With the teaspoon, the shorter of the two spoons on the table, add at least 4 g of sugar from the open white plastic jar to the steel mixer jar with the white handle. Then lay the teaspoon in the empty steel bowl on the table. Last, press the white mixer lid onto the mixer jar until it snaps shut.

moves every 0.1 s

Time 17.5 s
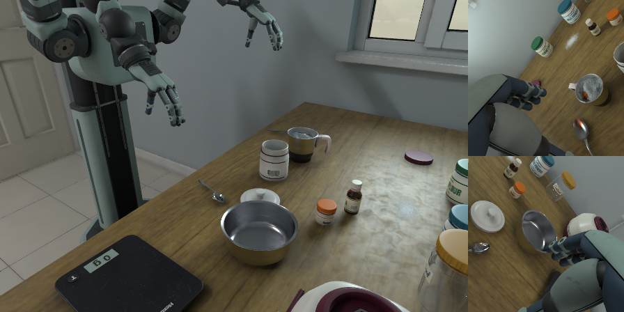C527 R461558415500600499583500444081t513490603i518589604m503590605r489590602e389465448 L519535502499600500417500556081t513510603i518411604m503411605r489410602e471466577

R499499501 L499499501
Rm500499500
Ri498500500m500484499r500491501
Ri496500500m500463488r500464495
Ri496500500m501452468r502446473
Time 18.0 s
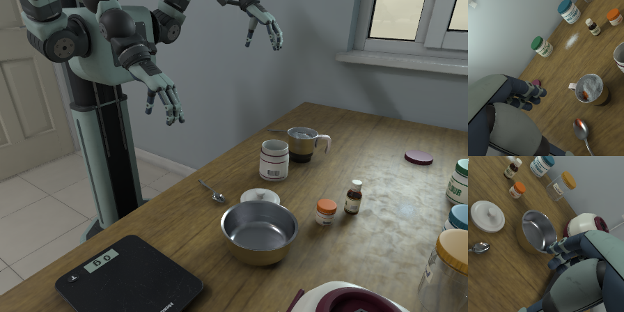C527 R461558415500600499583500445074t513490603i515589604m503563600r489567602e389465448 L519535502499600500417499556081t513510603i518411604m503411605r489410602e471466577

Ri497500500m502463463r502456456
Rm502483472r502479460
hold
Rm500499494
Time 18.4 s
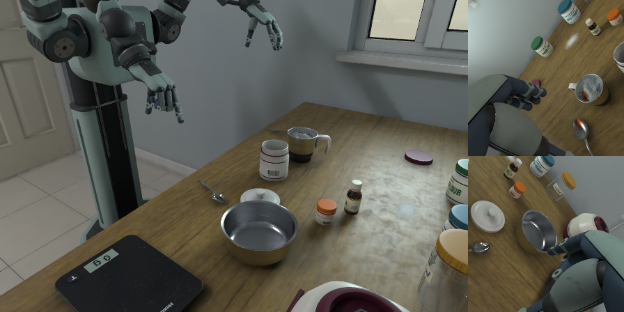C527 R461558415500600499583500445061t513490603i513589604m505536566r491534558e389465448 L519535502499600500417499556081t513510603i518411604m503411605r489410602e471466577

Rm500500496r500500497
R501504502500497500500t500503501i500497501
R503510505500492499500t500507501i500493501
R506518507500487499500t500509499i500490498
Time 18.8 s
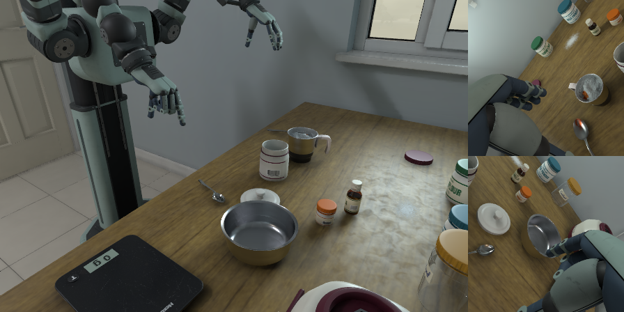C527 R463561416500600499587499451053t513494604i513583605m505537563r491534556e389466446 L519535502499600500417499556081t513510603i518411604m503411605r489410602e471466577

R509524510500482499500t500511494i500490493
R510528512500479499500t500511489i500491489
R510528512500479499500t500511488i500491489
R510528512500479499500t500510491i500491493
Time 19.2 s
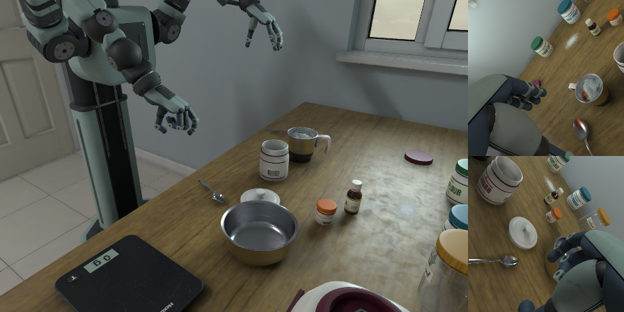C527 R467573421501600499598499480032t513508594i513570593m505537563r491534556e394473438 L519535502499600500417499556081t513510603i518411604m503411605r489410602e471466577

R510528513500478499500t501510495i501490496
R511528513500478499500t501510498i501490499
R511528513500479499500t500505500i500495500
R511529513501479499500t500502500i500495500
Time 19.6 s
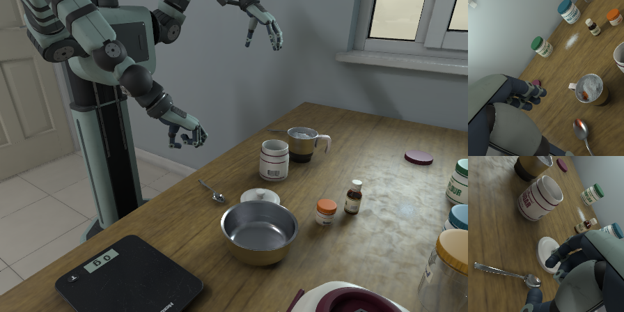C527 R472586427502600500599498513018t514518591i514560592m505537563r491534556e401484432 L519535502499600500417499556081t513510603i518411604m503411605r489410602e471466577

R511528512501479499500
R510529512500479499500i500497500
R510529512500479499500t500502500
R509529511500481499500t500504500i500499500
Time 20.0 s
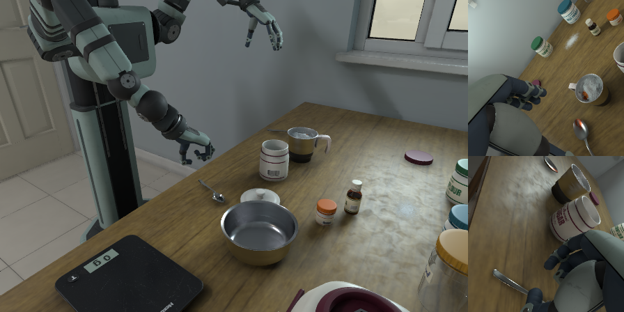C527 R477599432502600502590497543016t514519591i514557592m505537563r491534556e410496428 L519535502499600500417499556081t513510603i518411604m503411605r489410602e471466577

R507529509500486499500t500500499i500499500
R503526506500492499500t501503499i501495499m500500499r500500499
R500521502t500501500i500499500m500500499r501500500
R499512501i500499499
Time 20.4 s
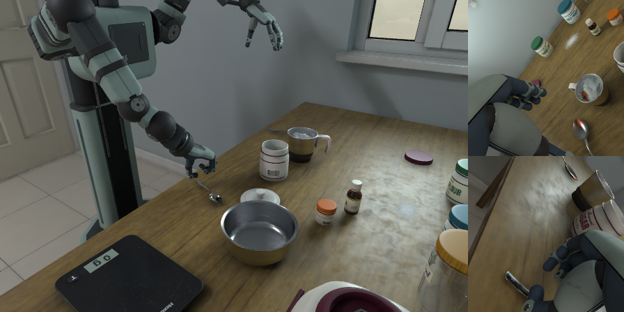C527 R479610434503600502585497553012t514521590i515555591m505536562r492534555e416507427 L519535502499600500417499556081t513510603i518411604m503411605r489410602e471465577

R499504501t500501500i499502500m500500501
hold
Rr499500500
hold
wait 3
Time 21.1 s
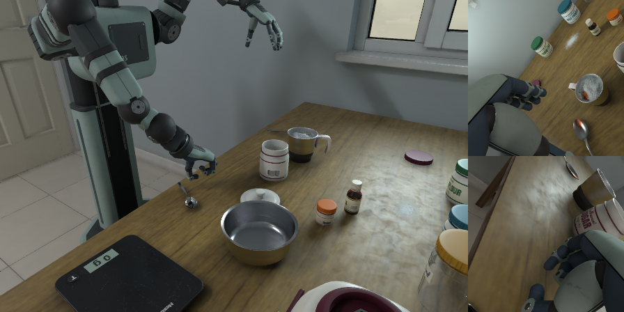C527 R479610434503600502585496552012t514522590i514556591m505536563r491534555e416508427 L519535502499600500417499556081t513510603i518411604m503411605r489410602e471466577

hold
R493499499
R486499498500502500500
R478498495500504500500
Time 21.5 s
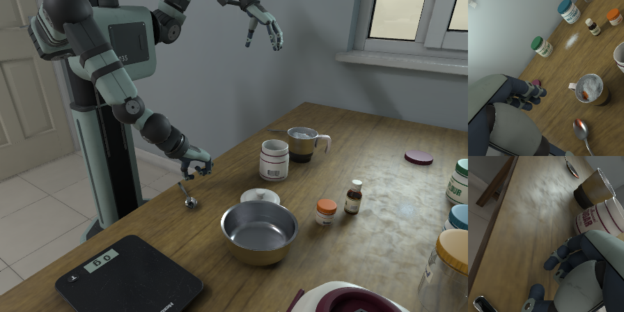C527 R475610433503600502586497551012t514522590i514556591m505536563r491534555e415507427 L519535502499600500417499556081t513510603i518411604m503411605r489410602e471466577

R472499493500506500500t500501500i500499500
R472503493500505500500m500500499
R477506495500504500500t501504499i501496499m500500498r500500499
R486509497t500500501i500500501m500500499r501500500
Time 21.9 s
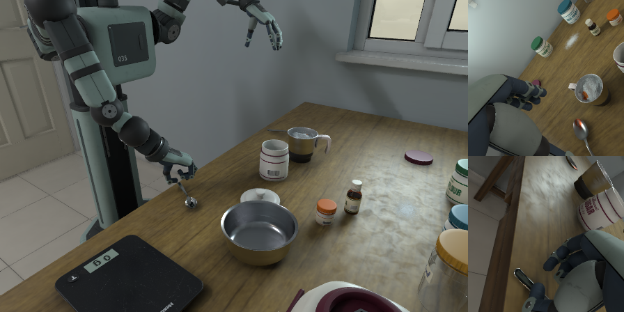C527 R464612430503600502589496545009t514524590i515554591m505536561r491534555e408505423 L519535502499600500417499556081t513510603i518411604m503411605r489410602e471466577

R495511499500501500500t500503499i500497499r500500499
R499510501t500499501i500501501m500500501r500500501
R500506501
R499503501t500499501
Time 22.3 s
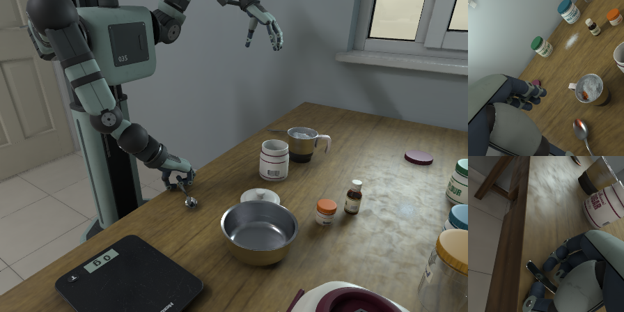C527 R464616430503600502590496544009t514524590i515555592m505536562r492534556e409508422 L519535502499600500417499556081t513510603i518411604m503411605r489410602e471466577

hold
hold
Rt500502500i500498500
Rt500505500i500495500
Ri500495500
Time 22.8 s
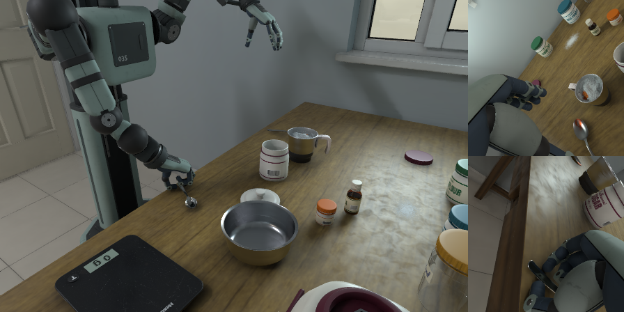C527 R464616430503600502590496544005t514527591i515552592m505536562r491534556e409508422 L519535502499600500417499556081t513510603i518411604m503411605r489410602e471466577

Ri500495500
Ri500496500
hold
Rt500502500
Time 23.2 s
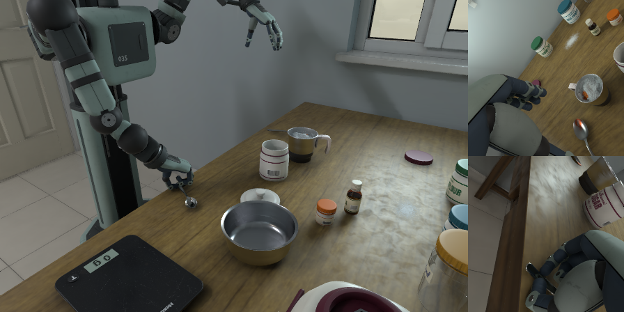C527 R464616430503600502590496544000t514529591i515548592m505536562r491534556e409508422 L519535502499600500417499556081t513510603i518411604m503411605r489410602e471466577

Rt500500499i500498499r500500499
R499499500t501503498i501496498m500500499r500500498
R494497499500497500500t500502500i500500499m500500501r500500499
R488496498500493500500t500502499i500498499m499500500
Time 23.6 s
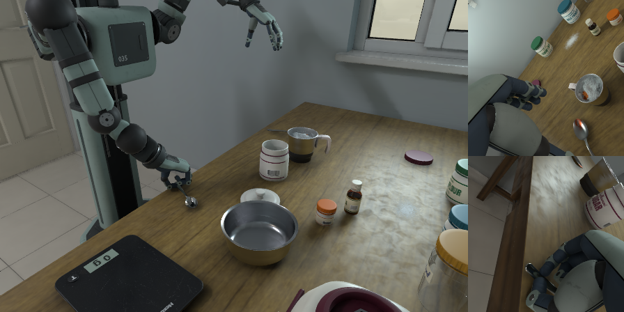C527 R462615429503600502588496547000t515530591i516547591m505536562r492534555e408508422 L519535502499600500417499556081t513510603i518411604m503411605r489410602e471466577

R483497497500488500500t501505498i501496498m500500498r500500499
R482499497500483500500t501506497i501494498r500500497
R482499496500481500500t501505497i501495498m500500497
R482499496500480500500m500500497
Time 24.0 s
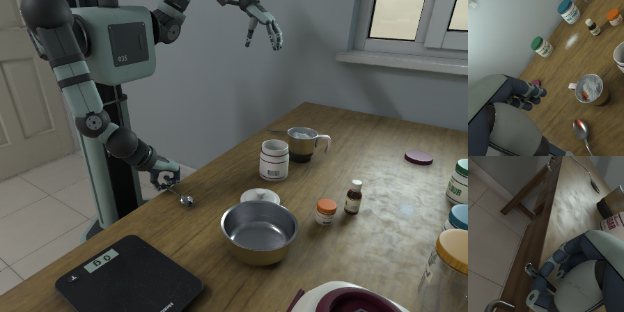C527 R455615427503600502574496568000t515530591i516546591m505536559r492534552e407508421 L519535502499600500417499556081t513510603i518411604m503411605r489410602e471466577

R481499496500480500500t500504498i500497499r500500498
R482500497500481500500t500503498i500498499m500500497r500500498
R484499497500483500500i500499500r500501499
R487499498500486500500t500502499m500500499
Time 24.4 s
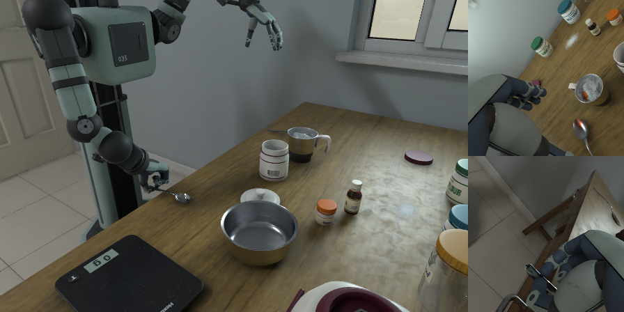C527 R448615425502600503553496585000t514530591i516546592m505537556r492534550e407509421 L519535502499600500417499556081t513510603i518411604m503411605r489410602e471466577

R492499499500491500500t500501500i500499500m500500501r500500501
Rt500499500i500500499
Ri500501500
Rt500499500
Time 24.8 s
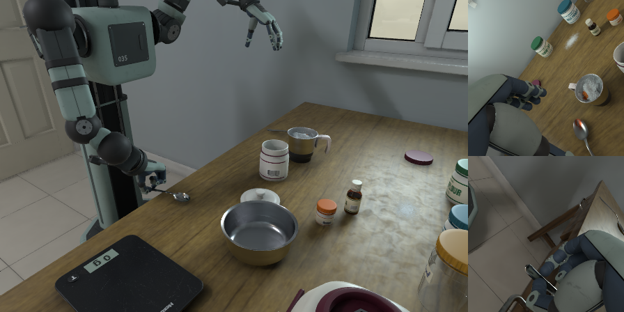C527 R446615425502600503548496588000t514529591i516547591m505536557r492534551e407510421 L519535502499600500417499556081t513510603i518411604m503411605r489410602e471466577

Rt500498500i500503500m500500501
Rt500496500i499506500m500500502r500500502
Rt500492501i499509500m500499503r500500503
Rt500494500i499508500r500500503
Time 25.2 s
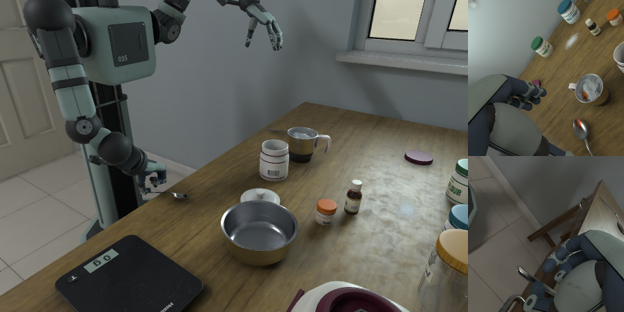C527 R446615425502600503548496588009t514524591i515554592m505536560r492534553e407510421 L519535502499600500417499556081t513510603i518411604m503411605r489410602e471466577

Rm500500503r500500502
Rt500499499m500501502r500500502
hold
hold
hold
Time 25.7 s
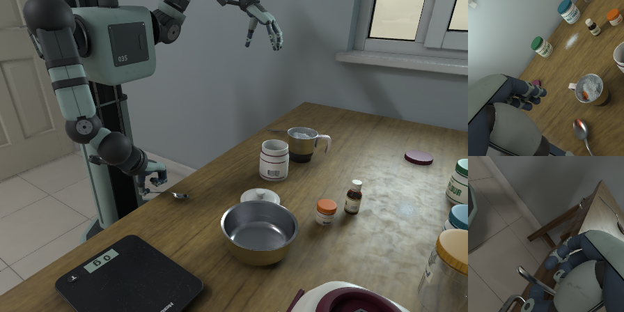C527 R446615425502600503548496588013t514522590i514557591m505537562r492534556e407510421 L519535502499600500417499556081t513510603i518411604m503411605r489410602e471466577

R498500502495495500500
R497501503489489501500
R497501504484485502500
R497501504482482503500e528483528 L500500502
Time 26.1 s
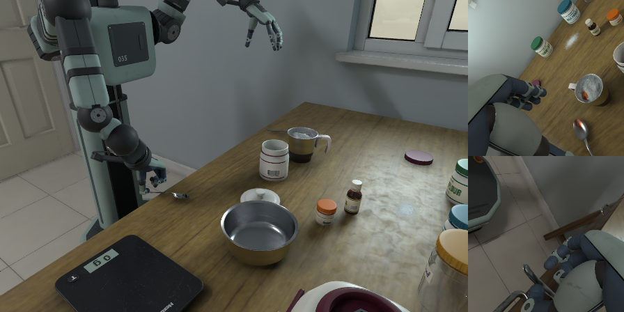C527 R445615425501599486532513594013t514522590i514557591m505537562r492534556e414505427 L519535502499600500417499556081t513510603i518411604m503411605r489410602e471465577

R496501504481480503500e528484531
R495501504480480503500
R495501503480481502500
R495502503480482502500
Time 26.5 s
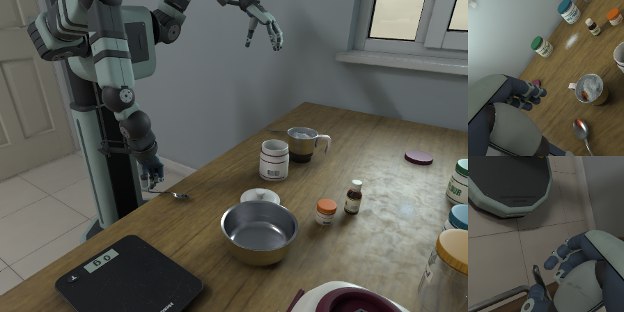C527 R444616426506591458504541591013t514522590i514557591m505537562r492534556e426499442 L519535502499600500417499556081t513510603i518411604m503411605r489410602e471465577

R497501503479483500500
R497501502478483499500e519497536
R498502502478484497500e513499527
R498502502477485495500e509501519
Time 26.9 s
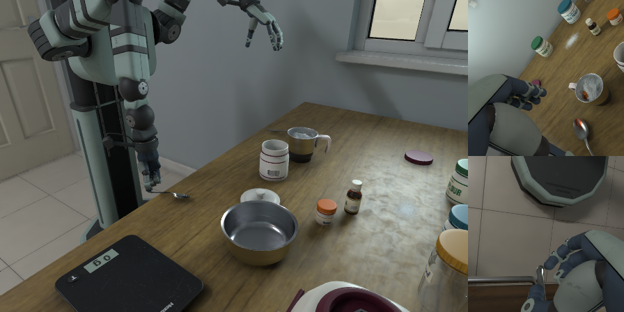C527 R444616425522572435485569571013t514522590i514557591m505537562r492534556e434497457 L519535502499600500417499556081t513510603i518411604m503411605r489410602e471466577

R499502500477487494500e508505513
R500502500477487492500e509512510
R500502499477488490500e511519508
R500502499477489489500e513528507
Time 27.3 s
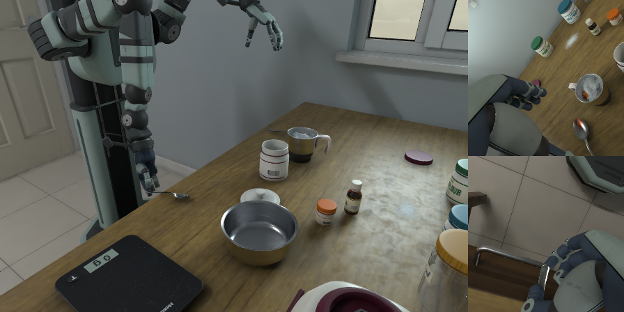C527 R445616425544542421485590540013t514522590i514557591m505537562r492534556e438502462 L519535502499600500417499556081t513510603i518411604m503411605r489410602e471466577

R501502499477489489500e514537507
R502502498477490489500e514547508
R502502499480491490500e510552505
R502501500484492491500e506548503
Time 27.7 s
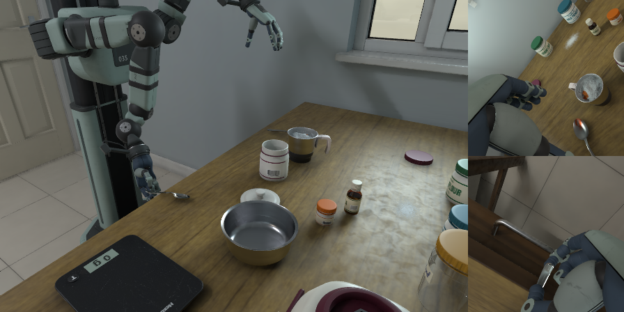C527 R447616424560510421496599510013t514522590i514557591m505537562r492534556e443520464 L519535502499600500417499556081t513510603i518411604m503411605r489410602e471466577

R500500500491495495500
R499500500
hold
hold
hold
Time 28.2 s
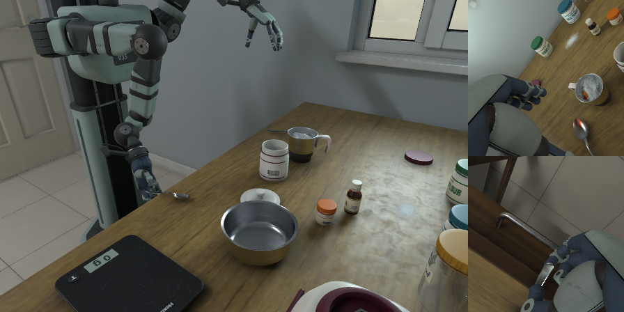C527 R447616424562505422499600505013t514522590i514557591m505537562r492534556e444527465 L519535502499600500417499556081t513510603i518411604m503411605r489410602e471465577

hold
hold
R498500500
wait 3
R499498500500501499500t500503500i500497500e499499497
R499497501t500502499i500498499e499498493
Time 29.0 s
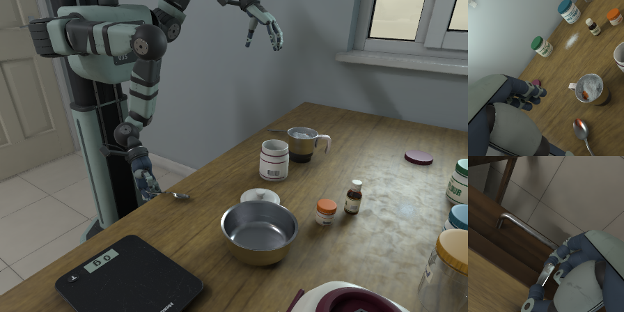C527 R447616424562504421500600505011t514523590i514556591m505537562r492534556e444527465 L519535502499600500417499556081t513510603i518411604m503411605r489410602e471465577

R499498501500501500500t500501500i500499500e499497494
Rt500503500i500497500
Ri500496501
Rt500503500i500495500
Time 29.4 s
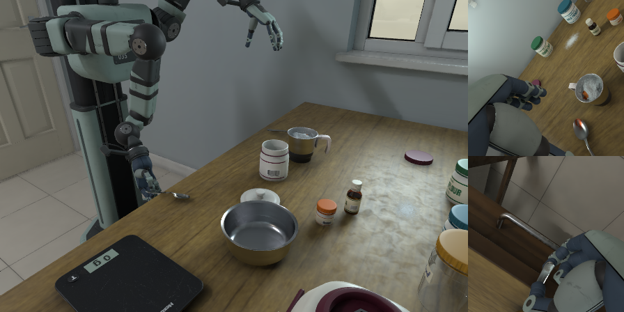C527 R447616424561504421499600505007t514526590i515553592m505537562r492534556e443527464 L519535502499600500417499556081t513510603i518411604m503411605r489410602e472464577

Rt500503500i500495500
Ri501495500
Rt500502500i500495500
Rt500502500i501495500
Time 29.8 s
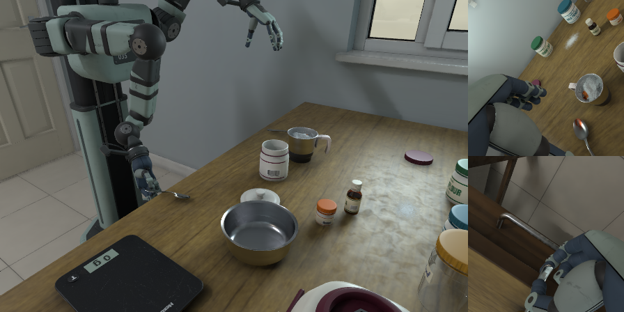C527 R447616424561504421499600505001t514528590i515547592m505537562r492534556e443527464 L519535502499600500417499556081t513510603i518411604m503411605r489410602e472464577

Rt500503500i501495499
Rt500503500i501496499
Rt500504500
R499498500t500504500i499500500
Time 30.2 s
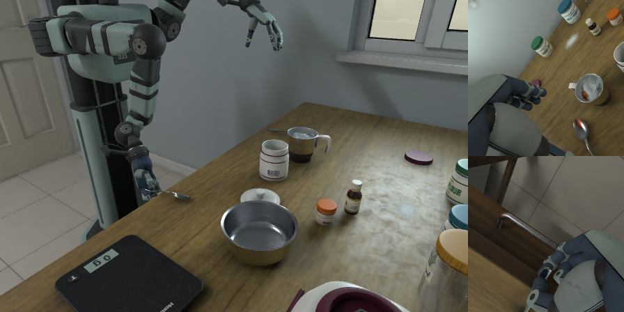C527 R447616424561504421499600505000t514531591i516544592m505537562r492534556e443527464 L519535502499600500417499556081t513510603i518411604m503411605r489410602e472464577

R499492500t500502498i500497498r500500499e498493492
R499483502500501501500t501505496i501494496m500500498r500500497e496482489
R501472506503507505500t501508495i502490494m500500497e495455497
R505465511508514509500i502492495e488434499
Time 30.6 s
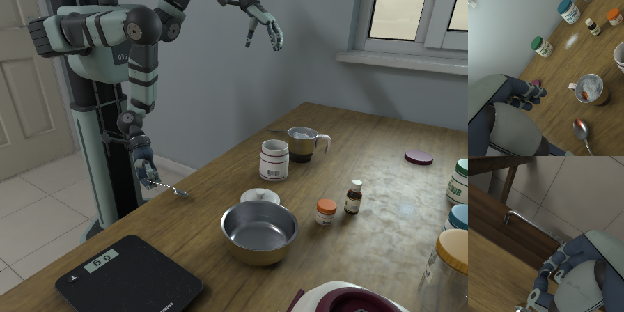C527 R447607426555510417495600508000t514532590i516543591m505537560r492534553e442517461 L519535502499600500417499556081t513510603i518411604m503411605r489410602e472465577

R510466518512520514500i502492495m500500497r500500498e479429495
R514469520516523517500t502509496i502492495r500500498
R517470518518526516500m500500497r500500498
R518471514519528514500r500500498
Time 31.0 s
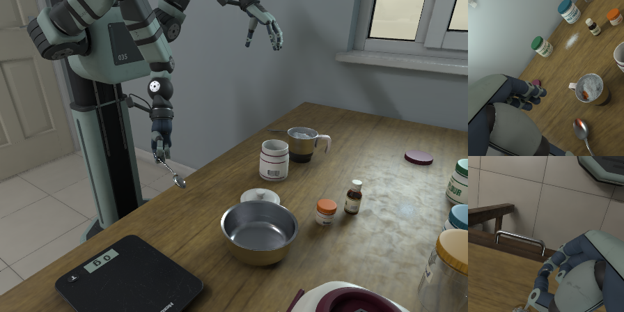C527 R452594433518538409480592535000t514532590i516543591m506537557r492534551e432492459 L519535502499600500417499556081t513510603i518411604m503411605r489410602e471465577

R518472511519529511500
R518472507519530509500m500500498r500501498
R517473503519531507500
R515474500519531504500
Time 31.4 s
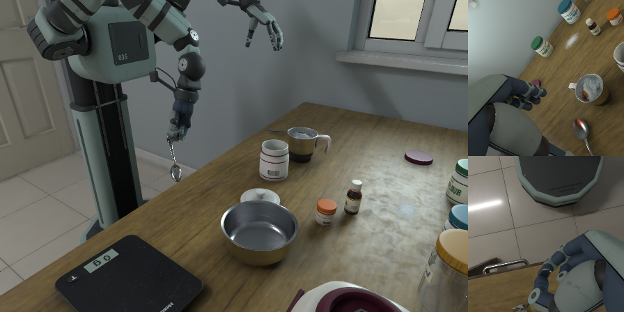C527 R458583437473562426493575566000t514532590i516543591m506537555r492535549e428488454 L519535502499600500417499556081t513510603i518411604m503411605r489410602e471465577

R513475496518531502500m500501498r500501498
R511476493516532500500
R508477492515533499500
R506479491514533497500
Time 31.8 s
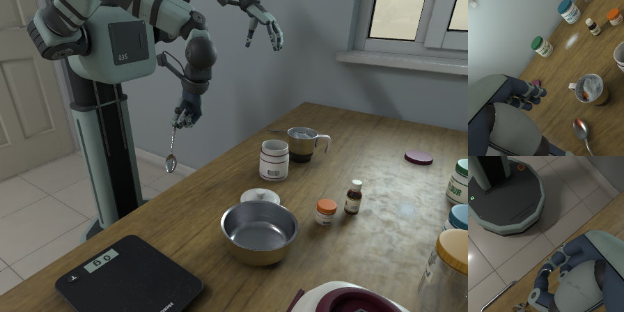C527 R463574435446576464528557577000t514532590i516543591m506538553r491536547e425491447 L519535502499600500417499556081t513510603i518411604m503411605r489410602e471465577

R505480491512534496500
R504481491510534496500e481511471
R504482492507535495500e479511471
R505483493505535495500
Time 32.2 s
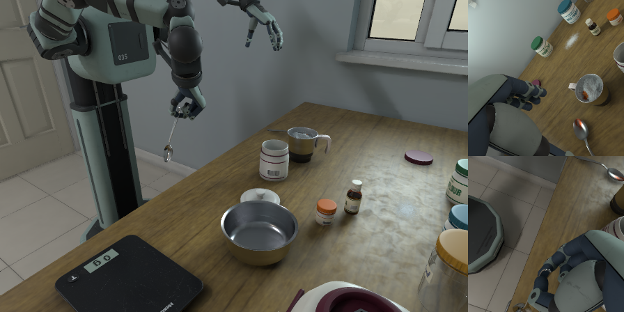C527 R465566433444583504569543558000t514532590i516543591m506538553r492536547e417494434 L519535502499600500417499556081t513510603i518411604m503411605r489410602e471465577

R506485494503535497500
R508487495502535498500
R511488495502536499500
R513489495502536500500
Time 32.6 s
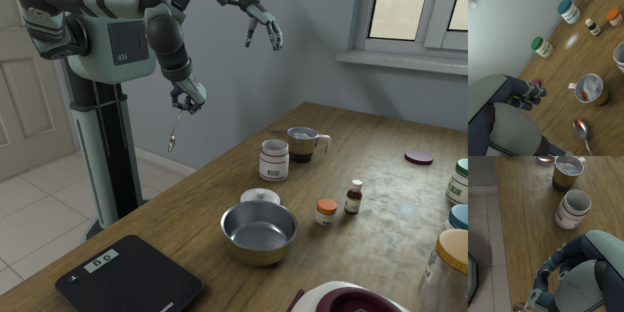C527 R470561431457583535590540517000t514532590i516543591m506538553r491536547e405498424 L519535502499600500417499556081t513510603i518411604m503411605r489410602e471465577

R514490495502536500500
R515492495502536499500
R516493495502537498500
R518494496501537498500
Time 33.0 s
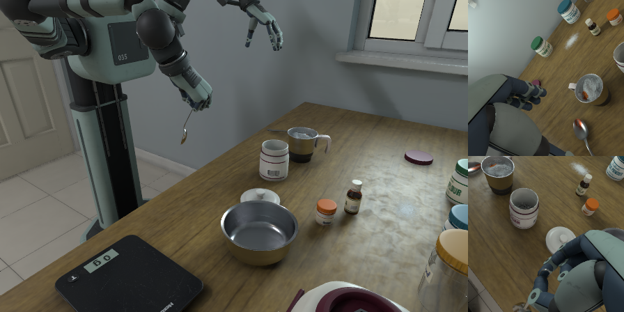C527 R478557429483582554586539468000t514532590i516543591m506538553r492536547e398501419 L519535502499600500417499556081t513510603i518411604m503411605r489410602e471465577

R520496498501536497500
R523497501501535497500e503508498
R526498503500536497500
R530498505500536497500
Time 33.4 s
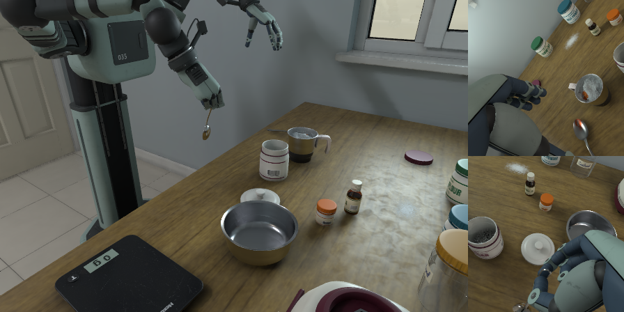C527 R490557429516582555559536428000t514532590i516543591m506538553r492536547e399504418 L519535502499600500417499556081t513510603i518411604m503411605r489410602e471465577

R535499507499535497500
R540499509498535497500
R542501510498533498500
R542503510499529499500
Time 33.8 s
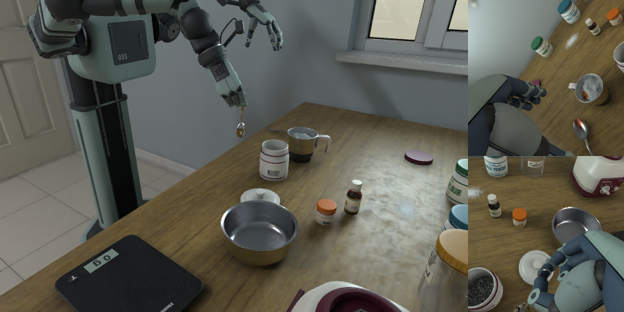C527 R508557432543582538519533408000t514532590i516543591m506538553r492536547e415502429 L519535502499600500417499556081t513510603i518411604m503411605r489410602e471465577

R541504510499526500500
R537504509499523500500
R528503508499518499500
R518501506499512499500
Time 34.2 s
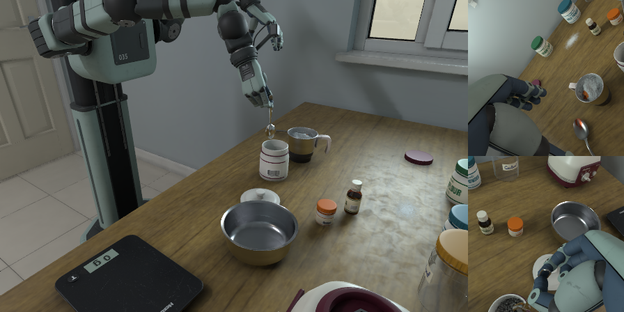C527 R524559436553582523490533406000t514532590i516543591m506538553r492536547e435505452 L519535502499600500417499556081t513510603i518411604m503411605r489410602e471465577

R507499502
R500499500
hold
hold
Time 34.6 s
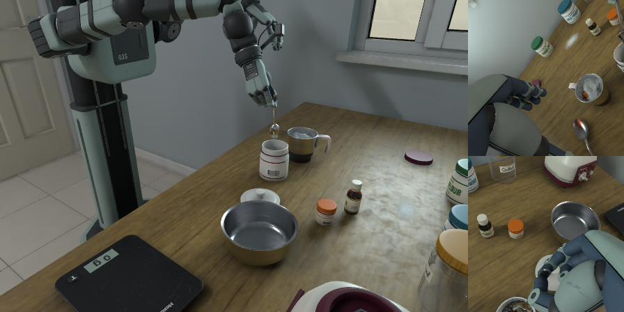C527 R525559436553582521488532406000t514532590i516543591m506538553r492536547e439507458 L519535502499600500417499556081t513510603i518411604m503411605r489410602e471464577

Re500498503
hold
Re499492504
Re498488504
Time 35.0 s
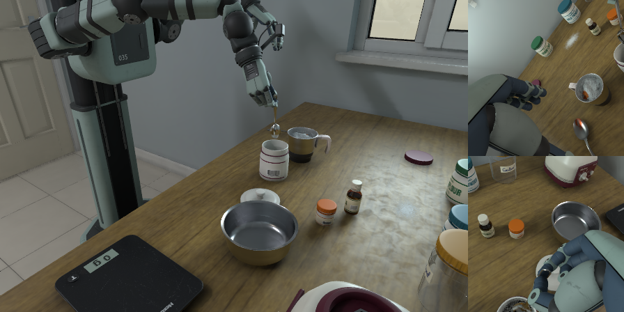C527 R525559436553582521488532406000t514532590i516543591m506538553r492536547e438504459 L519535502499600500417499556081t513510603i518411604m503411605r489410602e471465577

Re499489505
Re499491506
R498500501e499491507
Re499491508
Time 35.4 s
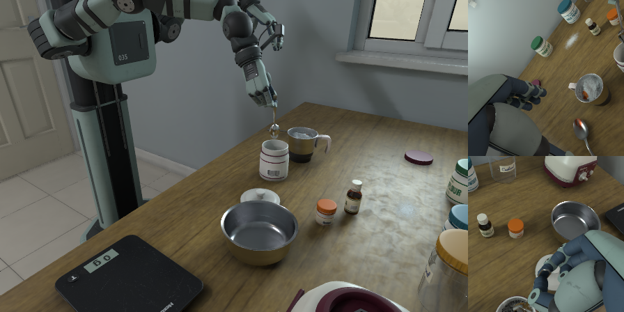C527 R525559436553582521488532406000t514532590i516543591m506538553r492536547e437499461 L519535502499600500417499556081t513510603i518411604m503411605r489410602e471465577

Re499491508
R497499499
hold
hold
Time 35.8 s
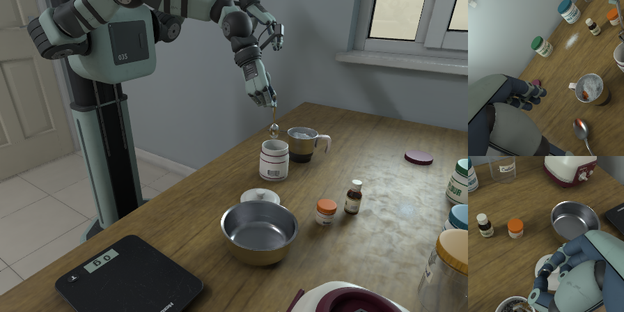C527 R525559436553582521488532406000t514532590i516543591m506538553r492536547e436496462 L519535502499600500417499556081t513510603i518411604m503411605r489410602e471465577

R499500500
R499506501499500500500
R499513502498499500500
R499520502498498500500
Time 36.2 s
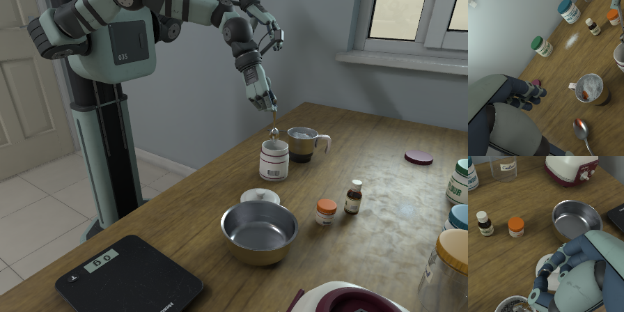C527 R525563437553582520489530405000t514532590i516543591m506538553r492536547e437497462 L519535502499600500417499556081t513510603i518411604m503411605r489410602e471465577

R498526501
R498531500499499500500
R498534499
R498531500500500500500
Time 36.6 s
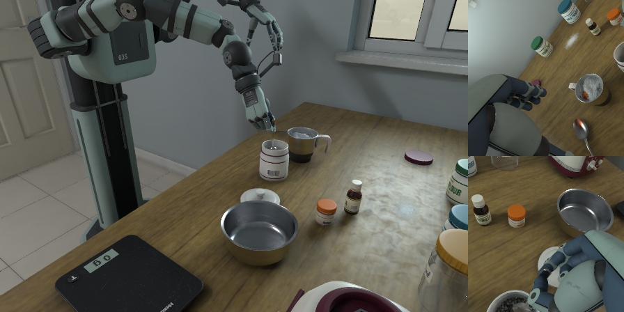C527 R525577436553583520490529405000t514532590i516543591m506538553r492536547e439503461 L519535502499600500417499556081t513510603i518411604m503411605r489410602e471465577

R498526502500501500500
R499522504500502500500
R500518504501503500500
R499512503505505499500
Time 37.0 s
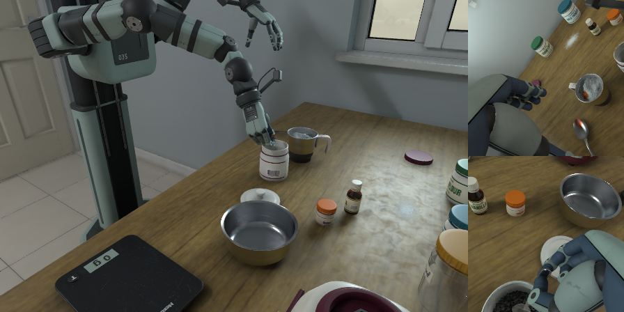C527 R526586438553582519487531406000t514532590i516543591m506538553r492536547e441510462 L519535502499600500417499556081t513510603i518411604m503411605r489410602e471465577

R498508503510508499500
R497505502512511498500
R497505502513512498500
R496502500515513497500
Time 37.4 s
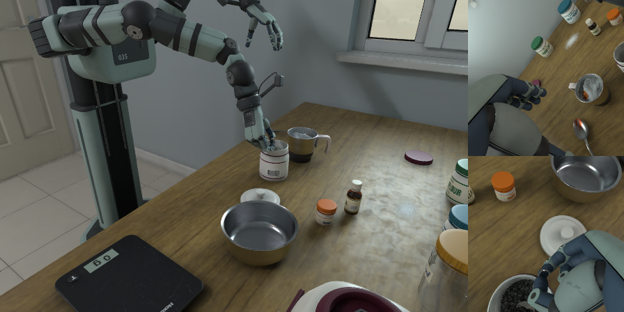C527 R526588439559577525473548416000t514532590i516543591m506538553r492536547e441514460 L519535502499600500417499556081t513510603i518411604m503411605r489410602e471465577

R494500499516514497500
R492498496516515497500
R490495494516515497500
R488495492516514496500
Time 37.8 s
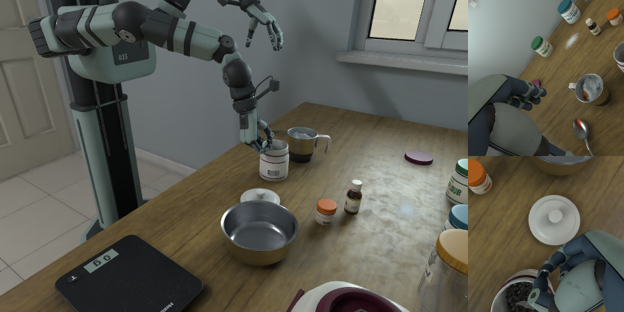C527 R523587437568568529459567438000t514532590i516543591m506538553r492536547e438514453 L519535502499600500417499556081t513510603i518411604m503411605r489410602e471465577

R487496491518512495500
R487498490519510493500
R487500490519508490500
R487503491519507488500
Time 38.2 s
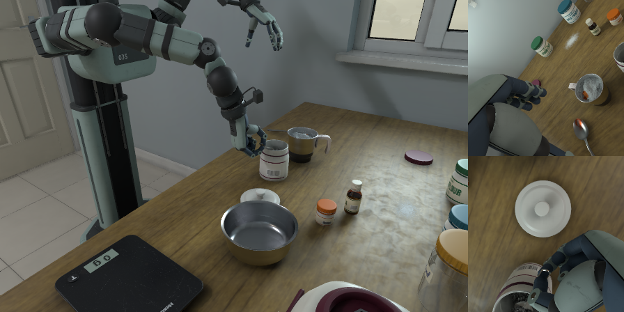C527 R519586433579550535461586466000t514532590i516543591m506538553r492536547e429514438 L519535502499600500417499556081t513510603i518411604m503411605r489410602e471465577

R488505492519505488500
R490504493518503487500
R491501494517502487500
R493494496514502489500
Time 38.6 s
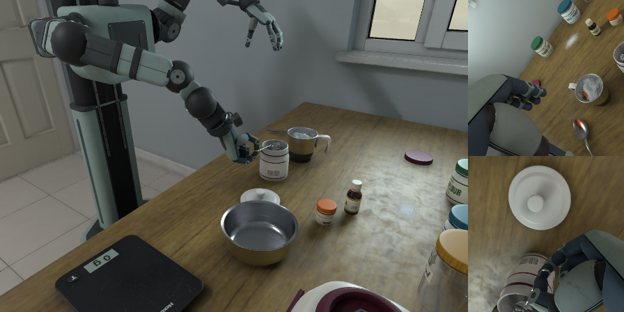C527 R515587430588525540476597492000t514532590i516543591m506538553r491536547e416522424 L519535502499600500417499556081t513510603i518411604m503411605r489410602e471465577

R496487498510501491500
R499482502507501493500
R502481506506501495500
R510485517504503497500
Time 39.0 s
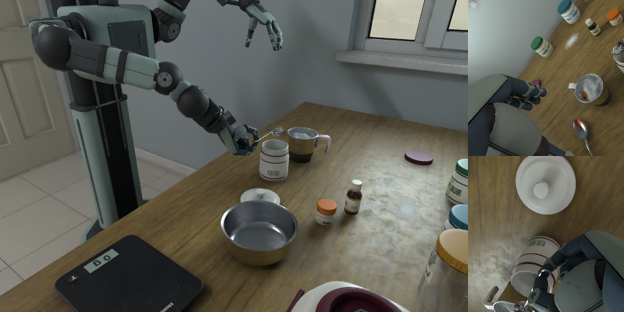C527 R516580431591512540485599503000t514532590i516543591m506538553r492536547e410524420 L519535502499600500417499556081t513510603i518411604m503411605r489410602e471465577

R518491528502505498500
R522496534500506500500
R523498535499506501500
R523498536499506501500i502491494r500501500
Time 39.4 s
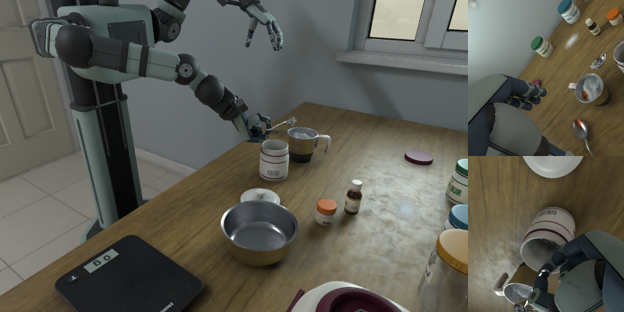C527 R526578445594512532485599505000t514532590i516543591m506538553r492536547e417524425 L519535502499600500417499556081t513510603i518411604m503411605r489410602e471465577

R522499535499506501500
R517499528499505500500
R512499520500504500500
R506499510
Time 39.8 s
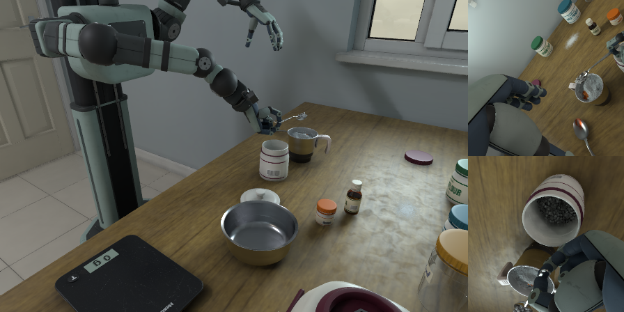C527 R533578456596513526485599505000t514532590i516543591m506538553r491537547e426524432 L519535502499600500417499556081t513510603i518411604m503411605r489410602e471465577

hold
hold
hold
hold
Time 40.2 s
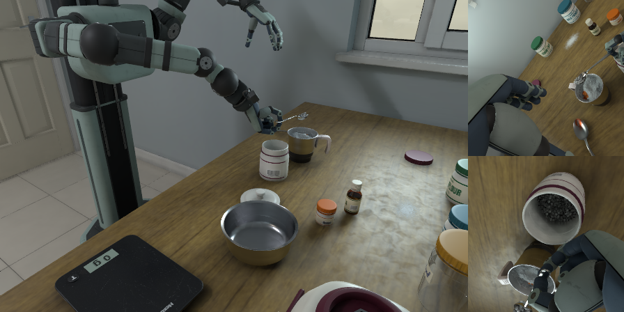C527 R533578456596513526485599505000t514532590i516543591m506538553r491537547e426524433 L519535502499600500417499556081t513510603i518411604m503411605r489410602e471465577

hold
hold
hold
hold
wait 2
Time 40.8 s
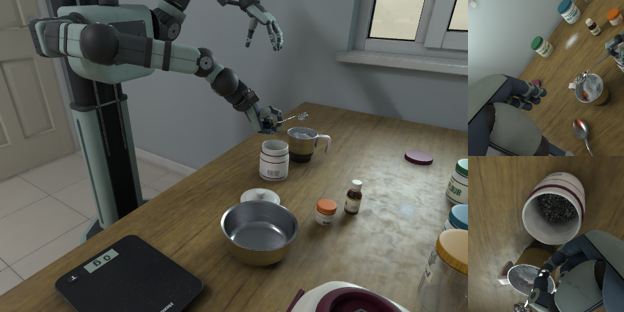C527 R533578456596513526485599505000t514532590i516543591m506538553r491537547e426524433 L519535502499600500417499556081t513510603i518411604m503411605r489410602e471465577

hold
hold
R499499499493499500500
R500500497486497501500
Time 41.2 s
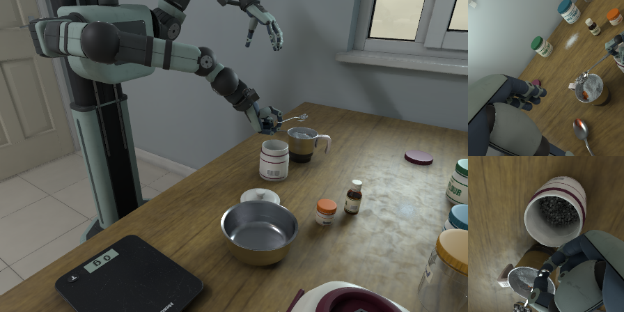C527 R533578456595515526485599498000t514532590i516543591m506538553r491537547e427523434 L519535502499600500417499556081t513510603i518411604m503411605r489410602e471465577

R501500497482496501500
R502500497479495500500
R503498497477493498500
R505496496478490497500
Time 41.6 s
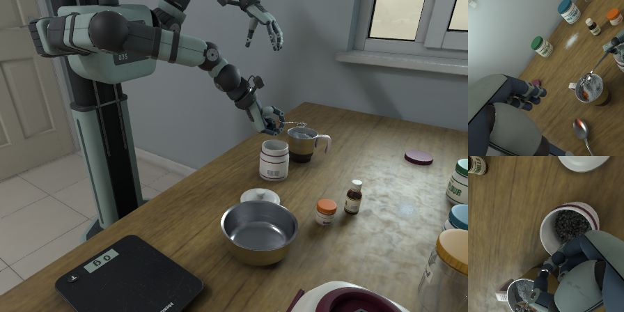C527 R535578454593523529488593466000t514532590i516543591m506538553r491537547e430518438 L519535502499600500417499556081t513510603i518411604m503411605r489410602e471465577

R505494496479488496500
R505493497479487495500
R505492498479486494500
R505492500480486494500
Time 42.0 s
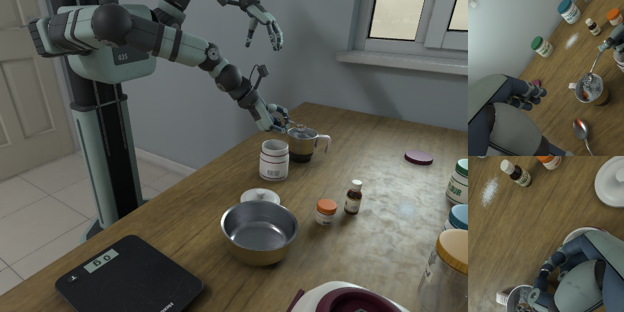C527 R537576454588526540505578438000t514532590i516543591m506538553r491537547e431515441 L519535502499600500417499556081t513510603i518411604m503411605r489410602e471465577

R506491501480485494500
R506491501479485494500
R505491502479485494500
R504491504479485494500
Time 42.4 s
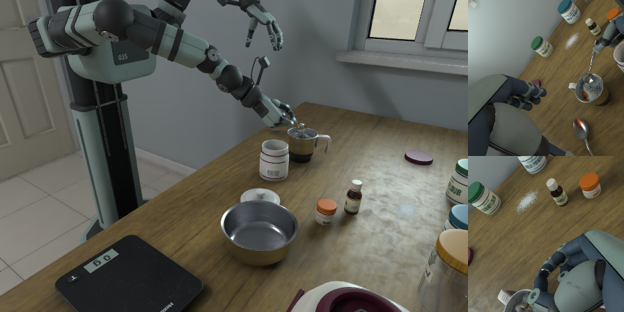C527 R540573455580533550528554420000t514532590i516543591m506538553r491537547e432512443 L519535502499600500417499556081t513510603i518411604m503411605r489410602e471465577

R503492505479485494500
R503492506480485494500
R502493505483487494500
R501495504487490496500
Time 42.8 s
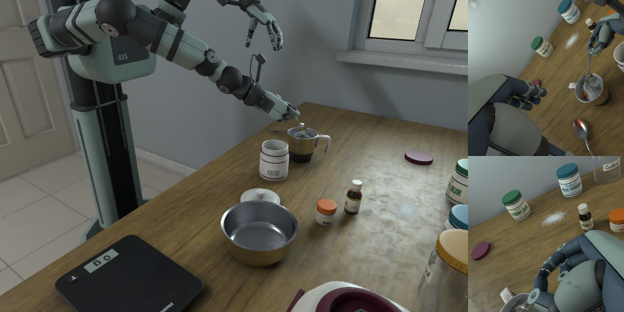C527 R541570457572541556548527417000t514532590i516543591m506538553r491537547e433510445 L519535502499600500417499556081t513510603i518411604m503411605r489410602e471465577

R500497503493495498500
R499497501
R497491498499502503500
R495483494499504508500
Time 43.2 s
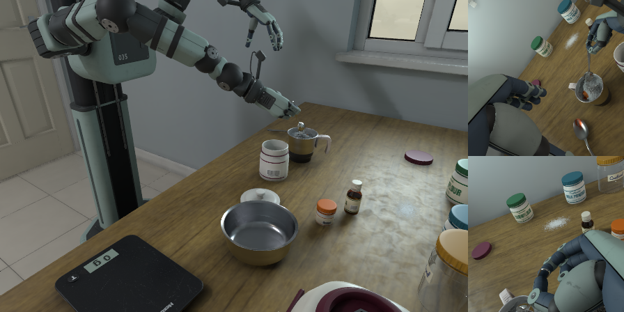C527 R541568457571545554548524416000t514532590i516543591m506538553r491537547e433508446 L519535502499600500417499556081t513510603i518411604m503411605r489410602e471465577

R491477490498507514500
R487477485498510518500
R484482478497512521500
R481489472497513522500
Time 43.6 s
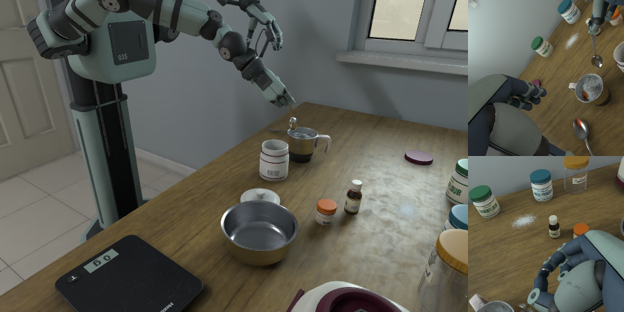C527 R536560448563566541527531409000t514532590i516543591m506538553r491537547e432498451 L519535502499600500417500556081t513510603i518411604m503411605r489410602e471465577

R480494470497513522500
R482496471497512522500
R486497477498509517500
R490498486498506511500
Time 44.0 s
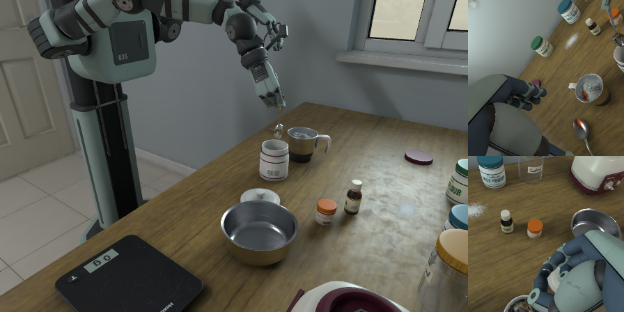C527 R529559437548582530504532405000t514532590i516543591m506538553r491537547e437499461 L519535502499600500417499556081t513510603i518411604m503411605r489410602e471465577

R493499493499503506500
R496499498
hold
hold
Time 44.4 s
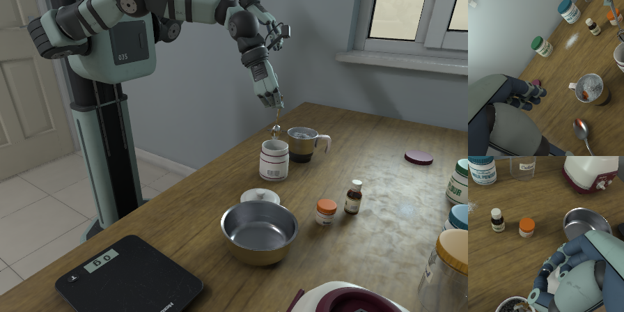C527 R528559436546584529501532405000t514532590i516543591m506538553r491537547e438501463 L519535502499600500417499556081t513510603i518411604m503411605r489410602e471465577

hold
hold
hold
hold
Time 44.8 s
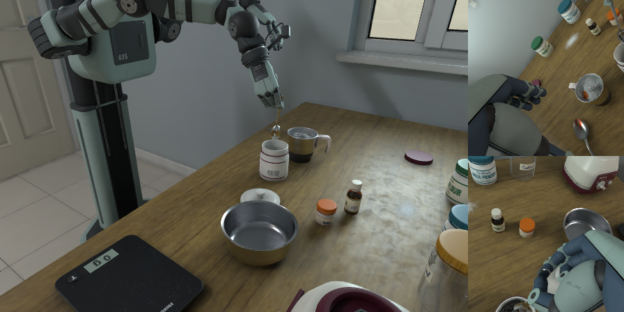C527 R528559436546584529501532405000t514532590i516543591m506538553r491537547e438501463 L519535502499600500417499556081t513510603i518411604m503411605r489410602e471465577

hold
hold
hold
hold
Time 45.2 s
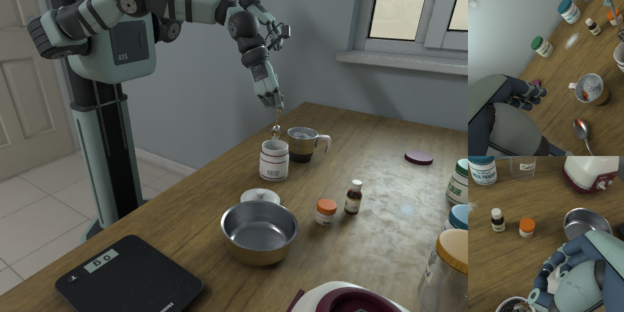C527 R528559436546584529501532405000t514532590i516543591m506538553r491537547e438501463 L519535502499600500417499556081t513510603i518411604m503411605r489410602e471465577

hold
hold
hold
hold
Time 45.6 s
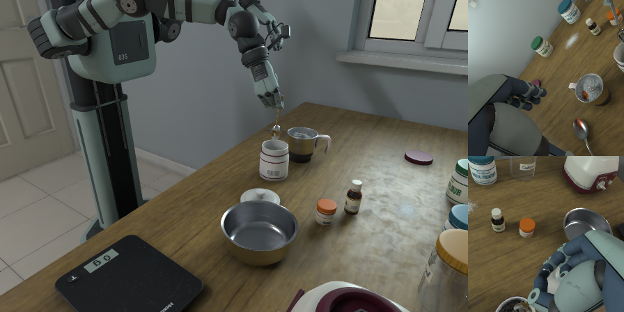C527 R528559436546584529501532405000t514532590i516543591m506538553r491537547e438501463 L519535502499600500417499556081t513510603i518411604m503411605r489410602e471465577

hold
hold
hold
hold
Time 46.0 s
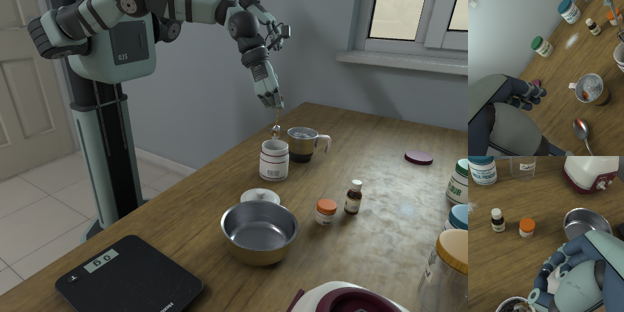C527 R528559436546584529501532405000t514532590i516543591m506538553r491537547e438501463 L519535502499600500417499556081t513510603i518411604m503411605r489410602e471465577

hold
hold
hold
hold
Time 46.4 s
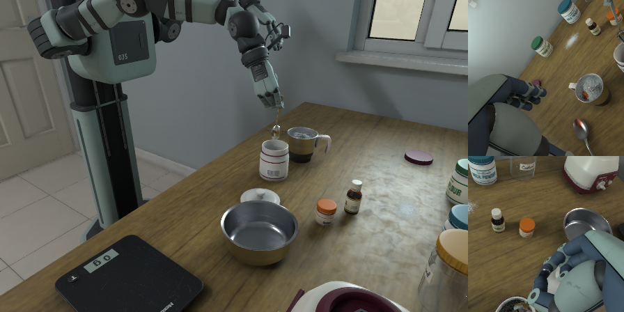C527 R528559436546584529501532405000t514532590i516543591m506538553r491537547e438501463 L519535502499600500417499556081t513510603i518411604m503411605r489410602e471465577

hold
hold
hold
hold
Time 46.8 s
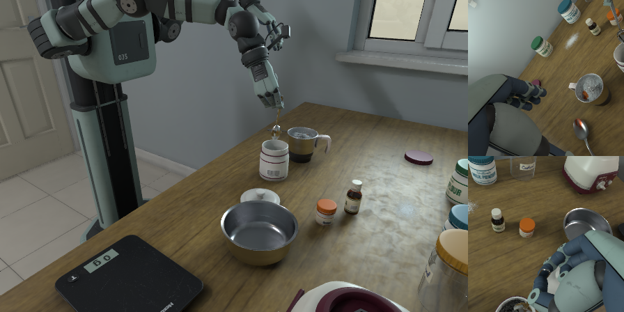C527 R528559436546584529501532405000t514532590i516543591m506538553r491537547e438501463 L519535502499600500417499556081t513510603i518411604m503411605r489410602e471465577

hold
hold
hold
hold
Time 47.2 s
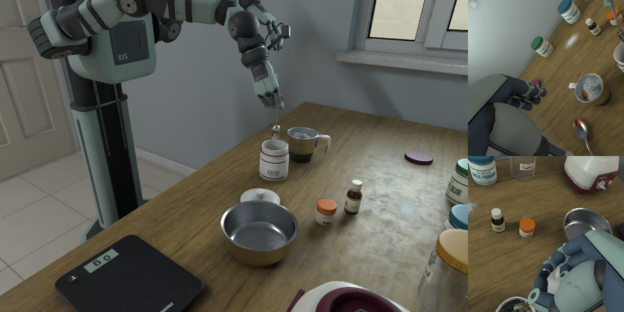C527 R528559436546584529501532405000t514532590i516543591m506538553r491537547e438501463 L519535502499600500417499556081t513510603i518411604m503411605r489410602e471465577

hold
hold
hold
hold
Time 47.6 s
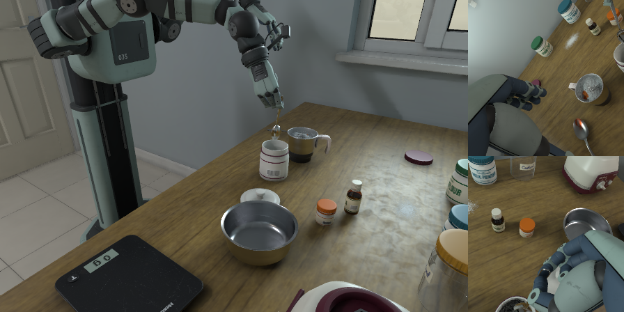C527 R528559436546584529501532405000t514532590i516543591m506538553r491537547e438501463 L519535502499600500417499556081t513510603i518411604m503411605r489410602e471465577

hold
hold
hold
hold
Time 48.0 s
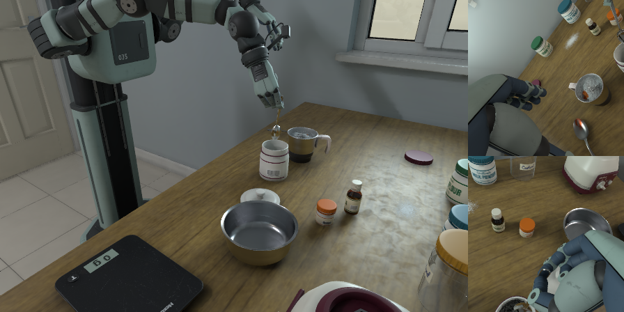C527 R528559436546584529501532405000t514532590i516543591m506538553r491537547e438501463 L519535502499600500417499556081t513510603i518411604m503411605r489410602e471465577

hold
hold
hold
hold
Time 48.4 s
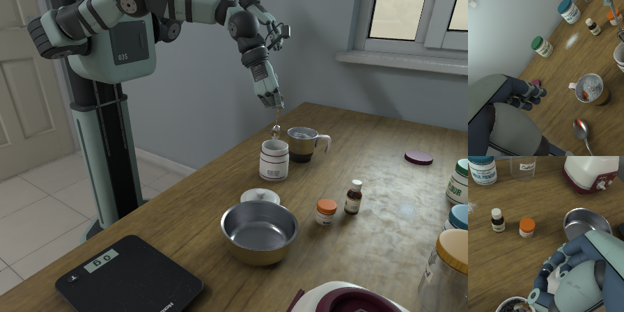C527 R528559436546584529501532405000t514532590i516543591m506538553r491537547e438501463 L519535502499600500417499556081t513510603i518411604m503411605r489410602e471465577

hold
hold
hold
hold
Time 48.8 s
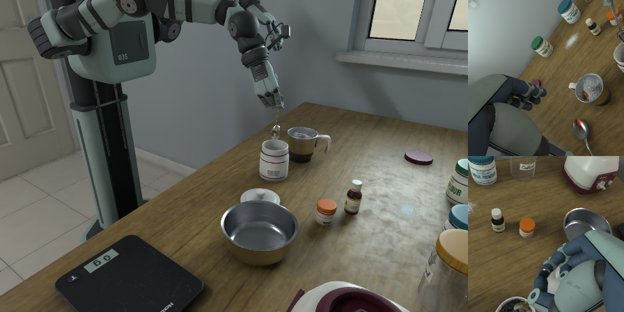C527 R528559436546584529501532405000t514532590i516543591m506538553r491537547e438501463 L519535502499600500417499556081t513510603i518411604m503411605r489410602e471465577

hold
hold
hold
hold
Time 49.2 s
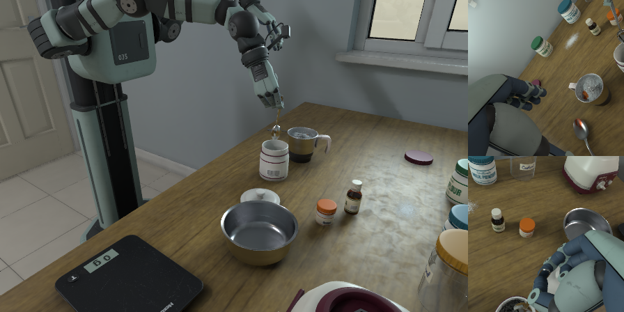C527 R528559436546584529501532405000t514532590i516543591m506538553r491537547e438501463 L519535502499600500417499556081t513510603i518411604m503411605r489410602e471465577

hold
hold
hold
hold
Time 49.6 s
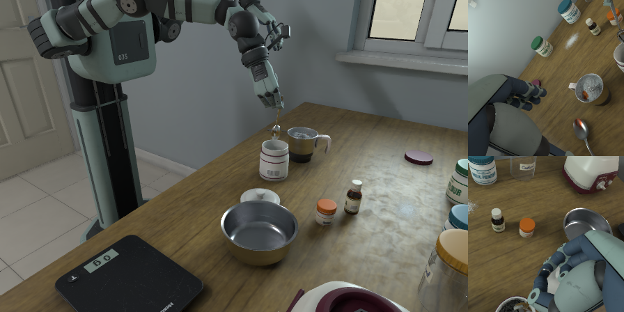C527 R528559436546584529501532405000t514532590i516543591m506538553r491537547e438501463 L519535502499600500417499556081t513510603i518411604m503411605r489410602e471465577

hold
Rt501508496i502490493
hold
hold
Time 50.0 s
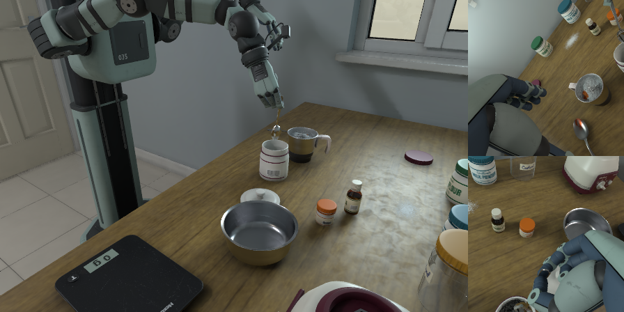C527 R528559436546584529501532405000t514532590i516543591m506538553r491537547e438501463 L519535502499600500417499556081t513510603i518411604m503411605r489410602e471465577

hold
hold
hold
hold
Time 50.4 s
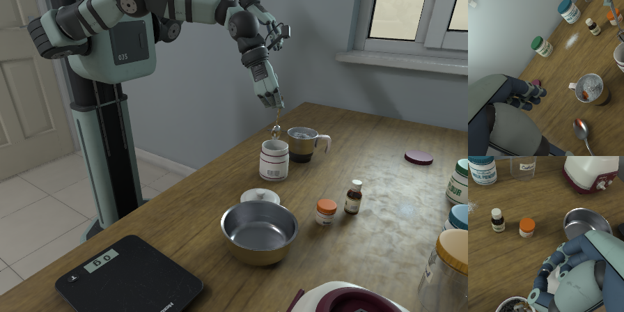C527 R528559436546584529501532405000t514532590i516543591m506538553r491537547e438501463 L519535502499600500417499556081t513510603i518411604m503411605r489410602e471465577

hold
hold
hold
hold
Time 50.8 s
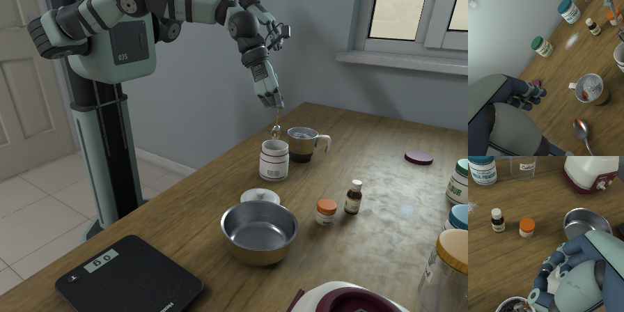C527 R528559436546584529501532405000t514532590i516543591m506538553r491537547e438501463 L519535502499600500417499556081t513510603i518411604m503411605r489410602e471465577

hold
hold
hold
hold
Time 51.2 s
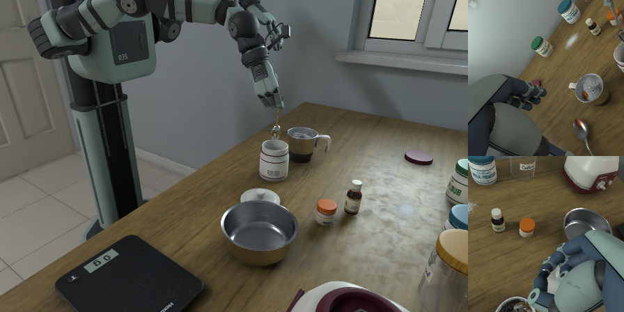C527 R528559436546584529501532405000t514532590i516543591m506538553r491537547e438501463 L519535502499600500417499556081t513510603i518411604m503411605r489410602e471465577

hold
hold
hold
hold
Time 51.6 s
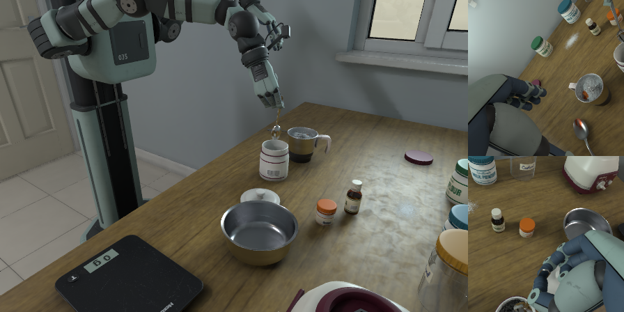C527 R528559436546584529501532405000t514532590i516543591m506538553r491537547e438501463 L519535502499600500417499556081t513510603i518411604m503411605r489410602e471465577

hold
hold
hold
hold
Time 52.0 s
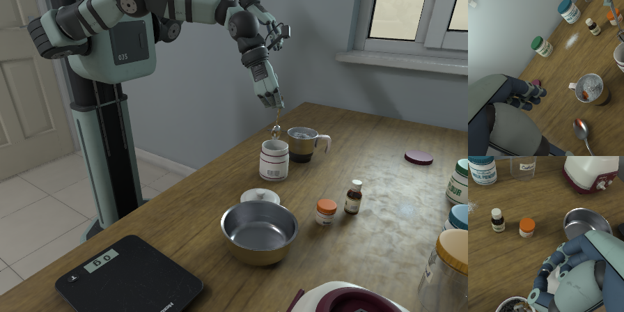C527 R528559436546584529501532405000t514532590i516543591m506538553r491537547e438501463 L519535502499600500417499556081t513510603i518411604m503411605r489410602e471465577

hold
hold
hold
hold
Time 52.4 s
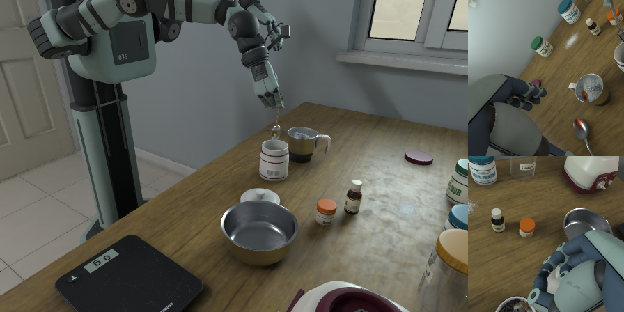C527 R528559436546584529501532405000t514532590i516543591m506538553r491537547e438501463 L519535502499600500417499556081t513510603i518411604m503411605r489410602e471465577

hold
hold
hold
hold
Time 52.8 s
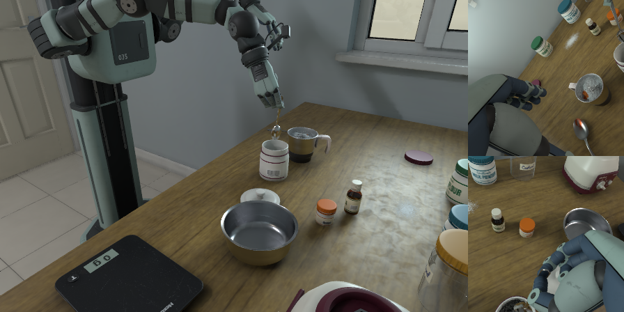C527 R528559436546584529501532405000t514532590i516543591m506538553r491537547e438501463 L519535502499600500417499556081t513510603i518411604m503411605r489410602e471465577

hold
hold
hold
hold
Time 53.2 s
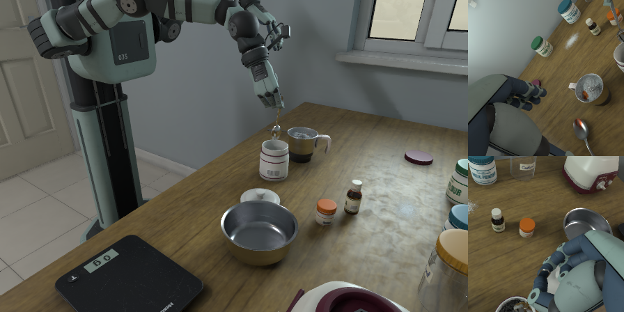C527 R528559436546584529501532405000t514532590i516543591m506538553r491537547e438501463 L519535502499600500417499556081t513510603i518411604m503411605r489410602e471465577

hold
hold
hold
hold
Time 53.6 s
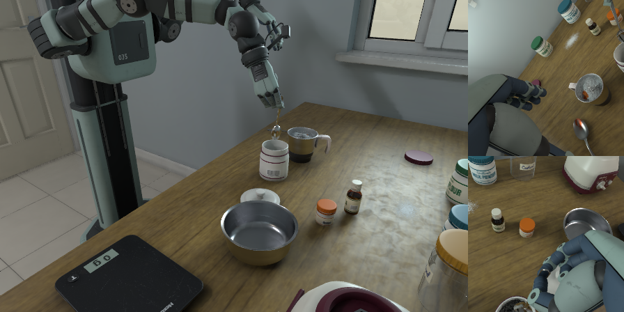C527 R528559436546584529501532405000t514532590i516543591m506538553r491537547e438501463 L519535502499600500417499556081t513510603i518411604m503411605r489410602e471465577

hold
hold
hold
hold
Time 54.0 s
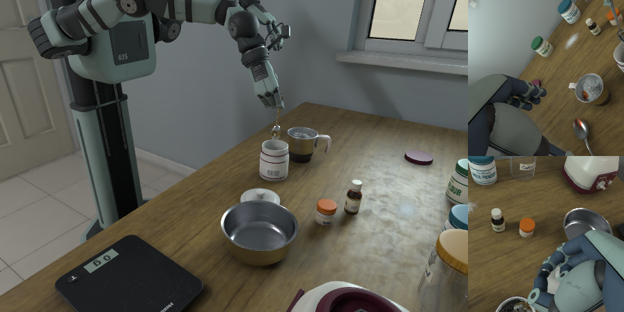C527 R528559436546584529501532405000t514532590i516543591m506538553r491537547e438501463 L519535502499600500417499556081t513510603i518411604m503411605r489410602e471465577

hold
hold
hold
hold
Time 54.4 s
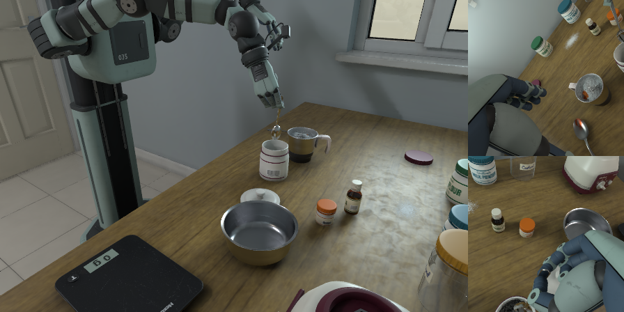C527 R528559436546584529501532405000t514532590i516543591m506538553r491537547e438501463 L519535502499600500417499556081t513510603i518411604m503411605r489410602e471465577

hold
hold
hold
hold
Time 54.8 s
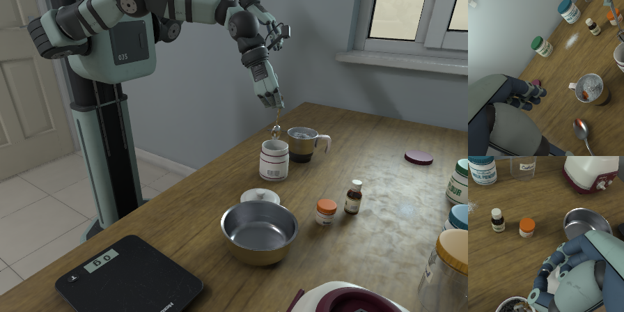C527 R528559436546584529501532405000t514532590i516543591m506538553r491537547e438501463 L519535502499600500417499556081t513510603i518411604m503411605r489410602e471465577

hold
hold
hold
hold
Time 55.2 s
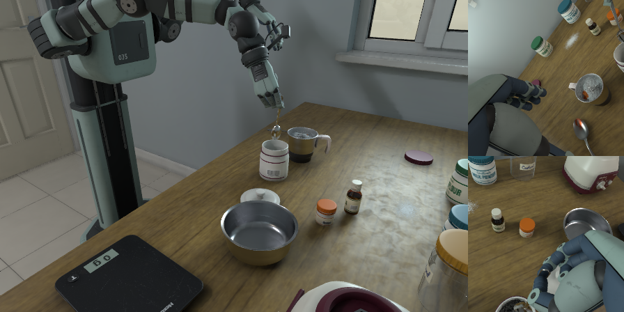C527 R528559436546584529501532405000t514532590i516543591m506538553r491537547e438501463 L519535502499600500417499556081t513510603i518411604m503411605r489410602e471465577

hold
hold
hold
hold
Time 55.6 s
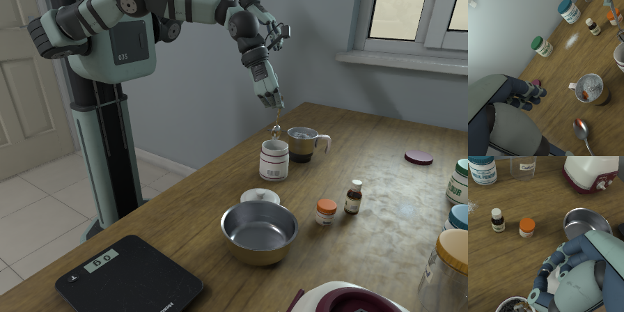C527 R528559436546584529501532405000t514532590i516543591m506538553r491537547e438501463 L519535502499600500417499556081t513510603i518411604m503411605r489410602e471465577

hold
hold
hold
hold
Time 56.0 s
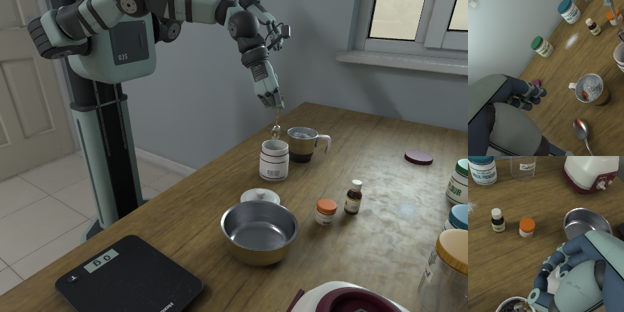C527 R528559436546584529501532405000t514532590i516543591m506538553r491537547e438501463 L519535502499600500417499556081t513510603i518411604m503411605r489410602e471465577

hold
hold
hold
hold
hold
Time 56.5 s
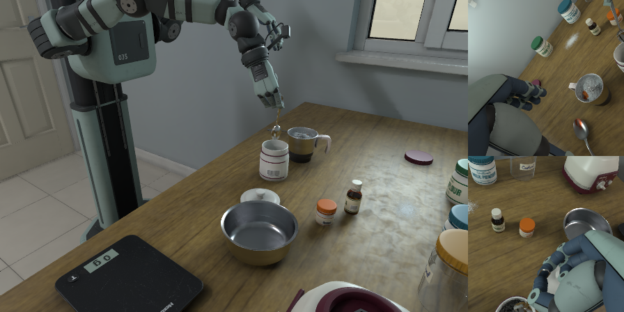C527 R528559436546584529501532405000t514532590i516543591m506538553r491537547e438501463 L519535502499600500417499556081t513510603i518411604m503411605r489410602e471465577

hold
hold
hold
hold
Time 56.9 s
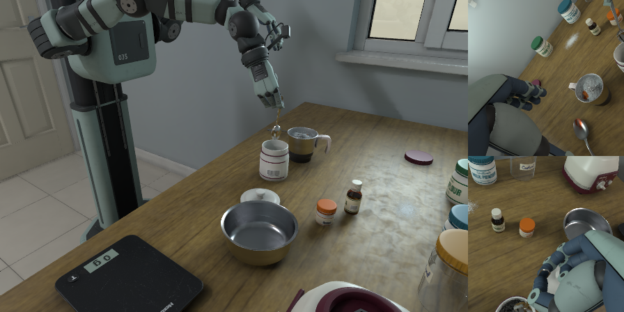C527 R528559436546584529501532405000t514532590i516543591m506538553r491537547e438501463 L519535502499600500417499556081t513510603i518411604m503411605r489410602e471465577

hold
hold
hold
hold
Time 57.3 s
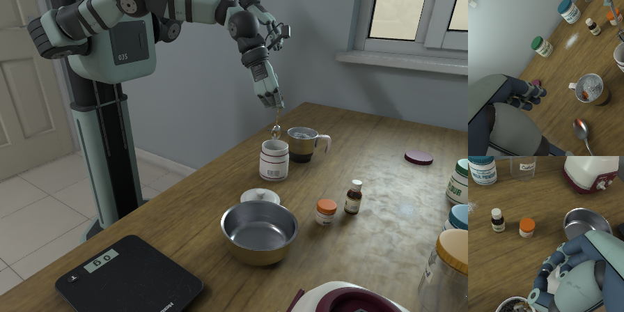C527 R528559436546584529501532405000t514532590i516543591m506538553r491537547e438501463 L519535502499600500417499556081t513510603i518411604m503411605r489410602e471465577

hold
hold
R497506501499501499500
R497513502499502499500
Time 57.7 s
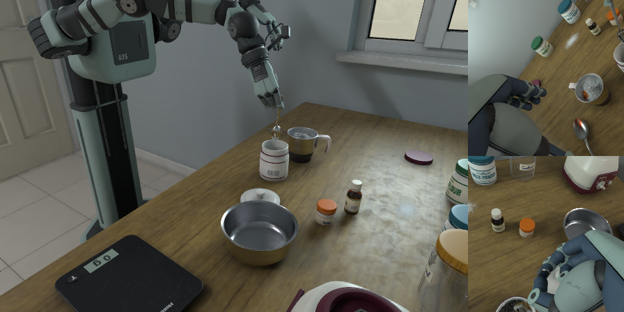C527 R528560436546584528501531405000t514532590i516543591m506538553r491537547e438501463 L519535502499600500417499556081t513510603i518411604m503411605r489410602e471465577

R497521501500503499500
R498527501500503499500
R498532500
R498533500
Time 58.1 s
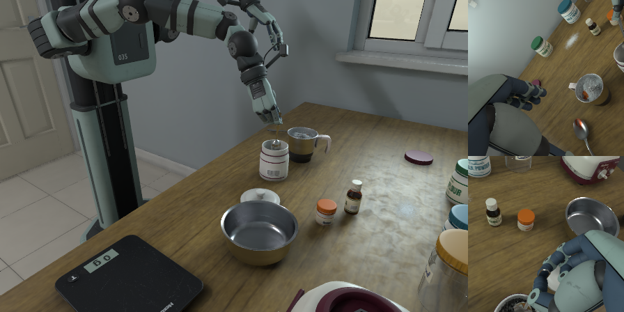C527 R528572436548584526498531405000t514532590i516543591m506538553r491537547e440506462 L519535502499600500417499556081t513510603i518411604m503411605r489410602e471465577

R497530500
R498525501
R498521503
R498517505501500500500
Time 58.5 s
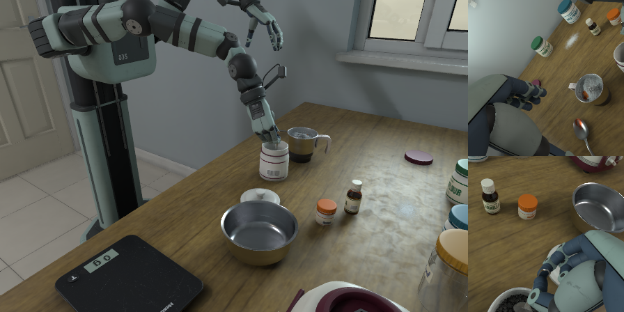C527 R528583437548584526498531405000t514532590i516543591m506538553r491537547e441512461 L519535502499600500417499556081t513510603i518411604m503411605r489410602e471465577

R497512504505501500500
R497507502509503499500
R497505501512505498500
R496504501513506498500
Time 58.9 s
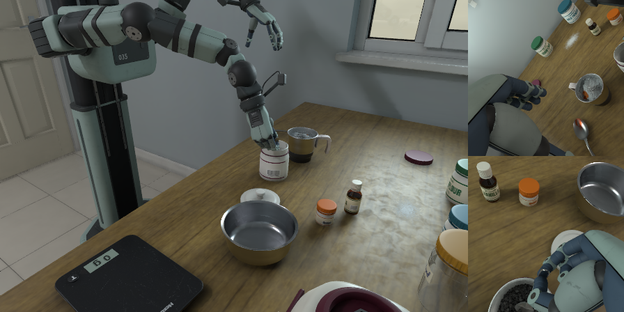C527 R528588438550580534494542409000t514532590i516543591m506538553r491537547e441515458 L519535502499600500417499556081t513510603i518411604m503411605r489410602e471465577

R495503500514509499500
R493501499514513499500
R492499498514516499500
R491496496513518500500
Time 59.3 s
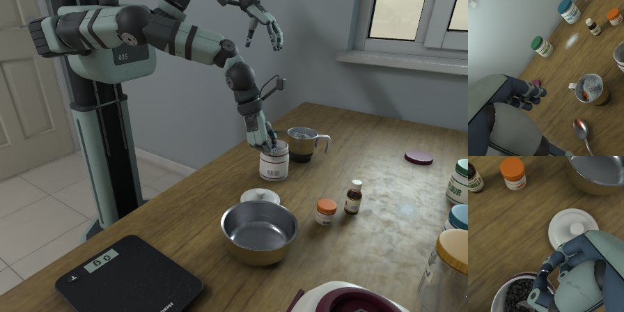C527 R526588438558571540479560422000t514532591i516542591m506538553r491537547e439516454 L519535502499600500417499556081t513510603i518411604m503411605r489410602e471465577

R489495494513519500500
R488495494514518499500
R488496493515516498500
R487498493516515496500
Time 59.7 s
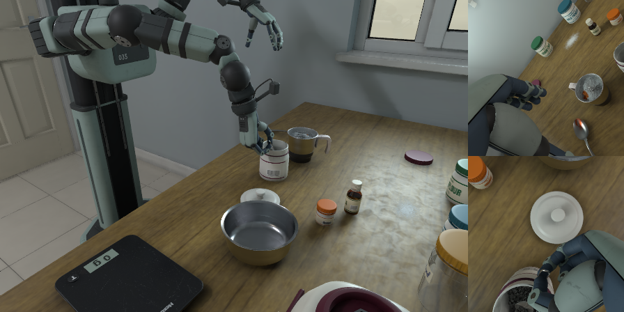C527 R523586435569563537462574445000t514532591i516542591m506538553r491537547e436516448 L519535502499600500417499556081t513510603i518411604m503411605r489410602e471465577

R486500493517513494500
R486502493517512492500
R486504493517510490500
R487504494518508489500
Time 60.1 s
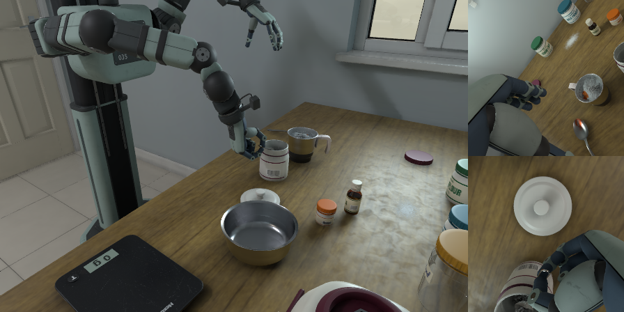C527 R518587432581545537463589473000t514532591i516542591m506538553r491537547e425518432 L519535502499600500417499556081t513510603i518411604m503411605r489410602e471465577

R489502495518506488500
R491500497516505488500
R493493498512503490500
R496486499509501492500
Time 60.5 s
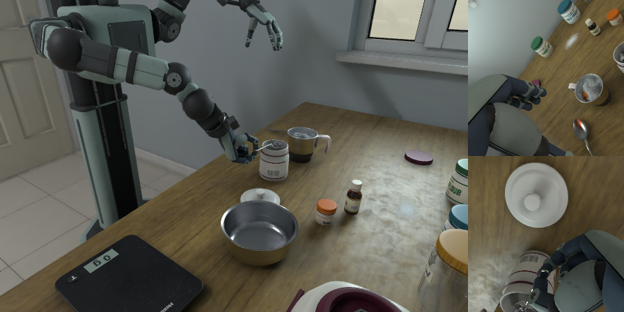C527 R515586430590522538477597498000t514532591i516542591m506538553r491537547e413525422 L519535502499600500417499556081t513510603i518411604m503411605r489410602e471465577

R500481503507501494500
R504481508506501495500
R511486518504503497500
R518493528501505499500
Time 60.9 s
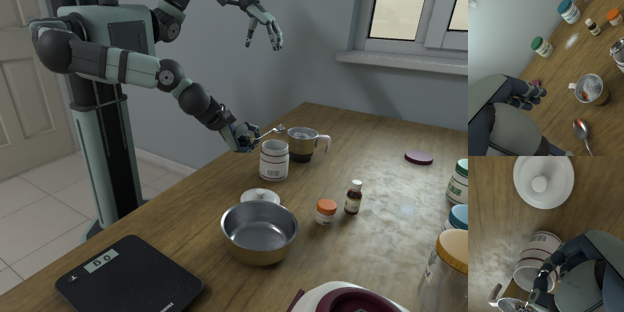C527 R517579433592513537484598507000t514532591i516542591m506538553r491537547e411525420 L519535502499600500417499556081t513510603i518411604m503411605r489410602e471465577

R522496534500506500500
R522498535499506500500
R522499535499506501500
R522499534499506501500
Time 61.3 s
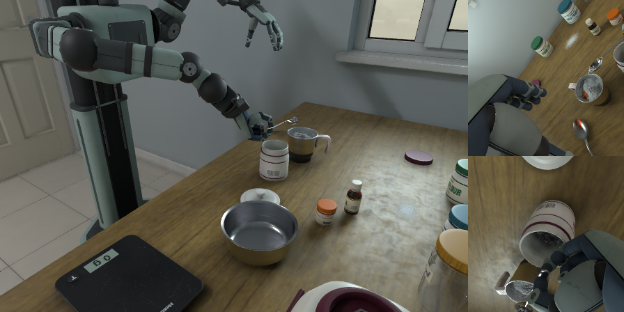C527 R527578448595513529484598508000t514532591i516542591m506538553r491537547e420525427 L519535502499600500417499556081t513510603i518411604m503411605r489410602e471465577

R518499527499506500500
R512499519500504500500
R505499509500502500500
hold
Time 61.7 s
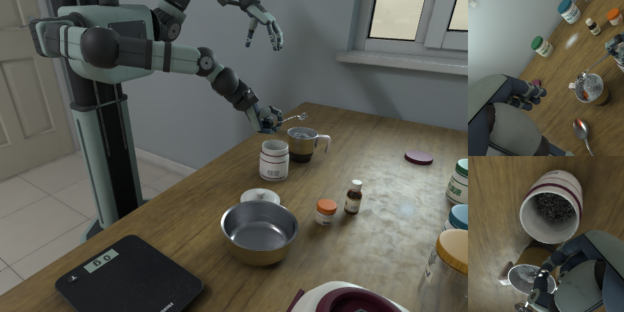C527 R533578456596514523484598508000t514532591i516542591m506538553r491537547e426526433 L519535502499600500417499556081t513510603i518411604m503411605r489410602e471465577

R498499500
hold
hold
hold
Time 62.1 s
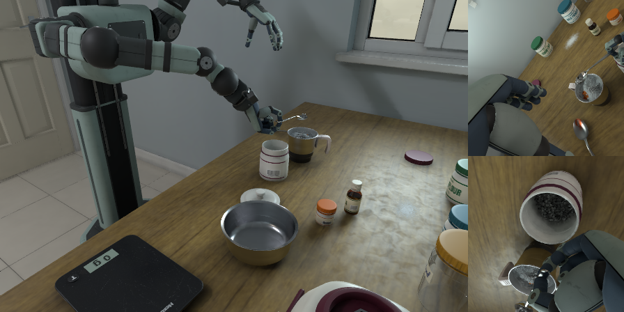C527 R533578456596514523484598508000t514532591i516542591m506538553r491537547e426526433 L519535502499600500417499556081t513510603i518411604m503411605r489410602e471465577

hold
hold
hold
hold
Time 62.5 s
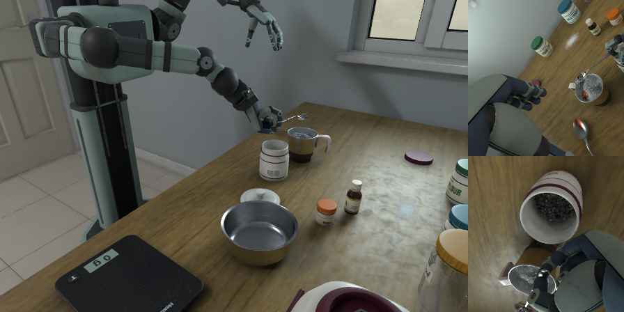C527 R533578456596514523484598508000t514532591i516542591m506538553r491537547e426526433 L519535502499600500417499556081t513510603i518411604m503411605r489410602e471465577

hold
hold
hold
hold
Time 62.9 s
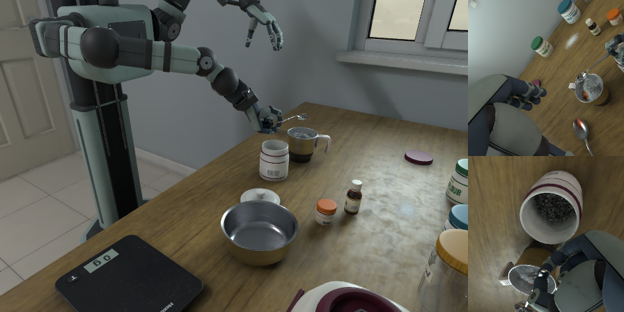C527 R533578456596514523484598508000t514532591i516542591m506538553r491537547e426526433 L519535502499600500417499556081t513510603i518411604m503411605r489410602e471465577

hold
Rt502509495
hold
hold
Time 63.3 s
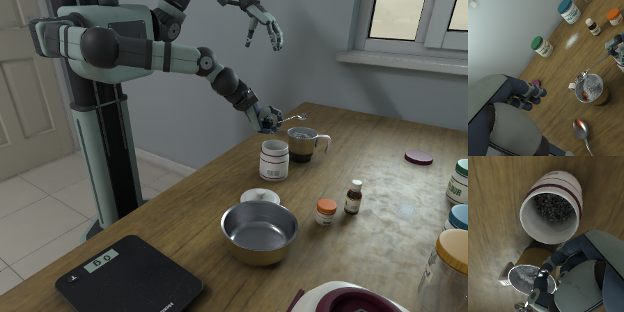C527 R533578456596514523484598508000t514532591i516542591m506538553r491537547e426526433 L519535502499600500417499556081t513510603i518411604m503411605r489410602e471465577

hold
hold
hold
hold
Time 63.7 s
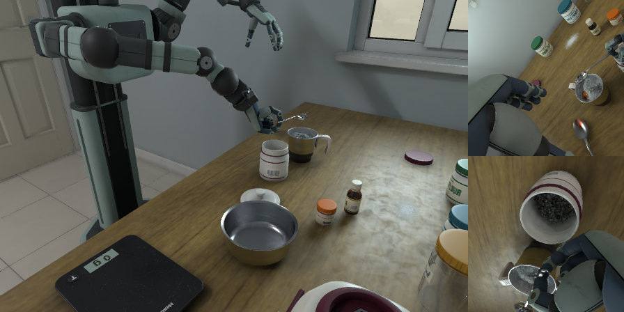C527 R533578456596514523484598508000t514532591i516542591m506538553r491537547e426526433 L519535502499600500417499556081t513510603i518411604m503411605r489410602e471465577

hold
hold
hold
hold
hold
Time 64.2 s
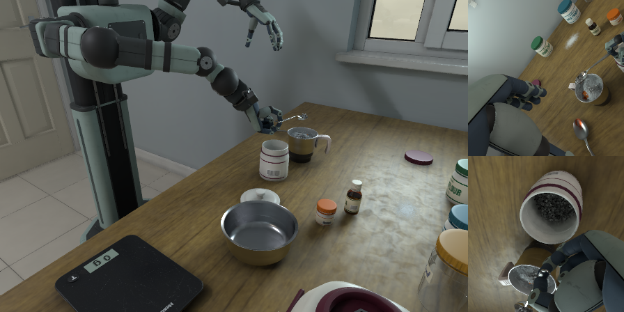C527 R533578456596514523484598508000t514532591i516542591m506538553r491537547e426526433 L519535502499600500417499556081t513510603i518411604m503411605r489410602e471465577

hold
hold
hold
hold
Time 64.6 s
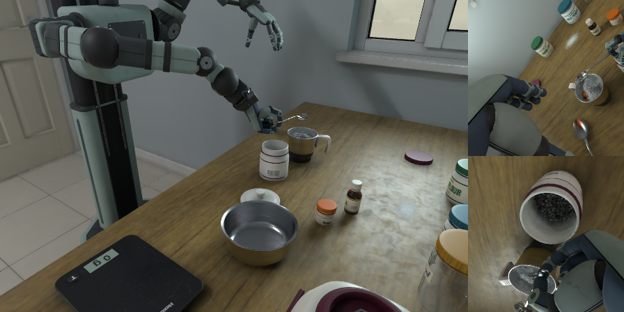C527 R533578456596514523484598508000t514532591i516542591m506538553r491537547e426526433 L519535502499600500417499556081t513510603i518411604m503411605r489410602e471465577

hold
hold
hold
hold
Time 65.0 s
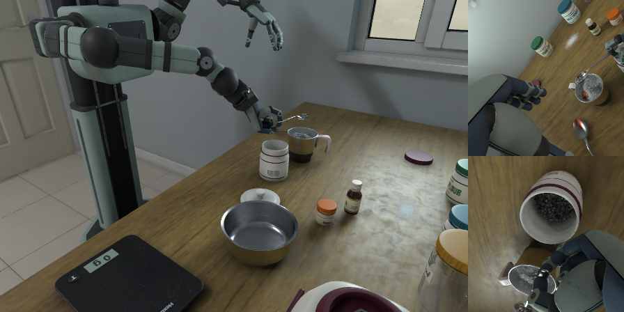C527 R533578456596514523484598508000t514532591i516542591m506538553r491537547e426526433 L519535502499600500417499556081t513510603i518411604m503411605r489410602e471465577

hold
hold
hold
hold
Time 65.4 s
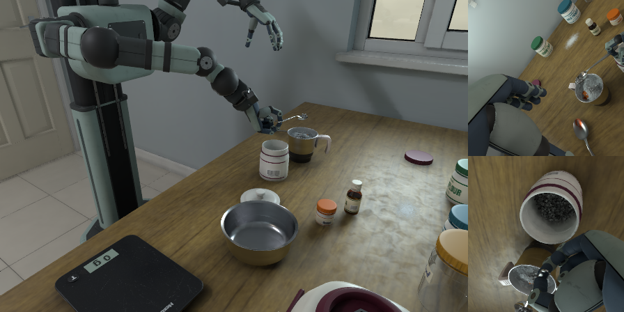C527 R533578456596514523484598508000t514532591i516542591m506538553r491537547e426526433 L519535502499600500417499556081t513510603i518411604m503411605r489410602e471465577

hold
hold
hold
hold
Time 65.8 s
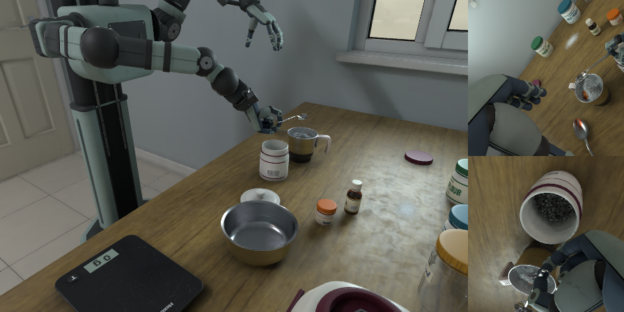C527 R533578456596514523484598508000t514532591i516542591m506538553r491537547e426526433 L519535502499600500417499556081t513510603i518411604m503411605r489410602e471465577

hold
hold
hold
hold
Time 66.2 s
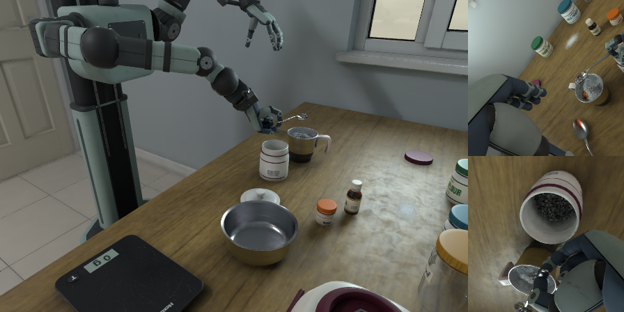C527 R533578456596514523484598508000t514532591i516542591m506538553r491537547e426526433 L519535502499600500417499556081t513510603i518411604m503411605r489410602e471465577

hold
hold
hold
hold
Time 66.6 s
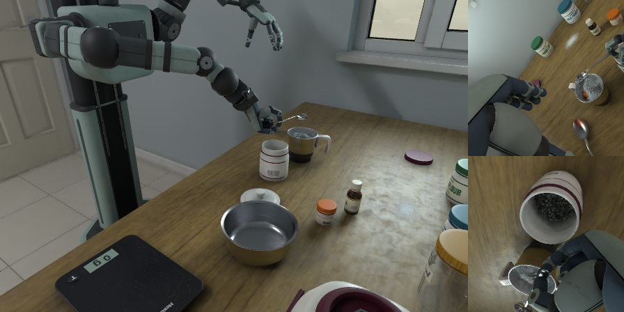C527 R533578456596514523484598508000t514532591i516542591m506538553r491537547e426526433 L519535502499600500417499556081t513510603i518411604m503411605r489410602e471465577

hold
hold
hold
hold
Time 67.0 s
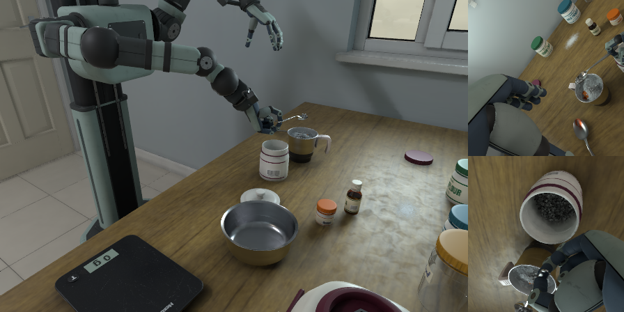C527 R533578456596514523484598508000t514532591i516542591m506538553r491537547e426526433 L519535502499600500417499556081t513510603i518411604m503411605r489410602e471465577

hold
hold
hold
hold
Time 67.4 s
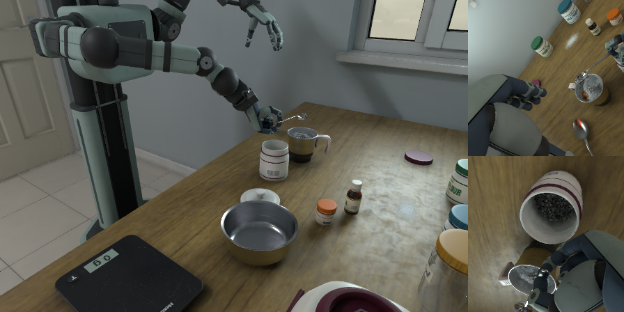C527 R533578456596514523484598508000t514532591i516542591m506538553r491537547e426526433 L519535502499600500417499556081t513510603i518411604m503411605r489410602e471465577

hold
hold
hold
hold
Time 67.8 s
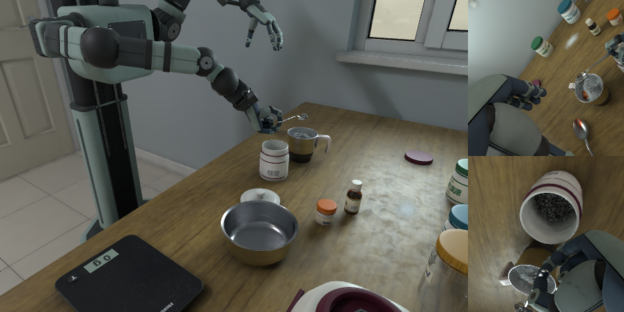C527 R533578456596514523484598508000t514532591i516542591m506538553r491537547e426526433 L519535502499600500417499556081t513510603i518411604m503411605r489410602e471465577

hold
hold
hold
hold
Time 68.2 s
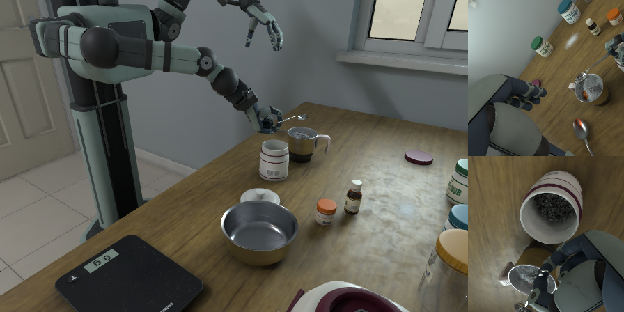C527 R533578456596514523484598508000t514532591i516542591m506538553r491537547e426526433 L519535502499600500417499556081t513510603i518411604m503411605r489410602e471465577

hold
hold
hold
hold
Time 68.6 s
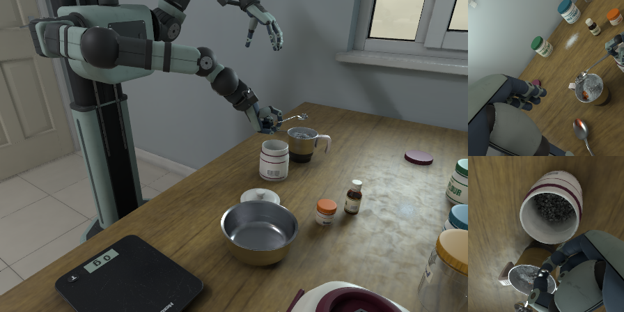C527 R533578456596514523484598508000t514532591i516542591m506538553r491537547e426526433 L519535502499600500417499556081t513510603i518411604m503411605r489410602e471465577

hold
hold
hold
hold
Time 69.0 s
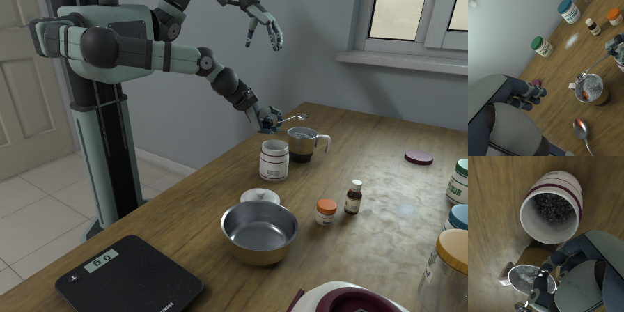C527 R533578456596514523484598508000t514532591i516542591m506538553r491537547e426526433 L519535502499600500417499556081t513510603i518411604m503411605r489410602e471465577

hold
hold
hold
hold
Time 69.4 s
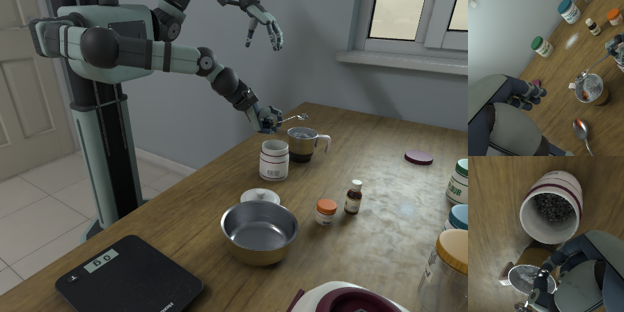C527 R533578456596514523484598508000t514532591i516542591m506538553r491537547e426526433 L519535502499600500417499556081t513510603i518411604m503411605r489410602e471465577

hold
hold
hold
hold
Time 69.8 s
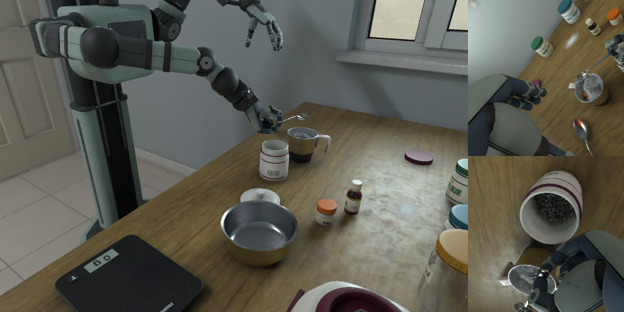C527 R533578456596514523484598508000t514532591i516542591m506538553r491537547e426526433 L519535502499600500417499556081t513510603i518411604m503411605r489410602e471465577

hold
hold
Rt503509495i502491494
hold
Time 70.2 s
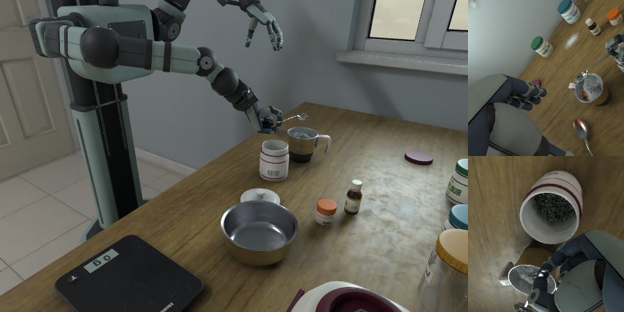C527 R533578456596514523484598508000t514531591i516543591m506538553r491537547e426526433 L519535502499600500417499556081t513510603i518411604m503411605r489410602e471465577

hold
hold
hold
hold
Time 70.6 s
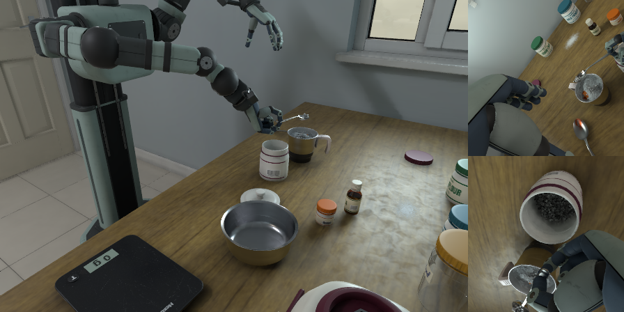C527 R533578456596514523484598508000t515531591i516542591m506538553r491537547e426526433 L519535502499600500417499556081t513510603i518411604m503411605r489410602e471465577

hold
hold
hold
hold
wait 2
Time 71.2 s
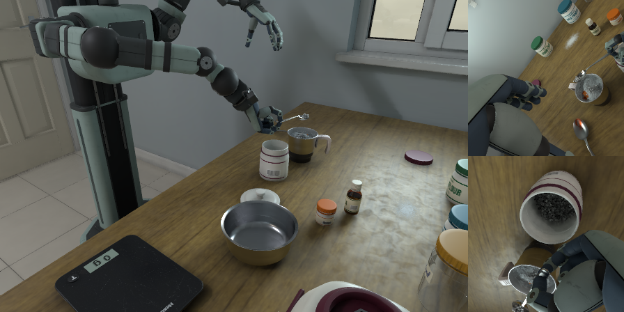C527 R533578456596514523484598508000t515531591i516542591m506538553r491537547e426526433 L519535502499600500417499556081t513510603i518411604m503411605r489410602e471465577

hold
hold
hold
hold
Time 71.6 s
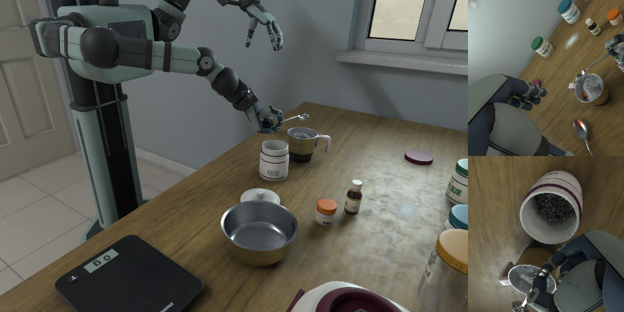C527 R533578456596514523484598508000t515531591i516542591m506538553r491537547e426526433 L519535502499600500417499556081t513510603i518411604m503411605r489410602e471465577

hold
hold
hold
hold
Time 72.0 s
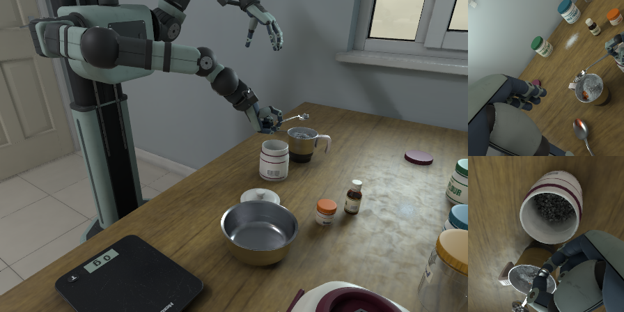C527 R533578456596514523484598508000t515531591i516542591m506538553r491537547e426526433 L519535502499600500417499556081t513510603i518411604m503411605r489410602e471465577

hold
hold
hold
hold
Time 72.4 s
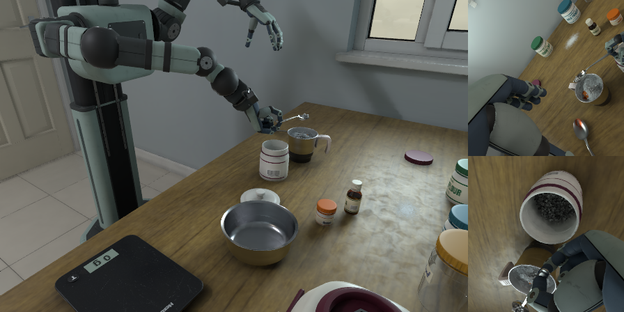C527 R533578456596514523484598508000t515531591i516542591m506538553r491537547e426526433 L519535502499600500417499556081t513510603i518411604m503411605r489410602e471465577

hold
hold
hold
hold
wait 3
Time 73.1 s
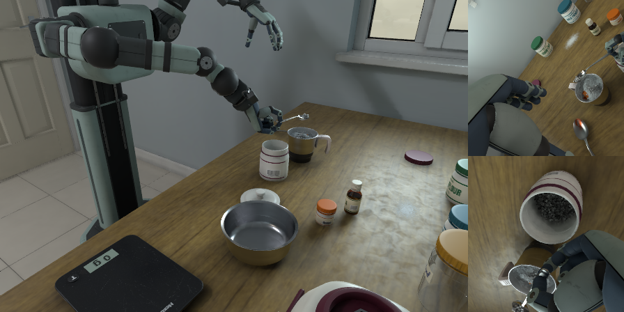C527 R533578456596514523484598508000t515531591i516542591m506538553r491537547e426526433 L519535502499600500417499556081t513510603i518411604m503411605r489410602e471465577

hold
Rt501509495
hold
hold
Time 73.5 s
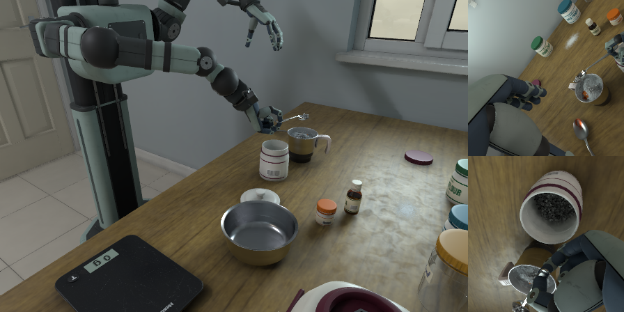C527 R533578456596514523484598508000t515531591i516542591m506538553r491537547e426526433 L519535502499600500417499556081t513510603i518411604m503411605r489410602e471465577

hold
hold
hold
hold
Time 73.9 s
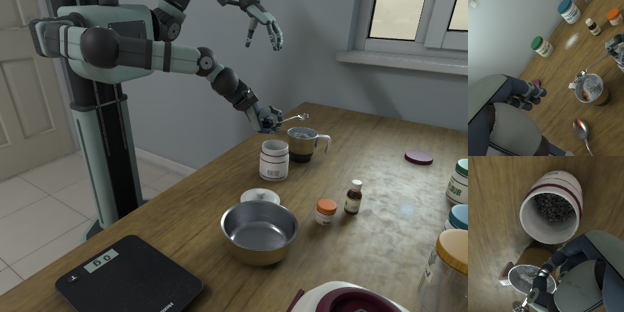C527 R533578456596514523484598508000t515531591i516542591m506538553r491537547e426526433 L519535502499600500417499556081t513510603i518411604m503411605r489410602e471465577

hold
hold
hold
hold
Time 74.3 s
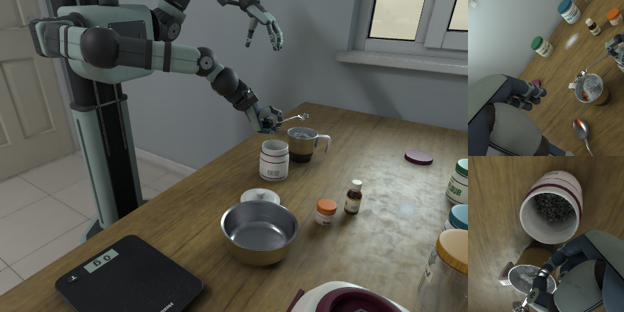C527 R533578456596514523484598508000t515531591i516542591m506538553r491537547e426526433 L519535502499600500417499556081t513510603i518411604m503411605r489410602e471465577

hold
R499500499494499501500
R500500498487497501500
R501500498481496501500
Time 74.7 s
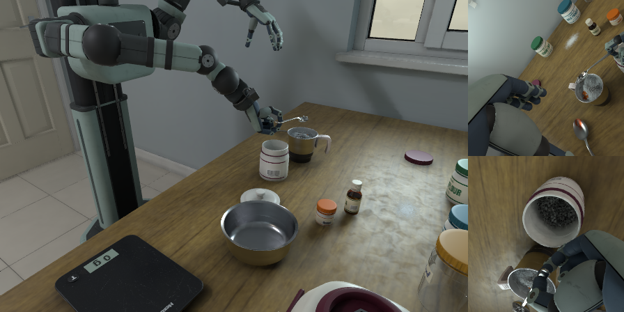C527 R533579456596517524483599498000t515531591i516542591m506538553r491537547e427524434 L519535502499600500417499556081t513510603i518411604m503411605r489410602e471465577

R502500497478495500500
R503498497478492498500
R504496496478490497500
R505494496478488496500
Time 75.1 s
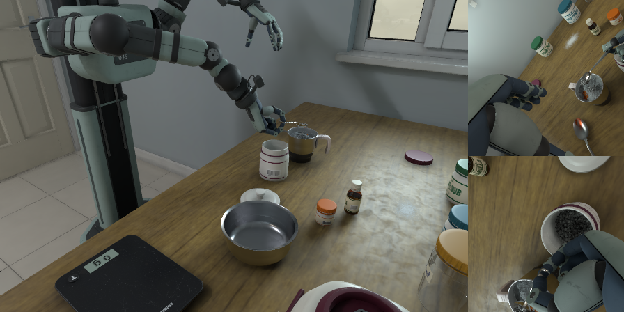C527 R535578455593523528488593465000t515531591i516542591m506538553r491537547e431519439 L519535502499600500417499556081t513510603i518411604m503411605r489410602e471465577

R505493498479487495500
R505492498479486494500
R505492499479486494500
R505492500480486494500
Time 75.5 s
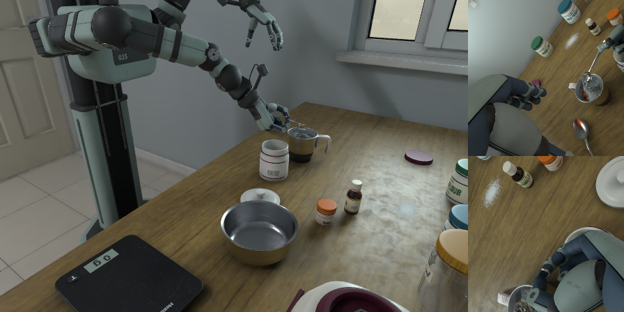C527 R538575454588526539506577436000t515531591i516542591m506538553r491537547e431516441 L519535502499600500417499556081t513510603i518411604m503411605r489410602e471465577

R505492502480485494500
R505491502479485494500
R504491503479485494500
R504492505479485494500
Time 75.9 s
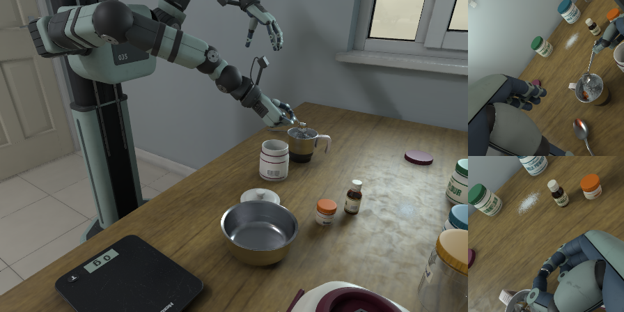C527 R540572455581532549528553420000t515531591i516542591m506538553r491537547e432513442 L519535502499600500417499556081t513510603i518411604m503411605r489410602e471465577

R503492506480485494500
R502493505483487495500
R501495504487490496500
R500497503493494497500t500509495
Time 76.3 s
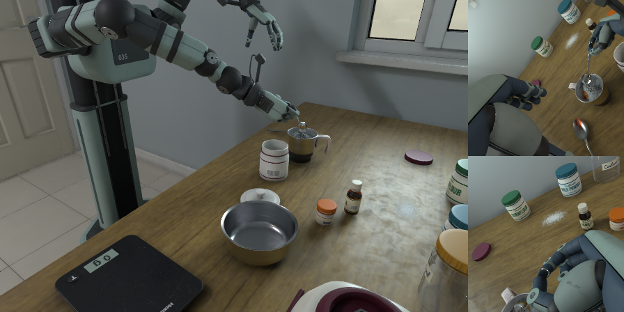C527 R541570458573540555548528417000t515531591i516542591m506538553r491537547e433511444 L519535502499600500417499556081t513510603i518411604m503411605r489410602e471465577

R498498501498499499500
R494497497503506501500
R491495495508512501500
R487494493511518501500
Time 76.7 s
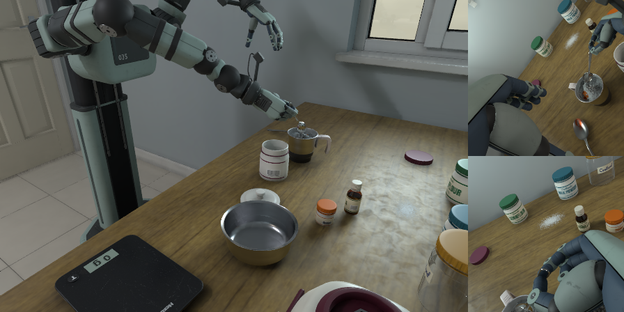C527 R540569457577538551542531414000t514531591i516542591m506538553r491537547e432509443 L519535502499600500417499556081t513510603i518411604m503411605r489410602e471465577

R485492491513521502500
R482492487514522502500
R480495481514523502500
R476498469513522502500
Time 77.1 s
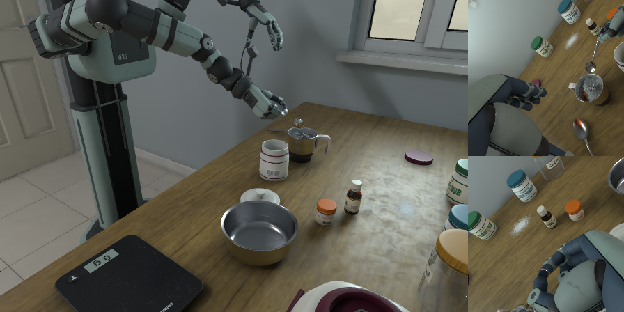C527 R533566450590532531512549414000t514532591i516542591m506538553r491537547e429507441 L519535502499600500417499556081t513510603i518411604m503411605r489410602e471465577

R472501459513522502500
R469502454513522502500
R469502453513522502500
R469501453513522502500
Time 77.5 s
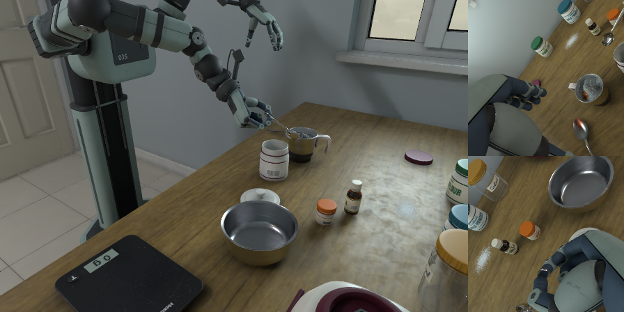C527 R522567430595532506483565426000t514532591i516543591m506538553r491537547e422507433 L519535502499600500417499556081t513510603i518411604m503411605r489410602e471465577

R470500454513522502500
R472499454513522502500
R472499454514522502500
R473499455514522502500
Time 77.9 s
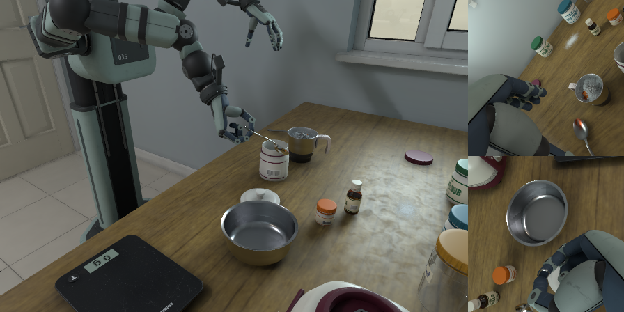C527 R510567408592536482460577450000t514532591i516543591m506538553r491537547e416507427 L519535502499600500417499556081t513510603i518411604m503411605r489410602e471465577

R474499455513522503500
R475498456513522503500
R476499457513522502500
R479506460512520501500
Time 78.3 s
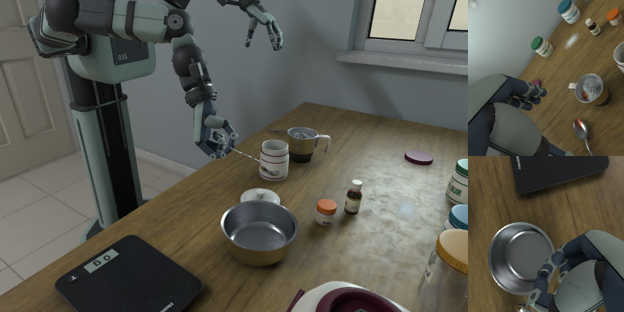C527 R499568388580545461446582483000t514532591i516543591m506538553r491537547e416508426 L519535502499600500417499556081t513510603i518411604m503411605r489410602e471465577

R482515465510517500500
R487528476507512498500
R493537487503507497500
R496541495501503497500
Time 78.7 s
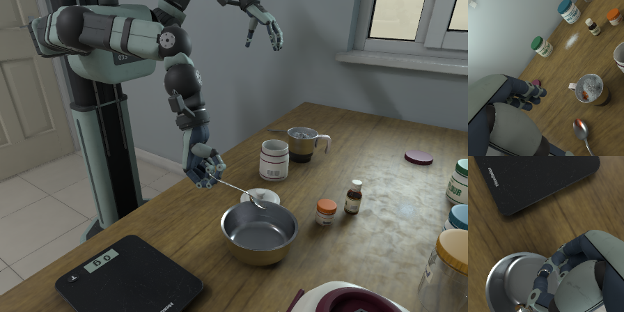C527 R494579376573549452446584503000t514532591i516543591m506538553r491537547e419517427 L519535502499600500417499556081t513510603i518411604m503411605r489410602e471465577

R498541500500501496500
R499537502
R499530501499500498500
R501520501
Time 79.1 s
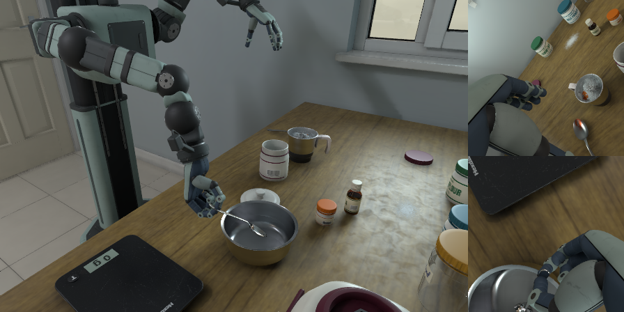C527 R494595376574546452449586504000t514532591i516543591m506538553r491537547e418526425 L519535502499600500417499556081t513510603i518411604m503411605r489410602e471465577

R501512501500500499500
R501504502
hold
hold
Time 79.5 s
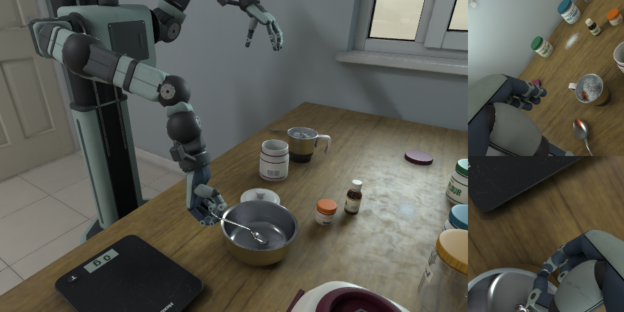C527 R495599376575546452450586504000t514532591i516543591m506538553r491537547e419528426 L519535502499600500417499556081t513510603i518411604m503411605r489410602e471465577

hold
hold
R499498502
hold
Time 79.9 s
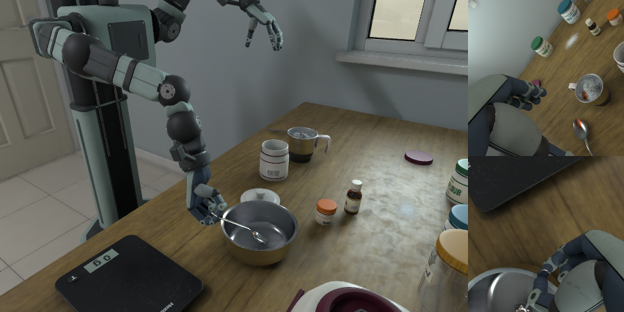C527 R495599376575546452450586504000t514532591i516543591m506538553r491537547e419528426 L519535502499600500417499556081t513510603i518411604m503411605r489410602e471465577

hold
hold
hold
hold
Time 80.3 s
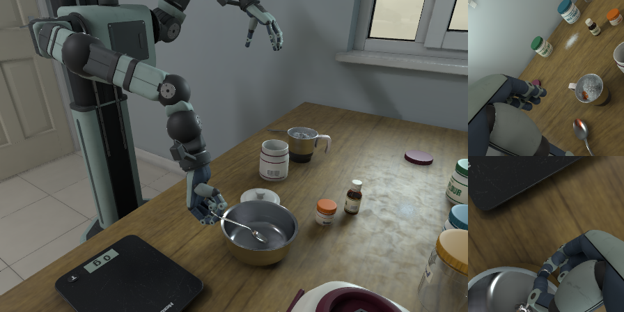C527 R495598376575545452450586504000t514532591i516543591m506538553r491537547e419528426 L519535502499600500417499556081t513510603i518411604m503411605r489410602e471465577

hold
Rt500505498i501495497
Rt501500500i500499500
Rt500499500i500501500
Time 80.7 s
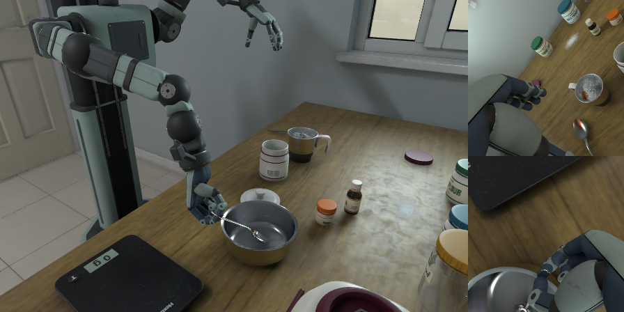C527 R495598376575545452450586504000t514531591i516543592m506538553r491537547e419528426 L519535502499600500417499556081t513510603i518411604m503411605r489410602e471465577

Rt500499500
Rt500499500i500501500
Rt500499500i500502500
Rt500494500i499506500
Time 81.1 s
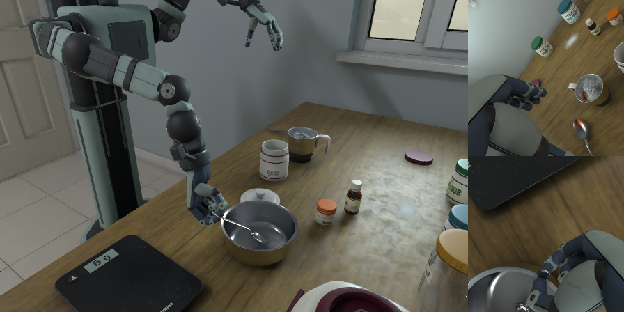C527 R495598376575545452450586504000t514530591i516544592m506538553r491537547e419528426 L519535502499600500417499556081t513510603i518411604m503411605r489410602e471465577

Rt500492501i499510500m500499504r500499504
Rt500494500m500500505
Rt500498500m500500505r500499504
Rt501502499m500500505r500499504
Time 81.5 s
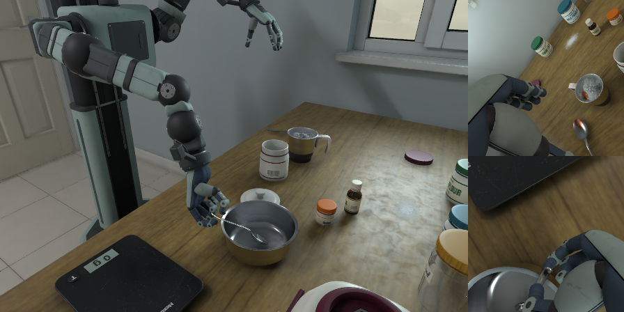C527 R495598376575545452450586504010t514523591i515554592m506537557r492535551e419528426 L519535502499600500417499556081t513510603i518411604m503411605r489410602e471465577

Rm500499504r500499504
Rm500499503
Rm500500502r500499502
hold
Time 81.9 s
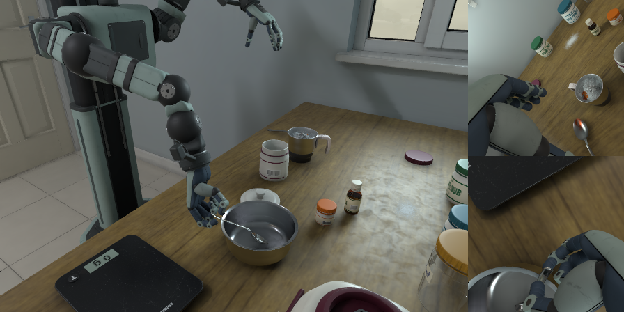C527 R495598376575545452450586504008t515525590i515554592m506536562r492534555e419528426 L519535502499600500417499556081t513510603i518411604m503411605r489410602e471465577

hold
hold
hold
hold
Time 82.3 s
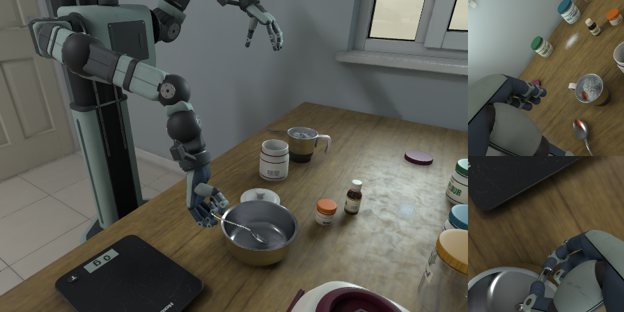C527 R495598376575545452450586504008t515525590i515554592m506537562r492534555e419528426 L519535502499600500417499556081t513510603i518411604m503411605r489410602e471465577

hold
hold
hold
hold
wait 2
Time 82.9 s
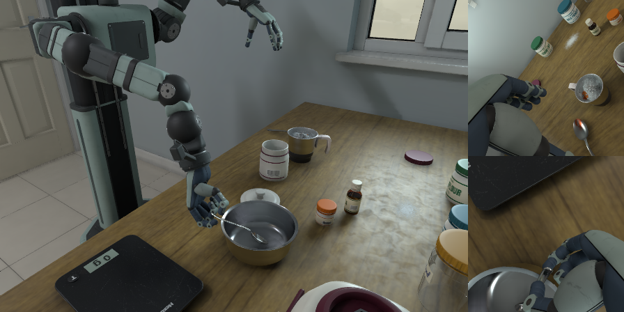C527 R495598376575545452450586504008t515525590i515554592m506537562r492534555e419528426 L519535502499600500417499556081t513510603i518411604m503411605r489410602e471465577

hold
hold
hold
hold
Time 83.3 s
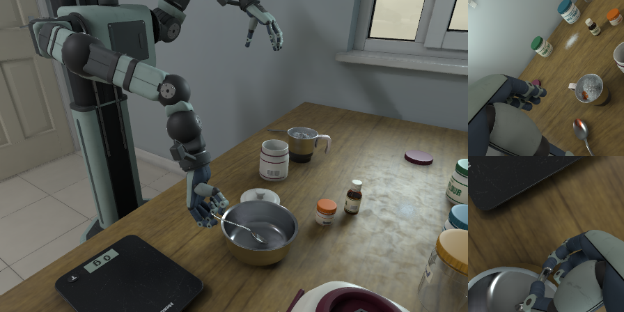C527 R495598376575545452450586504008t515525590i515554592m506537562r492534555e419528426 L519535502499600500417499556081t513510603i518411604m503411605r489410602e471465577

hold
hold
hold
hold
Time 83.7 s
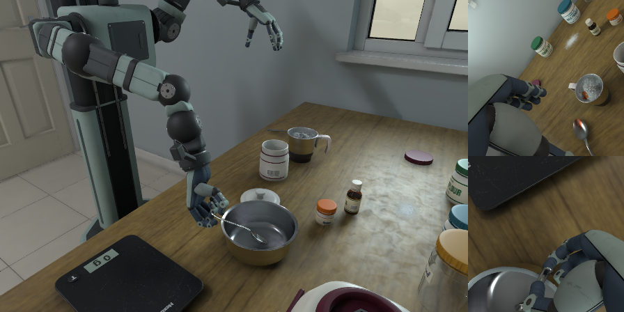C527 R495598376575545452450586504008t515525590i515554592m506537562r492534555e419528426 L519535502499600500417499556081t513510603i518411604m503411605r489410602e471465577

hold
hold
hold
hold
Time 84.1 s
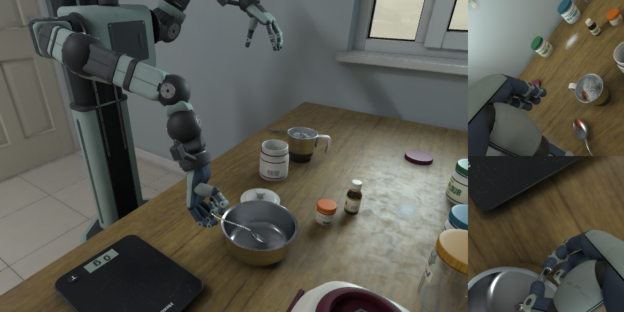C527 R495598376575545452450586504008t515525590i515554592m506537562r492534555e419528426 L519535502499600500417499556081t513510603i518411604m503411605r489410602e471465577

hold
hold
hold
hold
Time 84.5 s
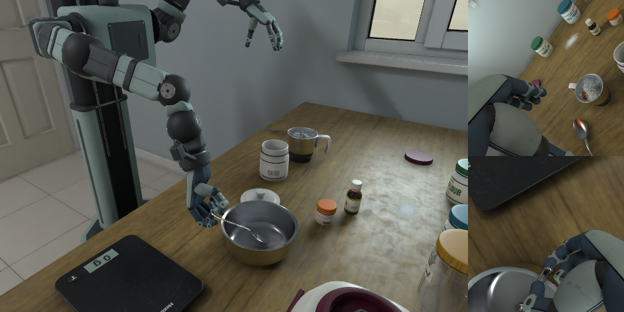C527 R495598376575545452450586504008t515525590i515554592m506537562r492534555e419528426 L519535502499600500417499556081t513510603i518411604m503411605r489410602e471465577

hold
hold
hold
hold
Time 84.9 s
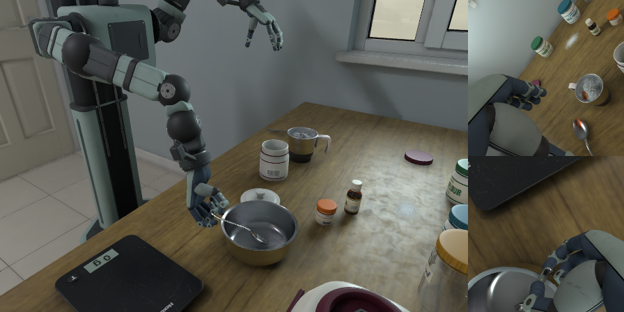C527 R495598376575545452450586504008t515525590i515554592m506537562r492534555e419528426 L519535502499600500417499556081t513510603i518411604m503411605r489410602e471465577

hold
hold
hold
hold
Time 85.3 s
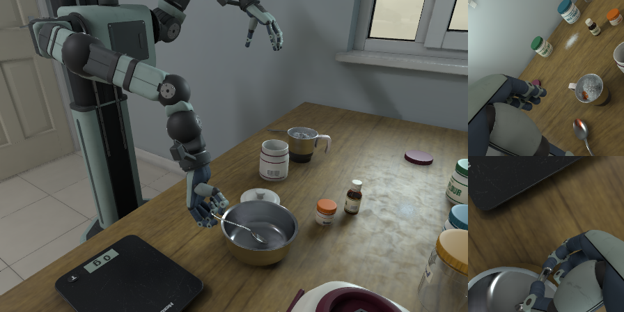C527 R495598376575545452450586504008t515525590i515554592m506537562r492534555e419528426 L519535502499600500417499556081t513510603i518411604m503411605r489410602e471465577

hold
hold
hold
hold
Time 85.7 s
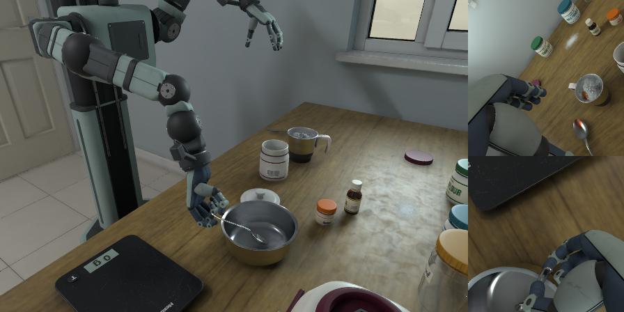C527 R495598376575545452450586504008t515525590i515554592m506537562r492534555e419528426 L519535502499600500417499556081t513510603i518411604m503411605r489410602e471465577

hold
hold
hold
hold
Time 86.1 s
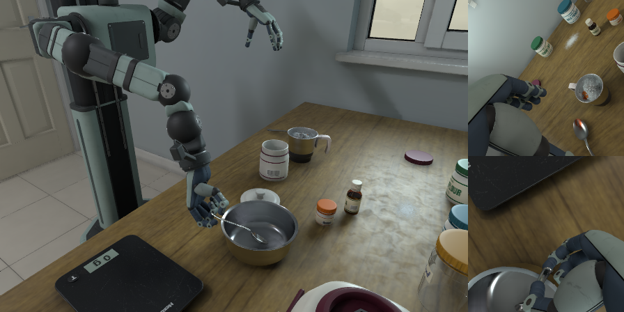C527 R495598376575545452450586504008t515525590i515554592m506537562r492534555e419528426 L519535502499600500417499556081t513510603i518411604m503411605r489410602e471465577

hold
hold
hold
hold
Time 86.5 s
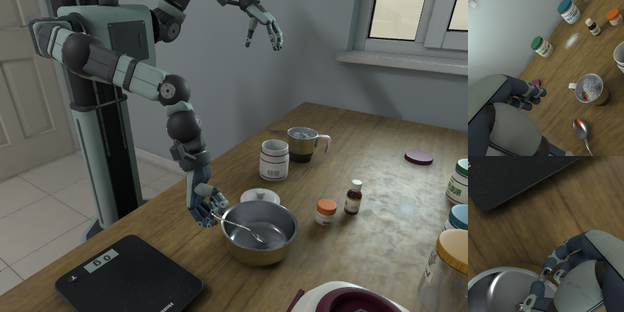C527 R495598376575545452450586504008t515525590i515554592m506537562r492534555e419528426 L519535502499600500417499556081t513510603i518411604m503411605r489410602e471465577

hold
hold
hold
hold
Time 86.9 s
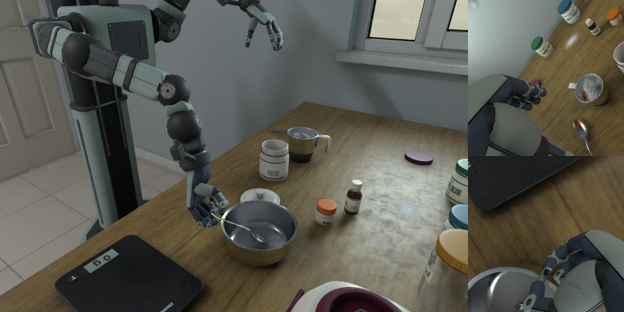C527 R495598376575545452450586504008t515525590i515554592m506537562r492534555e419528426 L519535502499600500417499556081t513510603i518411604m503411605r489410602e471465577

hold
hold
hold
hold
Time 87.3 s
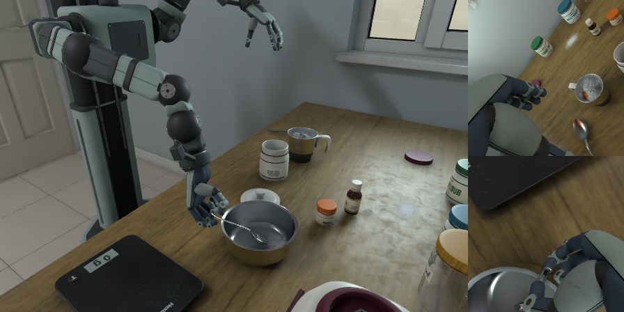C527 R495598376575545452450586504008t515525590i515554592m506537562r492534555e419528426 L519535502499600500417499556081t513510603i518411604m503411605r489410602e471465577

hold
hold
hold
hold
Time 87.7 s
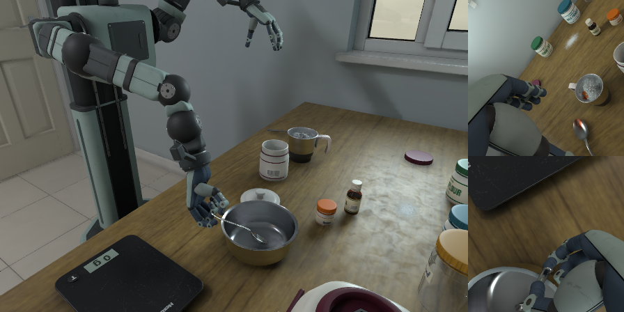C527 R495598376575545452450586504008t515525590i515554592m506537562r492534555e419528426 L519535502499600500417499556081t513510603i518411604m503411605r489410602e471465577

hold
hold
hold
hold
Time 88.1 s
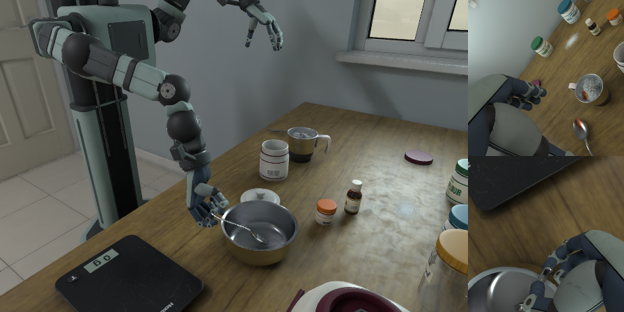C527 R495598376575545452450586504008t515525590i515554592m506537562r492534555e419528426 L519535502499600500417499556081t513510603i518411604m503411605r489410602e471465577

hold
hold
hold
hold
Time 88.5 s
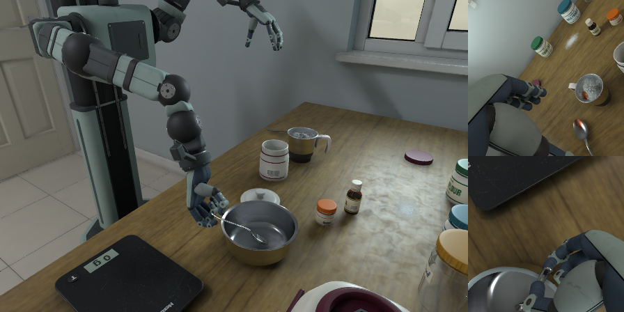C527 R495598376575545452450586504008t515525590i515554592m506537562r492534555e419528426 L519535502499600500417499556081t513510603i518411604m503411605r489410602e471465577

hold
hold
hold
hold
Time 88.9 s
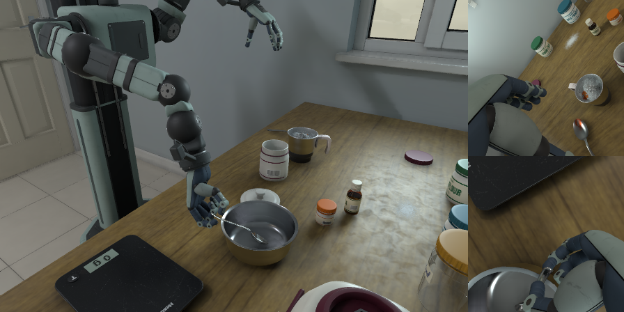C527 R495598376575545452450586504008t515525590i515554592m506537562r492534555e419528426 L519535502499600500417499556081t513510603i518411604m503411605r489410602e471465577

hold
hold
hold
hold
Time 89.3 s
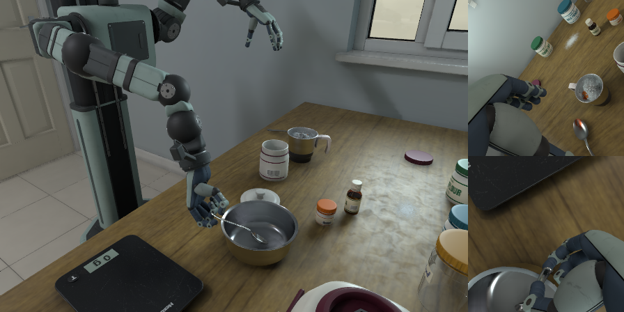C527 R495598376575545452450586504008t515525590i515554592m506537562r492534555e419528426 L519535502499600500417499556081t513510603i518411604m503411605r489410602e471465577

hold
hold
hold
hold
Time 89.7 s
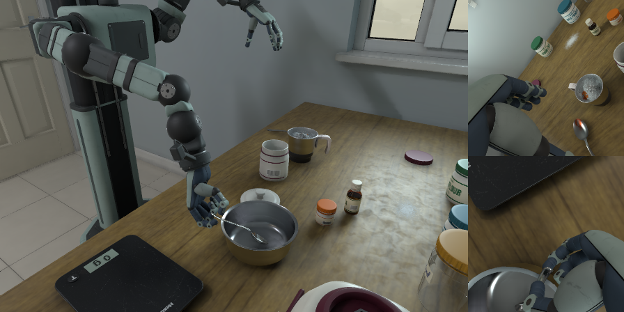C527 R495598376575545452450586504008t515525590i515554592m506537562r492534555e419528426 L519535502499600500417499556081t513510603i518411604m503411605r489410602e471465577

hold
hold
hold
hold
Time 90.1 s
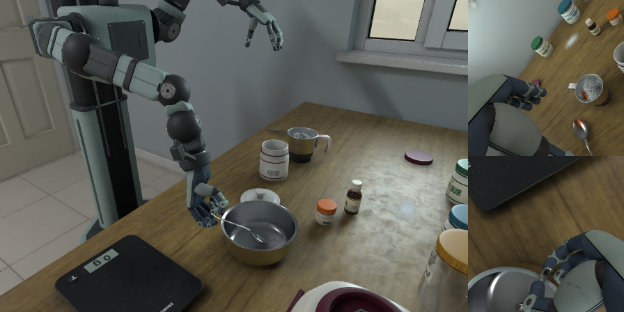C527 R495598376575545452450586504008t515525590i515554592m506537562r492534555e419528426 L519535502499600500417499556081t513510603i518411604m503411605r489410602e471465577

hold
hold
hold
hold
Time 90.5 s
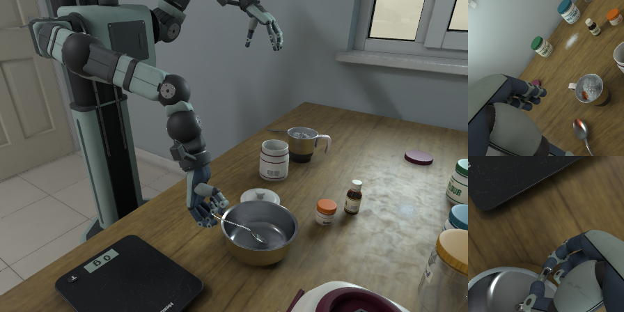C527 R495598376575545452450586504008t515525590i515554592m506537562r492534555e419528426 L519535502499600500417499556081t513510603i518411604m503411605r489410602e471465577

hold
hold
hold
hold
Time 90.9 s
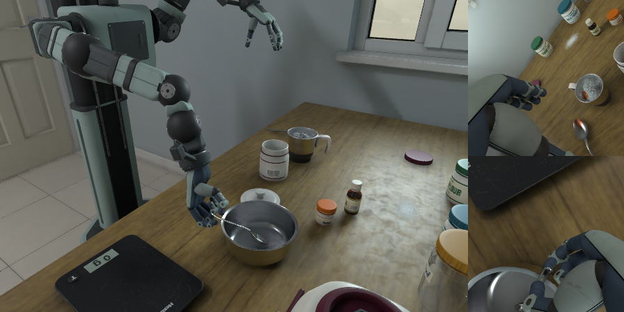C527 R495598376575545452450586504008t515525590i515554592m506537562r492534555e419528426 L519535502499600500417499556081t513510603i518411604m503411605r489410602e471465577

hold
hold
hold
hold
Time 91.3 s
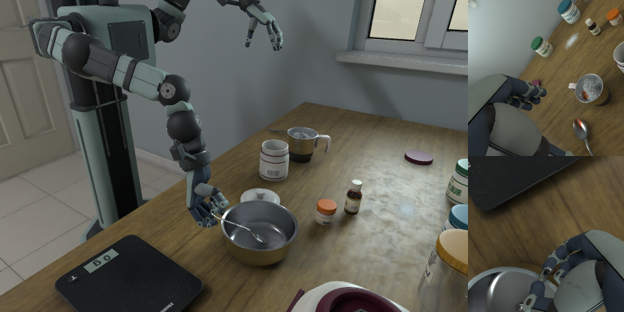C527 R495598376575545452450586504008t515525590i515554592m506537562r492534555e419528426 L519535502499600500417499556081t513510603i518411604m503411605r489410602e471465577

hold
hold
hold
hold
hold
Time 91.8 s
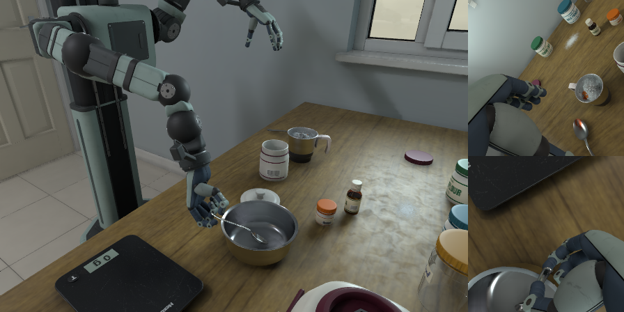C527 R495598376575545452450586504008t515525590i515554592m506537562r492534555e419528426 L519535502499600500417499556081t513510603i518411604m503411605r489410602e471465577

hold
hold
hold
hold
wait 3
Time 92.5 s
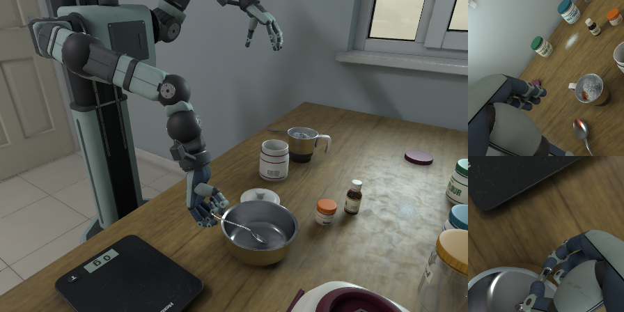C527 R495598376575545452450586504008t515525590i515554592m506537562r492534555e419528426 L519535502499600500417499556081t513510603i518411604m503411605r489410602e471465577

hold
hold
hold
hold
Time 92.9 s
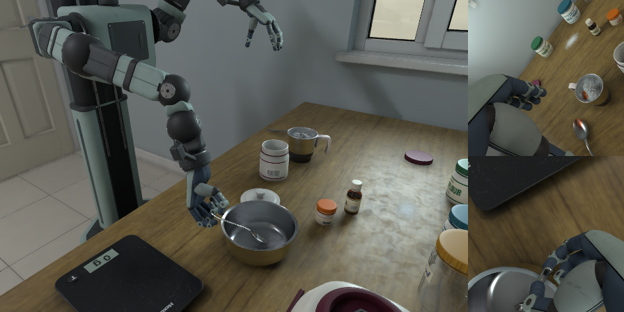C527 R495598376575545452450586504008t515525590i515554592m506537562r492534555e419528426 L519535502499600500417499556081t513510603i518411604m503411605r489410602e471465577

hold
hold
hold
hold
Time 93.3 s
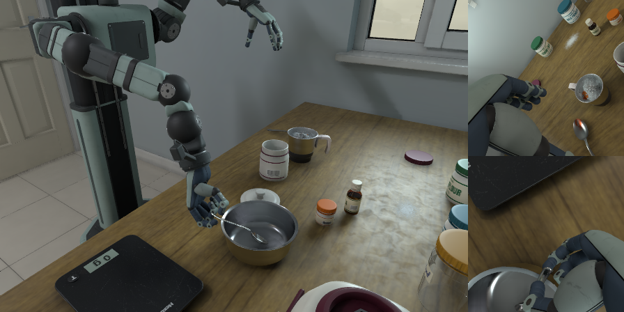C527 R495598376575545452450586504008t515525590i515554592m506537562r492534555e419528426 L519535502499600500417499556081t513510603i518411604m503411605r489410602e471465577

hold
hold
hold
hold
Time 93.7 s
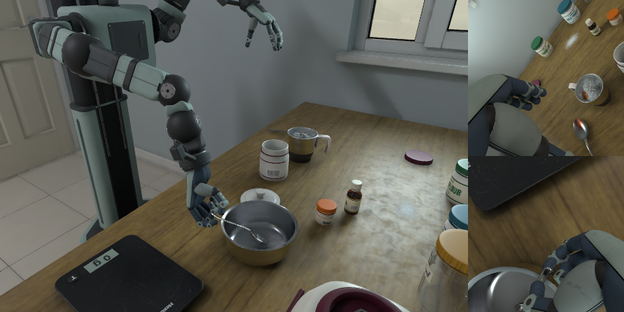C527 R495598376575545452450586504008t515525590i515554592m506537562r492534555e419528426 L519535502499600500417499556081t513510603i518411604m503411605r489410602e471465577

hold
hold
hold
hold
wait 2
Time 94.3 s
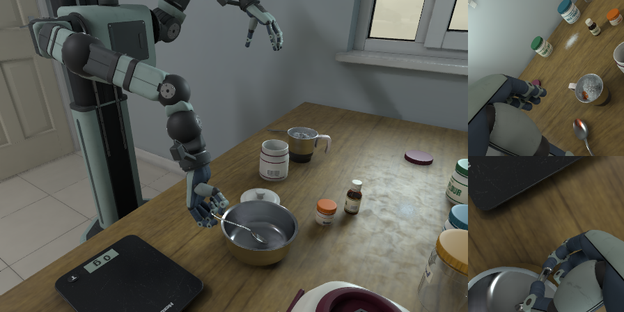C527 R495598376575545452450586504008t515525590i515554592m506537562r492534555e419528426 L519535502499600500417499556081t513510603i518411604m503411605r489410602e471465577

hold
hold
hold
hold
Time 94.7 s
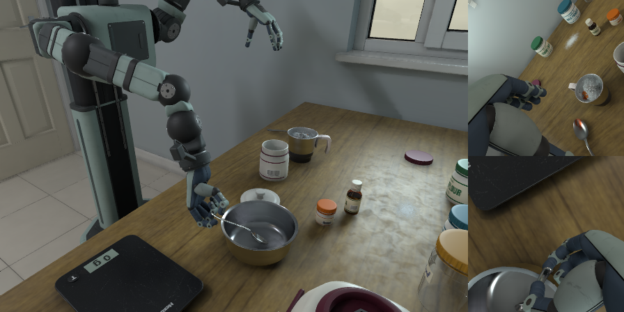C527 R495598376575545452450586504008t515525590i515554592m506537562r492534555e419528426 L519535502499600500417499556081t513510603i518411604m503411605r489410602e471465577

hold
hold
hold
hold
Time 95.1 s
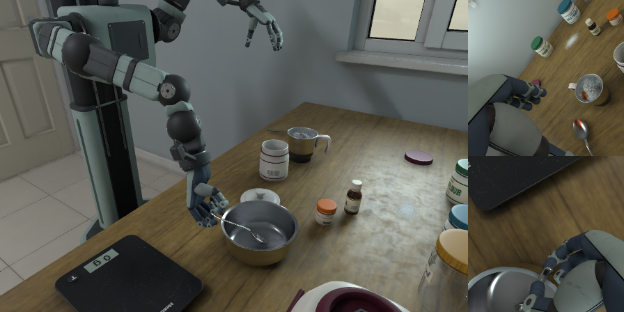C527 R495598376575545452450586504008t515525590i515554592m506537562r492534555e419528426 L519535502499600500417499556081t513510603i518411604m503411605r489410602e471465577

hold
hold
hold
hold
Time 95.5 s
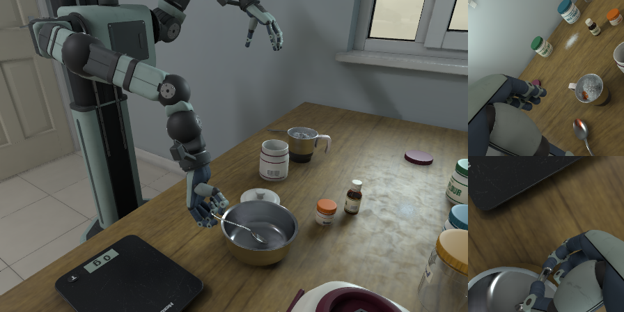C527 R495598376575545452450586504008t515525590i515554592m506537562r492534555e419528426 L519535502499600500417499556081t513510603i518411604m503411605r489410602e471465577

hold
hold
hold
hold
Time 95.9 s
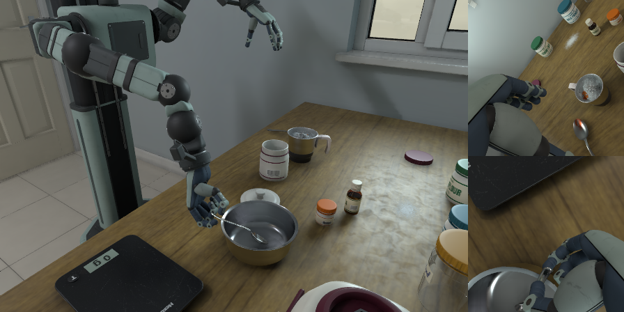C527 R495598376575545452450586504008t515525590i515554592m506537562r492534555e419528426 L519535502499600500417499556081t513510603i518411604m503411605r489410602e471465577

hold
hold
hold
hold
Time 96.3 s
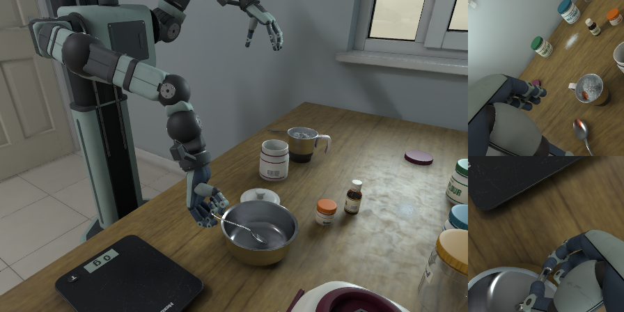C527 R495598376575545452450586504008t515525590i515554592m506537562r492534555e419528426 L519535502499600500417499556081t513510603i518411604m503411605r489410602e471465577

hold
hold
hold
hold
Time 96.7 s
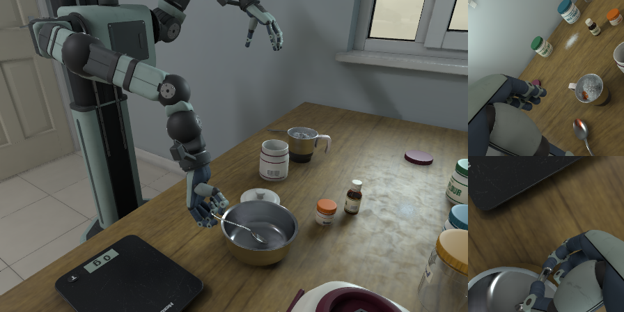C527 R495598376575545452450586504008t515525590i515554592m506537562r492534555e419528426 L519535502499600500417499556081t513510603i518411604m503411605r489410602e471465577

hold
hold
hold
hold
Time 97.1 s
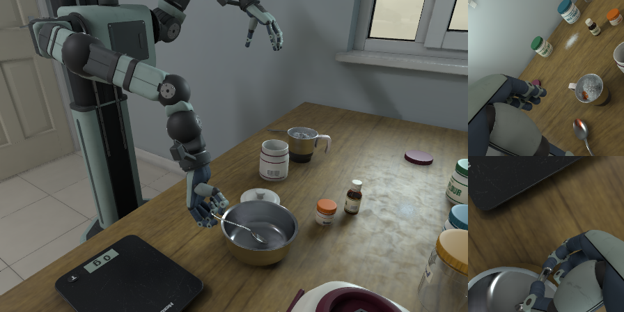C527 R495598376575545452450586504008t515525590i515554592m506537562r492534555e419528426 L519535502499600500417499556081t513510603i518411604m503411605r489410602e471465577

hold
hold
hold
hold
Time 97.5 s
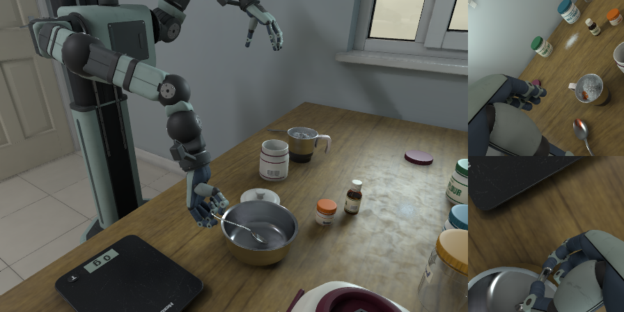C527 R495598376575545452450586504008t515525590i515554592m506537562r492534555e419528426 L519535502499600500417499556081t513510603i518411604m503411605r489410602e471465577

hold
hold
hold
hold
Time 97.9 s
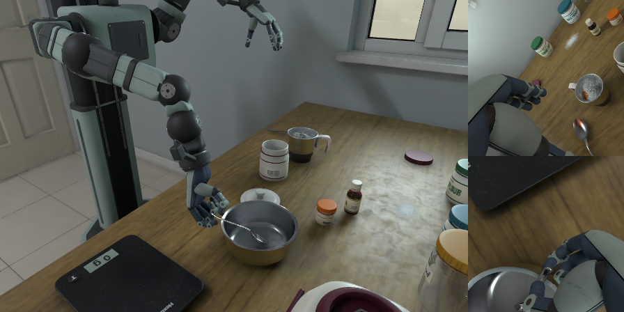C527 R495598376575545452450586504008t515525590i515554592m506537562r492534555e419528426 L519535502499600500417499556081t513510603i518411604m503411605r489410602e471465577

hold
hold
hold
hold
hold
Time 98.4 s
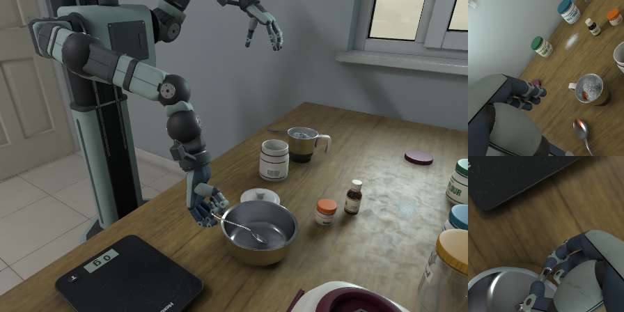C527 R495598376575545452450586504008t515525590i515554592m506537562r492534555e419528426 L519535502499600500417499556081t513510603i518411604m503411605r489410602e471465577

hold
hold
hold
hold
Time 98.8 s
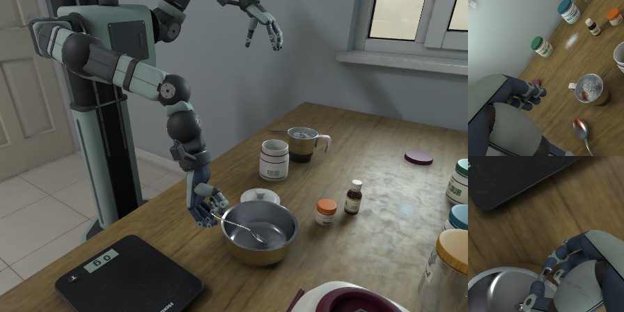C527 R495598376575545452450586504008t515525590i515554592m506537562r492534555e419528426 L519535502499600500417499556081t513510603i518411604m503411605r489410602e471465577

hold
hold
hold
hold
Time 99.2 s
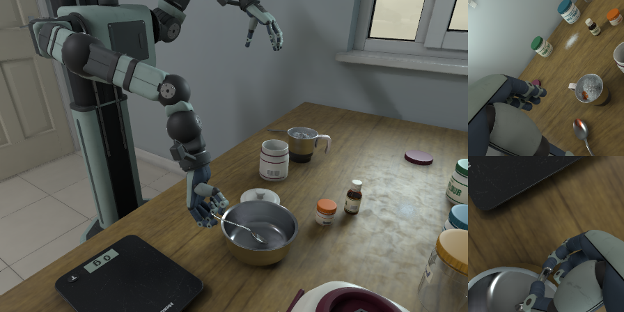C527 R495598376575545452450586504008t515525590i515554592m506537562r492534555e419528426 L519535502499600500417499556081t513510603i518411604m503411605r489410602e471465577

hold
hold
hold
hold
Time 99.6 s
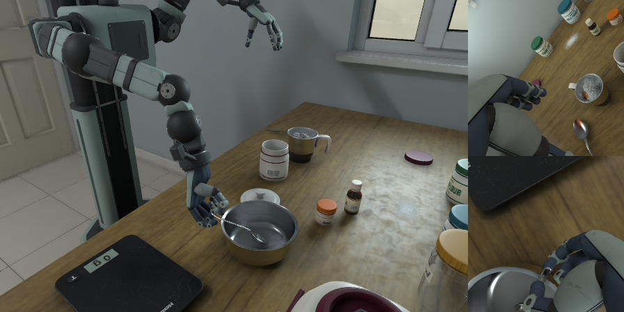C527 R495598376575545452450586504008t515525590i515554592m506537562r492534555e419528426 L519535502499600500417499556081t513510603i518411604m503411605r489410602e471465577

hold
hold
hold
hold
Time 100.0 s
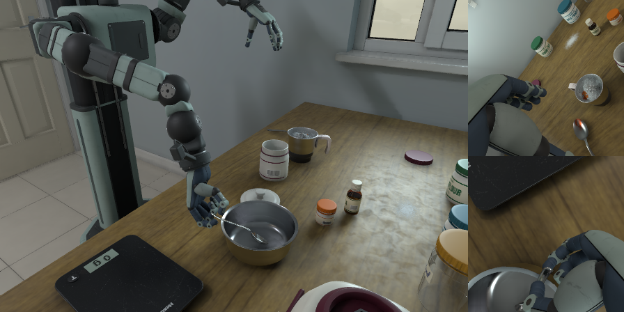C527 R495598376575545452450586504008t515525590i515554592m506537562r492534555e419528426 L519535502499600500417499556081t513510603i518411604m503411605r489410602e471465577

hold
hold
hold
hold
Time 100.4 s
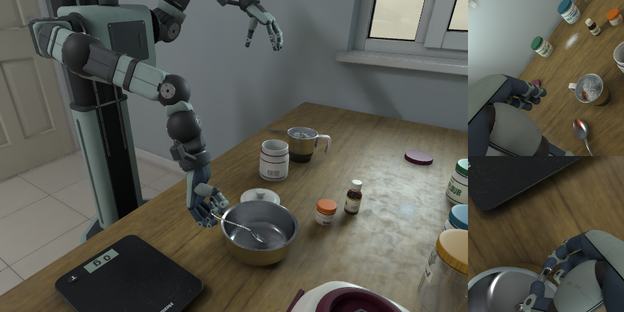C527 R495598376575545452450586504008t515525590i515554592m506537562r492534555e419528426 L519535502499600500417499556081t513510603i518411604m503411605r489410602e471465577

hold
hold
hold
hold
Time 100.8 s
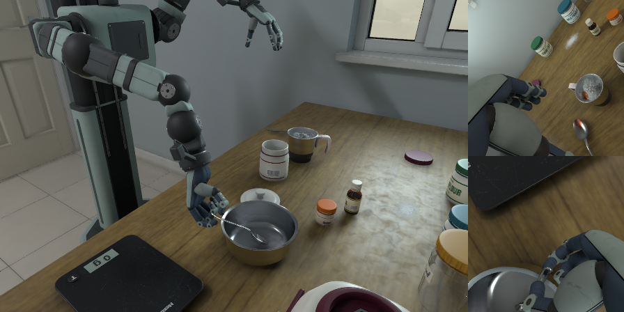C527 R495598376575545452450586504008t515525590i515554592m506537562r492534555e419528426 L519535502499600500417499556081t513510603i518411604m503411605r489410602e471465577

hold
hold
hold
hold
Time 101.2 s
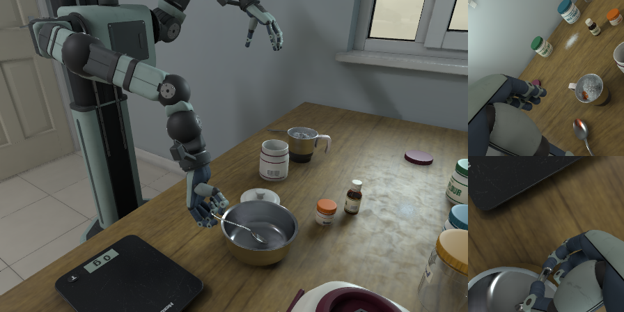C527 R495598376575545452450586504008t515525590i515554592m506537562r492534555e419528426 L519535502499600500417499556081t513510603i518411604m503411605r489410602e471465577

hold
hold
hold
hold
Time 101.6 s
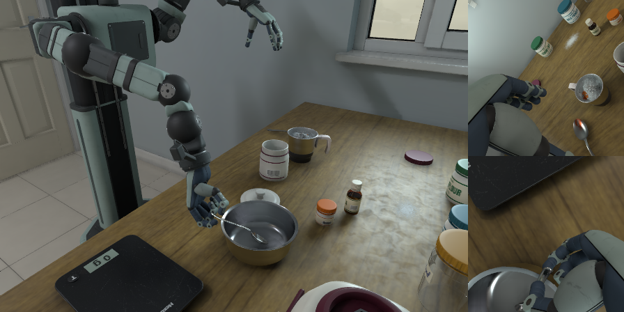C527 R495598376575545452450586504008t515525590i515554592m506537562r492534555e419528426 L519535502499600500417499556081t513510603i518411604m503411605r489410602e471465577

hold
hold
hold
hold
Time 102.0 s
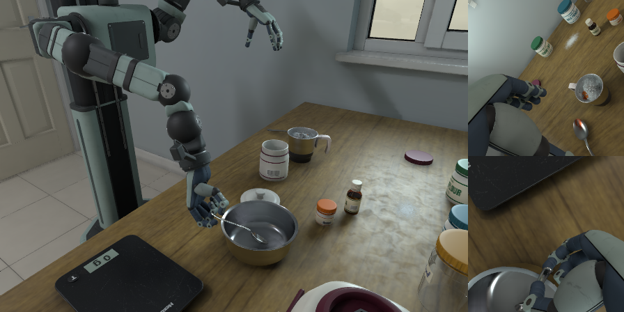C527 R495598376575545452450586504008t515525590i515554592m506537562r492534555e419528426 L519535502499600500417499556081t513510603i518411604m503411605r489410602e471465577

hold
hold
hold
hold
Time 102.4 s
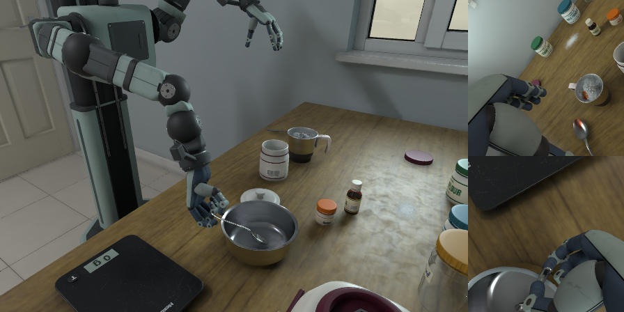C527 R495598376575545452450586504008t515525590i515554592m506537562r492534555e419528426 L519535502499600500417499556081t513510603i518411604m503411605r489410602e471465577

hold
hold
hold
hold
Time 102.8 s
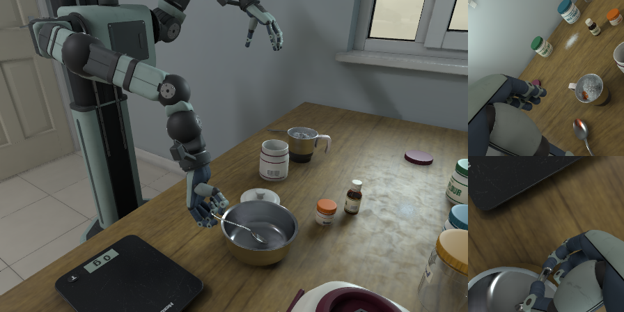C527 R495598376575545452450586504008t515525590i515554592m506537562r492534555e419528426 L519535502499600500417499556081t513510603i518411604m503411605r489410602e471465577

hold
hold
hold
hold
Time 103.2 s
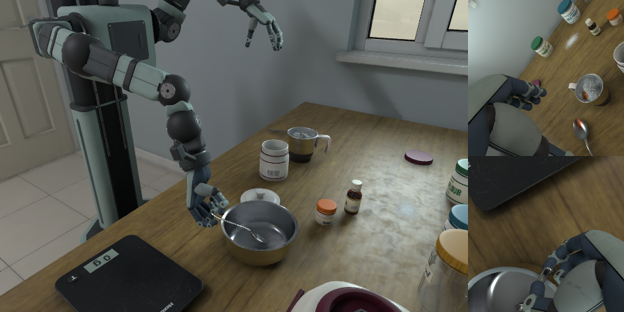C527 R495598376575545452450586504008t515525590i515554592m506537562r492534555e419528426 L519535502499600500417499556081t513510603i518411604m503411605r489410602e471465577

hold
hold
hold
hold
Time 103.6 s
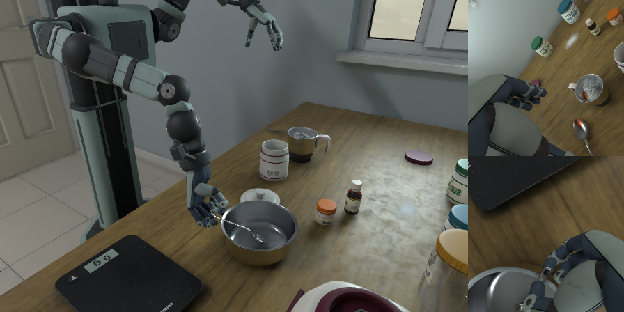C527 R495598376575545452450586504008t515525590i515554592m506537562r492534555e419528426 L519535502499600500417499556081t513510603i518411604m503411605r489410602e471465577

hold
hold
hold
hold
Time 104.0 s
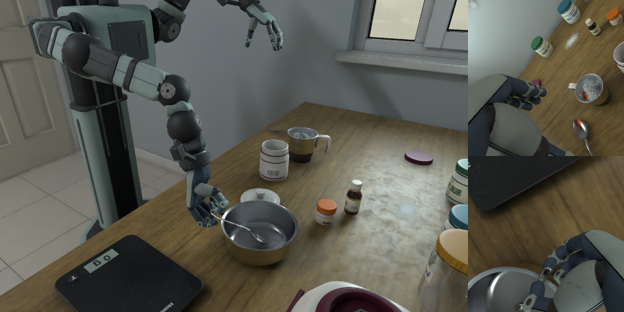C527 R495598376575545452450586504008t515525590i515554592m506537562r492534555e419528426 L519535502499600500417499556081t513510603i518411604m503411605r489410602e471465577

hold
hold
hold
hold
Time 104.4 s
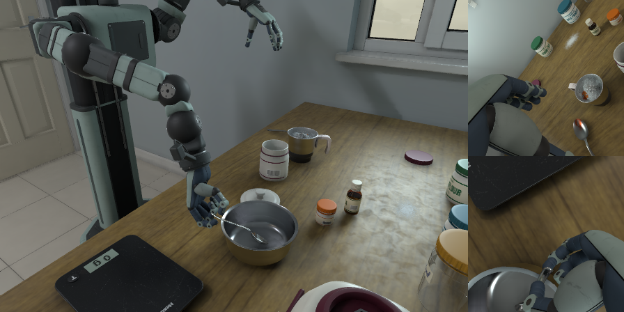C527 R495598376575545452450586504008t515525590i515554592m506537562r492534555e419528426 L519535502499600500417499556081t513510603i518411604m503411605r489410602e471465577

hold
hold
hold
hold
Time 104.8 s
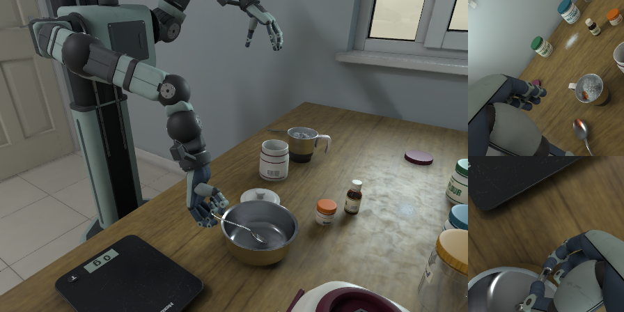C527 R495598376575545452450586504008t515525590i515554592m506537562r492534555e419528426 L519535502499600500417499556081t513510603i518411604m503411605r489410602e471465577

hold
hold
hold
hold
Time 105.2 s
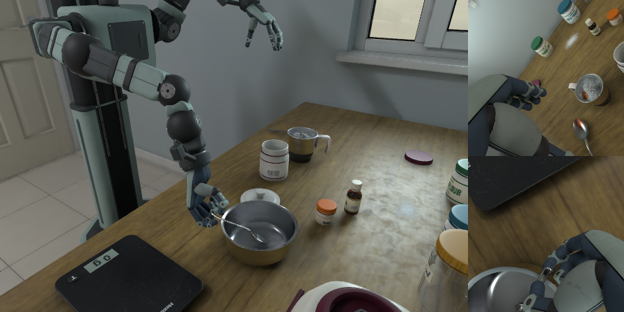C527 R495598376575545452450586504008t515525590i515554592m506537562r492534555e419528426 L519535502499600500417499556081t513510603i518411604m503411605r489410602e471465577

hold
hold
hold
hold
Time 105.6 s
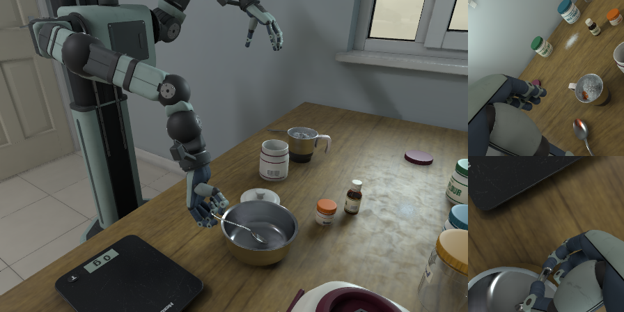C527 R495598376575545452450586504008t515525590i515554592m506537562r492534555e419528426 L519535502499600500417499556081t513510603i518411604m503411605r489410602e471465577

hold
hold
hold
hold
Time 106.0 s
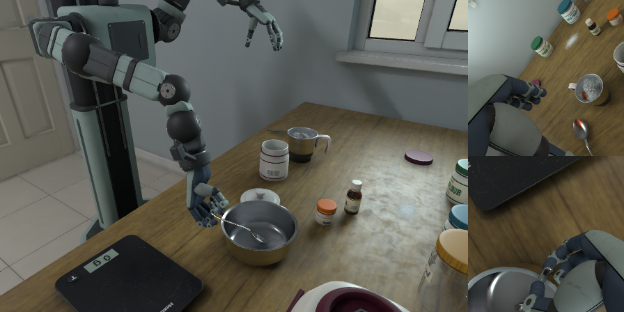C527 R495598376575545452450586504008t515525590i515554592m506537562r492534555e419528426 L519535502499600500417499556081t513510603i518411604m503411605r489410602e471465577

hold
hold
hold
hold
hold
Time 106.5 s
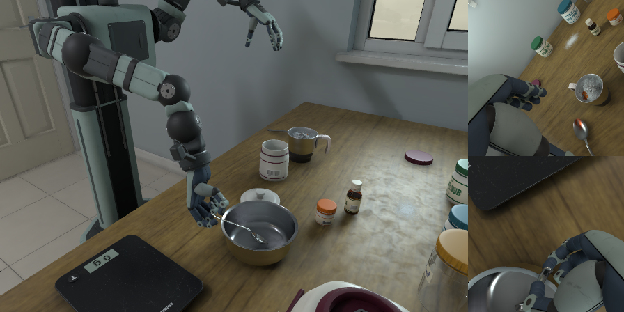C527 R495598376575545452450586504008t515525590i515554592m506537562r492534555e419528426 L519535502499600500417499556081t513510603i518411604m503411605r489410602e471465577

hold
hold
hold
hold
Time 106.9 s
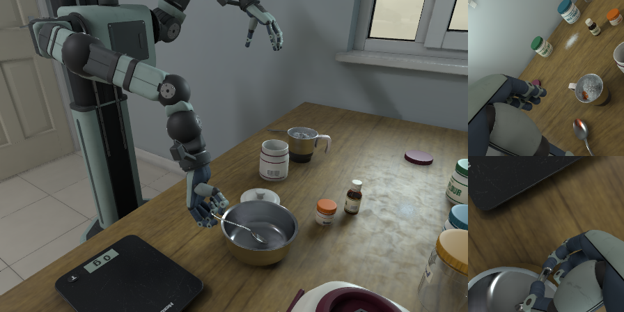C527 R495598376575545452450586504008t515525590i515554592m506537562r492534555e419528426 L519535502499600500417499556081t513510603i518411604m503411605r489410602e471465577

hold
hold
hold
hold
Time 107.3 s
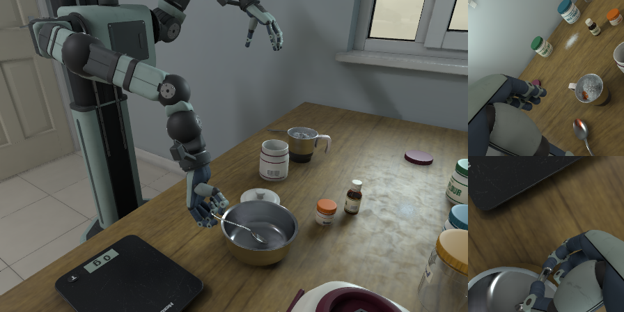C527 R495598376575545452450586504008t515525590i515554592m506537562r492534555e419528426 L519535502499600500417499556081t513510603i518411604m503411605r489410602e471465577

hold
hold
hold
hold
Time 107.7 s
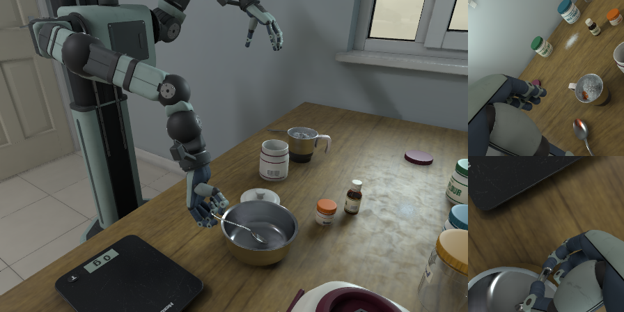C527 R495598376575545452450586504008t515525590i515554592m506537562r492534555e419528426 L519535502499600500417499556081t513510603i518411604m503411605r489410602e471465577

hold
hold
hold
hold
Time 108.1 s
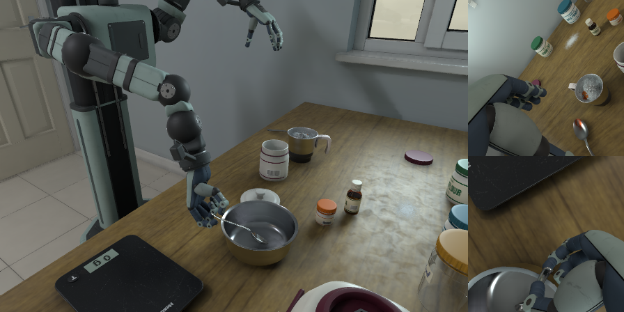C527 R495598376575545452450586504008t515525590i515554592m506537562r492534555e419528426 L519535502499600500417499556081t513510603i518411604m503411605r489410602e471465577

hold
hold
hold
hold
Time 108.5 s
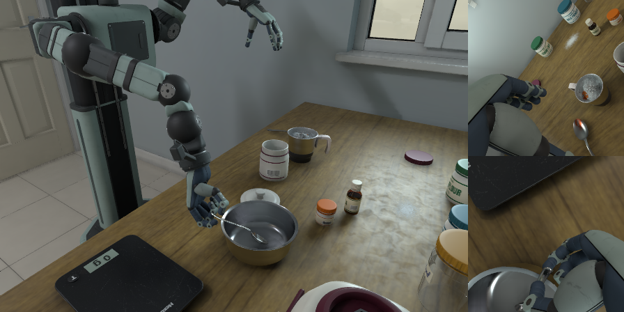C527 R495598376575545452450586504008t515525590i515554592m506537562r492534555e419528426 L519535502499600500417499556081t513510603i518411604m503411605r489410602e471465577

hold
hold
hold
hold
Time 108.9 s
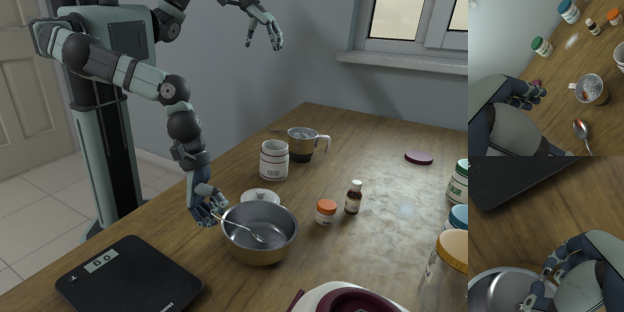C527 R495598376575545452450586504008t515525590i515554592m506537562r492534555e419528426 L519535502499600500417499556081t513510603i518411604m503411605r489410602e471465577

hold
hold
hold
hold
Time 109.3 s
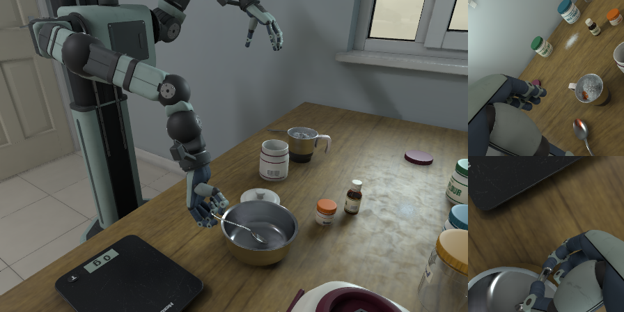C527 R495598376575545452450586504008t515525590i515554592m506537562r492534555e419528426 L519535502499600500417499556081t513510603i518411604m503411605r489410602e471465577

hold
hold
hold
hold
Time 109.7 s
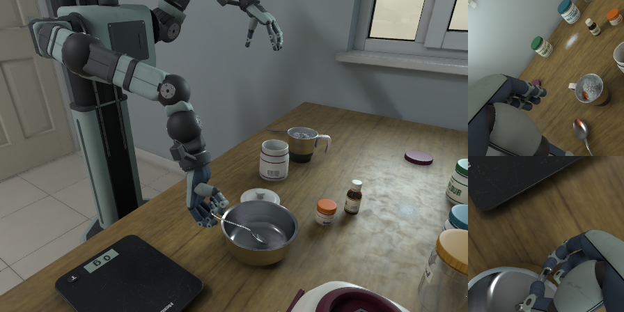C527 R495598376575545452450586504008t515525590i515554592m506537562r492534555e419528426 L519535502499600500417499556081t513510603i518411604m503411605r489410602e471465577

hold
hold
hold
hold
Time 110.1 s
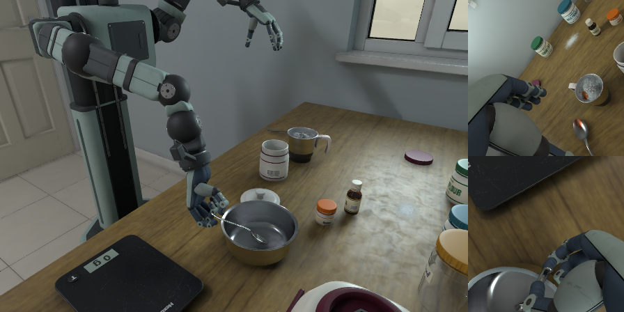C527 R495598376575545452450586504008t515525590i515554592m506537562r492534555e419528426 L519535502499600500417499556081t513510603i518411604m503411605r489410602e471465577

hold
hold
hold
hold
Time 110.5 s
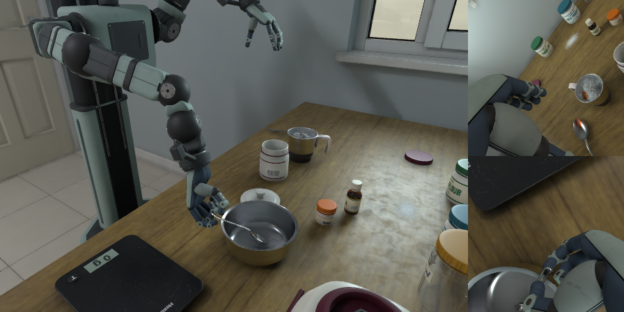C527 R495598376575545452450586504008t515525590i515554592m506537562r492534555e419528426 L519535502499600500417499556081t513510603i518411604m503411605r489410602e471465577

hold
hold
hold
hold
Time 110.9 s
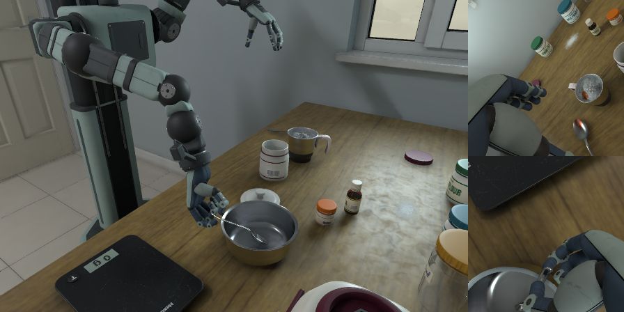C527 R495598376575545452450586504008t515525590i515554592m506537562r492534555e419528426 L519535502499600500417499556081t513510603i518411604m503411605r489410602e471465577

hold
hold
hold
hold
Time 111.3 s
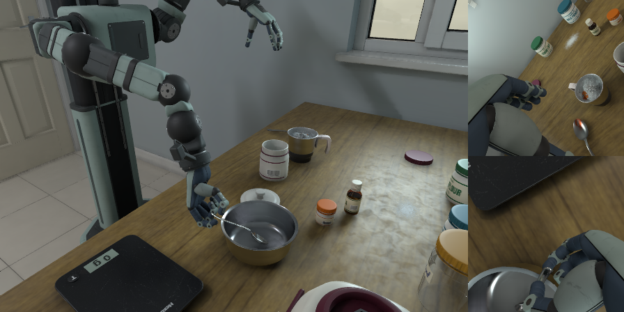C527 R495598376575545452450586504008t515525590i515554592m506537562r492534555e419528426 L519535502499600500417499556081t513510603i518411604m503411605r489410602e471465577

hold
hold
hold
hold
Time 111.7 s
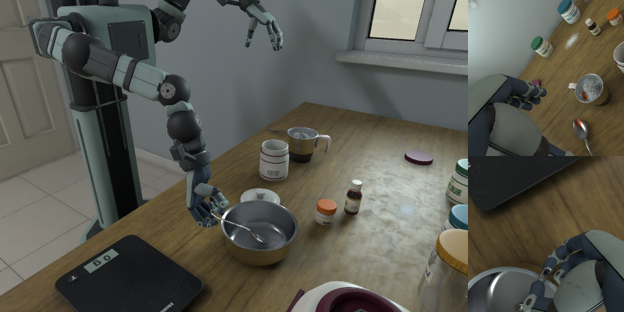C527 R495598376575545452450586504008t515525590i515554592m506537562r492534555e419528426 L519535502499600500417499556081t513510603i518411604m503411605r489410602e471465577

hold
hold
hold
hold
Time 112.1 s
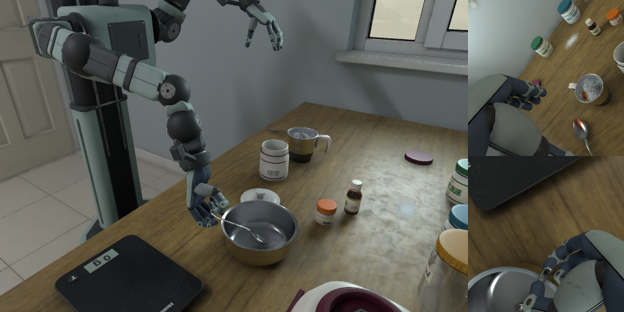C527 R495598376575545452450586504008t515525590i515554592m506537562r492534555e419528426 L519535502499600500417499556081t513510603i518411604m503411605r489410602e471465577

hold
hold
hold
hold
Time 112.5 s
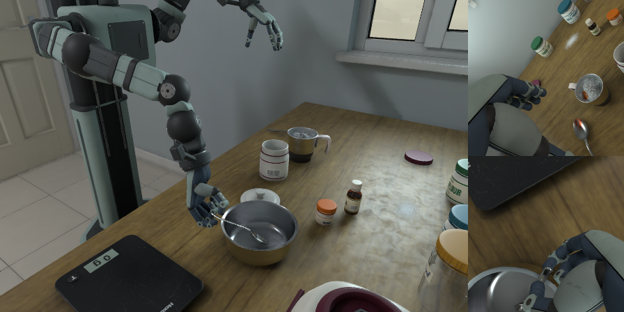C527 R495598376575545452450586504008t515525590i515554592m506537562r492534555e419528426 L519535502499600500417499556081t513510603i518411604m503411605r489410602e471465577

hold
hold
hold
hold
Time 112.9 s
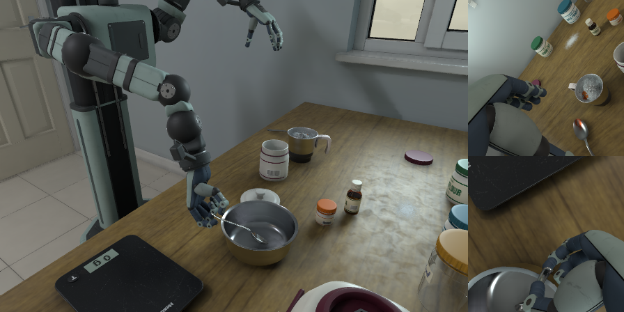C527 R495598376575545452450586504008t515525590i515554592m506537562r492534555e419528426 L519535502499600500417499556081t513510603i518411604m503411605r489410602e471465577

hold
hold
hold
hold
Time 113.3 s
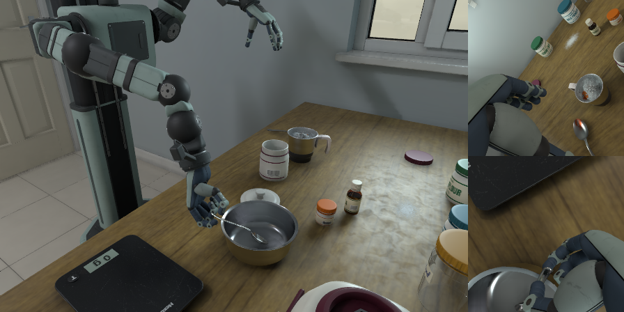C527 R495598376575545452450586504008t515525590i515554592m506537562r492534555e419528426 L519535502499600500417499556081t513510603i518411604m503411605r489410602e471465577

hold
hold
hold
hold
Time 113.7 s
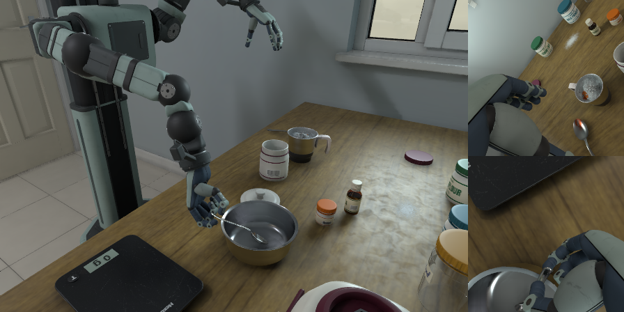C527 R495598376575545452450586504008t515525590i515554592m506537562r492534555e419528426 L519535502499600500417499556081t513510603i518411604m503411605r489410602e471465577

hold
hold
hold
hold
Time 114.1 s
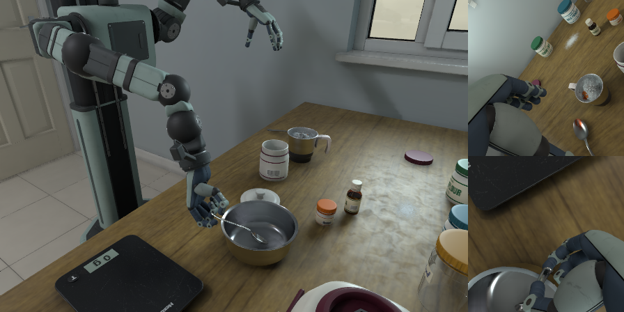C527 R495598376575545452450586504008t515525590i515554592m506537562r492534555e419528426 L519535502499600500417499556081t513510603i518411604m503411605r489410602e471465577

hold
hold
hold
hold
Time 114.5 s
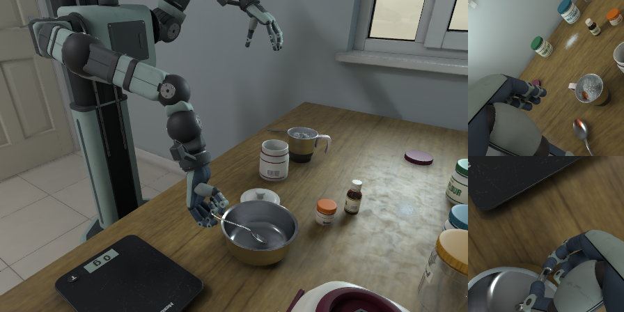C527 R495598376575545452450586504008t515525590i515554592m506537562r492534555e419528426 L519535502499600500417499556081t513510603i518411604m503411605r489410602e471465577

hold
hold
hold
hold
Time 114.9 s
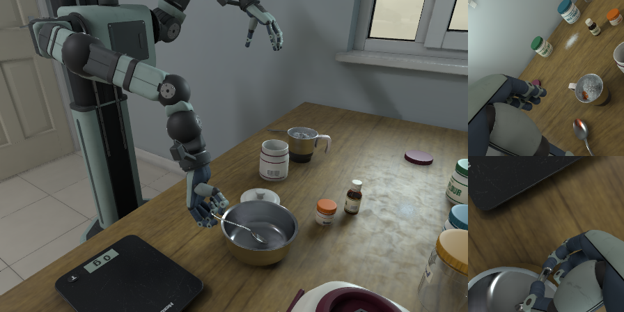C527 R495598376575545452450586504008t515525590i515554592m506537562r492534555e419528426 L519535502499600500417499556081t513510603i518411604m503411605r489410602e471465577

hold
hold
hold
hold
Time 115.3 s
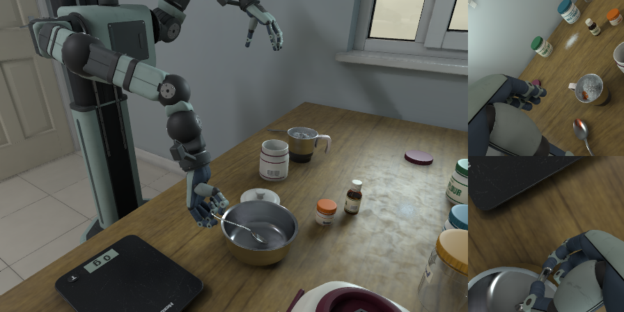C527 R495598376575545452450586504008t515525590i515554592m506537562r492534555e419528426 L519535502499600500417499556081t513510603i518411604m503411605r489410602e471465577

hold
hold
hold
hold
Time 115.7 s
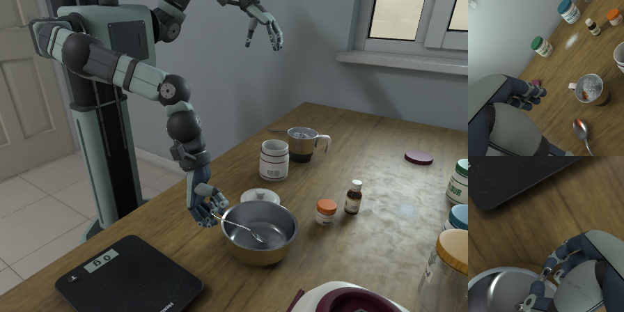C527 R495598376575545452450586504008t515525590i515554592m506537562r492534555e419528426 L519535502499600500417499556081t513510603i518411604m503411605r489410602e471465577

hold
hold
hold
hold
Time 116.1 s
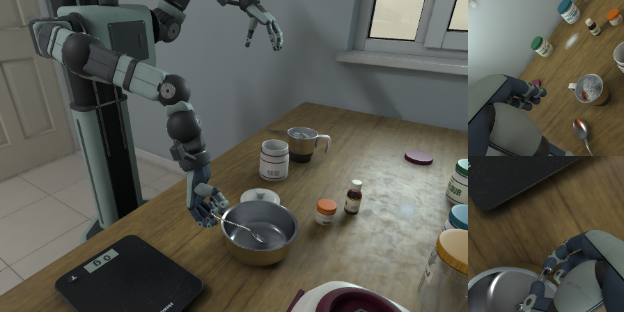C527 R495598376575545452450586504008t515525590i515554592m506537562r492534555e419528426 L519535502499600500417499556081t513510603i518411604m503411605r489410602e471465577

hold
hold
hold
hold
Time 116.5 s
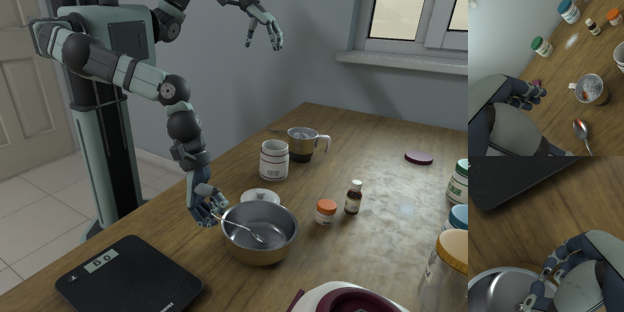C527 R495598376575545452450586504008t515525590i515554592m506537562r492534555e419528426 L519535502499600500417499556081t513510603i518411604m503411605r489410602e471465577

hold
hold
hold
hold
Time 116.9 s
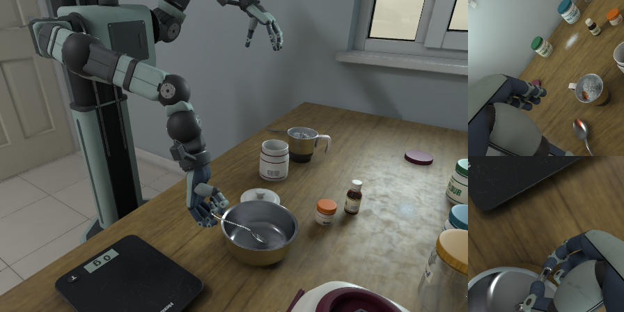C527 R495598376575545452450586504008t515525590i515554592m506537562r492534555e419528426 L519535502499600500417499556081t513510603i518411604m503411605r489410602e471465577

hold
hold
hold
hold
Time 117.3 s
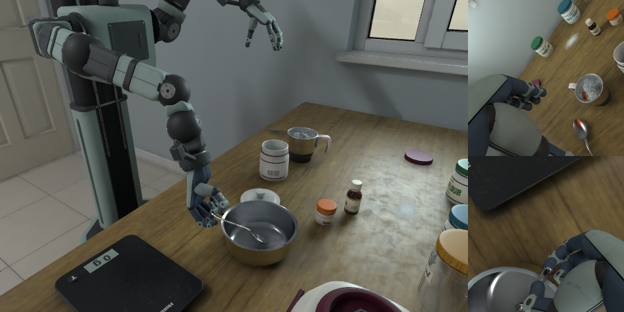C527 R495598376575545452450586504008t515525590i515554592m506537562r492534555e419528426 L519535502499600500417499556081t513510603i518411604m503411605r489410602e471465577

hold
R493495502
R486491502
R481487502499499500500
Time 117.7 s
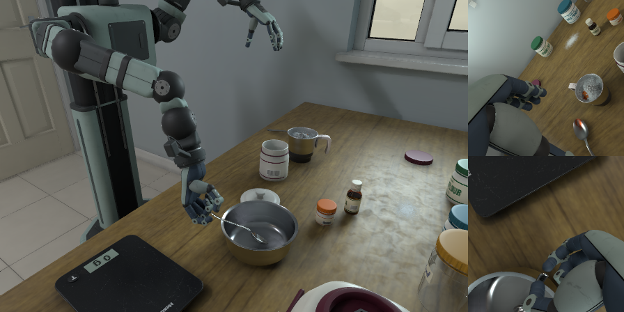C527 R491596376575545452450586503008t515525590i515554592m506537562r492534555e415526423 L519535502499600500417499556081t513510603i518411604m503411605r489410602e471465577

R481486504498497501500t499498500i499502500
R490488511493490504500t499494500i499505500
R501491518487482507500t499491500i499508499
R509493521483478508500t499491501i499508500
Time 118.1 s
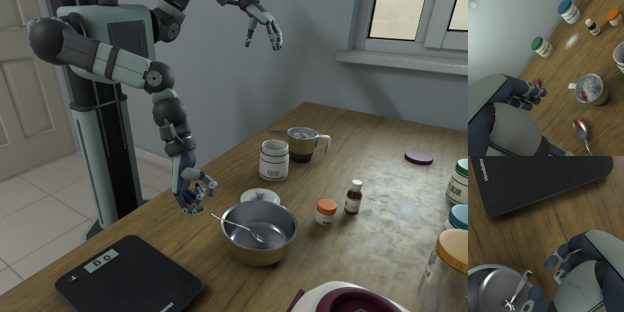C527 R489592381580544460445582481017t514519590i514560591m506537562r492534555e408520419 L519535502499600500417499556081t513510603i518411604m503411605r489410602e471465577

R512495521482477509500t499495500e505495504
R512495521482477509500i500502500e508495505
R512495521483477509500e509496505
R513496520483477508500e510495506
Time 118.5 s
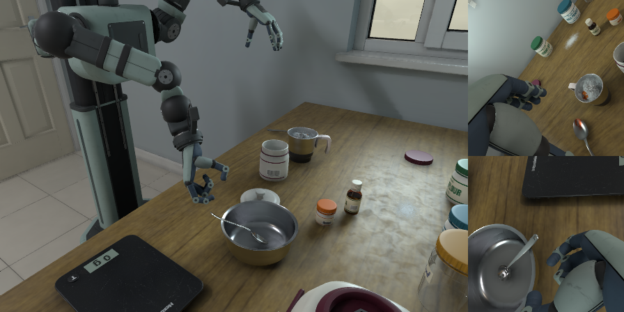C527 R495590391585547477449564443022t513516590i514563591m506537562r492534555e411518421 L519535502499600500417499556081t513510603i518411604m503411605r489410602e471465577

R513498520483477508500e510494507
R514498519482477509500e511495508
R515499519482477509500
R516500518483478508500
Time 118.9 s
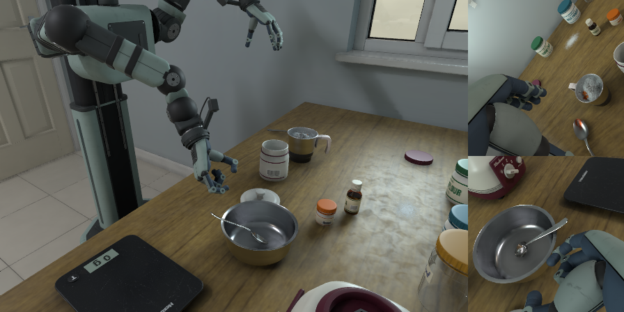C527 R501590399584554493468539414022t513516590i514563591m506537562r492534555e415515424 L519535502499600500417499556081t513510603i518411604m503411605r489410602e471465577

R516501517483478508500
R517502516483477508500
R517504516482477509500
R518504515482477509500
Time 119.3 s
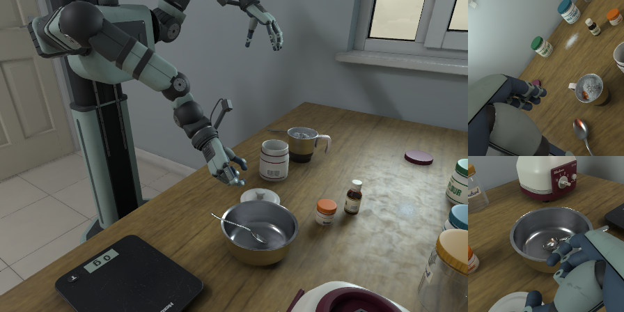C527 R508592407577564505497511401022t513516590i514563591m506537562r492534555e420513429 L519535502499600500417499556081t513510603i518411604m503411605r489410602e471465577

R519505515483477508500
R518506514484478508500
R516508514485480508500
R512513511487484506500
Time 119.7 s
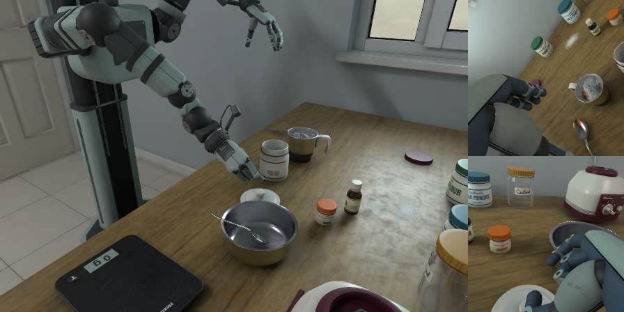C527 R516596413566574511528489405022t513516590i514563591m506537562r492534555e426514435 L519535502499600500417499556081t513510603i518411604m503411605r489410602e471465577

R508519507491489504500
R504520504496494502500
R500517501
R499509500
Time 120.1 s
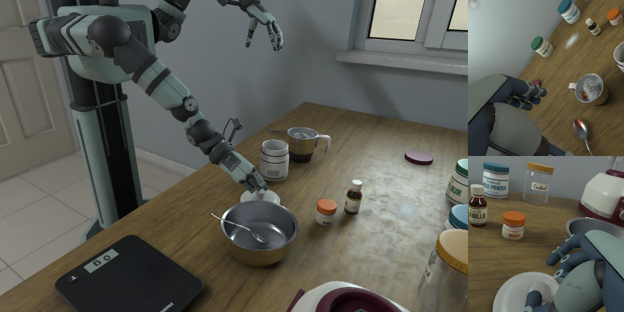C527 R518604414563577512536485408022t513516590i514563591m506537562r492534555e430520437 L519535502499600500417499556081t513510603i518411604m503411605r489410602e471465577

hold
hold
R498499501
hold
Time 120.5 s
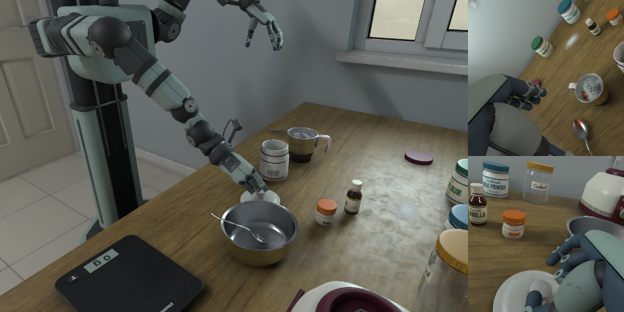C527 R518604414563577512536485408022t513516590i514563591m506537562r492534555e430521438 L519535502499600500417499556081t513510603i518411604m503411605r489410602e471465577

hold
hold
hold
hold
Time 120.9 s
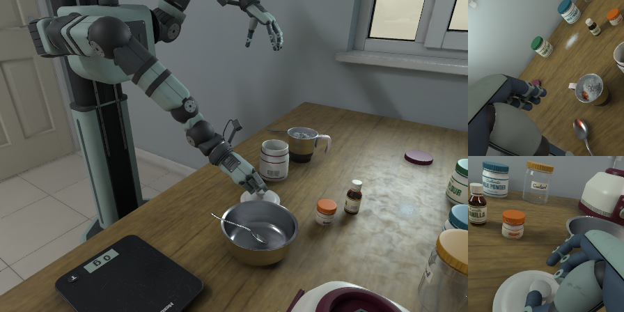C527 R518604414563577512536485408022t513516590i514563591m506537562r492534555e430521437 L519535502499600500417499556081t513510603i518411604m503411605r489410602e471465577

hold
hold
hold
hold
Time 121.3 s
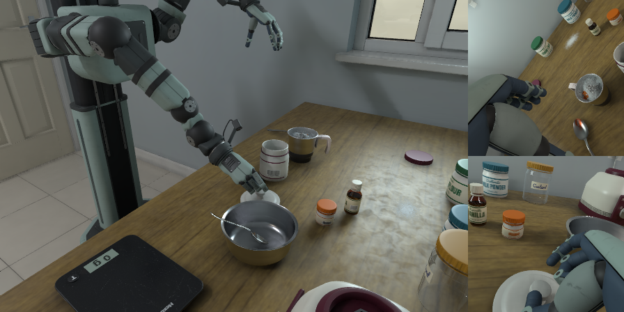C527 R518604414563577512536485408022t513516590i514563591m506537562r492534555e430521437 L519535502499600500417499556081t513510603i518411604m503411605r489410602e471465577

hold
hold
hold
hold
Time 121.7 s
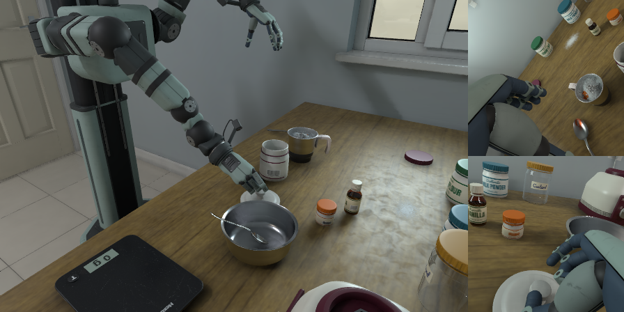C527 R518604414563577512536485408022t513516590i514563591m506537562r492534555e430521437 L519535502499600500417499556081t513510603i518411604m503411605r489410602e471465577

hold
hold
hold
hold
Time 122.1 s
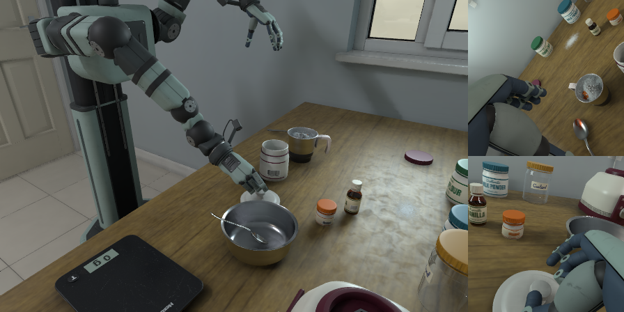C527 R518604414563577512536485408022t513516590i514563591m506537562r492534555e430521437 L519535502499600500417499556081t513510603i518411604m503411605r489410602e471465577

hold
hold
hold
hold
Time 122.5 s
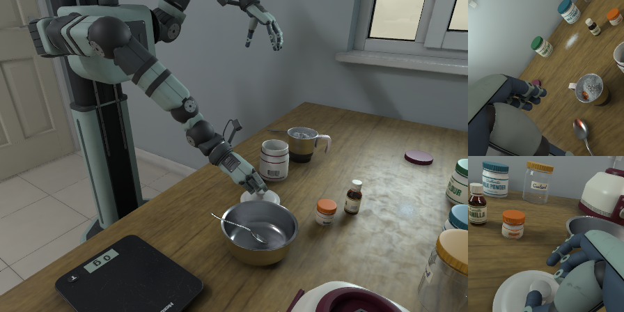C527 R518604414563577512536485408022t513516590i514563591m506537562r492534555e430521437 L519535502499600500417499556081t513510603i518411604m503411605r489410602e471465577

hold
hold
hold
hold
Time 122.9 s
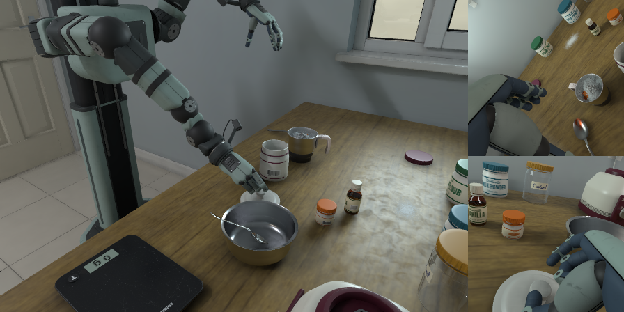C527 R518604414563577512536485408022t513516590i514563591m506537562r492534555e430521437 L519535502499600500417499556081t513510603i518411604m503411605r489410602e471465577

hold
hold
hold
hold
hold
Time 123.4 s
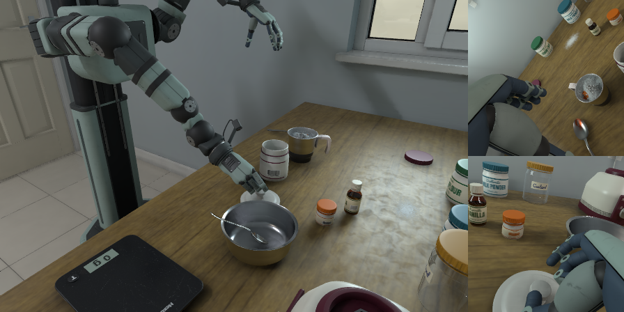C527 R518604414563577512536485408022t513516590i514563591m506537562r492534555e430521437 L519535502499600500417499556081t513510603i518411604m503411605r489410602e471465577

hold
hold
hold
hold
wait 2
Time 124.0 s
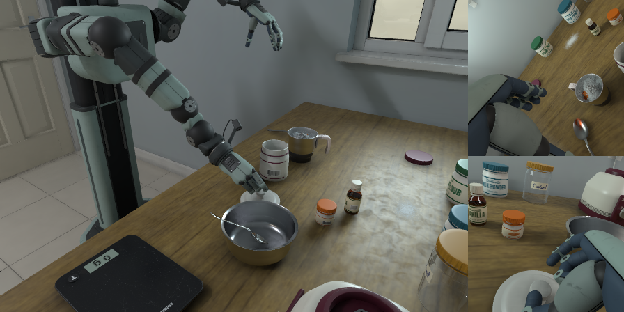C527 R518604414563577512536485408022t513516590i514563591m506537562r492534555e430521437 L519535502499600500417499556081t513510603i518411604m503411605r489410602e471465577

hold
hold
hold
hold
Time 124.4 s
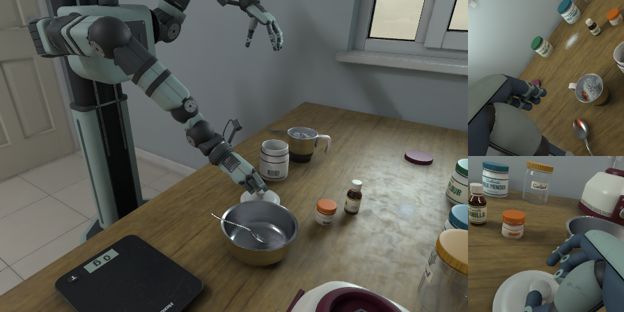C527 R518604414563577512536485408022t513516590i514563591m506537562r492534555e430521437 L519535502499600500417499556081t513510603i518411604m503411605r489410602e471465577

hold
hold
hold
hold
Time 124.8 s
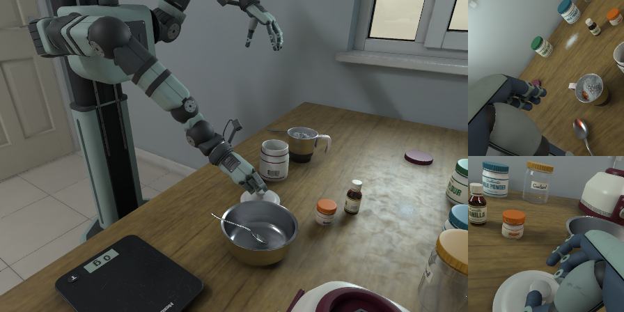C527 R518604414563577512536485408022t513516590i514563591m506537562r492534555e430521437 L519535502499600500417499556081t513510603i518411604m503411605r489410602e471465577

hold
hold
hold
hold
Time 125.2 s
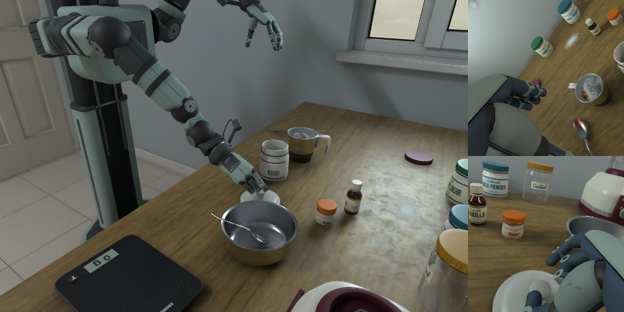C527 R518604414563577512536485408022t513516590i514563591m506537562r492534555e430521437 L519535502499600500417499556081t513510603i518411604m503411605r489410602e471465577

hold
hold
hold
hold
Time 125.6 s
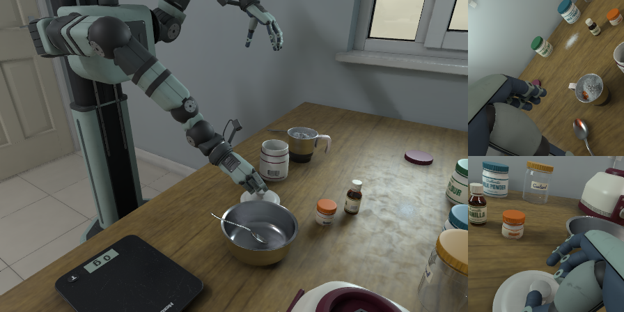C527 R518604414563577512536485408022t513516590i514563591m506537562r492534555e430521437 L519535502499600500417499556081t513510603i518411604m503411605r489410602e471465577

hold
hold
hold
hold
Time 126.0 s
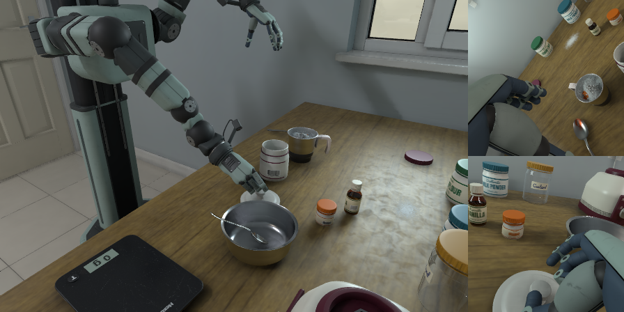C527 R518604414563577512536485408022t513516590i514563591m506537562r492534555e430521437 L519535502499600500417499556081t513510603i518411604m503411605r489410602e471465577

hold
hold
hold
hold
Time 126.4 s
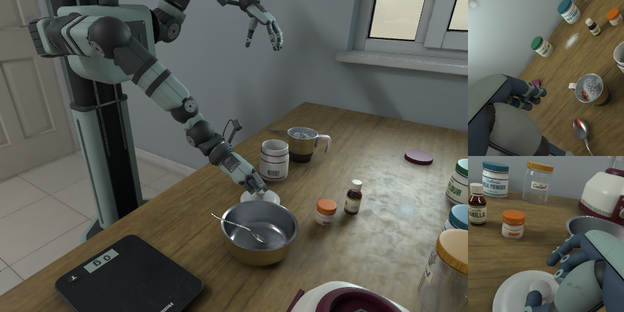C527 R518604414563577512536485408022t513516590i514563591m506537562r492534555e430521437 L519535502499600500417499556081t513510603i518411604m503411605r489410602e471465577

hold
hold
hold
hold
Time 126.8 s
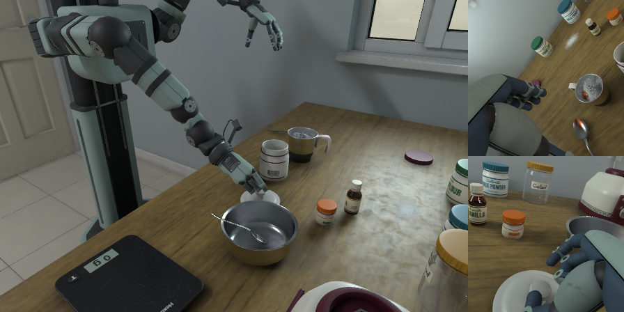C527 R518604414563577512536485408022t513516590i514563591m506537562r492534555e430521437 L519535502499600500417499556081t513510603i518411604m503411605r489410602e471465577

hold
hold
hold
hold
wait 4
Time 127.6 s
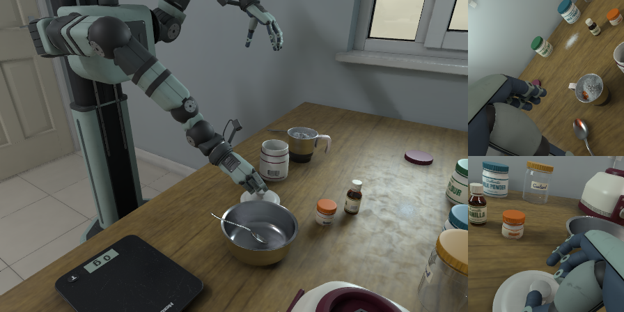C527 R518604414563577512536485408022t513516590i514563591m506537562r492534555e430521437 L519535502499600500417499556081t513510603i518411604m503411605r489410602e471465577

hold
hold
hold
hold
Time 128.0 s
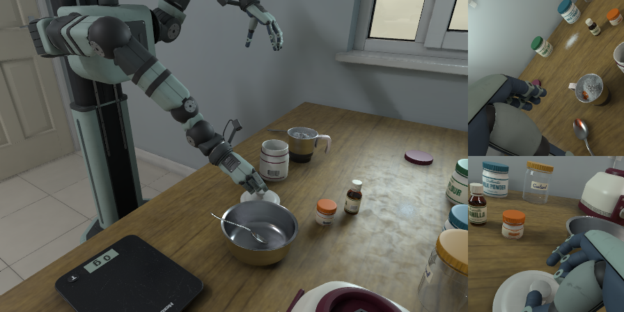C527 R518604414563577512536485408022t513516590i514563591m506537562r492534555e430521437 L519535502499600500417499556081t513510603i518411604m503411605r489410602e471465577

hold
hold
hold
hold
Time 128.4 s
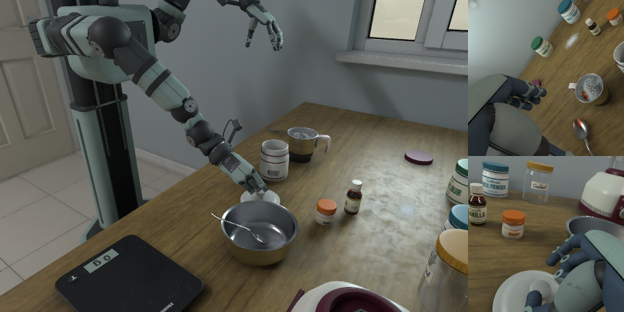C527 R518604414563577512536485408022t513516590i514563591m506537562r492534555e430521437 L519535502499600500417499556081t513510603i518411604m503411605r489410602e471465577

hold
hold
hold
hold
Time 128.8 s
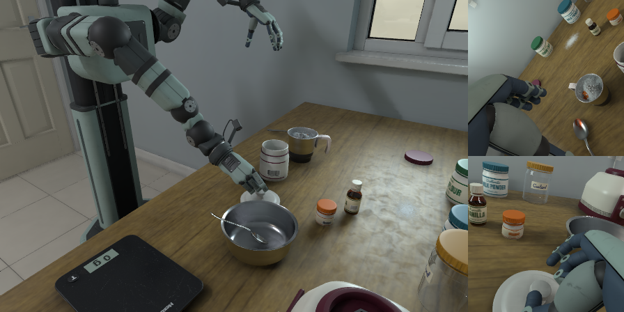C527 R518604414563577512536485408022t513516590i514563591m506537562r492534555e430521437 L519535502499600500417499556081t513510603i518411604m503411605r489410602e471465577

hold
hold
hold
hold
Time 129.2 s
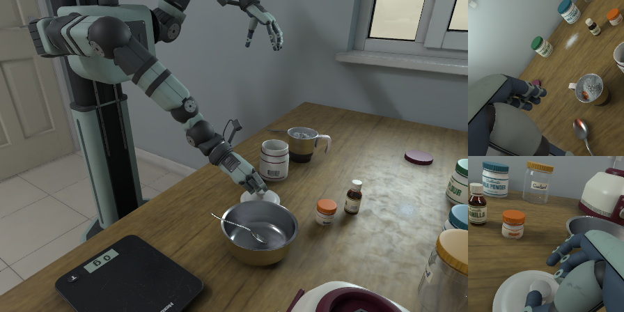C527 R518604414563577512536485408022t513516590i514563591m506537562r492534555e430521437 L519535502499600500417499556081t513510603i518411604m503411605r489410602e471465577

hold
hold
hold
hold
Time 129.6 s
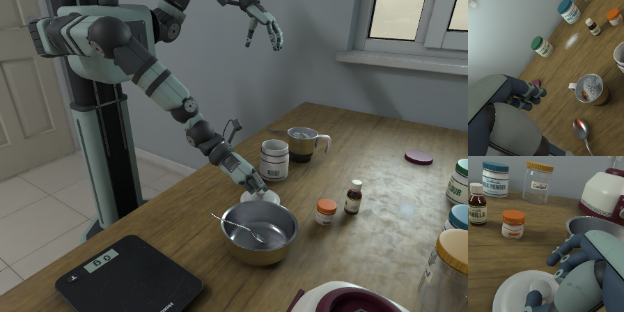C527 R518604414563577512536485408022t513516590i514563591m506537562r492534555e430521437 L519535502499600500417499556081t513510603i518411604m503411605r489410602e471465577

hold
hold
hold
hold
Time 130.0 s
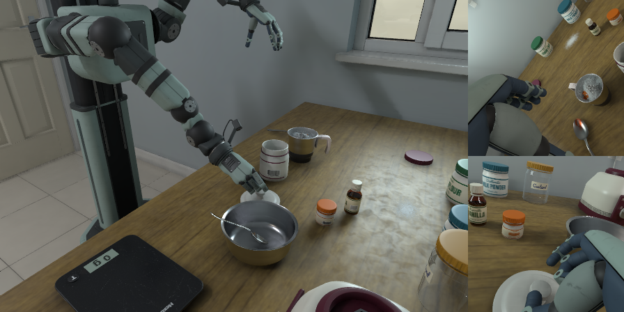C527 R518604414563577512536485408022t513516590i514563591m506537562r492534555e430521437 L519535502499600500417499556081t513510603i518411604m503411605r489410602e471465577

hold
hold
hold
hold
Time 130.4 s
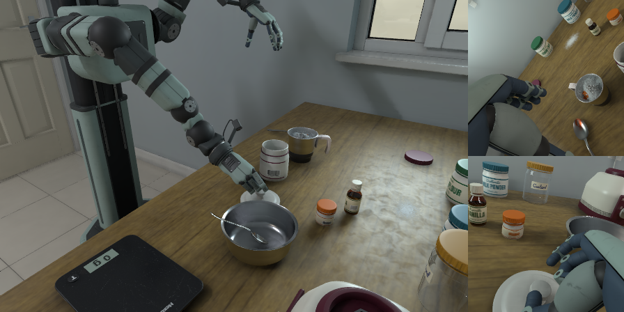C527 R518604414563577512536485408022t513516590i514563591m506537562r492534555e430521437 L519535502499600500417499556081t513510603i518411604m503411605r489410602e471465577

hold
hold
hold
hold
hold
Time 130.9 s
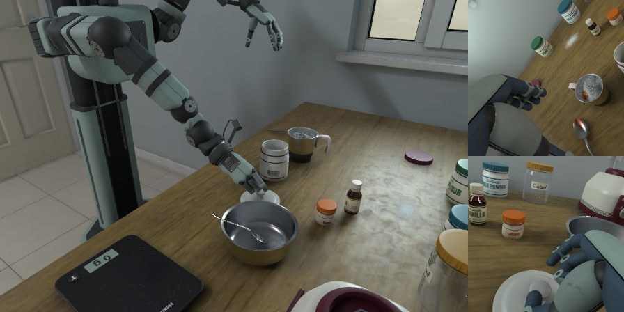C527 R518604414563577512536485408022t513516590i514563591m506537562r492534555e430521437 L519535502499600500417499556081t513510603i518411604m503411605r489410602e471465577

hold
hold
hold
hold
hold
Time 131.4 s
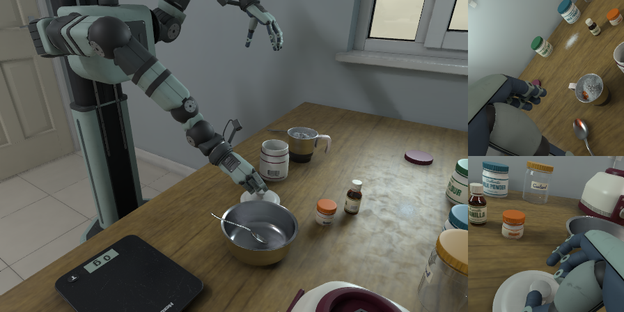C527 R518604414563577512536485408022t513516590i514563591m506537562r492534555e430521437 L519535502499600500417499556081t513510603i518411604m503411605r489410602e471465577

hold
hold
hold
hold
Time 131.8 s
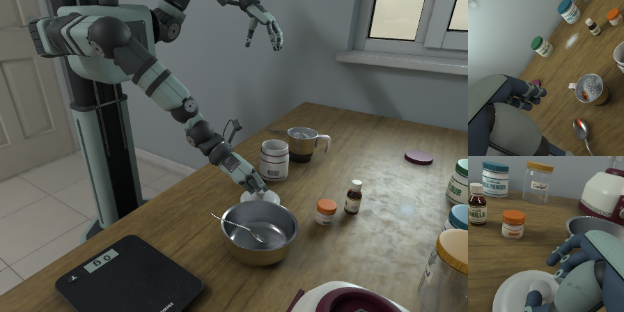C527 R518604414563577512536485408022t513516590i514563591m506537562r492534555e430521437 L519535502499600500417499556081t513510603i518411604m503411605r489410602e471465577

hold
hold
hold
hold
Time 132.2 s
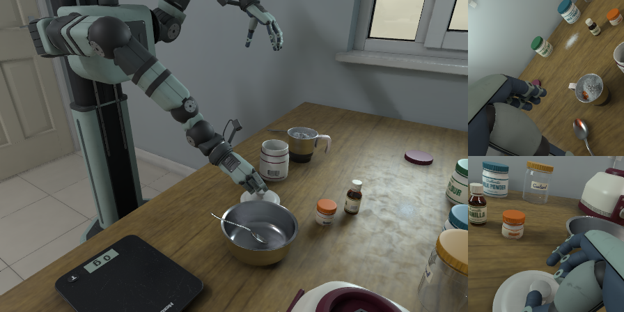C527 R518604414563577512536485408022t513516590i514563591m506537562r492534555e430521437 L519535502499600500417499556081t513510603i518411604m503411605r489410602e471465577

hold
hold
hold
hold
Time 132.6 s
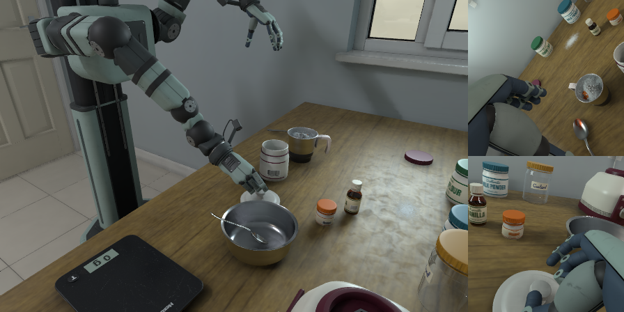C527 R518604414563577512536485408022t513516590i514563591m506537562r492534555e430521437 L519535502499600500417499556081t513510603i518411604m503411605r489410602e471465577

hold
hold
hold
hold
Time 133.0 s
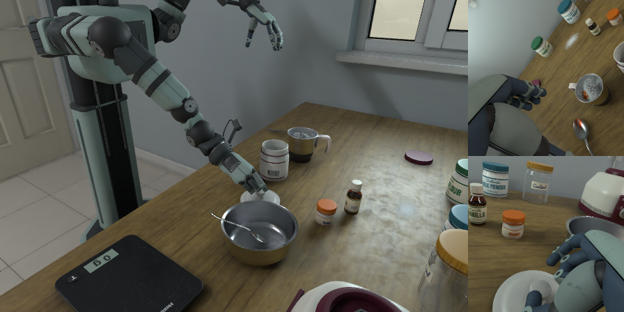C527 R518604414563577512536485408022t513516590i514563591m506537562r492534555e430521437 L519535502499600500417499556081t513510603i518411604m503411605r489410602e471465577

hold
hold
hold
hold
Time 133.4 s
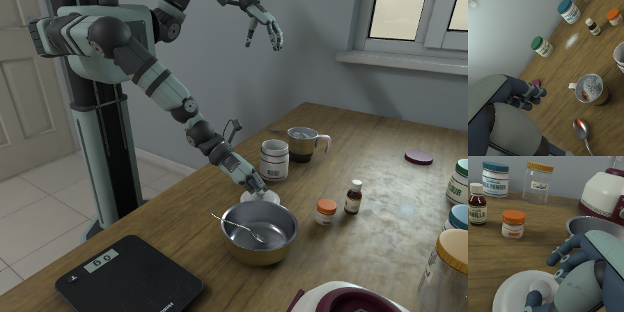C527 R518604414563577512536485408022t513516590i514563591m506537562r492534555e430521437 L519535502499600500417499556081t513510603i518411604m503411605r489410602e471465577

hold
hold
hold
hold
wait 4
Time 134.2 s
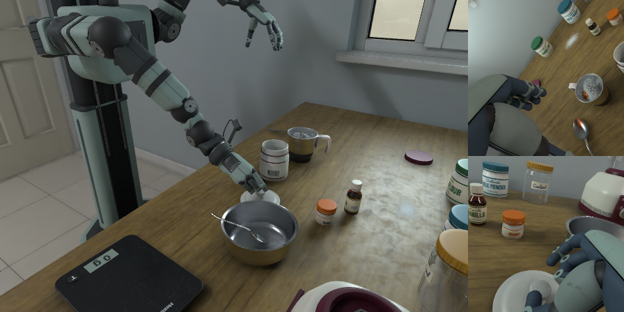C527 R518604414563577512536485408022t513516590i514563591m506537562r492534555e430521437 L519535502499600500417499556081t513510603i518411604m503411605r489410602e471465577

hold
hold
hold
hold
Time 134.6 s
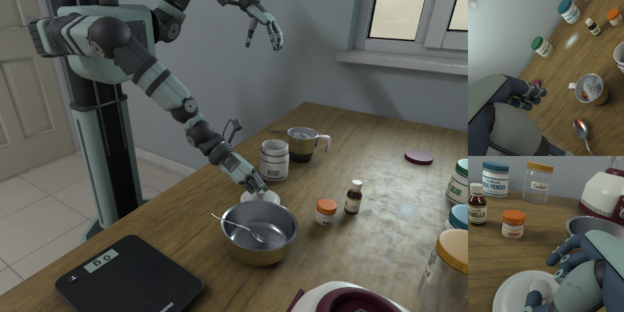C527 R518604414563577512536485408022t513516590i514563591m506537562r492534555e430521437 L519535502499600500417499556081t513510603i518411604m503411605r489410602e471465577

hold
hold
hold
hold
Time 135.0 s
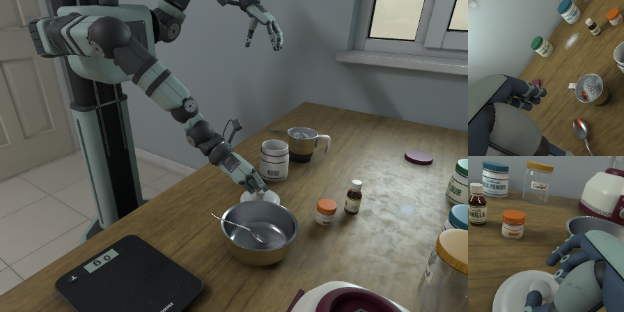C527 R518604414563577512536485408022t513516590i514563591m506537562r492534555e430521437 L519535502499600500417499556081t513510603i518411604m503411605r489410602e471465577

hold
hold
hold
hold
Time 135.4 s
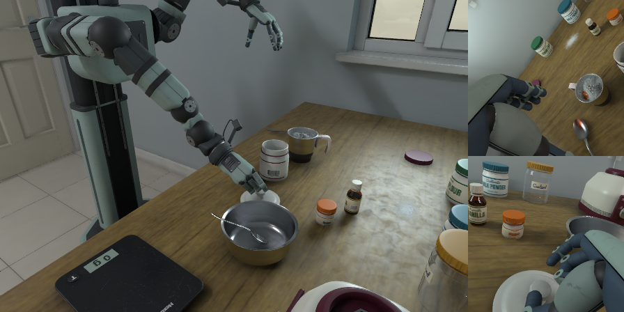C527 R518604414563577512536485408022t513516590i514563591m506537562r492534555e430521437 L519535502499600500417499556081t513510603i518411604m503411605r489410602e471465577

hold
hold
hold
hold
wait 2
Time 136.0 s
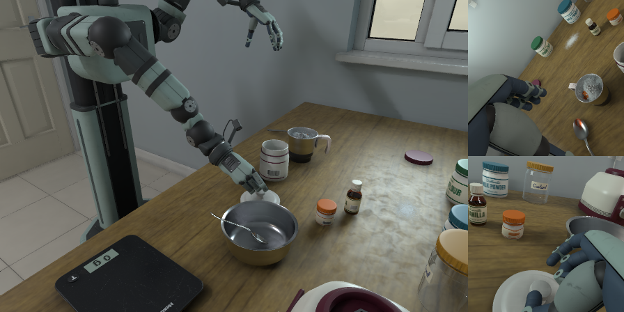C527 R518604414563577512536485408022t513516590i514563591m506537562r492534555e430521437 L519535502499600500417499556081t513510603i518411604m503411605r489410602e471465577

hold
hold
hold
hold
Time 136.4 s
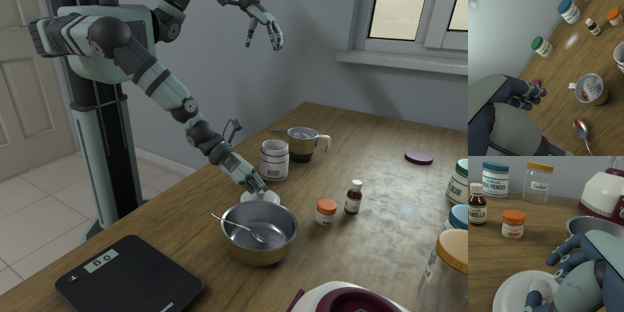C527 R518604414563577512536485408022t513516590i514563591m506537562r492534555e430521437 L519535502499600500417499556081t513510603i518411604m503411605r489410602e471465577

hold
hold
hold
hold
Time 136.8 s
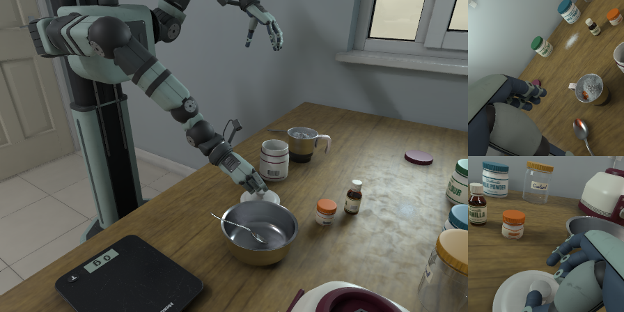C527 R518604414563577512536485408022t513516590i514563591m506537562r492534555e430521437 L519535502499600500417499556081t513510603i518411604m503411605r489410602e471465577

hold
hold
hold
hold
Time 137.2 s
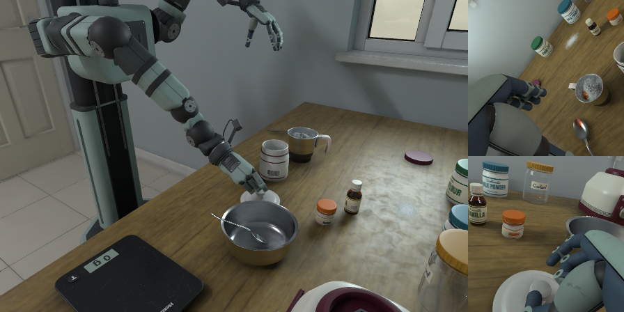C527 R518604414563577512536485408022t513516590i514563591m506537562r492534555e430521437 L519535502499600500417499556081t513510603i518411604m503411605r489410602e471465577

hold
hold
hold
hold
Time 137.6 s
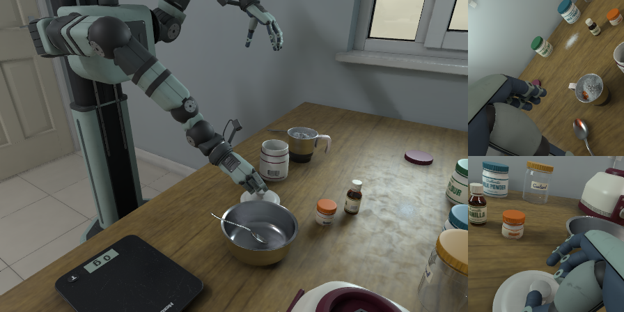C527 R518604414563577512536485408022t513516590i514563591m506537562r492534555e430521437 L519535502499600500417499556081t513510603i518411604m503411605r489410602e471465577

hold
hold
hold
hold
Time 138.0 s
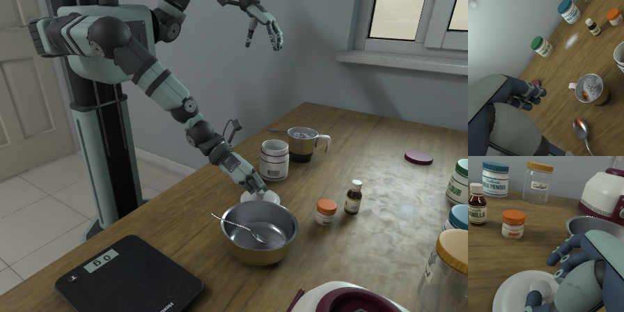C527 R518604414563577512536485408022t513516590i514563591m506537562r492534555e430521437 L519535502499600500417499556081t513510603i518411604m503411605r489410602e471465577

hold
hold
hold
hold
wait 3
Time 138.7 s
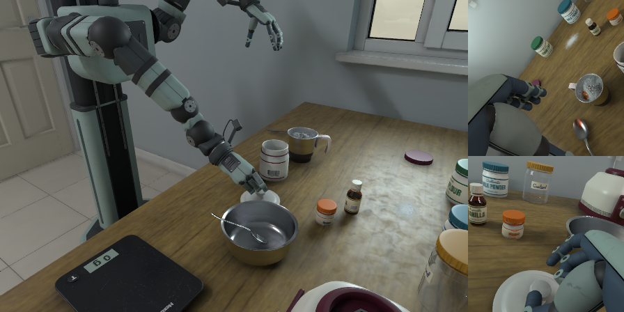C527 R518604414563577512536485408022t513516590i514563591m506537562r492534555e430521437 L519535502499600500417499556081t513510603i518411604m503411605r489410602e471465577

hold
hold
hold
hold
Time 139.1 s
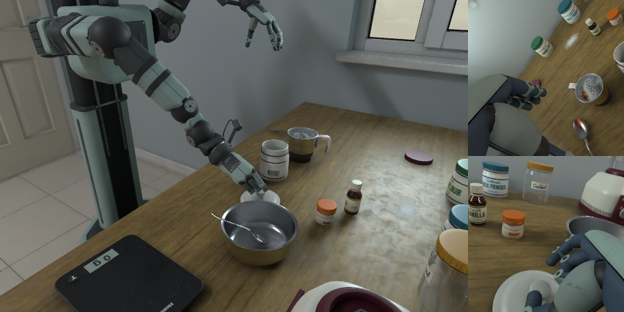C527 R518604414563577512536485408022t513516590i514563591m506537562r492534555e430521437 L519535502499600500417499556081t513510603i518411604m503411605r489410602e471465577

hold
hold
hold
hold
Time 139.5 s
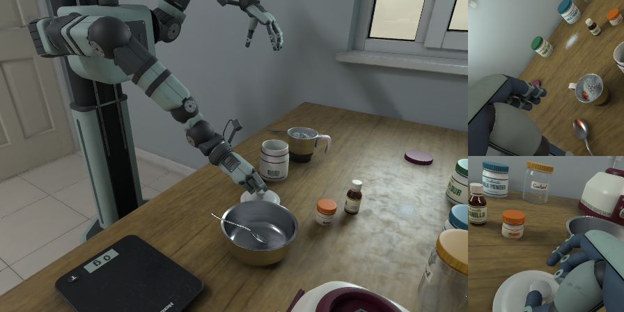C527 R518604414563577512536485408022t513516590i514563591m506537562r492534555e430521437 L519535502499600500417499556081t513510603i518411604m503411605r489410602e471465577

hold
hold
hold
hold
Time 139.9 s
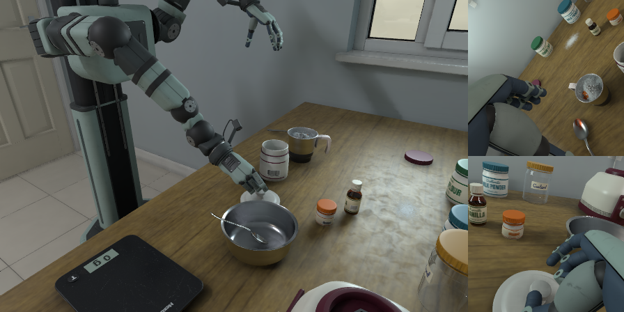C527 R518604414563577512536485408022t513516590i514563591m506537562r492534555e430521437 L519535502499600500417499556081t513510603i518411604m503411605r489410602e471465577

hold
hold
hold
hold
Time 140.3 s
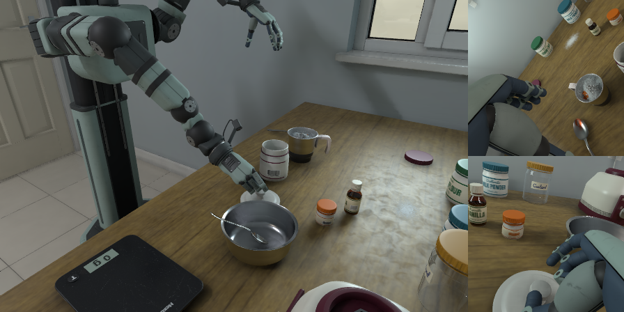C527 R518604414563577512536485408022t513516590i514563591m506537562r492534555e430521437 L519535502499600500417499556081t513510603i518411604m503411605r489410602e471465577

hold
hold
hold
hold
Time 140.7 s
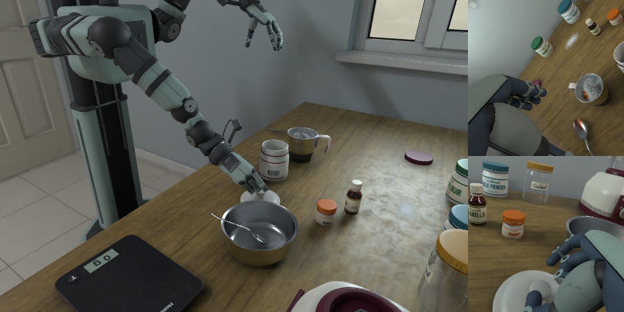C527 R518604414563577512536485408022t513516590i514563591m506537562r492534555e430521437 L519535502499600500417499556081t513510603i518411604m503411605r489410602e471465577

hold
hold
hold
hold
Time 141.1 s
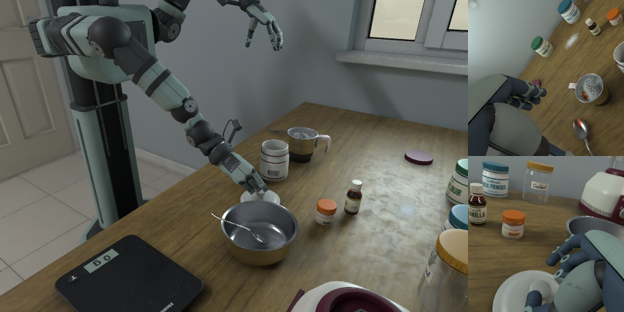C527 R518604414563577512536485408022t513516590i514563591m506537562r492534555e430521437 L519535502499600500417499556081t513510603i518411604m503411605r489410602e471465577

hold
hold
hold
hold
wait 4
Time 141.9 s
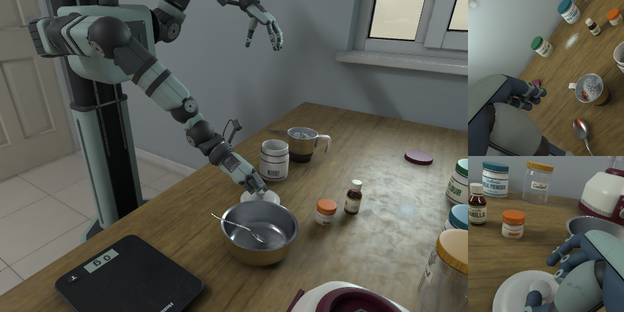C527 R518604414563577512536485408022t513516590i514563591m506537562r492534555e430521437 L519535502499600500417499556081t513510603i518411604m503411605r489410602e471465577

hold
hold
hold
hold
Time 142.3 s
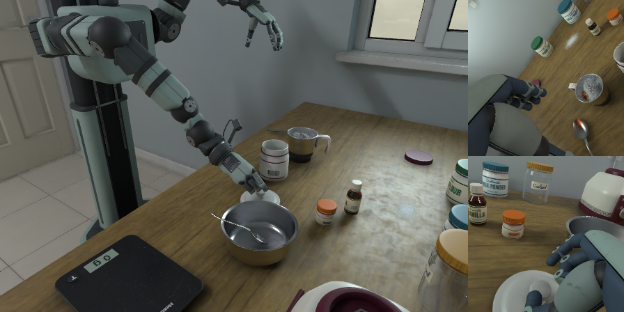C527 R518604414563577512536485408022t513516590i514563591m506537562r492534555e430521437 L519535502499600500417499556081t513510603i518411604m503411605r489410602e471465577

hold
hold
hold
hold
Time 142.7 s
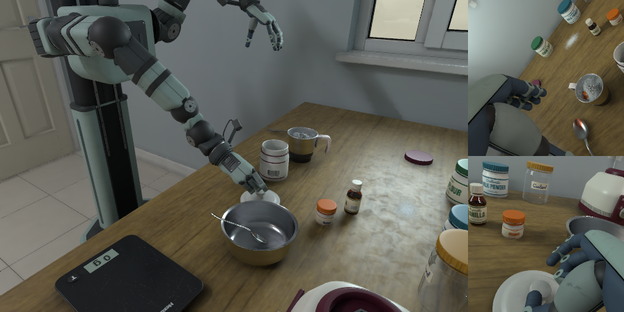C527 R518604414563577512536485408022t513516590i514563591m506537562r492534555e430521437 L519535502499600500417499556081t513510603i518411604m503411605r489410602e471465577

hold
hold
hold
hold
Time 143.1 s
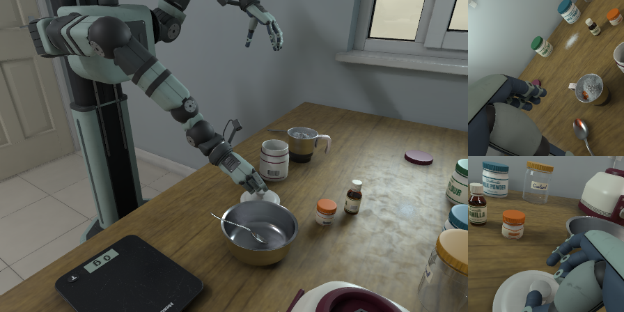C527 R518604414563577512536485408022t513516590i514563591m506537562r492534555e430521437 L519535502499600500417499556081t513510603i518411604m503411605r489410602e471465577

hold
Rt500499502i499502503
Rt501494508i499508509
Rt502485513i499517513
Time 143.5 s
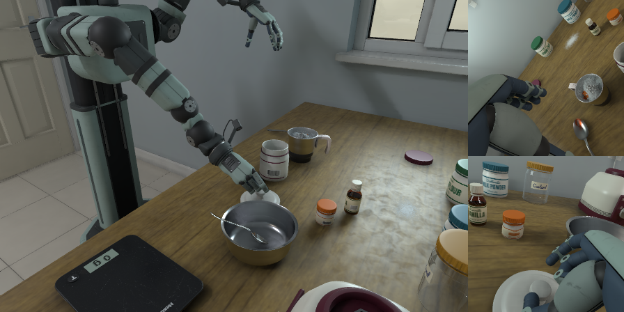C527 R518604414563577512536485408028t514512595i513569598m506537562r492534555e430521437 L519535502499600500417499556081t513510603i518411604m503411605r489410602e471465577

Rt501478511i500521509
Rt499480505i500514504
Ri500508499
Ri500503499
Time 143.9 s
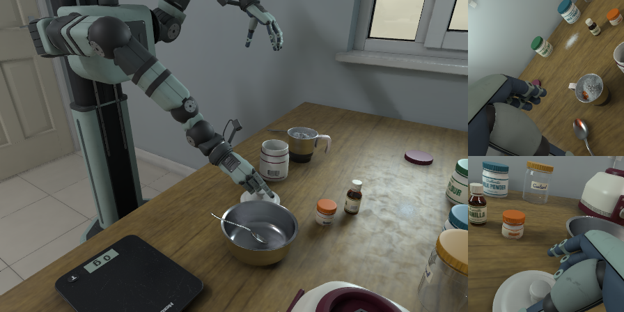C527 R518604414563577512536485408059t513491604i512587604m506537562r492534555e430521437 L519535502499600500417499556081t513510603i518411604m503411605r489410602e471465577

hold
hold
hold
hold
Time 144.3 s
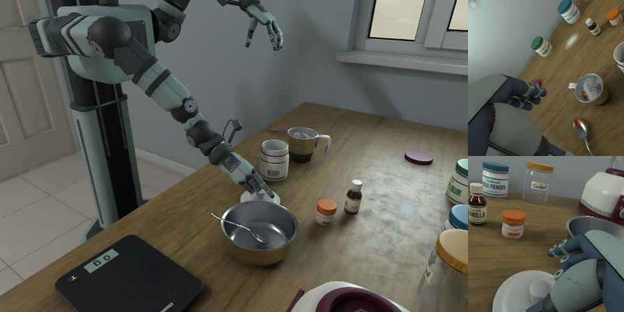C527 R518604414563577512536485408059t513490603i512587604m506537562r492534555e430521437 L519535502499600500417499556081t513510603i518411604m503411605r489410602e471465577

Rt499505501i500498500
Rt499509501i500495501
Rt499511501i500492501
R498500500501500500500t500511500i500492499
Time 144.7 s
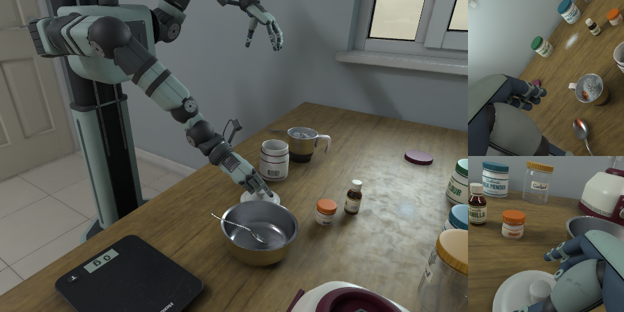C527 R518604414563577512536485408045t512499605i512577607m506537562r492534555e430521437 L519535502499600500417499556081t513510603i518411604m503411605r489410602e471465577

Rt500511500i500495499
R497500500501500501500t500511500i500497498
R497500500502500501500t500512500i500496499
R497500499t500504500i500493500
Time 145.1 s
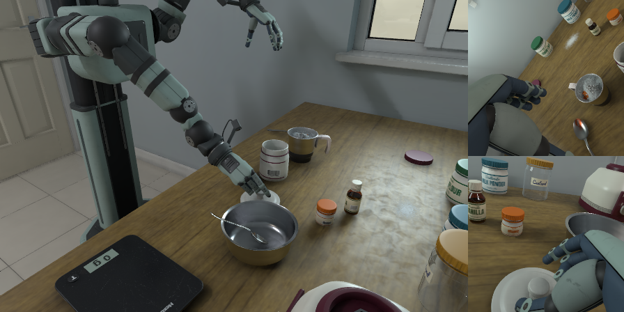C527 R517605414562577514536487408029t512513605i513572605m506537562r492534555e429521437 L519535502499600500417499556081t513510603i518411604m503411605r489410602e471465577

R497500499501500500500t500503500i500490500
R497500500502500500500t500502500i500495500
R498500500502500501500i500495500
R498500500t500501500
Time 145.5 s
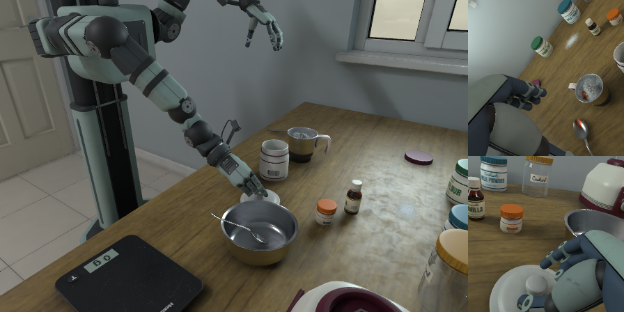C527 R516605414561577515536490407023t512515605i513564605m506537562r492534555e429521436 L519535502499600500417499556081t513510603i518411604m503411605r489410602e471465577

R498499500501500500500t501506499i501491499m500500499r500500499
R497499500501500500500t501500500i500499500m499500500r500500501
Rt500501500i500501500
Rm500500501r500500501
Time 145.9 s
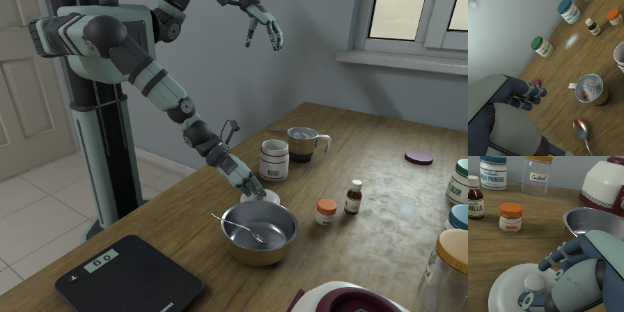C527 R516605414561577516536491407020t513516604i513561605m505537562r492534556e428520436 L519535502499600500417499556081t513510603i518411604m503411605r489410602e471465577

hold
hold
hold
hold
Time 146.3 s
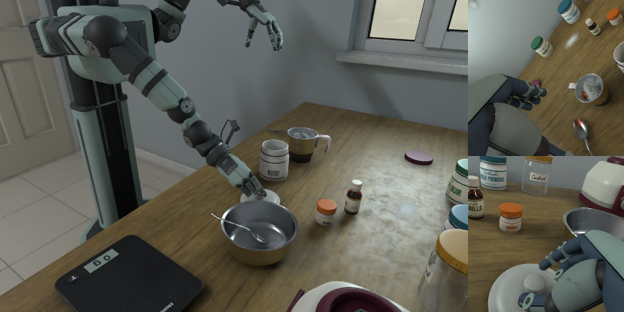C527 R516605414561577516536491407021t513516604i513562605m505537563r492534556e428520436 L519535502499600500417499556081t513510603i518411604m503411605r489410602e471465577

hold
hold
hold
hold
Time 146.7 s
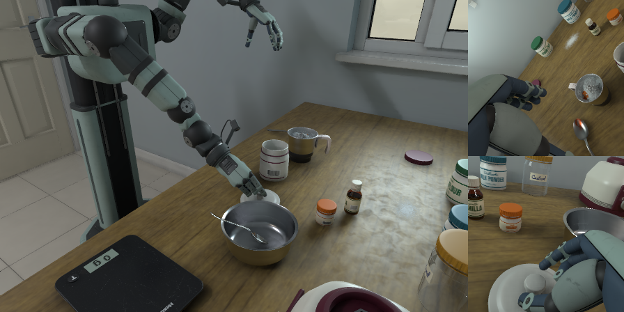C527 R516605414561577516536491407021t513516604i513562605m505537563r492534556e428520436 L519535502499600500417499556081t513510603i518411604m503411605r489410602e471465577

R499500500
hold
hold
R499499501
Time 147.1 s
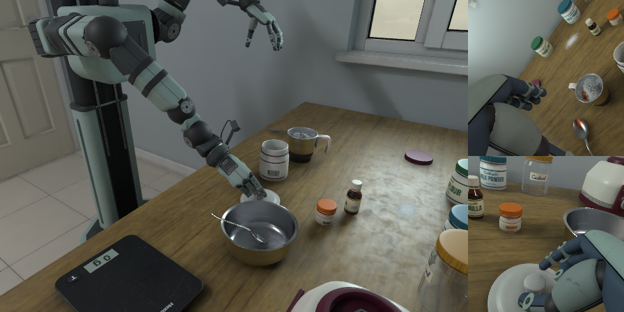C527 R516605414561577516536491407021t513516604i513562605m505537563r492534556e428521436 L519535502499600500417499556081t513510603i518411604m503411605r489410602e471465577

hold
hold
hold
hold
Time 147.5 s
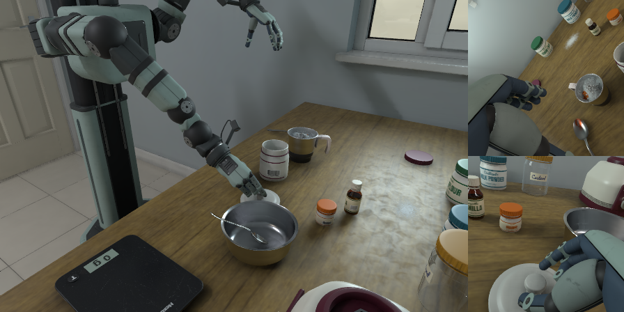C527 R516605414561577516536491407021t513516604i513562605m505537563r492534556e428521436 L519535502499600500417499556081t513510603i518411604m503411605r489410602e471465577

hold
hold
hold
hold
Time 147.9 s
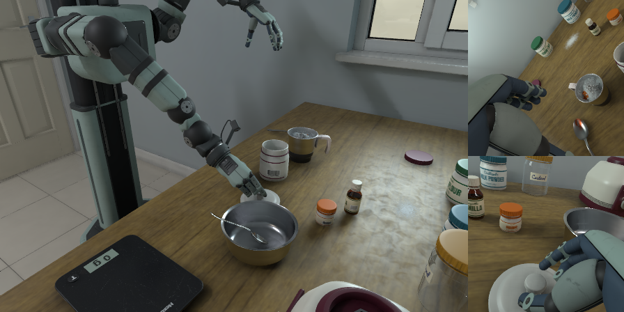C527 R516605414561577516536491407021t513516604i513562605m505537563r492534556e428521436 L519535502499600500417499556081t513510603i518411604m503411605r489410602e471465577

hold
hold
hold
hold
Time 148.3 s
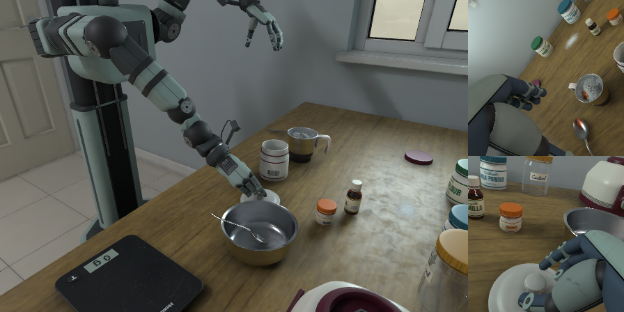C527 R516605414561577516536491407021t513516604i513562605m505537563r492534556e428521436 L519535502499600500417499556081t513510603i518411604m503411605r489410602e471465577

hold
hold
hold
hold
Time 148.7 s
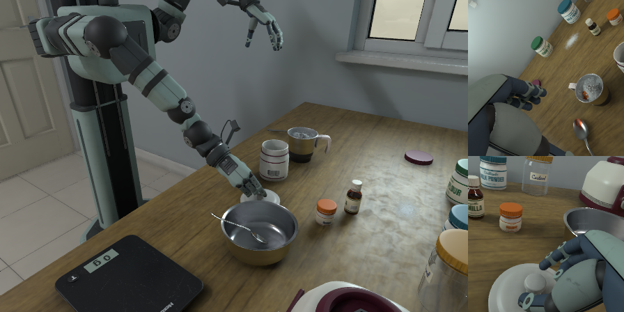C527 R516605414561577516536491407021t513516604i513562605m505537563r492534556e428521436 L519535502499600500417499556081t513510603i518411604m503411605r489410602e471465577

hold
hold
hold
hold
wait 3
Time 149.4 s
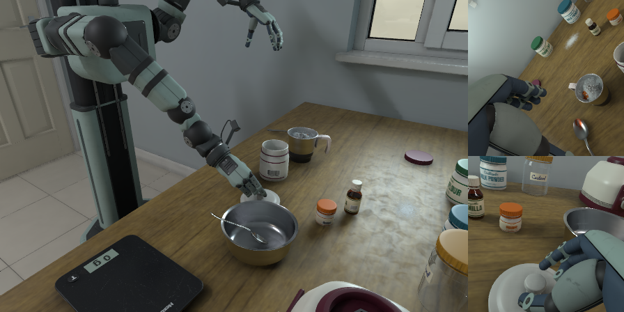C527 R516605414561577516536491407021t513516604i513562605m505537563r492534556e428521436 L519535502499600500417499556081t513510603i518411604m503411605r489410602e471465577

hold
hold
hold
hold
hold
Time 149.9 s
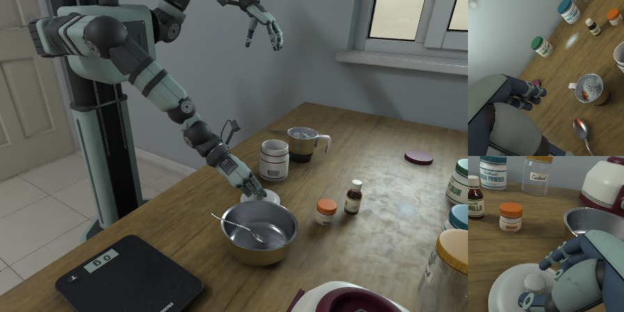C527 R516605414561577516536491407021t513516604i513562605m505537563r492534556e428521436 L519535502499600500417499556081t513510603i518411604m503411605r489410602e471465577

hold
hold
hold
hold
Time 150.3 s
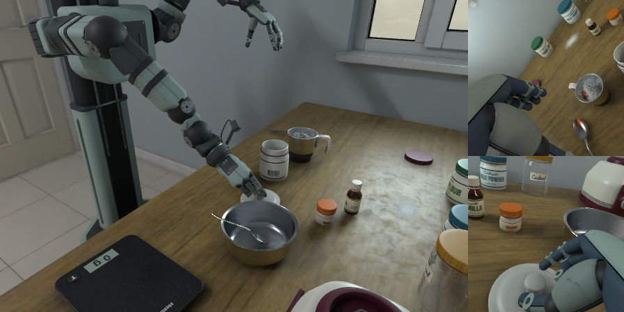C527 R516605414561577516536491407021t513516604i513562605m505537563r492534556e428521436 L519535502499600500417499556081t513510603i518411604m503411605r489410602e471465577

hold
hold
hold
hold
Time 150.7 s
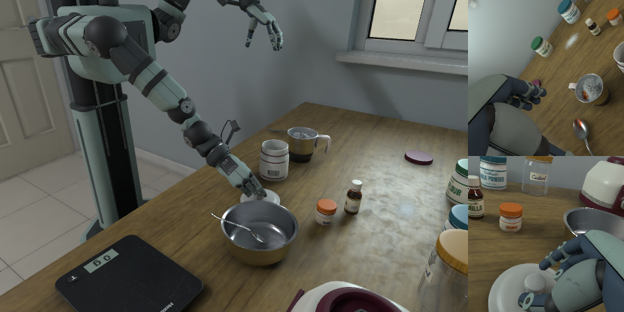C527 R516605414561577516536491407021t513516604i513562605m505537563r492534556e428521436 L519535502499600500417499556081t513510603i518411604m503411605r489410602e471465577

hold
hold
hold
hold
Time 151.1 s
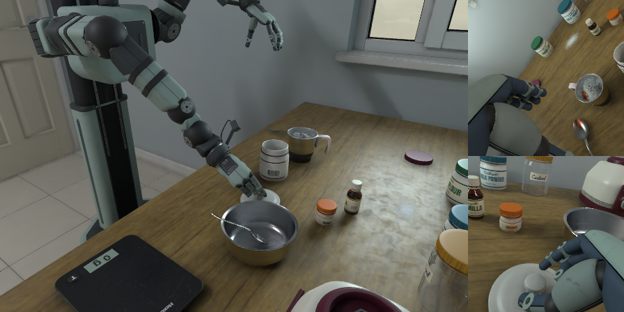C527 R516605414561577516536491407021t513516604i513562605m505537563r492534556e428521436 L519535502499600500417499556081t513510603i518411604m503411605r489410602e471465577

hold
hold
hold
hold
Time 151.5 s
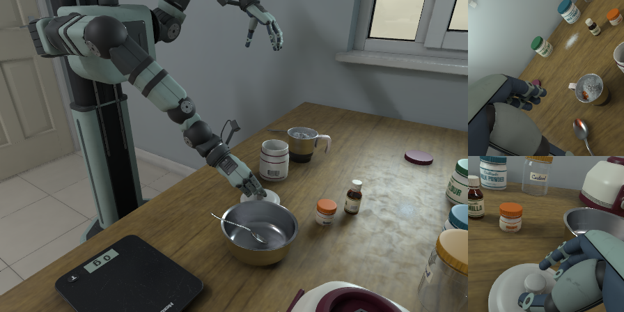C527 R516605414561577516536491407021t513516604i513562605m505537563r492534556e428521436 L519535502499600500417499556081t513510603i518411604m503411605r489410602e471465577

hold
hold
hold
hold
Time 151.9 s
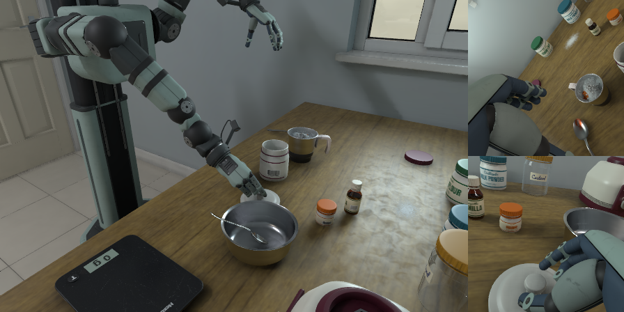C527 R516605414561577516536491407021t513516604i513562605m505537563r492534556e428521436 L519535502499600500417499556081t513510603i518411604m503411605r489410602e471465577

hold
hold
hold
hold
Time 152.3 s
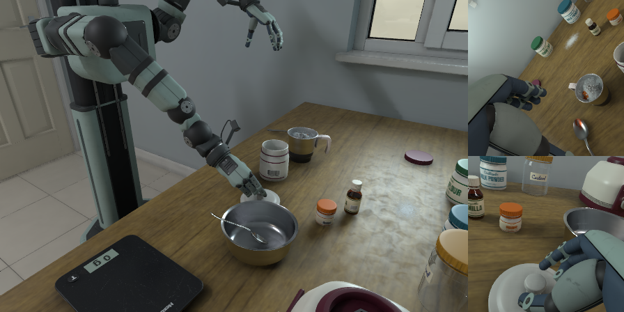C527 R516605414561577516536491407021t513516604i513562605m505537563r492534556e428521436 L519535502499600500417499556081t513510603i518411604m503411605r489410602e471465577

hold
hold
hold
hold
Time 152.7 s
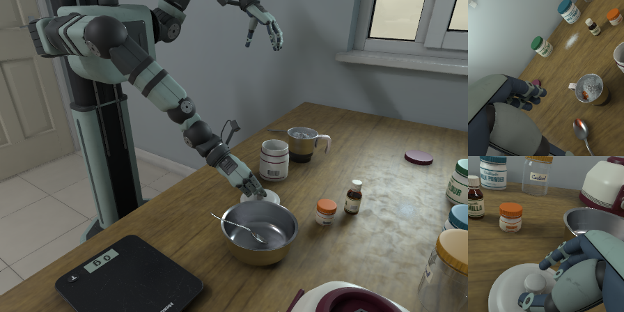C527 R516605414561577516536491407021t513516604i513562605m505537563r492534556e428521436 L519535502499600500417499556081t513510603i518411604m503411605r489410602e471465577

hold
hold
hold
hold
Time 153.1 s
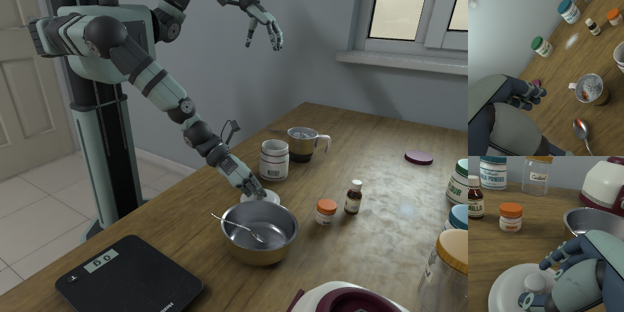C527 R516605414561577516536491407021t513516604i513562605m505537563r492534556e428521436 L519535502499600500417499556081t513510603i518411604m503411605r489410602e471465577

hold
hold
hold
hold
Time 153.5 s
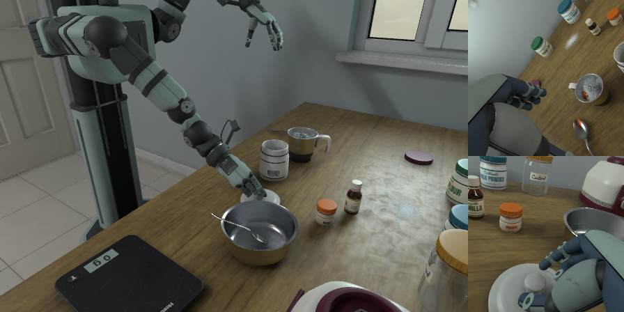C527 R516605414561577516536491407021t513516604i513562605m505537563r492534556e428521436 L519535502499600500417499556081t513510603i518411604m503411605r489410602e471465577

hold
hold
hold
hold
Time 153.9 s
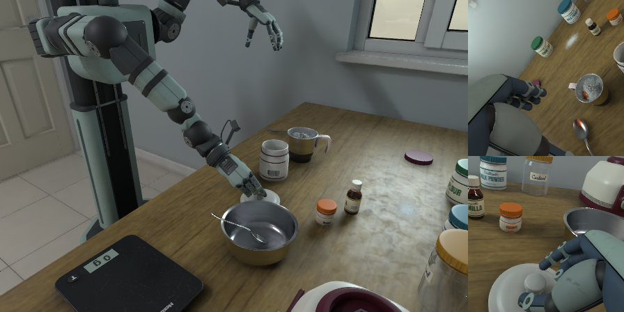C527 R516605414561577516536491407021t513516604i513562605m505537563r492534556e428521436 L519535502499600500417499556081t513510603i518411604m503411605r489410602e471465577

hold
hold
hold
hold
hold
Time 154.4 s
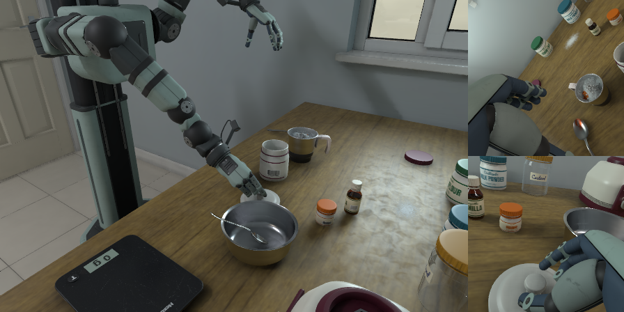C527 R516605414561577516536491407021t513516604i513562605m505537563r492534556e428521436 L519535502499600500417499556081t513510603i518411604m503411605r489410602e471465577

hold
hold
hold
hold
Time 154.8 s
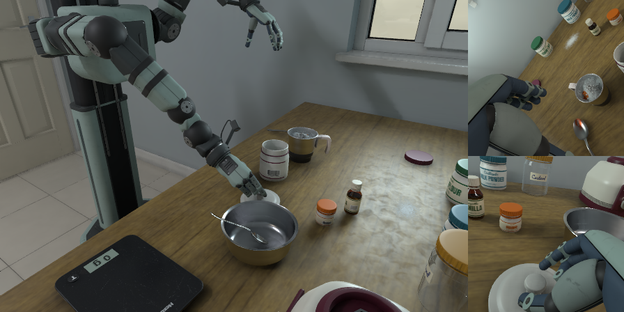C527 R516605414561577516536491407021t513516604i513562605m505537563r492534556e428521436 L519535502499600500417499556081t513510603i518411604m503411605r489410602e471465577

hold
hold
hold
hold
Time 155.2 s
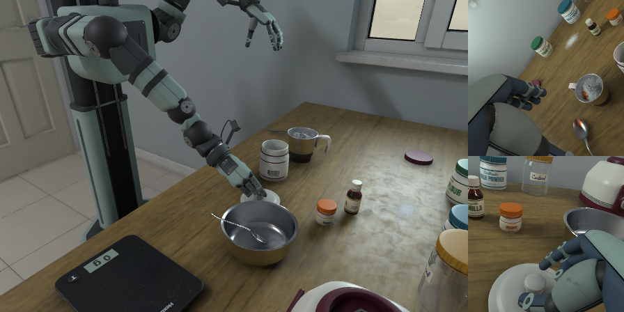C527 R516605414561577516536491407021t513516604i513562605m505537563r492534556e428521436 L519535502499600500417499556081t513510603i518411604m503411605r489410602e471465577

hold
hold
hold
hold
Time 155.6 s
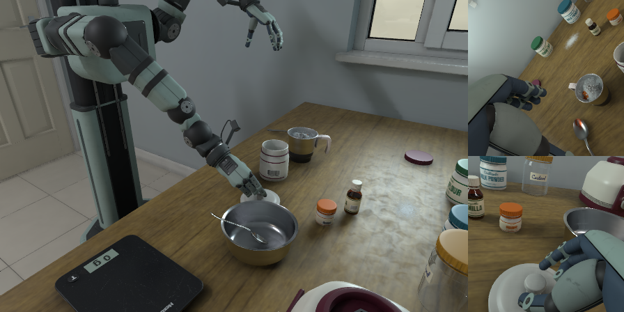C527 R516605414561577516536491407021t513516604i513562605m505537563r492534556e428521436 L519535502499600500417499556081t513510603i518411604m503411605r489410602e471465577

hold
hold
hold
hold
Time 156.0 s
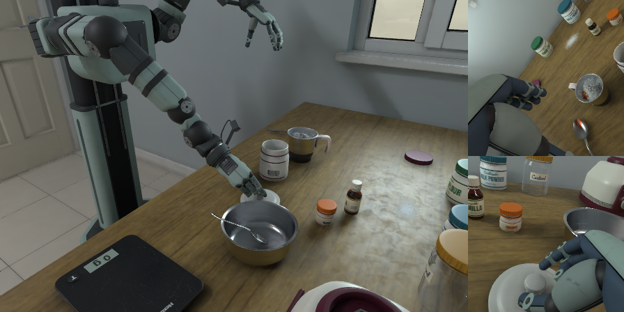C527 R516605414561577516536491407021t513516604i513562605m505537563r492534556e428521436 L519535502499600500417499556081t513510603i518411604m503411605r489410602e471465577

hold
hold
hold
hold
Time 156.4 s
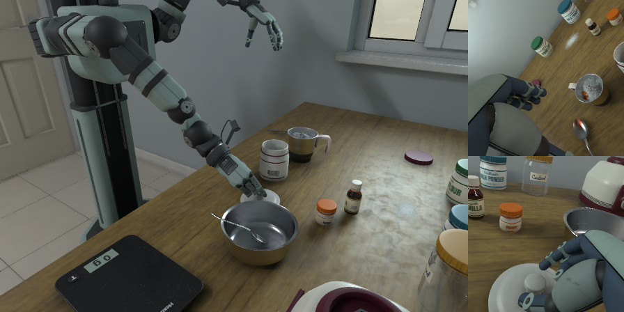C527 R516605414561577516536491407021t513516604i513562605m505537563r492534556e428521436 L519535502499600500417499556081t513510603i518411604m503411605r489410602e471465577

hold
hold
hold
hold
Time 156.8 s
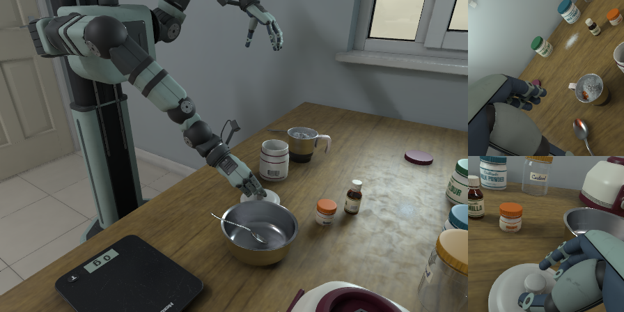C527 R516605414561577516536491407021t513516604i513562605m505537563r492534556e428521436 L519535502499600500417499556081t513510603i518411604m503411605r489410602e471465577

hold
hold
hold
hold
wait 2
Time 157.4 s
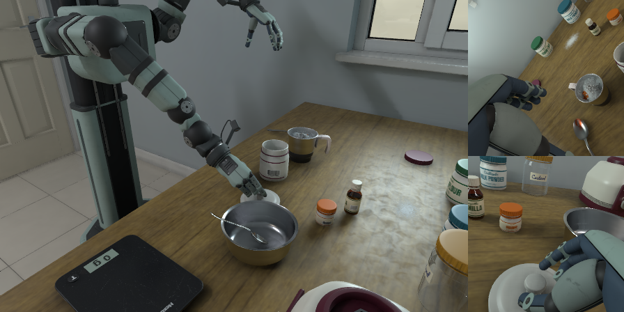C527 R516605414561577516536491407021t513516604i513562605m505537563r492534556e428521436 L519535502499600500417499556081t513510603i518411604m503411605r489410602e471465577

hold
hold
hold
hold
hold
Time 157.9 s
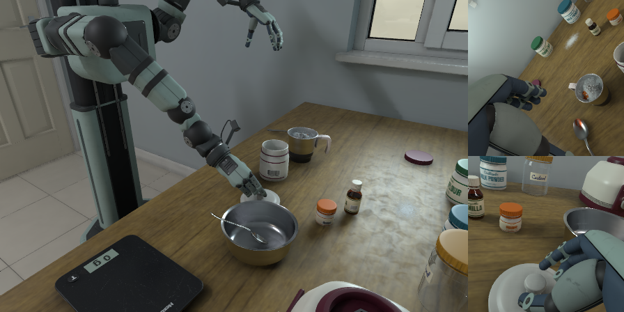C527 R516605414561577516536491407021t513516604i513562605m505537563r492534556e428521436 L519535502499600500417499556081t513510603i518411604m503411605r489410602e471465577

hold
hold
hold
hold
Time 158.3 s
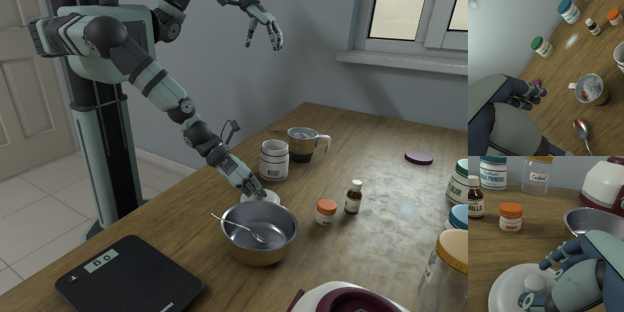C527 R516605414561577516536491407021t513516604i513562605m505537563r492534556e428521436 L519535502499600500417499556081t513510603i518411604m503411605r489410602e471465577

hold
hold
hold
hold
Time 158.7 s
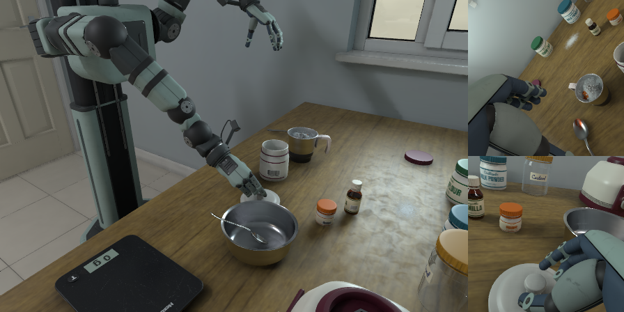C527 R516605414561577516536491407021t513516604i513562605m505537563r492534556e428521436 L519535502499600500417499556081t513510603i518411604m503411605r489410602e471465577

hold
hold
hold
R499501500502500500500
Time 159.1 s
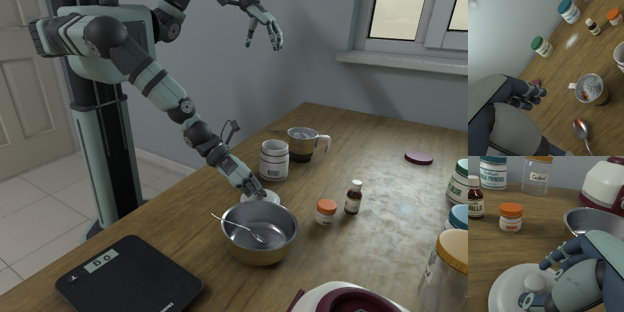C527 R516605414561577516536491407021t513516604i513562605m505537563r492534556e428521436 L519535502499600500417499556081t513510603i518411604m503411605r489410602e471465577

R499503500503500501500
R499504500503500501500
R499504500502500501500
hold
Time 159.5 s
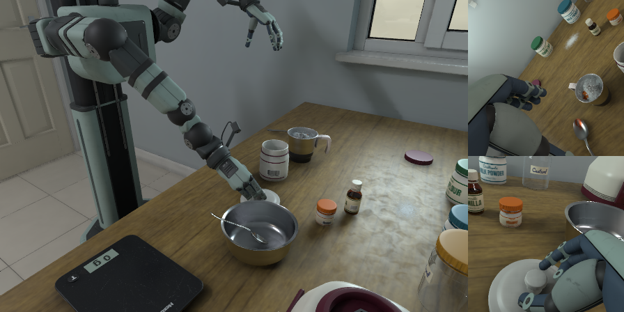C527 R516607414560578519536495407021t513516604i513562605m505537563r492534556e428522435 L519535502499600500417499556081t513510603i518411604m503411605r489410602e471465577

hold
Rt500502500i500498500
Rt500505500i500495500
Rt500505500
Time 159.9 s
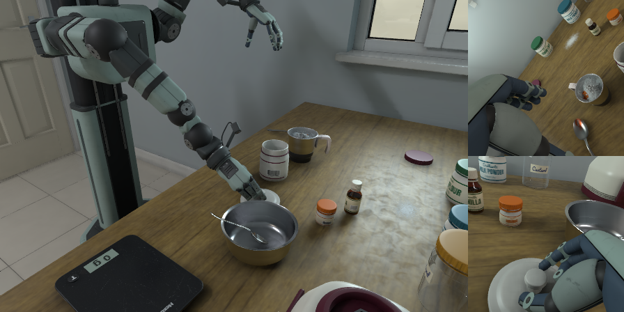C527 R516607414560578519536495407018t513518604i513561605m505537563r492534556e428522435 L519535502499600500417499556081t513510603i518411604m503411605r489410602e471465577

Rt500505500i500495500
Rt500504500i500495500
Rt500504500i500495500
Rt500502499i500497499
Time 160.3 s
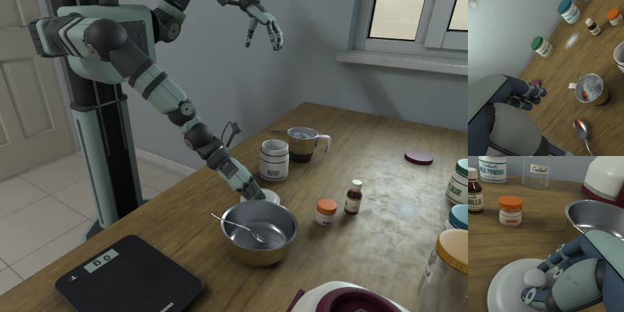C527 R516607414560578519536495407012t513522605i513556606m505537563r492534556e428522436 L519535502499600500417499556081t513510603i518411604m503411605r489410602e471465577

Rt501507498i501492498m500500498r500500498
Rt501513496i502487496m500500497
Rt501515496i502486496r500500497
R499498501t501515496i502486496m500500497
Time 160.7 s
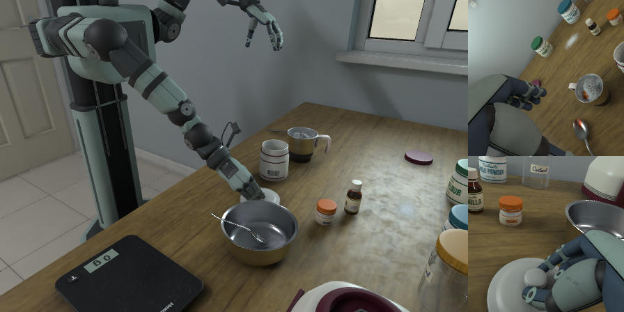C527 R516607414560578519536495407009t513524604i513554605m506537560r492534554e428522436 L519535502499600500417499556081t513510603i518411604m503411605r489410602e471465577

R499491501t501512497i502489497m500500497r500500498
R499481500t500506499i501494499r500500498
R499470500i501493498m500500497r500500498
R499462500t500507499r500500498
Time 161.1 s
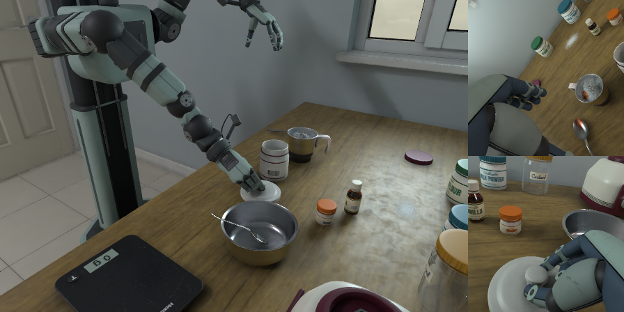C527 R516600414560578519536495407005t513526604i514552605m506537557r492534551e427516435 L519535502499600500417499556081t513510603i518411604m503411605r489410602e471465577

R499459500i500494499m500500497r500500498
R499459501t501506499i500495499r500500498
R500459502i501494498m500501498r500501498
R502460506501499500500t501507498i501493498
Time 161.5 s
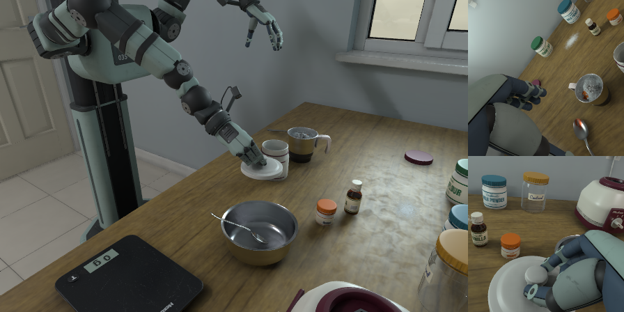C527 R516583414560578519536495407006t513526604i513552605m506537554r492534549e423503435 L519535502499600500417499556081t513510603i518411604m503411605r489410602e471465577

R510468518501496500500
R519478531500493500500
R526489541500491500500i501492498r500501499
R529497546500490500500
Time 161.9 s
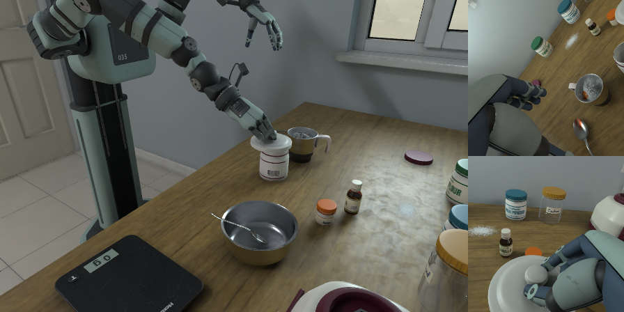C527 R523573426558578525544496410006t513527604i513553605m506538553r492535548e425498441 L519535502499600500417499556081t513510603i518411604m503411605r489410602e471465577

R529501548500489500500
R528501547500489500500
R529500547500490499500
R529501546500490499500
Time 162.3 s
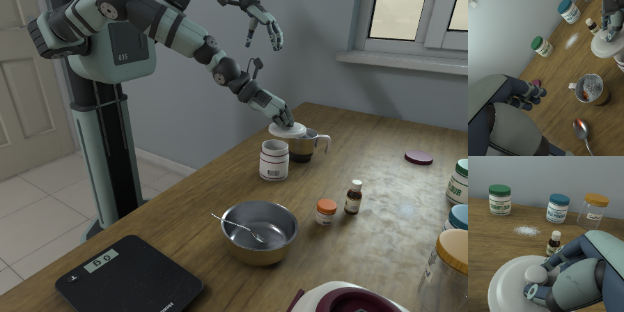C527 R536573447553578534558496419006t513527604i513553605m506538553r492536547e434503451 L519535502499600500417499556081t513510603i518411604m503411605r489410602e471465577

R529501547500490500500
R528501546500490500500
R524505541499491499500
R520509533500493499500
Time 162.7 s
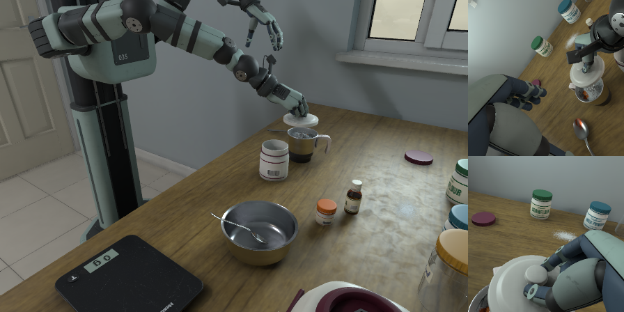C527 R548575467547578541569496428006t513527604i513553605m506538553r492536547e441512463 L519535502499600500417499556081t513510603i518411604m503411605r489410602e471465577

R511513519500496500500
R502514506500498500500
R498509500
hold
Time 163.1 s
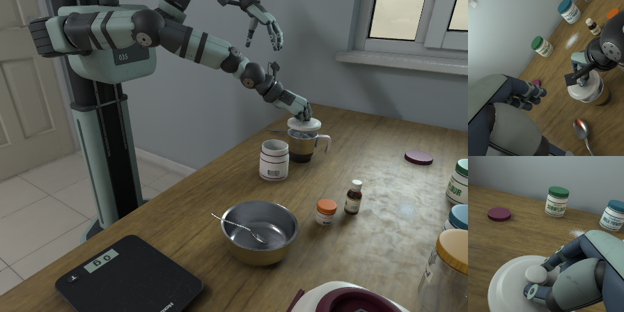C527 R551581473545578543573496431006t513527604i513553605m506538553r492536547e444519467 L519535502499600500417499556081t513510603i518411604m503411605r489410602e471465577

hold
hold
R498499500
hold
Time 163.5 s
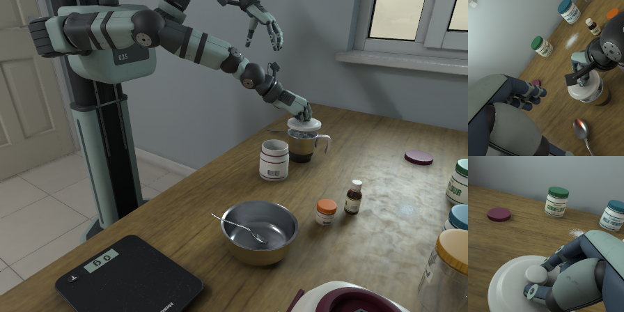C527 R551581473546578543572496431006t513527604i513553605m506538553r492536547e444519467 L519535502499600500417499556081t513510603i518411604m503411605r489410602e471465577

hold
R497499499
hold
R498499499
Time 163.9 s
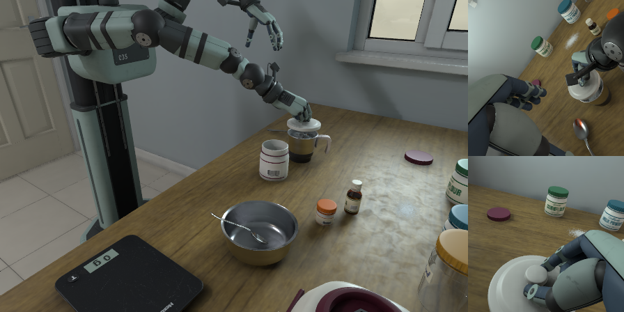C527 R551581472546578543572496431006t513527604i513553605m506538553r492536547e444519467 L519535502499600500417499556081t513510603i518411604m503411605r489410602e471465577

hold
hold
hold
Rt499506498
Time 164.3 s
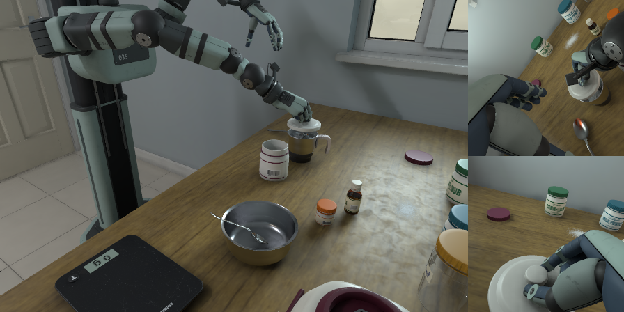C527 R551581472546578543572496431006t513527604i513553605m506538553r492536547e444519467 L519535502499600500417499556081t513510603i518411604m503411605r489410602e471465577

hold
hold
hold
hold
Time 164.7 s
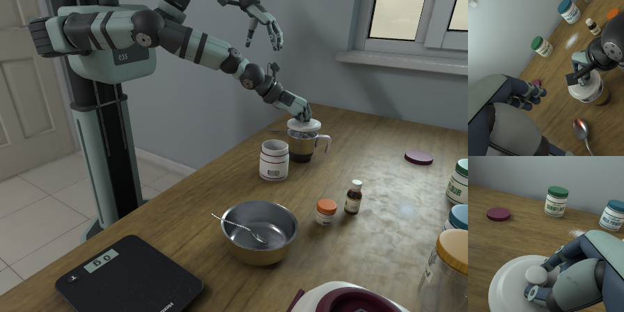C527 R551581472546578543572496431006t512526604i513552605m506538553r492536547e444519467 L519535502499600500417499556081t513510603i518411604m503411605r489410602e471465577

Rt501507499
hold
hold
hold
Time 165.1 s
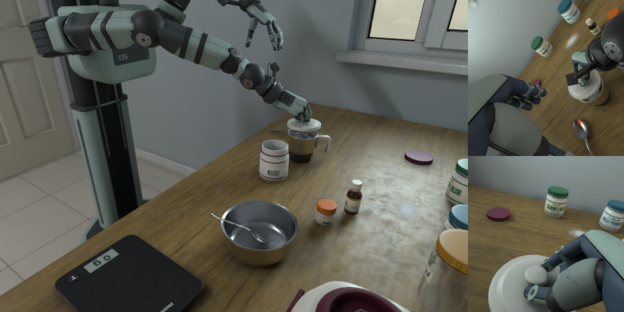C527 R551581472546578543572496431006t512526604i513552605m506538553r492536547e444519467 L519535502499600500417499556081t513510603i518411604m503411605r489410602e471465577

hold
hold
hold
hold
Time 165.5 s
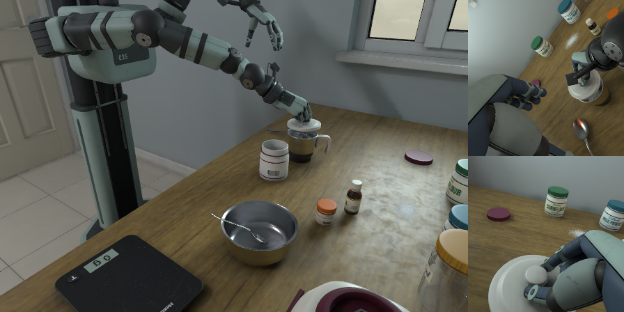C527 R551581472546578543572496431006t512526604i513552605m506538553r492536547e444519467 L519535502499600500417499556081t513510603i518411604m503411605r489410602e471465577

hold
hold
hold
hold
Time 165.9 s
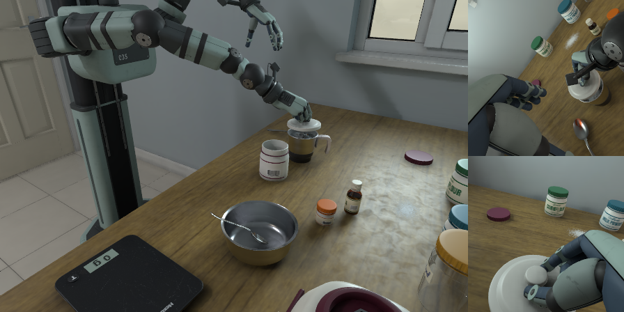C527 R551581472546578543572496431006t512526604i513552605m506538553r492536547e444519467 L519535502499600500417499556081t513510603i518411604m503411605r489410602e471465577

hold
hold
hold
hold
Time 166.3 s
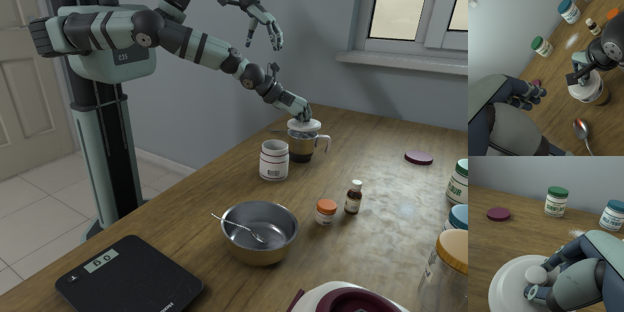C527 R551581472546578543572496431006t512526604i513552605m506538553r492536547e444519467 L519535502499600500417499556081t513510603i518411604m503411605r489410602e471465577

Rt502507498
hold
hold
hold
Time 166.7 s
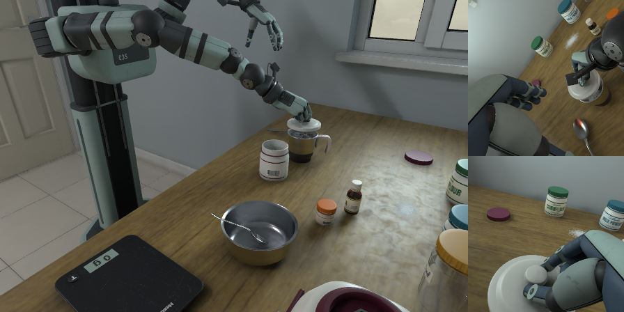C527 R551581472546578543572496431006t513526604i513552605m506538553r492536547e444519467 L519535502499600500417499556081t513510603i518411604m503411605r489410602e471465577

hold
hold
hold
hold
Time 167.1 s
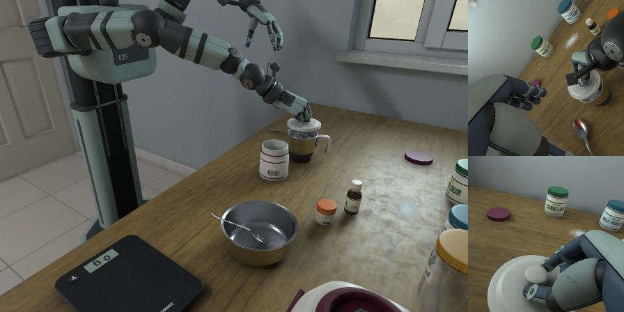C527 R551581472546578543572496431006t513526604i513552605m506538553r492536547e444519467 L519535502499600500417499556081t513510603i518411604m503411605r489410602e471465577

hold
hold
hold
hold
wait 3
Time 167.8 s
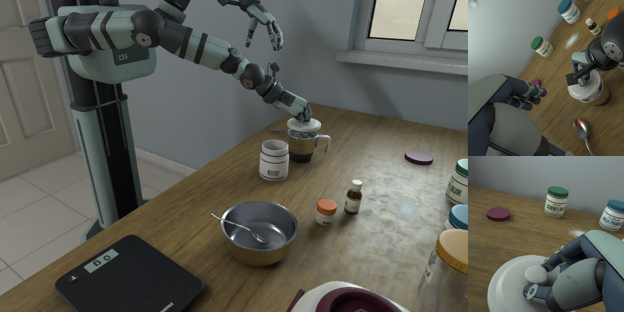C527 R551581472546578543572496431006t513526604i513552605m506538553r492536547e444519467 L519535502499600500417499556081t513510603i518411604m503411605r489410602e471465577

hold
hold
hold
hold
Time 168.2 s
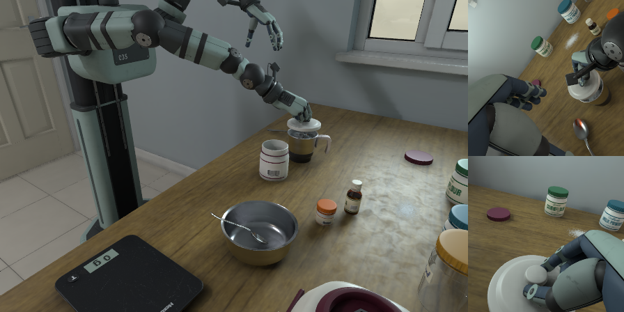C527 R551581472546578543572496431006t513526604i513552605m506538553r492536547e444519467 L519535502499600500417499556081t513510603i518411604m503411605r489410602e471465577

hold
hold
hold
hold
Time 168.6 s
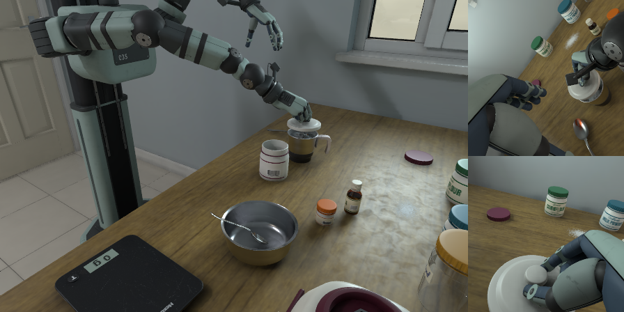C527 R551581472546578543572496431006t513526604i513552605m506538553r492536547e444519467 L519535502499600500417499556081t513510603i518411604m503411605r489410602e471465577

hold
hold
hold
hold
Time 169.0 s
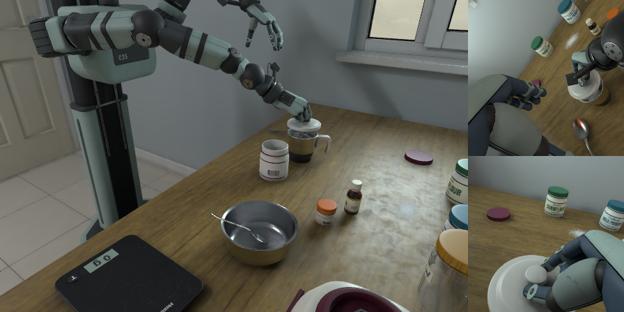C527 R551581472546578543572496431006t513526604i513552605m506538553r492536547e444519467 L519535502499600500417499556081t513510603i518411604m503411605r489410602e471465577

Rt499507498
hold
hold
hold
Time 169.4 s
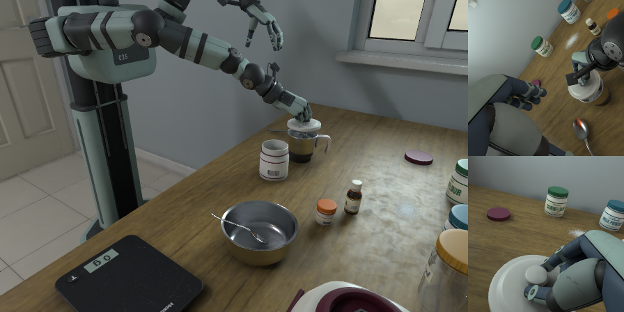C527 R551581472546578543572496431006t512526604i513552605m506538553r492536547e444519467 L519535502499600500417499556081t513510603i518411604m503411605r489410602e471465577

hold
hold
hold
hold
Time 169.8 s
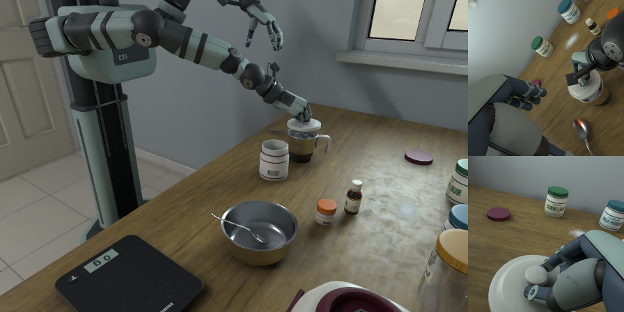C527 R551581472546578543572496431006t512526604i513552605m506538553r492536547e444519467 L519535502499600500417499556081t513510603i518411604m503411605r489410602e471465577

hold
Rt501507498
hold
hold
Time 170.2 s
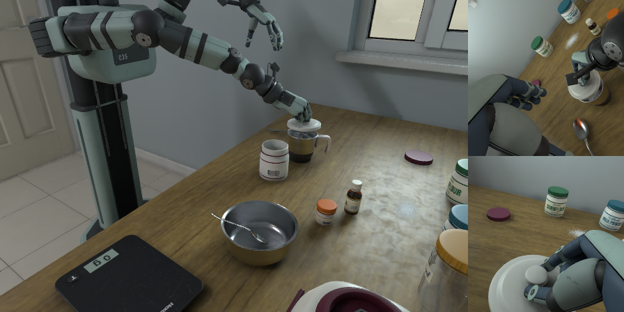C527 R551581472546578543572496431006t512526604i513552605m506538553r492536547e444519467 L519535502499600500417499556081t513510603i518411604m503411605r489410602e471465577

hold
hold
hold
hold
hold
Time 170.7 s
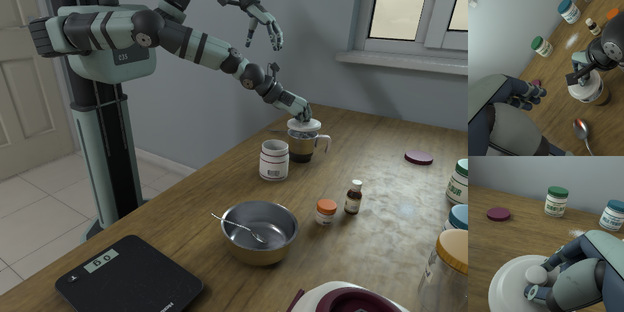C527 R551581472546578543572496431006t512526604i513552605m506538553r492536547e444519467 L519535502499600500417499556081t513510603i518411604m503411605r489410602e471465577

hold
hold
hold
hold
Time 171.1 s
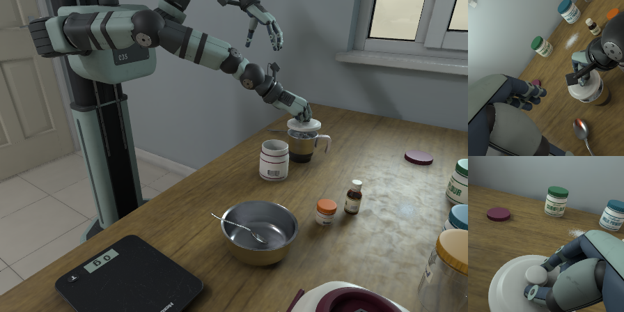C527 R551581472546578543572496431006t512526604i513552605m506538553r492536547e444519467 L519535502499600500417499556081t513510603i518411604m503411605r489410602e471465577

Rt502507499
hold
hold
hold
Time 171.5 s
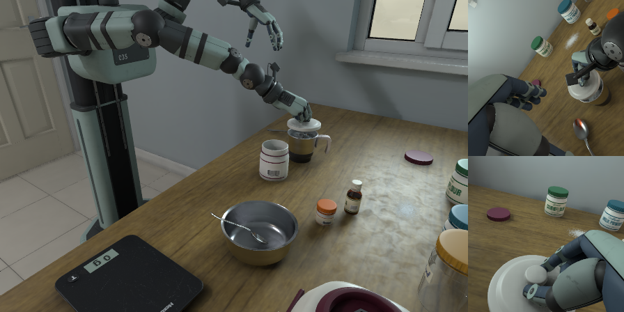C527 R551581472546578543572496431006t513526605i513552605m506538553r492536547e444519467 L519535502499600500417499556081t513510603i518411604m503411605r489410602e471465577

hold
hold
hold
hold
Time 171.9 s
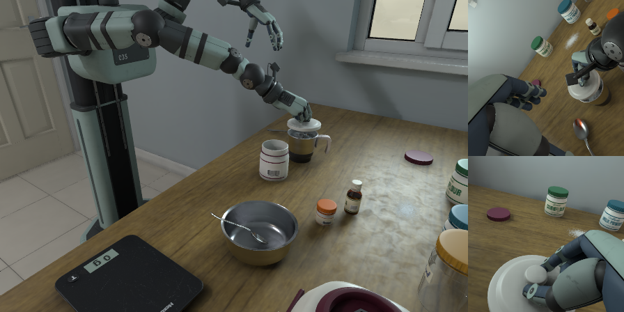C527 R551581472546578543572496431006t513526605i513552605m506538553r492536547e444519467 L519535502499600500417499556081t513510603i518411604m503411605r489410602e471465577

hold
hold
hold
hold
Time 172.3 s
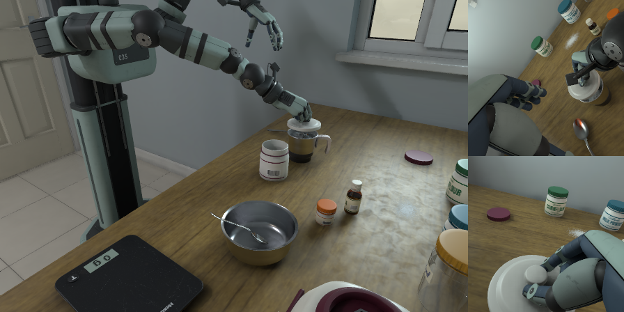C527 R551581472546578543572496431006t513526605i513552605m506538553r492536547e444519467 L519535502499600500417499556081t513510603i518411604m503411605r489410602e471465577

hold
hold
hold
hold
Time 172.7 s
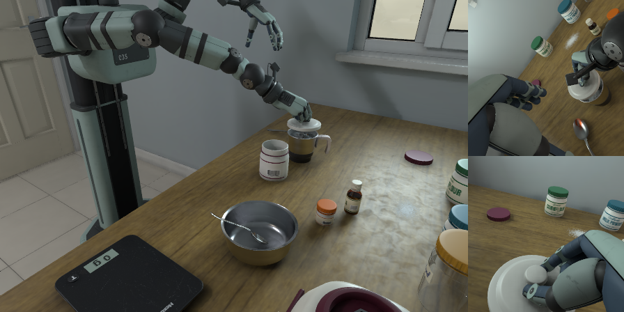C527 R551581472546578543572496431006t513526605i513552605m506538553r492536547e444519467 L519535502499600500417499556081t513510603i518411604m503411605r489410602e471465577

hold
hold
hold
hold
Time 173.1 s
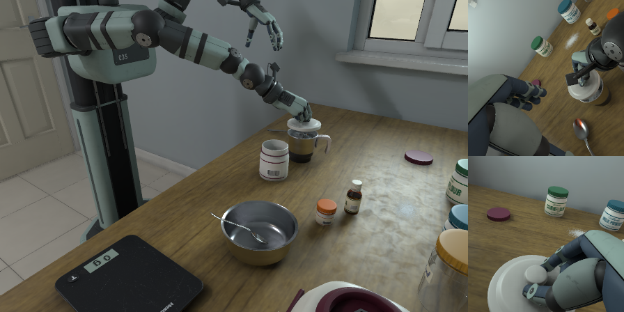C527 R551581472546578543572496431006t513526605i513552605m506538553r492536547e444519467 L519535502499600500417499556081t513510603i518411604m503411605r489410602e471465577

hold
Rt499507498
hold
hold
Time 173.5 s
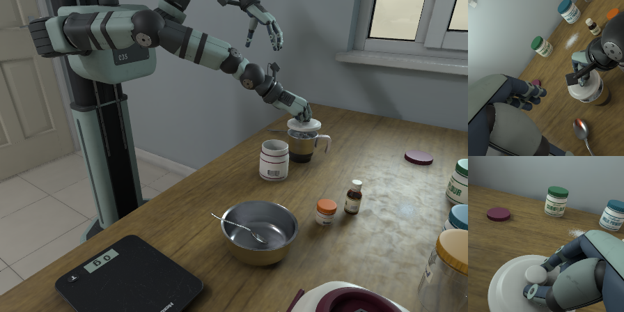C527 R551581472546578543572496431006t512526605i513552605m506538553r492536547e444519467 L519535502499600500417499556081t513510603i518411604m503411605r489410602e471465577

hold
hold
hold
hold
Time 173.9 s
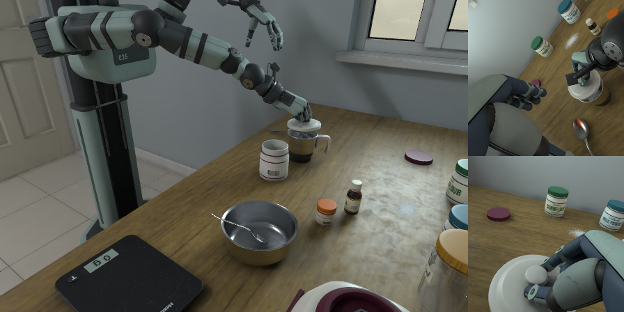C527 R551581472546578543572496431006t512526604i513552605m506538553r492536547e444519467 L519535502499600500417499556081t513510603i518411604m503411605r489410602e471465577

hold
hold
hold
Rt501507498
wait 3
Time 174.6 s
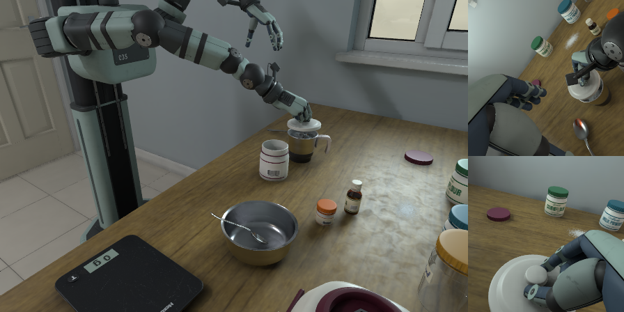C527 R551581472546578543572496431006t512526604i513552605m506538553r492536547e444519467 L519535502499600500417499556081t513510603i518411604m503411605r489410602e471465577

hold
hold
hold
hold
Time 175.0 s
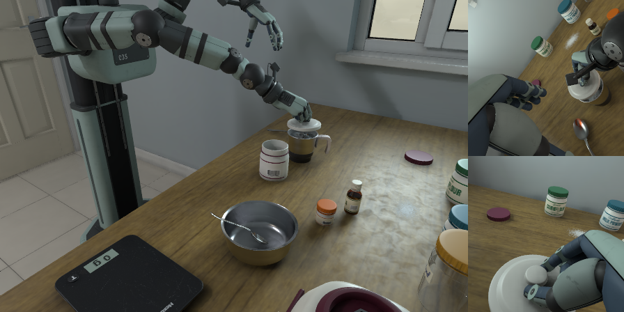C527 R551581472546578543572496431006t512526604i513552605m506538553r492536547e444519467 L519535502499600500417499556081t513510603i518411604m503411605r489410602e471465577

hold
hold
hold
hold
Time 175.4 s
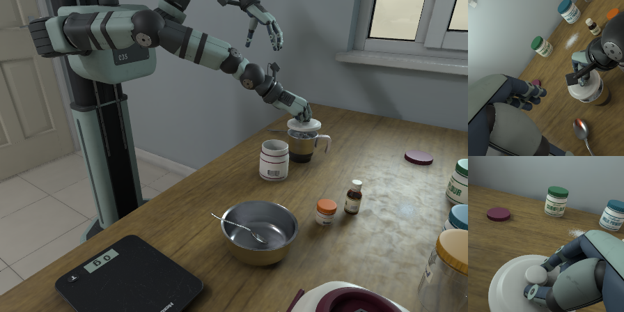C527 R551581472546578543572496431006t512526604i513552605m506538553r492536547e444519467 L519535502499600500417499556081t513510603i518411604m503411605r489410602e471465577

hold
hold
hold
hold
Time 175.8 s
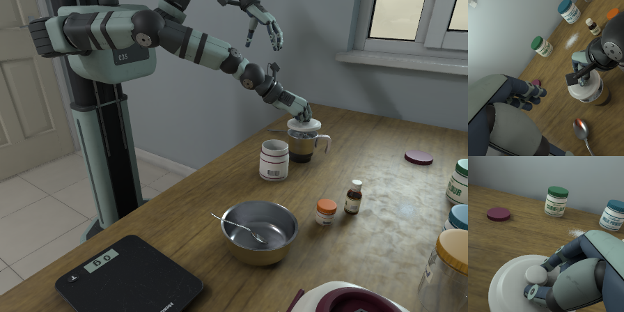C527 R551581472546578543572496431006t512526604i513552605m506538553r492536547e444519467 L519535502499600500417499556081t513510603i518411604m503411605r489410602e471465577

hold
hold
R498503500501500500500t502507498
R498508500503500500500
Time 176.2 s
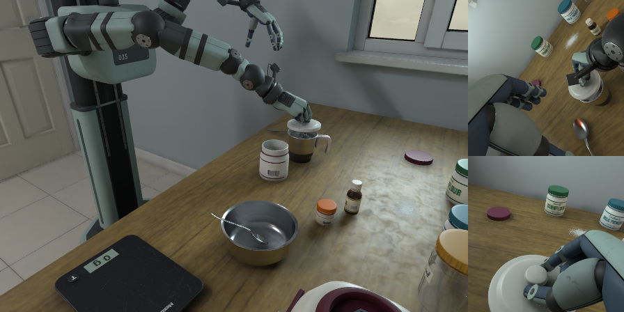C527 R551582472545577544572497431006t513526604i513552605m506538553r492536547e444520467 L519535502499600500417499556081t513510603i518411604m503411605r489410602e471465577

R497512501503500500500
R498511501503500500500
R498510500
R498509500
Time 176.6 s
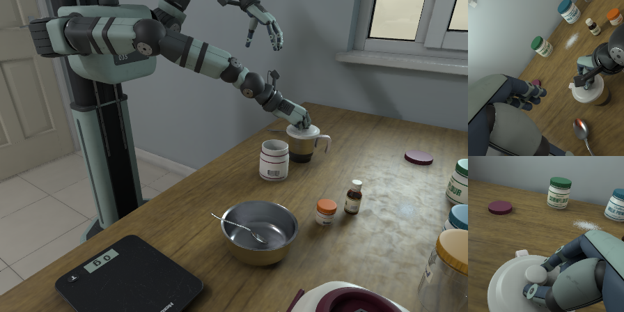C527 R551587473545576547572499431006t513526604i513552605m506538553r492536547e444524466 L519535502499600500417499556081t513510603i518411604m503411605r489410602e471465577

R498508500
R498507500
R497508500t500509498i501492498
R497511501t500511497i502490497
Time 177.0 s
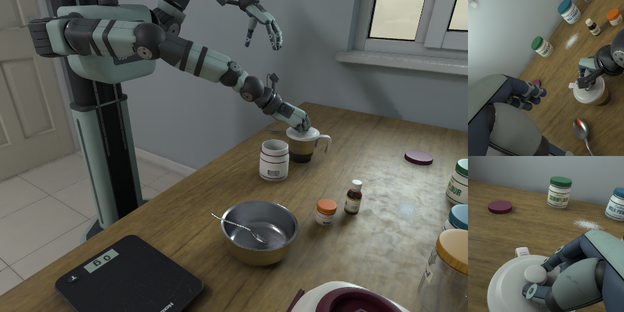C527 R551588472546575547572498431006t514526604i513551605m506538553r492536547e444527467 L519535502499600500417500556081t513510603i518411604m503411605r489410602e471465577

Rt500512496i502489496m500500499
R497511501t499514496i502487495
R498510501t499515495i502486495
Rt499517494i502485494
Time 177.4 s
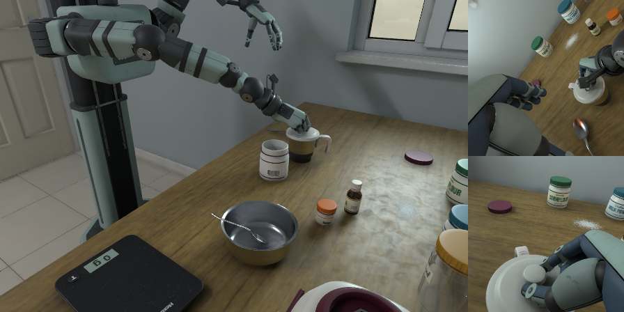C527 R551589472546575547572498431006t516526604i514550605m506538553r492536547e444528467 L519535502499600500417500556081t513510603i518411604m503411605r489410602e472465577

Rt498517494r500501499
hold
hold
hold
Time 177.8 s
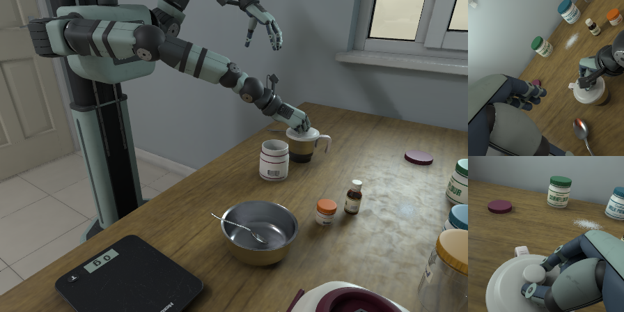C527 R551589472546575547572498431006t516526604i515550605m506538552r492537547e444528467 L519535502499600500417500556081t513510603i518411604m503411605r489410602e472465577

hold
hold
hold
hold
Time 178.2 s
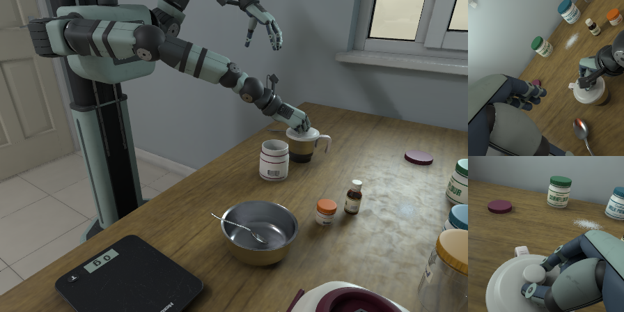C527 R551589472546575547572498431006t516526604i515550605m506538552r492537547e444528467 L519535502499600500417500556081t513510603i518411604m503411605r489410602e472465577

hold
hold
hold
hold
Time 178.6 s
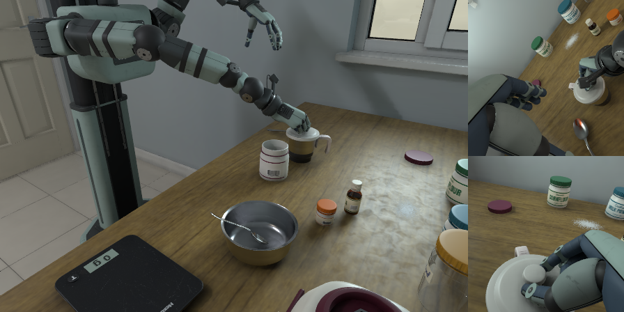C527 R551589472546575547572498431006t516526604i515550605m506538552r492537547e444528467 L519535502499600500417500556081t513510603i518411604m503411605r489410602e472465577

hold
Rt496517495
hold
hold
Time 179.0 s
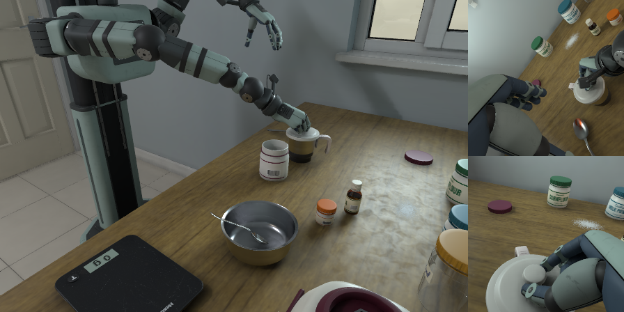C527 R551589472546575547572498431006t516526604i514550605m506538552r492537547e444528467 L519535502499600500417500556081t513510603i518411604m503411605r489410602e472465577

hold
hold
hold
hold
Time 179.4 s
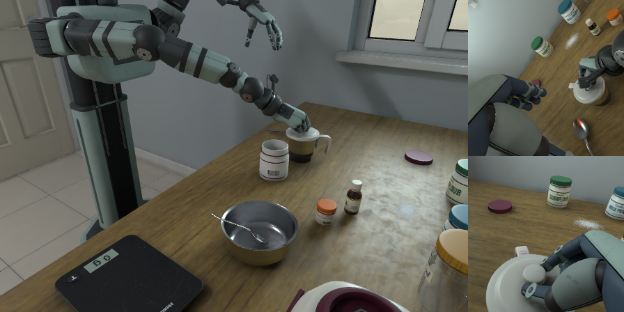C527 R551589472546575547573499431006t516526604i514550605m506538552r492537547e444528467 L519535502499600500417500556081t513510603i518411604m503411605r489410602e472465577

hold
hold
hold
hold
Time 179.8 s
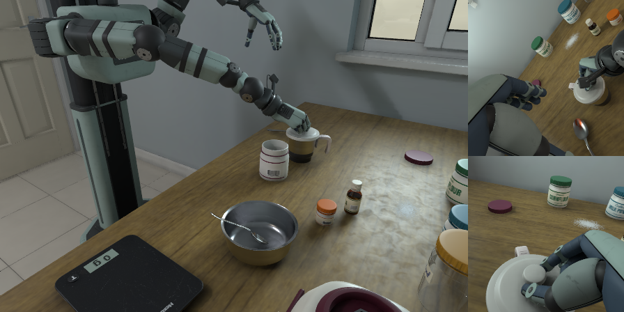C527 R551589472546575547573499431006t516526604i514550605m506538552r492537547e444528467 L519535502499600500417500556081t513510603i518411604m503411605r489410602e472465577

hold
hold
hold
hold
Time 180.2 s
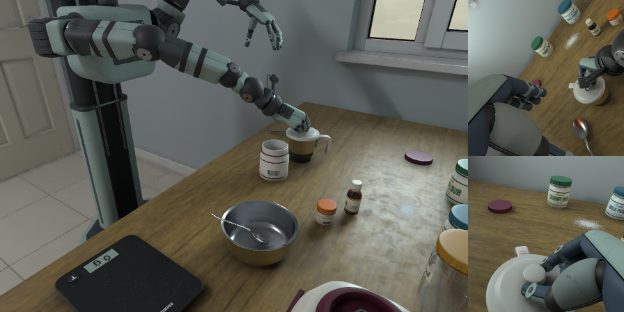C527 R551589472546575547573499431006t516526604i514550605m506538552r492537547e444528467 L519535502499600500417500556081t513510603i518411604m503411605r489410602e472465577

hold
hold
Rt495517494
hold
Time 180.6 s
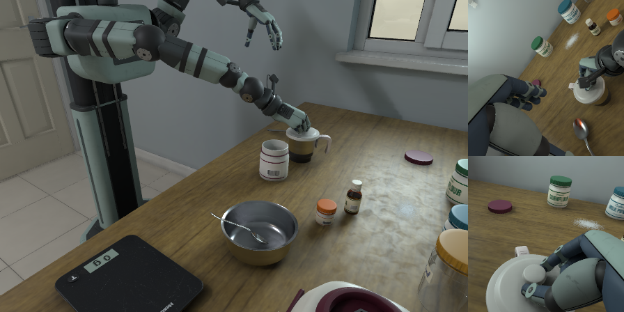C527 R551589472546575547573499431006t516526604i514550605m506538552r492537547e444528467 L519535502499600500417500556081t513510603i518411604m503411605r489410602e472465577

hold
hold
hold
hold
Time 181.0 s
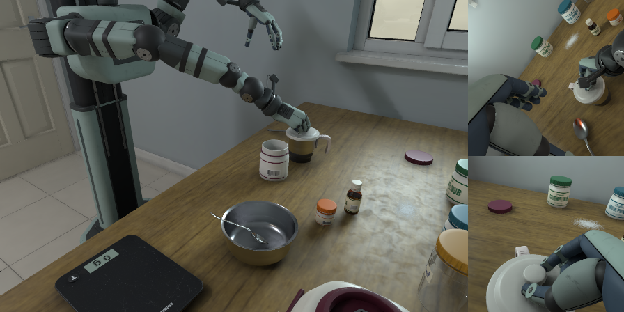C527 R551589472546575547572499431006t515526604i514550605m506538552r492537547e444528467 L519535502499600500417500556081t513510603i518411604m503411605r489410602e472465577

hold
hold
hold
hold
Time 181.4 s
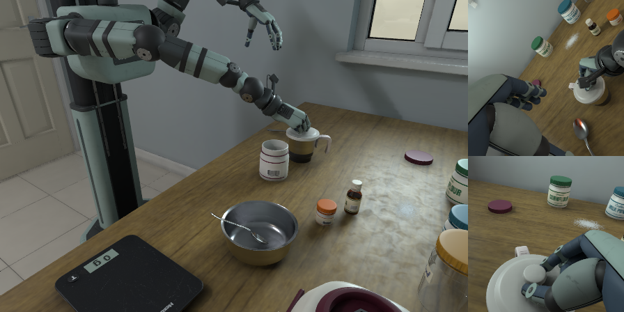C527 R551589472546575547572499431006t515526604i514550605m506538552r492537547e444528467 L519535502499600500417500556081t513510603i518411604m503411605r489410602e472465577

hold
hold
hold
hold
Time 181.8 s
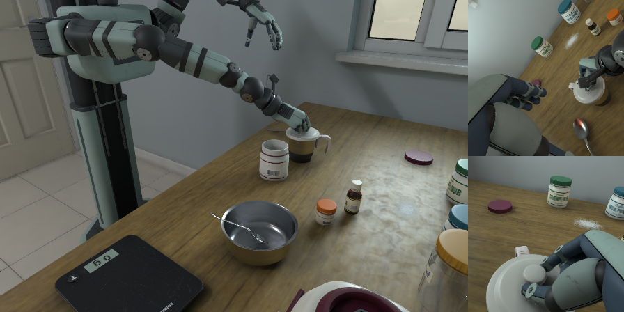C527 R551589472546575547572499431006t515526604i514550605m506538552r492537547e444528467 L519535502499600500417500556081t513510603i518411604m503411605r489410602e472465577

hold
Rt494517494
hold
hold
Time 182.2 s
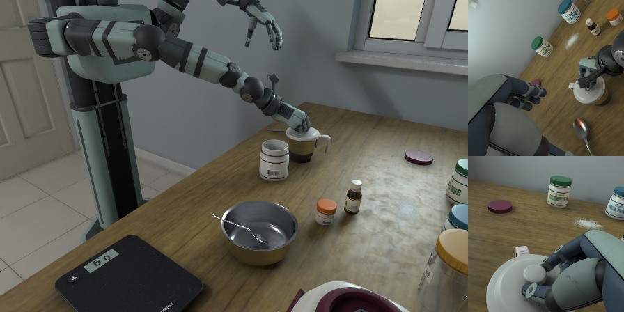C527 R551589472546575547572499431006t515526604i514550605m506538552r492537547e444528467 L519535502499600500417500556081t513510603i518411604m503411605r489410602e472465577

hold
hold
hold
hold
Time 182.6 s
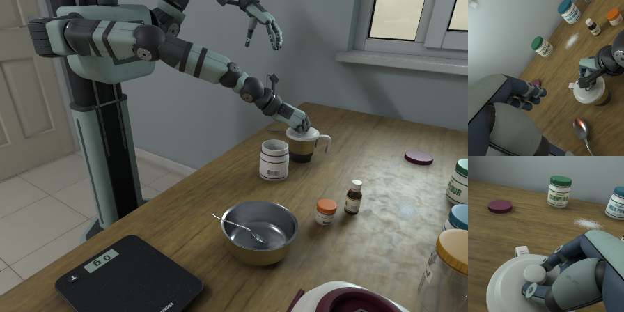C527 R551589472546575547572499431006t515526604i514550605m506538552r492537547e444528467 L519535502499600500417500556081t513510603i518411604m503411605r489410602e472465577

hold
hold
hold
hold
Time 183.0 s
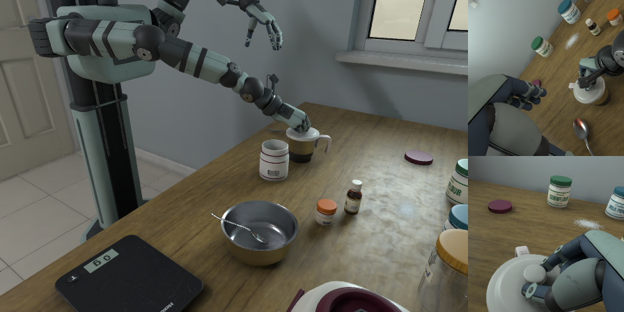C527 R551589472546575547572499431006t515526604i514550605m506538552r492537547e444528467 L519535502499600500417500556081t513510603i518411604m503411605r489410602e472465577

hold
hold
hold
Rt493517494
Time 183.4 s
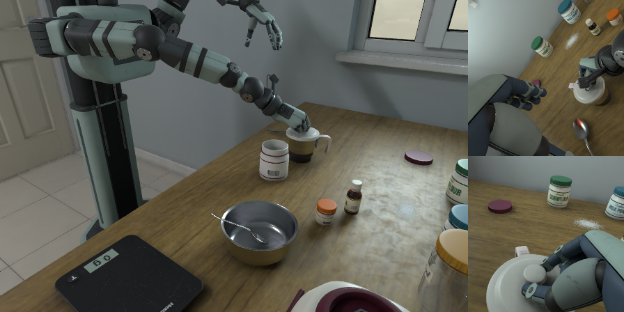C527 R551589472546575547572499431006t515526604i514550605m506538552r492537547e444528467 L519535502499600500417500556081t513510603i518411604m503411605r489410602e472465577

hold
hold
hold
hold
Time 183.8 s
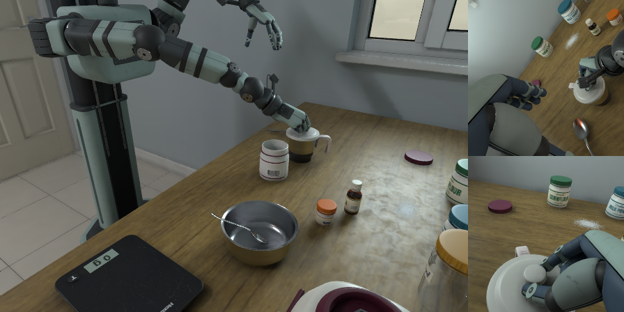C527 R551589472546575547572499431005t515526604i514550605m506538552r492537547e444528467 L519535502499600500417500556081t513510603i518411604m503411605r489410602e472465577

hold
hold
hold
hold
hold
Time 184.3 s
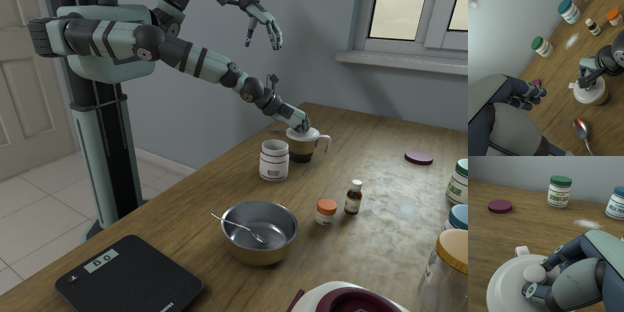C527 R551589472546575547572499431005t515526604i514550605m506538552r492537547e444528467 L519535502499600500417500556081t513510603i518411604m503411605r489410602e472465577

hold
hold
hold
hold
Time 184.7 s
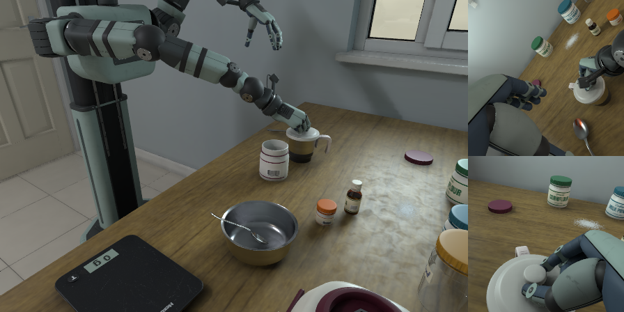C527 R551589472546575547572499431005t515526604i514550605m506538552r492537547e444528467 L519535502499600500417500556081t513510603i518411604m503411605r489410602e472465577

hold
hold
hold
hold
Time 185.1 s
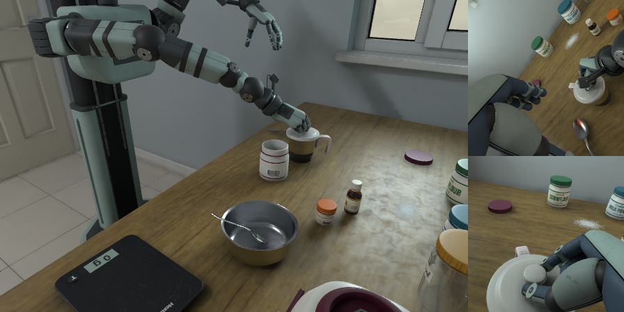C527 R551589472546575547572499431005t515526604i514550605m506538552r492537547e444528467 L519535502499600500417500556081t513510603i518411604m503411605r489410602e472465577

hold
hold
hold
hold
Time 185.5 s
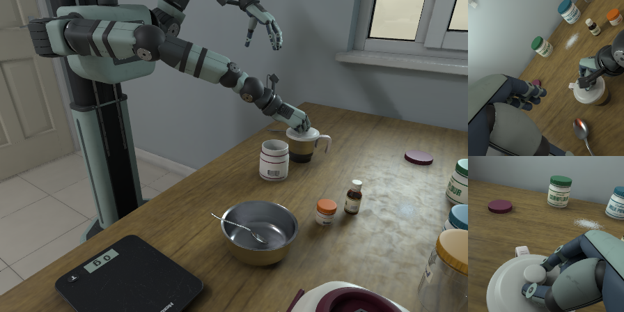C527 R551589472546575547572499431005t515526604i514550605m506538552r492537547e444528467 L519535502499600500417500556081t513510603i518411604m503411605r489410602e472465577

hold
hold
hold
hold
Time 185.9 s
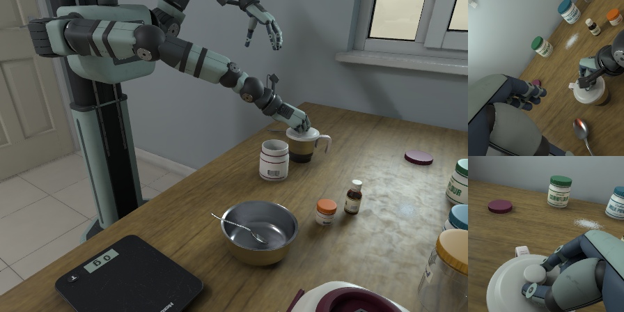C527 R551589472546575547572499431005t515526604i514550605m506538552r492537547e444528467 L519535502499600500417500556081t513510603i518411604m503411605r489410602e472465577

hold
hold
hold
hold
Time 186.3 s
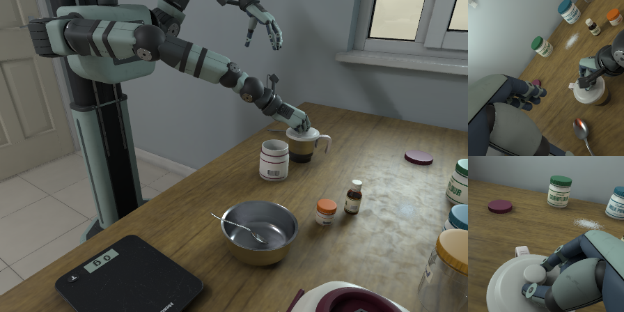C527 R551589472546575547572499431005t515526604i514550605m506538552r492537547e444528467 L519535502499600500417500556081t513510603i518411604m503411605r489410602e472465577

hold
hold
hold
hold
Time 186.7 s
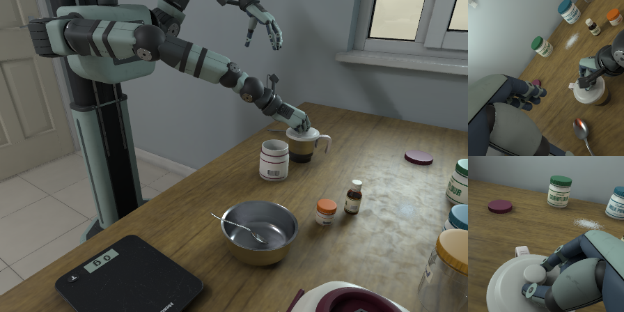C527 R551589472546575547572499431005t515526604i514550605m506538552r492537547e444528467 L519535502499600500417500556081t513510603i518411604m503411605r489410602e472465577

hold
hold
hold
hold
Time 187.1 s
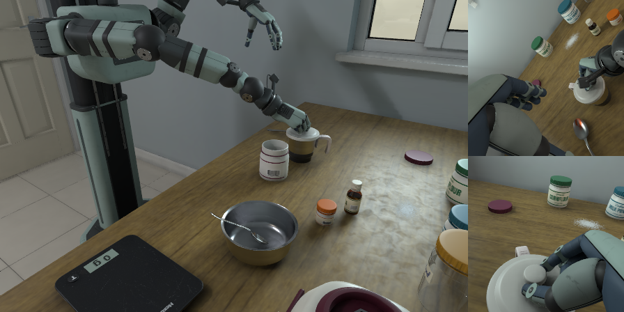C527 R551589472546575547572499431005t515526604i514550605m506538552r492537547e444528467 L519535502499600500417500556081t513510603i518411604m503411605r489410602e472465577

hold
hold
hold
hold
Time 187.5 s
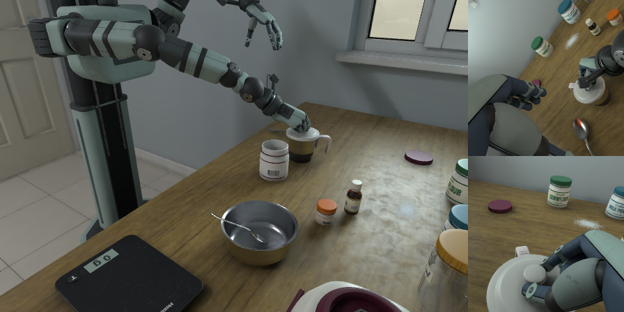C527 R551589472546575547572499431005t515526604i514550605m506538552r492537547e444528467 L519535502499600500417500556081t513510603i518411604m503411605r489410602e472465577

hold
hold
hold
hold
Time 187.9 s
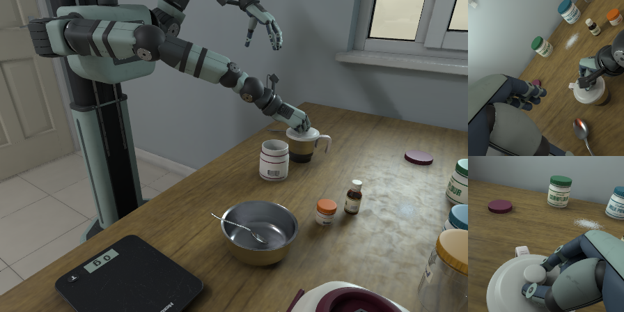C527 R551589472546575547572499431005t515526604i514550605m506538552r492537547e444528467 L519535502499600500417500556081t513510603i518411604m503411605r489410602e472465577

R498512501
R498514501
R499516502t499517494
R499518502
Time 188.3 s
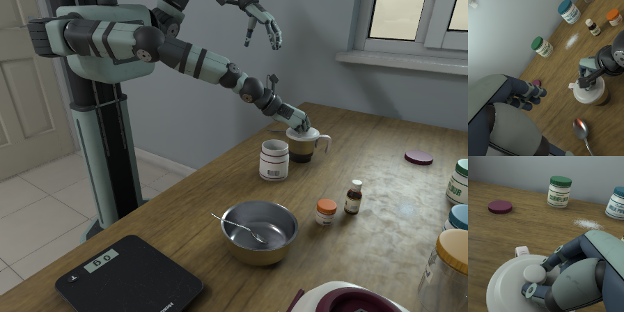C527 R551589472547575547572498431006t516526604i514550605m506538552r492537547e444529467 L518535502500600500417500556081t513510603i518411604m503411605r489410602e472465577

hold
hold
hold
hold
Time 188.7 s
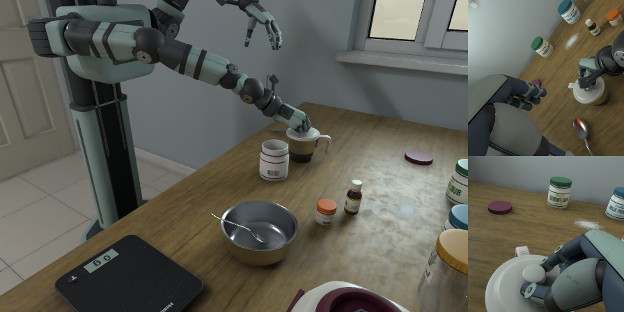C527 R551589472547575547573498431006t517525604i515549604m506538552r492537547e444530467 L518535502500600500417500556081t513510603i518411604m503411605r489410602e472465577

hold
hold
hold
hold
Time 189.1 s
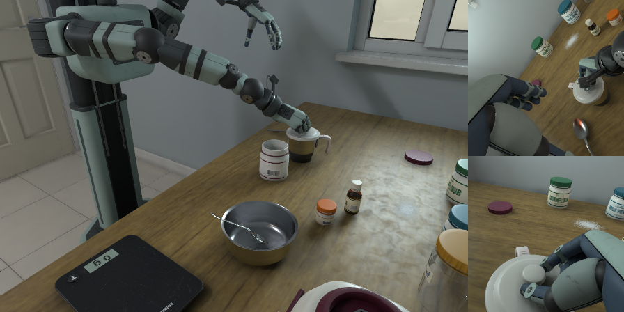C527 R551589472547575547573498431006t517525604i515549604m506538552r492537547e444530467 L518535502500600500417500556081t513510603i518411604m503411605r489410602e472465577

hold
hold
hold
hold
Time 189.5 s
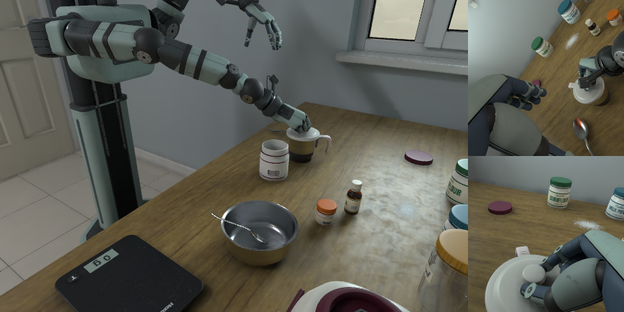C527 R551589472547575547573498431006t517525604i515549604m506538552r492537547e444530467 L518535502500600500417500556081t513510603i518411604m503411605r489410602e472465577

hold
hold
hold
hold
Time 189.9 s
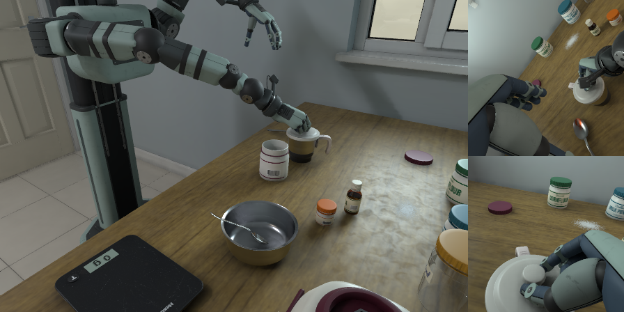C527 R551589472547575547573498431006t517525604i515549604m506538552r492537547e444530467 L518535502500600500417500556081t513510603i518411604m503411605r489410602e472465577

hold
hold
hold
hold
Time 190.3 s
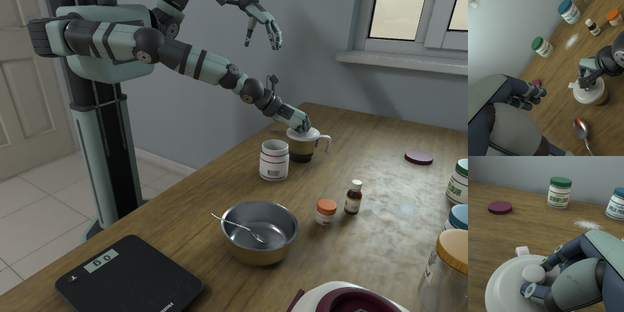C527 R551589472547575547573498431006t517525604i515549604m506538552r492537547e444530467 L518535502500600500417500556081t513510603i518411604m503411605r489410602e472465577

hold
hold
hold
hold
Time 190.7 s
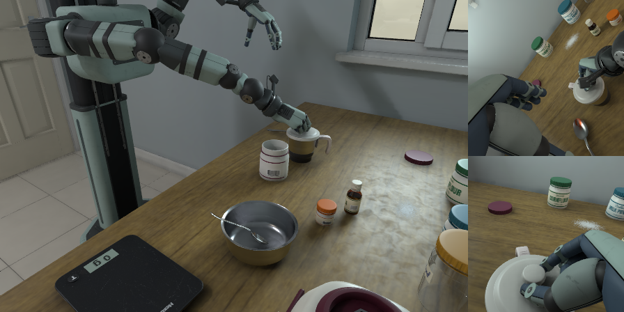C527 R551589472547575547573498431006t517525604i515549604m506538552r492537547e444530467 L518535502500600500417500556081t513510603i518411604m503411605r489410602e472465577

hold
hold
hold
hold
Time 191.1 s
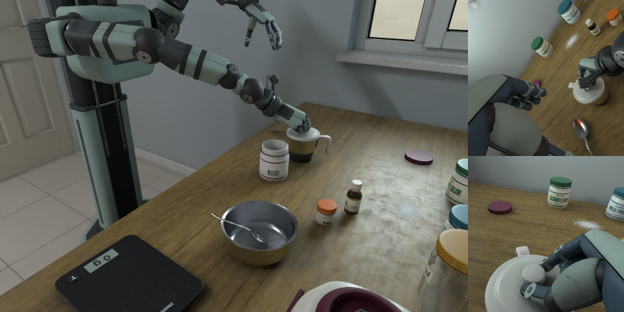C527 R551589472547575547573498431006t517525604i515549604m506538552r492537547e444530467 L518535502500600500417500556081t513510603i518411604m503411605r489410602e472465577

hold
hold
hold
hold
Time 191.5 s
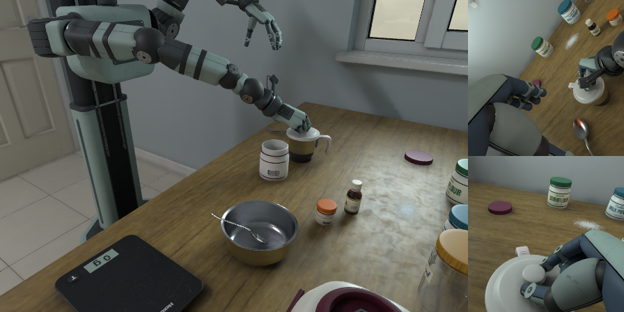C527 R551589472547575547573498431006t517525604i515549604m506538552r492537547e444530467 L518535502500600500417500556081t513510603i518411604m503411605r489410602e472465577

hold
hold
hold
hold
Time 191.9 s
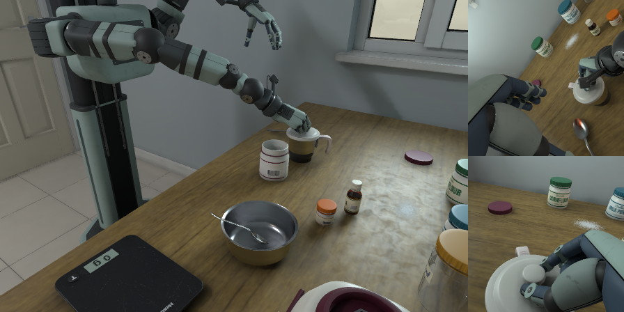C527 R551589472547575547573498431006t517525604i515549604m506538552r492537547e444530467 L518535502500600500417500556081t513510603i518411604m503411605r489410602e472465577

hold
hold
hold
hold
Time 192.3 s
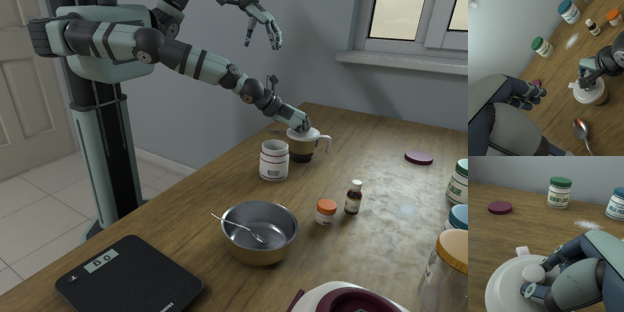C527 R551589472547575547573498431006t517525604i515549604m506538552r492537547e444530467 L518535502500600500417500556081t513510603i518411604m503411605r489410602e472465577

hold
hold
hold
hold
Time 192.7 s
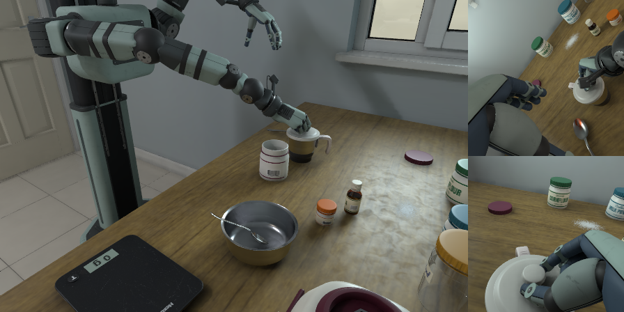C527 R551589472547575547573498431006t517525604i515549604m506538552r492537547e444530467 L518535502500600500417500556081t513510603i518411604m503411605r489410602e472465577

hold
hold
hold
hold
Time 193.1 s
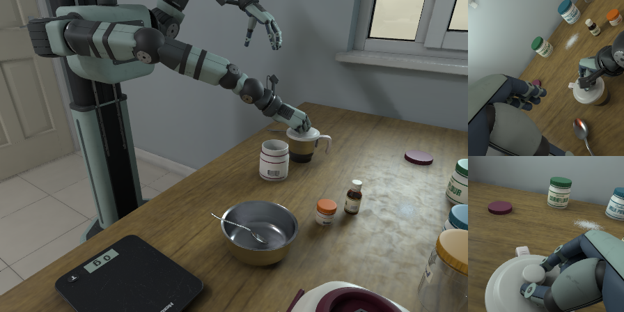C527 R551589472547575547573498431006t517525604i515549604m506538552r492537547e444530468 L518535502500600500417500556081t513510603i518411604m503411605r489410602e472465577

hold
hold
hold
hold
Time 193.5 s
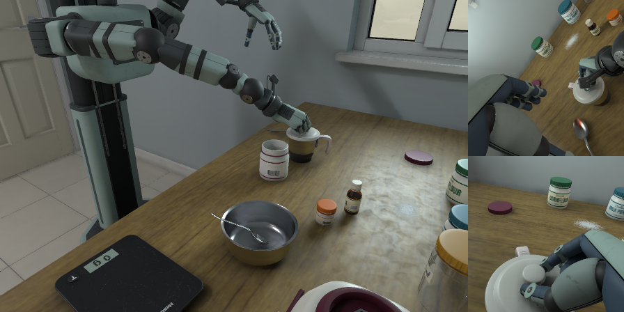C527 R551589472547575547573498431006t517525604i515549604m506538552r492537547e444530468 L518535502500600500417500556081t513510603i518411604m503411605r489410602e472465577

hold
hold
hold
hold
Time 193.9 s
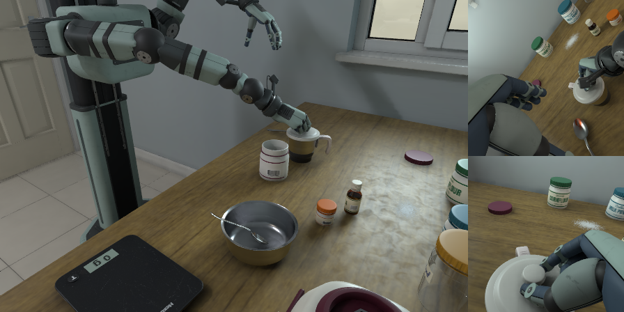C527 R551589472547575547573498431006t517525604i515549604m506538552r492537547e444530468 L518535502500600500417500556081t513510603i518411604m503411605r489410602e472465577

hold
hold
hold
hold
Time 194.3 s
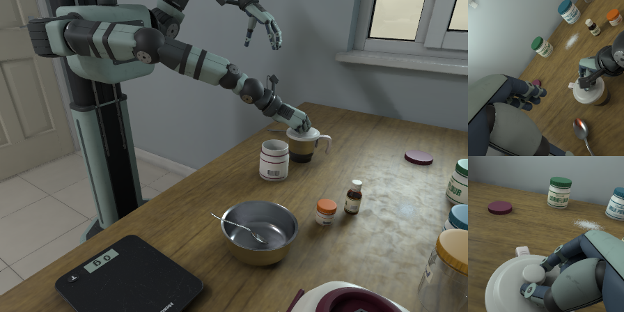C527 R551589472547575547573498431006t517525604i515549604m506538552r492537547e444530468 L518535502500600500417500556081t513510603i518411604m503411605r489410602e472465577

hold
hold
hold
hold
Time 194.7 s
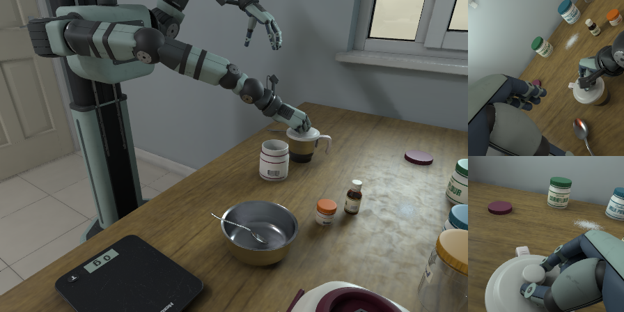C527 R551589472547575547573498431006t517525604i515549604m506538552r492537547e444530468 L518535502500600500417500556081t513510603i518411604m503411605r489410602e472465577

hold
hold
hold
hold
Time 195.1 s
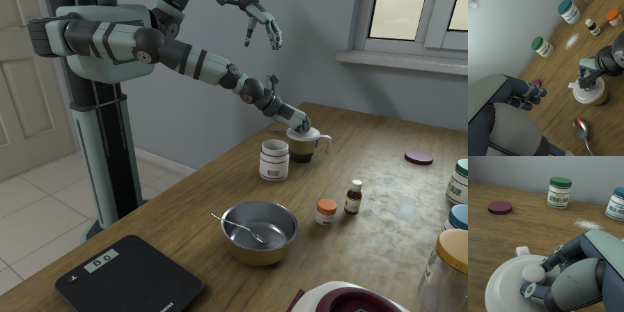C527 R551589472547575547573498431006t517525604i515549604m506538552r492537547e444530468 L518535502500600500417500556081t513510603i518411604m503411605r489410602e472465577

hold
hold
hold
hold
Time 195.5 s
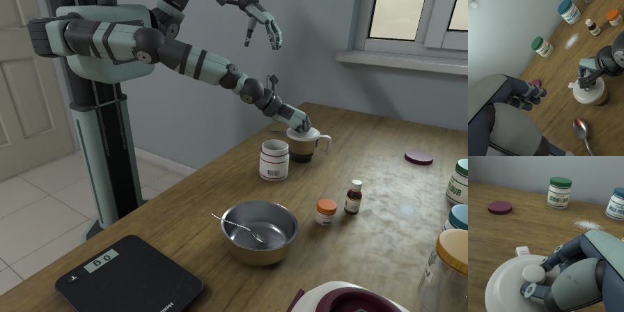C527 R551589472547575547572498431006t517525604i515549604m506538552r492537547e444530468 L518535502500600500417500556081t513510603i518411604m503411605r489410602e472465577

hold
hold
hold
hold
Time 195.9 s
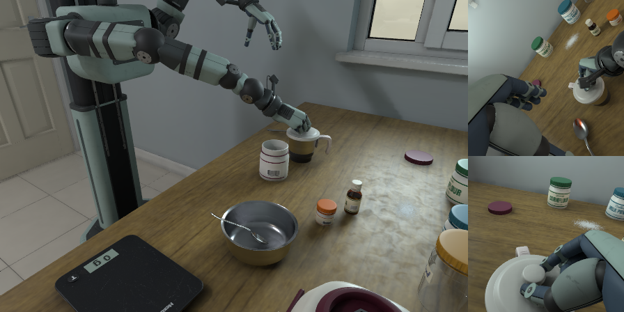C527 R551589472547575547572498431006t517525604i515549604m506538552r492537547e444530468 L518535502500600500417500556081t513510603i518411604m503411605r489410602e472465577

hold
hold
hold
hold
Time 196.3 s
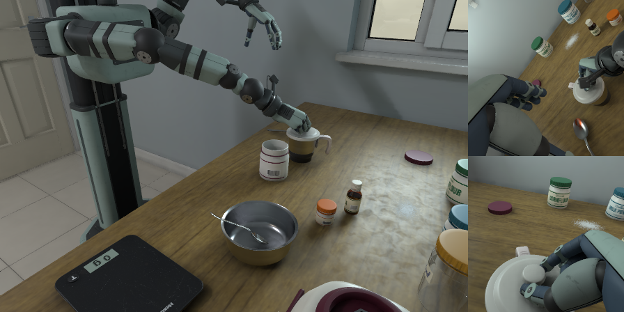C527 R551589472547575547572498431006t517525604i515549604m506538552r492537547e444530468 L518535502500600500417500556081t513510603i518411604m503411605r489410602e472465577

hold
hold
hold
hold
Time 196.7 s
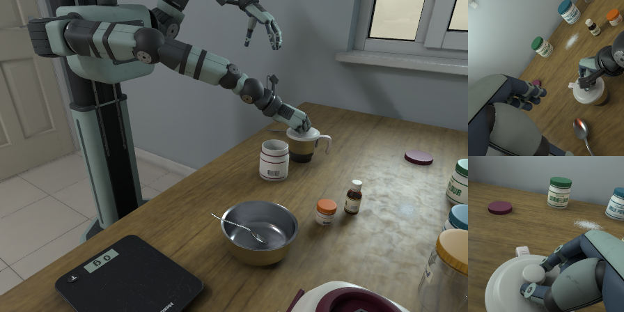C527 R551589472547575547572498431006t517525604i515549604m506538552r492537547e444530468 L518535502500600500417500556081t513510603i518411604m503411605r489410602e472465577

hold
hold
hold
hold
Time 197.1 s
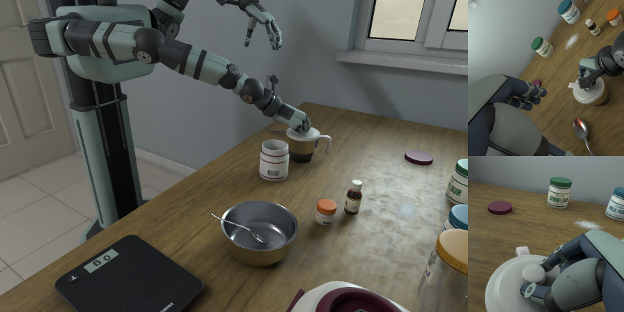C527 R551589472547575547572498431006t517525604i515549604m506538552r492537547e444530468 L518535502500600500417500556081t513510603i518411604m503411605r489410602e472465577

hold
hold
hold
hold
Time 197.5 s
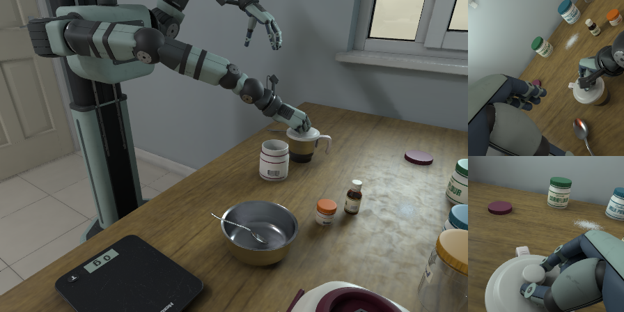C527 R551589472547575547572498431006t517525604i515549604m506538552r492537547e444530468 L518535502500600500417500556081t513510603i518411604m503411605r489410602e472465577

hold
hold
hold
hold
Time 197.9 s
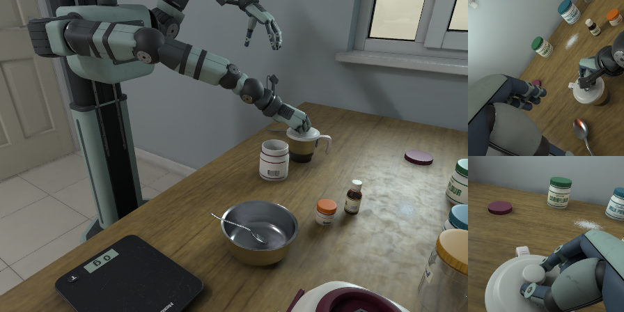C527 R551589472547575547572498431006t517525604i515549604m506538552r492537547e444530468 L518535502500600500417500556081t513510603i518411604m503411605r489410602e472465577

hold
hold
hold
hold
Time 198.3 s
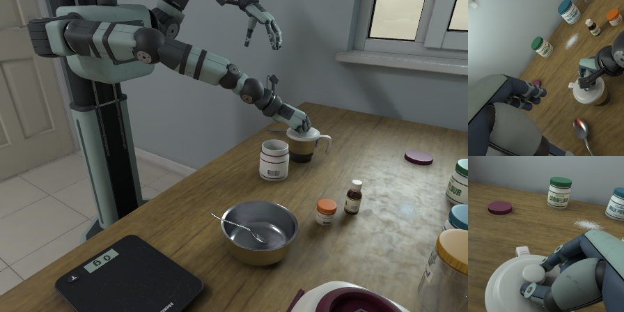C527 R551589472547575547572498431006t517525604i515549604m506538552r492537547e444530468 L518535502500600500417500556081t513510603i518411604m503411605r489410602e472465577

hold
hold
hold
hold
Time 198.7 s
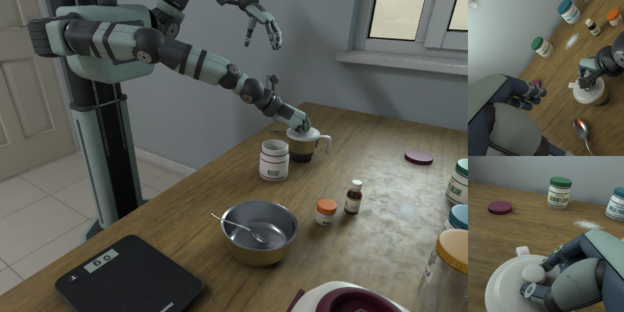C527 R551589472547575547572498431006t517525604i515549604m506538552r492537547e444530468 L518535502500600500417500556081t513510603i518411604m503411605r489410602e472465577

hold
R497513502
R497509502
R497504502
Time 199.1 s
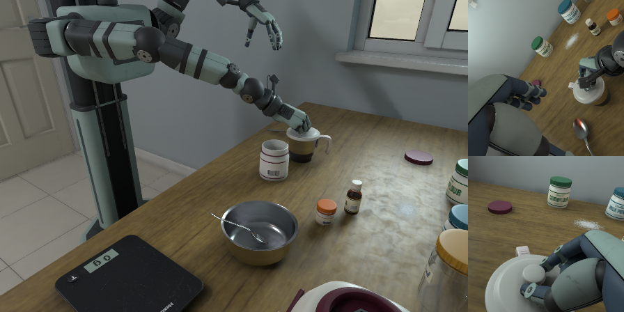C527 R551589472546575547573498431006t517525604i515549604m506538552r492537547e444529467 L519535502499600500417500556081t513510603i518411604m503411605r489410602e472465577

R497499502
R496495502
R496492501
R497492500t500511497i501489496
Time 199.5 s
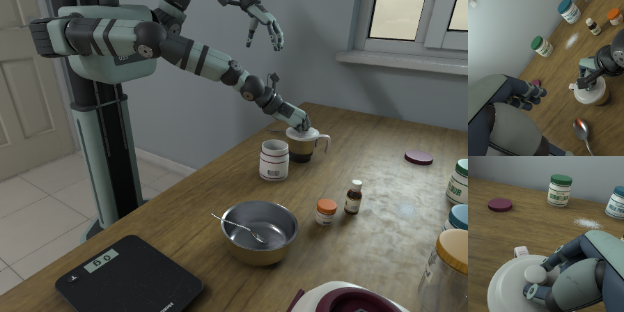C527 R551588473545576547572500431005t513526604i514550605m506538552r492537547e444525466 L520535502499600500417499556081t513510603i518411604m503411605r489410602e471465577

Rt502513497i501487496
R498496500t503514496i502485495
Rt503516495i503483494
Ri503483493
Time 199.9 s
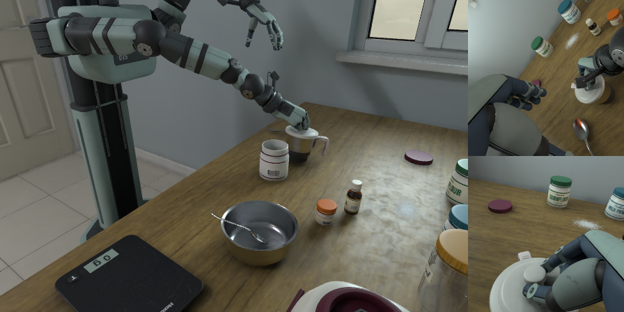C527 R551587473545576547572499431005t514526604i513551605m506538552r492537547e444525466 L519535502499600500417499556081t513510603i518411604m503411605r489410602e471465577

hold
hold
hold
hold
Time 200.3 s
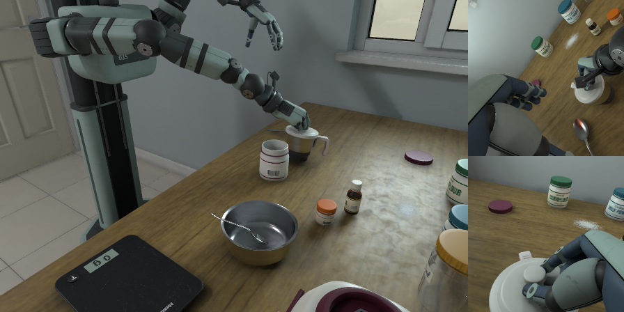C527 R551587473545576547572499431005t514526604i513550605m506538552r492537547e444525466 L519535502499600500417499556081t513510603i518411604m503411605r489410602e471465577

hold
hold
hold
hold
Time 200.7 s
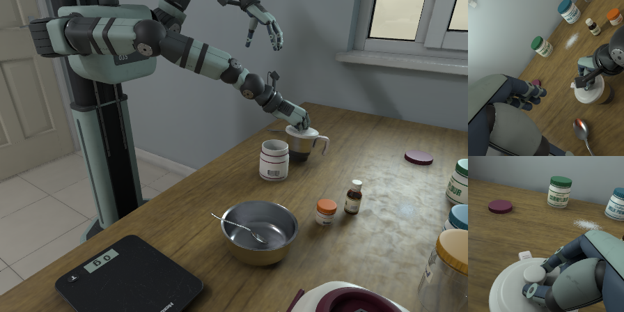C527 R551587473545576547572499431005t514526604i513550605m506538552r492537547e444525466 L519535502499600500417499556081t513510603i518411604m503411605r489410602e471465577

hold
hold
hold
hold
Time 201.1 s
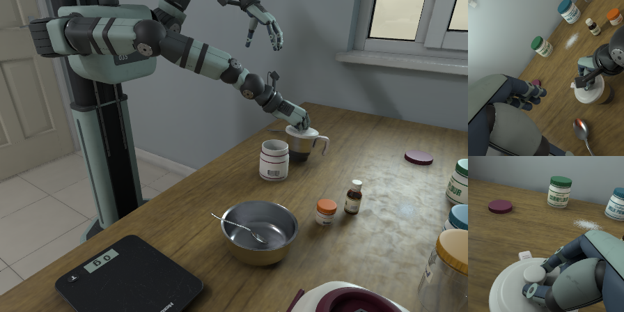C527 R551587473545576547572499431005t514526604i513550605m506538552r492537547e444525466 L519535502499600500417499556081t513510603i518411604m503411605r489410602e471465577

hold
hold
hold
hold
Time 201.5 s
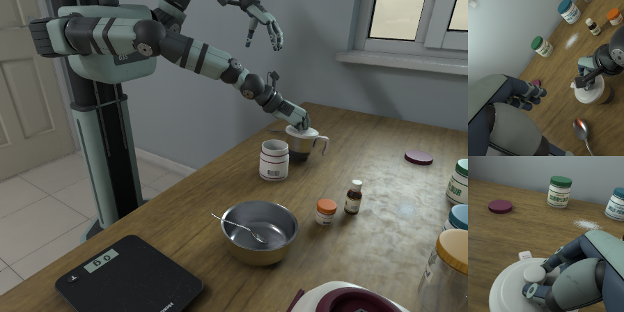C527 R551587473545576547572499431005t514526604i513550605m506538552r492537547e444525466 L519535502499600500417499556081t513510603i518411604m503411605r489410602e471465577

hold
hold
hold
hold
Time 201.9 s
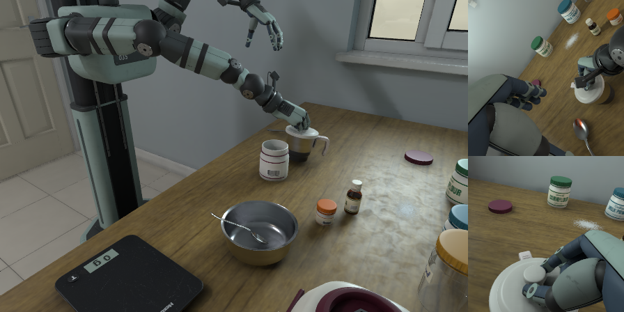C527 R551587473545576547572499431005t514526604i513550605m506538552r492537547e444525466 L519535502499600500417499556081t513510603i518411604m503411605r489410602e471465577

hold
hold
hold
hold
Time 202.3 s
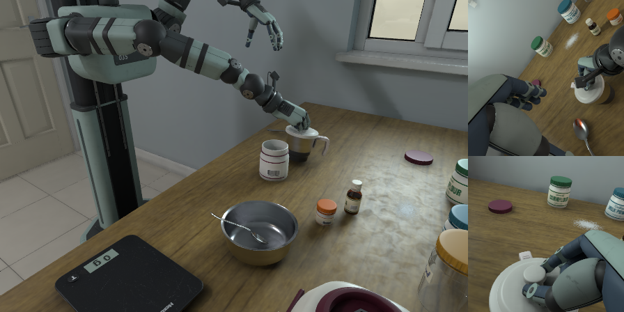C527 R551587473545576547572499431005t514526604i513550605m506538552r492537547e444525466 L519535502499600500417499556081t513510603i518411604m503411605r489410602e471465577

hold
hold
hold
hold
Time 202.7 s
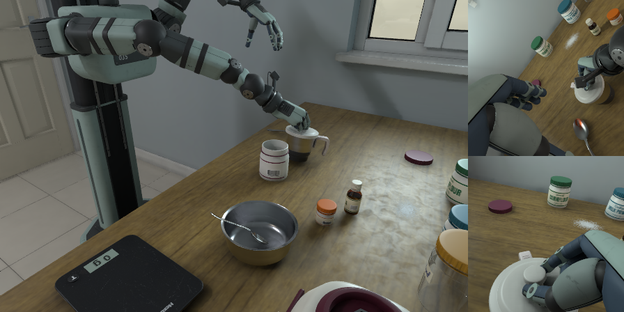C527 R551587473545576547572499431005t514526604i513550605m506538552r492537547e444525466 L519535502499600500417499556081t513510603i518411604m503411605r489410602e471465577

hold
Rt503516495i503485494
hold
hold
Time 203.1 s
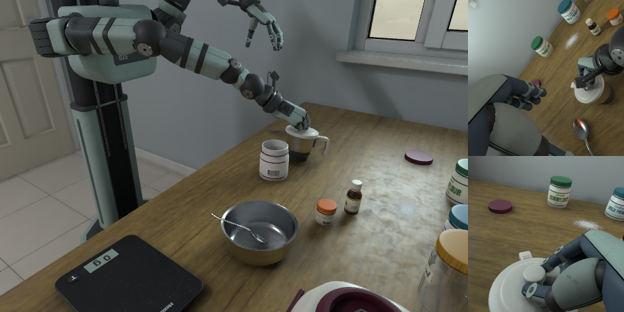C527 R551587473545576547572499431005t515526604i514550605m506538552r492537547e444525466 L519535502499600500417499556081t513510603i518411604m503411605r489410602e471465577

hold
Ri502484493
hold
hold
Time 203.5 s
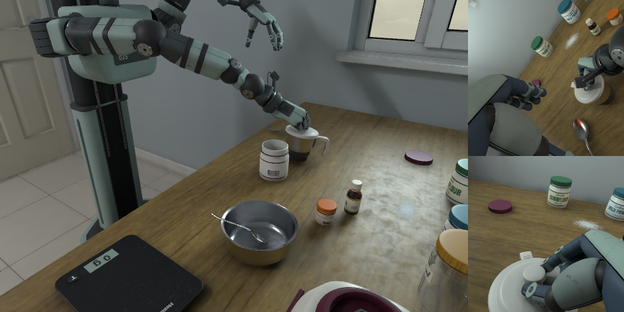C527 R551587473545576547572499431005t516526604i513550605m506538552r492537547e444525466 L519535502499600500417499556081t513510603i518411604m503411605r489410602e471465577

hold
hold
hold
hold
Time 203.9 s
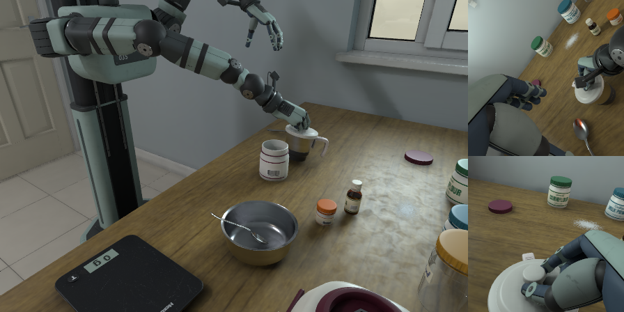C527 R551587473545576547572499431005t516526604i513550605m506538552r492537547e444525466 L519535502499600500417499556081t513510603i518411604m503411605r489410602e471465577

hold
hold
hold
hold
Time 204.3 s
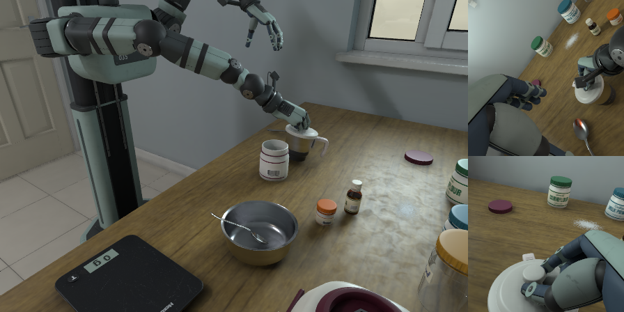C527 R551587473545576547572499431005t516526604i513550605m506538552r492537547e444525466 L519535502499600500417499556081t513510603i518411604m503411605r489410602e471465577

hold
hold
hold
hold
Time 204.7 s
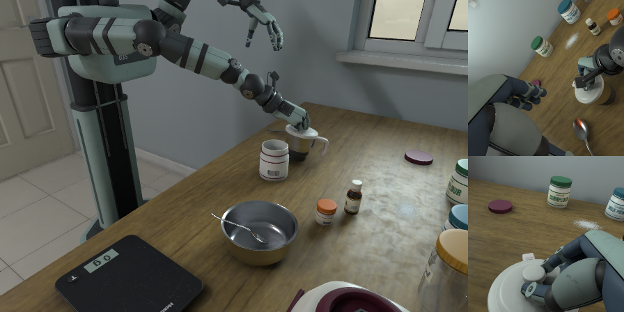C527 R551587473545576547572499431005t516526604i513550605m506538552r492537547e444525466 L519535502499600500417499556081t513510603i518411604m503411605r489410602e471465577

hold
Rt500516495
hold
hold
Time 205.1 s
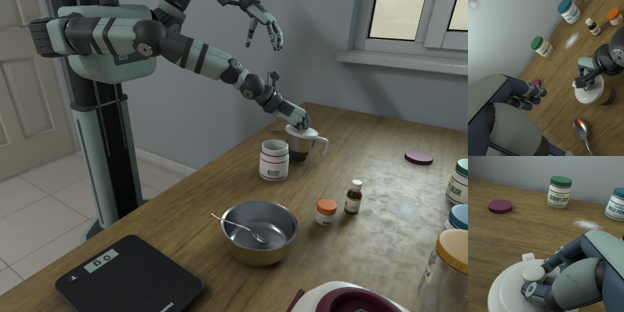C527 R551587473545576547572499431005t516526605i513550605m506538552r492537547e444525466 L519535502499600500417499556081t513510603i518411604m503411605r489410602e471465577

hold
hold
hold
hold
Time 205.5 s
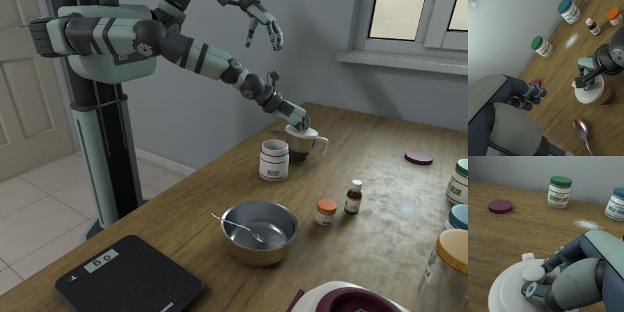C527 R551587473545576547572499431005t516526605i513550605m506538552r492537547e444525466 L519535502499600500417499556081t513510603i518411604m503411605r489410602e471465577

hold
hold
hold
hold
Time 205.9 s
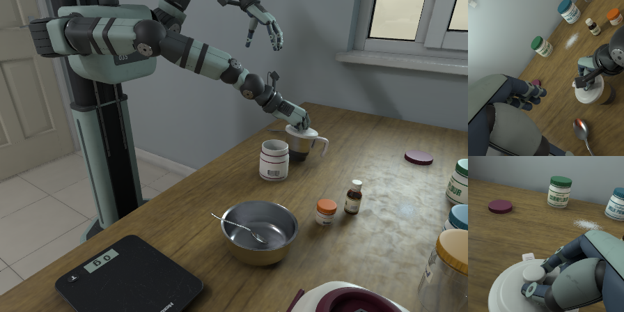C527 R551587473545576547572499431005t516526605i513550605m506538552r492537547e444525466 L519535502499600500417499556081t513510603i518411604m503411605r489410602e471465577

hold
hold
hold
hold
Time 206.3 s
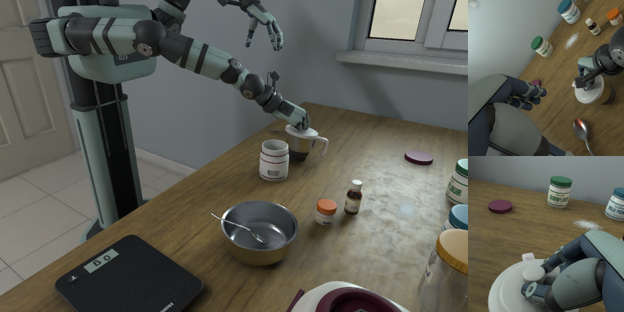C527 R551587473545576547572499431005t516526605i513550605m506538552r492537547e444525466 L519535502499600500417499556081t513510603i518411604m503411605r489410602e471465577

hold
hold
hold
hold
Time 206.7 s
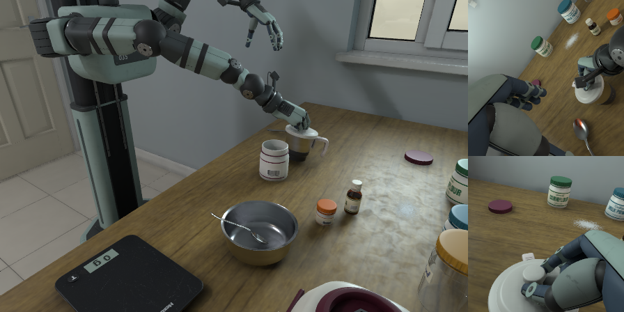C527 R551587473545576547572499431005t516526605i513550605m506538552r492537547e444525466 L519535502499600500417499556081t513510603i518411604m503411605r489410602e471465577

hold
hold
hold
Rt499516495
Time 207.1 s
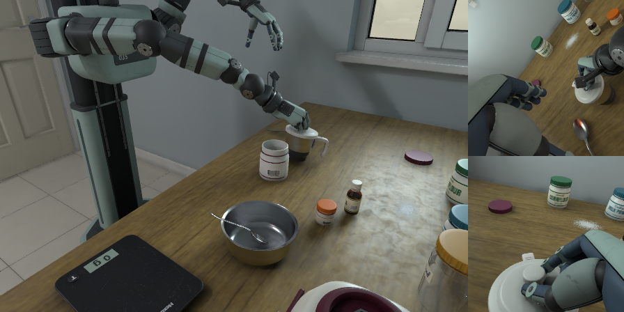C527 R551587473545576547572499431005t516526605i513550605m506538552r492537547e444525466 L519535502499600500417499556081t513510603i518411604m503411605r489410602e471465577

hold
hold
hold
hold
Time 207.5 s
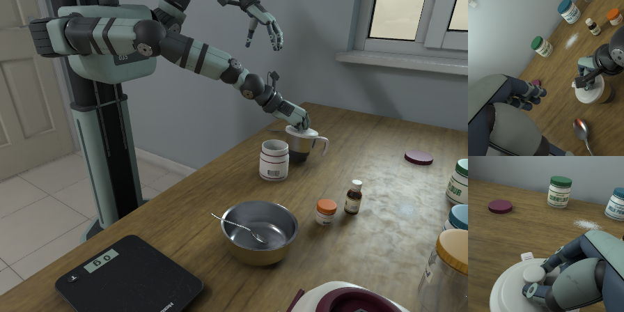C527 R551587473545576547572499431005t514526605i513550605m506538552r492537547e444525466 L519535502499600500417499556081t513510603i518411604m503411605r489410602e471465577

hold
hold
hold
hold
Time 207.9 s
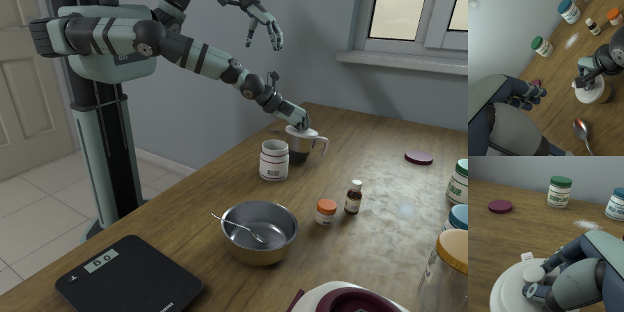C527 R551587473545576547572499431005t514526605i513550605m506538552r492537547e444525466 L519535502499600500417499556081t513510603i518411604m503411605r489410602e471465577

hold
hold
hold
hold
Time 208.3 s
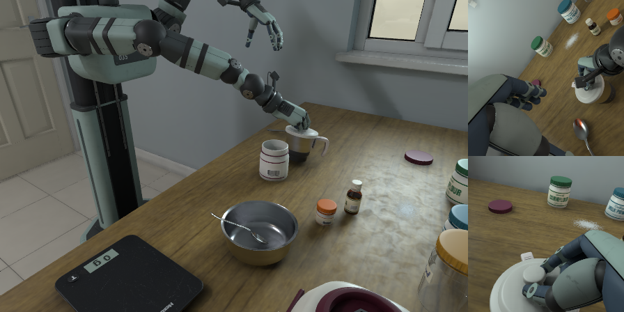C527 R551587473545576547572499431005t514526605i513550605m506538552r492537547e444525466 L519535502499600500417499556081t513510603i518411604m503411605r489410602e471465577

hold
Rt502516495
hold
hold
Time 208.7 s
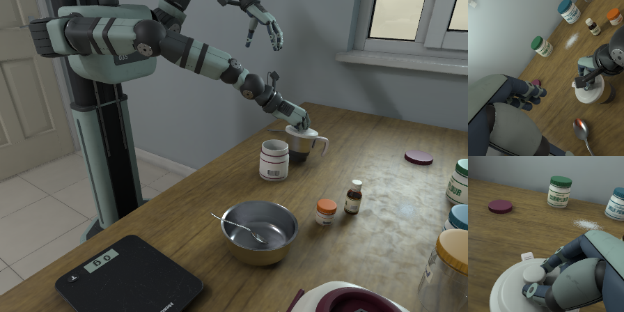C527 R551587473545576547572499431005t515526605i513550605m506538552r492537547e444525466 L519535502499600500417499556081t513510603i518411604m503411605r489410602e471465577

hold
hold
hold
hold
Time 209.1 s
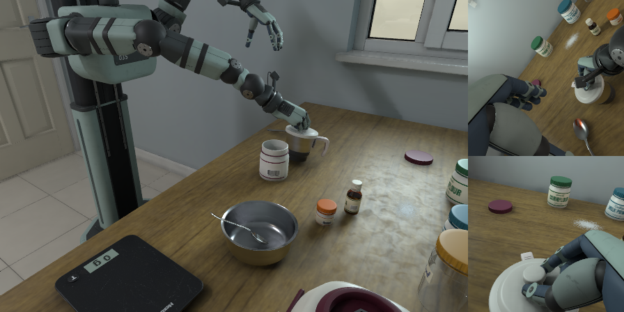C527 R551587473545576547572499431005t515526605i513550605m506538552r492537547e444525466 L519535502499600500417499556081t513510603i518411604m503411605r489410602e471465577

hold
hold
hold
hold
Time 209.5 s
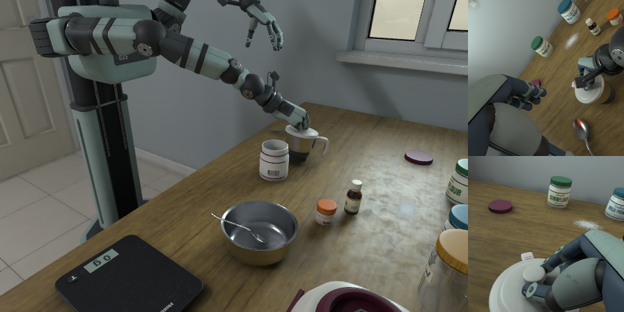C527 R551587473545576547572499431005t515526605i513550605m506538552r492537547e444525466 L519535502499600500417499556081t513510603i518411604m503411605r489410602e471465577

hold
hold
hold
hold
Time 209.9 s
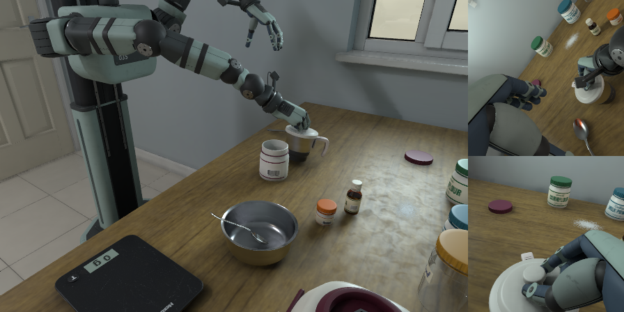C527 R551587473545576547572499431005t515526605i513550605m506538552r492537547e444525466 L519535502499600500417499556081t513510603i518411604m503411605r489410602e471465577

hold
hold
hold
hold
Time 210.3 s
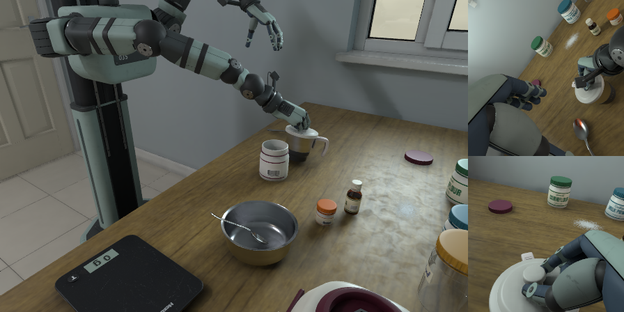C527 R551587473545576547572499431005t515526605i513550605m506538552r492537547e444525466 L519535502499600500417499556081t513510603i518411604m503411605r489410602e471465577

hold
hold
hold
hold
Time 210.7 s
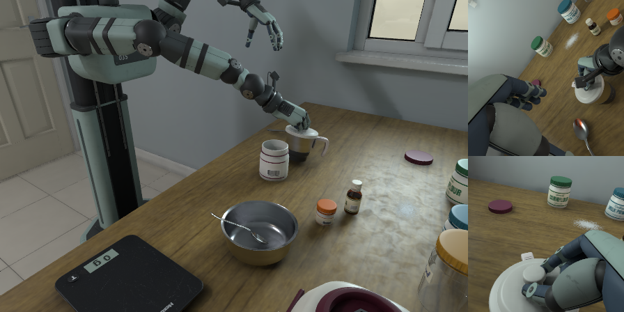C527 R551587473545576547572499431005t515526605i513550605m506538552r492537547e444525466 L519535502499600500417499556081t513510603i518411604m503411605r489410602e471465577

hold
hold
hold
hold
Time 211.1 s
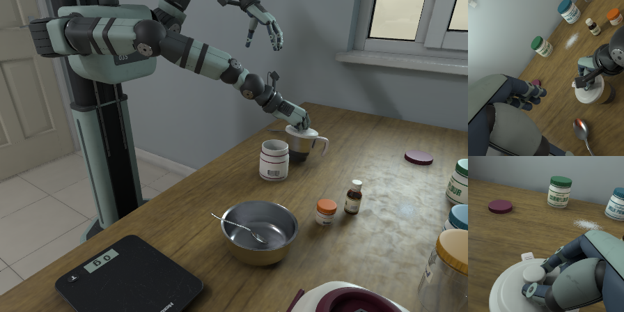C527 R551587473545576547572499431005t515526605i513550605m506538552r492537547e444525466 L519535502499600500417499556081t513510603i518411604m503411605r489410602e471465577

hold
hold
hold
hold
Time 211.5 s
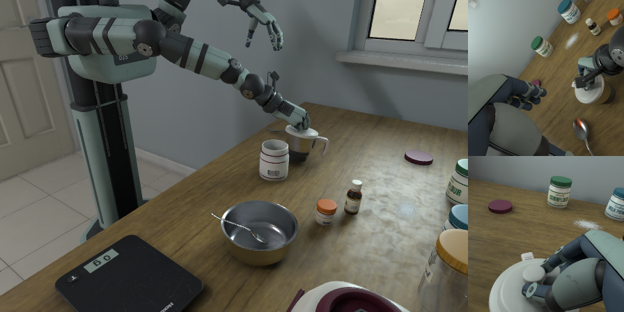C527 R551587473545576547572499431005t515526605i513550605m506538552r492537547e444525466 L519535502499600500417499556081t513510603i518411604m503411605r489410602e471465577

hold
hold
hold
hold
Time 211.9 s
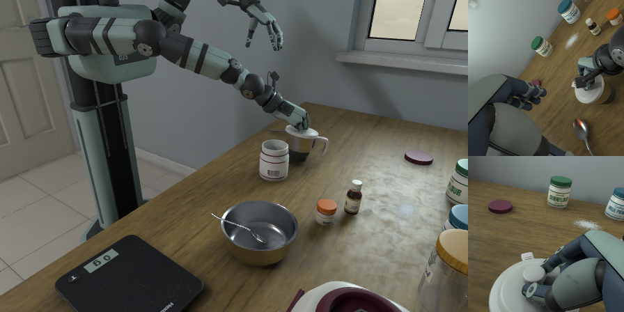C527 R551587473545576547572499431005t515526605i513550605m506538552r492537547e444525466 L519535502499600500417499556081t513510603i518411604m503411605r489410602e471465577

hold
hold
hold
hold
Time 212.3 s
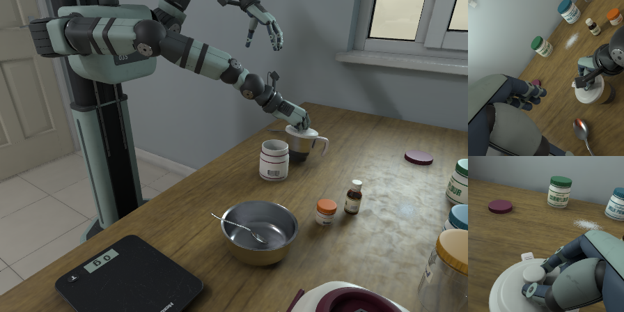C527 R551587473545576547572499431005t515526605i513550605m506538552r492537547e444525466 L519535502499600500417499556081t513510603i518411604m503411605r489410602e471465577

hold
hold
hold
hold
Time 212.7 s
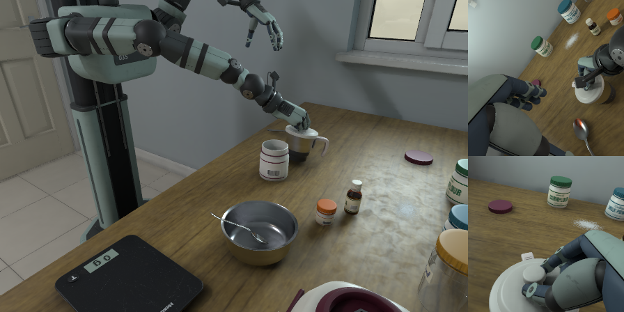C527 R551587473545576547572499431005t515526605i513550605m506538552r492537547e444525466 L519535502499600500417499556081t513510603i518411604m503411605r489410602e471465577

hold
hold
hold
hold
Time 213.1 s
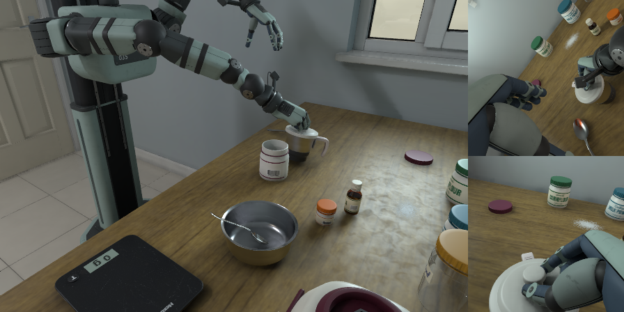C527 R551587473545576547572499431005t515526605i513550605m506538552r492537547e444525466 L519535502499600500417499556081t513510603i518411604m503411605r489410602e471465577

hold
hold
hold
hold
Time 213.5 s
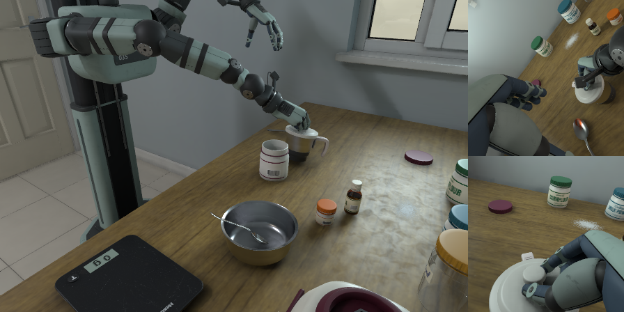C527 R551587473545576547572499431005t515526605i513550605m506538552r492537547e444525466 L519535502499600500417499556081t513510603i518411604m503411605r489410602e471465577

hold
hold
hold
hold
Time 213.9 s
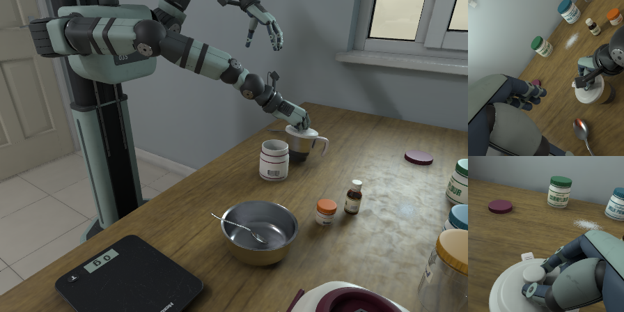C527 R551587473545576547572499431005t515526605i513550605m506538552r492537547e444525466 L519535502499600500417499556081t513510603i518411604m503411605r489410602e471465577

hold
hold
hold
hold
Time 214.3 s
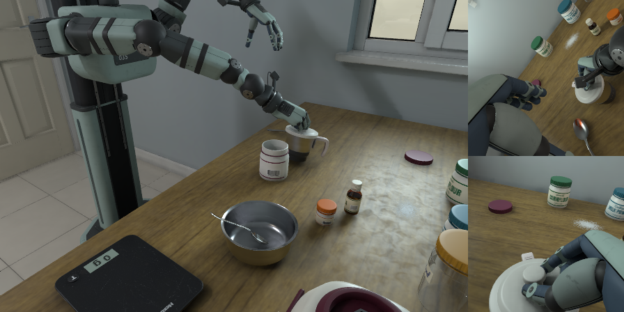C527 R551587473545576547572499431005t515526605i513550605m506538552r492537547e444525466 L519535502499600500417499556081t513510603i518411604m503411605r489410602e471465577

hold
hold
hold
hold
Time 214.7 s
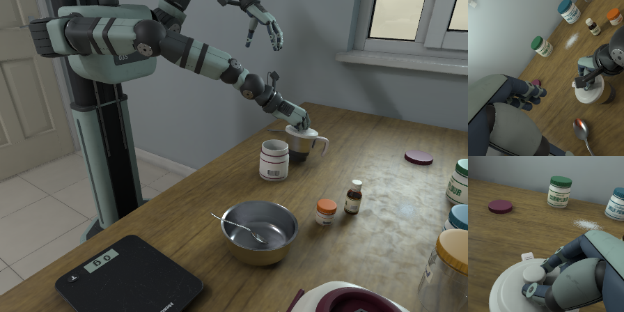C527 R551587473545576547572499431005t515526605i513550605m506538552r492537547e444525466 L519535502499600500417499556081t513510603i518411604m503411605r489410602e471465577

hold
hold
hold
hold
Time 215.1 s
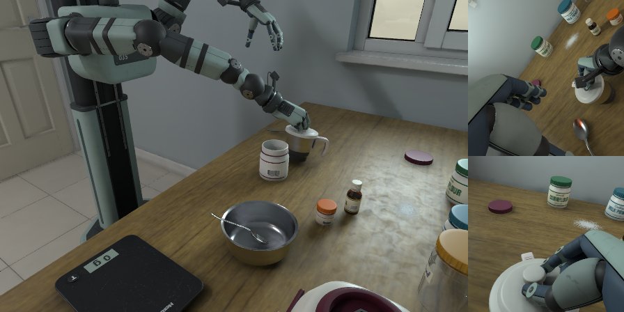C527 R551587473545576547572499431005t515526605i513550605m506538552r492537547e444525466 L519535502499600500417499556081t513510603i518411604m503411605r489410602e471465577

hold
hold
hold
hold
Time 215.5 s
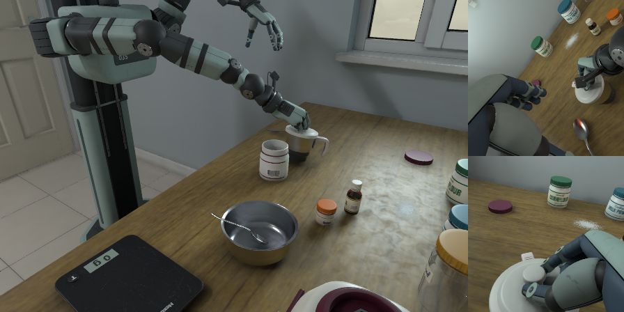C527 R551587473545576547572499431005t515526605i513550605m506538552r492537547e444525466 L519535502499600500417499556081t513510603i518411604m503411605r489410602e471465577

R496499499
R494501499
R493501498501500499500
R492502497501500498500t501513496i502487495
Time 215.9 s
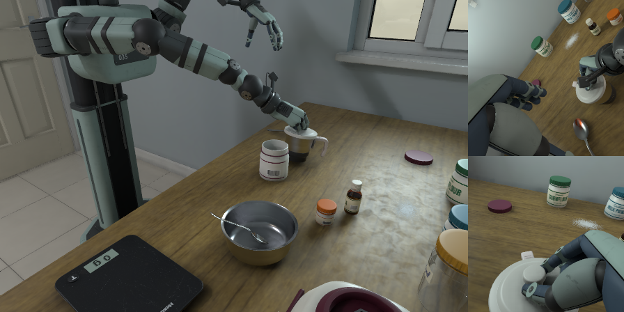C527 R550588472546575547572499431005t515526605i513550605m506538552r492537547e444524465 L519535502499600500417499556081t513510603i518411604m503411605r489410602e471465577

R492502497501500497500t500508497i501492497
R492502497501500497500t500506498i501493498
R492502498502500498500m500500501r500499501
R492501498502500498500i501493498
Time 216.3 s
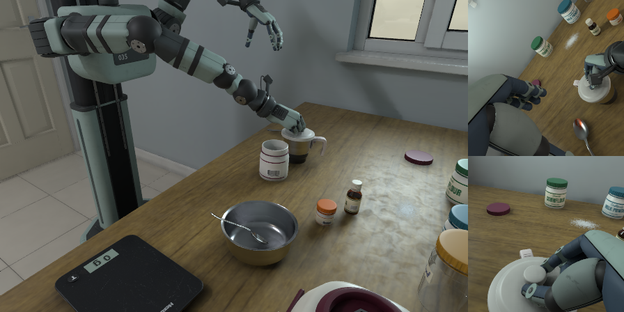C527 R547589471549573548572497431006t515525604i513550605m506538552r492536547e442522461 L519535502499600500417499556081t513510603i518411604m503411605r489410602e471465577

hold
Rt501506499i501495499
R498500500t500502500i500498500
Rt500499500i500501500
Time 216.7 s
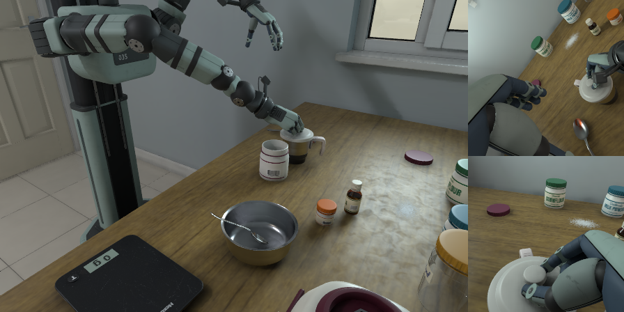C527 R546589470550572549572497431006t515525605i513550605m506538553r492536547e442521459 L519535502499600500417499556081t513510603i518411604m503411605r489410602e471465577

hold
Rt500499500
Rt500498500i500501500
Rt500496500i500504500
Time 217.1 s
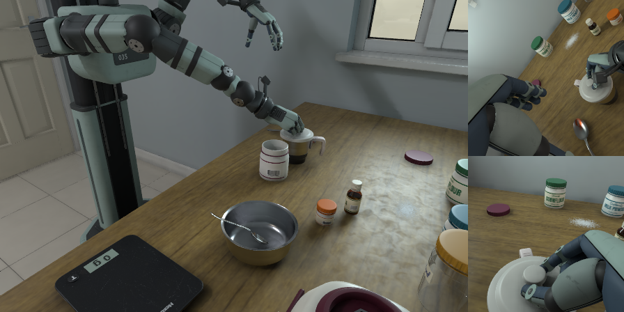C527 R546589470550572549572497431007t515525604i513551605m506538553r492536547e442521459 L519535502499600500417499556081t513510603i518411604m503411605r489410602e471465577

Rt499491500i499510500m500500502r500499502
Rt498486500i499515500m500498504r500499504
Rt497485500i499517500m500498506r500498505
Rt496487499i499515499m500499506r500499505
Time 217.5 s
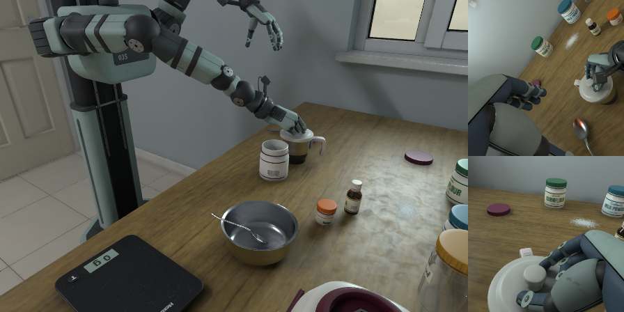C527 R546589471550572549572497431023t515514604i513564605m506536557r492534551e442521459 L519535502499600500417499556081t513510603i518411604m503411605r489410602e471465577

Rt496490499i500510499m500500505r500499504
R499499500t496493499i500499500r500500503
R498494500i500494501
R498487500t496497500
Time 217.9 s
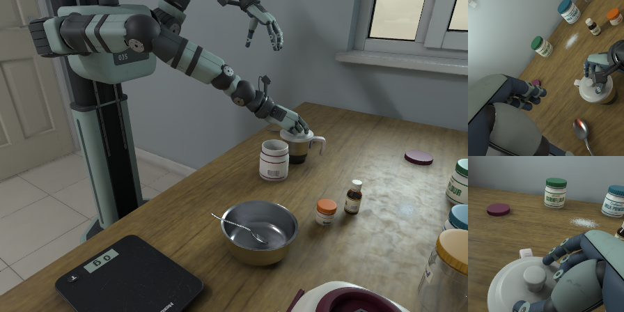C527 R546588471549572549572498431034t512506603i512569605m506536562r492534555e442521459 L519535502499600500417499556081t513510603i518411604m503411605r489410602e471465577

R497477499t498503501
R492471498t501507501
R483468495t502507501
R475467493t502505500
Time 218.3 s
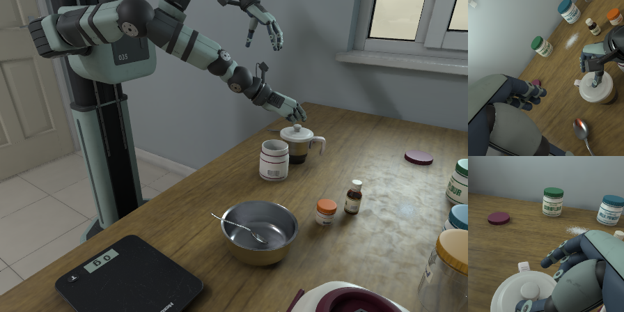C527 R543577469550572549572497431028t511510604i512566605m506536562r492534555e439510456 L519535502499600500417499556081t513510603i518411604m503411605r489410602e471465577

R472468493
R473471493
R479478494
R486486496
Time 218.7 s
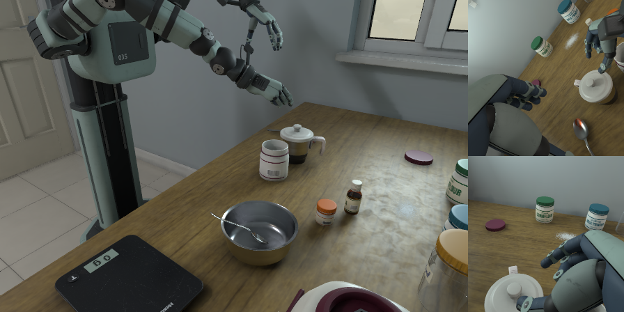C527 R532566466550572549572497431026t512513604i512566605m506536562r492534555e430496450 L519535502499600500417499556081t513510603i518411604m503411605r489410602e471465577

R493494498
hold
hold
R498499500
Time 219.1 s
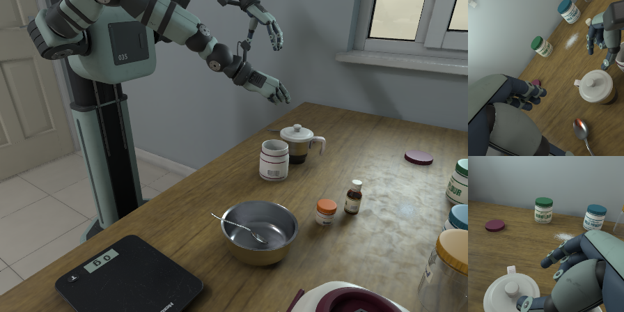C527 R531564466550572549572497431026t512513604i512566605m506536562r492534555e429494449 L519535502499600500417499556081t513510603i518411604m503411605r489410602e471465577

hold
hold
R499499500
hold
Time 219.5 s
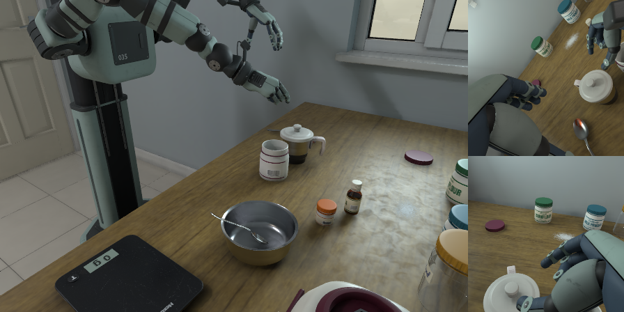C527 R531564466550572549572497431026t512513604i512566605m506536562r492534555e429494449 L519535502499600500417499556081t513510603i518411604m503411605r489410602e471465577

hold
hold
hold
hold
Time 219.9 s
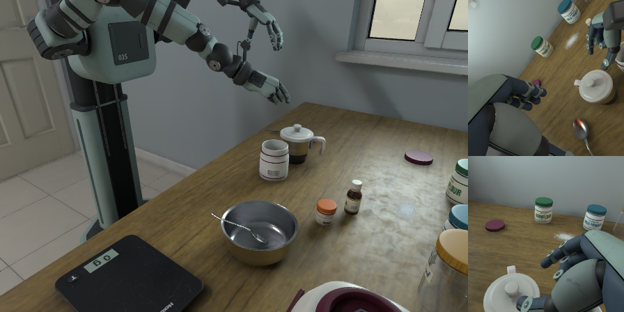C527 R531564466550572549572497431026t512513604i512566605m506536562r492534555e429494449 L519535502499600500417499556081t513510603i518411604m503411605r489410602e471465577

hold
hold
hold
hold
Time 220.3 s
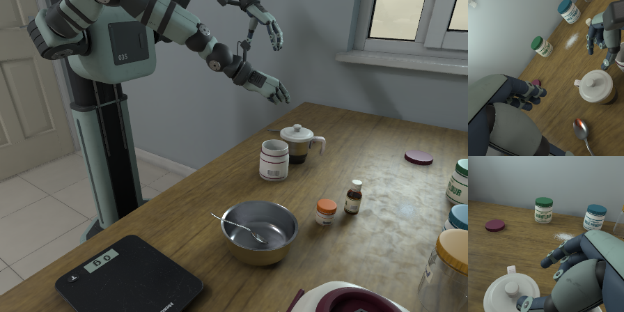C527 R531564466550572549572497431026t512513604i512566605m506536562r492534555e429494449 L519535502499600500417499556081t513510603i518411604m503411605r489410602e471465577

hold
hold
hold
hold
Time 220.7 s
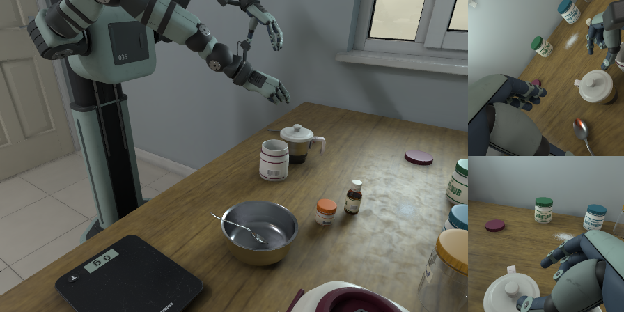C527 R531564466550572549572497431026t512513604i512566605m506536562r492534555e429494449 L519535502499600500417499556081t513510603i518411604m503411605r489410602e471465577

hold
hold
hold
hold
hold
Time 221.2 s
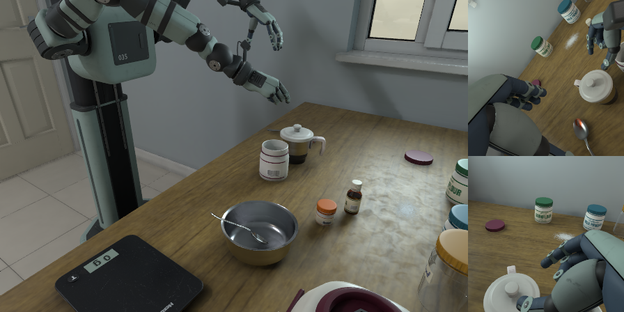C527 R531564466550572549572497431026t512513604i512566605m506536562r492534555e429494449 L519535502499600500417499556081t513510603i518411604m503411605r489410602e471465577

hold
hold
hold
hold
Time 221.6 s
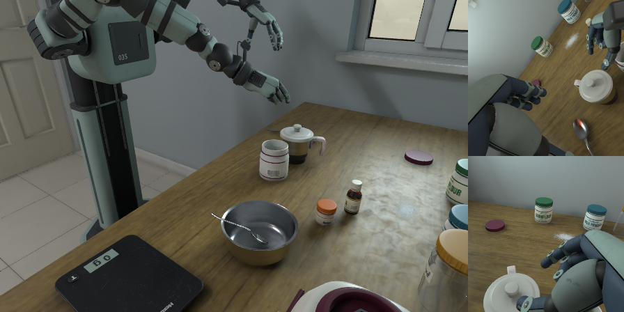C527 R531564466550572549572497431026t512513604i512566605m506536562r492534555e429494449 L519535502499600500417499556081t513510603i518411604m503411605r489410602e471465577

hold
hold
hold
hold
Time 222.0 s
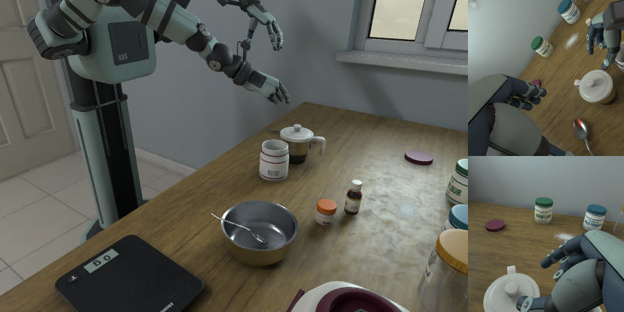C527 R531564466550572549572497431026t512513604i512566605m506536562r492534555e429494449 L519535502499600500417499556081t513510603i518411604m503411605r489410602e471465577

hold
hold
hold
hold
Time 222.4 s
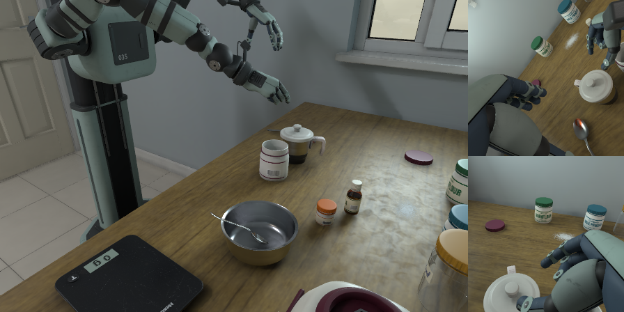C527 R531564466550572549572497431026t512513604i512566605m506536562r492534555e429494449 L519535502499600500417499556081t513510603i518411604m503411605r489410602e471465577

hold
hold
hold
hold
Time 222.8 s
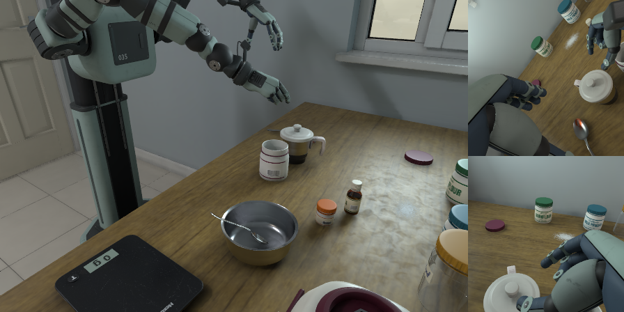C527 R531564466550572549572497431026t512513604i512566605m506536562r492534555e429494449 L519535502499600500417499556081t513510603i518411604m503411605r489410602e471465577

hold
hold
hold
hold
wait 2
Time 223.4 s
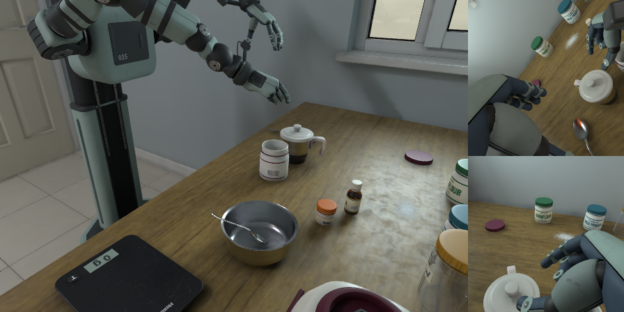C527 R531564466550572549572497431026t512513604i512566605m506536562r492534555e429494449 L519535502499600500417499556081t513510603i518411604m503411605r489410602e471465577

hold
hold
hold
hold
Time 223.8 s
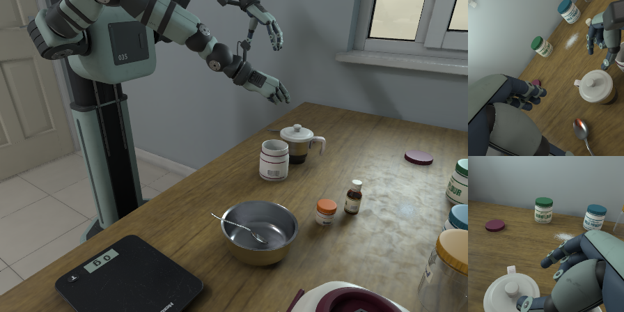C527 R531564466550572549572497431026t512513604i512566605m506536562r492534555e429494449 L519535502499600500417499556081t513510603i518411604m503411605r489410602e471465577

hold
hold
hold
hold
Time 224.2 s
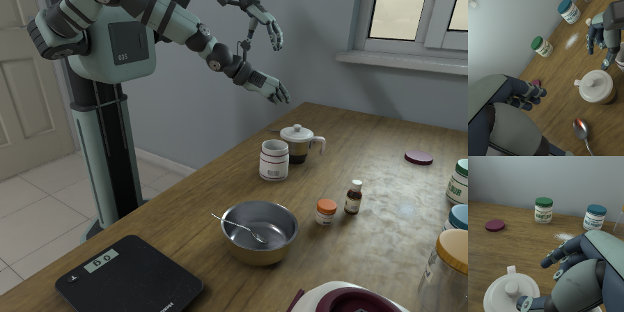C527 R531564466550572549572497431026t512513604i512566605m506536562r492534555e429494449 L519535502499600500417499556081t513510603i518411604m503411605r489410602e471465577

hold
hold
hold
hold
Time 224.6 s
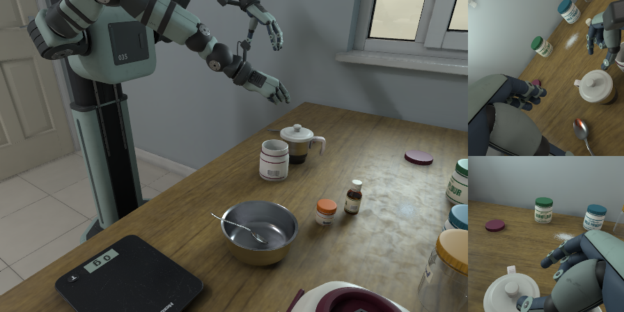C527 R531564466550572549572497431026t512513604i512566605m506536562r492534555e429494449 L519535502499600500417499556081t513510603i518411604m503411605r489410602e471465577

hold
hold
hold
hold
hold
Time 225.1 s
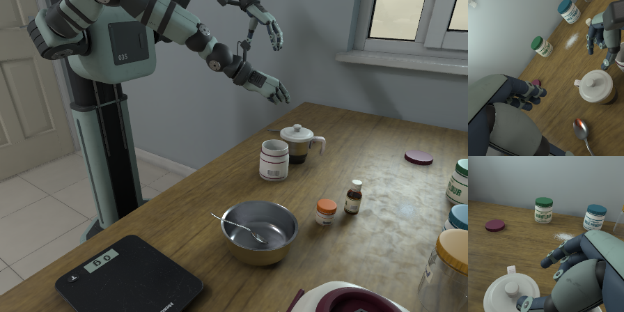C527 R531564466550572549572497431026t512513604i512566605m506536562r492534555e429494449 L519535502499600500417499556081t513510603i518411604m503411605r489410602e471465577

hold
hold
hold
hold
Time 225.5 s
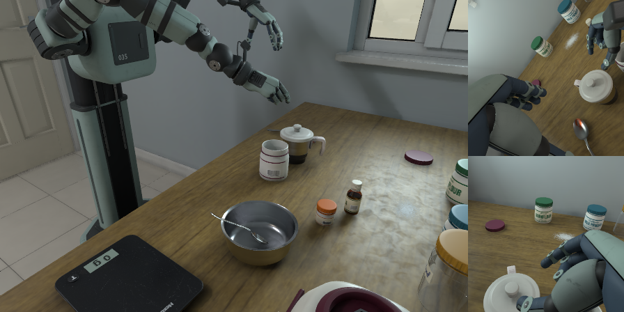C527 R531564466550572549572497431026t512513604i512566605m506536562r492534555e429494449 L519535502499600500417499556081t513510603i518411604m503411605r489410602e471465577

hold
hold
hold
hold
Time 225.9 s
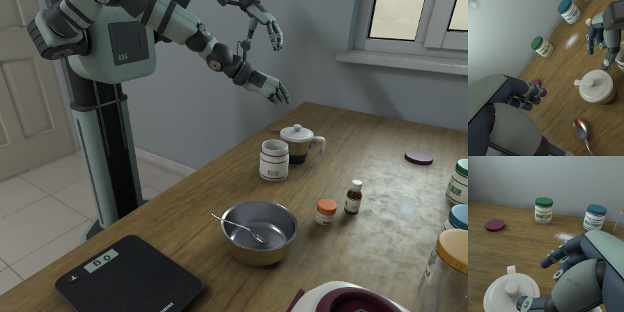C527 R531564466550572549572497431026t512513604i512566605m506536562r492534555e429494449 L519535502499600500417499556081t513510603i518411604m503411605r489410602e471465577

hold
hold
hold
hold
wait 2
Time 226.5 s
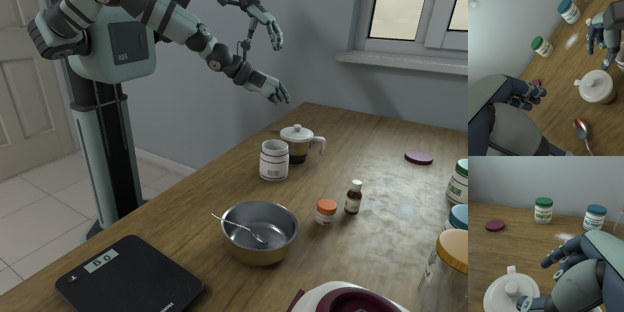C527 R531564466550572549572497431026t512513604i512566605m506536562r492534555e429494449 L519535502499600500417499556081t513510603i518411604m503411605r489410602e471465577

hold
hold
hold
hold
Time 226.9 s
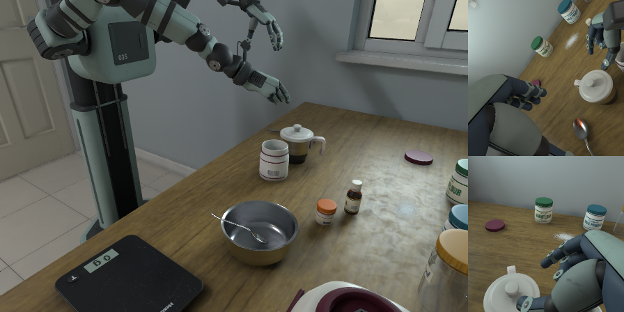C527 R531564466550572549572497431026t512513604i512566605m506536562r492534555e429494449 L519535502499600500417499556081t513510603i518411604m503411605r489410602e471465577

hold
hold
hold
hold
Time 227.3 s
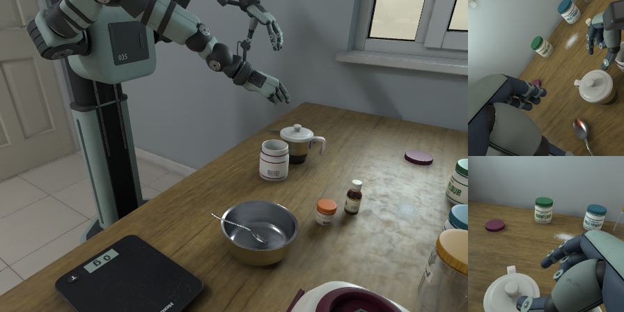C527 R531564466550572549572497431026t512513604i512566605m506536562r492534555e429494449 L519535502499600500417499556081t513510603i518411604m503411605r489410602e471465577

hold
hold
hold
hold
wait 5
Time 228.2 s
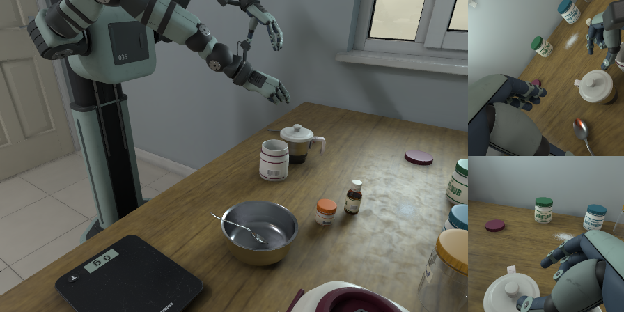C527 R531564466550572549572497431026t512513604i512566605m506536562r492534555e429494449 L519535502499600500417499556081t513510603i518411604m503411605r489410602e471465577

hold
hold
hold
hold
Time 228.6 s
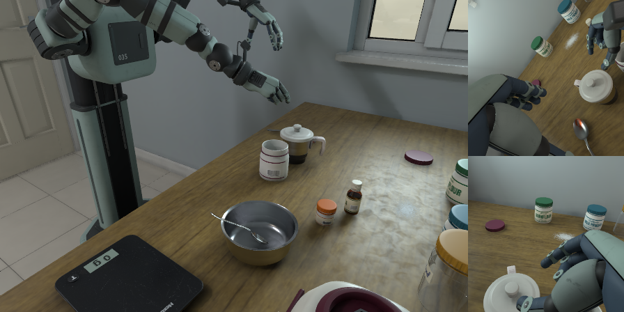C527 R531564466550572549572497431026t512513604i512566605m506536562r492534555e429494449 L519535502499600500417499556081t513510603i518411604m503411605r489410602e471465577

done
